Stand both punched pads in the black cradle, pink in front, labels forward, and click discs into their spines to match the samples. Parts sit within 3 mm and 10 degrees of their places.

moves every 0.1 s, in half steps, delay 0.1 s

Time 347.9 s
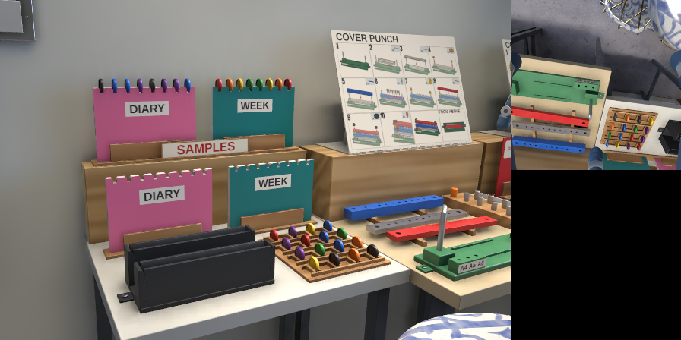C514 R610520410501600500400501491142t500418647i571541647m429541647e583447335

hold
B501502505
B505508518
B509517534
B513524548
B516529559
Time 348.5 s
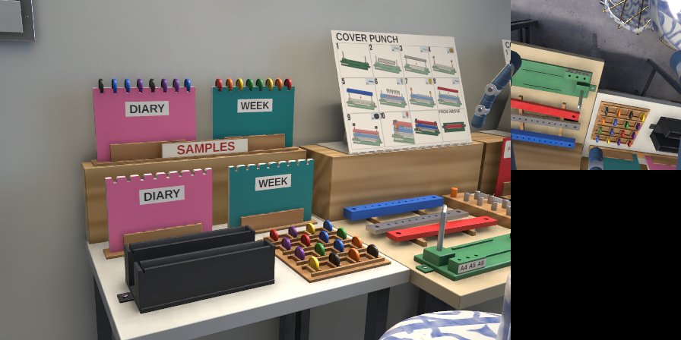C514 R599520414501600500401501483142t500418647i571541647m429541647e579447337

B517532565
B517533567
B516531563
B514527554
B510520540
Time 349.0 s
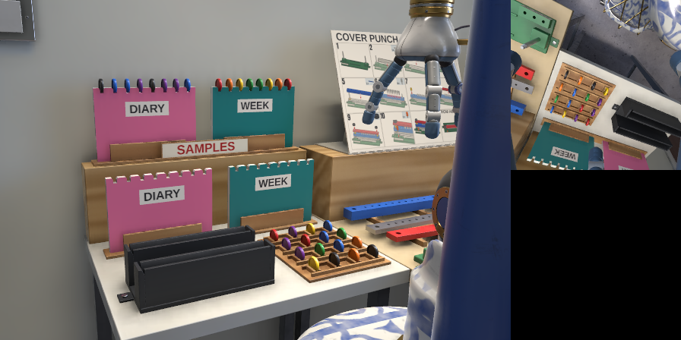C514 R560520422501600500408501461142t500418647i571541647m429541647e559447341

B507512525
hold
hold
hold
hold
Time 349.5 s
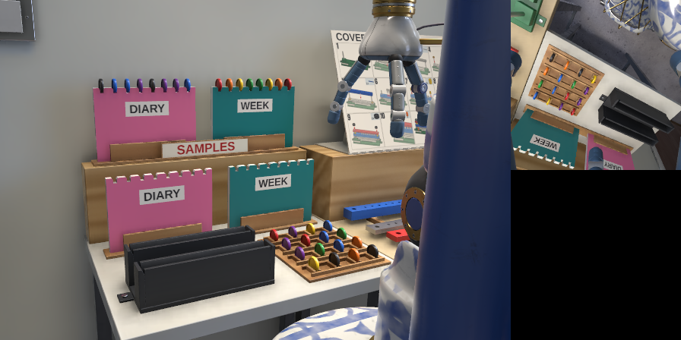C514 R550520422501600500411501455142t500418647i571541647m429541647e552447342

hold
hold
hold
R481482509503508503500
R461462519505516506500
R444446527508522509500
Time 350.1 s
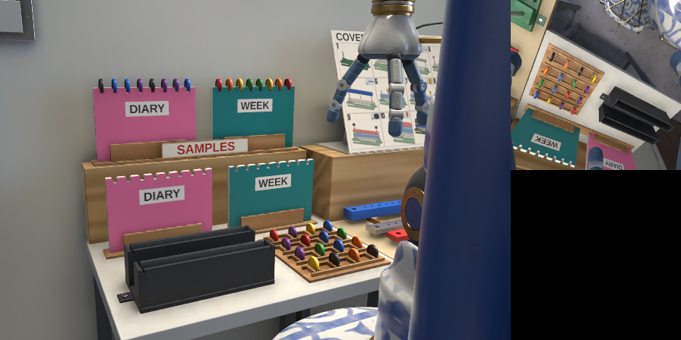C514 R549519423500600501410500457142t500418647i571541647m429541647e552447342

R433436531512528510500
R428430533514530512500
R428432533512530513500
R426432535512530513500
R432434532512528513500
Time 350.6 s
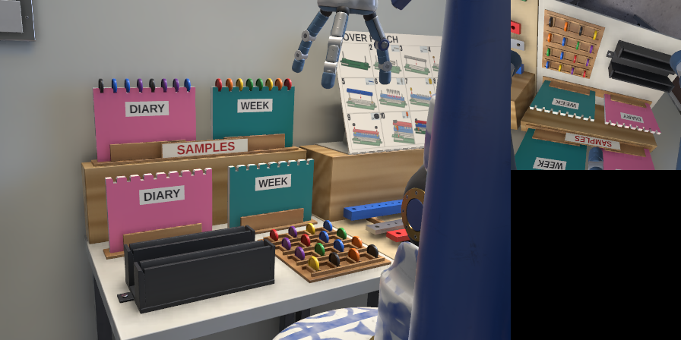C514 R529500432492599514401494484142t500418647i571541647m429541647e550447346

R442444526511524512500
R457460521508518509500
R477480510
R493494504
hold
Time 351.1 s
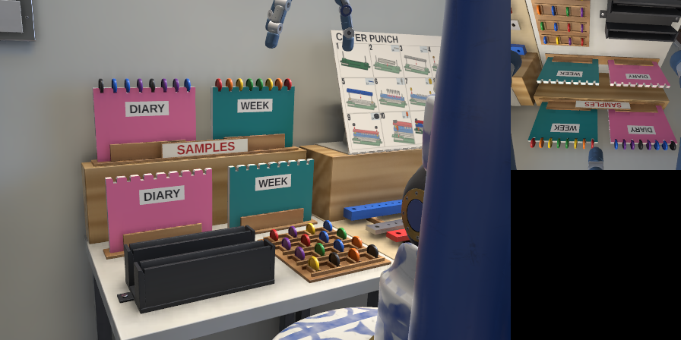C514 R518489438488597522401488500142t500418647i571541647m429541647e548447349

hold
R483514508497510500500t500503500i498499500m502499500
R464530517496520501500t500508500i493496500m507496500
R446546524494528500500t500512500i490494500m510494500
R438554527492532500500t500510500i491495500m509495500
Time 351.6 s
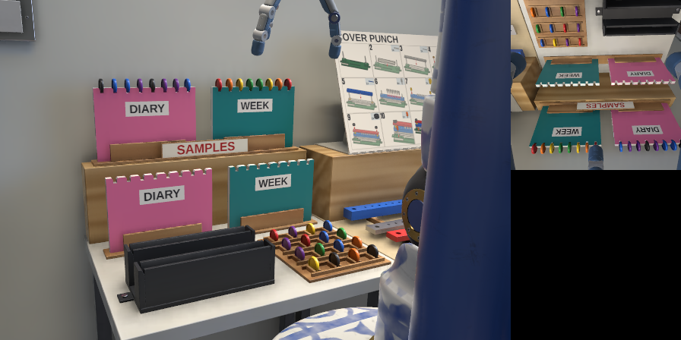C514 R512493440490597521401488510136t500424647i566538647m434538647e547447352

R434558528490536501500t500508500i491495500m509495500
R432560529491536502500t500506500i491495500m509495500
R432560529493536501500t500505500i491495500m509495500
R431558528493536501500t500506500i491495500m509495500
R432558529491536502500t500507500i491495500m509495500
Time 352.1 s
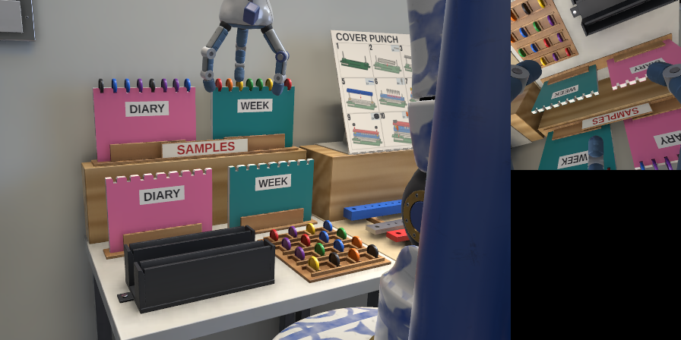C514 R494509448496599515410490543106t500437647i551530647m449530647e539450368

R434558528491536502500t500508500i491494500m509494500
R432558529490536501500t500508500i490494500m510494500
R433558531493534501500t500508500i490494500m510494500
R435560530493534501500t500508500i496498500m504498500
R436558528491536502500t500508500i495497500m505497500
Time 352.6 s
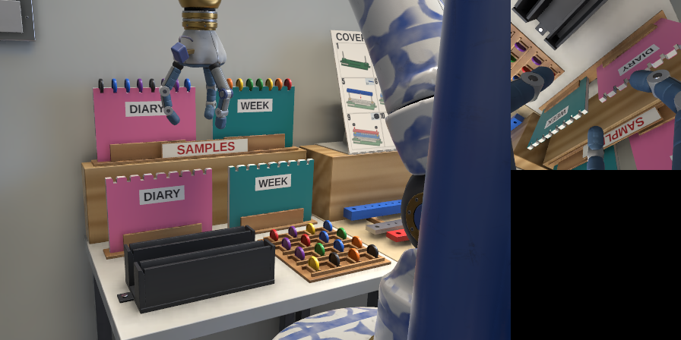C514 R474527457500600506433495574074t500450647i537521647m463521647e523462388

R441552527491536502500t500510500
R449544525493534501500t500503499i494496498m506496498
R455544525496526501500t500512497i483490495m517490495
R458550528497516503500t500501500i499500500m501500500
R466550531499508501500t500501500i505503501m495503501
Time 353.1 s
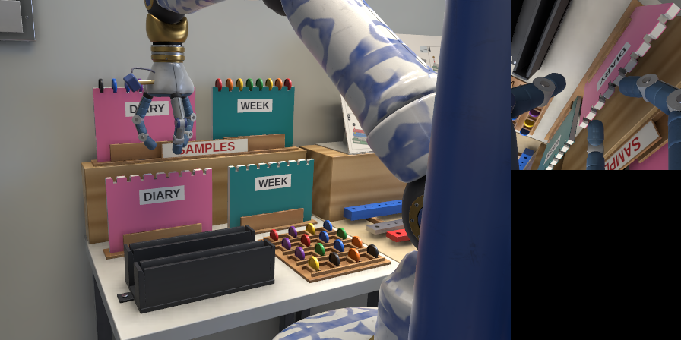C514 R461539463501600500454500589049t500462645i526515644m474515644e512474399

R477540529t500498501
R488524516
R497508506
hold
hold
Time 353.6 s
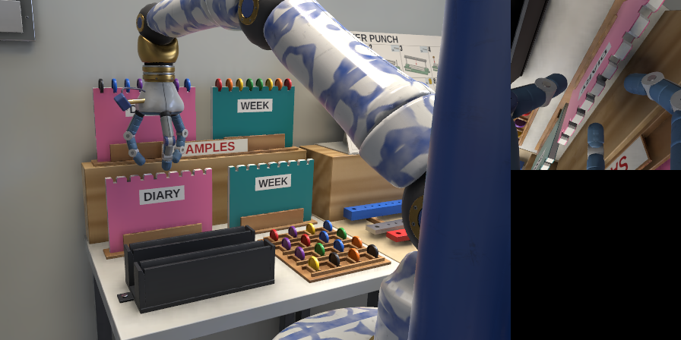C514 R456546467500600500456500590062t500461646i534519646m466519646e507484404

hold
R499516501
R497532503
R497540500
R500540497
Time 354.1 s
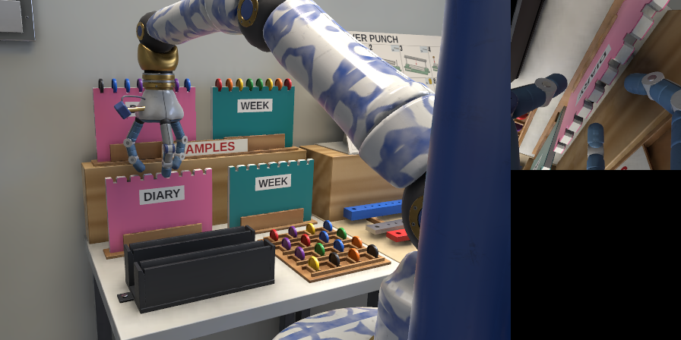C514 R456551468500600500456500590062t500461646i534519646m466519646e506485405

R502536496
R503532497
R501518499
hold
hold
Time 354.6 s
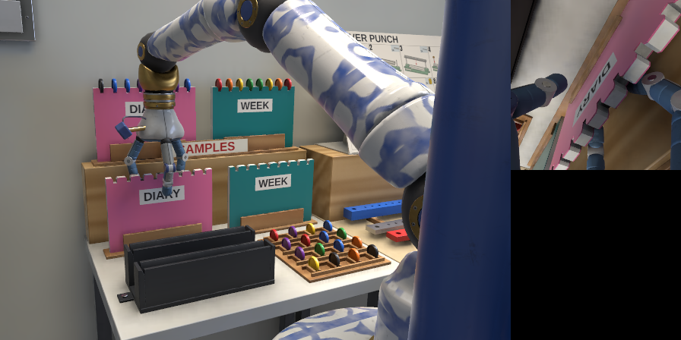C514 R456559467500600500456500590062t500461646i534519646m466519646e506485405

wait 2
Rt500512502i492496502m508496502
hold
Rt500515500i491495501m509495501
Rt500518497i489494499m511494499
Rt500518495
Rt500518494
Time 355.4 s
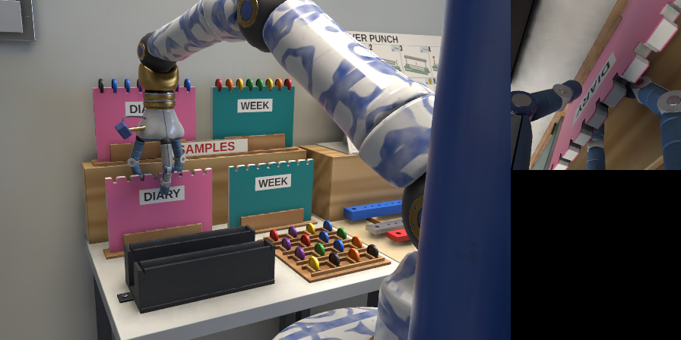C514 R456559467500600500456500590035t500479647i524514648m476514648e506485405

Rt500517494i497497499m505496499
Rt500516494i496495498m506494498
Rt500516494i494491497m507490496
Rt500517492i493487496m508486495
Ri492483494m508482493
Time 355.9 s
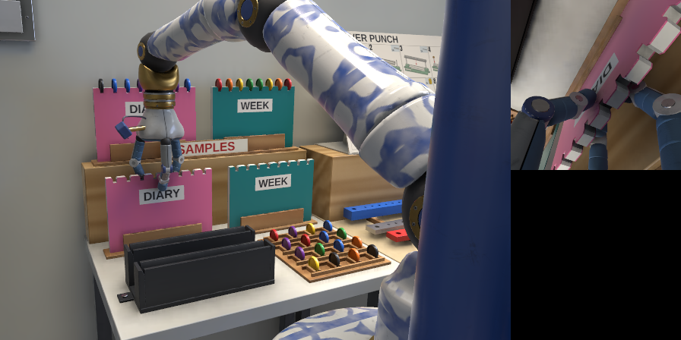C514 R456559467500600500456500590022t500493646i519515648m481515648e506485405

Ri491481493m509481493
R500498500
R500476500
R500450500
R500430500
R503424494
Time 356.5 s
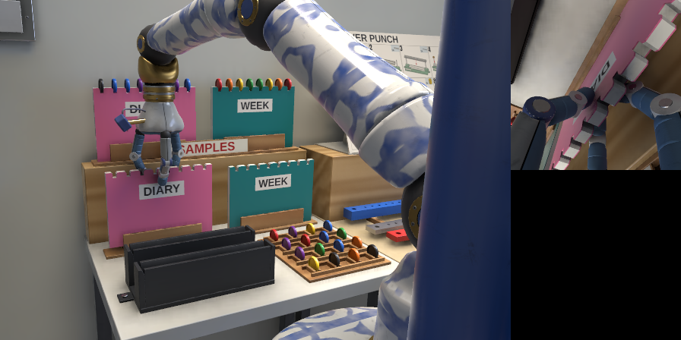C514 R456554467500600500456500590018t500490647i517512647m483512647e507484404

R512428478
R526436457
R540460434
R549486417
R555498409
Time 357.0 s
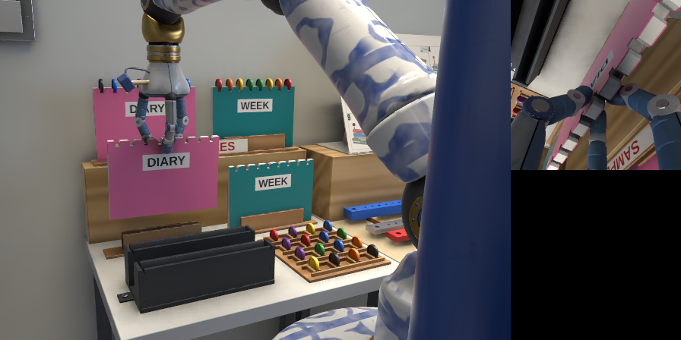C514 R463537456500600500456500590015t500488648i514510646m486510646e516467392

R555500409
R554500410
R551500413
R543498428
R531498448
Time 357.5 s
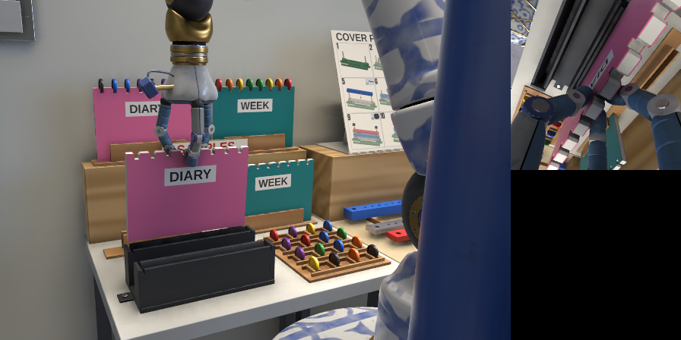C514 R477538432499600501456499590015t500488648i514510646m486510646e530453372

R515500472
hold
hold
hold
hold
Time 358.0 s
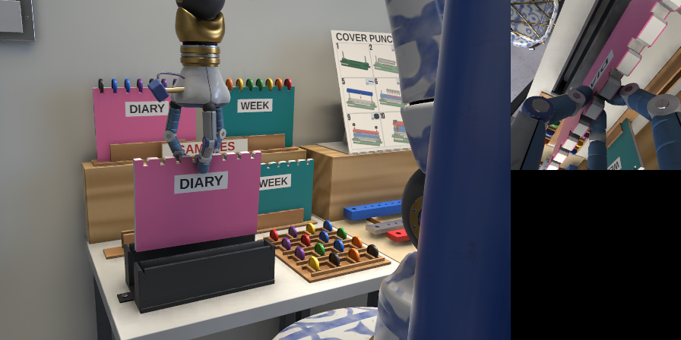C514 R480539427500600500456500590015t500488648i514510646m486510646e531451370

hold
R506494486499500499500
R515494472494500497500
R517496468494500497500
R514504474494500497500
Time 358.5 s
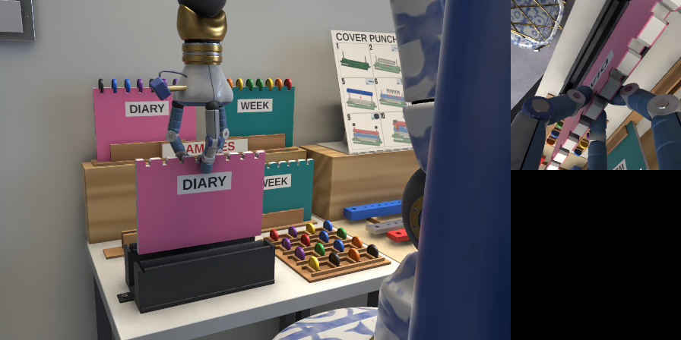C514 R482538423501600498456503590015t500488648i514510646m486510646e533451368

R508512485
R502520496
R500524500
R500526500
R500528500
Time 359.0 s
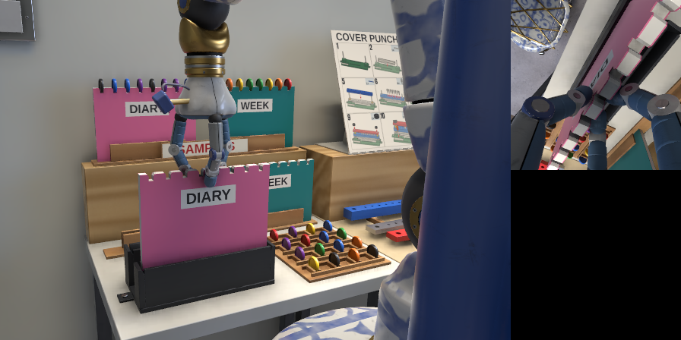C514 R483543421502600496456505589015t500488648i514510646m486510646e533451368

R500532500
R500534500
R500534500
R500534500
R501530499500502500500
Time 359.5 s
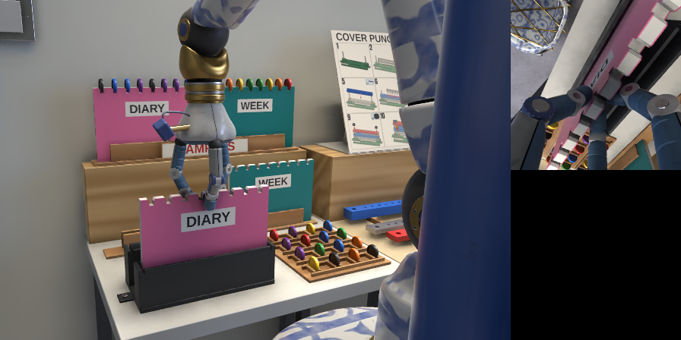C514 R483554421503600496456505589015t500488648i514510646m486510646e530452371

R501516499
hold
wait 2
Rt500511495i502500501m498500501
R500496500t500501500i499500500m501500500
Rt500499500i501500500m499500500
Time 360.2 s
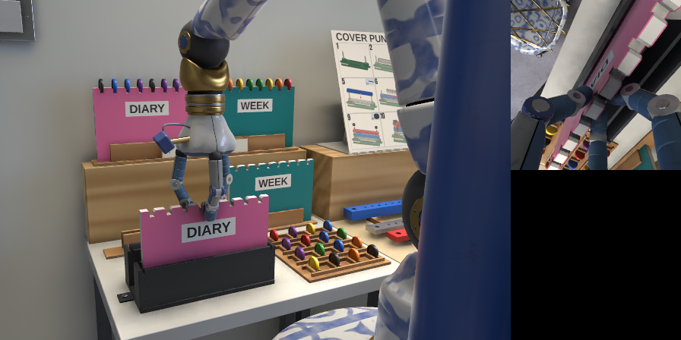C514 R483556420502600496456505590017t500488648i514512646m486513646e529453372

Rt500498500i502499500m498499500
R498498504t500498499
R498496507t500498499i503500499m497500499
R498474507t500489498i509503500m491503500
R500450506t500482497i513506500m486506500
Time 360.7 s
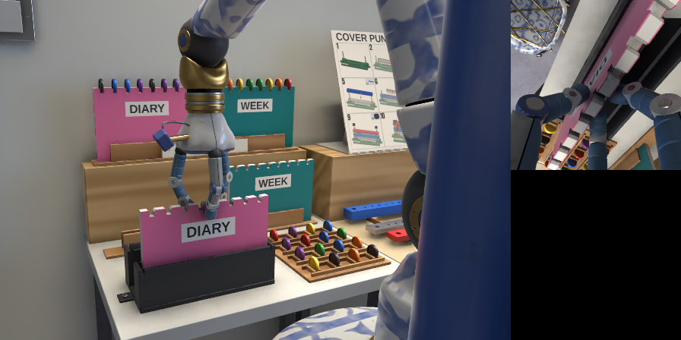C514 R483555421502600496456505590022t500484648i517512646m484512646e529453372

R508438517t500481499i517508501m483508501
R516440542t500485500i515508501m485508501
R526466571501500501500t500492500i509505500m491504500
R536492589t500497500i503502500m497501500
R538504598503500500500i499499500m501499500
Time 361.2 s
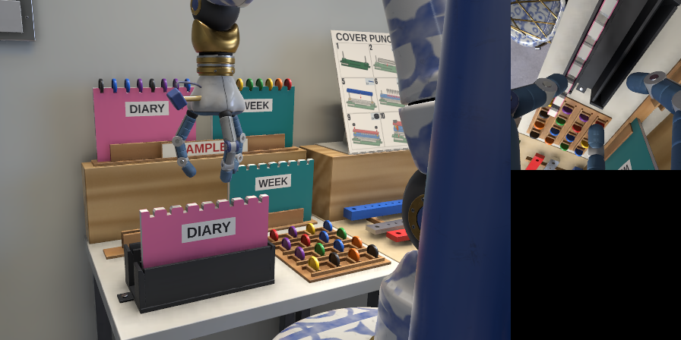C514 R487542433501600496456504590066t500461647i536521647m464521647e532452372

R538504598i498498500m502499500
R539504599503500500500m502499500
R539506599
R538506598504500502500
R539506599
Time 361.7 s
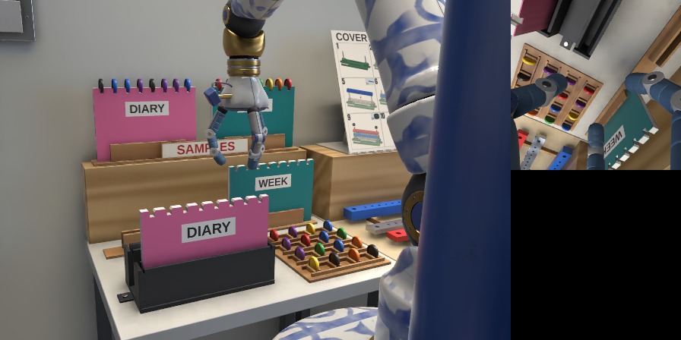C514 R498543460501600497456503590063t500461647i534520647m466520647e529460389

R538506598504500502500
R538506598
R537504597504500502500
R535504595
R529504576
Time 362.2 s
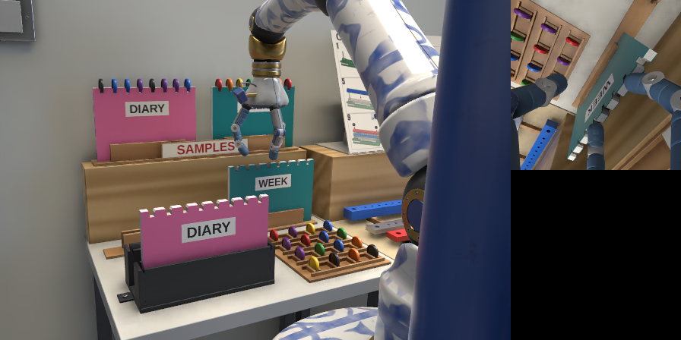C514 R509544489500600499456501590063t500461647i534519647m466520647e530479412

R521504556
R510502529503500500500
hold
R499498501
hold
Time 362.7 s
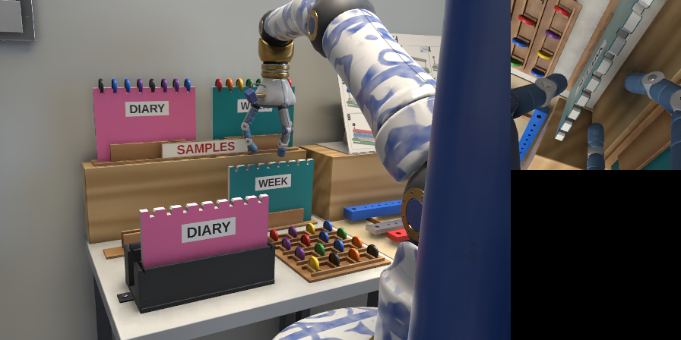C514 R512545496500600499456500590063t500461647i534519647m466520647e531487418

hold
hold
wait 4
R500518494
R500536492
R502544493
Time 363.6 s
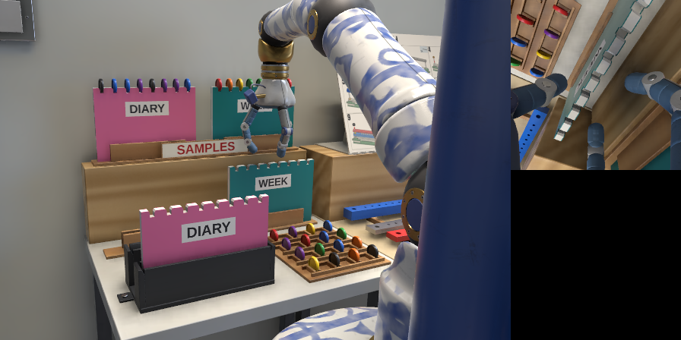C514 R512548496500600500456500590063t500461647i534519647m466520647e531486417

R503546494
R502542496
R502534496
R500520497
hold
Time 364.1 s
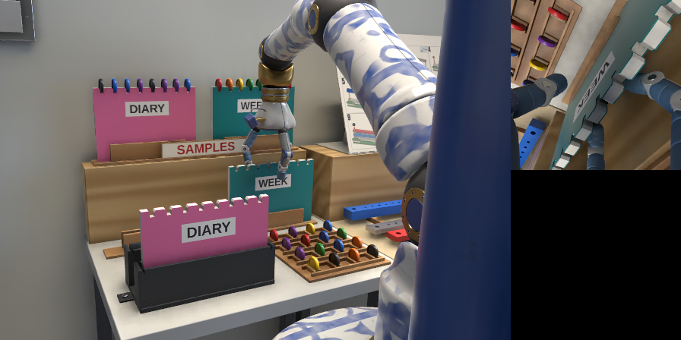C514 R512558495500600500456500590063t500461647i534519647m466520647e531485417

hold
hold
Rt500510500i492496500m509495500
Rt500508503i491495501m508495501
Rt500514500i491495501m508495501
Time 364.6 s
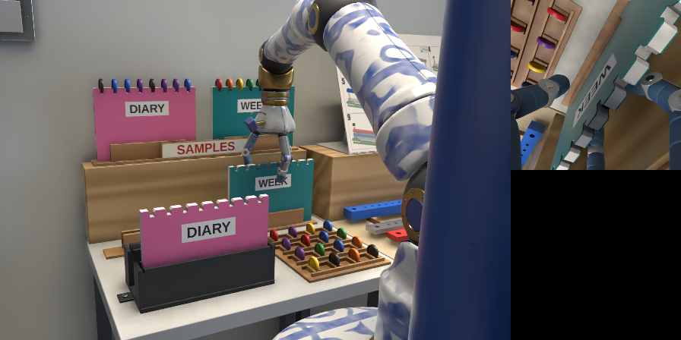C514 R512559494500600500456500590050t500468647i529517647m472516647e531485417

Rt500516498i491495500m509495500
Rt500518496i491495499m508495499
Rt500517496i493496499m509495499
Rt500517495i495497499m509494498
Rt500516494i495496498m509493497
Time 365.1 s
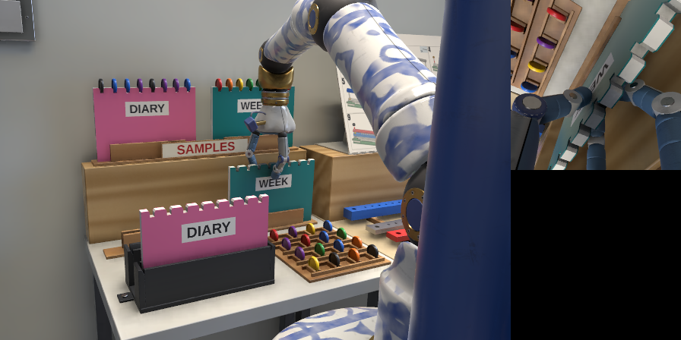C514 R512559494500600500456500590023t500488645i520512647m481513647e531485417

Rt500517494i494493498m509491496
Rt500517492i493490496m508487494
Rt500517492i492486495m507484494
Ri491483493m506483494
R500496500i491481493m506483494
R500476500
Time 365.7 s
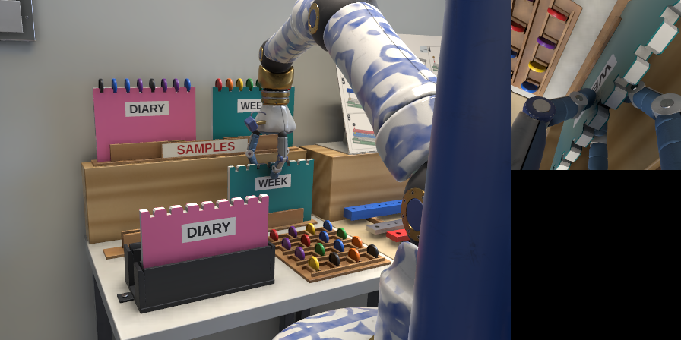C514 R512559494500600500456500590020t500492646i519514648m482514648e531485417

R501452501
R500432500
R499424496
R487428480500498500500
R474438459
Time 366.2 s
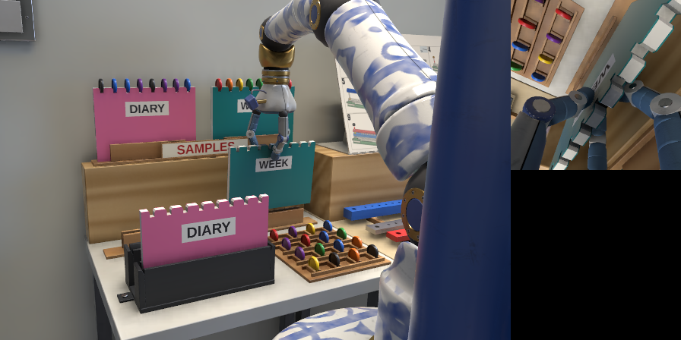C514 R512546494500600500456500590020t500490647i519512648m482513647e531483415

R458462436500500500500
R448486420
R443496411
R443498411
R443498411
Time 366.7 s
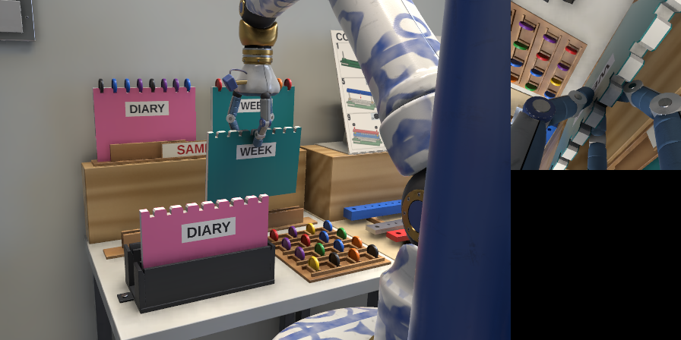C514 R501538477500600501456499590020t500490647i519512648m482513647e528468401

R445498413
R445498413
R445500413
R446500414
R446498417
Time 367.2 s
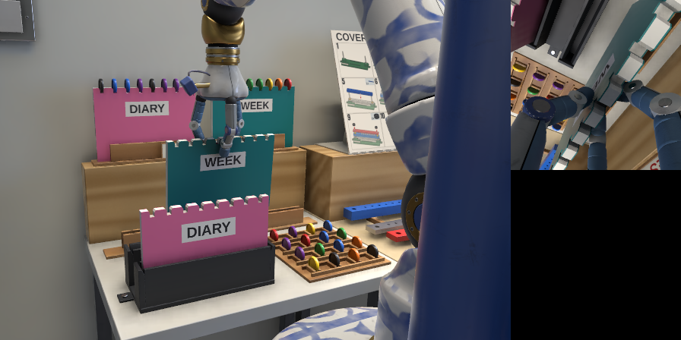C514 R484539450500600501456499590020t500490647i519512648m482513647e526457382

R456498431
R470498452
R484498474
hold
hold
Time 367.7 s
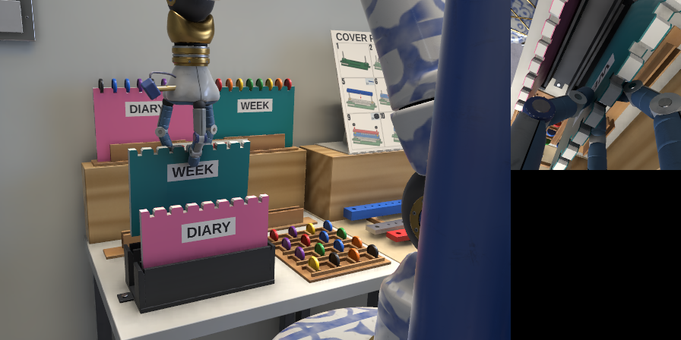C514 R475539437500600501456499590020t500490647i519512648m482513647e526455377

hold
hold
R500502503494502497500
R500508503490502495500
R498510504489502497500
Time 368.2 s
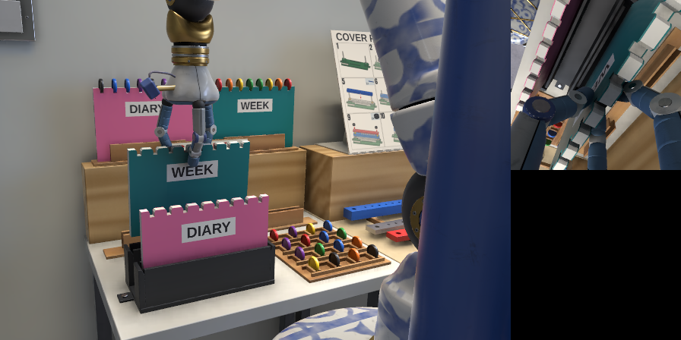C514 R475539437501600499456501590020t500490647i519512648m482513647e525456378

R500510503492502497500
R501516501
R500522500
R500524500
R500526500
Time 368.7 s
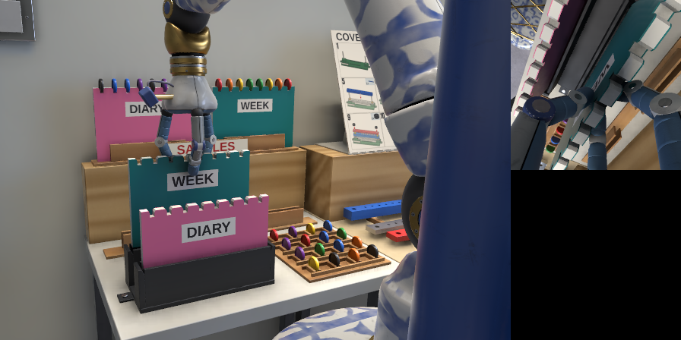C514 R475543437503600493457508590020t500490647i519512648m482513647e523458382

R500530500
R501532499
R501532499
R500534500
R500534500
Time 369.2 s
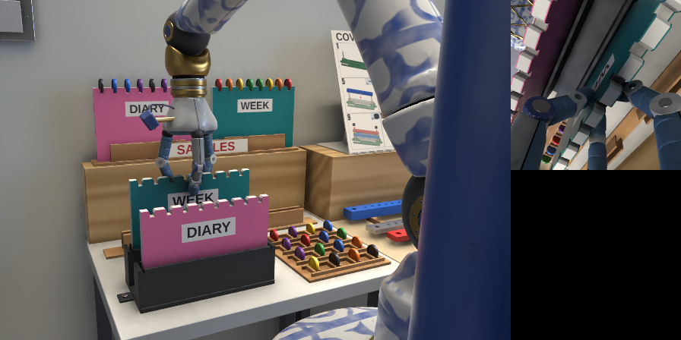C514 R475552437503600493457508590020t500490647i519512648m482513647e521460384

R500528500
R500516500
hold
hold
Rt500510496i500499500m500499500
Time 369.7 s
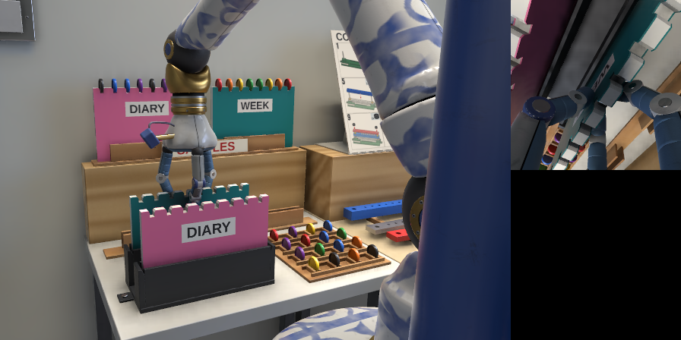C514 R475558437503600493457508590021t500490648i519513648m482514648e520461386

R500500500t500501500i499500500m501500500
Rt500499500i501500500m499500500
Rt500498500i501499500m498499500
R500500503t500498499i502500499m497500499
R497496506t500498499i503501499
R498474504t500488498i508503499m492503499
R500448503t500482498i511505500m489505500
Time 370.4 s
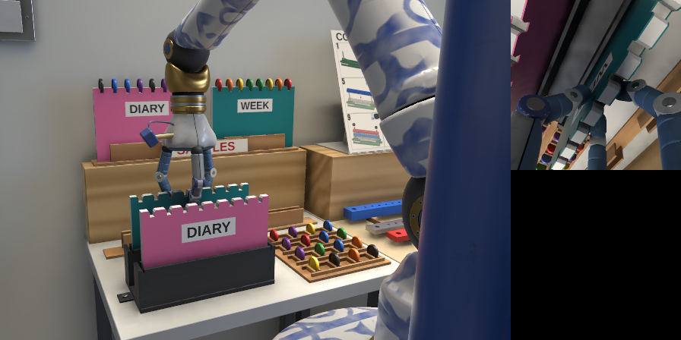C514 R475557438503600493457508590028t500485648i521514647m479514647e520462386

R504428504t500483499m491504500
R511424509500498500500t500492500i503501500m496501500
R523450519499486501500i499499500m500499500
R533482530500472503500i497498500m502498500
R539498537501464501500t500501500m503498500
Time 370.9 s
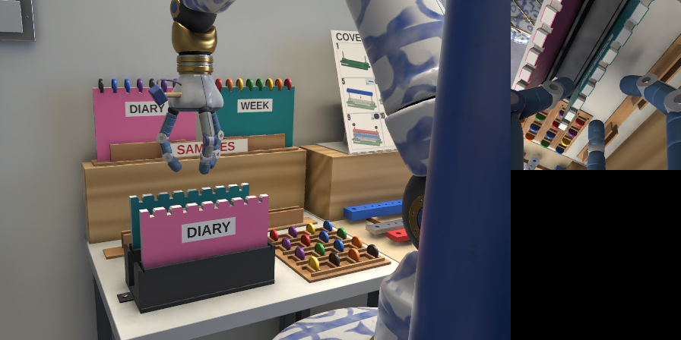C514 R478542441502600493451507587051t500468646i529517647m471518647e523459383

R545500540501464501500
R549500542501464501500
R549500542501464501500
R549500542501464501500
R546500542501464501500
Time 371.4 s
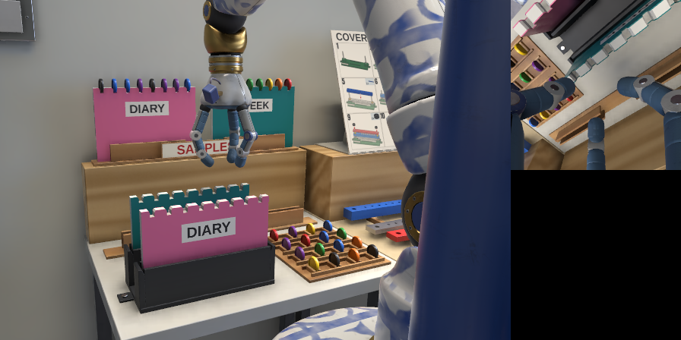C514 R491542452503600495424506565047t500469646i527516647m473516647e528460388

R545504540501464501500
R542508537501464501500
R538514533503464503500
R534522528504464502500
R529530523503464500500
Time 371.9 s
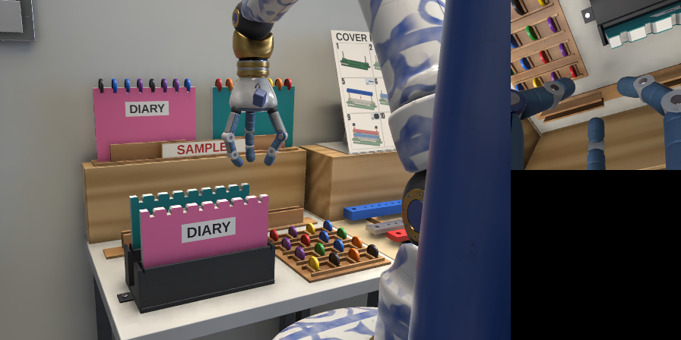C514 R502544463502600497406503535047t500469646i527516647m473516647e533462393

R523538519501464501500
R520546517501464501500
R516552515503464503500
R512552510503466503500
R511554509501466501500
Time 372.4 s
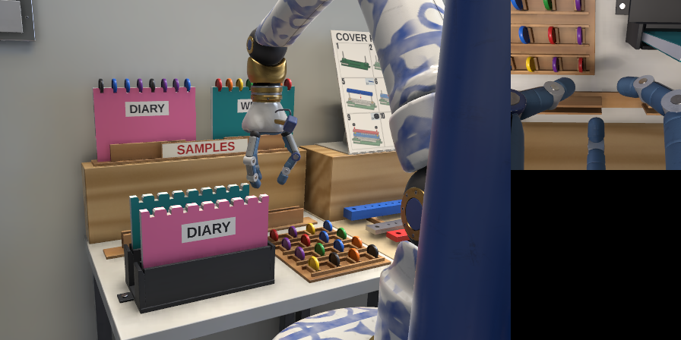C514 R508556468502600498400502501047t500469646i527516647m473516647e536465398

R512554510501464501500
R512556510503464503500
R511556509503464503500
R511552509501466501500
R510544508501472501500
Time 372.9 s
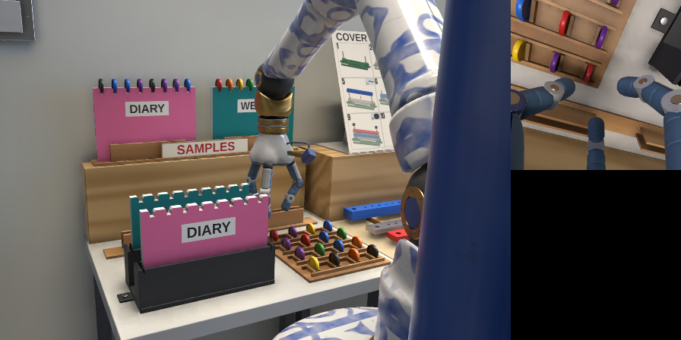C514 R511573470500600499406500465047t500469646i527516647m473516647e539471406

R507530505501480501500
R504516502501490501500
hold
hold
hold
R501512499t500504500i495497499m504497500
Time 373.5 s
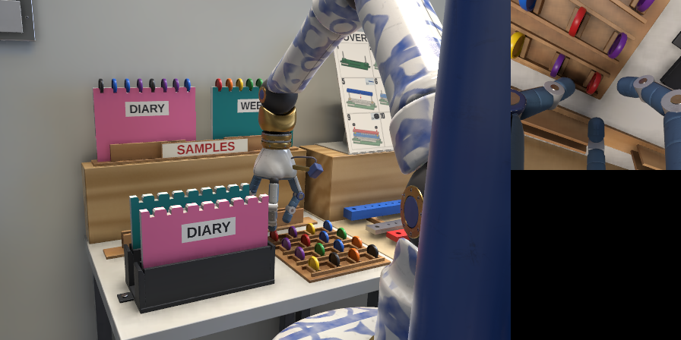C514 R512577471500600500410500456047t500469646i527516647m473516647e540473408

R502524496500498500500
R502526496t500504501i495497500m504497500
R501522499t500504500i496497500m505497500
R500514500t500505500i496498500m505497500
Rt500505500i495497500m505497500
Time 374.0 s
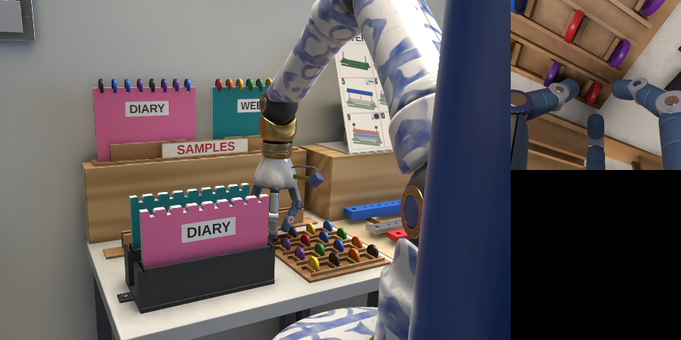C514 R512583471500600500411499455035t500474647i522513647m478513647e540474410

Rt500505500i496498500m505497500
Rt500505500i496497500m505497500
Rt500505500i495497500m505497500
Rt500505500m505497500
Rt500505500i495497500m505497500
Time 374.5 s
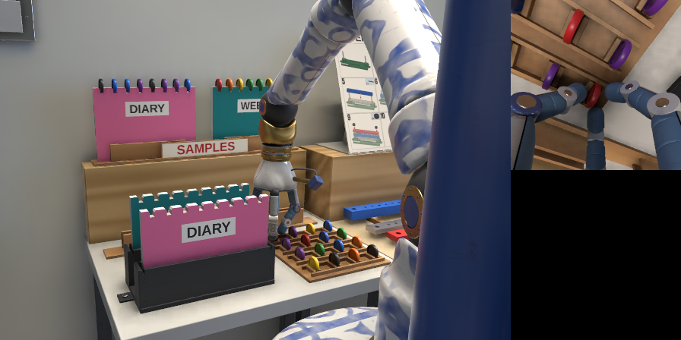C514 R512583471500600500411499455019t500482647i516509647m485508647e539475410

Rt500505500i495497500m505497500
Rt500505500i495497500m505497500
Rt500500499i495497500m501499500
Rt500506497i493496496m508495495
Rt500515491i482489487m519488486
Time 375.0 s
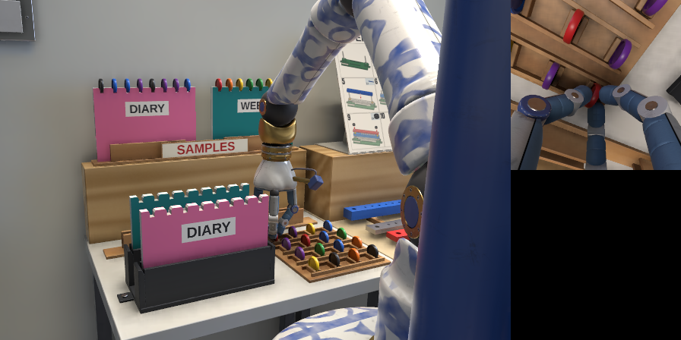C514 R512583471500600500411500455009t500487647i510506648m490506648e539475410

Rt500524486i475485478m527484478
R500486500t500526484i475484478m525483478
R500460500t500525484i476484479
R497434497t500524485i475484478m526483477
R495416494
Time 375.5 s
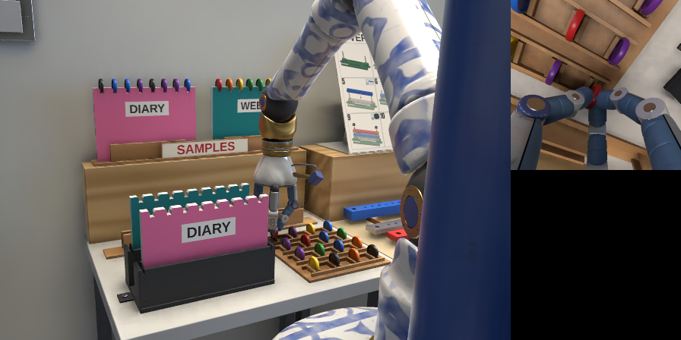C514 R512579471500600500411500455001t500489646i506505645m495505645e540473409

R486406491
R479402486
R473400479
R466402474
R452420465
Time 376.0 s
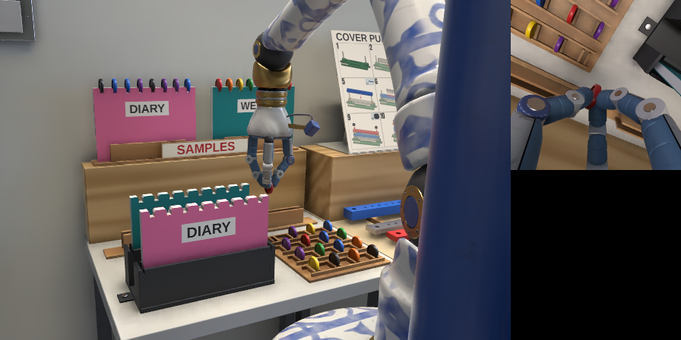C514 R508554467500600501410500455001t500489646i506505645m495505645e540464398

R436448453
R423474443
R415488437
R414498435
R414500435
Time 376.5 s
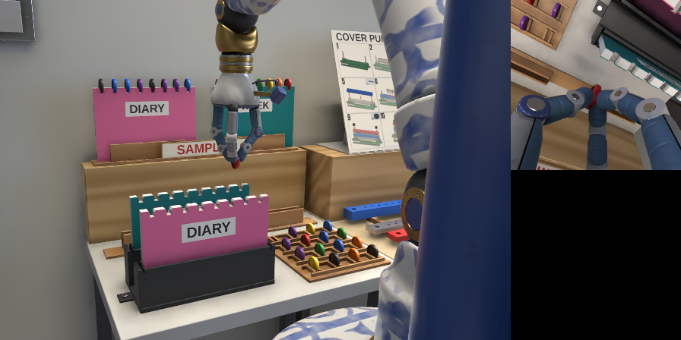C514 R490541454500600501410500456001t500489646i506505645m495505645e535459389

R415500437
R415500437
R415500437
R417500435
R428502444
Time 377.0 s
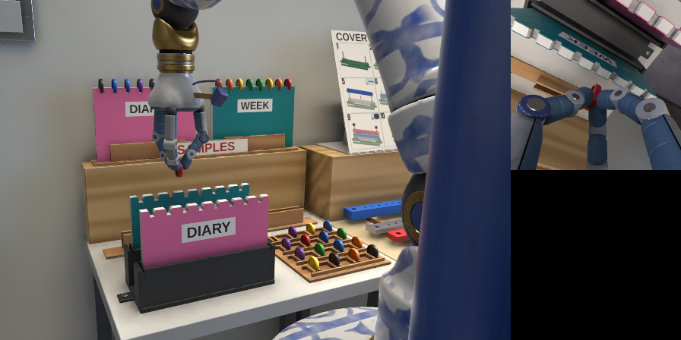C514 R467541437500600501410500456001t500489646i506505645m495505645e526459385

R447510459
R470512479
R488506492
R499500499
hold
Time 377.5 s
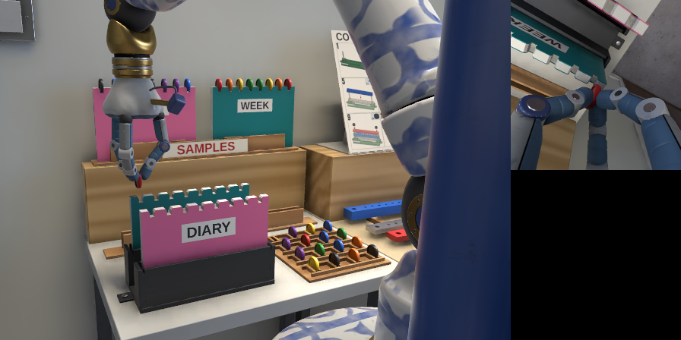C514 R454543427500600501410500456001t500489646i506505645m495505645e520461385

hold
R503512500
R504524499499500499500
R504526499
R501522499
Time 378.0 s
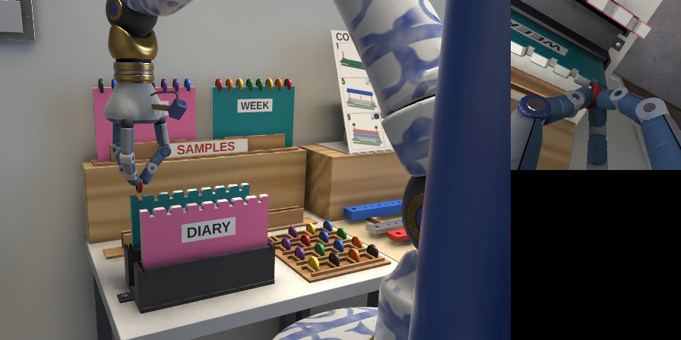C514 R455546427500600500410500455001t500489646i506505645m495505645e520461385

R501520499
R500518500
R500506500t500523485
R501500501
R500494500
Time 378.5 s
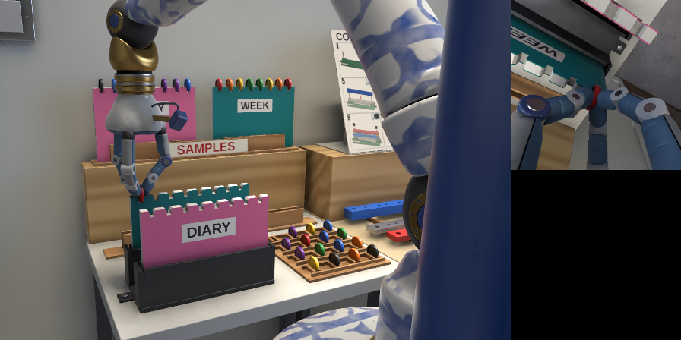C514 R455549427500600500410500455001t500489645i506505645m495505645e520461386

R500492500
R500492500
hold
hold
hold
R500500500t500512493i486491490m514491490
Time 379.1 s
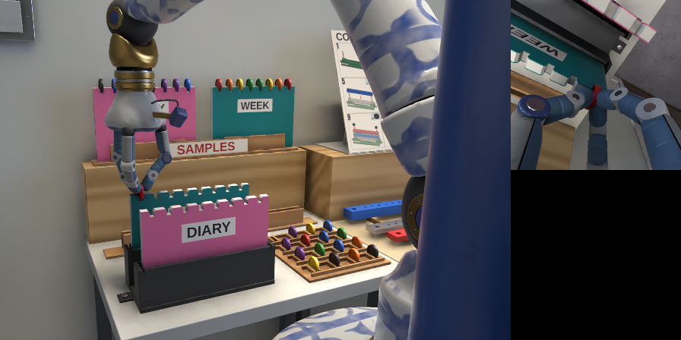C514 R455548427500600500410500455001t500489646i506505645m495505645e520461386

R500504500t500501500i499500500m501500500
Rt500499500i501500500m499500500
R503498500t500499500i501500500m499500500
R507476502t500498499i501500499m499500499
R517456504t500498499i502500499m498500499
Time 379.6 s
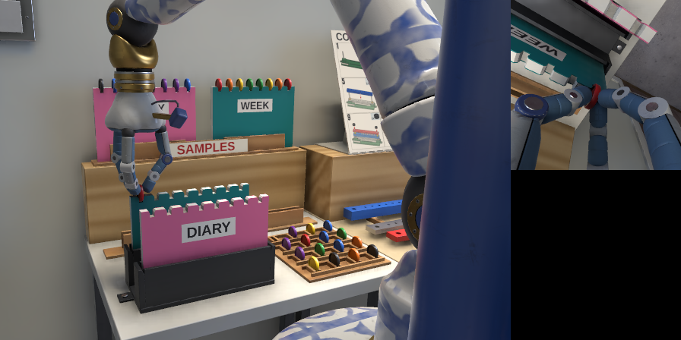C514 R455548427500600500411500455006t500487646i508507646m493507646e520461386

R550464511t500491500i509504500m490504500
R585484520t500489501i512506501m486506501
R602496523500500500500i511505501
R602498523i507503501m493503501
R602500523
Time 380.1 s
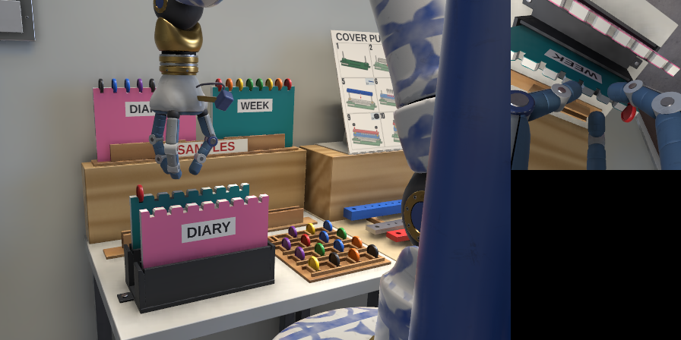C514 R474542431499600500410500456031t500475646i519512646m481512646e530455380

R601500522m498500500
R602500520m499500500
R604500522
R602504523500500500500
R599510523
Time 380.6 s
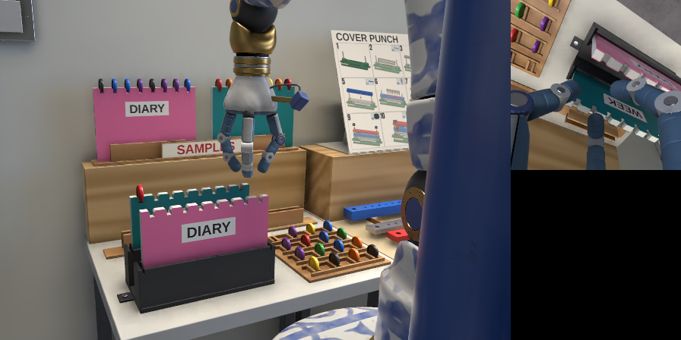C514 R502542437499600500410499455034t500475646i521512646m478512646e540451373

R597524523
R591542520
R584558518
R574570516
R571576516
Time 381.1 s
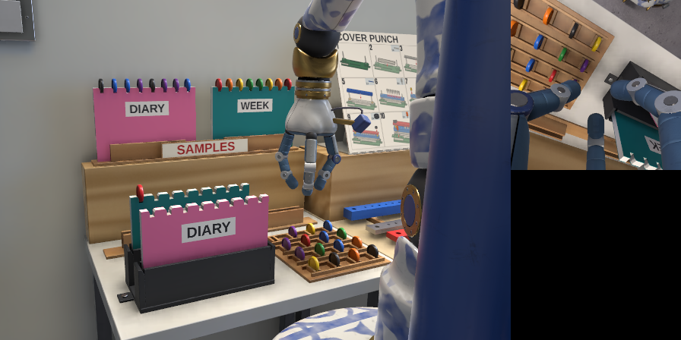C514 R529555443499600499411499455034t500475646i521512646m478512646e546452376

R570576515503500497500
R570576515
R566570513
R555558512
R539542507
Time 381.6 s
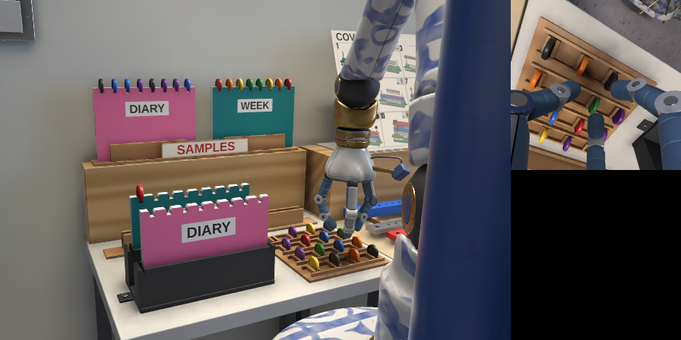C514 R545573447499600500411499455034t500475646i521512646m478512646e551456386

R520522504
hold
R500500500
hold
R500502500t500503500i498499500m502499500
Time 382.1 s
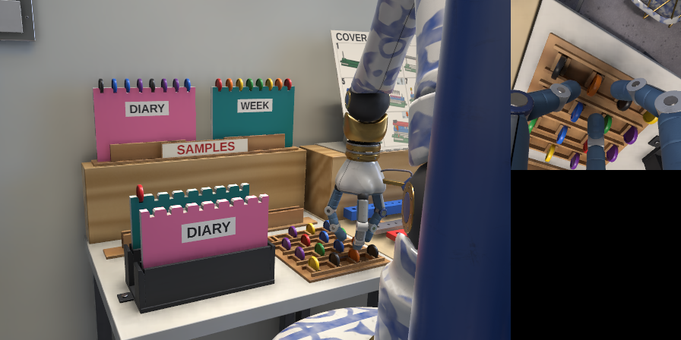C514 R549578448500600500411500455034t500475646i521512646m478512646e553458390

R499512499t500505500i496498500m504498500
R497524500
R499526501t500505500i496498500m504498500
R500524500t500505500i496498500m504498500
R500514500t500505500i496498500m504498500
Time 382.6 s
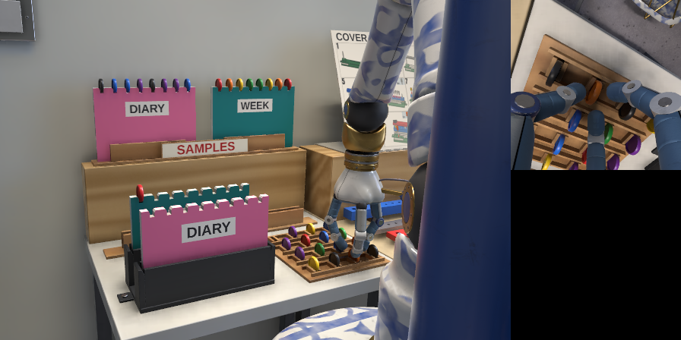C514 R549582448500600500411500455023t500481647i517510646m483510646e553460393

Rt500505500i496498500m504498500
Rt500505500i496497500m504497500
Rt500505500i496497500m504497500
Rt500505500i496497500m504497500
Rt500501499i498499499m502499499
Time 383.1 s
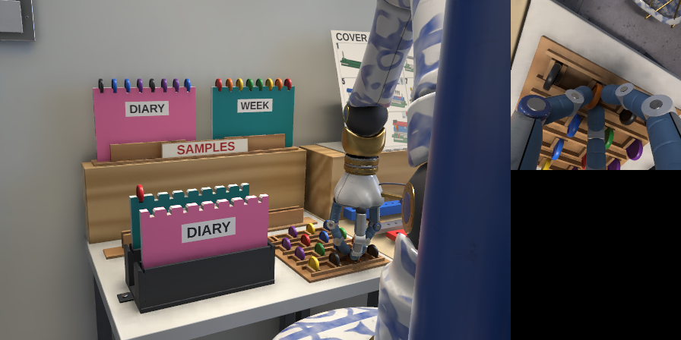C514 R549584448500600500411500455011t500488647i512507647m488507647e553461394

Rt500510493i486492491m513492491
Rt500520488i476486482m524486482
Rt500524484i472483477m526483478
R500484500i479484482m521484483
R499458499t500524485i480483482
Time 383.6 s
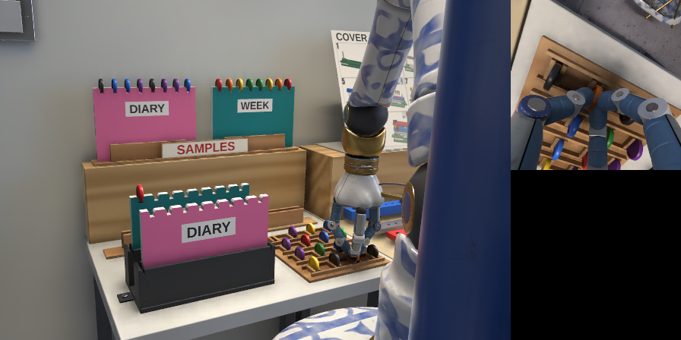C514 R549583448500600500411500455002t500490645i505506644m494506643e553461394

R489436497m520484483
R478422496m520483483
R458420492
R437426487t500524484i481482482
R426430487
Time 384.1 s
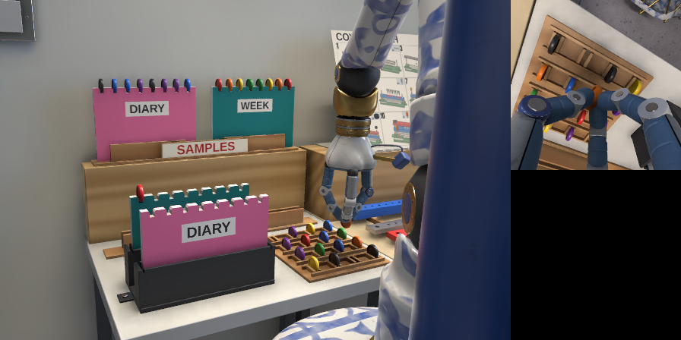C514 R540563446500600501411501455002t500490646i505506644m495506644e549453380

R424432485t500523485i481481482m519482483
R423434484
R421432485
R417444483
R410458482t500524484i482481482m518482483
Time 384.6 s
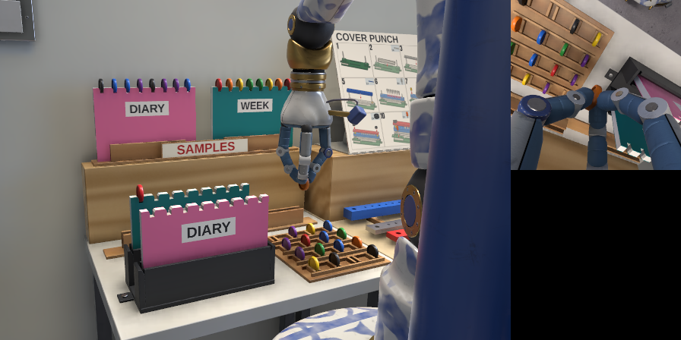C514 R519545442500600501410501455001t500490646i506506644m495505644e544450372

R402474481
R400490480497500503500
R400498480i483481483m517482484
R400500480
R398500480500498500500
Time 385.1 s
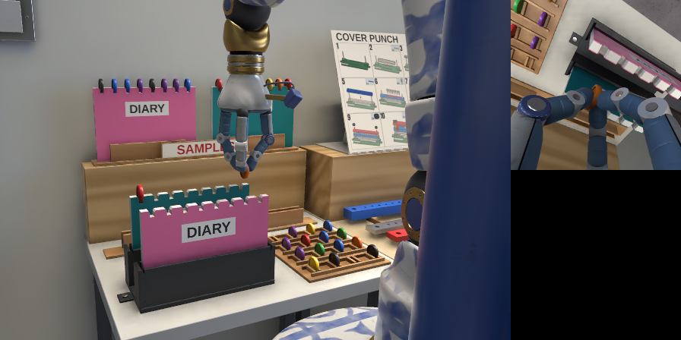C514 R494542437500600500410500456001t500490646i506505644m495505644e539451374

R400500480
R398500480i484480484m516481485
R400500480
R416506482
R443512487
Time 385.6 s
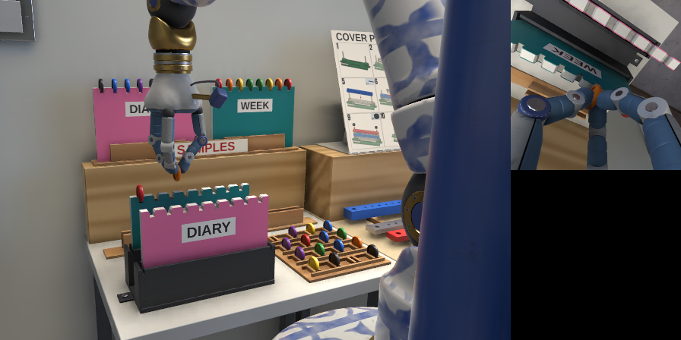C514 R467542431501600500411501455001t500489646i506505644m495505644e528456382

R469510493t500523485i477485480m522485480
hold
R499500501
R501500501
hold
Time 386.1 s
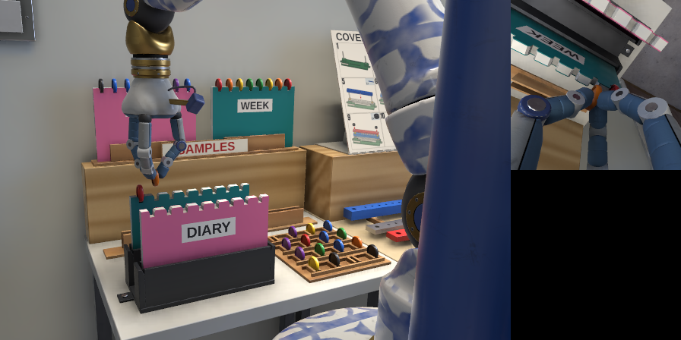C514 R461543430500600500411500455001t500490645i506506644m495506644e524459384

hold
R501510499
R501522499
R500526500
R500522500
R500520500
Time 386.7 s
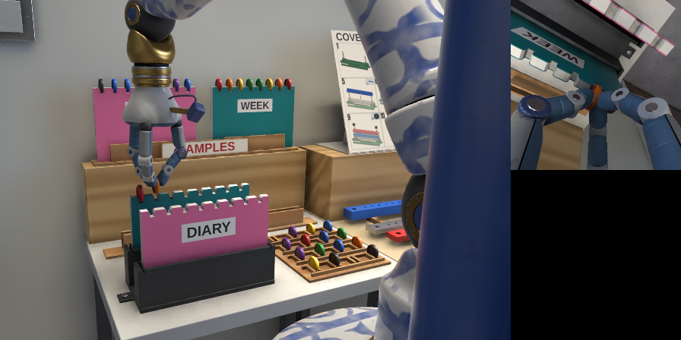C514 R461547430500600500411500455001t500490645i506506644m495506644e523460385

R501518499
R501506499
R500498500
R499492501
R500490500
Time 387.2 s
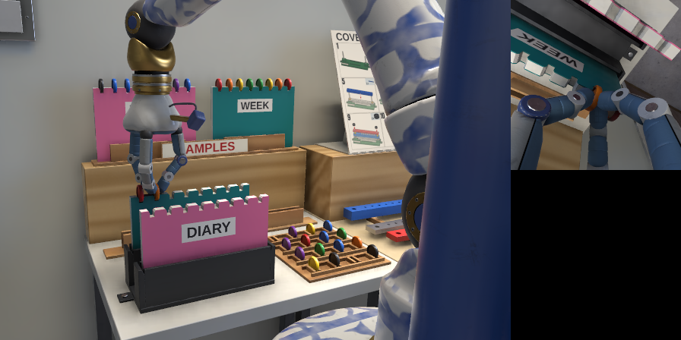C514 R461549430500600501411500455001t500490645i505506644m495506643e523460385

hold
R500494500
hold
hold
Rt500522487i478485481m521485482
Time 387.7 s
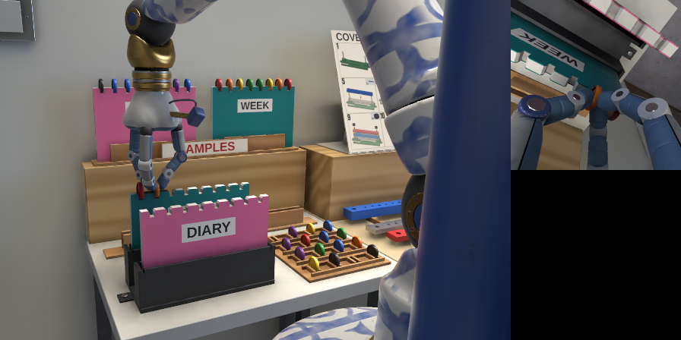C514 R461548430500600500411500455001t500490645i505506644m495506643e523460385

R500502500t500511494i489492492m511492492
R500504500t500500499i499500500m501500500
Rt500499500i501501500m499501500
R503496500t500499500
R508474500t500499499i501500499m499500499
R521456502t500498499i502501499m498501499
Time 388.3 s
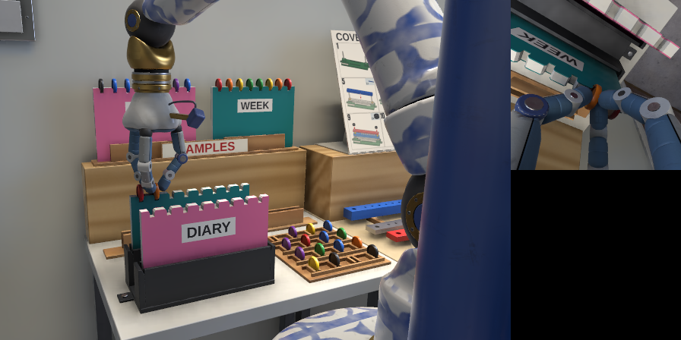C514 R461548430500600500411500455006t500487646i507508645m493508644e523460385

R556466505t500491500i510504501m490504501
R592486508t500489501i512505502m487505502
R608496512t500491501i511504502
R608498512t500495501m493502502
R608500512
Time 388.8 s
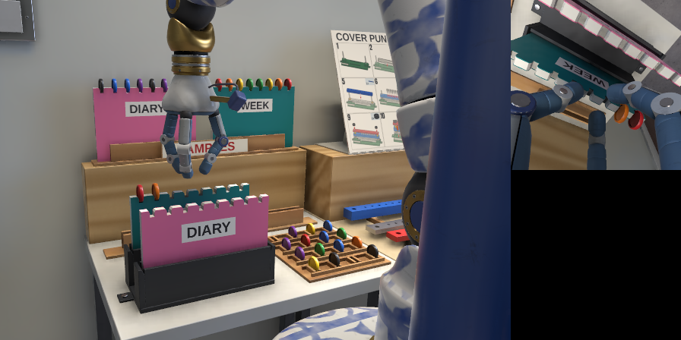C514 R479542432499600501411500455029t500477646i518512646m482512645e533454378

R608500512i502501501
R608500512
R607506511
R600528512
R587552510
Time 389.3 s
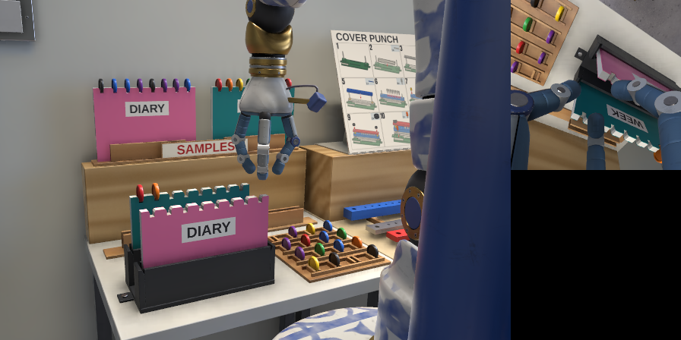C514 R508543435499600500411499455034t500475647i522513647m479512647e543449368

R566578507
R545594505501502499500
R534602504
R528600501
R523582501
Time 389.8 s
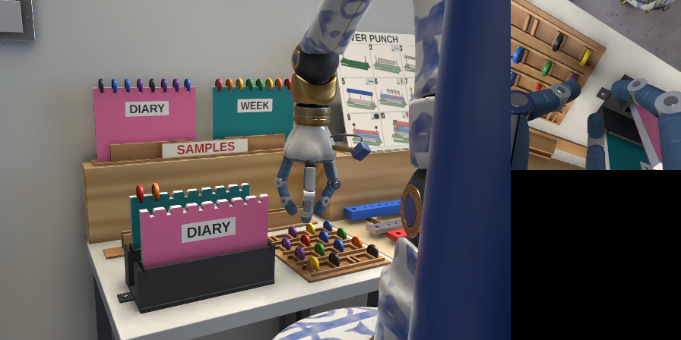C514 R525564437499600500411499455034t500475647i522513647m479512647e545452376

R514560501
R507532502
R501510499
hold
hold
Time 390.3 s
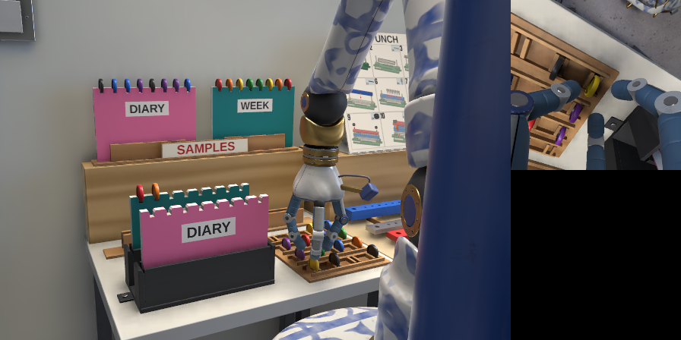C514 R529578437500600500411500455034t500475647i522513647m479512647e545455385

R498512504t500503500i497498500m503499500
R498524507t500505500i495497500m504497500
R500526506t500505500m505497500
R500522500t500505500i495497500m505497500
R500514497t500505500i495497500m505497500
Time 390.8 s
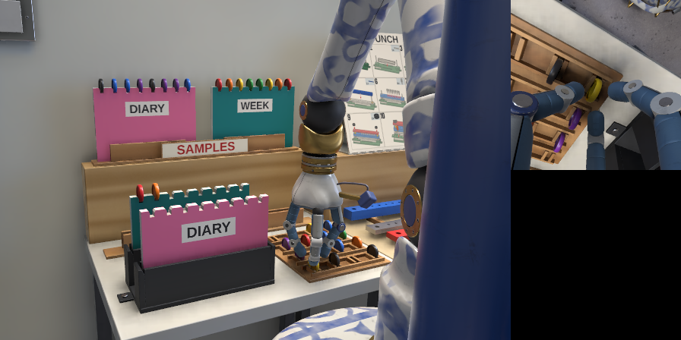C514 R528582438499600500411500455026t500479647i518511647m482510647e545457389

R500504500t500505500i495497500m505497500
Rt500505500i495497500m505497500
Rt500505500i495497500m505497500
Rt500505500i495497500m505497500
Rt500501500i498499499m502499499
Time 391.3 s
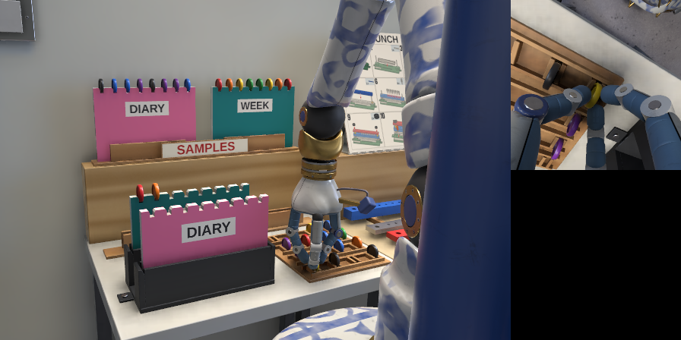C514 R528584438499600500411500455010t500487647i511507648m489506647e545458390

Rt500510494i487492491m513492491
Rt500519488i476485482m523486482
Rt500525483i473482476m527483476
R500482500i477483479m524483479
R500456500i477483480
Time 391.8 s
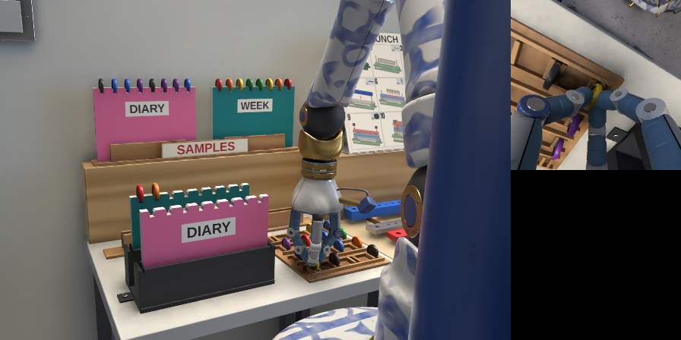C514 R528584438500600500411500455002t500489646i505505644m494505644e545458390

R496432501
R489414499i478483480
R480404499
R472400499i478482480m523482480
R460400498
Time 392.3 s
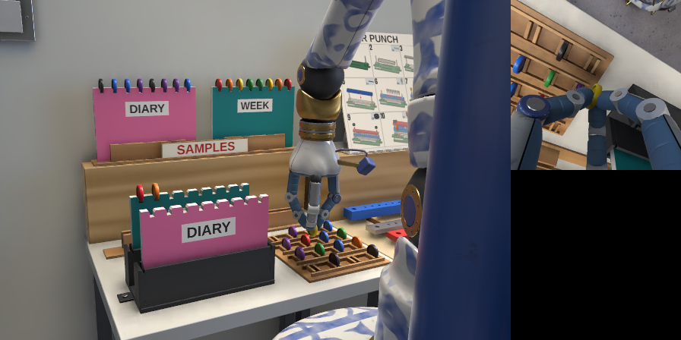C514 R526565438500600501411500455001t500489645i505505644m494505644e545452377

R453404496
R436422496
R415450493i479482481m522481480
R398476492
R393492492
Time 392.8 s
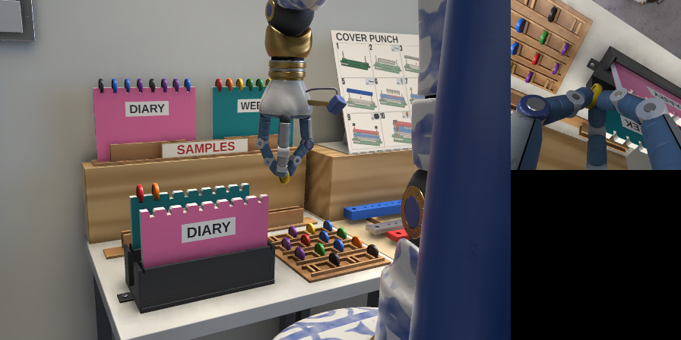C514 R511543436500600501410501456001t500489646i505505644m494505644e543449368

R393500492499498501500
R391500491
R391500491499500501500
R393500489
R410506493t500524484i480481481m521481480
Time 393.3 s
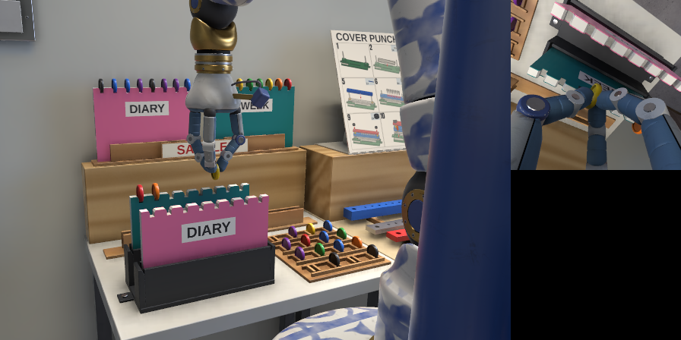C514 R479541434501600500411500455001t500489646i505505644m494505644e531455380

R436512496
R465512497
R487506498i481481482m520481481
R497500500
hold
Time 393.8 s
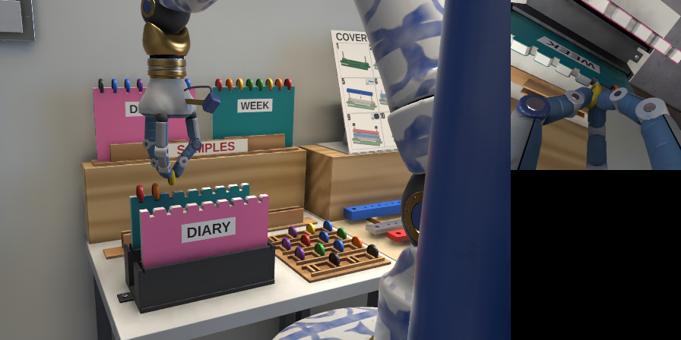C514 R467543433500600500411500455001t500489646i505505644m494504644e526458384

hold
R500506500
R500518500
R501524501t500525483i482481483m519480481
R501524501
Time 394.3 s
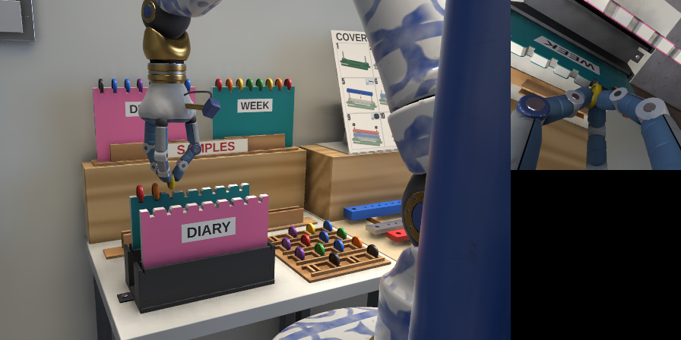C514 R466546433500600500411500455001t500489646i505505644m494504644e526458384

R500522500
R500520500
hold
R501502501i483481484m518480482
R501496501
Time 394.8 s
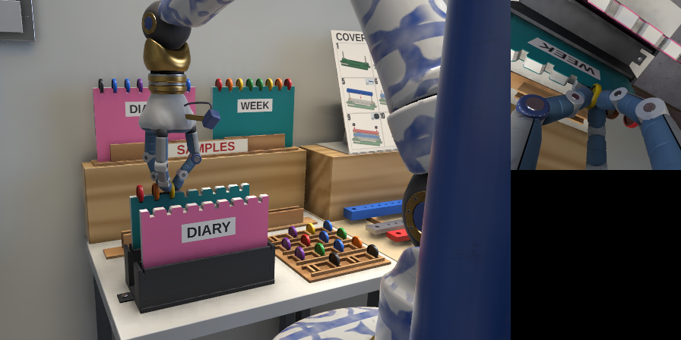C514 R466549433500600500411500455001t500489645i505505644m494504644e526459385

R500492500
R501490501
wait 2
Ri483483485m518481483
R500500497t500513493i492492494m509491493
R500504497t500499500i500499500m500499500
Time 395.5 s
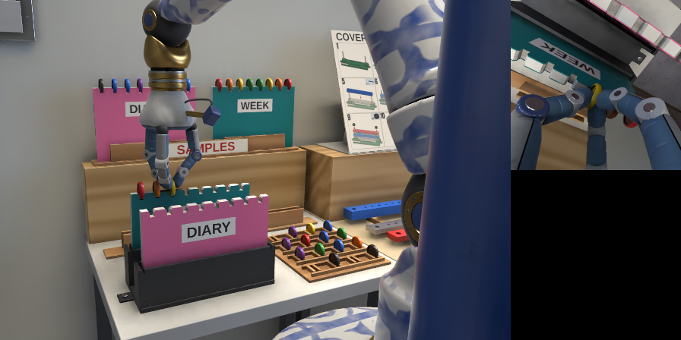C514 R466548433500600500411500455001t500489645i505504644m494504644e526459385

R500504500i501500500m499500500
R501496501t500499500i501500500m499500500
R508474503t500499499i502500499m498500499
R518456505t500497499i503501499m497501499
R552466515t500491500i511505500m489505500
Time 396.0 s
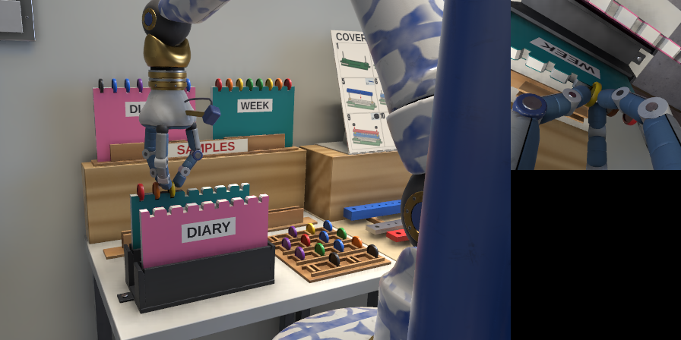C514 R467545433500600500411500455007t500486645i508506645m492506645e527458384

R584486527t500489501i513506502m487507502
R599498531500500500500t500492501i511505502
R602500532
R602500532
R602500532
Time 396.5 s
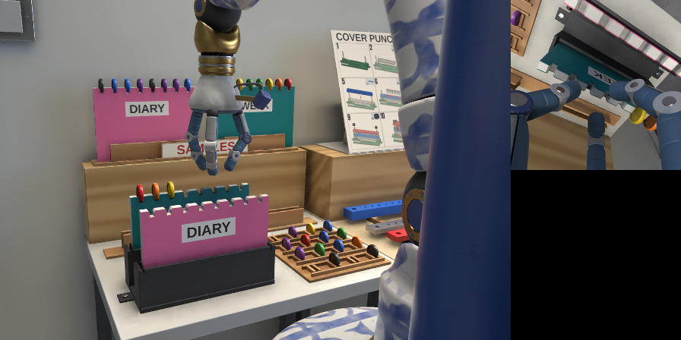C514 R488542440499600500411499455033t500475646i520512646m479512646e536454380

R599510531m499500500
R595522530
R584544527
R574566522
R563580518501500499500
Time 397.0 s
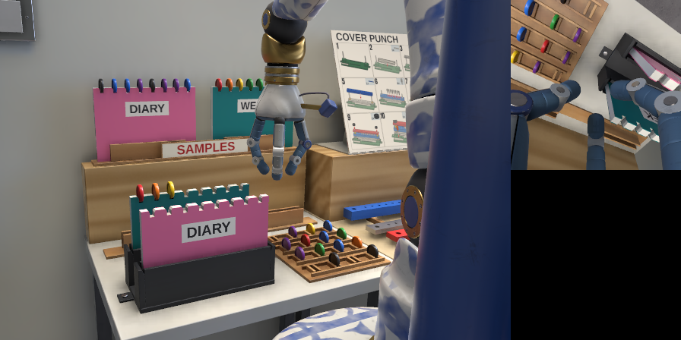C514 R516549448499600499411499455034t500475646i521512646m478513646e544454381

R556588517
R549590515
R548586514
R538570512
R529552508
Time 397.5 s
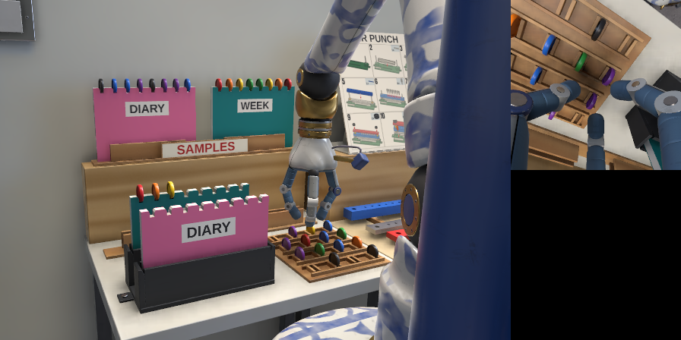C514 R529571452499600499411499455034t500475646i521512646m478513646e547459391

R515526505
hold
hold
hold
R501512499t500502500i498499500m502499500
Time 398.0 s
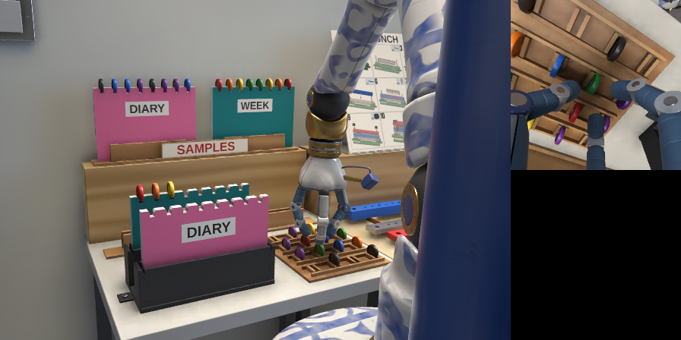C514 R533578454499600500411499455034t500475646i521512646m478513646e548461395

R501524499t500504500i496498500m504498500
R501526499500502500500t500504500
R500522497t500504500i496498500m504498500
R500514497t500504500i496498500m504498500
Rt500504500i496498500m504498500
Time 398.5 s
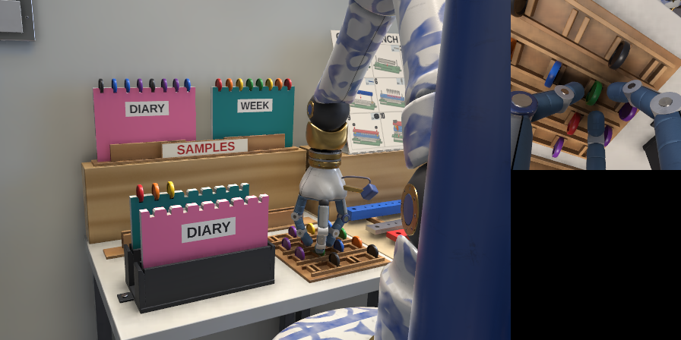C514 R533583453499600500410499455026t500479646i518510646m482511646e548463398

Rt500504500i496497500m504497500
Rt500504500i496497500m504497500
Rt500504500i496497500m504497500
Rt500504500i496498500m504498500
Rt500504500i496498500m505498500
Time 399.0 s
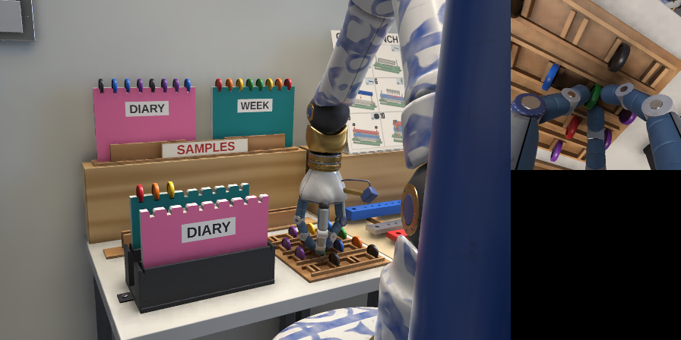C514 R533584453499600500410499455012t500485646i512507647m488507647e548463399

Rt500499500i499500500m505497500
Rt500506497i492495495m508495495
Rt500516491i481488486m517489487
Rt500524485i473483477m525484478
R499484501t500524485i474484478m525484478
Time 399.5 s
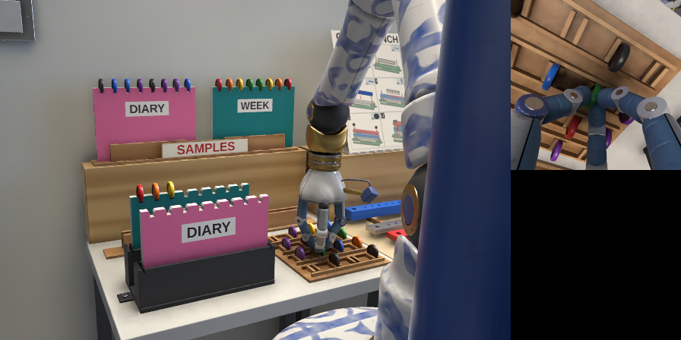C514 R533584453499600500410499455003t500487646i507505645m494505645e548463398

R499458501m525484478
R493434498
R483420494
R469414490
R454412488
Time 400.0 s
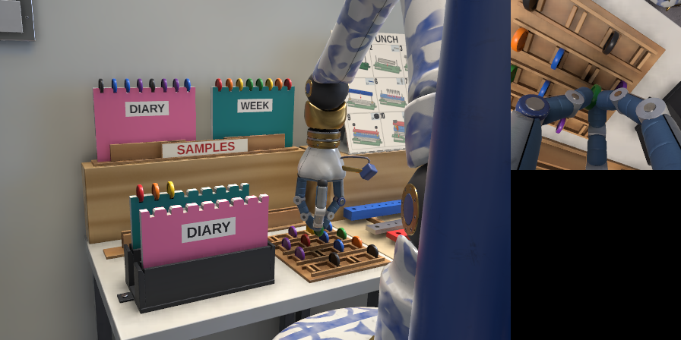C514 R531568453500600500410500456001t500489645i505505644m495505645e547457388

R444414486
R440414484
R434422481
R426436478
R415456475
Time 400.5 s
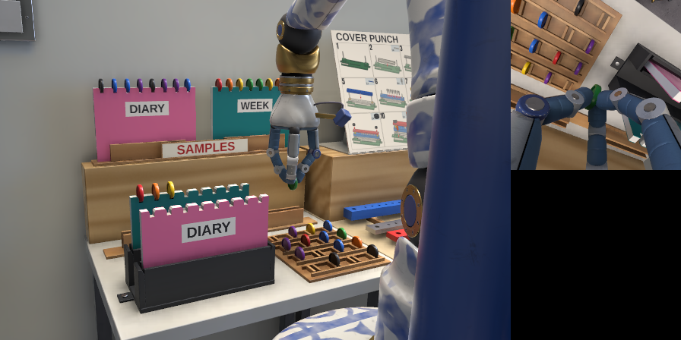C514 R515546448500600501410500456001t500489645i505505644m495505645e543453378

R405478473
R401492471
R401498471
R401500471
R401502471
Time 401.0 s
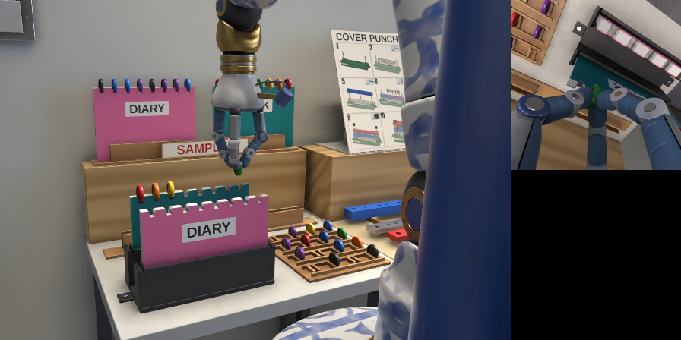C514 R489541441500600500410500456001t500489645i505505644m495505645e535454380

R416504476
R444510483
R469512490
hold
hold
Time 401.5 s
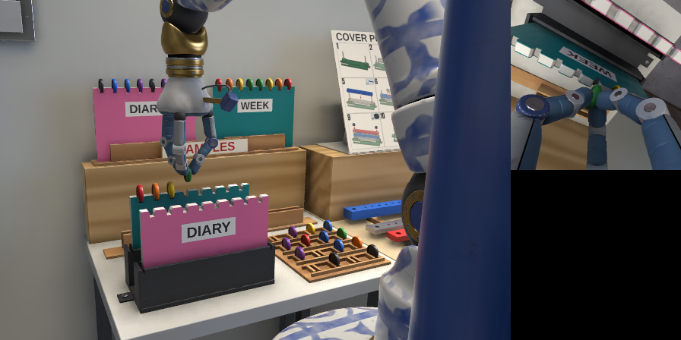C514 R473543436500600500410500456001t500489645i505505644m495505645e529457383

hold
hold
R500512500
R499522499
R499526499
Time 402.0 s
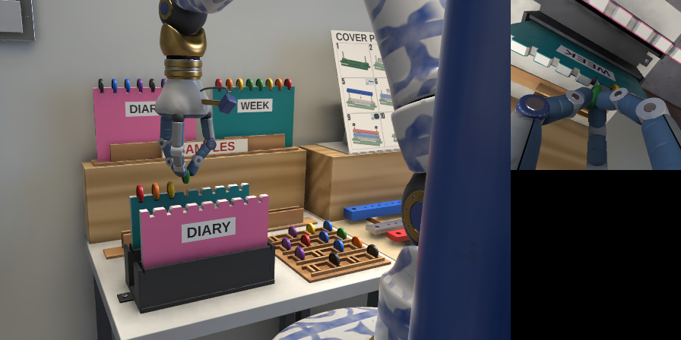C514 R472544436500600501410500456001t500489645i505505644m495505645e529457383

R501522499
R500518500
R500516500
R500506500
R500498500
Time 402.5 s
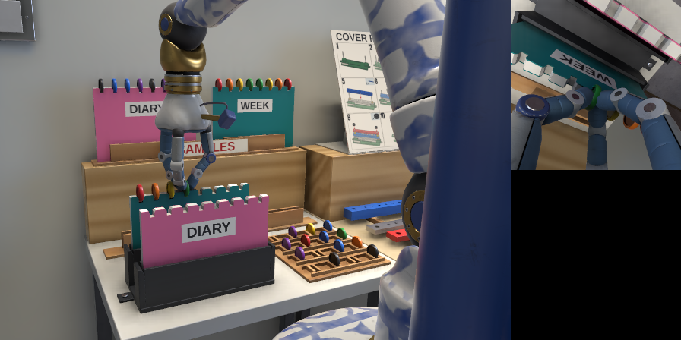C514 R472549436499600501410500456001t500489645i505505644m495505644e528458385

R500492500
R500490500
R500492500
hold
hold
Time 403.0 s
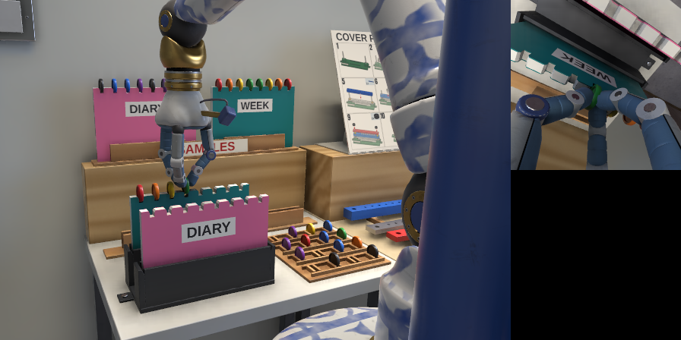C514 R472548436500600501410500456001t500489645i505505644m495505644e529458384

R500490500
R500480500
R500478500
R501482499
R500490500
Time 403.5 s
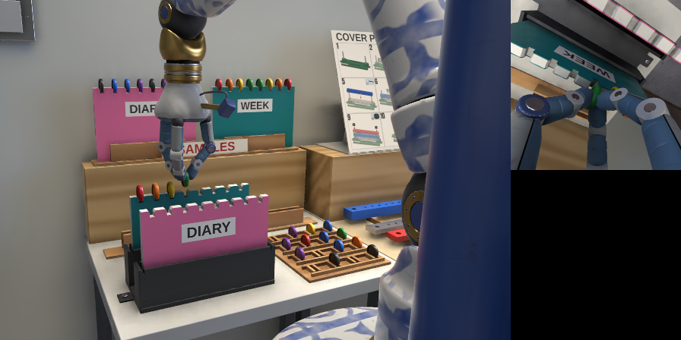C514 R472545436499600501410500456001t500489645i505505644m495505644e529457383

R501496501
hold
hold
R500512500
R500524500
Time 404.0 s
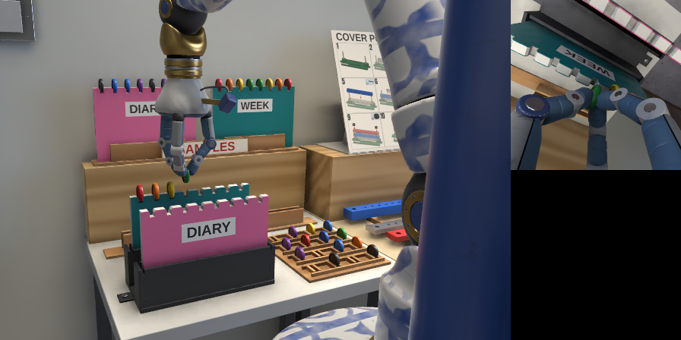C514 R472543436499600501410500456001t500489645i505505644m495505644e529457383

R500528500
R500524497
R500520497
R501518499
R501506501
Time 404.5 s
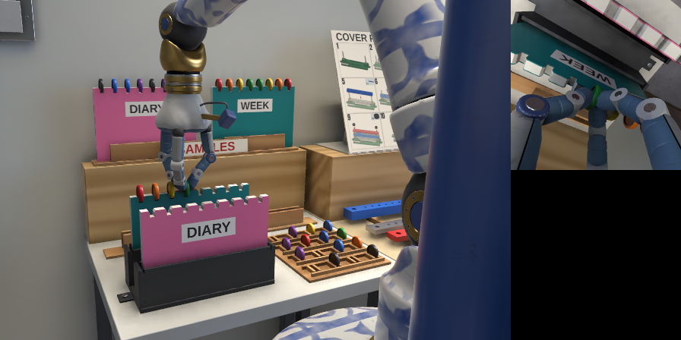C514 R472549435499600501410500456001t500489645i505505644m495505644e528458385

R501498501
R500492500
R500490500
R500490500
hold
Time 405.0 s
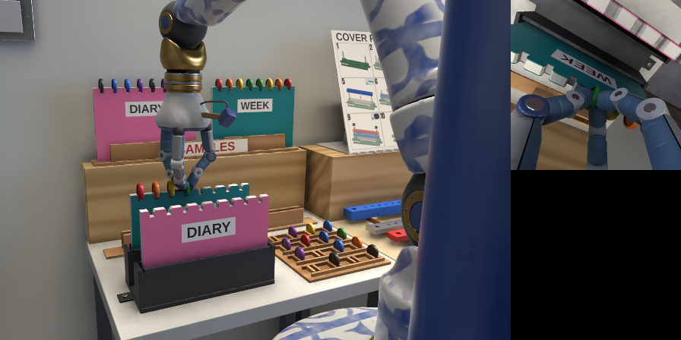C514 R472549436499600501410500456001t500489645i505505644m495505644e529458384

hold
hold
R500502500t500512494i486491491m513491491
R500504500t500501500i499500500m501500500
Rt500499500i501500500m499500500
R503496500t500499499i501500499m499500499
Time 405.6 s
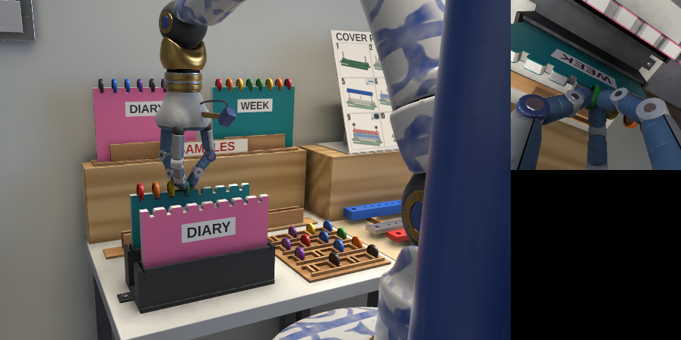C514 R472549436499600501410500456003t500488646i506506645m494506645e529458384

R507476502t500498499i501500499m499500499
R515458508t500498499i502500499m498500499
R544466525t500491500i510504500m490504500
R575486540t500489501i513506501m487506501
R590496548i511505502m489505502
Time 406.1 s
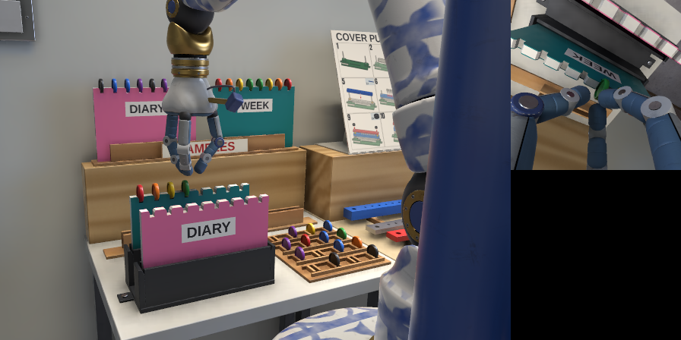C514 R477543438499600501410500456012t500483645i510507644m490507645e531456383

R593498548t500496501i507503502
R591500547m497501501
R591506547
R590516548
R586528546
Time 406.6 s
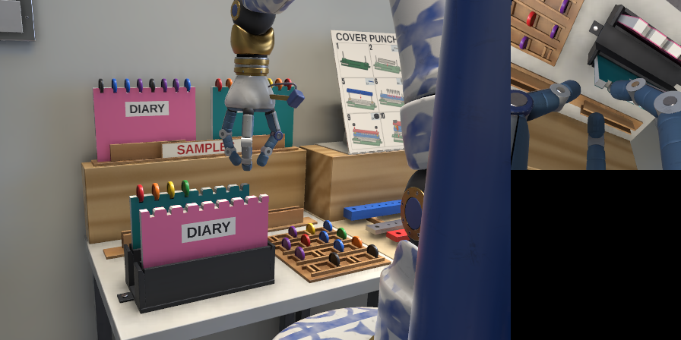C514 R502543451499600500410499456034t500475646i521512647m479512647e540455384

R582544542m499500500
R576556539
R572562537
R572564537
R571566536
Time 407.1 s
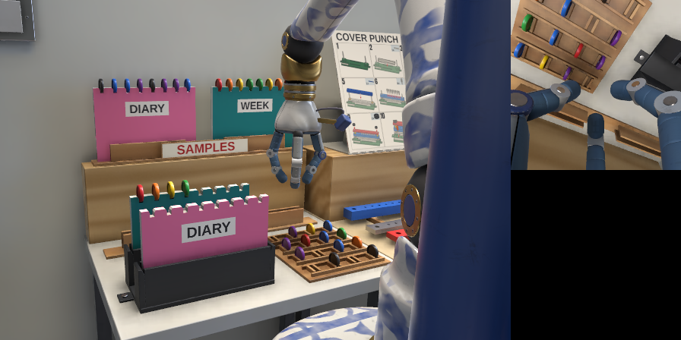C514 R523555462499600499410499456034t500475646i521512647m478512647e546459392

R571566536
R571564536
R566562534
R553550528
R540536520
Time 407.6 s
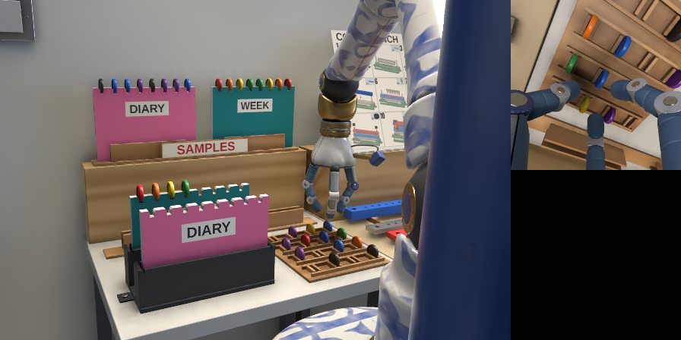C514 R542573472499600499410499455034t500475646i521512647m478512647e553468404

R522520510
hold
hold
hold
R500510500t500502500i498499500m503499500
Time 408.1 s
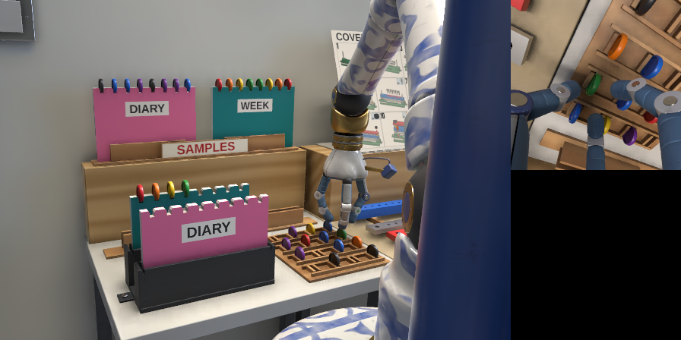C514 R548578475500600500410499456034t500475646i521512647m478512647e555472408

R501522499t500505500i496497500m504498500
R501526499i496497500m504498500
R500520497t500505500i496497500m504497500
R499512499t500505500i495498500m504497500
Rt500505500i495498500m504497500
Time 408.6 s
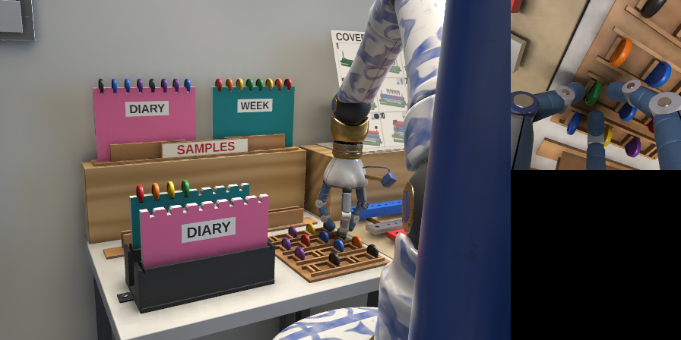C514 R548583475500600500410500456025t500480646i517510647m482510647e555473409

Rt500505500i495498500m505498500
Rt500505500i495497500m505498500
Rt500505500i495497500m505498500
Rt500505500i495497500m505497500
Rt500501499i497498498m502498498
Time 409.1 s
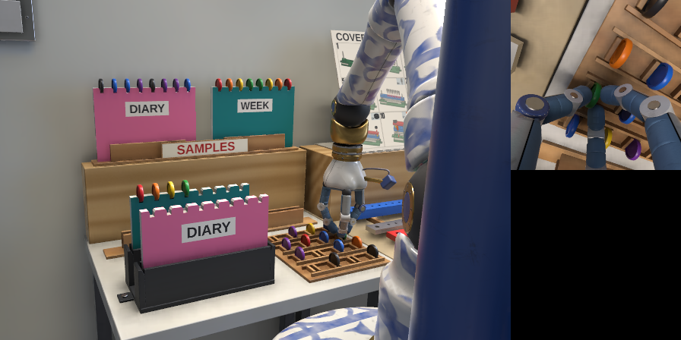C514 R548583475500600500410500456010t500487647i511507647m488507647e555474410

Rt500511494i486491490m514491491
Rt500520487i476485480m524485481
Rt500525483i474483477m526483478
Ri477484480m523484480
R500484500t500524484i477483480
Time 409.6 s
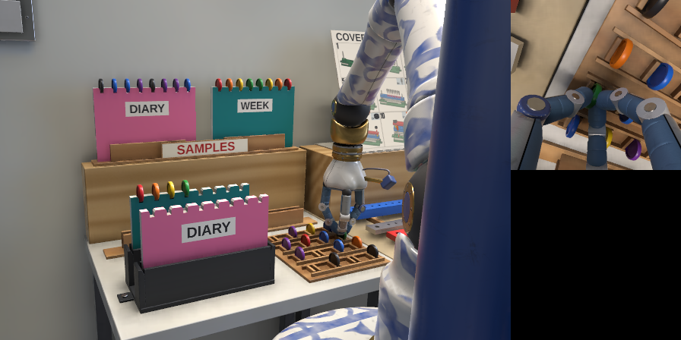C514 R548583475500600500410500456001t500489646i505505644m494505644e555474410

R500460500
R490438495m522483481
R475424488
R457426477500498500500i478482481
R439434469
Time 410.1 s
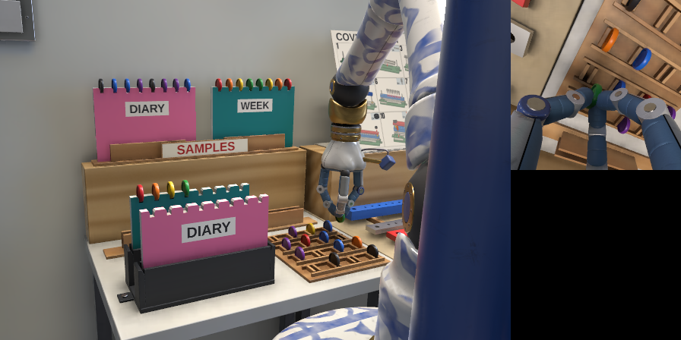C514 R545571473500600500410500456001t500489646i505505644m494505644e554468404

R429440464
R424442461i479481481m521482481
R424442461
R425444463
R424446461
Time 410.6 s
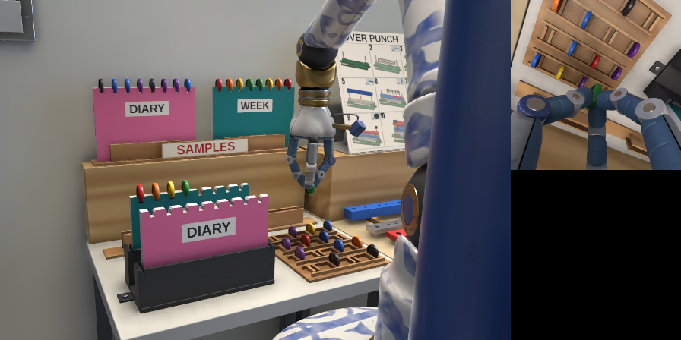C514 R527555464500600501411500455001t500489646i505505644m494505644e547459392

R423448460
R420458460
R416470458i480481481m520482482
R413484455
R412494453
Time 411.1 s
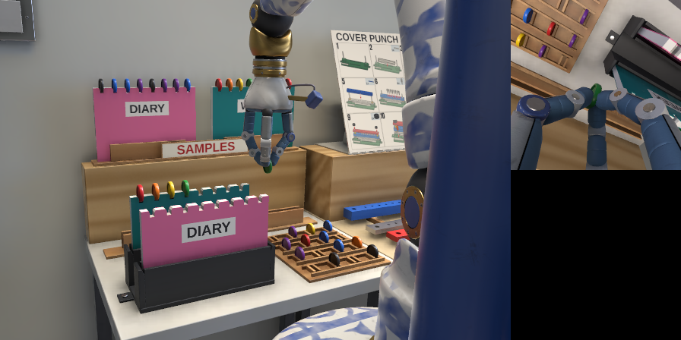C514 R502542451500600501411500455001t500489646i505505644m494505644e539455383

R409500453
R412500453497500500500t500525483i481480481m519482482
R425504460
R449512474
R471512486i482480482m519482483
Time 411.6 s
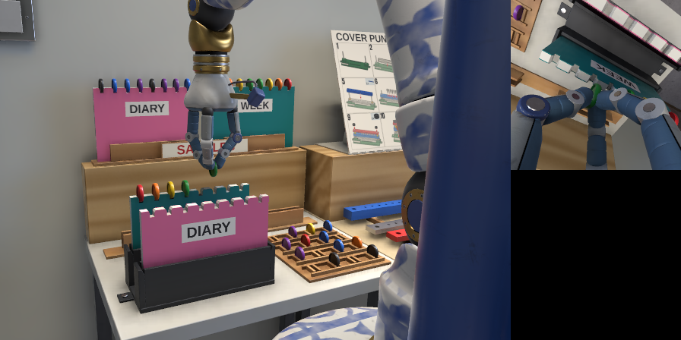C514 R482542440501600500411501455001t500489646i505505644m494505644e533456383

hold
R499500499
hold
hold
R500506500t500526483i483480483m518481484
R500518500
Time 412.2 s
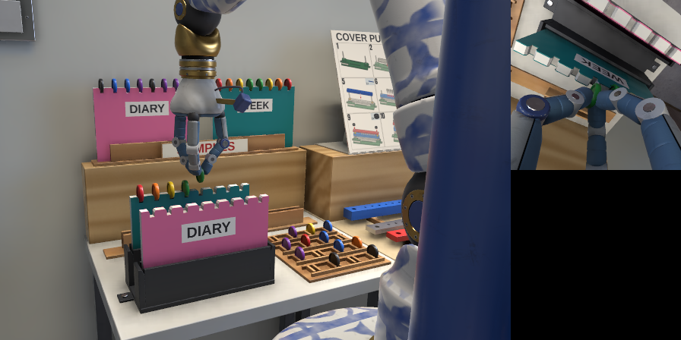C514 R478544438500600500411500455001t500489646i505504644m494504644e532456383

R499526501
R500524500
R500522500
R500520500t500526482i484479483m516481483
hold
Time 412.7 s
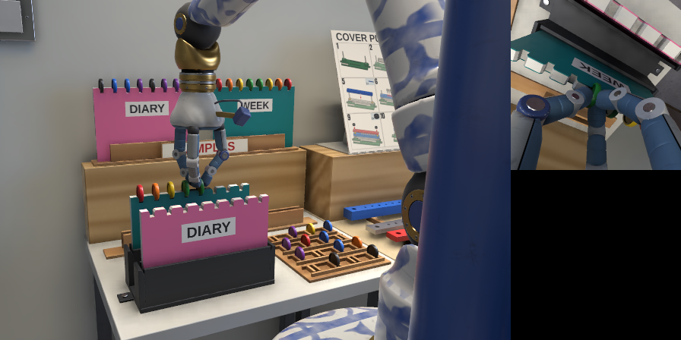C514 R478549439500600500411500455001t500489646i505504644m494504645e531457385

R501504501
R501496501t500524485i475485478m524485478
R501492501
R501492501
hold
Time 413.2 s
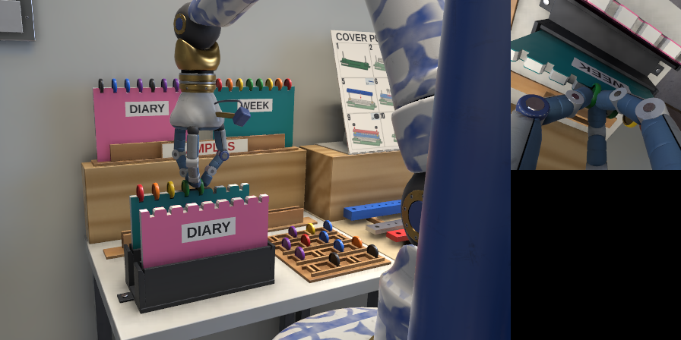C514 R478549439500600500411500455001t500489645i505505644m495505644e531457385

hold
Rt500523486i476485479m523485480
R501500499t500511495i488492492m512492492
R501504499t500499500i499500500m501500500
Ri501500500m499500500
R501498501t500499499i501500499m499500499
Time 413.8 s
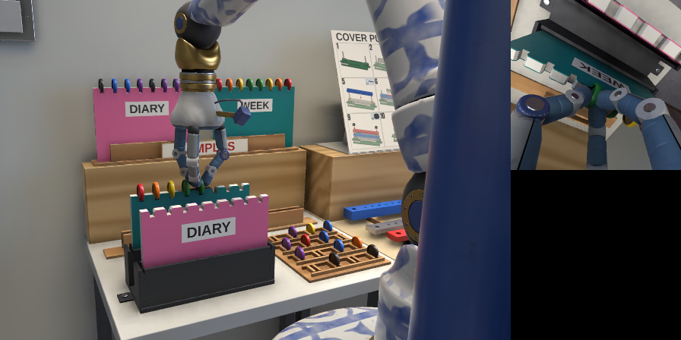C514 R478549438500600500411500455003t500488646i506505645m494505645e531457385

R504478504t500498499i501500499m499500499
R512458508t500497499i502501499m497501499
R538466527t500491501i511505501m490505501
R563484551t500490501i513506502m487506502
R578496562500500500500i511505502
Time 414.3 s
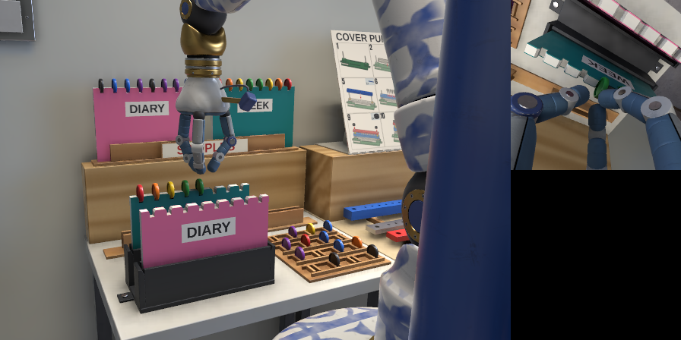C514 R481543441500600500411500455013t500483645i510508645m490508644e533456384

R581500562i506503501
R581506562i503501500m497501500
R578516562m498501500
R574530560i501500500
R567546553
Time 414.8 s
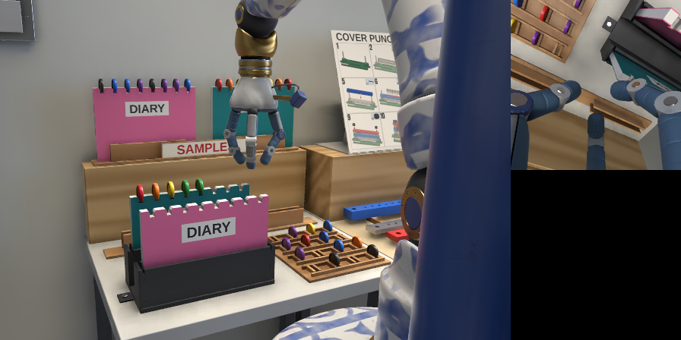C514 R503544458500600499411500455034t500475646i521513646m479513646e539458390

R562560547
R558568542
R553572541
R555574542
R555574542
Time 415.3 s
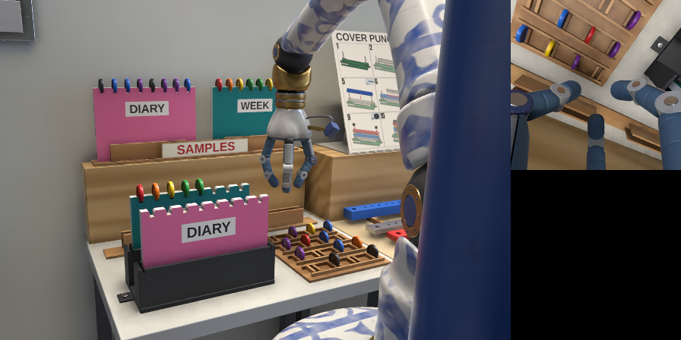C514 R519560471500600499411499455034t500475646i521513646m478513646e544466401

R549570539
R540556532
R530540521
R516520512
hold
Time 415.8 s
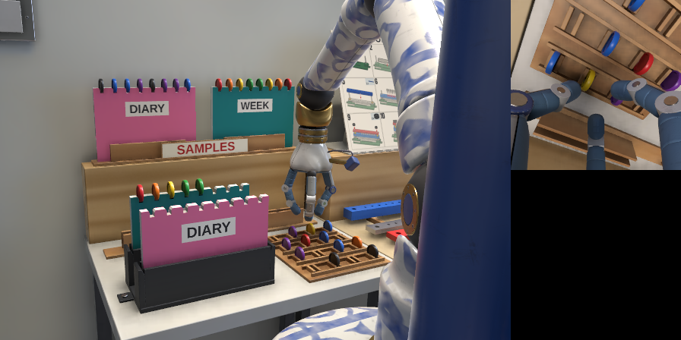C514 R532577481500600499411499455034t500475646i521513646m478513646e549476412

hold
hold
R499512499t500504500i496498500m504498500
R500524497501502501500
R501526499t500504500i496498500m504498500
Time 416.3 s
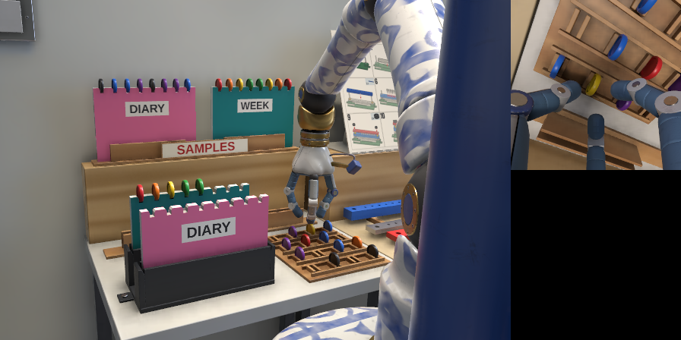C514 R532579481500600500411500455033t500476646i521512646m478513646e548477413

R501522499t500504500i496497500m504498500
R500514500t500504500i496497500m504498500
Rt500504500i496497500m504498500
Rt500504500i496498500m504497500
Rt500504500i496498500m504497500
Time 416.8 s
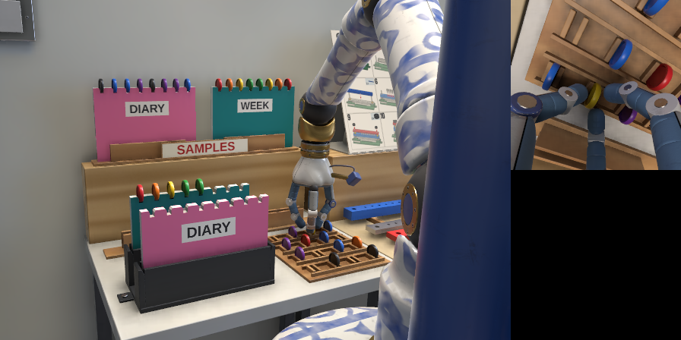C514 R532583481499600500410499456019t500483646i515508646m485509646e549478414

Rt500504500i496498500m504497500
Rt500504500i496497500m504498500
Rt500502500i496497500m504497500
Rt500505498i493496496m507496496
Rt500514492i482490487m517489488
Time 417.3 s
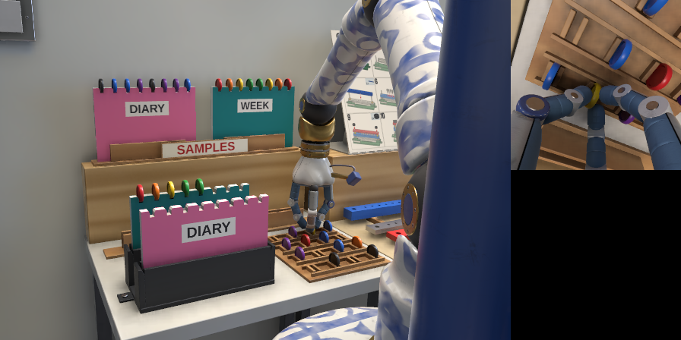C514 R532583481499600500410499456009t500487647i510506647m489507647e549478414

Rt500523486i473484478m525485479
Rt500524484i476484479m523484480
R499482499t500524484i477484480
R499454499i478483481m524485479
R489430491t500523485i479483481m524484479
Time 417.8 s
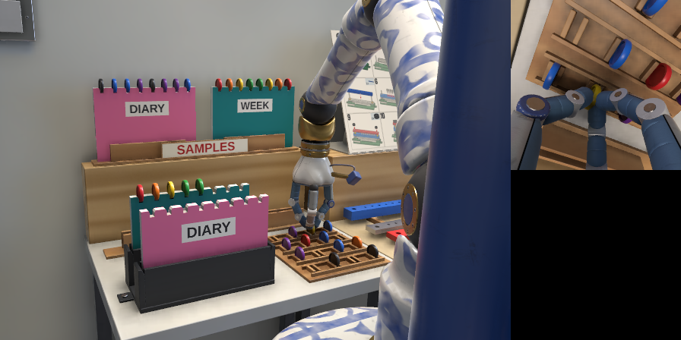C514 R532582481499600500410499456001t500489645i505505644m494505644e549477413

R477418481
R459416467
R444420456
R436424450499498499500
R436424448t500524485i479482481
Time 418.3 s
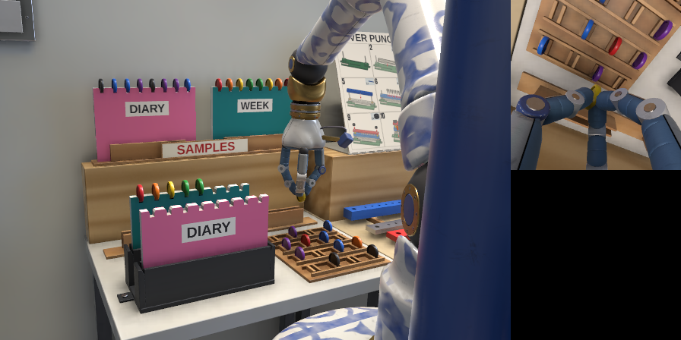C514 R522559472500600501410500456001t500489645i505505644m494505644e545464399

R435430446
R430436444
R423450440i480481482
R418470434
R414486430
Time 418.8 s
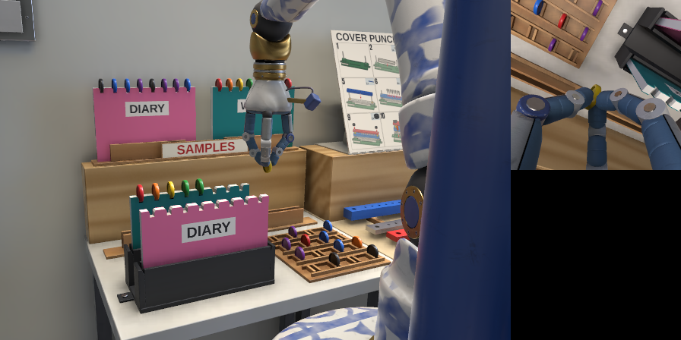C514 R505543459500600501411501455001t500489645i505505644m494505644e540458389

R414494430
R428502441
R447512456
R470512476t499523485i481481482
R489506491499500501500
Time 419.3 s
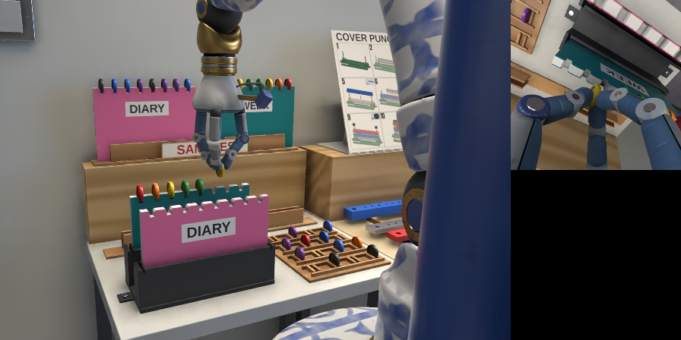C514 R485543442500600501411501455001t500489645i505505644m494505644e534456383

Ri475484478
hold
hold
R500506500
R500518500
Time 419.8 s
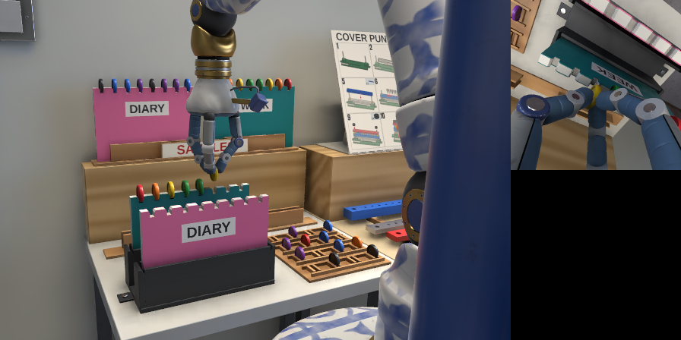C514 R484544441500600500411500455001t500489645i505505644m494505644e534456383

R500526500
R500524500
R500520500
R500520500
R500512500
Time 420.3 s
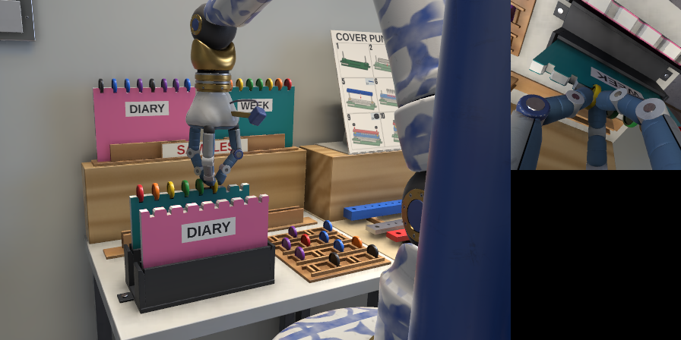C514 R484549441500600500411500455001t500489645i505505644m494505644e533457385

R500502500t500522486i476484479
R501496501
R501492501m524484479
R501492501
R500494500
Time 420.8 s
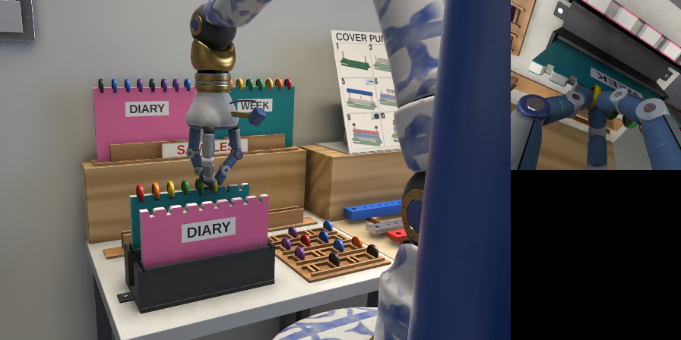C514 R484549441500600500411500455001t500489645i505505644m494505644e533457384

hold
hold
Rt500521487i477484480m523485481
R500500500t500511495i488492492m512492492
R500504500t500499500i499500500m501500500
Ri501500500m499500500
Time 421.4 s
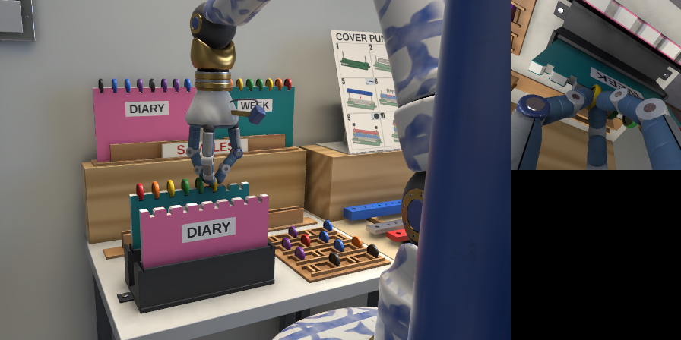C514 R483549441500600500411500455002t500489646i505506645m494505645e533457384

R503496500t500499499i501500499m499500499
R507478502t500499499i501500499m499500499
R515458505t500497499i502501499m498501499
R549464515t500490501i511505501m490504501
R578484526t500489502i513506502m487506502
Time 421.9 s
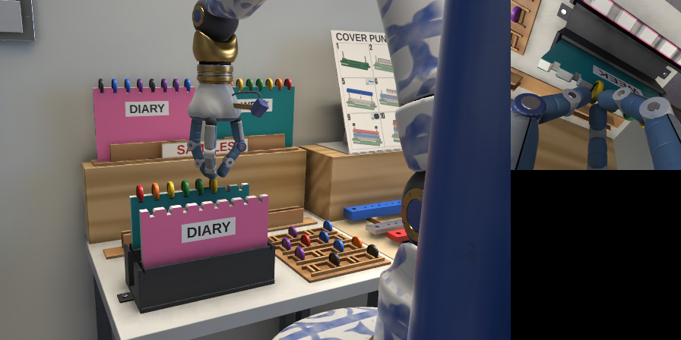C514 R486543442500600501411500455009t500485645i508507644m491507644e536455382

R595498533t500492501i512505502
R596506531
R595516530
R592530530m498500500
R585544528
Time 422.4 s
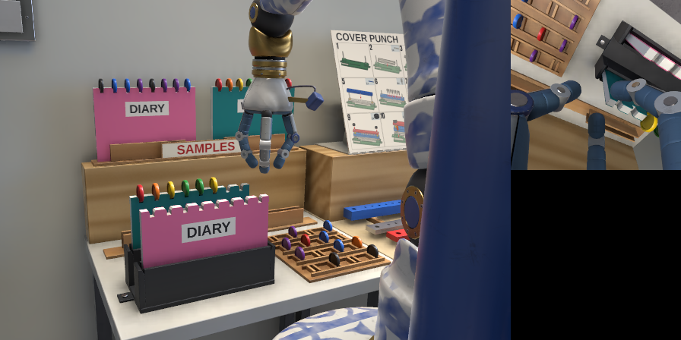C514 R509544449499600500411499455034t500475646i521513646m479513646e542454381

R582556525
R578562523
R575562523
R575564523
R577564525
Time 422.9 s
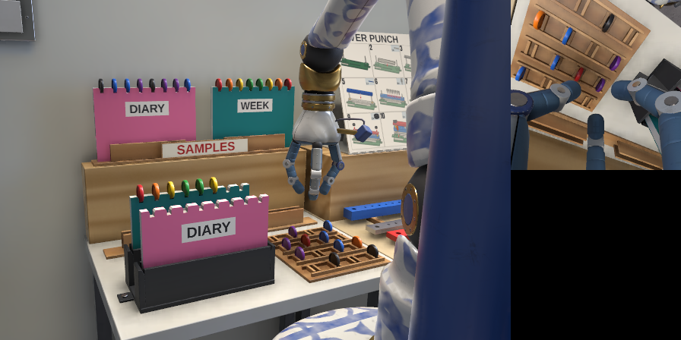C514 R531559456499600499411499455035t500475646i522513646m478513646e548457388

R574562525
R573560523
R560550518
R542536513503502500500
R520518507
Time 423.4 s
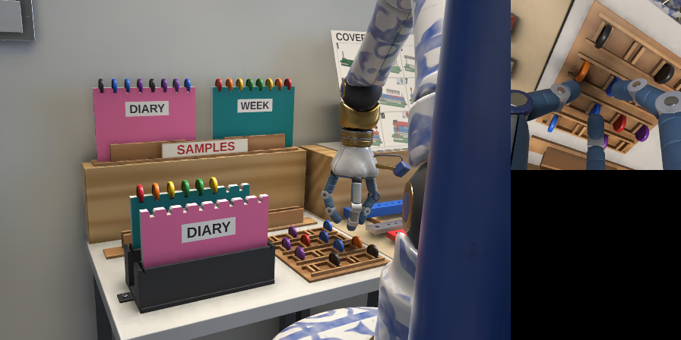C514 R552576463499600499411499455035t500475646i522513646m478513646e557465400

R507504502501500499500
hold
hold
R500512497t500502500i498498500m502499500
R499524496t500504500i496497500m504498500
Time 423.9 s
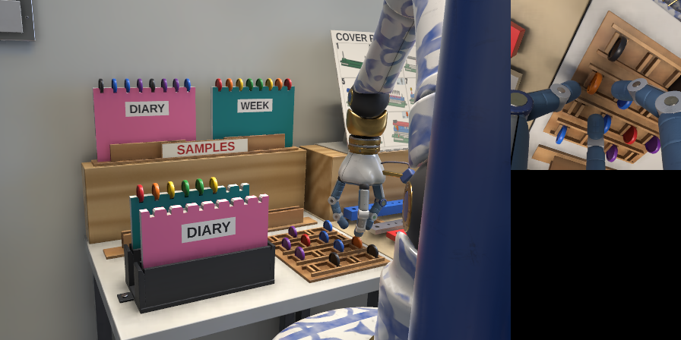C514 R553578464500600500411500455035t500475646i522513646m478513646e557465400

R500526497
R501524499t500504500i496497500m504498500
R500514500t500504500i496498500m504498500
Rt500504500i496498500
Rt500504500i496498500m504498500
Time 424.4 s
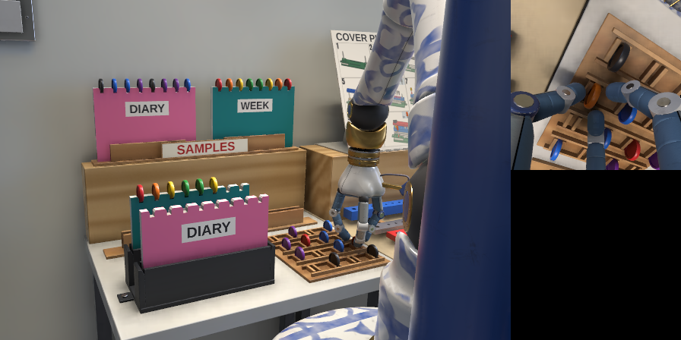C514 R553584463500600500411500455023t500481646i517509647m483510646e557467403

Rt500504500i496497500m504498500
Rt500504500i496497500m504498500
Rt500504500i496497500m504498500
Rt500504500i495498500m504498500
Rt500499500i499500500m504497500
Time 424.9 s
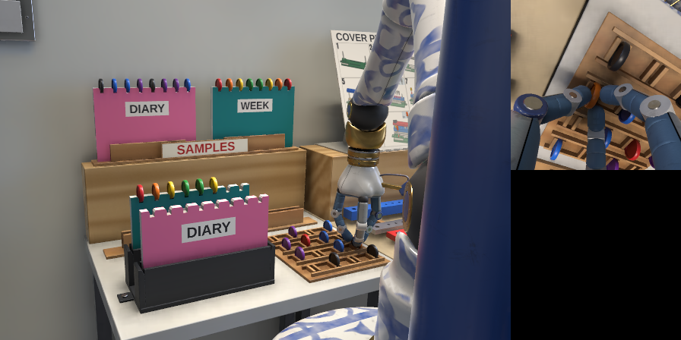C514 R553583463500600500411500455010t500487646i511506647m488507647e557467403

Rt500504498i493496496m505496497
Rt500514493i483489488m516490489
Rt500523486i474484479m524485480
R500486500t500525484i476483479m524485480
R500464500t500525484
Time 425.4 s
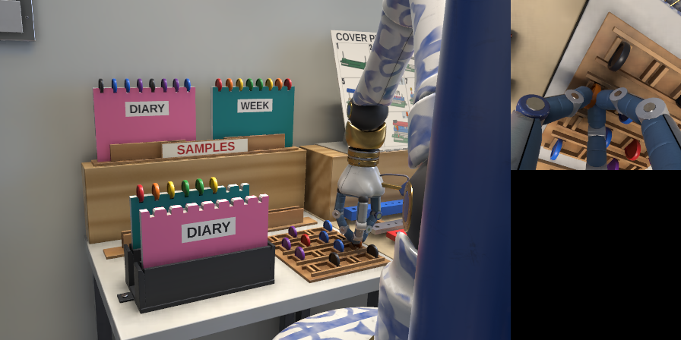C514 R553583463500600500411500455002t500488646i505505645m494505644e557467403

R492442497i477482479m522485481
R476428492m522484481
R455424487
R434432481
R423440478i478481479m521484481
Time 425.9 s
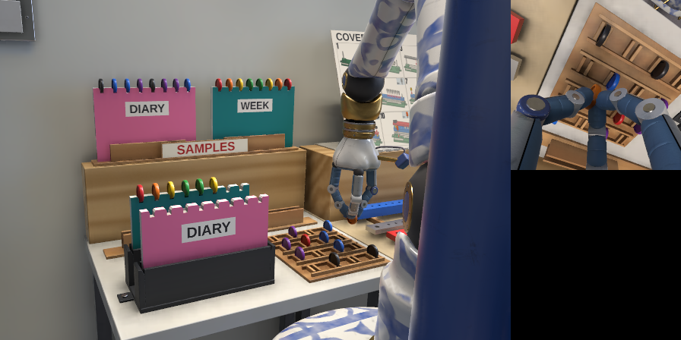C514 R548568462500600501411500455001t500489646i505505644m494505644e554461394

R420444478
R419444476
R420444475i479480480m521483482
R419446476
R418448475
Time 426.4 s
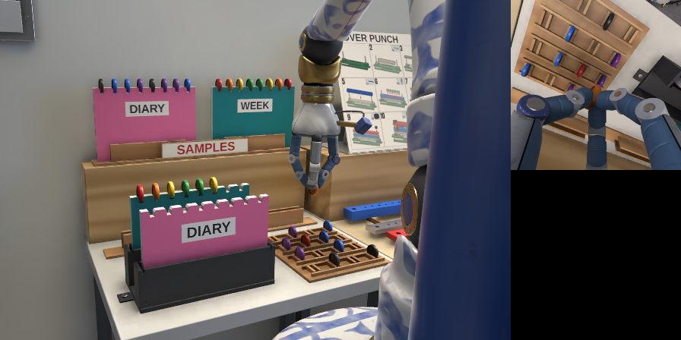C514 R527552455500600501410501455001t500489646i505505644m494505644e547455384

R415456475
R411466473t500523485i475484477m524485479
R406480472
R406492472
R419502476499500501500
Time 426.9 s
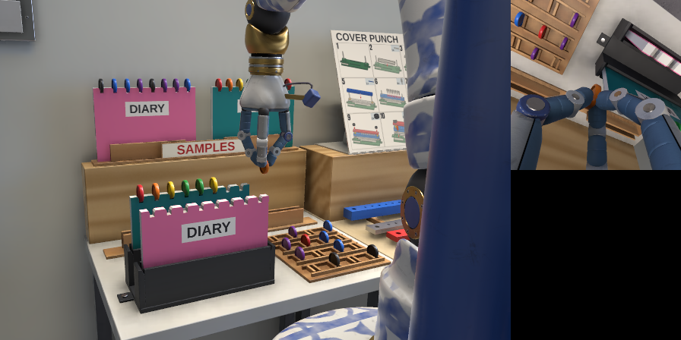C514 R503542448500600501410501456001t500489645i505505644m494505644e540454381

R443512485i475483478
R466512490
R487506495
hold
hold
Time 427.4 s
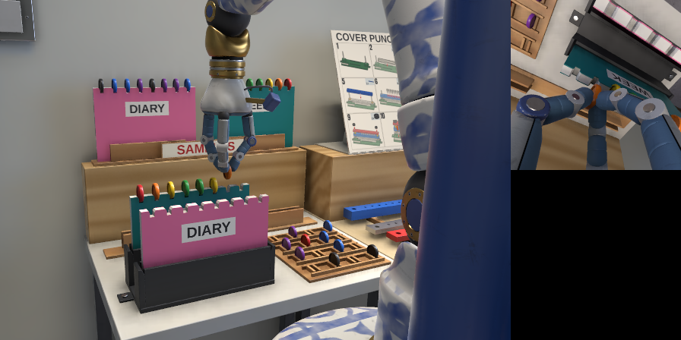C514 R489544444500600500410500456001t500489645i505505644m494505644e536455383

hold
R500512500
R499524499
R499526499
R500522500
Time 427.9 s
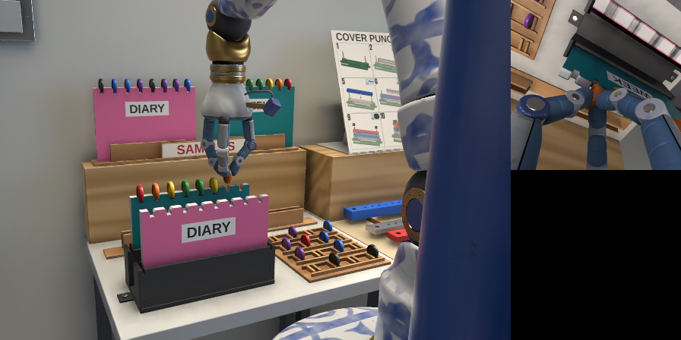C514 R489546444500600500410500456001t500489645i505505644m494505644e536456384

R500520500
R500518500
R501508499
R500500500t500522486
R500494500
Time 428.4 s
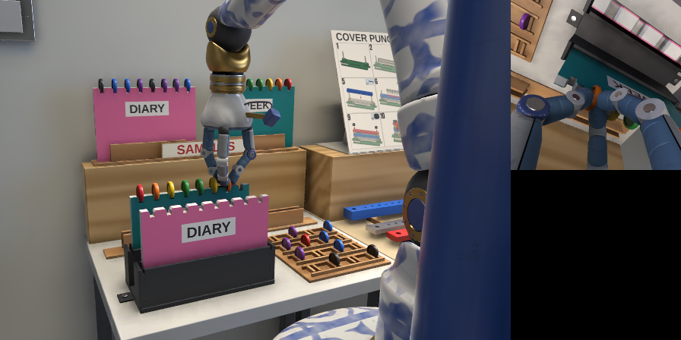C514 R489549444499600501410500455001t500490645i505505644m495505644e535456385

R500490500
R500490500
hold
hold
hold
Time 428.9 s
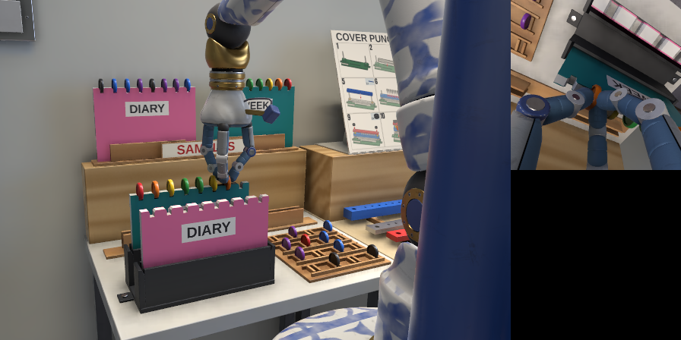C514 R489548444500600500410500455001t500489645i505505645m495505644e535456384

R500502500t500512494i486491490m513491491
R500506500t500501500i499500500m501500500
Rt500499500i501500500m499500500
R503496500t500499499i501500499m499500499
R506478503t500498499i501500499m499500499
R514458506t500498499i502500499m498500499
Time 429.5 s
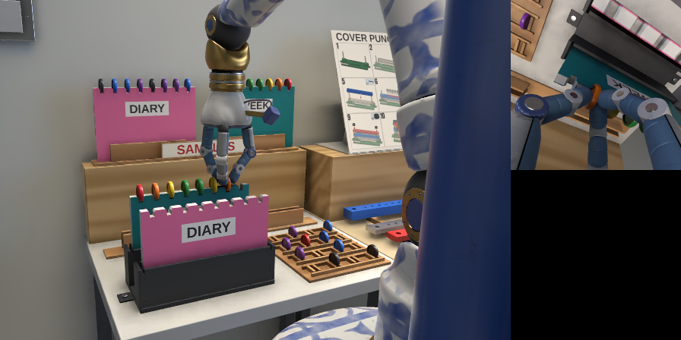C514 R489549444500600500410500455006t500487646i507507645m493507645e535456384

R544466522t500491501i510505501m491504501
R573486539t500489501i513506501m487506502
R584508548i512505502
R586526546m493503501
R575548540
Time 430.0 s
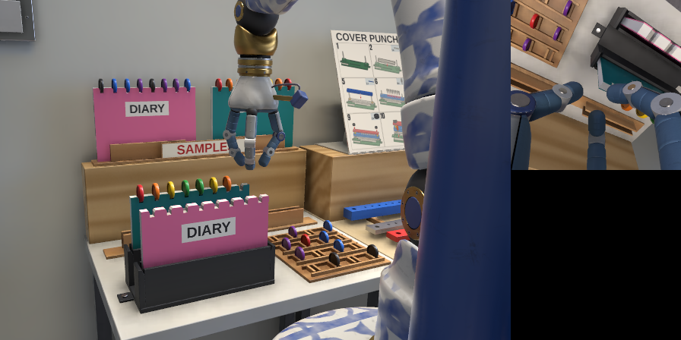C514 R503543451499600500410500456029t500476646i518512646m482512646e540455384

R562568533
R553580528
R547586525
R544586522
R543584520
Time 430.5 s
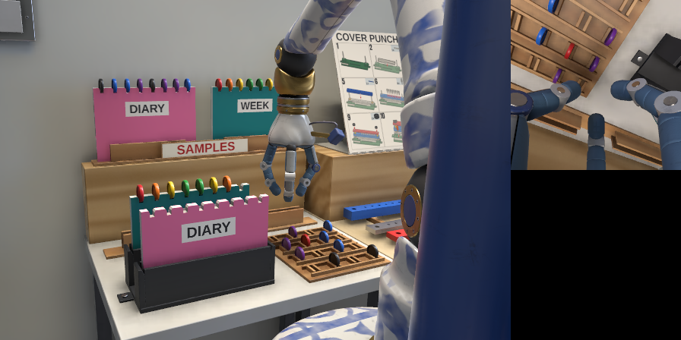C514 R519562460499600500411499455034t500475646i521513647m479513646e544461394

R535570517e518528538
R523548514
R512524508
R504508502
hold
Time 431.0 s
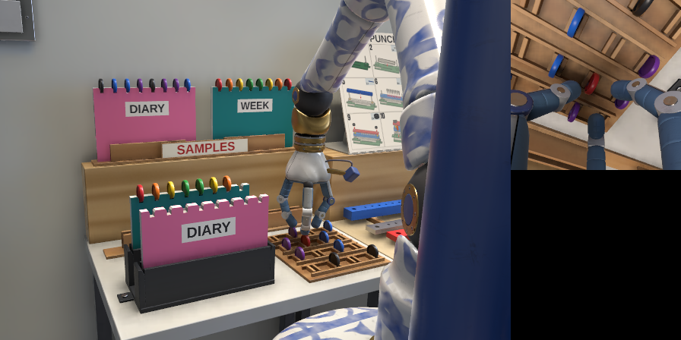C514 R527578465499600500411499455034t500475646i521513647m479513646e548467403

hold
R500510500t500502501i498498500m501499501
R501522499t500504501i496497500m503498501
R501526499t500504500i496497500
R500522500t500506500i495498500m505497500
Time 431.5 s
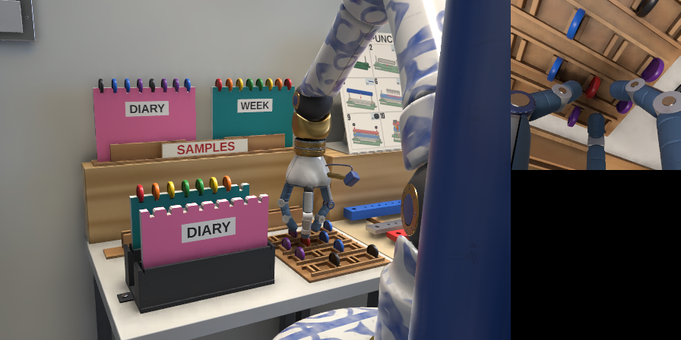C514 R528580464500600500411500455031t500477647i520511647m479512647e548468404

R500514500t500506500i495498500m505497500
Rt500505500i495497500m505497500
Rt500506500i495497500m505497500
Rt500505500i495497500m505497500
Rt500505500i495497500m505497500
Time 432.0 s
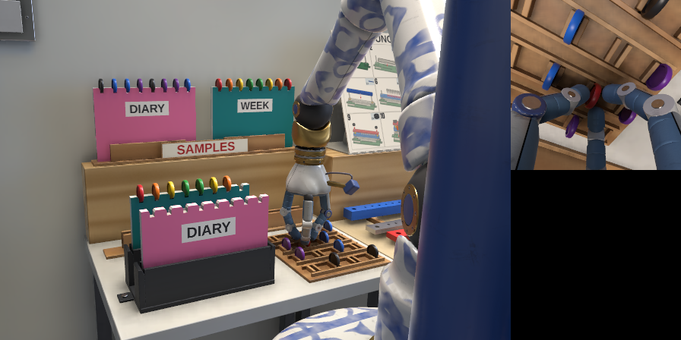C514 R528583465500600500411500455013t500486647i512507647m487508647e548469405

Rt500501499i497498499m506496499
Rt500507496i492495495m508495495
Rt500516491i481489487m518489487
Rt500525485i473484478m525484479
R500484500t500526483i475483478m523483479
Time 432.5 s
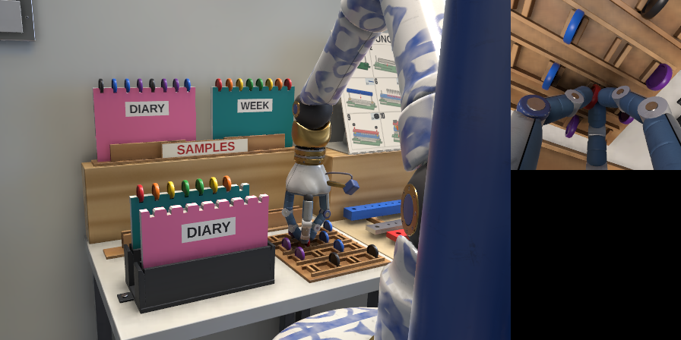C514 R528583465500600500411500455003t500488646i507506645m494506645e548469405

R500460500
R494438497t500522486i481484483m519485484
R486424494t500518490i486486488m514487489
R474416486t500520488i483484486m517485486
R461416478t500523485i481482482m519484483
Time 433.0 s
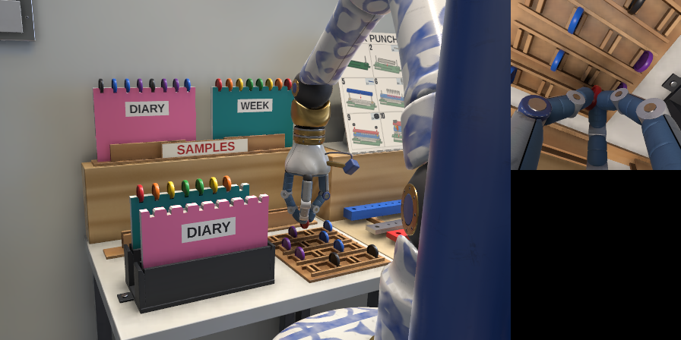C514 R526569463500600500410500455002t500489646i505505645m494505645e547462397

R453418475t500525483i478481479m522482480
R449418474
R446424471t500524484
R439430469i479480480m521482481
R431448463
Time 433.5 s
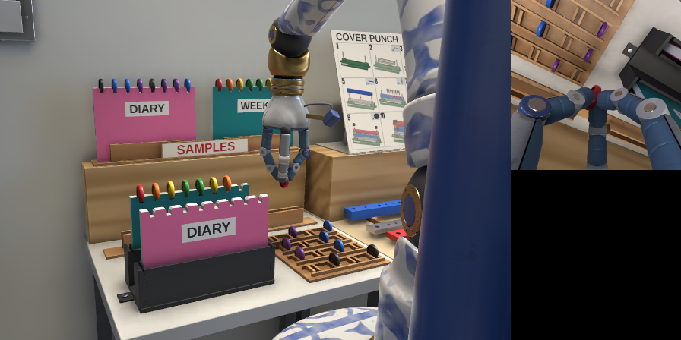C514 R512547456500600501410500456001t500489646i505505645m494505645e543456386

R423472460
R431494463
R450508472t500519488i486483487m513485488
R474512486t500518490i488484489m511486490
R490506495499498501500t500520488
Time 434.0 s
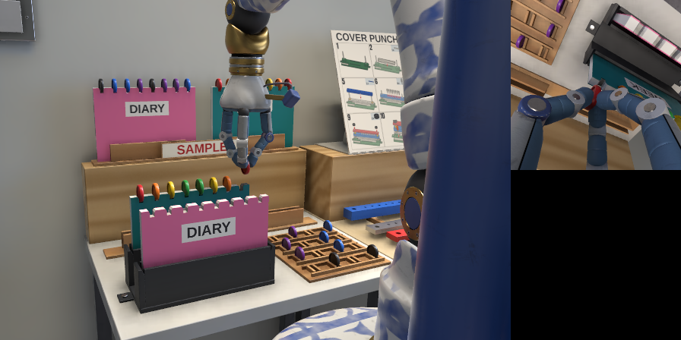C514 R496543447500600501410500456001t500489646i506505645m494505645e539455383

Rt500521487i488484489
hold
hold
R500508500
R500520497t500522486i489483489m510486491
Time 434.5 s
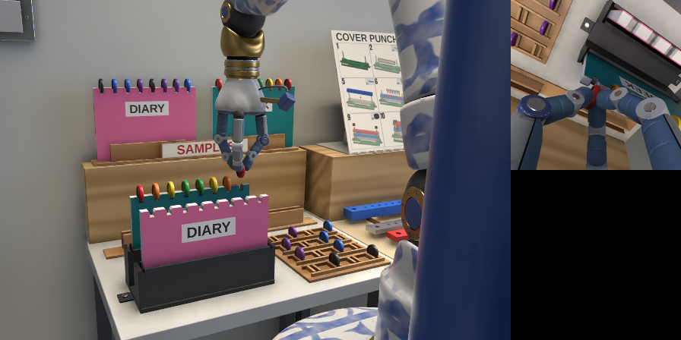C514 R495544447500600500411500455002t500489646i506505645m494505645e539455383

R500524497
R500524497
R500522500
R500520500
Rt500520488i490483489m509486491
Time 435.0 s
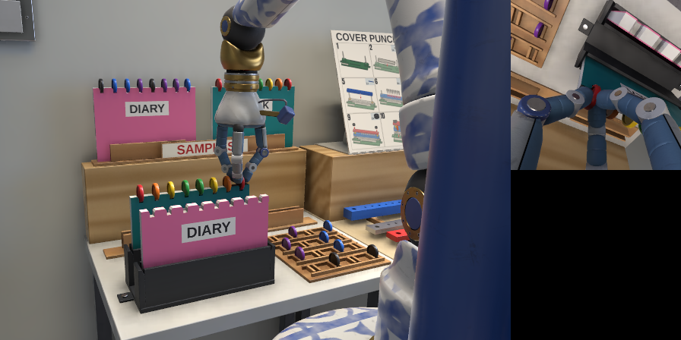C514 R495549447499600500411500455002t500489646i506505645m494505645e538456385

R500502500t500522487i487481487m512484489
R501496501t500524484i484480484m514483486
R501490501t500527482i482479481m517481484
R501490499t500524484i486480485m513483488
Rt500526483i484479483m515482486
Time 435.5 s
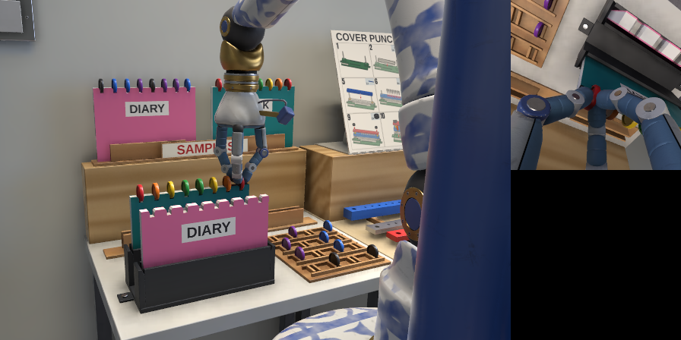C514 R495549446500600500411500455001t500489646i506505645m494505645e538456385

R501496501t500527482i482478482m516481485
R501496501i483478482
hold
Rt500518489i486487489m512490491
R501502501t500505498i497496498m503497498
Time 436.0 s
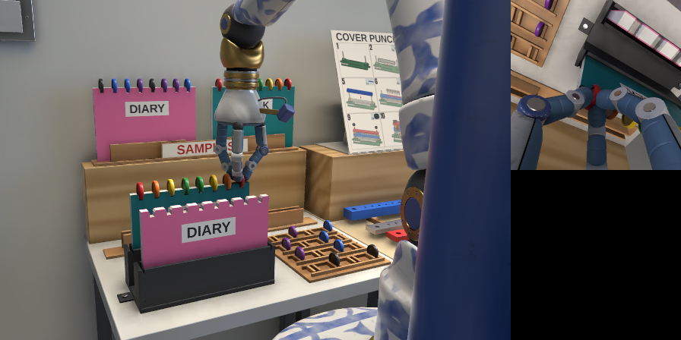C514 R495548446499600500411500455001t500489646i506505645m494505645e538456385

R500506500t500499500i501500500m499500500
Rt500498500i501500500m499500500
R503494500t500498499i502500499m498500499
R507472499t500498499i502500499m498500499
R520458498t500494500i508503500m492503500
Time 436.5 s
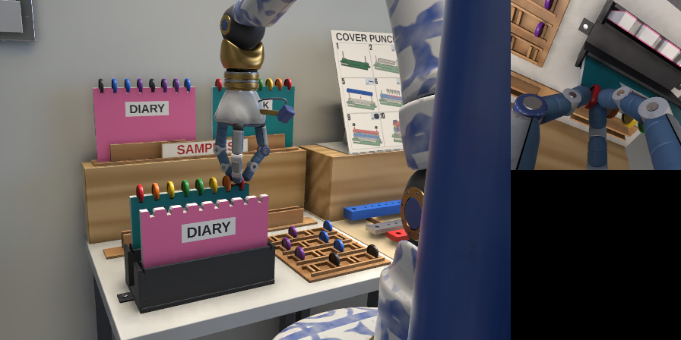C514 R495548446500600500411500455007t500486646i508506645m492507645e538456385

R555470495t500489501i513506501m486506501
R584492494
R594516490i508504501
R590536491
R577558495
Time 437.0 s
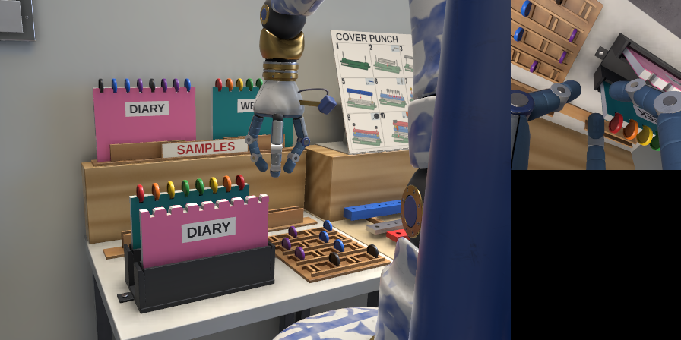C514 R514545445499600500411499455033t500475647i521512646m479512646e544452377

R565574495m500500501
R560580494501502499500
R557580494
R557580494
R553574495
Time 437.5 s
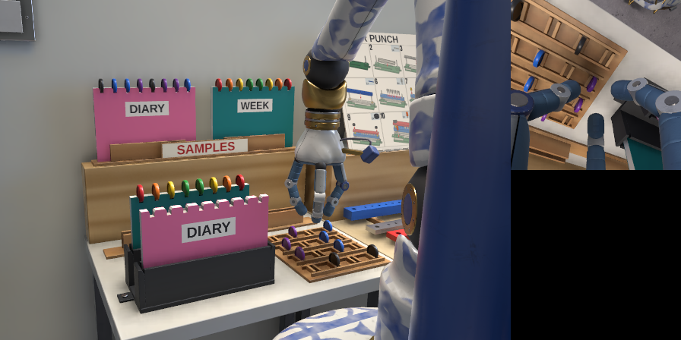C514 R531566443499600500411499455035t500475647i522513646m478513647e548453381

R541560495
R529540496
R513518499
R503504500
hold
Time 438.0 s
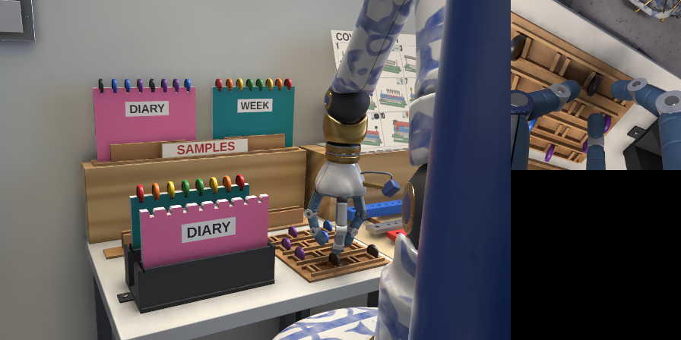C514 R539578443499600500411499455035t500475647i522513646m478513647e551457388

hold
R499512501t500504500i498499501m504498500
R499524501t500505500i497498501m505497500
R499528501t500505500i496498500m505497500
R499524501t500505500i495497500m505497500
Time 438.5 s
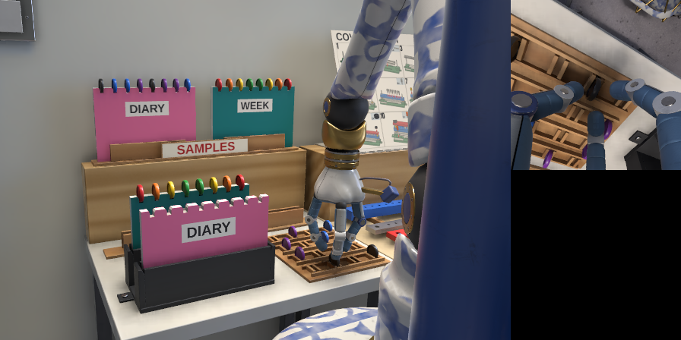C514 R539581443499600500411499455028t500479647i520512647m482511647e551458390

R500514500t500505500i495497500m505497500
Rt500505500i495497500m505497500
Rt500505500i495497500m505497500
Rt500505500i495497500m505497500
Rt500505500i495497500m506497500
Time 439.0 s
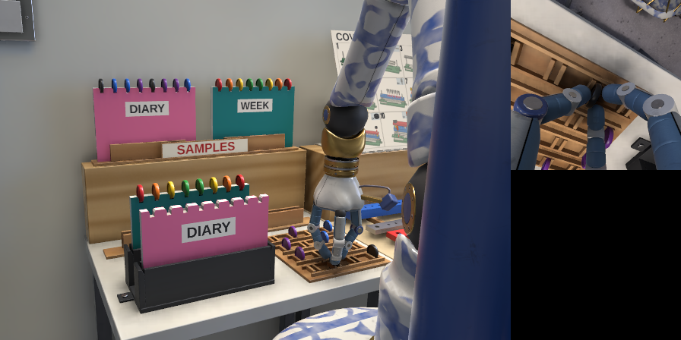C514 R539584443499600500411500455012t500486647i513508647m488507647e551459392

Rt500500499i495497499m501499499
Rt500506496i492495495m508494494
Rt500516491i481489487m519488486
Rt500525485i475484479m527483478
R500482500t500526484i476484479m526483478
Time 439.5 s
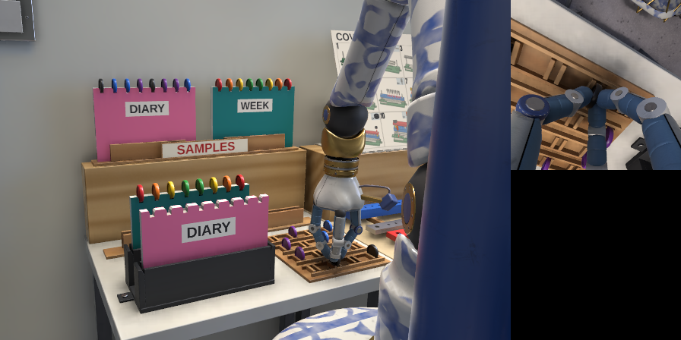C514 R539584443499600500411500455002t500489646i506505645m495505645e551459392

R497456500m524482479
R490430495t500524485i475484478m526483477
R479414492
R465408486
R451408479
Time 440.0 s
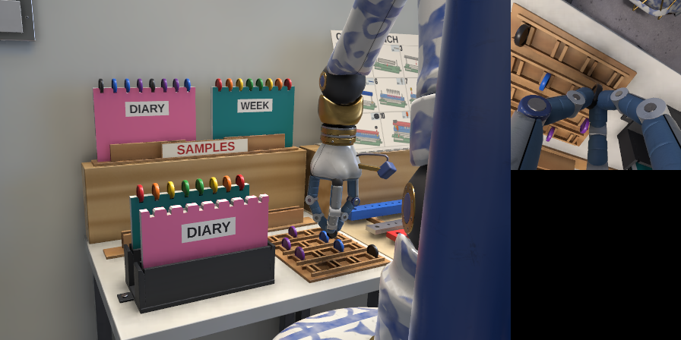C514 R535567441500600501411500455001t500490646i506506645m495506645e550454382

R442410475
R438410473
R428422471
R417444465
R406468459
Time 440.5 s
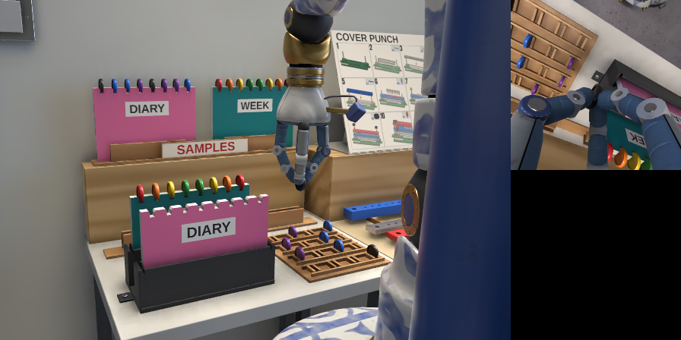C514 R519544434500600501410501456001t500490646i506506645m495506645e546449366

R399486457497500500500
R399496457
R397500456
R397500456
R397500456
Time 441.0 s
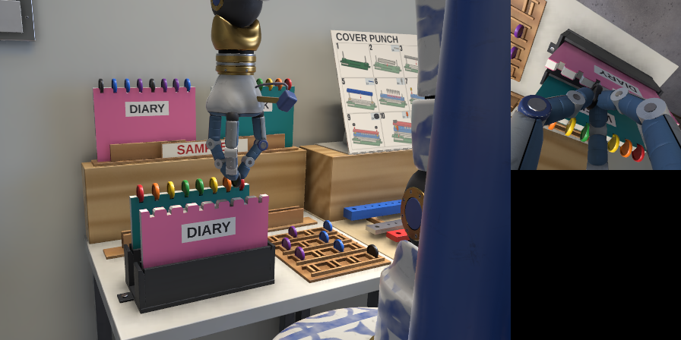C514 R488541421501600501410501456001t500490646i506506645m495506645e540449366

R399500457
R399500454499500501500
R415506464
R438512473
R465512486
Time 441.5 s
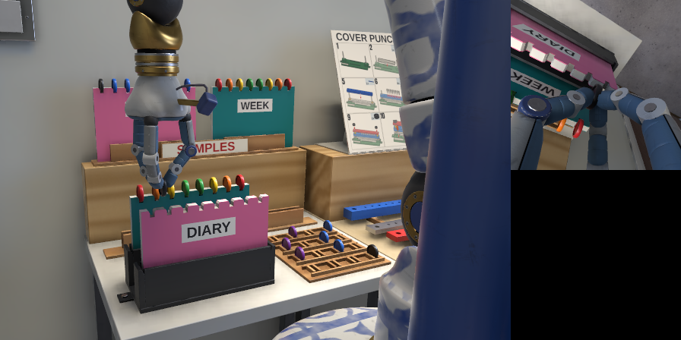C514 R466542411501600500410501456001t500490646i506506645m495506645e532452373

R486506494
R499500499
hold
hold
hold
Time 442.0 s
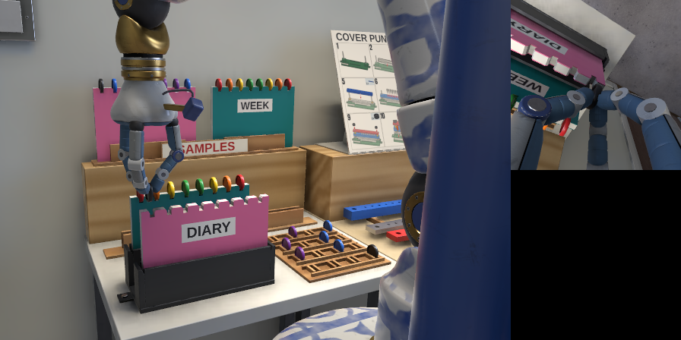C514 R463543410500600500410500456001t500490646i506506645m495506645e530453374

R503512503
R504524504
R504526504
R501524501
R500522500
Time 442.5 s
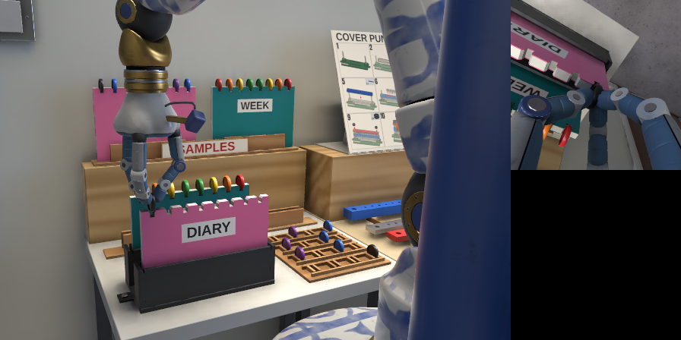C514 R463549411500600500410500456001t500490646i506506645m495506645e529454376

R500518500
R501508499t500523485
R500500500
R501494501
R501490501
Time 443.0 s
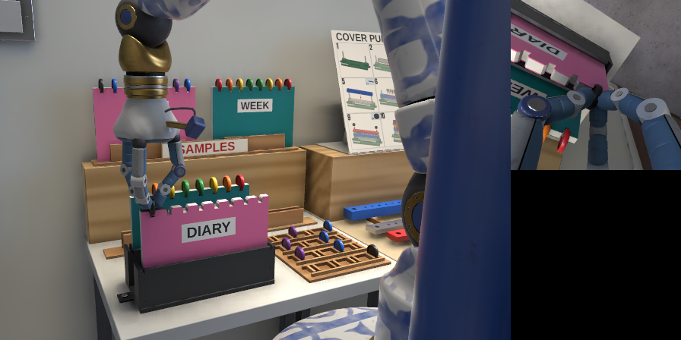C514 R463549411500600500410500456001t500490645i506506644m495506645e529454376

hold
hold
hold
R499500499t500512493i487491490m514490490
R499504499t500501500i499500500m501500500
Rt500499500i501500500m499500500
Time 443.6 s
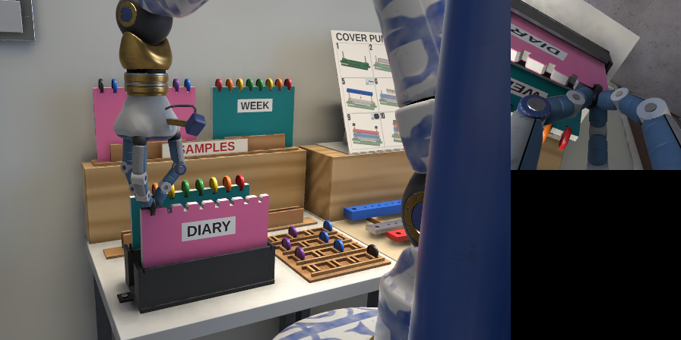C514 R463549411500600500410500456002t500489646i506506645m495506645e529454376

R501496501t500499500i501500500m499500500
R506476503t500499499i501500499m499500499
R514458509t500498499i502501499m498501499
R543464526t500491500i508504500m490504500
R572484543t500488500i512506501m487506501
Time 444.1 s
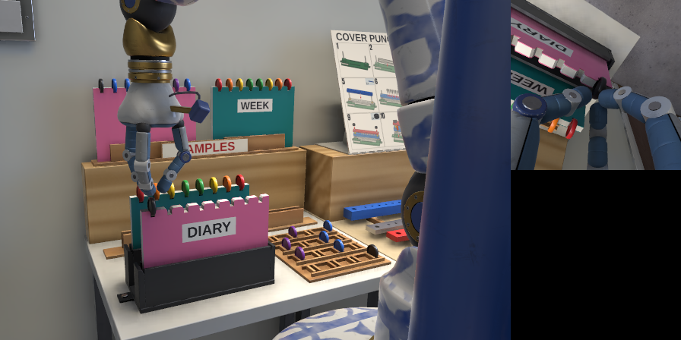C514 R466543412500600501410500456008t500486646i509507645m492507645e531453374

R585496552t500491501i511505502m488505502
R588498552
R588500552500500500500i504501501
R588500552t500499500m498500500
R590500554
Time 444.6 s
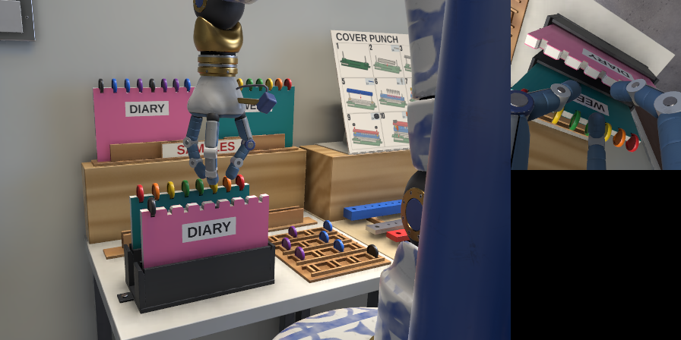C514 R489542426499600500410499456034t500475647i521513646m479513647e539450370

R588500552
R588504552501500499500
R587512554
R583528552
R577544546
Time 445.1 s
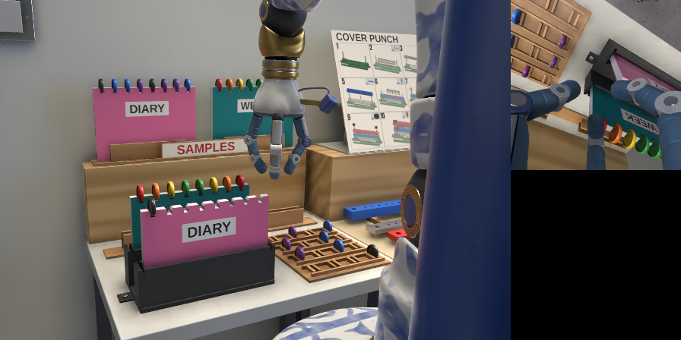C514 R515545442499600500410499455035t500474646i522513647m478513647e545451374

R569560540
R563570537
R561574537
R559576535e526526555
R558576534
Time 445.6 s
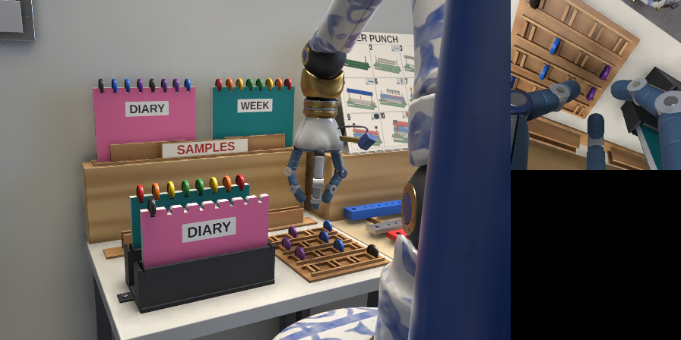C514 R531562451499600499411499455035t500474646i522513647m478513647e549455384

R555574534
R544560528
R530542518
R517522509
hold
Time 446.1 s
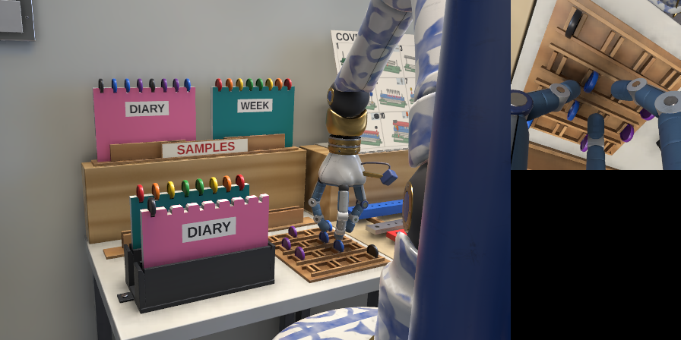C514 R543578458499600499411499455035t500474646i522513647m478513647e555463397

hold
hold
R497512500t500505500i496497500m504498500
R499524499
R499526499t500505500i496497500m504498500
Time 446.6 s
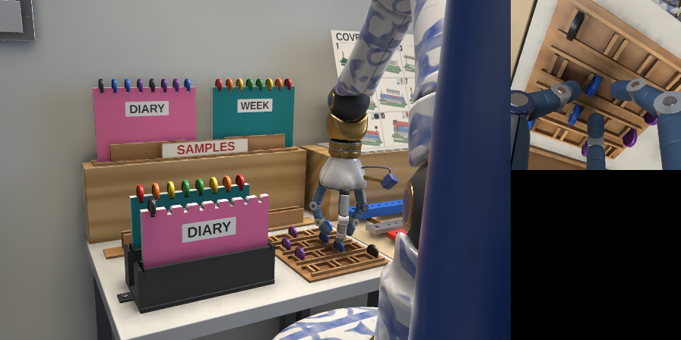C514 R543580458500600500411499455031t500477646i520512647m480512647e555464398

R499522499t500505500i496497500m504497500
R500512500t500504500i496498500m504497500
Rt500505500i495498500m504497500
R500500500t500505500i495498500m505498500
Rt500505500i495497500m505498500
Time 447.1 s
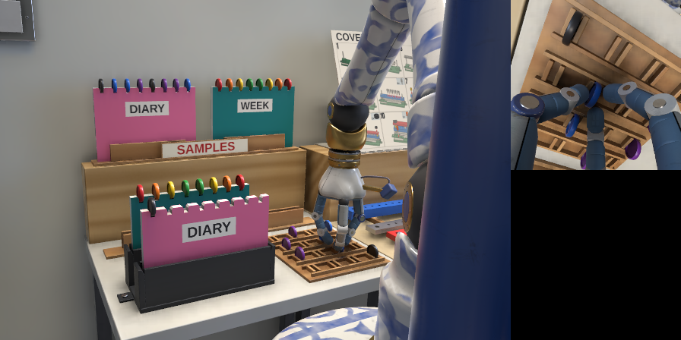C514 R543583458499600500411499455016t500484646i514508647m485508647e555466401

Rt500505500i495497500m505498500
Rt500503500i495497500m505497500
Rt500505497i492495495m507495495
Rt500515491i482489486m518489487
Rt500523484i474484477m526484477
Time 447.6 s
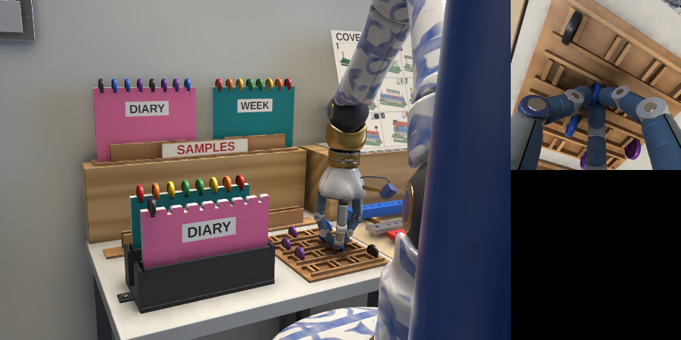C514 R543583458499600500411499455005t500488647i507506646m492506646e555465401

Rt500525484i476483479m523484480
Ri478483480
R499482499i478483481
R499454499t500523485m522483482
R488430492m521483482
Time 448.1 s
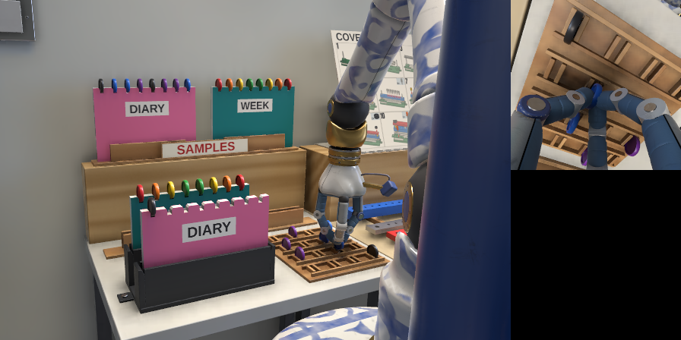C514 R543581458500600500411500455001t500489645i505505644m495505644e555465400

R475418485i476484479m523484480
R457416474t500519487m524487480
R439418463
R430422459t500499503i501501503m499501503
R427424458
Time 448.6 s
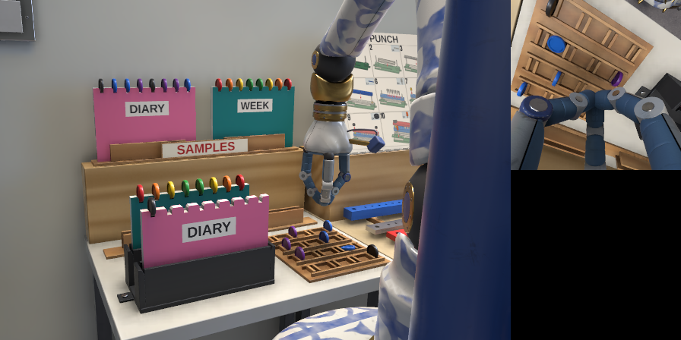C514 R532559452500600501410500455000t500493644i505502644m495502643e551456386

R427428456t500501502i499500503m500501503
R423434454t500505500i497498501m503499501
R417452451t500508496i491495494m509495495
R409472445t500511495i488493492m512493493
R405488443t500506497i494496496m506496496
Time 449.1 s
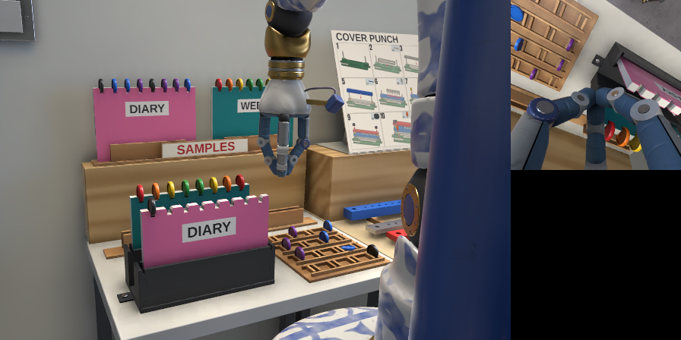C514 R511543439500600501410500456000t500493647i506504647m494504647e545450372

R405496443t500505498m506497497
R405498443i494496497
R406498442499498501500m505497497
R406500442
R405500443
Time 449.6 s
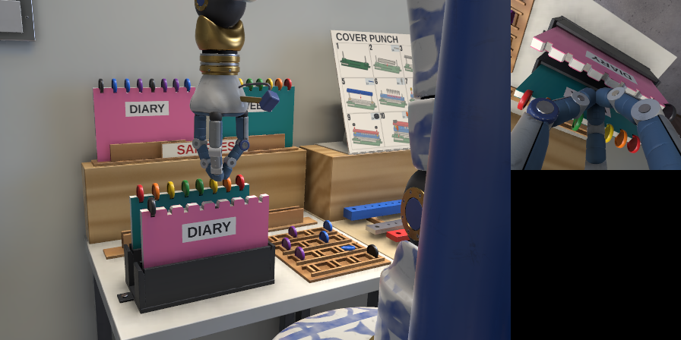C514 R485542423500600501411501455000t500493647i506504647m493504647e539450369

R419504450499500501500
R442512463
R467512479i494496497
hold
R499500499t500504497
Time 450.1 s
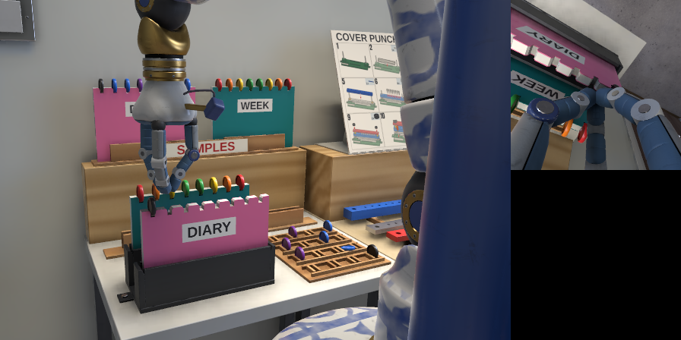C514 R469544413500600500411500455000t500493647i506504648m493504647e533452373

Ri494497496
hold
R508488506
R519472512i495497497
R530472518500504500500
R539486524500510500500m505497497
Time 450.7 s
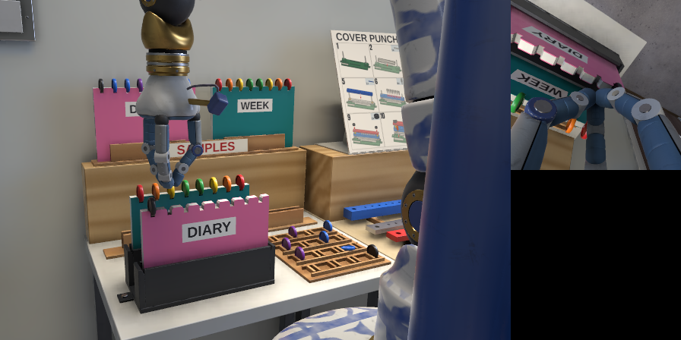C514 R471541414499600500411500455000t500492647i506504647m493503647e534451371

R548496529499512499500
R554500532499512499500
R555500534500510500500
R558500537500510500500
R558500534501512499500
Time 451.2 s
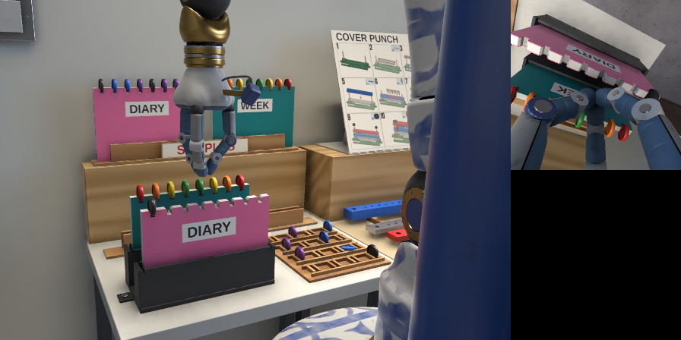C514 R484539422499600500407499464000t500492647i506504647m493503647e539450369

R555500534501512499500
R555500534500510500500i495497497m504497497
R556500535500510500500
R556500535501510499500
R558500534501510499500
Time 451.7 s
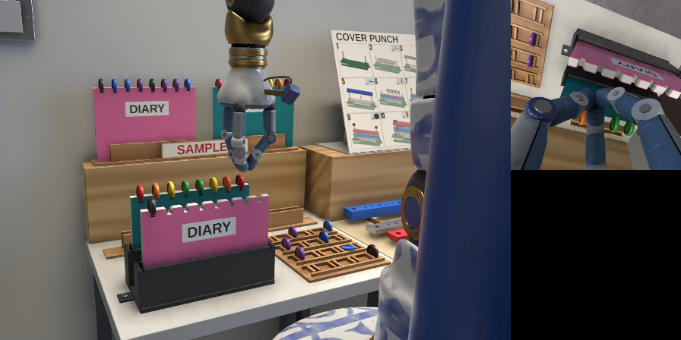C514 R499539432499600500404499474000t500492647i506504647m493503647e542450368

R558500534499512499500
R555500534499512499500
R555500534501510499500
R555500534501510499500t500504498
R556500535500510500500
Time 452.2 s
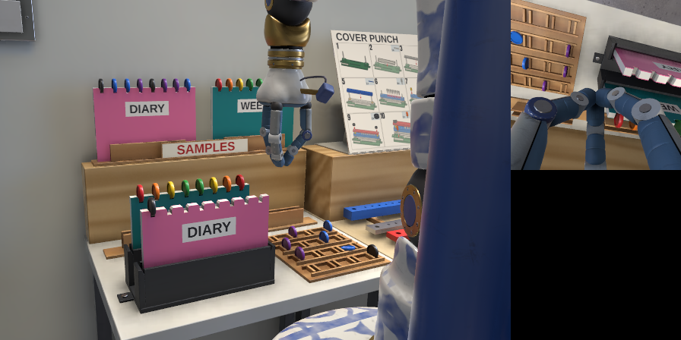C514 R515539441499600500401499484000t500492647i506504647m493503646e545450371

R556500535500510500500
R558500534501512499500
R557500532501512499500
R555500534501510499500i496497497
R555500534500510500500
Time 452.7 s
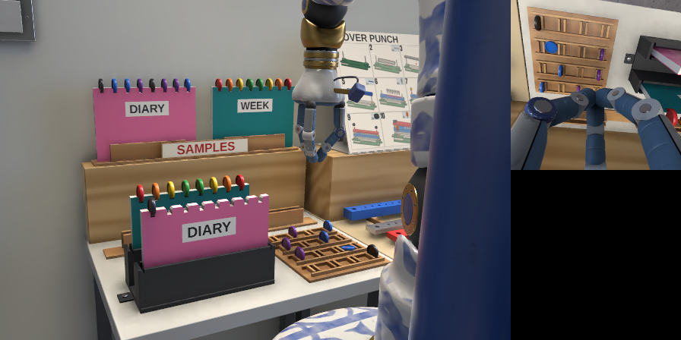C514 R530539450499600500400499494000t500492647i506504647m493503646e548451375

R558500534500510500500
R558500534501510499500
R552500531501510499500
R547500528501510499500
R532500520
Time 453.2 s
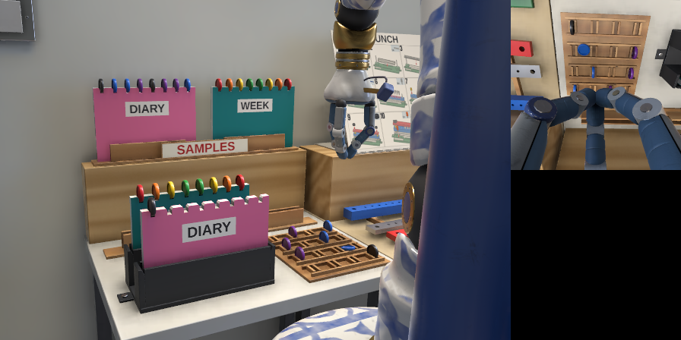C514 R545539459499600500400499503000t500492647i506504647m493503646e551454382

R514500509500502500500
hold
hold
hold
Rt500499500i500501500m500499500
Rt500480506i518511506m482510506
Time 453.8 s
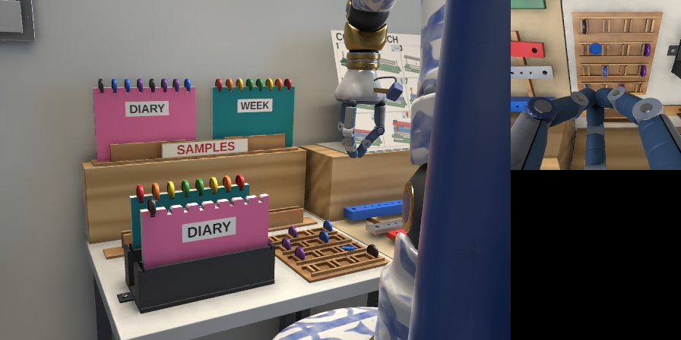C514 R549539462500600500400500506000t500492647i506504647m493503646e552455384

Rt500452507i541524507m459523507
Rt500437501i552530503m448530503
Rt500454497i546526496m454527496
Rt500473493i530517492m470518492
Rt500486495
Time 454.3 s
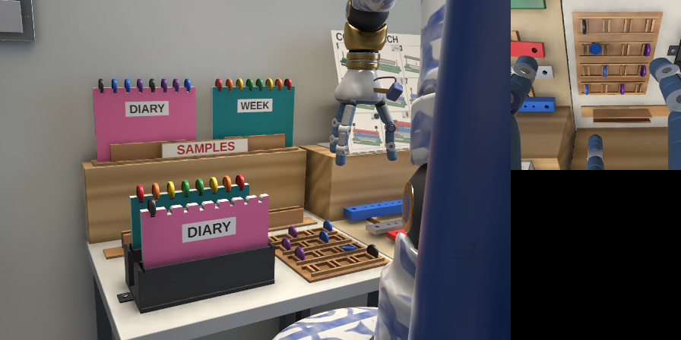C514 R549539462500600500400500506127t500427651i561536651m438535651e552455384

hold
hold
Rt500508500i497498500m503499500
Rt500513500i492495500m509496500
Rt500512500i490494500m510494500
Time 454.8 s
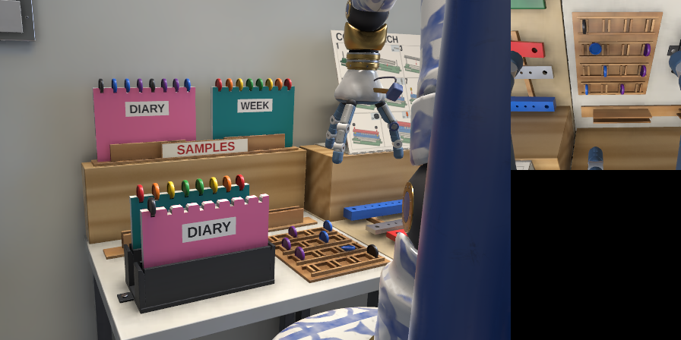C514 R549539462500600500400500506142t500422647i569540647m431540647e552455384

Rt500508499i491495499m509495499
Rt500506499i491495499m509495499
Rt500505500i491495500m510494500
Rt500505500i490494500m510494500
Rt500506500i490494500m511494500
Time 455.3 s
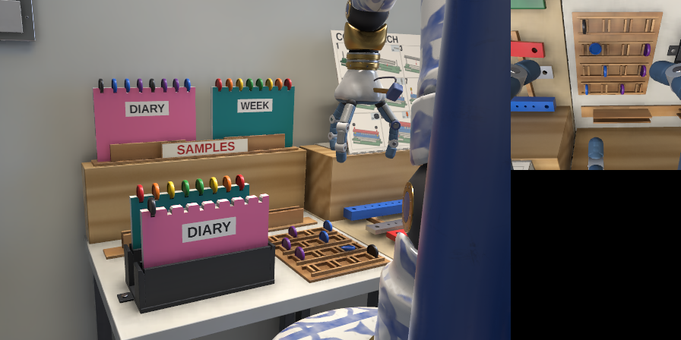C514 R549539462500600500400500506109t500436647i553531647m447531647e552455384

Rt500507500i490494500m510494500
Rt500508500i490494500m510494500
Rt500508500i490494496m510494495
Rt500508500i490494492m510494492
Rt500508500i489494488m511494488
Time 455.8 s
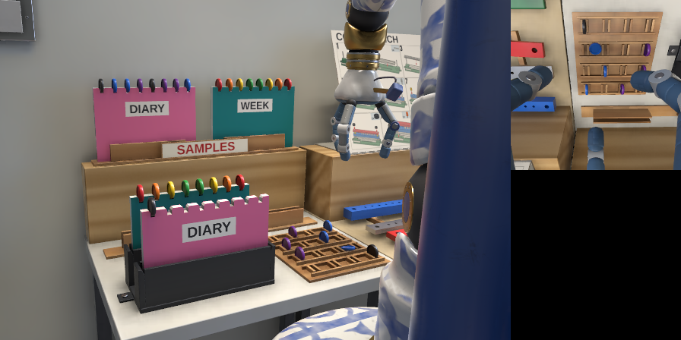C514 R549539462500600500400500506076t500447647i537521645m463521644e552455384

Rt500510497i490494489m510494490
Rt500512492i492495494m508495494
Rt500512489i497498498m503498498
Rt500512489i497499499m502499499
Rt500510494i499500500
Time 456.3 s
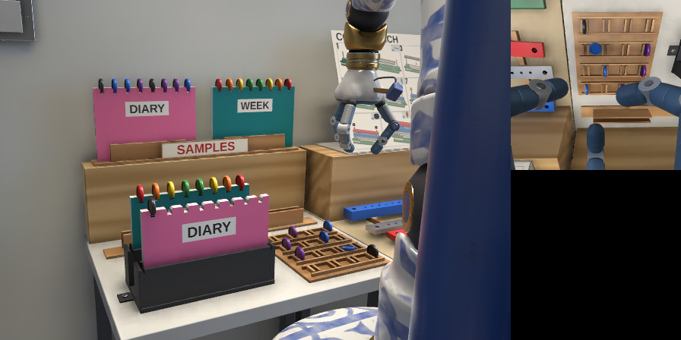C514 R549539462500600500400500506044t500467636i525514633m475514633e552455384

Rt500505501i492496497m507496497
Rt500494504i499499500m501500500
Rt500498499
Rt500501496
Rt500504497
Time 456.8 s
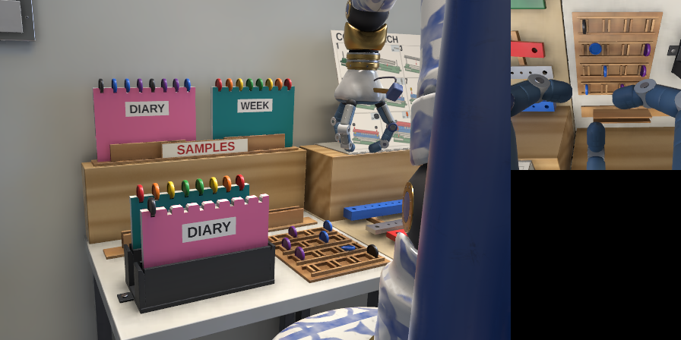C514 R549539462500600500400500506040t500468635i522513632m478513632e552455384

Rt500503499
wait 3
Rt500501500
hold
hold
R500528500
R500558500e509508516
R500576500
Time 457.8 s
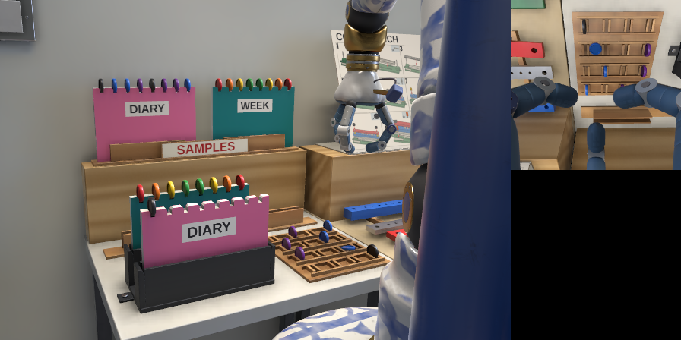C514 R549542462500600500400500506037t500473633i523513632m477514632e552455385

R499584499
R499586499
R500584500
R500578500
R499570499
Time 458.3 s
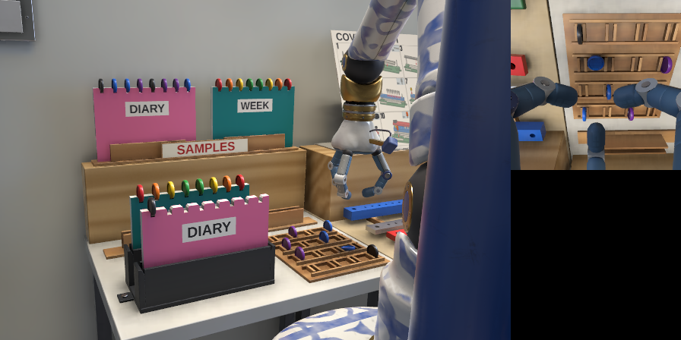C514 R549564462499600499400500506038t500473633i523513632m477514632e554460393

R500562497501502499500
R501550499
R500528500
R500508500
hold
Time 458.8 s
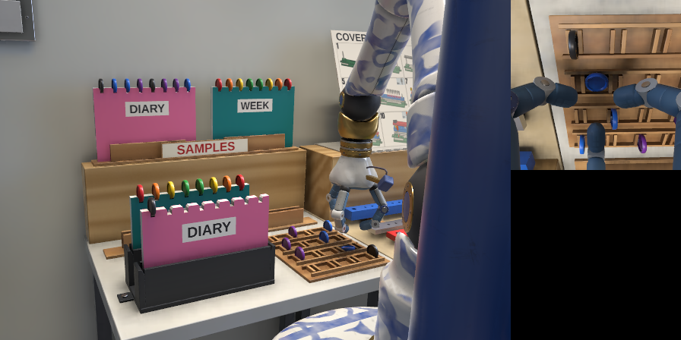C514 R549579462500600500400500507038t500473633i523513632m477514632e555465400

hold
R500500500t500505499i496498500m504497500
hold
Rt500504500i496498500
Rt500503500i496498500m504498500
Ri496498500m504498500
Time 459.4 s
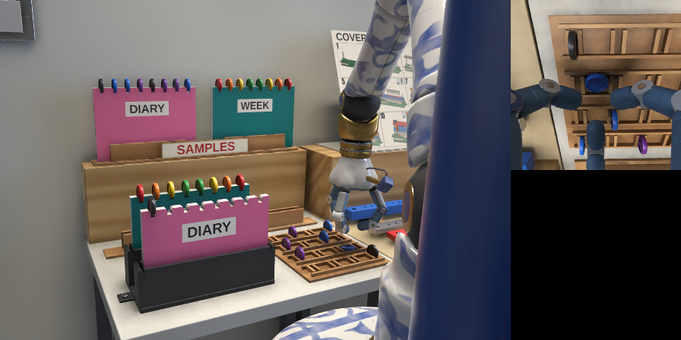C514 R549579462500600500400500507029t500478632i519511633m480511632e555465400

Rt500503500i496497500m504498500
Rt500503500i496497500m504498500
Rt500504500i496497500m504498500
Rt500504500i496498500m504498500
Rt500504500i495498500m504498500
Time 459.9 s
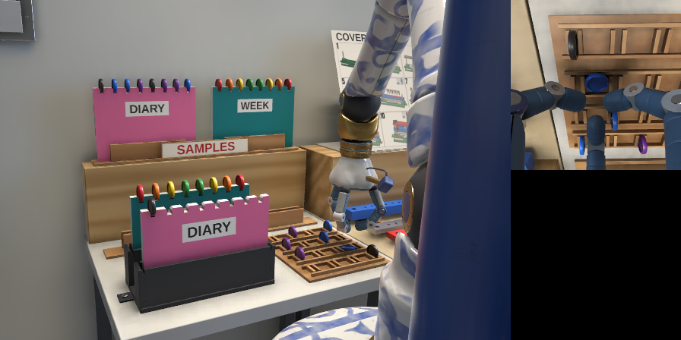C514 R549579462500600500400500507017t500482632i514508633m486508632e555465400

Rt500504500i495498500m504497500
Rt500504500i495497500m504497500
Rt500504500i496497500m504497500
Rt500505500i495497500m504498500
Rt500505500m504498500
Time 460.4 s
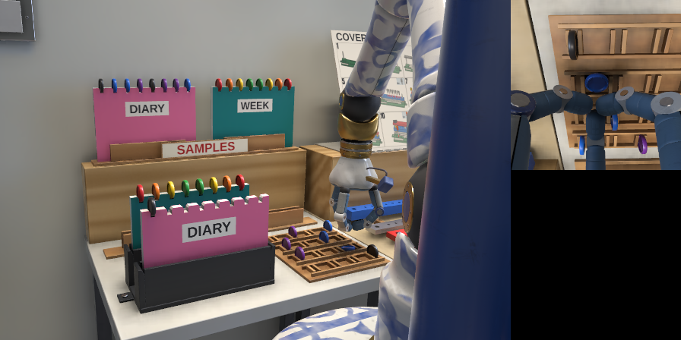C514 R549579462500600500400500507004t500488633i507504633m492505633e555465400

Rt500505500m504498500
R500500500500502500500t500501499i498499498m502499499
R500500500500506500500t500503498i494497496m505498497
R500500500500508500500
R500500500500508500500
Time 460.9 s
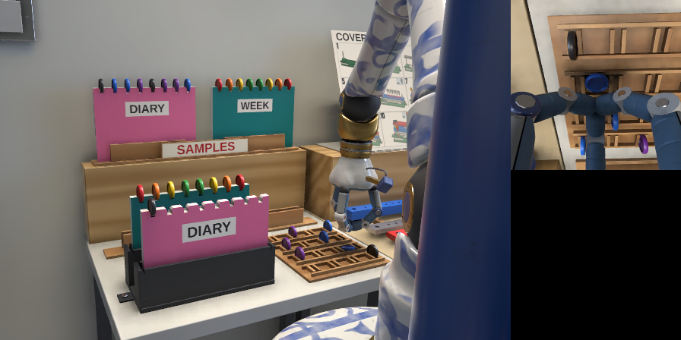C514 R549579462500600500400500509000t500492633i506503634m493504634e554465400

R500502500500508500500t500503498i495497496
R500502500500510500500
R500500497500510500500
R500500497500510500500
R500500500500508500500
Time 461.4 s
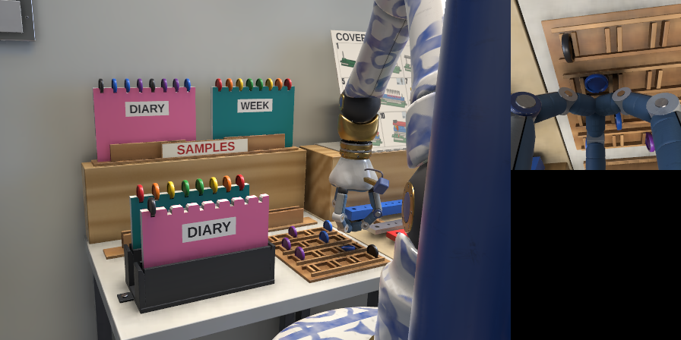C514 R549580462500600500402500517000t500492633i506503634m493504634e554465400

R500502500500508500500m504498497
R500502500500510500500
R500500500500510500500i496497496
R500500500500508500500
R501502499500508500500
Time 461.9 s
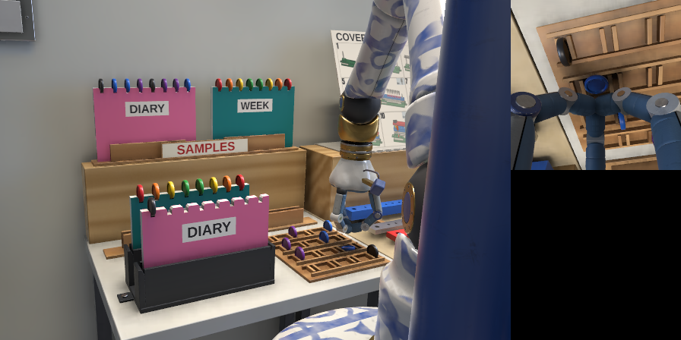C514 R549580462500600500403500526000t500492633i506503634m493503633e553465400

R501502499500510500500
R500500500500510500500m503498497
R500500500500508500500
R500500500500508500500
R500502500500510500500
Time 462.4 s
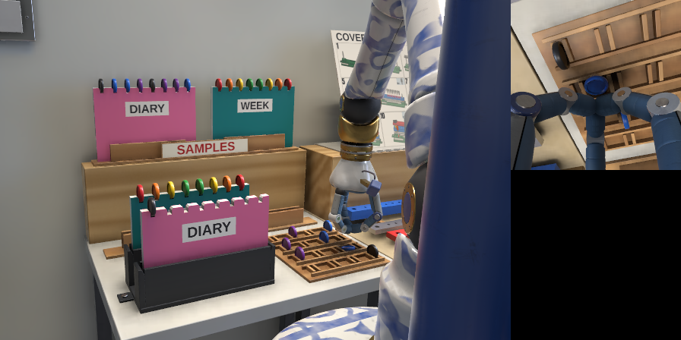C514 R549580461500600500406500534000t500492633i506503634m493503633e553465400

R500502500500510500500t500502499
R499500499500510500500
R499500499500508500500i496498497
R501502499500508500500
R501502499500510500500
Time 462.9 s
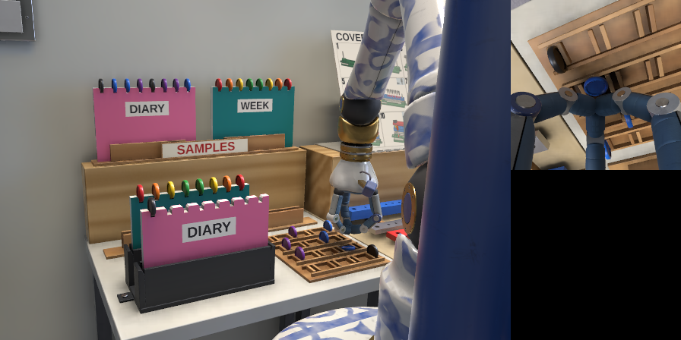C514 R549581461500600500409500542000t500492633i506503634m493503633e552465400

R500500500500510500500
R500500500500508500500
R500502500500508500500
R500502500500510500500i497498497
R500500500500510500500t500501499
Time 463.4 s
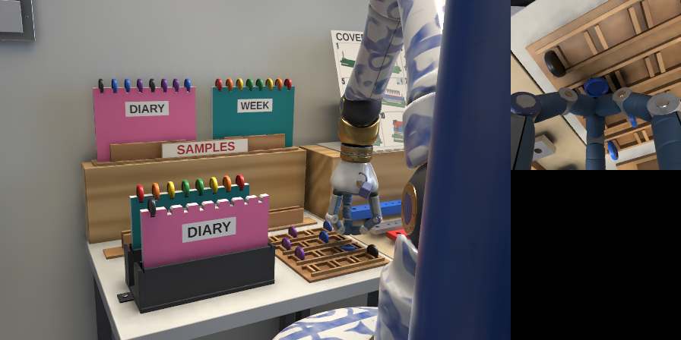C514 R549581461500600500413500550000t500492633i506503634m493504633e551465400

R500500500500508500500
R501500499500510500500m503498497
R501502499500510500500
R499502499500508500500
R499502499500508500500
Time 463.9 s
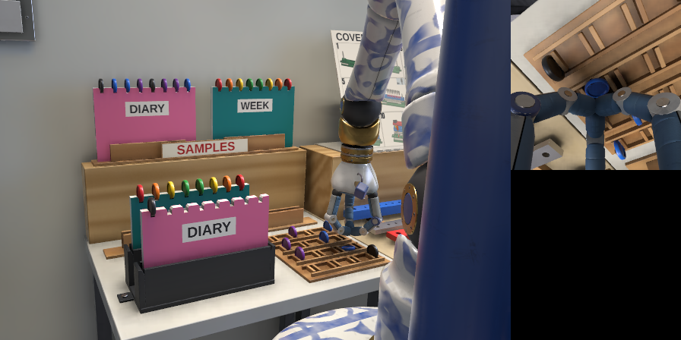C514 R549582461500600500418499558000t500492632i506503633m493503633e551465401

R500500500500510500500
R500500500500510500500
R500500500500508500500
R501502499500508500500
R501502499500508500500
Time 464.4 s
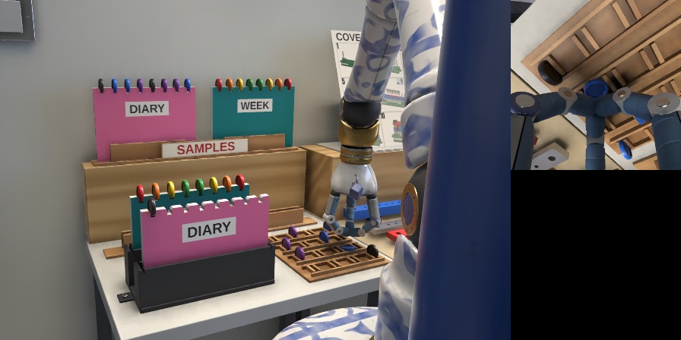C514 R549582461500600501423499564000t500492632i506503633m493503633e550465401

R500502500500510500500
R500500500500510500500m502498498
R500500500500508500500
R499500499500506500500
R499502499500508500500
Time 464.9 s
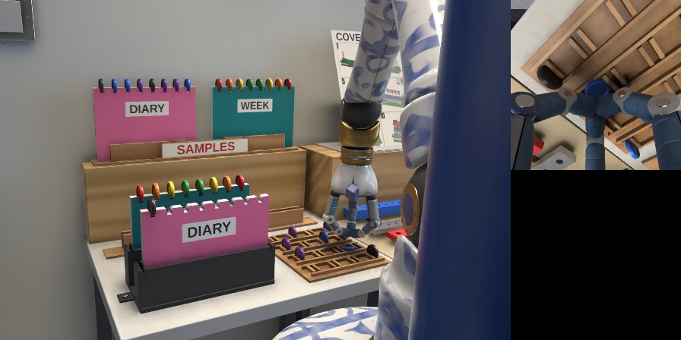C514 R549582461500600501429499570000t500492632i506503633m493503633e549465401

R500502500500508500500
R501500501500508500500m503498498
R500500500500508500500
R500500500500506500500
R500500500500506500500
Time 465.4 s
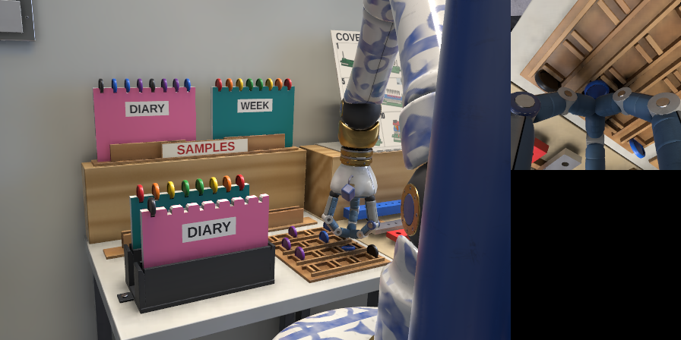C514 R549583461500600501434499575000t500492632i506503633m493503633e549465401

R500502500500508500500
R500502500500506500500
R500500500500506500500
R500502500500506500500
R500506497
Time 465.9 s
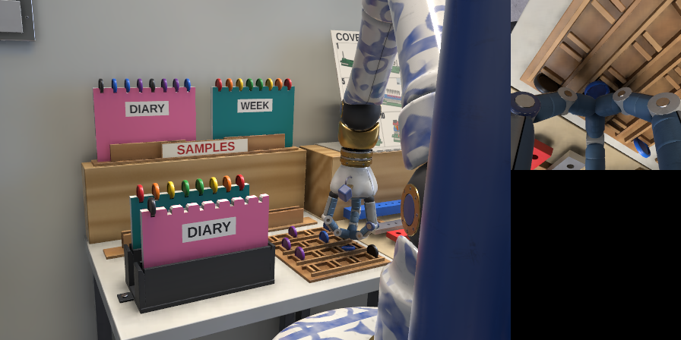C514 R549583461500600501439499579000t500492632i506503633m493503633e548465401

R501510499500502500500
R500510500
R500510500
R500510500
R500508500
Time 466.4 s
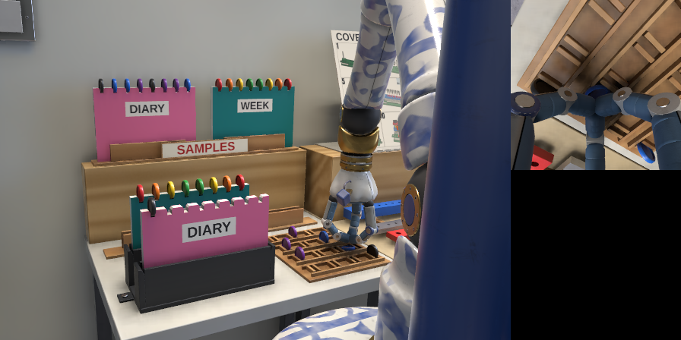C514 R549585461500600501441499580000t500492632i506503633m493503633e548466402

R500504500
hold
hold
R500504500
R500508500
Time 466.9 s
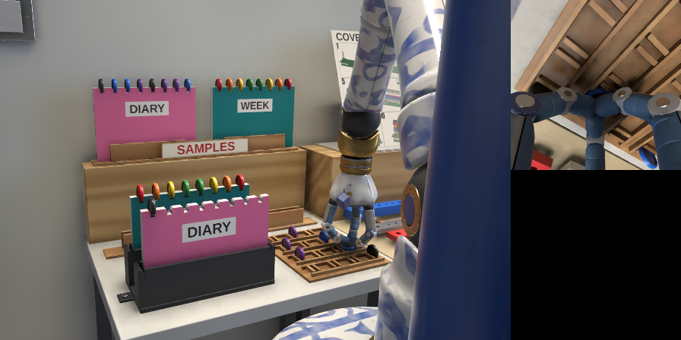C514 R549587461500600501441499580000t500492632i506503633m493503633e548467403

R502506496
R505502490
R506502489t500507495i489494491m510494492
R508502488t500513490i483490483m517490484
R506502486t500515488i479488479m520489480
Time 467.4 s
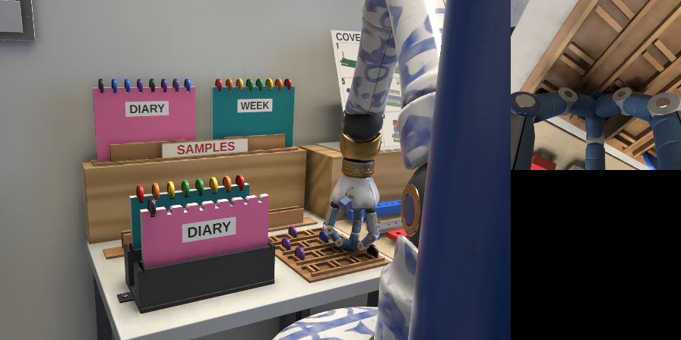C514 R550588459500600501441499580000t500493631i505503632m494503632e548467403

R506500486i480488480m520489481
R506500489t500514489
R506500489
Rt500515489i479488480
Rt500511492i484491485m516491486
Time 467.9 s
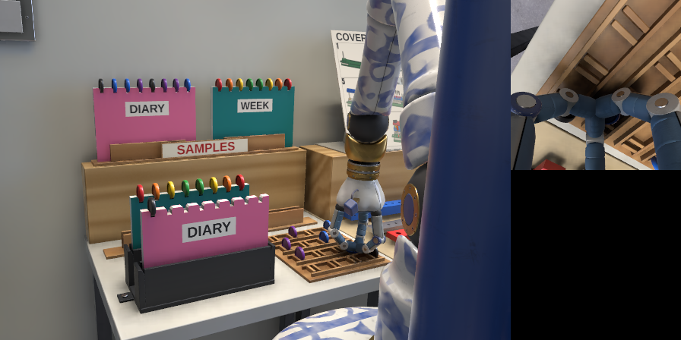C514 R552588456500600501441499580000t500493631i505503632m494502632e549465401

R500500500t500507495i488494491m511494491
Rt500502498i494497496m505497496
Rt500499500i497500499m502499499
R500496500t500497500i500501499m499500499
R500488500t500490501i509506500m491505500
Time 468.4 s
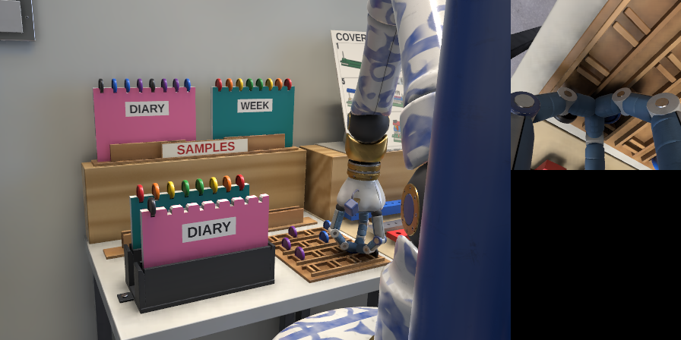C514 R552588455500600501441499580000t500491632i505503633m493503632e549465401

R500480500t500483501i517511500m484509500
R500474500t500483501i518511500m483510500
R500472500t500489501i512507500m489507501
R500472500t500496500
R500478500i502500500m499501500
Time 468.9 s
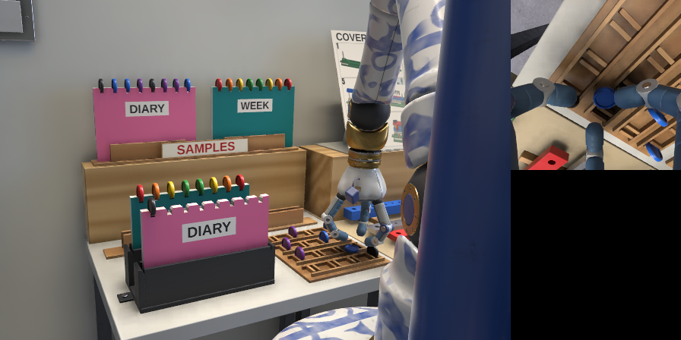C514 R552582455500600501441499580039t500472633i523514633m476513633e549463398

R500486500t500501499i500499500
R500492500
hold
Rt500501500m501500500
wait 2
R498508504
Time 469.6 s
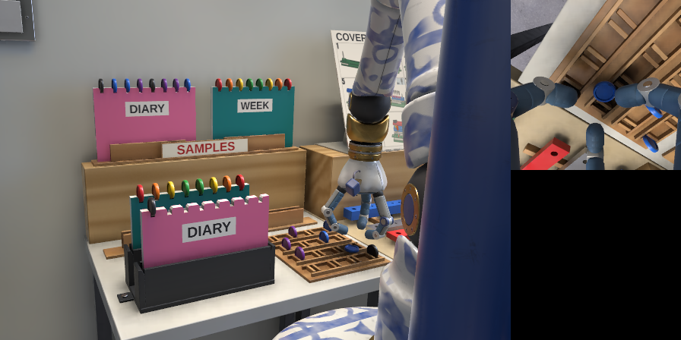C514 R552579455500600501441499580039t500473632i524514633m476513632e549461396

R495522510
R492530512
R492532512
R494528508500500500500
R497524506
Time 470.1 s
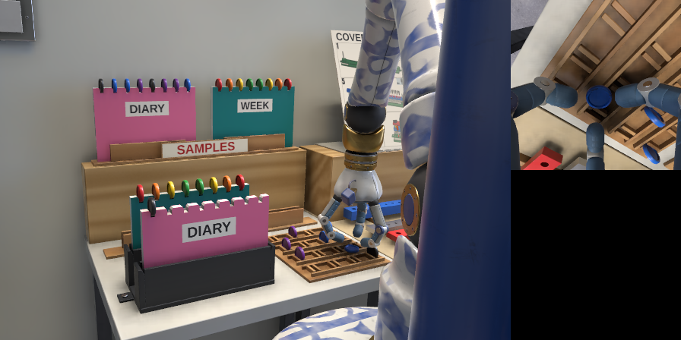C514 R550585458500600500441500580038t500473632i524514633m476513632e549465401

R499518501
R500514500
R500508500
Rm500501501
hold
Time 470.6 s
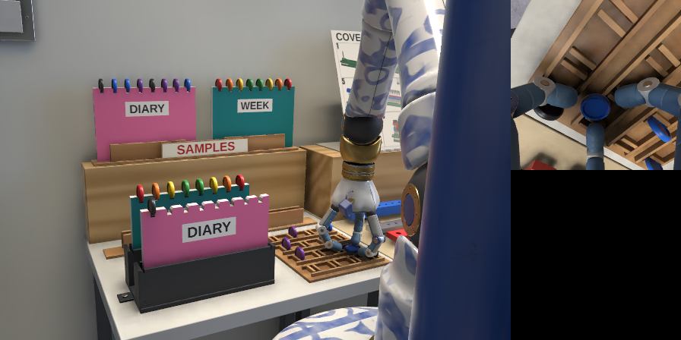C514 R550589458500600501441499580038t500473632i524513632m477513632e549467403

Ri499500501
Ri500500501
Rt500505500i496498501m504499501
hold
Ri496498500m504498501
Rt500503500i500501500m504498501
Rm504498500
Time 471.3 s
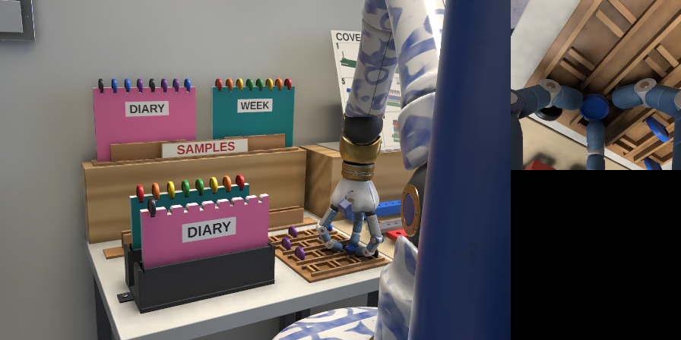C514 R550589458499600501441499580031t500478633i522512633m481511632e549467403

Rt500503500m504498500
Rt500498500m499500500
Rt500500499i496498499m501499499
Rt500502498i495497498m503498498
hold
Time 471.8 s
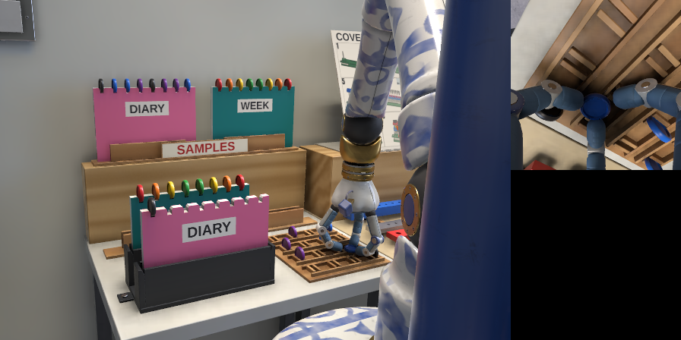C514 R550589458500600501441499580028t500479632i522513632m483510631e549467403

Rm503498499
R503498500
R503490500t500501500
R503484500t500501500i495497498m502498499
R500480500i499499500m501500500
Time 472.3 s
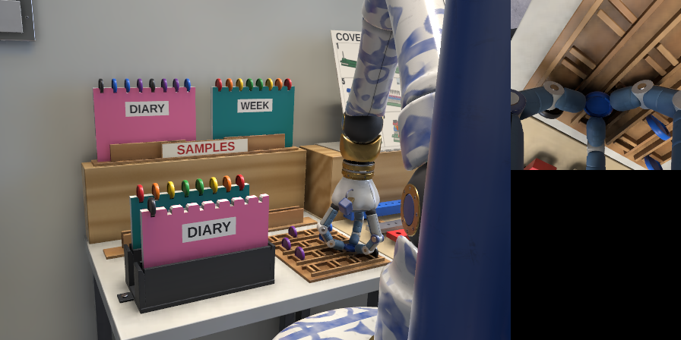C514 R550588458500600500441500580023t500481631i519511631m485508631e549467403

R500482500m501500500
R500482500
R500482500t500502500i499499500m502499500
R500486500
Rt500502499i498499500
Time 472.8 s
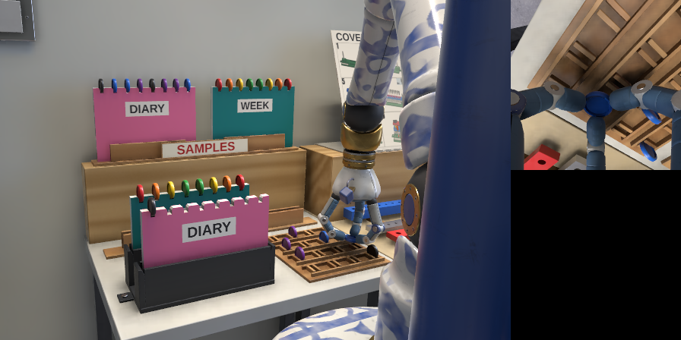C514 R550583458500600501441499580023t500481632i519511632m486509631e548465400

R500498500m502498499
Rt500502499
hold
R500484500t500503499i498498499m503498498
R500458500
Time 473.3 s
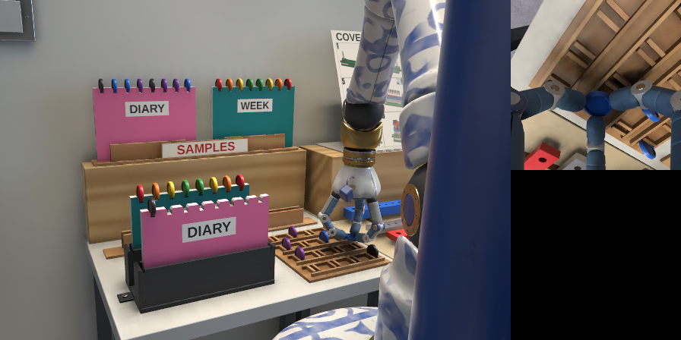C514 R550582458500600500441500580022t500481632i519511632m486508632e548464400

R500434500
R500420500
R500414500t500503498m503497498
R500412500
R500414500i497498499m504497497
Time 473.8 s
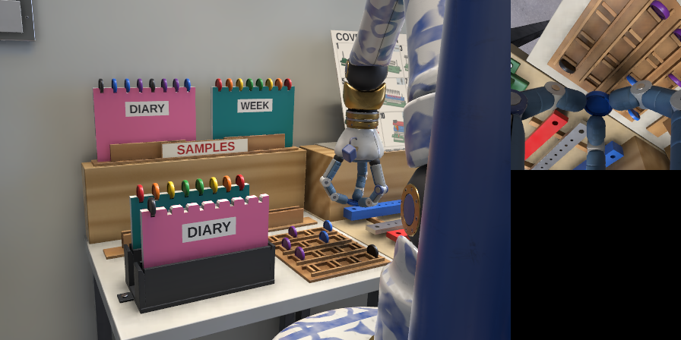C514 R550563458500600501441499581022t500481632i519511632m486508632e548458390

R501412501
R496416498497498503500
R489422494t500504497
R483440491495498510500
R481466488492496521500
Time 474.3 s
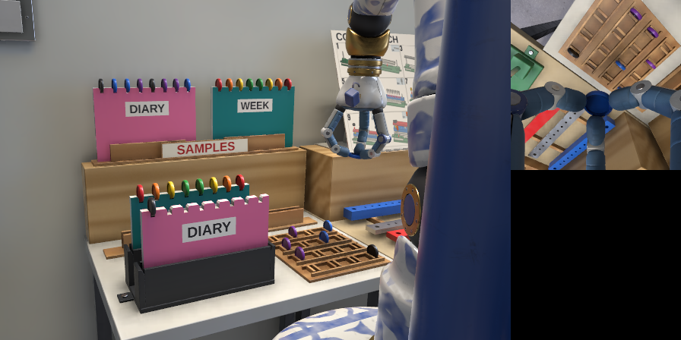C514 R548539457496600499440499580022t500482632i519511632m486508632e549453380

R478486488490496528500
R474492486492496529500
R473494482492494529500
R471496480493494531500
R470496482493494531500
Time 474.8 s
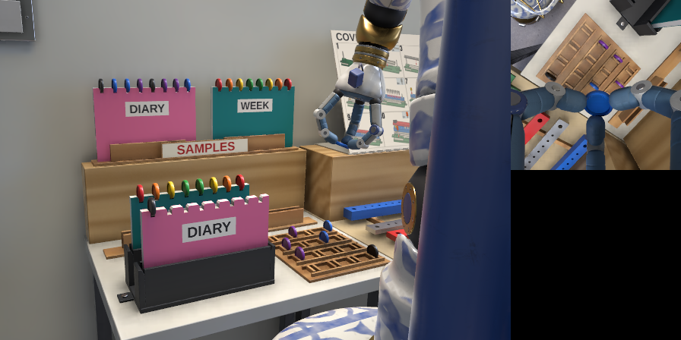C514 R541536453474596491438490578022t500482632i519511632m486508632e551453381

R470496482492494529500
R471496480490496531500
R471496480490496531500
R470496482492494529500
R470498482492494529500
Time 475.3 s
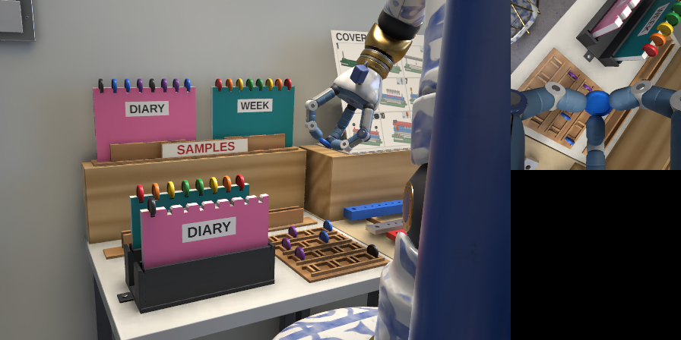C514 R532535447449584482439479576022t500482632i519511632m486508632e554454383

R471498480492494529500
R471498480492496529500
R470496482492496529500
R470496482492494529500
R470498482492494529500
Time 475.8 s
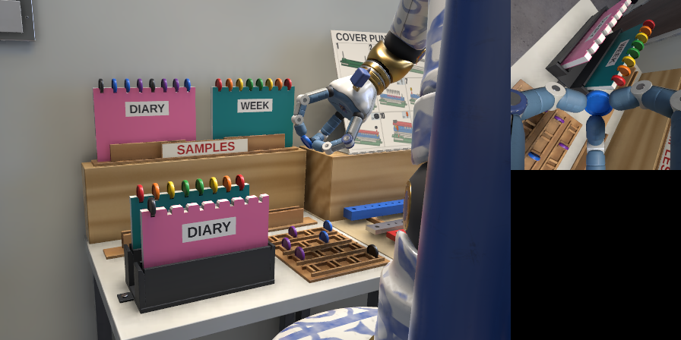C514 R523534441430566473442469575022t500482632i519511632m486508632e557456386

R473498482492494529500
R478500485490494528500
R483502491490496528500t500503498i498497499
R481504491492496529500
R474508483492496529500
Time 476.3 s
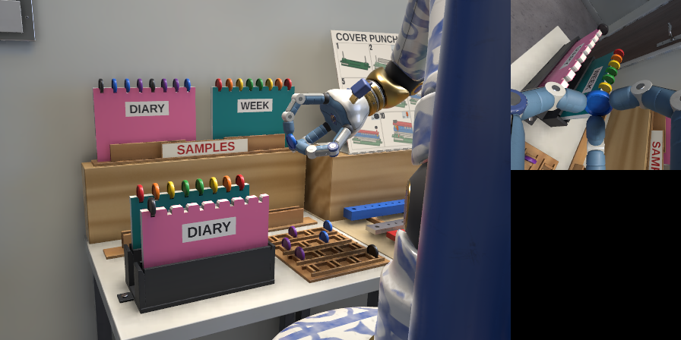C514 R516533437417543465448460575022t500482632i519511633m486508632e560460392

R468514480492494529500
R464522481492494529500
R467526484492496529500
R471528486492496529500
R478526488492496527500
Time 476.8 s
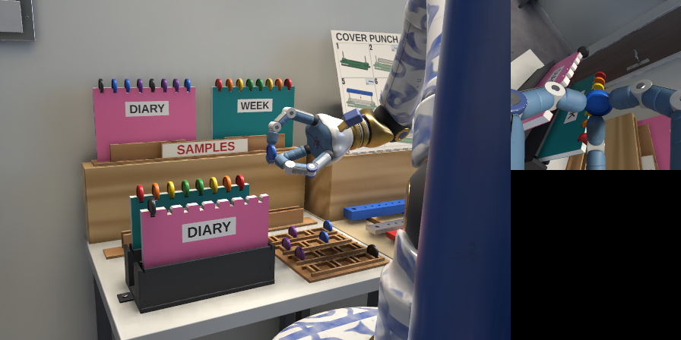C514 R507537432410515458456453577022t500482632i520511633m486508631e563468402

R483526491493496522500
R489528494496496517500
R493536495
R496530498
hold
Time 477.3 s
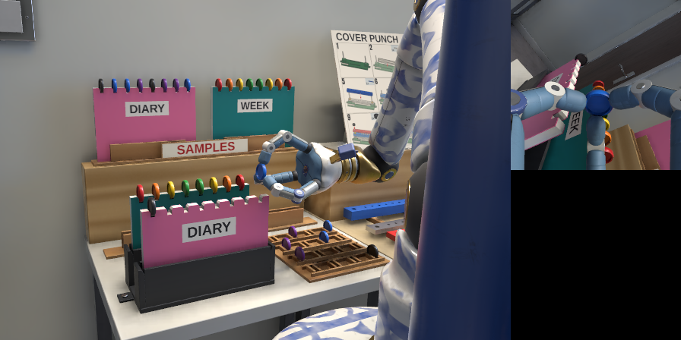C514 R503545430411499455461450577022t500481632i520511633m486508631e566479412

R500502500
hold
hold
R499506499
R497516497
R497520497
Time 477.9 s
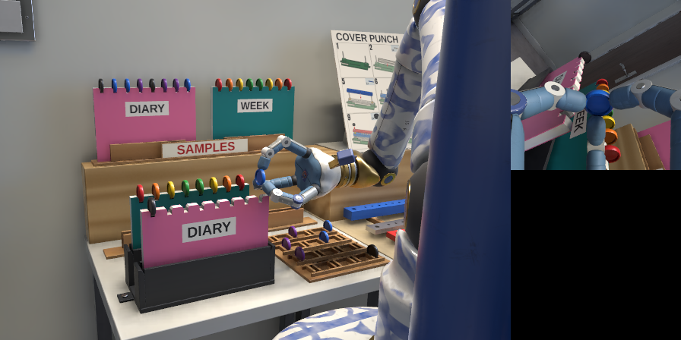C514 R503547430411500455461450577022t500481632i520511633m486508631e566480413

R499518496
R500514497
R500512500
R500512500
R500514500
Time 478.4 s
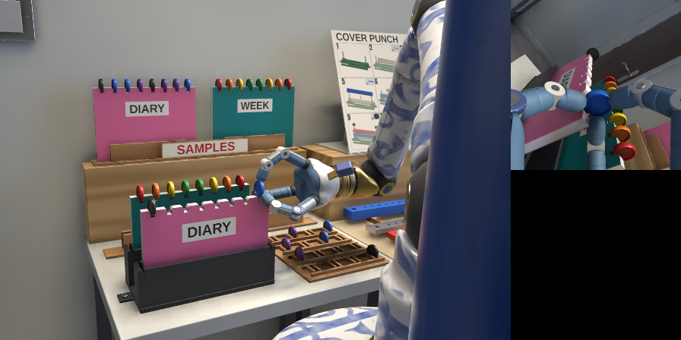C514 R503552430411500455461450577022t500481632i520511633m486508631e567483415

R500510500
hold
hold
Rt500502499i498499499m502498499
Rt500501500i499500500m501499500
Rt500499500i501500500m499500500
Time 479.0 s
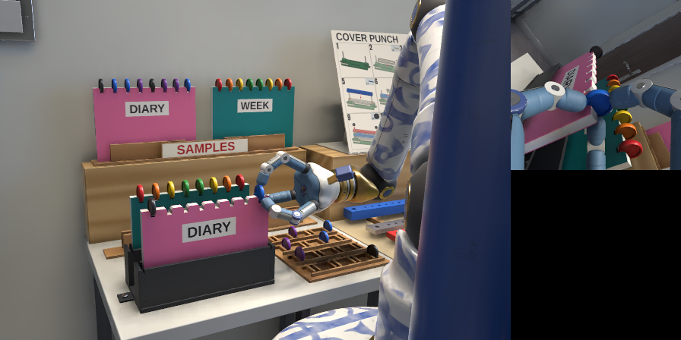C514 R503553430411500455461450577022t500481632i520511633m486508631e567484416

Rt500498500i502501500m499501500
R500500500t500497500i503501500m498502500
Rt500492501i506504500m491505501
Ri504503500m491505501
Ri501502500
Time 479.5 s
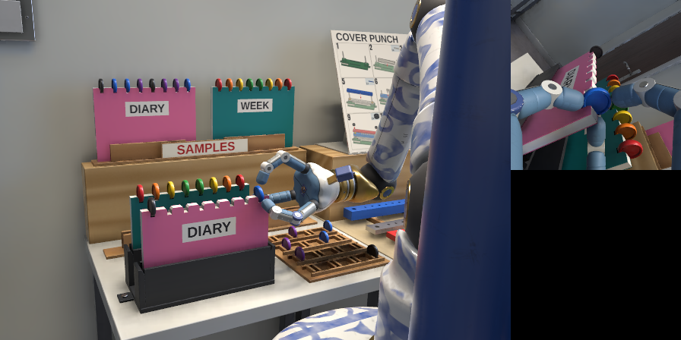C514 R503553430411500455461450577029t500478632i523512633m483510632e567484416

Rt500498500
hold
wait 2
R504500502
R517500509
R530500516m499500500
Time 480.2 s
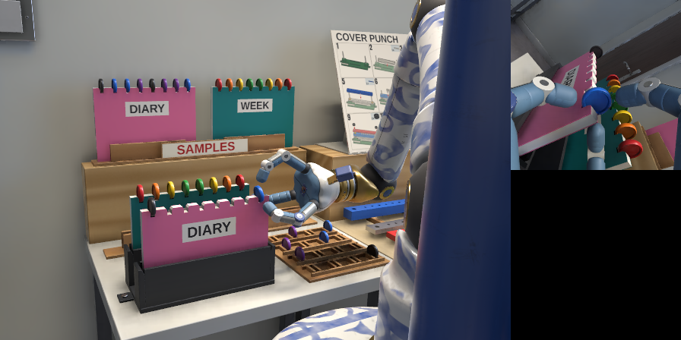C514 R503553430411500455461450577039t500472633i524514633m476514632e567485416

R537498517
R537496517
R526488514504496496500
R515482508512492492500
R506480503517490489500
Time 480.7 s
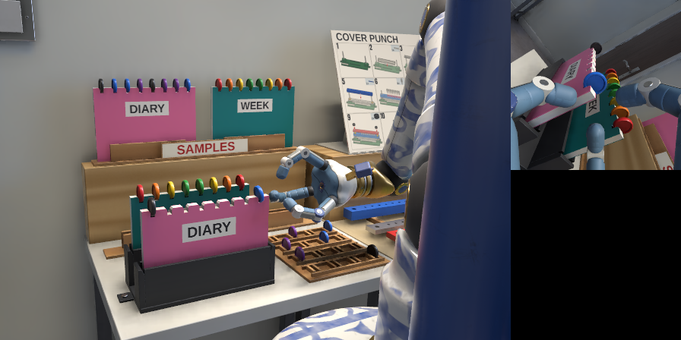C514 R512552434411502454460449576040t500472633i524514633m476514633e570485416

R501480501520488487500
R499478501522488485500
R497474500522488485500
R497474500522486485500
R497474500522486485500
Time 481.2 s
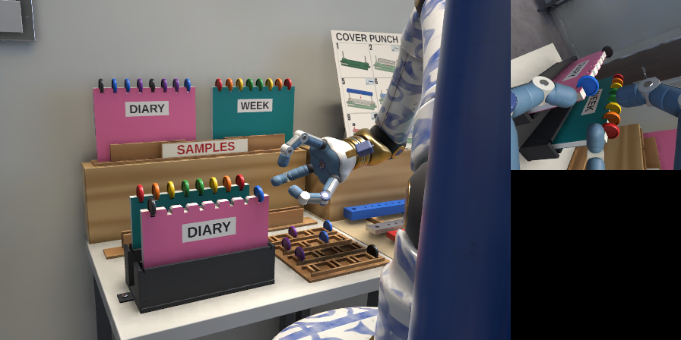C514 R513547434418522447446442561040t500472633i524514633m476514633e565476410

R497472500520486487500
R496472498520486487500
R496474498522486485500
R496474498522488485500
R497472500522488485500
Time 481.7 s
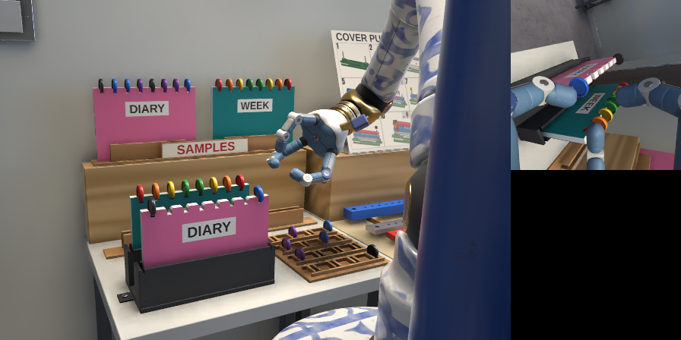C514 R512540434429543444431440541040t500472633i524514633m476514633e560468403

R497472500522486485500
R496474498522486485500
R496476498520488487500
R499478499517490489500
R499484499513492491500
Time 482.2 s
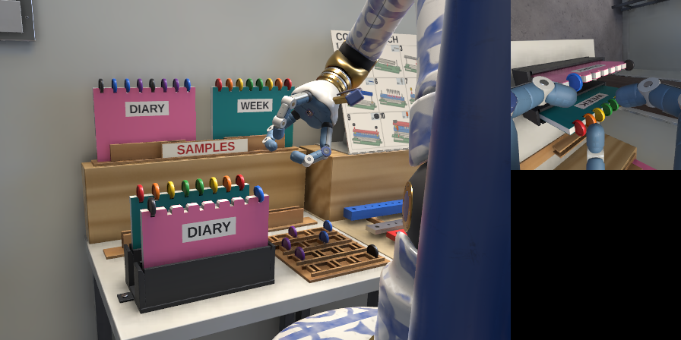C514 R512533434444565448419444518040t500472633i524514633m476514633e554460393

R499492499507494493500
hold
R501498501500500500500
hold
R500500500t500499501i501500500m500501501
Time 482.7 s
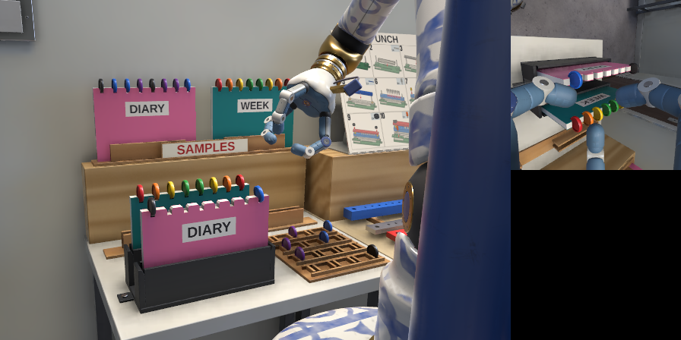C514 R512532434448569450416447513040t500472633i524514633m476514633e553459391

Rt500492506i507503506m494504506
Rt500478513i522512514m479513514
Rt500459514i534520514m466520514
Rt500461508i537522507m462522507
Rt500471500i525515500
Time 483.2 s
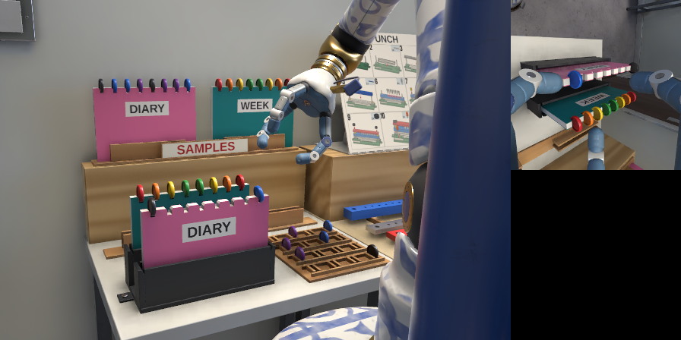C514 R512532434448569450416447513087t500449646i545526647m456526647e553459391

Rt500485498i513508498m486508498
hold
Ri502501499
R499500499t500506500i498498500m503498500
R496500498507496496500t500513500i493495500m508495500
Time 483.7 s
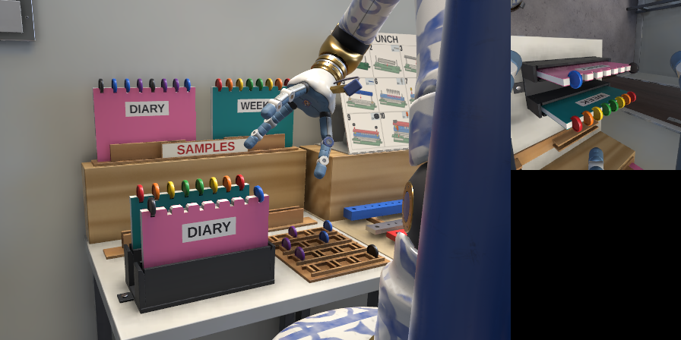C514 R512532434448569450416447513142t500420647i570541647m430541647e553459391

R493500495513492491500i490494500m510494500
R490498495516490488500t500509499i491495499m509495499
R490498495517490489500t500505499i491495499m509495499
R490498495517490489500t500504500i491495500m509495500
R490498495519490488500t500504500i490494500m510494500
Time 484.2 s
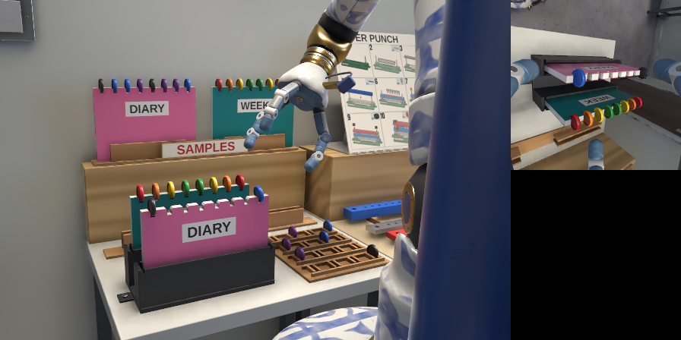C514 R510532433458579456412453500115t500435646i556532647m444533647e550456387

R490500495518490487500t500506500i489494500m510494500
R490500495518490487500t500508500i490494500m510494500
R490498495519488488500t500508500i490494500m510494500
R490498492517488489500t500508500i490494500m510494500
R490498495517490489500t500508500i490494500m510494500
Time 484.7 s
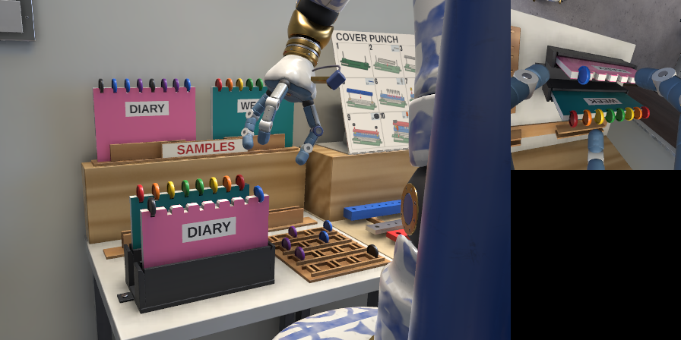C514 R508532432471590466408464483085t500445647i541524647m459524647e547453380

R490500495518490487500t500508500i489494500m510494500
R490500492518490487500t500509500i489494500m511494500
R489500494517490489500t500512500i489494500m511494500
R490500495517490489500t500512500i490494500m511494500
R493500495516490488500t500512500i495497500m505497500
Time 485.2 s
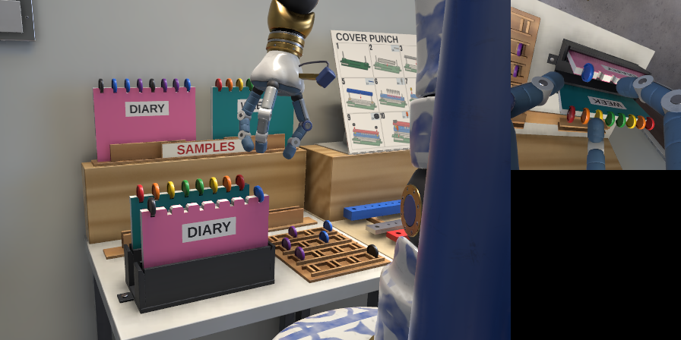C514 R506533431484597479407478469050t500460647i525515647m474515647e545451373

R493500495515492489500t500512500i496498500m504497500
R494502497515492489500t500509500i499499500m501499500
R494502497516492491500t500506498i489494496m511494496
R496502496515492492500t500502500i499499500m501500500
R496502496513492491500t500504499i496498498m504498498
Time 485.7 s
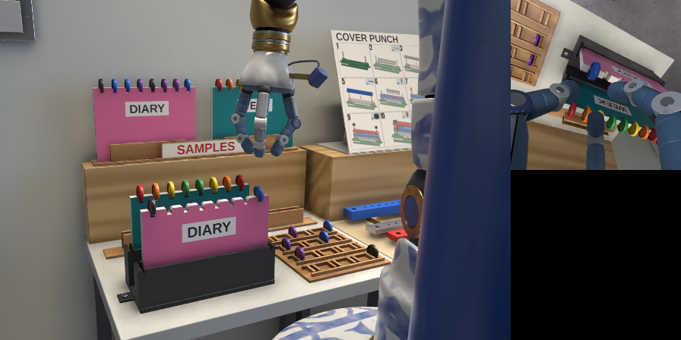C514 R504533431495600494409493459026t500475646i516509645m484509645e543449366

R494504497513492491500t500511497i490494495m511494495
R493516495t500500501i502501501m498501501
R493524495503498497500t500498502i506504503m494503503
R497528500m492505503
R500526500
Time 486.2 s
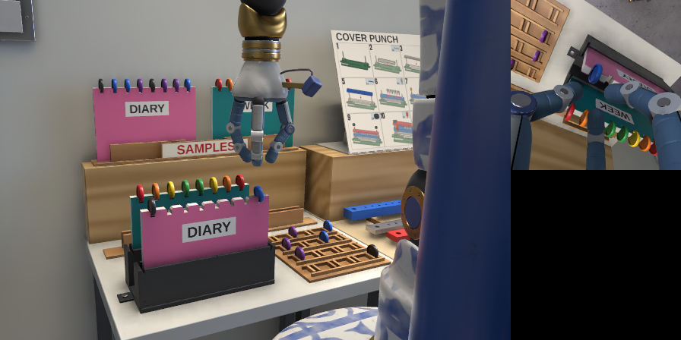C514 R503537430500600500411500455026t500477647i517510646m482510646e543449364

R501526499
R500524500
R500514500
hold
hold
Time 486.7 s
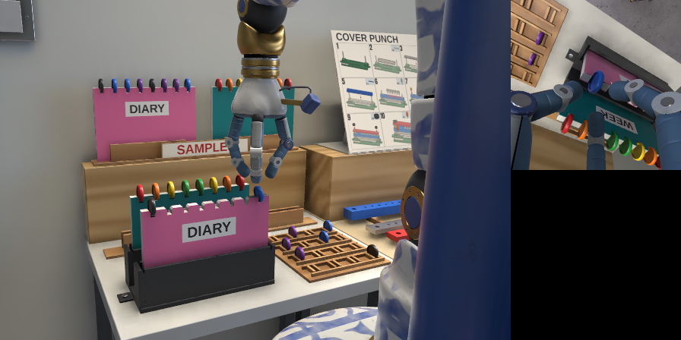C514 R503543430500600500411500455030t500477647i520512647m480512646e542449367

hold
R500512497t500504500i497498500m502498501
R502524493t500506500i495497500m504498501
R502528496t500506500m504497500
R503524497t500506500i495497500m506497500
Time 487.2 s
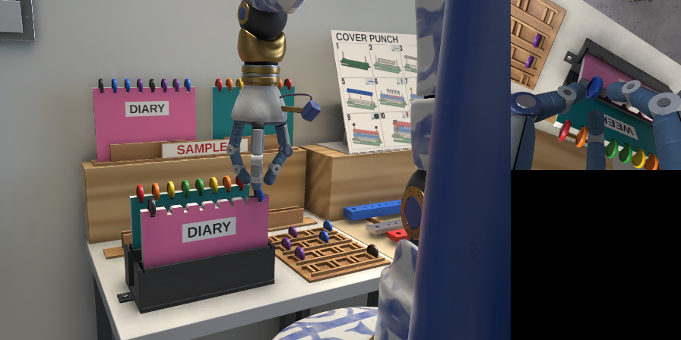C514 R503546429500600500411500455023t500481647i517510647m483510647e542449367

R501514499t500506500i495497500m506497500
Rt500506500i495497500m505497500
Rt500506499i495497499m506496499
Rt500501499i499499499m506496499
Rt500510495i488492493m512493493
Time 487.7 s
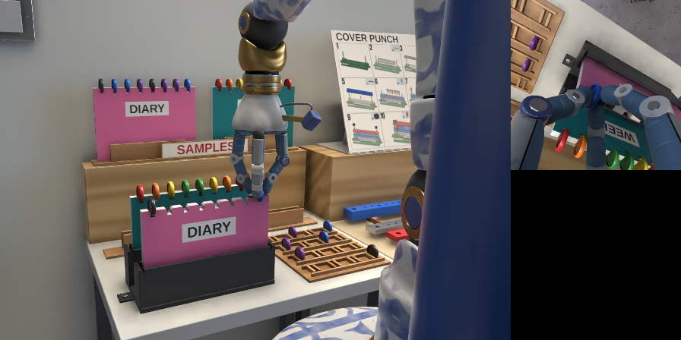C514 R503549429500600500411500455009t500488647i511507647m489507648e542449368

Rt500519489i477486484m522487484
Rt500527483i470482475m527483476
Ri475483478m522483479
Rt500526483i476482479m522483480
R499494501t500523485i479483482m519484483
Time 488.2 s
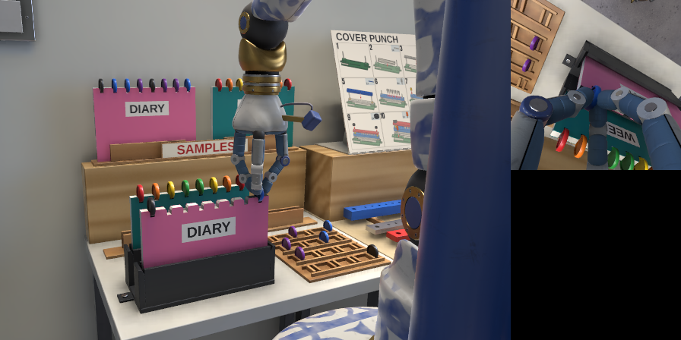C514 R503549429500600500411500455001t500490646i506506645m495505644e542449368

R499474501t500518489i485486488m513487489
R496454498t500519489
R478454488t500520488m513486489
R456464478t500521487i483485486m514485487
R435480470t500520488i485485488m513486489
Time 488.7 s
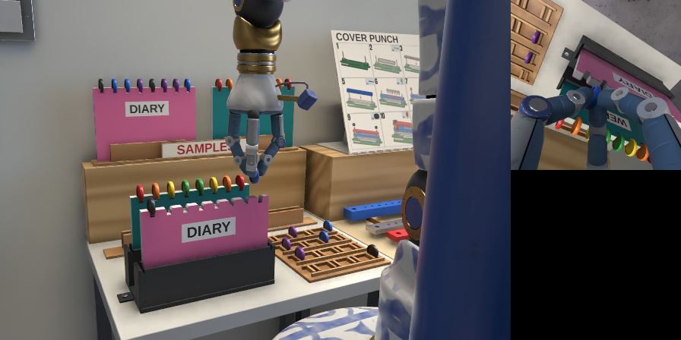C514 R498539427500600501411500455002t500489647i506506645m495505645e542449364

R422494462m512486489
R417500459i486484488m512485489
R420500460t500522487i484484487m513484488
R420500460499500501500
R422504462t500521487i486484488m511485490
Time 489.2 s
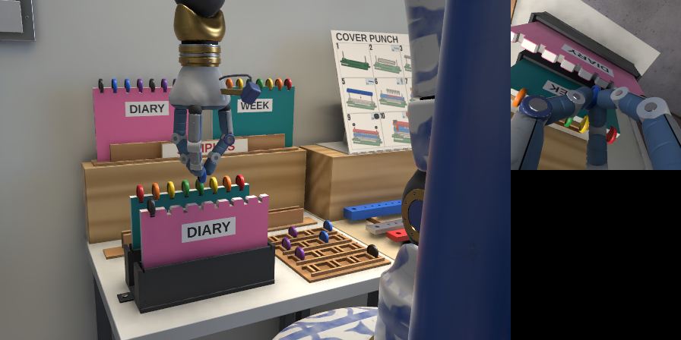C514 R479539417500600500411501455002t500489647i507505645m495505645e538450367

R447520475t500523486i485483487m513484489
R475532488t500522487i486484488m511485490
R494524497t500524484i484483485m514484487
Rt500522486i487484488m510485490
hold
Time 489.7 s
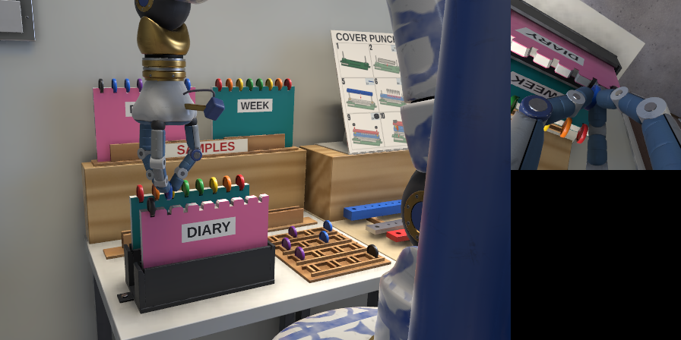C514 R469544413500600500411500455002t500489647i507505645m495505645e532452371

hold
hold
R500512500
R499524501t500523486i488483489m509485491
R499526501
R500522500
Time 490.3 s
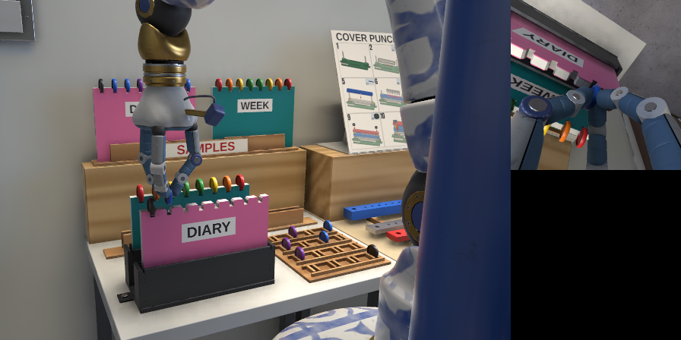C514 R469546413500600500411500455002t500489647i507505645m495505645e532452372

R501520499
R500518500m508484491
R501508501t501522486i487482488m509483490
R501500501i477486482m521486482
R501494501t500524485i475484479m524484479
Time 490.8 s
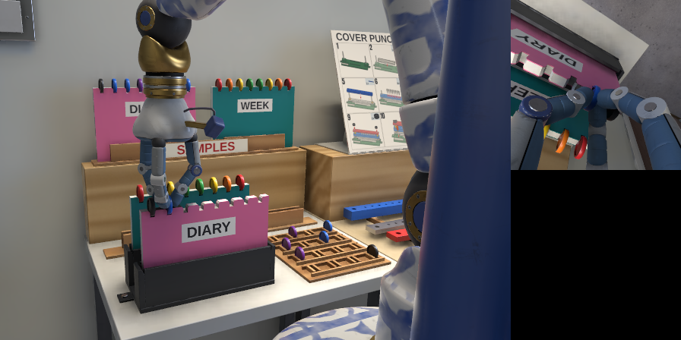C514 R469549413499600500411500455002t500489647i507505645m495505645e531453374

R500492500t500526483i474483477m525484477
R500492500t500520488i480486484m518486484
Rt500518489i482487486m516487486
Rt500520488i481486484m517487485
Rt500522487i478485482m520485483
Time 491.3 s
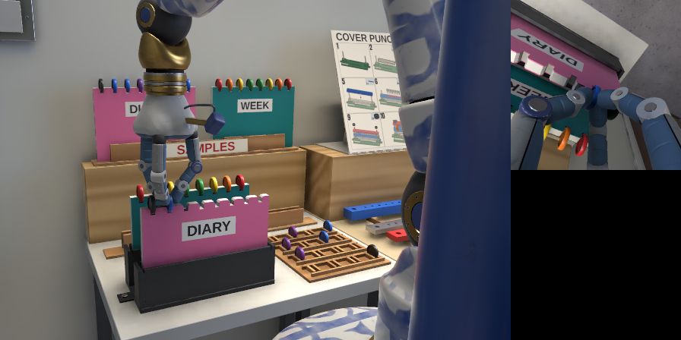C514 R469548413500600500411500455002t500489647i506505645m495505645e532452373

Rt500518490i482488486m517488487
R500502500t500506497i493496496m506496496
R500504500t500499500i501500500m499500500
Rt500499500i501500500m499500500
R501496501t500498500i501500500m499500500
R506474503t500498499i502501499m498501499
R515454511t500495499i505502500m494503500
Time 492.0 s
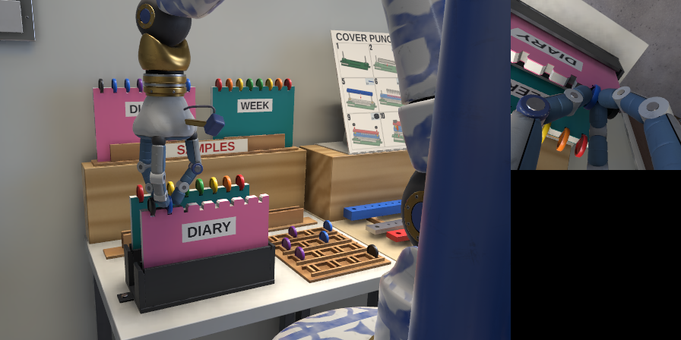C514 R469549413500600500411500455007t500486647i508507646m494507645e531452373

R542464535t500490500i511505501m487505501
R568486560t500490500i512505501m487505501
R582498569m490504501
R586500570m495502501
R585500569i502501501
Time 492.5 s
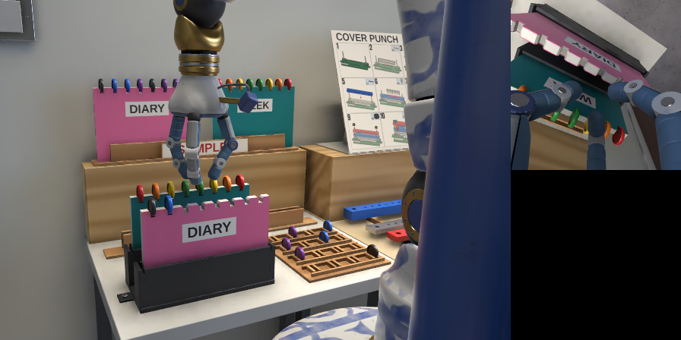C514 R485542426499600500411499455032t500475646i521512646m480512646e538451372

R583500570
R584502572
R584506572
R580522567
R576538563
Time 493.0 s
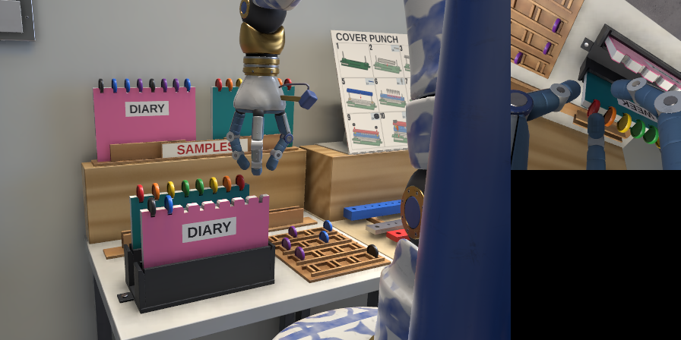C514 R508543445499600499411499455035t500475646i522513647m478513647e543453379

R568556557
R563570551
R557578548503500500500
R556582546
R556582546
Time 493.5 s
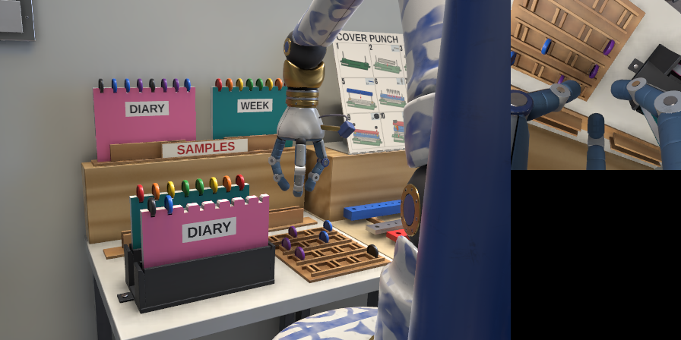C514 R524558459499600499411499455035t500475646i522513647m478513647e546458391

R553578544
R544564536
R531546526
R516526512
R504508504501502499500
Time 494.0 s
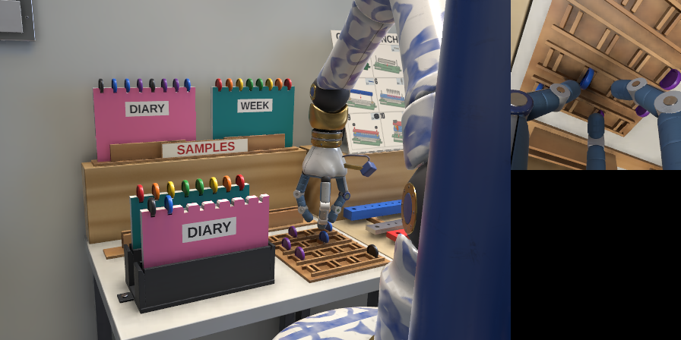C514 R537578469499600499411499455035t500475646i522513647m478513647e551469405

hold
hold
R501510499t500502500i497498500m502498500
R503522497t500504500i495497500m504497500
R501526499t500504500i495497500m504497500
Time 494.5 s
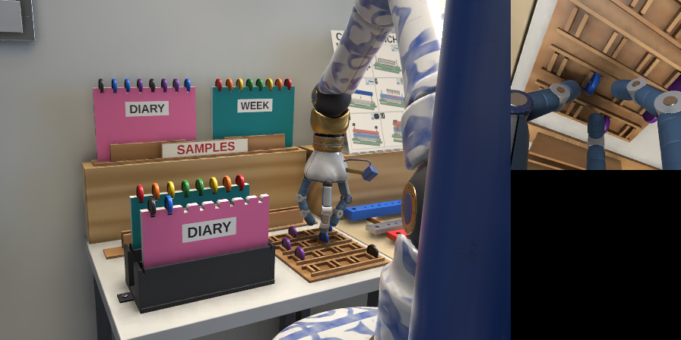C514 R537579470500600500410500455034t500475646i521512647m479512647e551469405

R500522500t500504500i495497500m505498500
R500512500t500504500i495497500m505498500
Rt500504501i495497500m505498500
Rt500504501i495497500m505497500
R500500500t500505500i494497500m505497500
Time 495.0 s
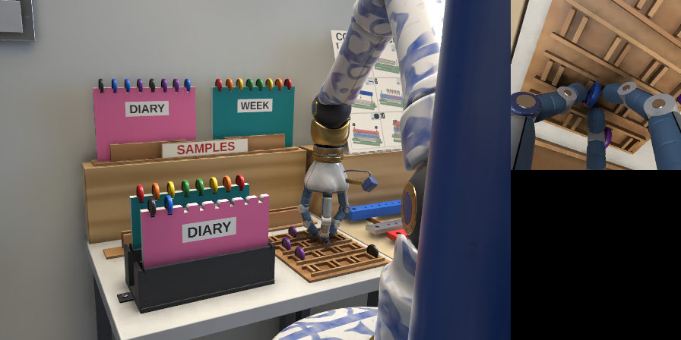C514 R537583470500600500410500455018t500482647i514508647m485509647e551471407

Rt500506500i494497500m505497500
Rt500506499i494497499m505497499
Rt500502499i497498498m502498499
Rt500511494i486491490m513491491
Rt500520488i476485481m523485482
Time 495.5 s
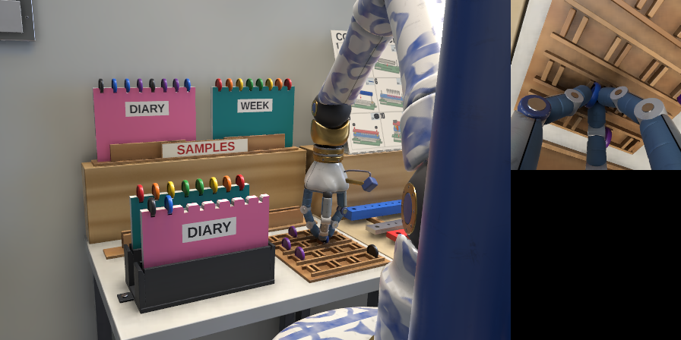C514 R537583470500600500410500455007t500487647i508506648m491506647e551471407

Rt500526483i472482475m527483476
Rt500525484m526484477
R500480500m526484477
R499452499t500524485
R489428491
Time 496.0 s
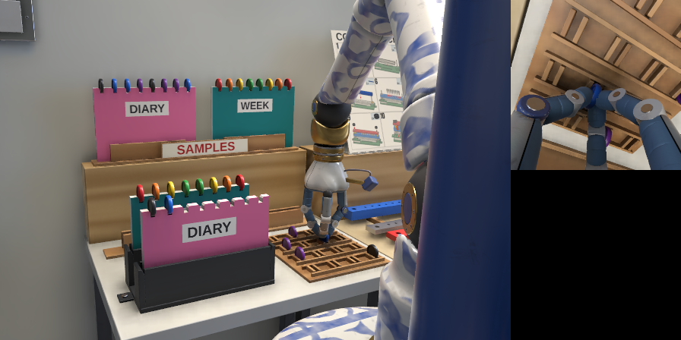C514 R538582470500600500410500455001t500488646i504504645m494504645e551470407

R477416481
R461414466
R448418455
R441420451
R437420449
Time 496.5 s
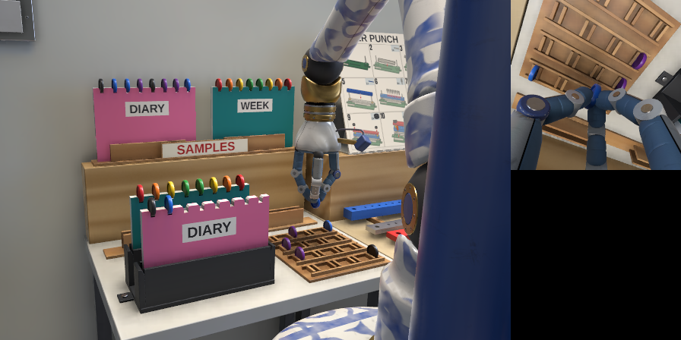C514 R530561463500600501410500456001t500488646i504504645m494504645e548460394

R436424448
R436428445
R428442439499498501500
R421462434
R418482431497500500500
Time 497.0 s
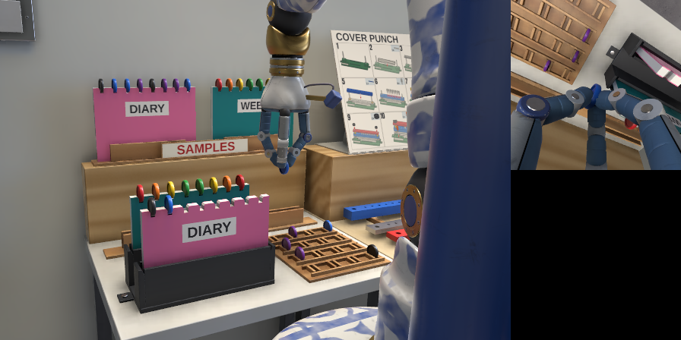C514 R512541448500600501411500455001t500488646i504504645m494504645e543452377

R416492428
R414498427
R414500427
R416500428
R416500428
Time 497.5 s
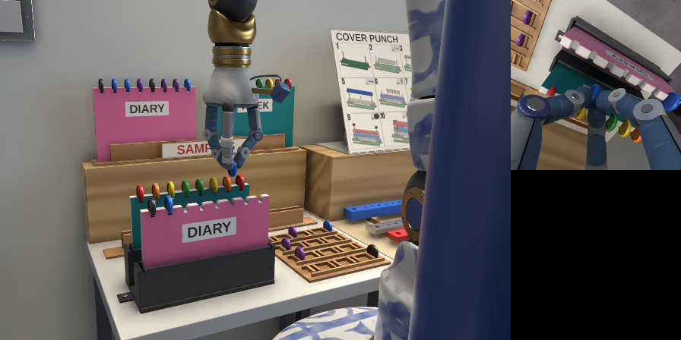C514 R490539429500600501411501455001t500488646i504504645m494504645e539450370

R436514445
R461530466
R484528485
R495512494
hold
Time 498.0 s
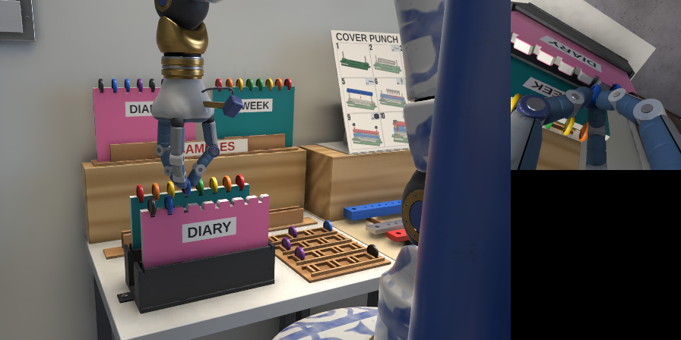C514 R475543416500600500411500455001t500488646i504504645m494504645e535451370

hold
hold
R500500500
R500504500
R500514500
R499524499
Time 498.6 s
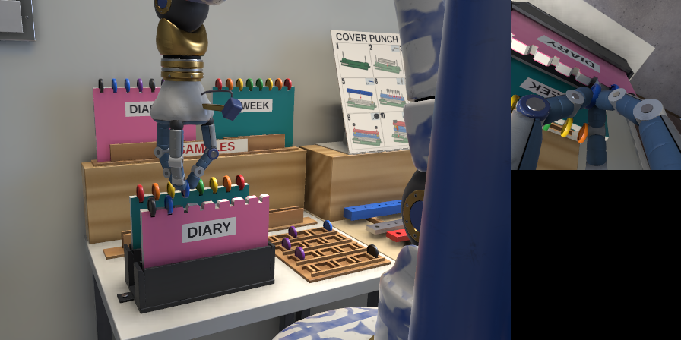C514 R475544416500600500411500455001t500488646i504504645m494504645e535451370

R499526499
R500522500
R500520500
R500516500t500523485
R501506499
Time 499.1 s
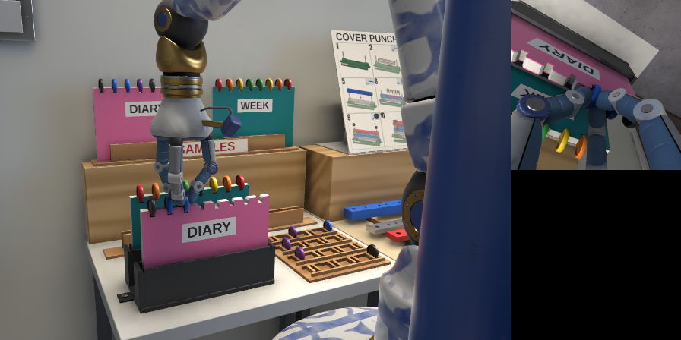C514 R475549416499600500411500455001t500489646i504504645m494504645e533452372

R500498500t500523486
R500494500
R500490500
hold
hold
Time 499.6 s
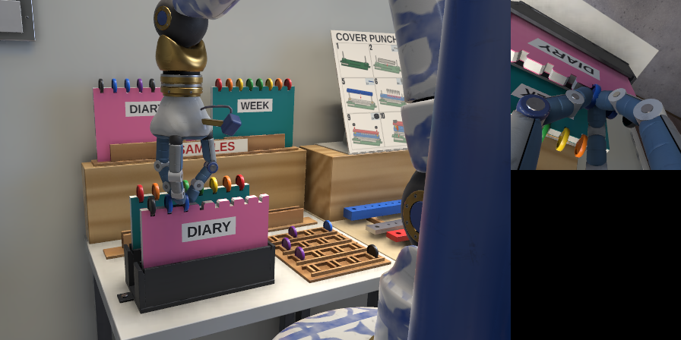C514 R475549416500600500411500455001t500489646i504504645m494504645e534452372

hold
R500500500t500516491i482488486m518489487
R500504500t500504498i495497497m505497497
Rt500499500i501500500m499500500
R503496500t500499500i501500500m499500500
R504476502t500499499i501500499m499500499
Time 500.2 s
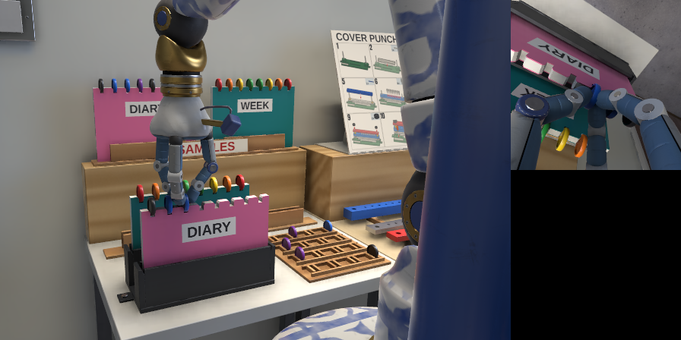C514 R474549416500600500411500455004t500487646i506505646m493505645e533452372

R511458506t500498499i501501499m498501499
R537464526t500493500i508504500m493503500
R566482546t500488501i514507501m488507501
R581494556t500491501m489506502
R585498558i509504501m492504501
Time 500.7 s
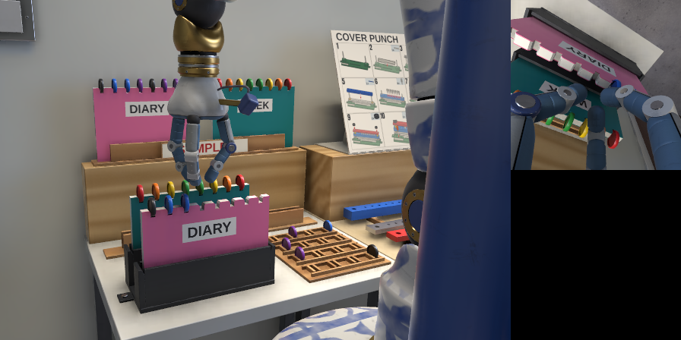C514 R485542423499600500411500455024t500477646i516510646m484510645e538450369

R584500556m496502501
R584502556
R584506556
R580516555
R571540549
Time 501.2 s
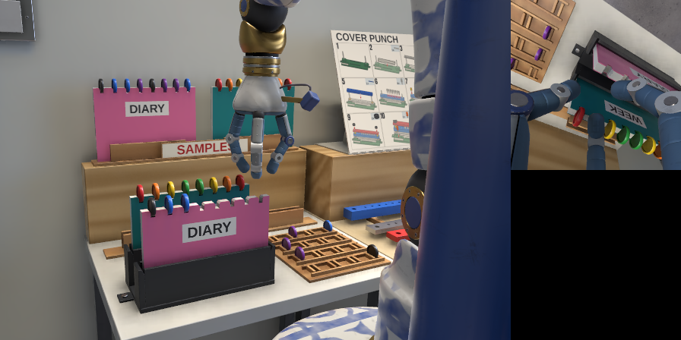C514 R505542436499600500411499455034t500475647i522513647m479513647e542450371

R558562539
R541582527
R526592517
R522596512
R519592512
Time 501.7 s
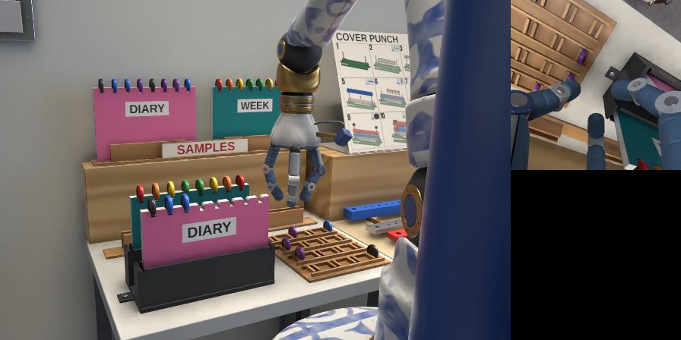C514 R519560446500600499411499455035t500475647i522513647m479513647e544454383

R514576509
R511554506e506518533
R506528503e506510516
Re503502503
hold
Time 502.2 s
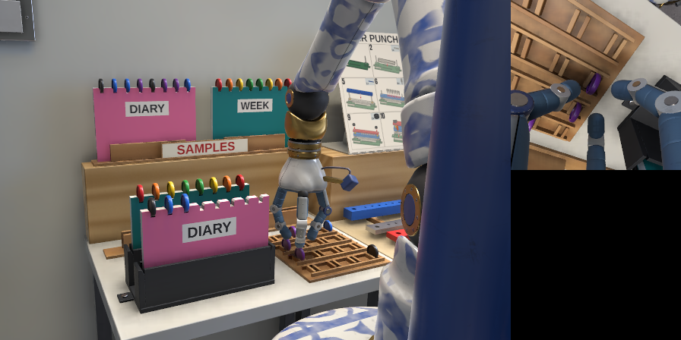C514 R523578449500600499411499455035t500475647i522513647m479513647e545460394

hold
R499512499t500503500i498498500m502498500
R499524499t500506500i496497500m504497500
R500528500m504497500
R500524500t500506500i496498500m505498500
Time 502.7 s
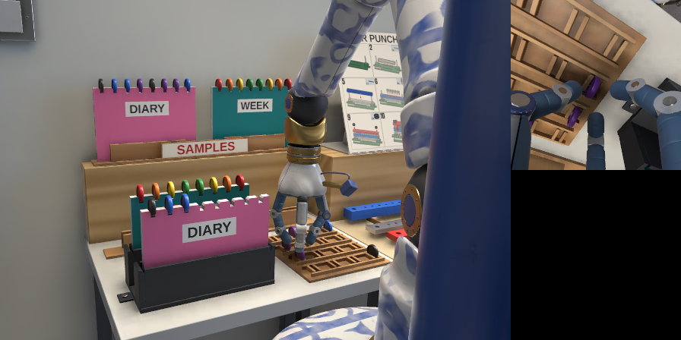C514 R523580448500600500411499455030t500477647i520512647m480511647e545461395

R500512500t500505500i496498500m505498500
Rt500505500i496498500m505497500
Rt500505500i496497500m505497500
R500500500t500505500i496497500m505497500
Rt500505500i495497500m505497500
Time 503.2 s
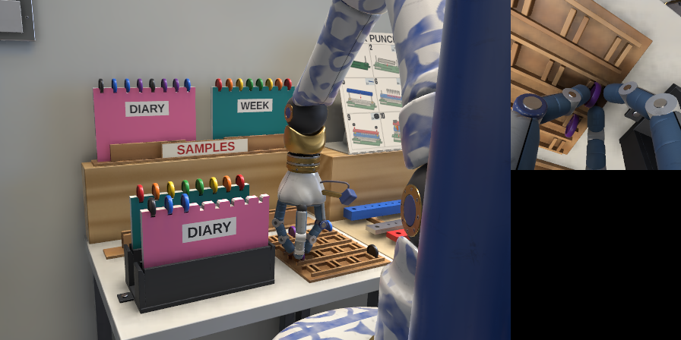C514 R523583448500600500411499455013t500487647i514508647m488507647e544462397

Rt500501500i495498500m501499500
Rt500506497i493496496m507495496
Rt500516491i482490488m519488487
Rt500524485i474484479m528483478
R500482500t500526482i477483479m525483478
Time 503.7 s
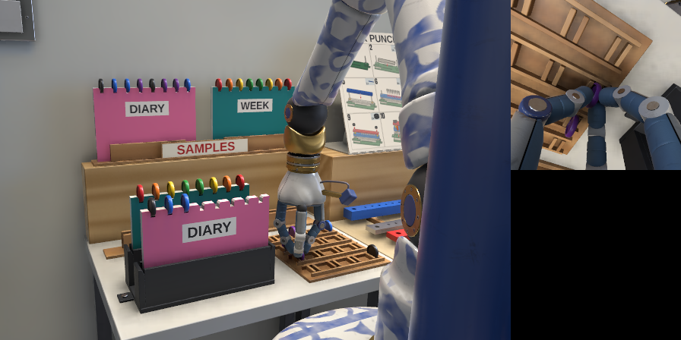C514 R523584448500600500411500455004t500489647i507506645m494506645e544462397

R499456499t500526483i478484481m523483479
R494430497
R492410494t500525484i479483482m522482480
R485402489
R478398485
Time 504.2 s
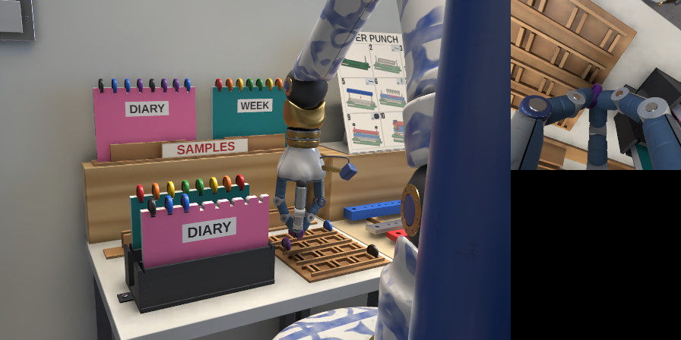C514 R522570448500600500411500455001t500490646i506505644m495505645e545457388

R467398479
R460404474i480482482m522481480
R445426463
R426456448
R414480438m521480480
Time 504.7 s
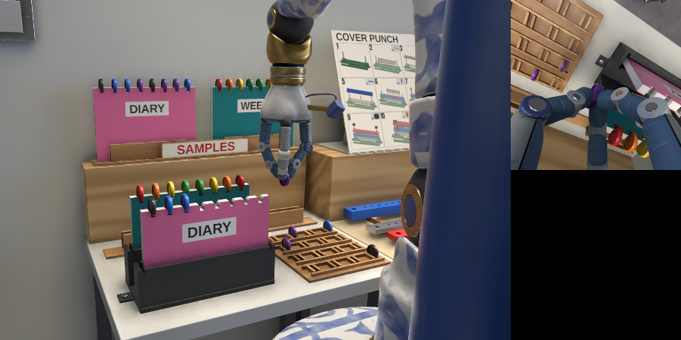C514 R512544441500600501411500455001t500489646i506505644m495505645e544451373

R411492438
R411498438t500526483i481481482m520480480
R411500438
R423504446
R447510462i482481483m520480481
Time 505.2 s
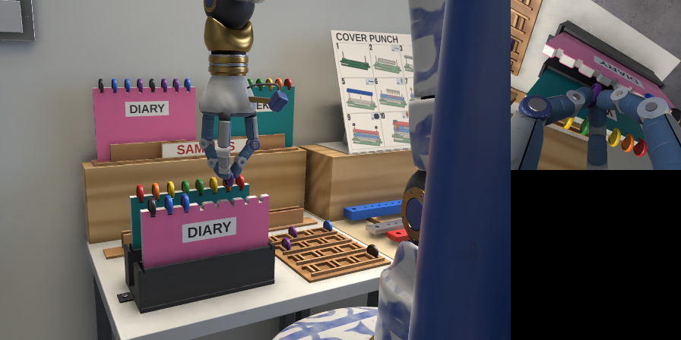C514 R486542423500600501411501455001t500489646i506505644m495505645e538450368

R470512479
R488506492
hold
Rt500527482i483481483m519480481
hold
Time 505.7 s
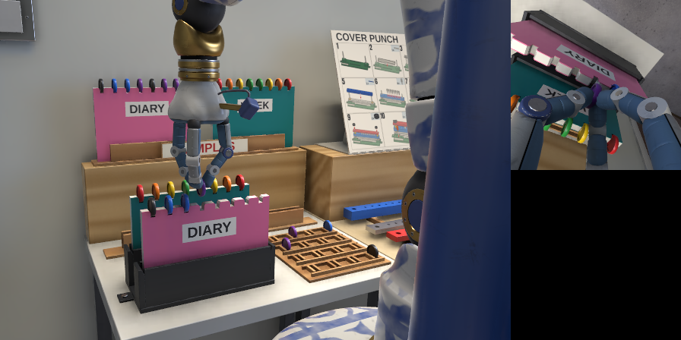C514 R481544419500600500411500455001t500489646i506505644m495505645e537450369

R500508500
R500520500i484481484m518479482
R500524500
R500522500
R500522500
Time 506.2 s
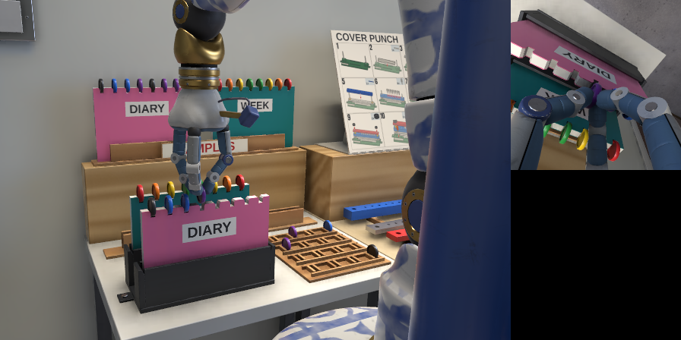C514 R481547419500600500411500455001t500489646i506505644m495505645e536451371

R500522500i485480485m517479482
R500512500
R500504500t500525484i476485479m525484478
R501498501
R500492500
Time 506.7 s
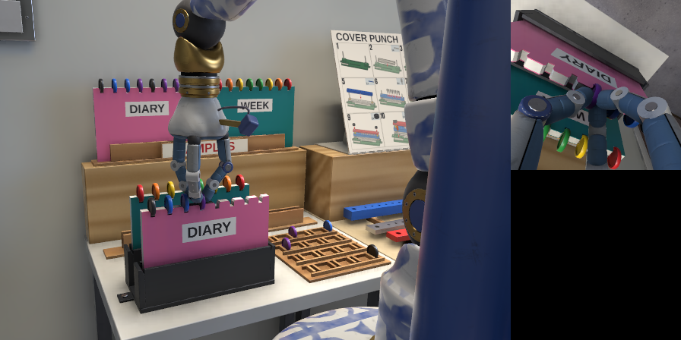C514 R480549419500600500411500455001t500489646i506505644m495505644e536451371

R500492500
hold
hold
Rt500524485i477485481m523483479
R500500500t500512494i488492492m512491492
R500504500t500499500i499500500m501500500
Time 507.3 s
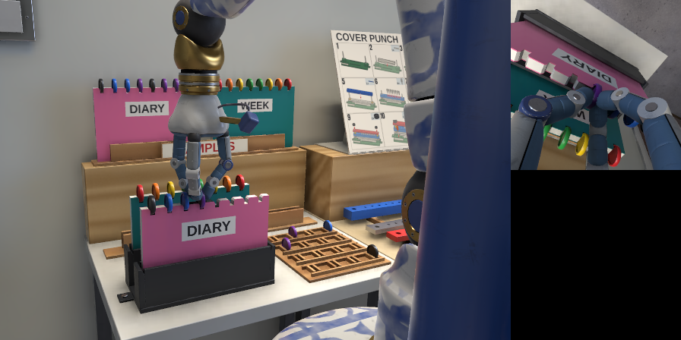C514 R480549419500600500411500455002t500489646i506506644m495506645e536451371

Ri501500500m499500500
R503496500t500499499i501501499m499501499
R504476502t500499499i501501499m499501499
R514456506t500497499i502501499m498501499
R544464519t500491500i509504501m490504501
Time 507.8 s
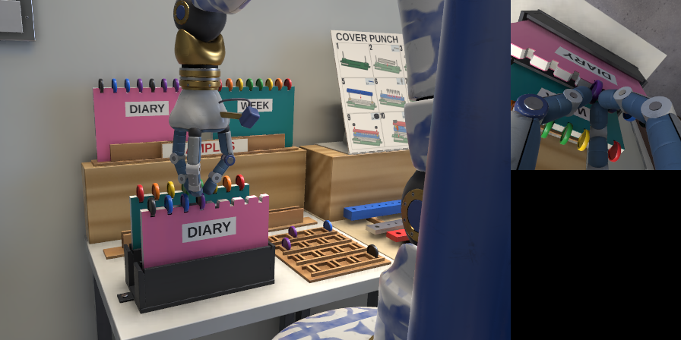C514 R482544419500600500411500455008t500486646i508507644m493508645e537450369

R578484535t500489501i512505502m487505502
R594496541i511504502m488504502
R597500541
R594502541t500498500
R594504541m498501500
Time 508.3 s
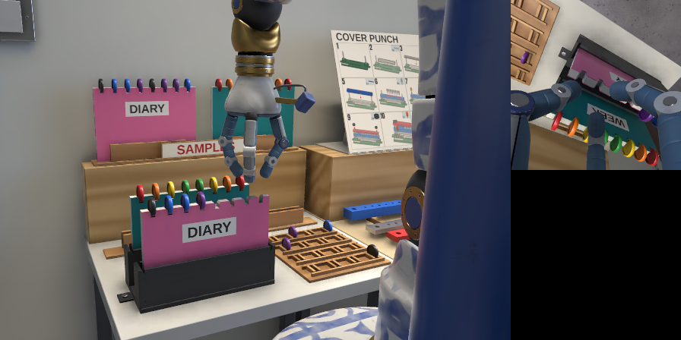C514 R503542428499600500411499455033t500475647i521512646m479512647e542449365

R594516541
R592528538
R585544536501500499500i501500500
R579556533
R575562532
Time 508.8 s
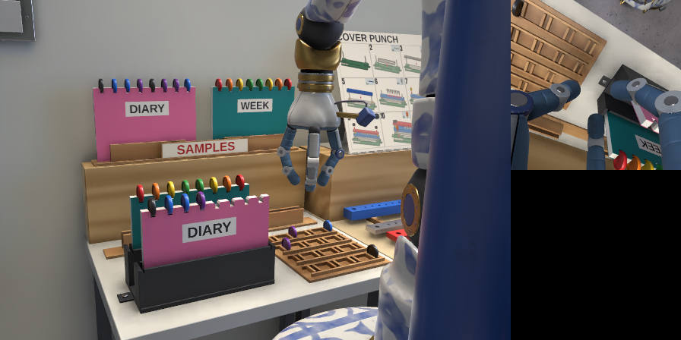C514 R527550439499600499411499455035t500474647i522512646m478513647e546449369

R574566533
R572566532
R574566530
R572566532
R568564530
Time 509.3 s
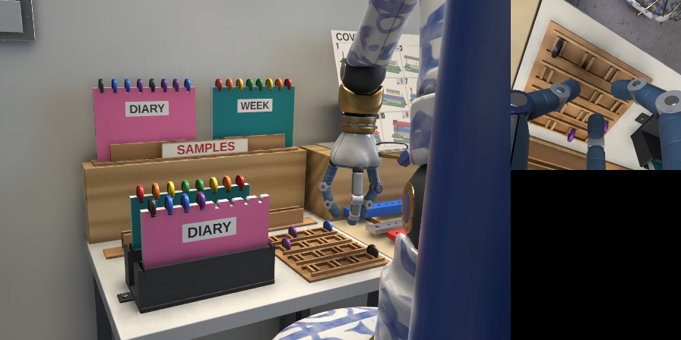C514 R548568448499600499411499455035t500474647i522512646m478513647e551454383

R555552525
R542538519
R522520510
hold
hold
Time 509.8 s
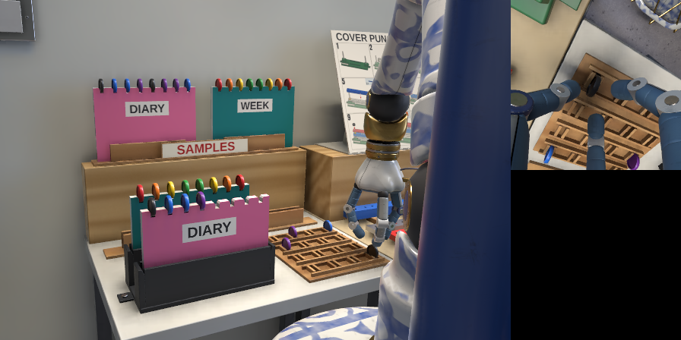C514 R559578453499600499411499455035t500474647i522512646m478513647e557461394

hold
R497510500t500503500i498499500m502498500
R496522501t500505500i496498500m504497500
R497526500t500505500
R499522499t500505500i496498500m505498500
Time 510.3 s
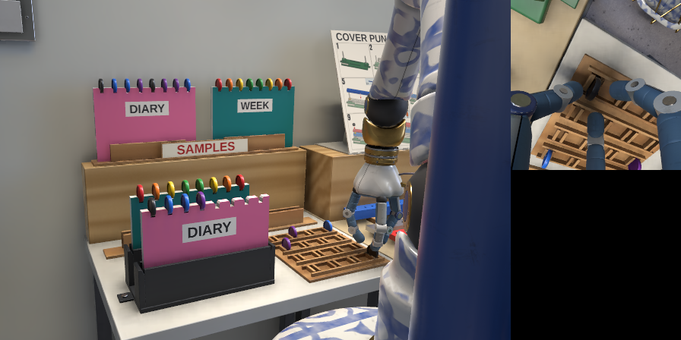C514 R558581453499600500411499455029t500478647i520511646m480511647e557461395

R500512500t500505500i496498500m505498500
Rt500505500m505498500
Rt500505500i496498500m504497500
Rt500505500i496498500m504497500
Rt500505500i496498500m505497500
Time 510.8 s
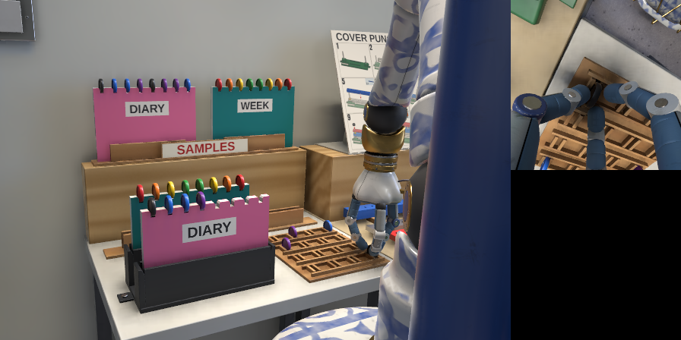C514 R558583453499600500411499455014t500487647i514508646m487507647e557463397

Rt500505500i496498500m505497500
Rt500500499i496498500m500500499
Rt500502499i499499499m503498498
Rt500512494i488493493m514491491
Rt500521488i478487484m524485483
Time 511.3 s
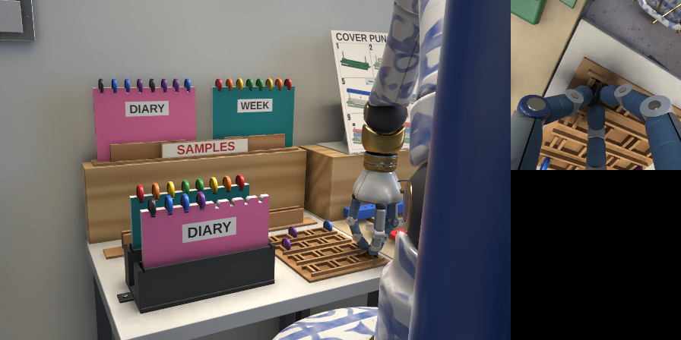C514 R558583453499600500411499455009t500488647i511507647m489507647e557463397

Rt500526483i472483477m529482476
R499486499t500526483i477484481m523482480
R499464499i478484481
R490442495t500525484i479484481
R476426492m522482480
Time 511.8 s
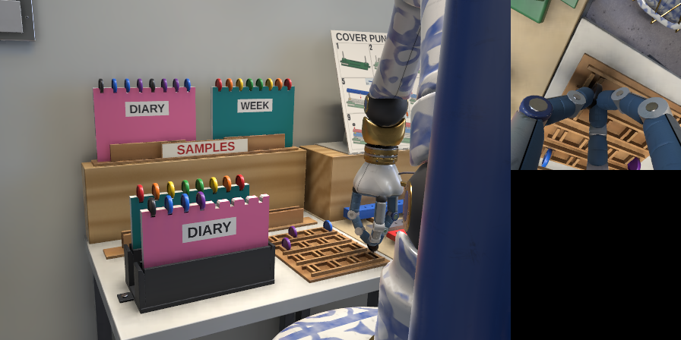C514 R558578452500600500411500455001t500490646i506506644m495506644e557461394

R458424484
R439434475t500525483i479483481m521481480
R426440470
R421442467
R422442465i480482482m520480481
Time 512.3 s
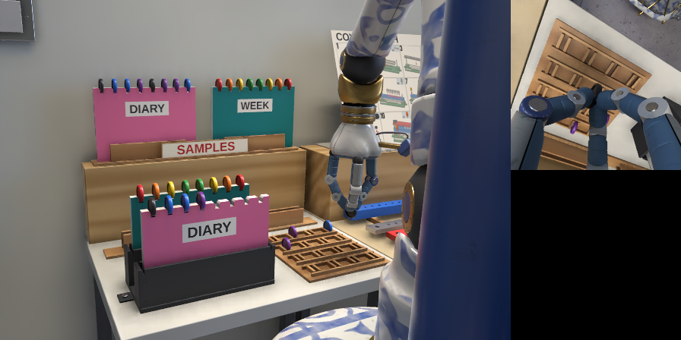C514 R543560446500600501411500455001t500490646i506506644m495505644e551453380

R422442465
R421444467
R418448466
R417458465
R412470463
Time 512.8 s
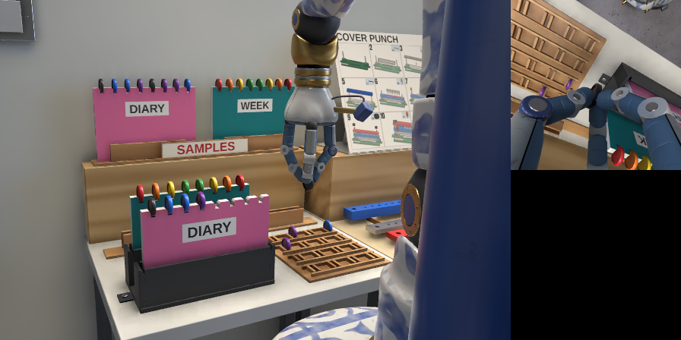C514 R522545437500600501411501455001t500490646i506505644m495505644e546449368

R410482460t500526483i481482482m519480482
R407494460
R407498460
R408500459499500501500
R422504465t500526482i482481483m518479482
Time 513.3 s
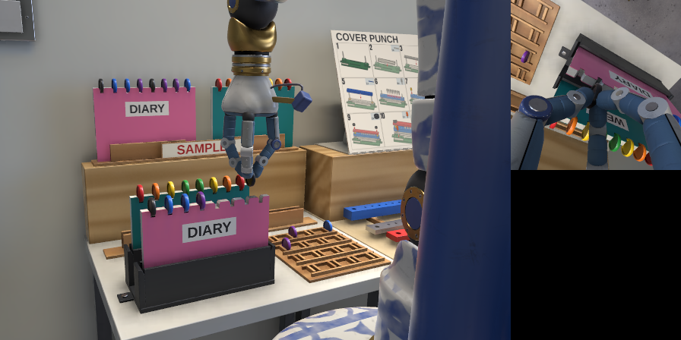C514 R497542426500600501411501455001t500490646i506505644m495505644e542449365

R446510476
R468512486
R487506495i483481483m517479483
hold
hold
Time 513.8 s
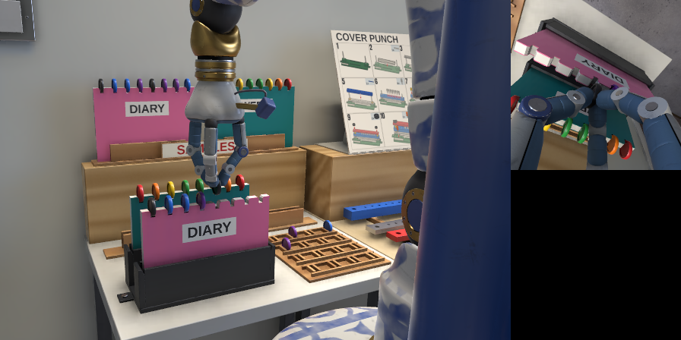C514 R486544421500600500411500455001t500489646i506505644m495505644e538450368

hold
Rt500527482i484481484m516479484
R500506500
R499518501
R499526501
R500524500t500527481m515478484
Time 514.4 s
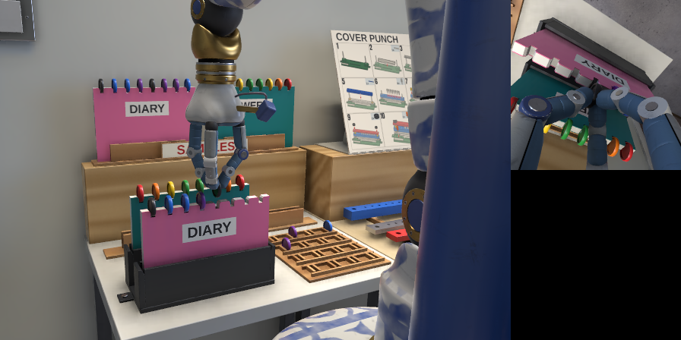C514 R486545422500600500411500455001t500489646i506505644m495505645e538450369

R501520499
R500520500
Rt500528481i485481485m514478485
R500506500t500525484i477485480m525484478
R500498500
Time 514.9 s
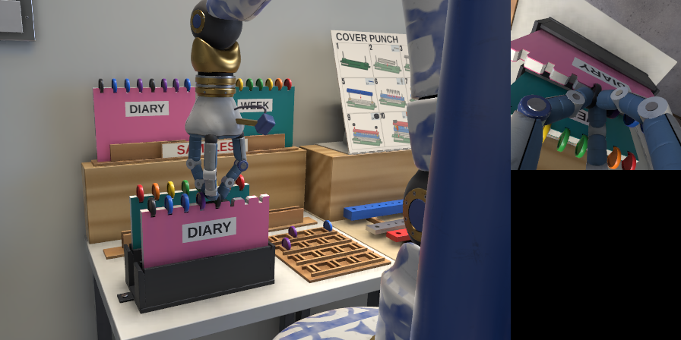C514 R486549422499600501411500455001t500489646i506505644m495505644e537450370

R500494500
R500494500
R500494500
hold
hold
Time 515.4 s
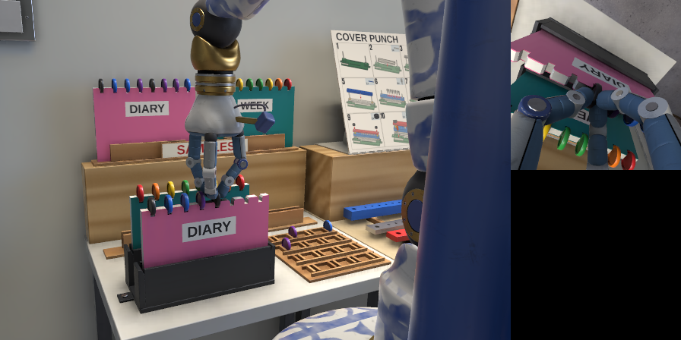C514 R486549421500600500411500455001t500489646i506505644m495505644e538450370

hold
R501500501t500513493i487491491m513490490
R501504501t500501500i499500500m501500500
Rt500499500i501500500m499500500
R501498499t500499500i501500500m499500500
R503478503t500498499i501500499m499500499
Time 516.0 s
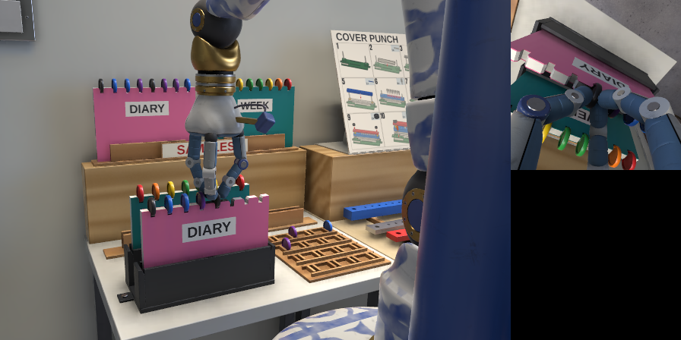C514 R486549422500600500411500455006t500487647i508507645m494507645e538450370

R509458510t500498499i502501499m498501499
R531464537t500492500i509504501m490504501
R551484565t500489501i512506502m487506502
R562496576m488505502
R566500578t500495500i506503501
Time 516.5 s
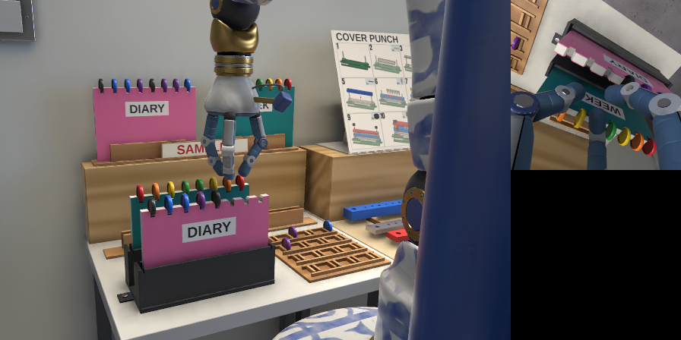C514 R496542434499600500411499455029t500477647i518512646m482512646e540451372

R566504578i503501501m496501500
R563514578i502500501m498500500
R555538569
R546562556i501500500e514524554
R534582540
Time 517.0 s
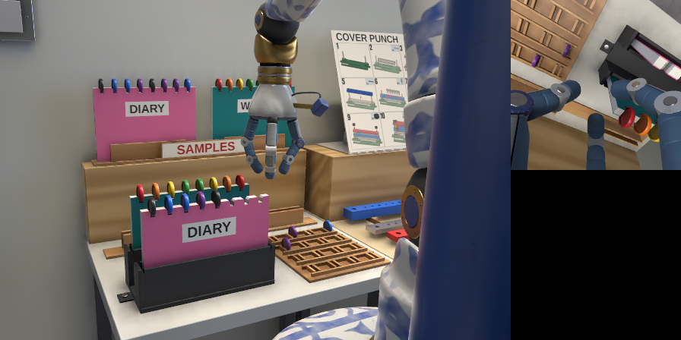C514 R510548451500600499411499455034t500475646i522513647m478512646e542454382

R523592528
R516598521
R515594516
R512578513
R508554509
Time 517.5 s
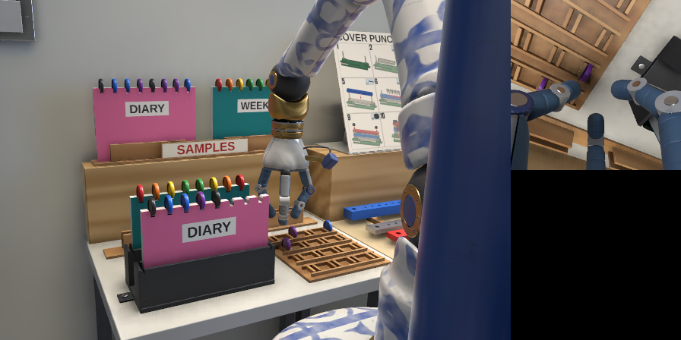C514 R517574459500600499411499455035t500475646i522513647m478512646e544464399

R503528503
hold
hold
R500500500
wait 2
R501512501t500505500i496497500m504498500
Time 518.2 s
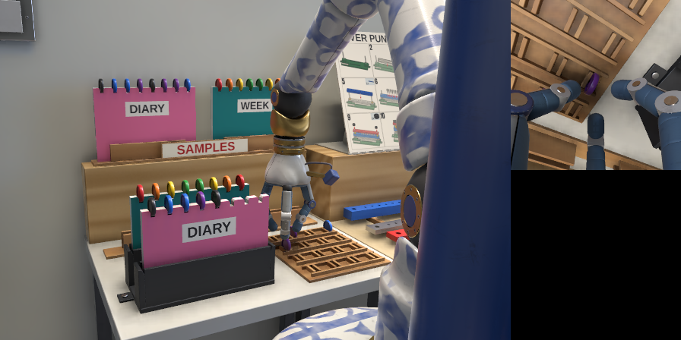C514 R517578460500600500411500455035t500475646i522513647m478512646e543466401

R501524501
R501526501t500505500i496498500m504498500
R501522499t500505500i495498500m504498500
R501514499t500505500i495498500m504498500
Rt500505500i496497500m504497500
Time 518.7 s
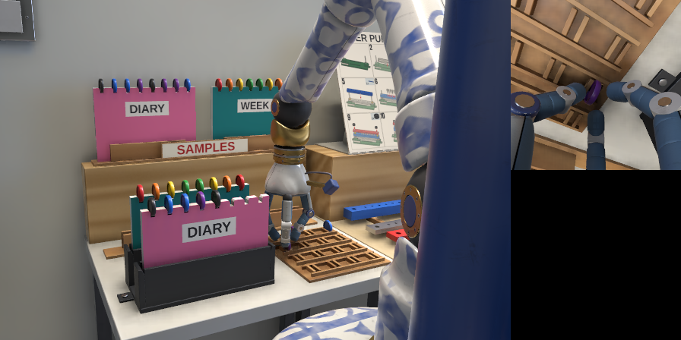C514 R517583460500600500411500455024t500481646i517510647m483510647e543468404

Rt500505500i495497500m504497500
Rt500505500i495497500m504497500
Rt500505500i495497500m504498500
Rt500499500i499499500
Rt500507496i490494494m509495494
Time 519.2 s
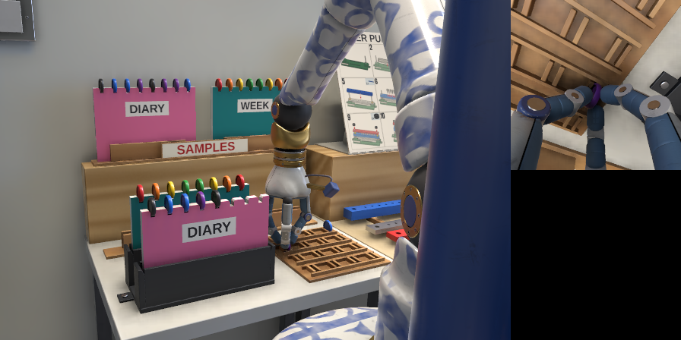C514 R517583460500600500411500455011t500488647i511507647m488507647e543468404

Rt500517490i479488485m520488486
Rt500525484i471483476m526484478
Rt500525484i477483479m522484482
R500498500i478483480
R500480500m521484482
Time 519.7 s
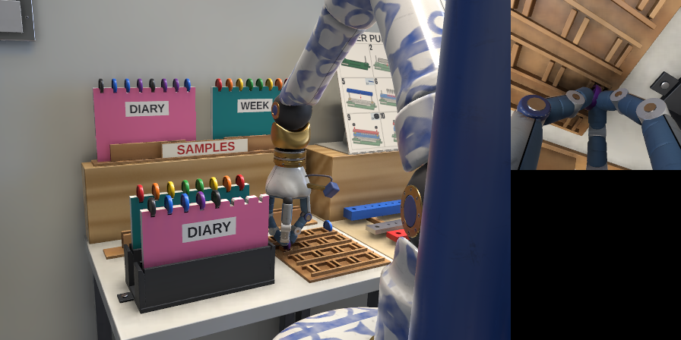C514 R518584460500600500411500455001t500489646i505505644m494505644e543468404

R500456500
R497432497
R493414493i479482481m520483483
R488404484
R485402478
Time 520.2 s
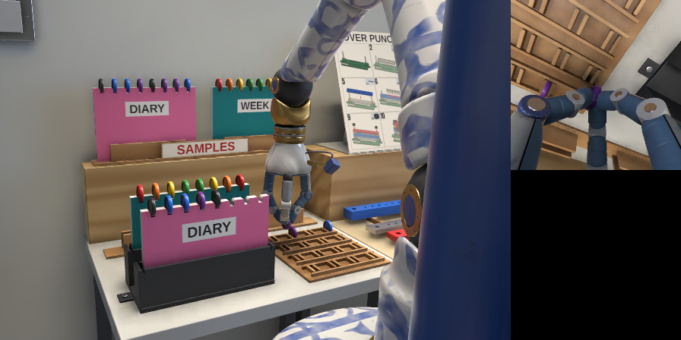C514 R517570459500600500411500455001t500489646i505505644m494505644e544463397

R481402474i480481481m519483483
R477400472
R471414459
R459434443
R447460427i481481481m518482483
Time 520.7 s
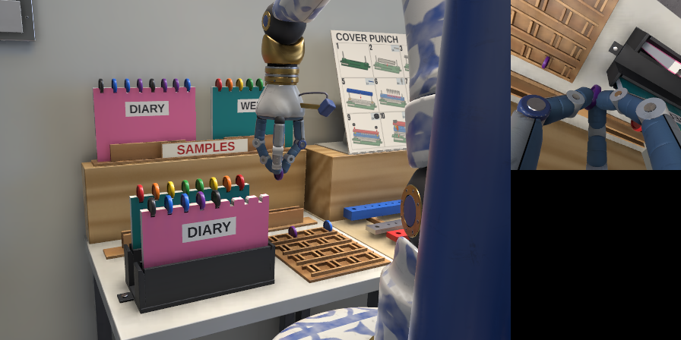C514 R511544451500600501411500455001t500489646i505505644m494505644e544454381

R440484419
R437496416
R439500415
R453514434t500525483i482480482m517482484
R472530460
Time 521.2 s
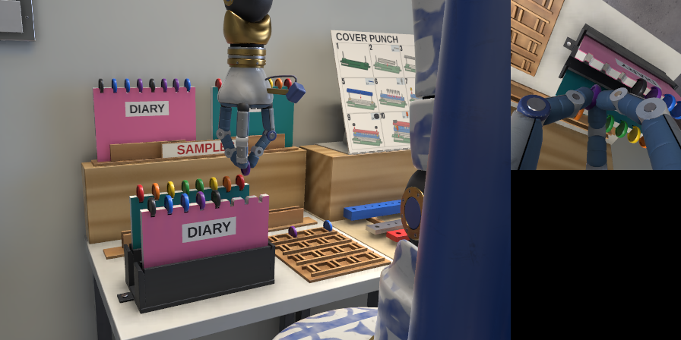C514 R495539428500600501411501455001t500489646i505505644m494505644e541449367

R488528484
R496512496
Rm516482485
hold
R500500500i483480483m515482485
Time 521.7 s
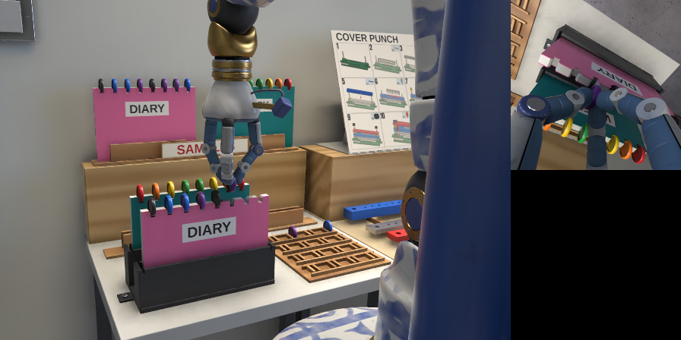C514 R492544424500600500411500455001t500489646i505505644m494505644e540449367

hold
R500502500
R499514499
R499524499t500526482i484479483m514481486
R500524500
R500522500
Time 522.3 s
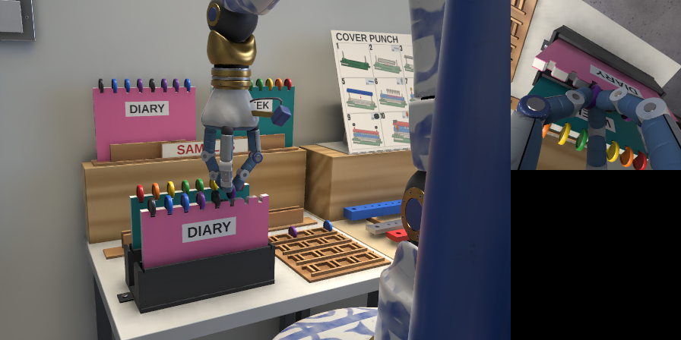C514 R492548424500600500411500455001t500489646i505505644m494505644e540450369

R501522499
R500516500i485479484m513481487
R500506500
R500498500t500523486i476484479m523485480
R500492500
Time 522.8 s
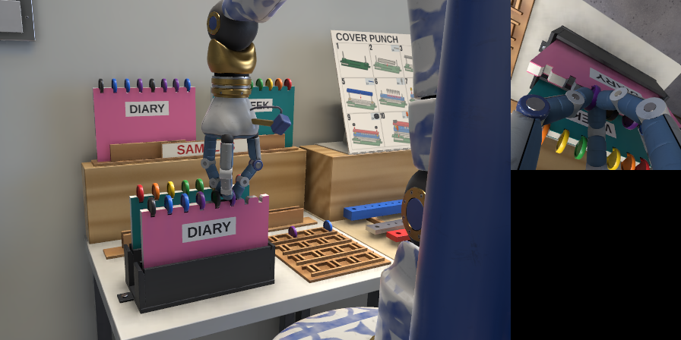C514 R492550424500600500411500455001t500489645i505505644m494505644e540450370

R500490500
hold
hold
hold
R501500501t500516491i484489487m516489488
R501504501t500504499i496497498m504497498
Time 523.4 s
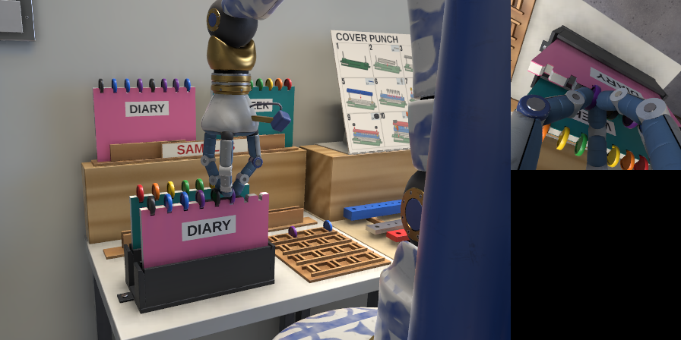C514 R492549424500600500411500455001t500489645i505505644m494505644e540450369

Rt500499500i501500500m499500500
R500496500t500499500i501500500m499501500
R503474503t500499499i501500499m499500499
R509454513t500498499i502500499m498500499
R528464545t500493499i507504500m493503500
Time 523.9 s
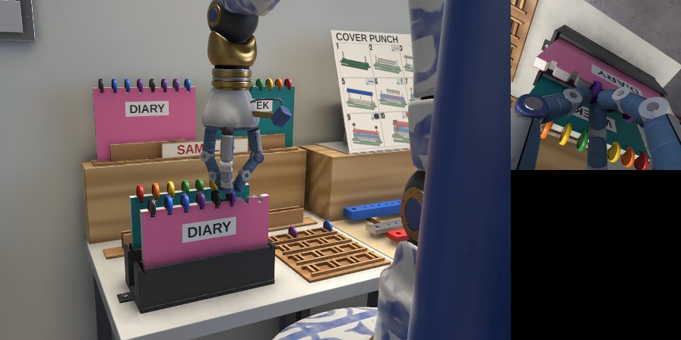C514 R492545425500600500411500455006t500487646i507506645m492506644e540450368

R543486577t500489501i512506502m488506502
R552498593t500491501i512505502m489505503
R554504592m492504502
R554514592t500498500
R551528589t500499500i502501500
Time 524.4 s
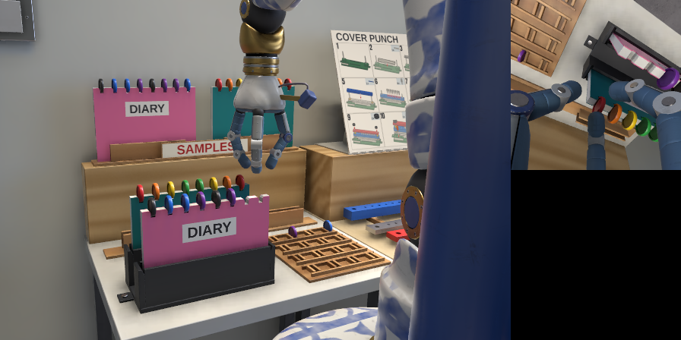C514 R505542446500600500411499455032t500476646i520512646m480512646e542453378

R545550578m499500500
R539570567m499500500
R534582558
R532586552
R530590551
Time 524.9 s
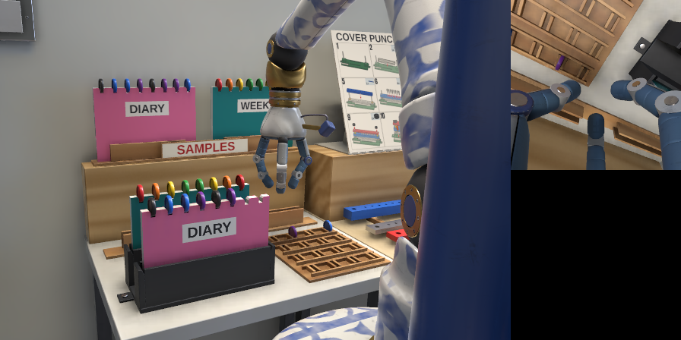C514 R516559465500600499411499455034t500475646i522513646m478513646e543462396

R529586549
R524570541
R516552529
R508528515
hold
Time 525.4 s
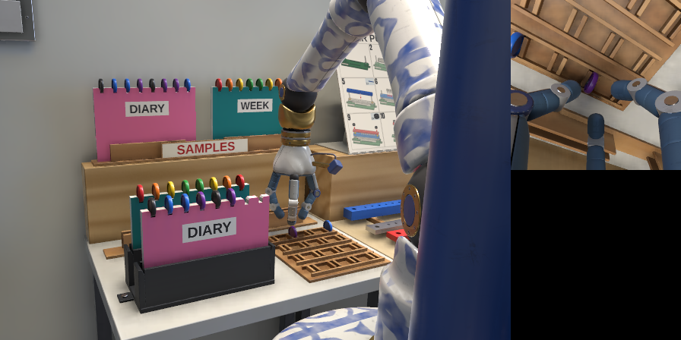C514 R522578476500600499411499455034t500475646i522513646m478513646e545474410

hold
hold
R499512499t500502500i498499500m502499500
R500522497t500505500i496498500m504498500
R501526499
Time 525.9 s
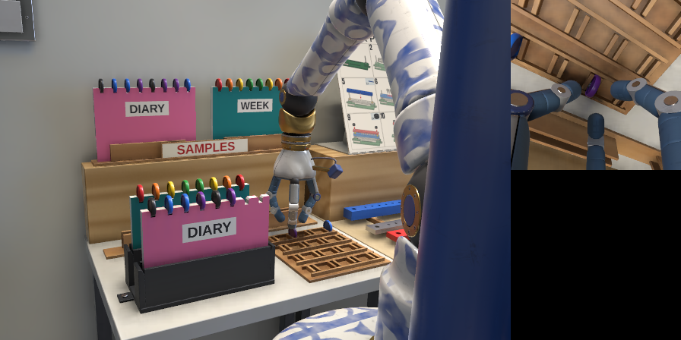C514 R522580476500600500411500455031t500477646i520512646m480512646e545475411

R500522500t500505500i496498500m504498500
R499514499t500505500i496498500m504498500
Rt500505500i496498500m504497500
Rt500505500i496497500m504497500
Rt500505500i496497500m504497500
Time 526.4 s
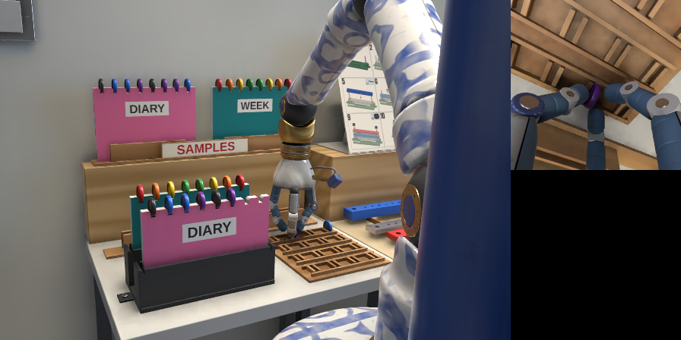C514 R522583476500600500411500455018t500484646i515509646m485509647e545476412

Rt500505500i496497500m504498500
Rt500505500i496498500m504498500
Rt500499500i498499500m501500500
Rt500509495i488493493m513492493
Rt500519488i477486483m523486482
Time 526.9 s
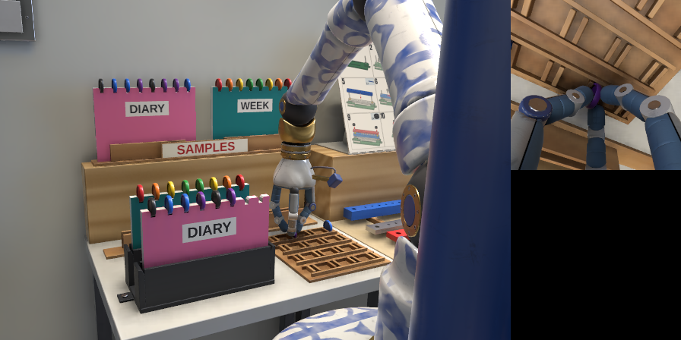C514 R522583476500600500411500455008t500488647i510506646m490507646e545476412

Rt500522487i476485481m524485481
Rt500518489i486489489m513489489
R500482500t500519489i486488489m513489490
R500456500m513488490
R495430491t500520488i486487488m514487489
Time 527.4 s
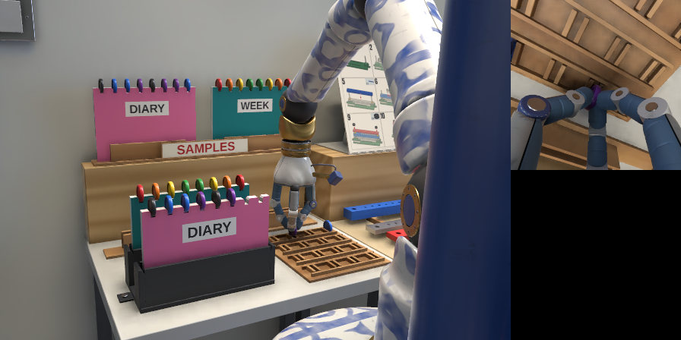C514 R522581476500600500411500455002t500489646i506505644m494505644e545476412

R490414480i485486488
R482410462t500521486i484485486m515485486
R474412448t500524484i482483483m518483484
R469414442t500525484i480482482m519482483
R469414439i481482482
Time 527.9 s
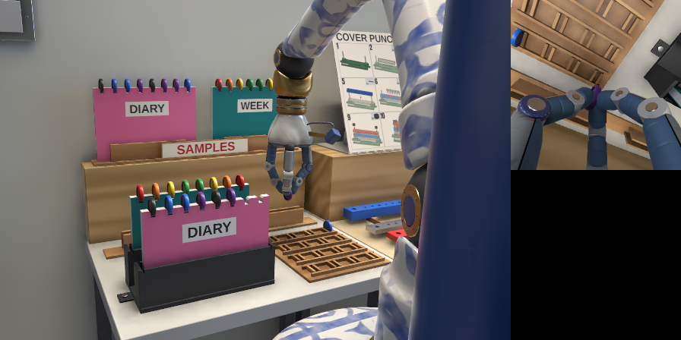C514 R517558467500600501411500455002t500489646i506505644m494505644e545464399

R469420436t500524484
R465426429m518482483
R460446420
R453468410
R451486404
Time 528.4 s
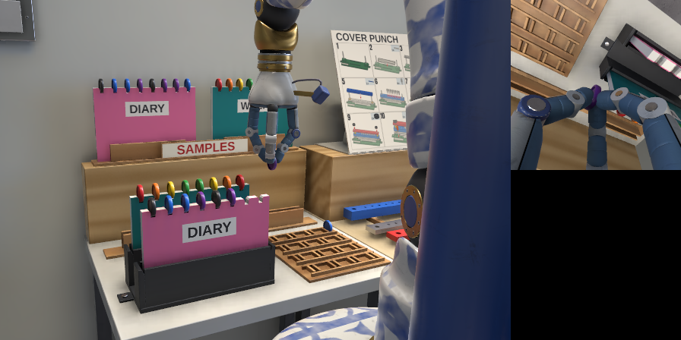C514 R507539445500600501411500455002t500489646i506505644m494505644e543452376

R451496401i482481483m517482484
R460512420
R475530449
R487530477
Rt500525483i483481483m516481484
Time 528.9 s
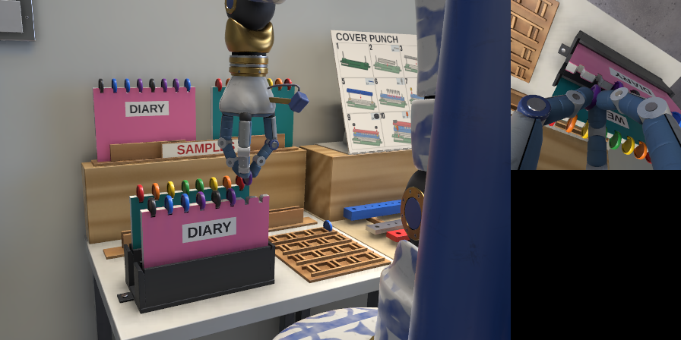C514 R498543428500600501411500455001t500489646i506505644m494505644e542449366

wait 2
Ri484481484m515481485
hold
R501504499
R500514497
R500522497
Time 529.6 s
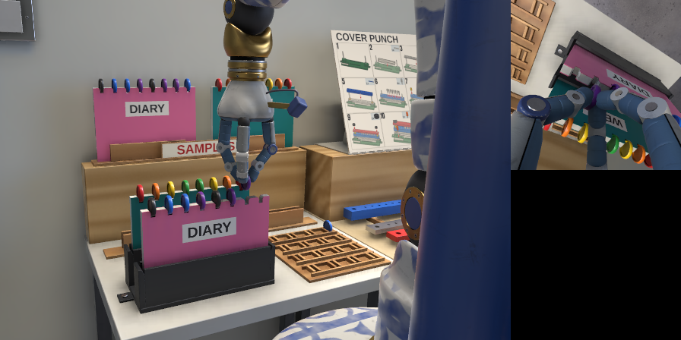C514 R498544427500600500411500455001t500489646i506505644m494505644e541449367

R500524497t500526482i485480485m514481486
R501524499
R500522500
R500516500i486480485m513481486
R501508499
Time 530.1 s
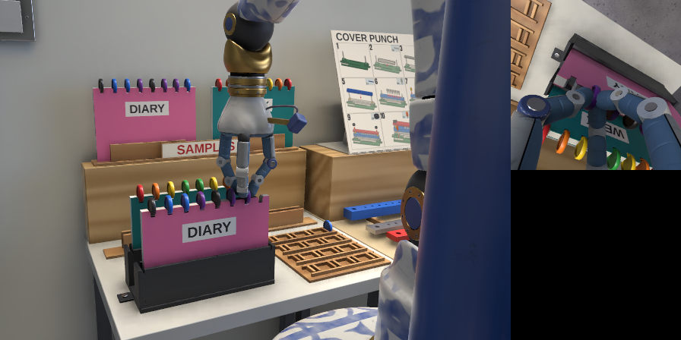C514 R498550427500600501411500455001t500489645i506505644m494505644e541450369

R500498500t500523485i477485480m523485480
R500492500
R500490500
R500490500
hold
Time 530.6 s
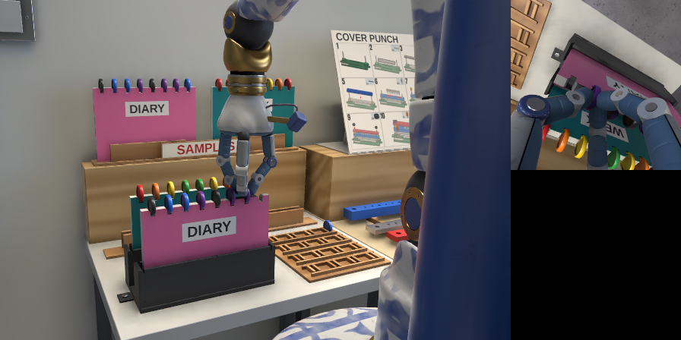C514 R498549426500600500411500455001t500489645i505505644m495505644e541450368

hold
Rt500522486i478485481m522485481
R500502500t500511494i489492492m511492492
R500506500t500499500i499500500m501500500
Ri501500500m499500500
R503496500t500499500i501501500m499501500
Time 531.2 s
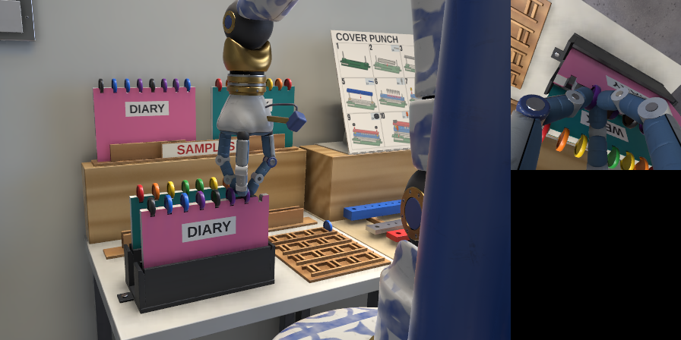C514 R498549427500600500411500455003t500488646i506506644m494506644e541450369

R503476503t500499499i501501499m498501499
R508456512t500498499i502501499m498501499
R529464538t500491500i510504501m490504501
R551486567t500489501i512505502m488505502
R561502582i511504502m489504502
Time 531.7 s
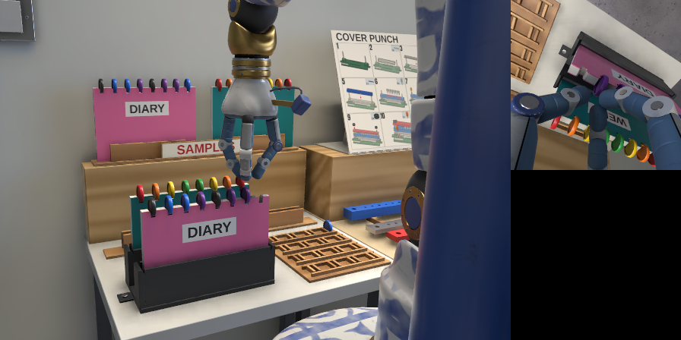C514 R502542432500600500411500455017t500481646i513509645m487509644e542450370

R563510584
R560524581i504501501
R557538578m498501501
R555550572t500499500
R551558567
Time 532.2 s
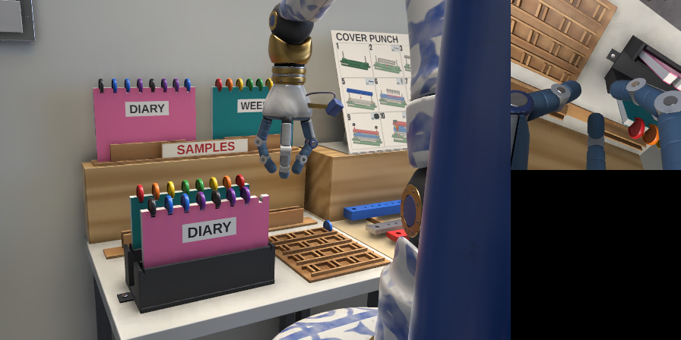C514 R517547452500600499411499455033t500475646i521512646m479512646e545454383

R549562566
R549562566
R551562567
R549562566
R548562564
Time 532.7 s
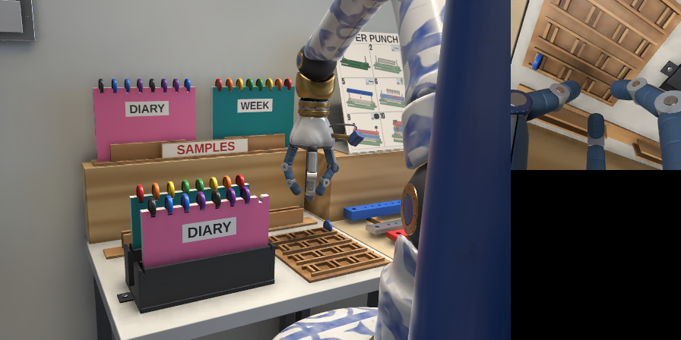C514 R531563471500600499411499455035t500474646i522512647m478513647e549465401

R547560563
R539548551
R527536538
R513518520
hold
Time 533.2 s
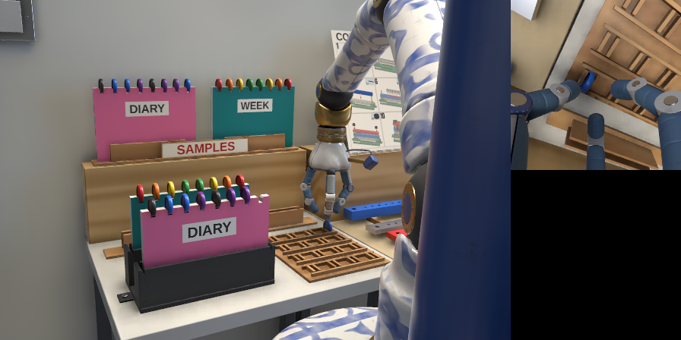C514 R542577485500600499411499455035t500474646i522512647m478513647e553479414

hold
hold
R500512497t500502500i498499500m503498500
R499524496t500504500i496498500m504497500
R499526496t500504500i496498500m505497500
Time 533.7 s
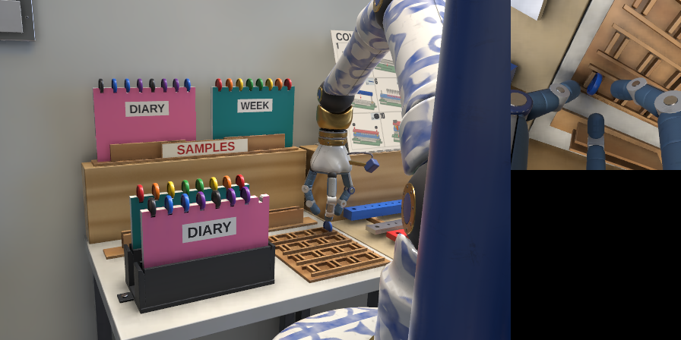C514 R542579486500600500411500455034t500475646i522512647m479512647e553480415

R499522499t500504500i496498500m505497500
R500514500t500504500i496498500m505497500
Rt500504500i496498500m505497500
Rt500504500i495498500m505497500
Rt500504501i495497500m505497500
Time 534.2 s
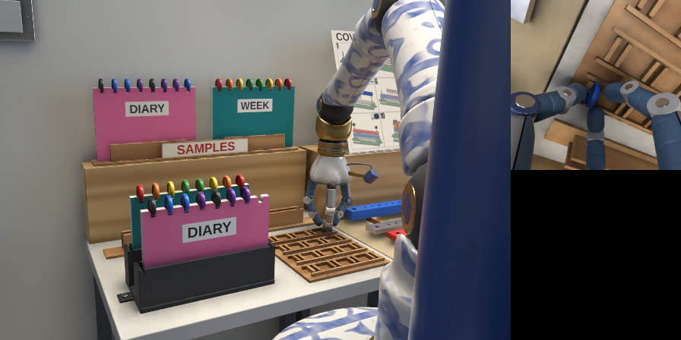C514 R542584486500600500411500455019t500481646i516509647m486508647e553481416

Rt500504501i495497500m505497500
Rt500505500i495497500m505497500
Rt500506500i495497500m506497500
Rt500502499i499499499m502499499
Rt500511494i487492491m514491490
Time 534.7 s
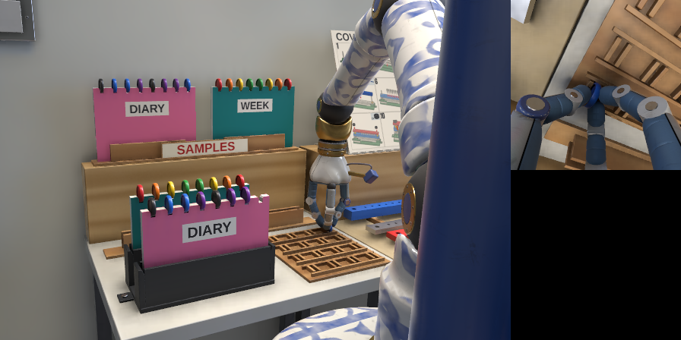C514 R542583486500600500411500455007t500487648i509506648m492506648e553481416

Rt500520488i477486482m524484480
Rt500526483i472483476m528481474
R500484500i475484478
R499460499i474484477
R493438490
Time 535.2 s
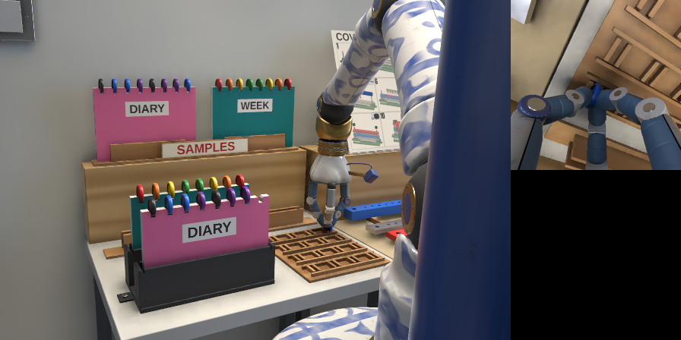C514 R542582486500600500411500455001t500489646i506505645m495504646e553481416

R484426477
R471428459
R459438443
R454444431
R451446428
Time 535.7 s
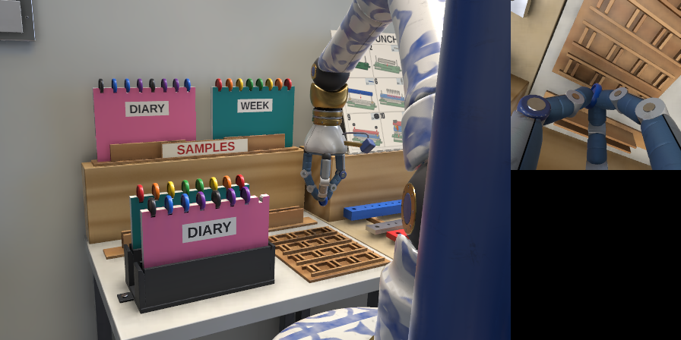C514 R536565477500600501411500455001t500489646i506505645m495504646e551469405

R449448430m526481476
R448448428
R450448427
R450446427
R450452427
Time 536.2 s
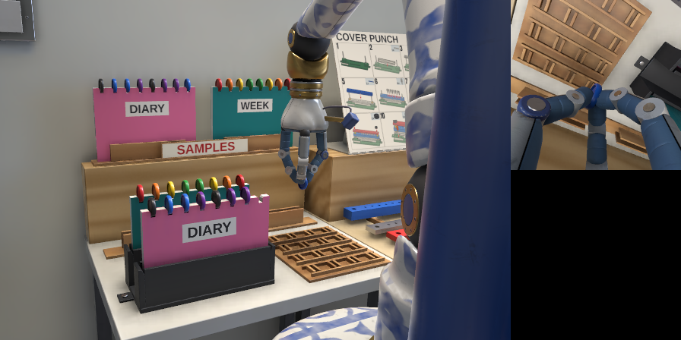C514 R523551458500600501411500455001t500489646i506505645m495504646e546456387

R447462424
R443474420
R443486420
R452500433m525480476
R467510452
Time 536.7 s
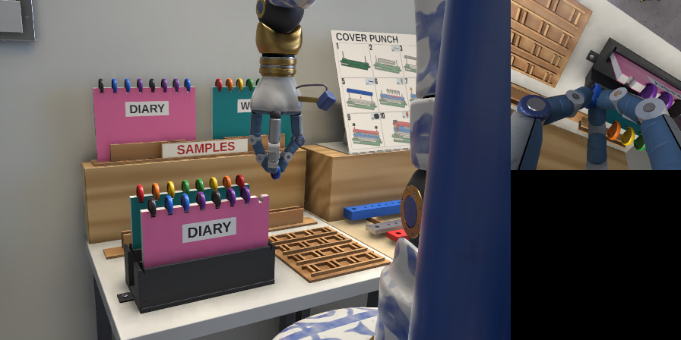C514 R508542437500600501411500455001t500489646i506505645m495504646e543450369

R480510472
hold
R499502499
hold
hold
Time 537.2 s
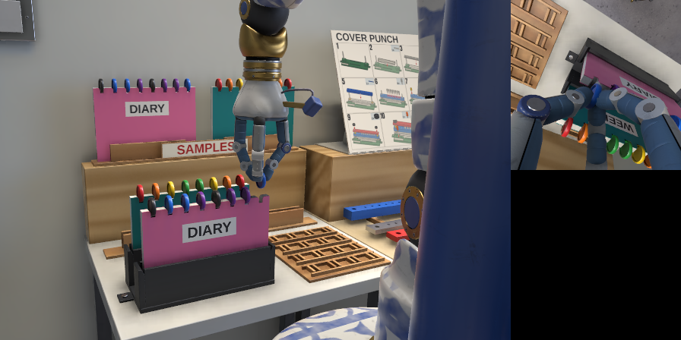C514 R504544430500600500411500455001t500489646i505505645m495504646e543449366

hold
R499512501
R497524500
R497526500
R500522500t501525484m524479476
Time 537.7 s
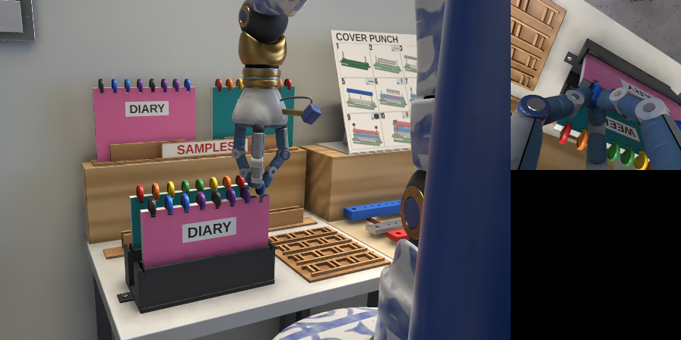C514 R503547430500600500411500455001t500489646i505505645m495504646e542449368

R500520500
R500516500
R500508500
R500498500
R500492500
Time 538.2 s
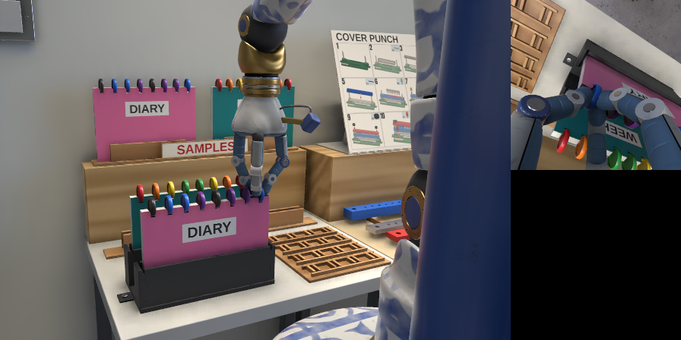C514 R503550430500600500411500455000t500489646i505505644m495504646e542450369

R500490500
R500490500
hold
hold
hold
R503502500t501518490i481488486m519485485
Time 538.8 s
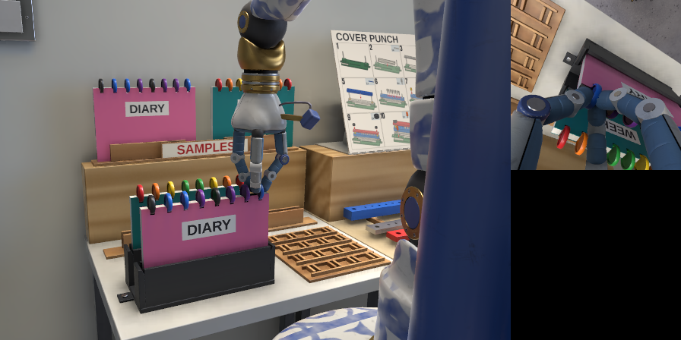C514 R503548430500600500411500455001t500489646i505505644m495504646e542450369

R503504500t500505498i494496497m505495497
R500504500t500499500i501500500m499500500
R500496500i501500499m499500499
R500476500t500499499i501500499m499500499
R503452500t500498499i501500499m499500499
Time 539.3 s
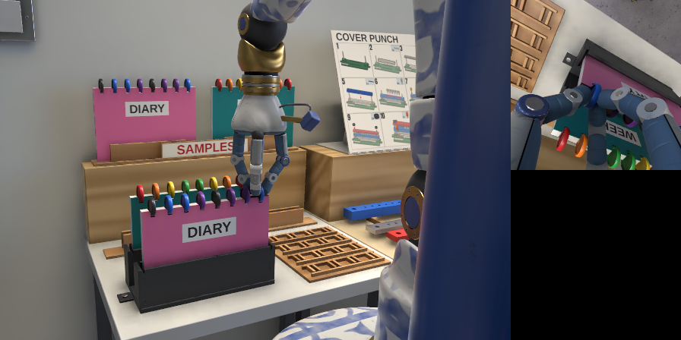C514 R503549430500600500411500455006t500486647i507506645m493506647e542450369

R507432496500498500500t500494500i506503501m493503500
R513422494t500488500i512506501m487507500
R529422484t500485501i516508502m483509501
R548426475t500483500i518509501m482510501
R562434467t500482500i518510501m483510501
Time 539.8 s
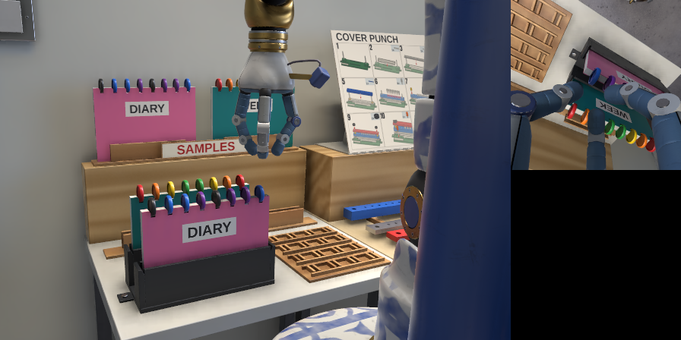C514 R508529427500600501411500455035t500472647i520512646m479513646e545447355

R567444466t500482500i518510500m483509500
R555458471t500482500i517510500m484509500
R542468478t500483500i517509500m484509500
R520484490t500483500i516509500m484509500
R507496496t500483500i516509500m484509500
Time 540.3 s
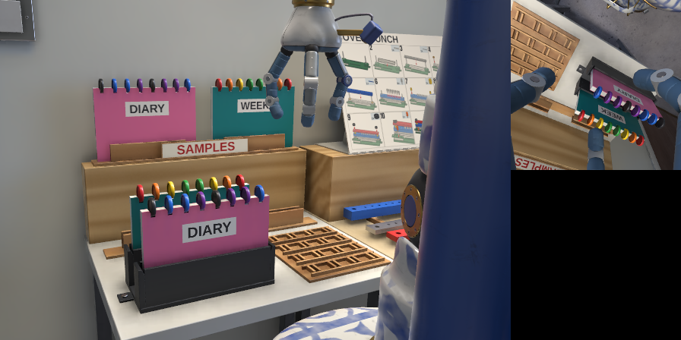C514 R521517420499600501411500455087t500446647i544525647m456525647e546447343

Rt500484500i516509499m484509499
R500500500t500485500i516509499m484509499
Rt500489499i512507499m488507499
Rt500493500i507504500
Rt500497500
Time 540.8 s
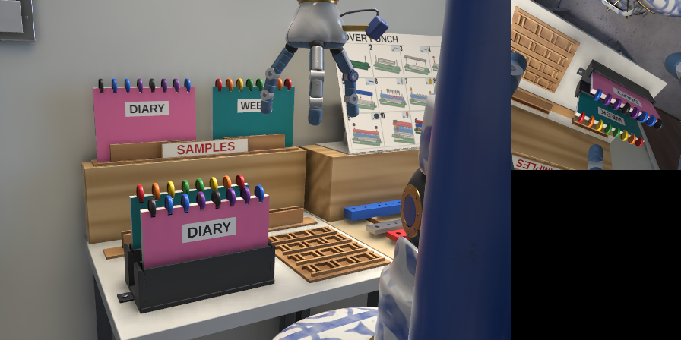C514 R522517420500600500411500455142t500421647i569539646m432539647e546447343

hold
hold
hold
hold
hold
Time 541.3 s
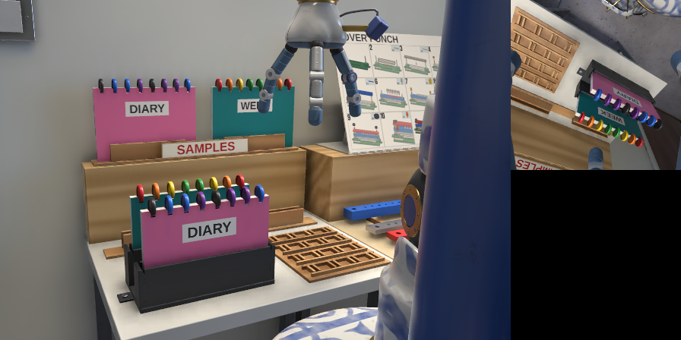C514 R522517420500600500411500455142t500418647i571541647m429541646e546447343

hold
hold
hold
hold
hold
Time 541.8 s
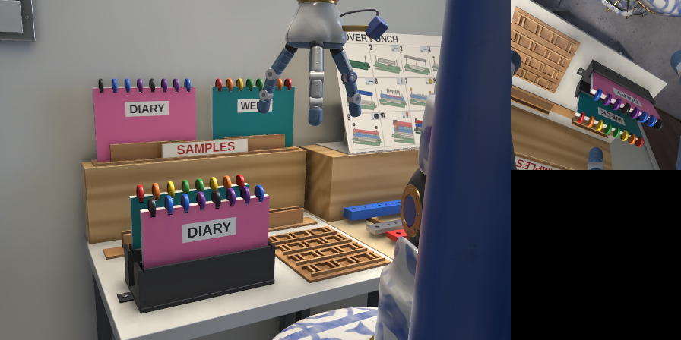C514 R522517420500600500411500455142t500418647i571541647m429541646e546447343

done
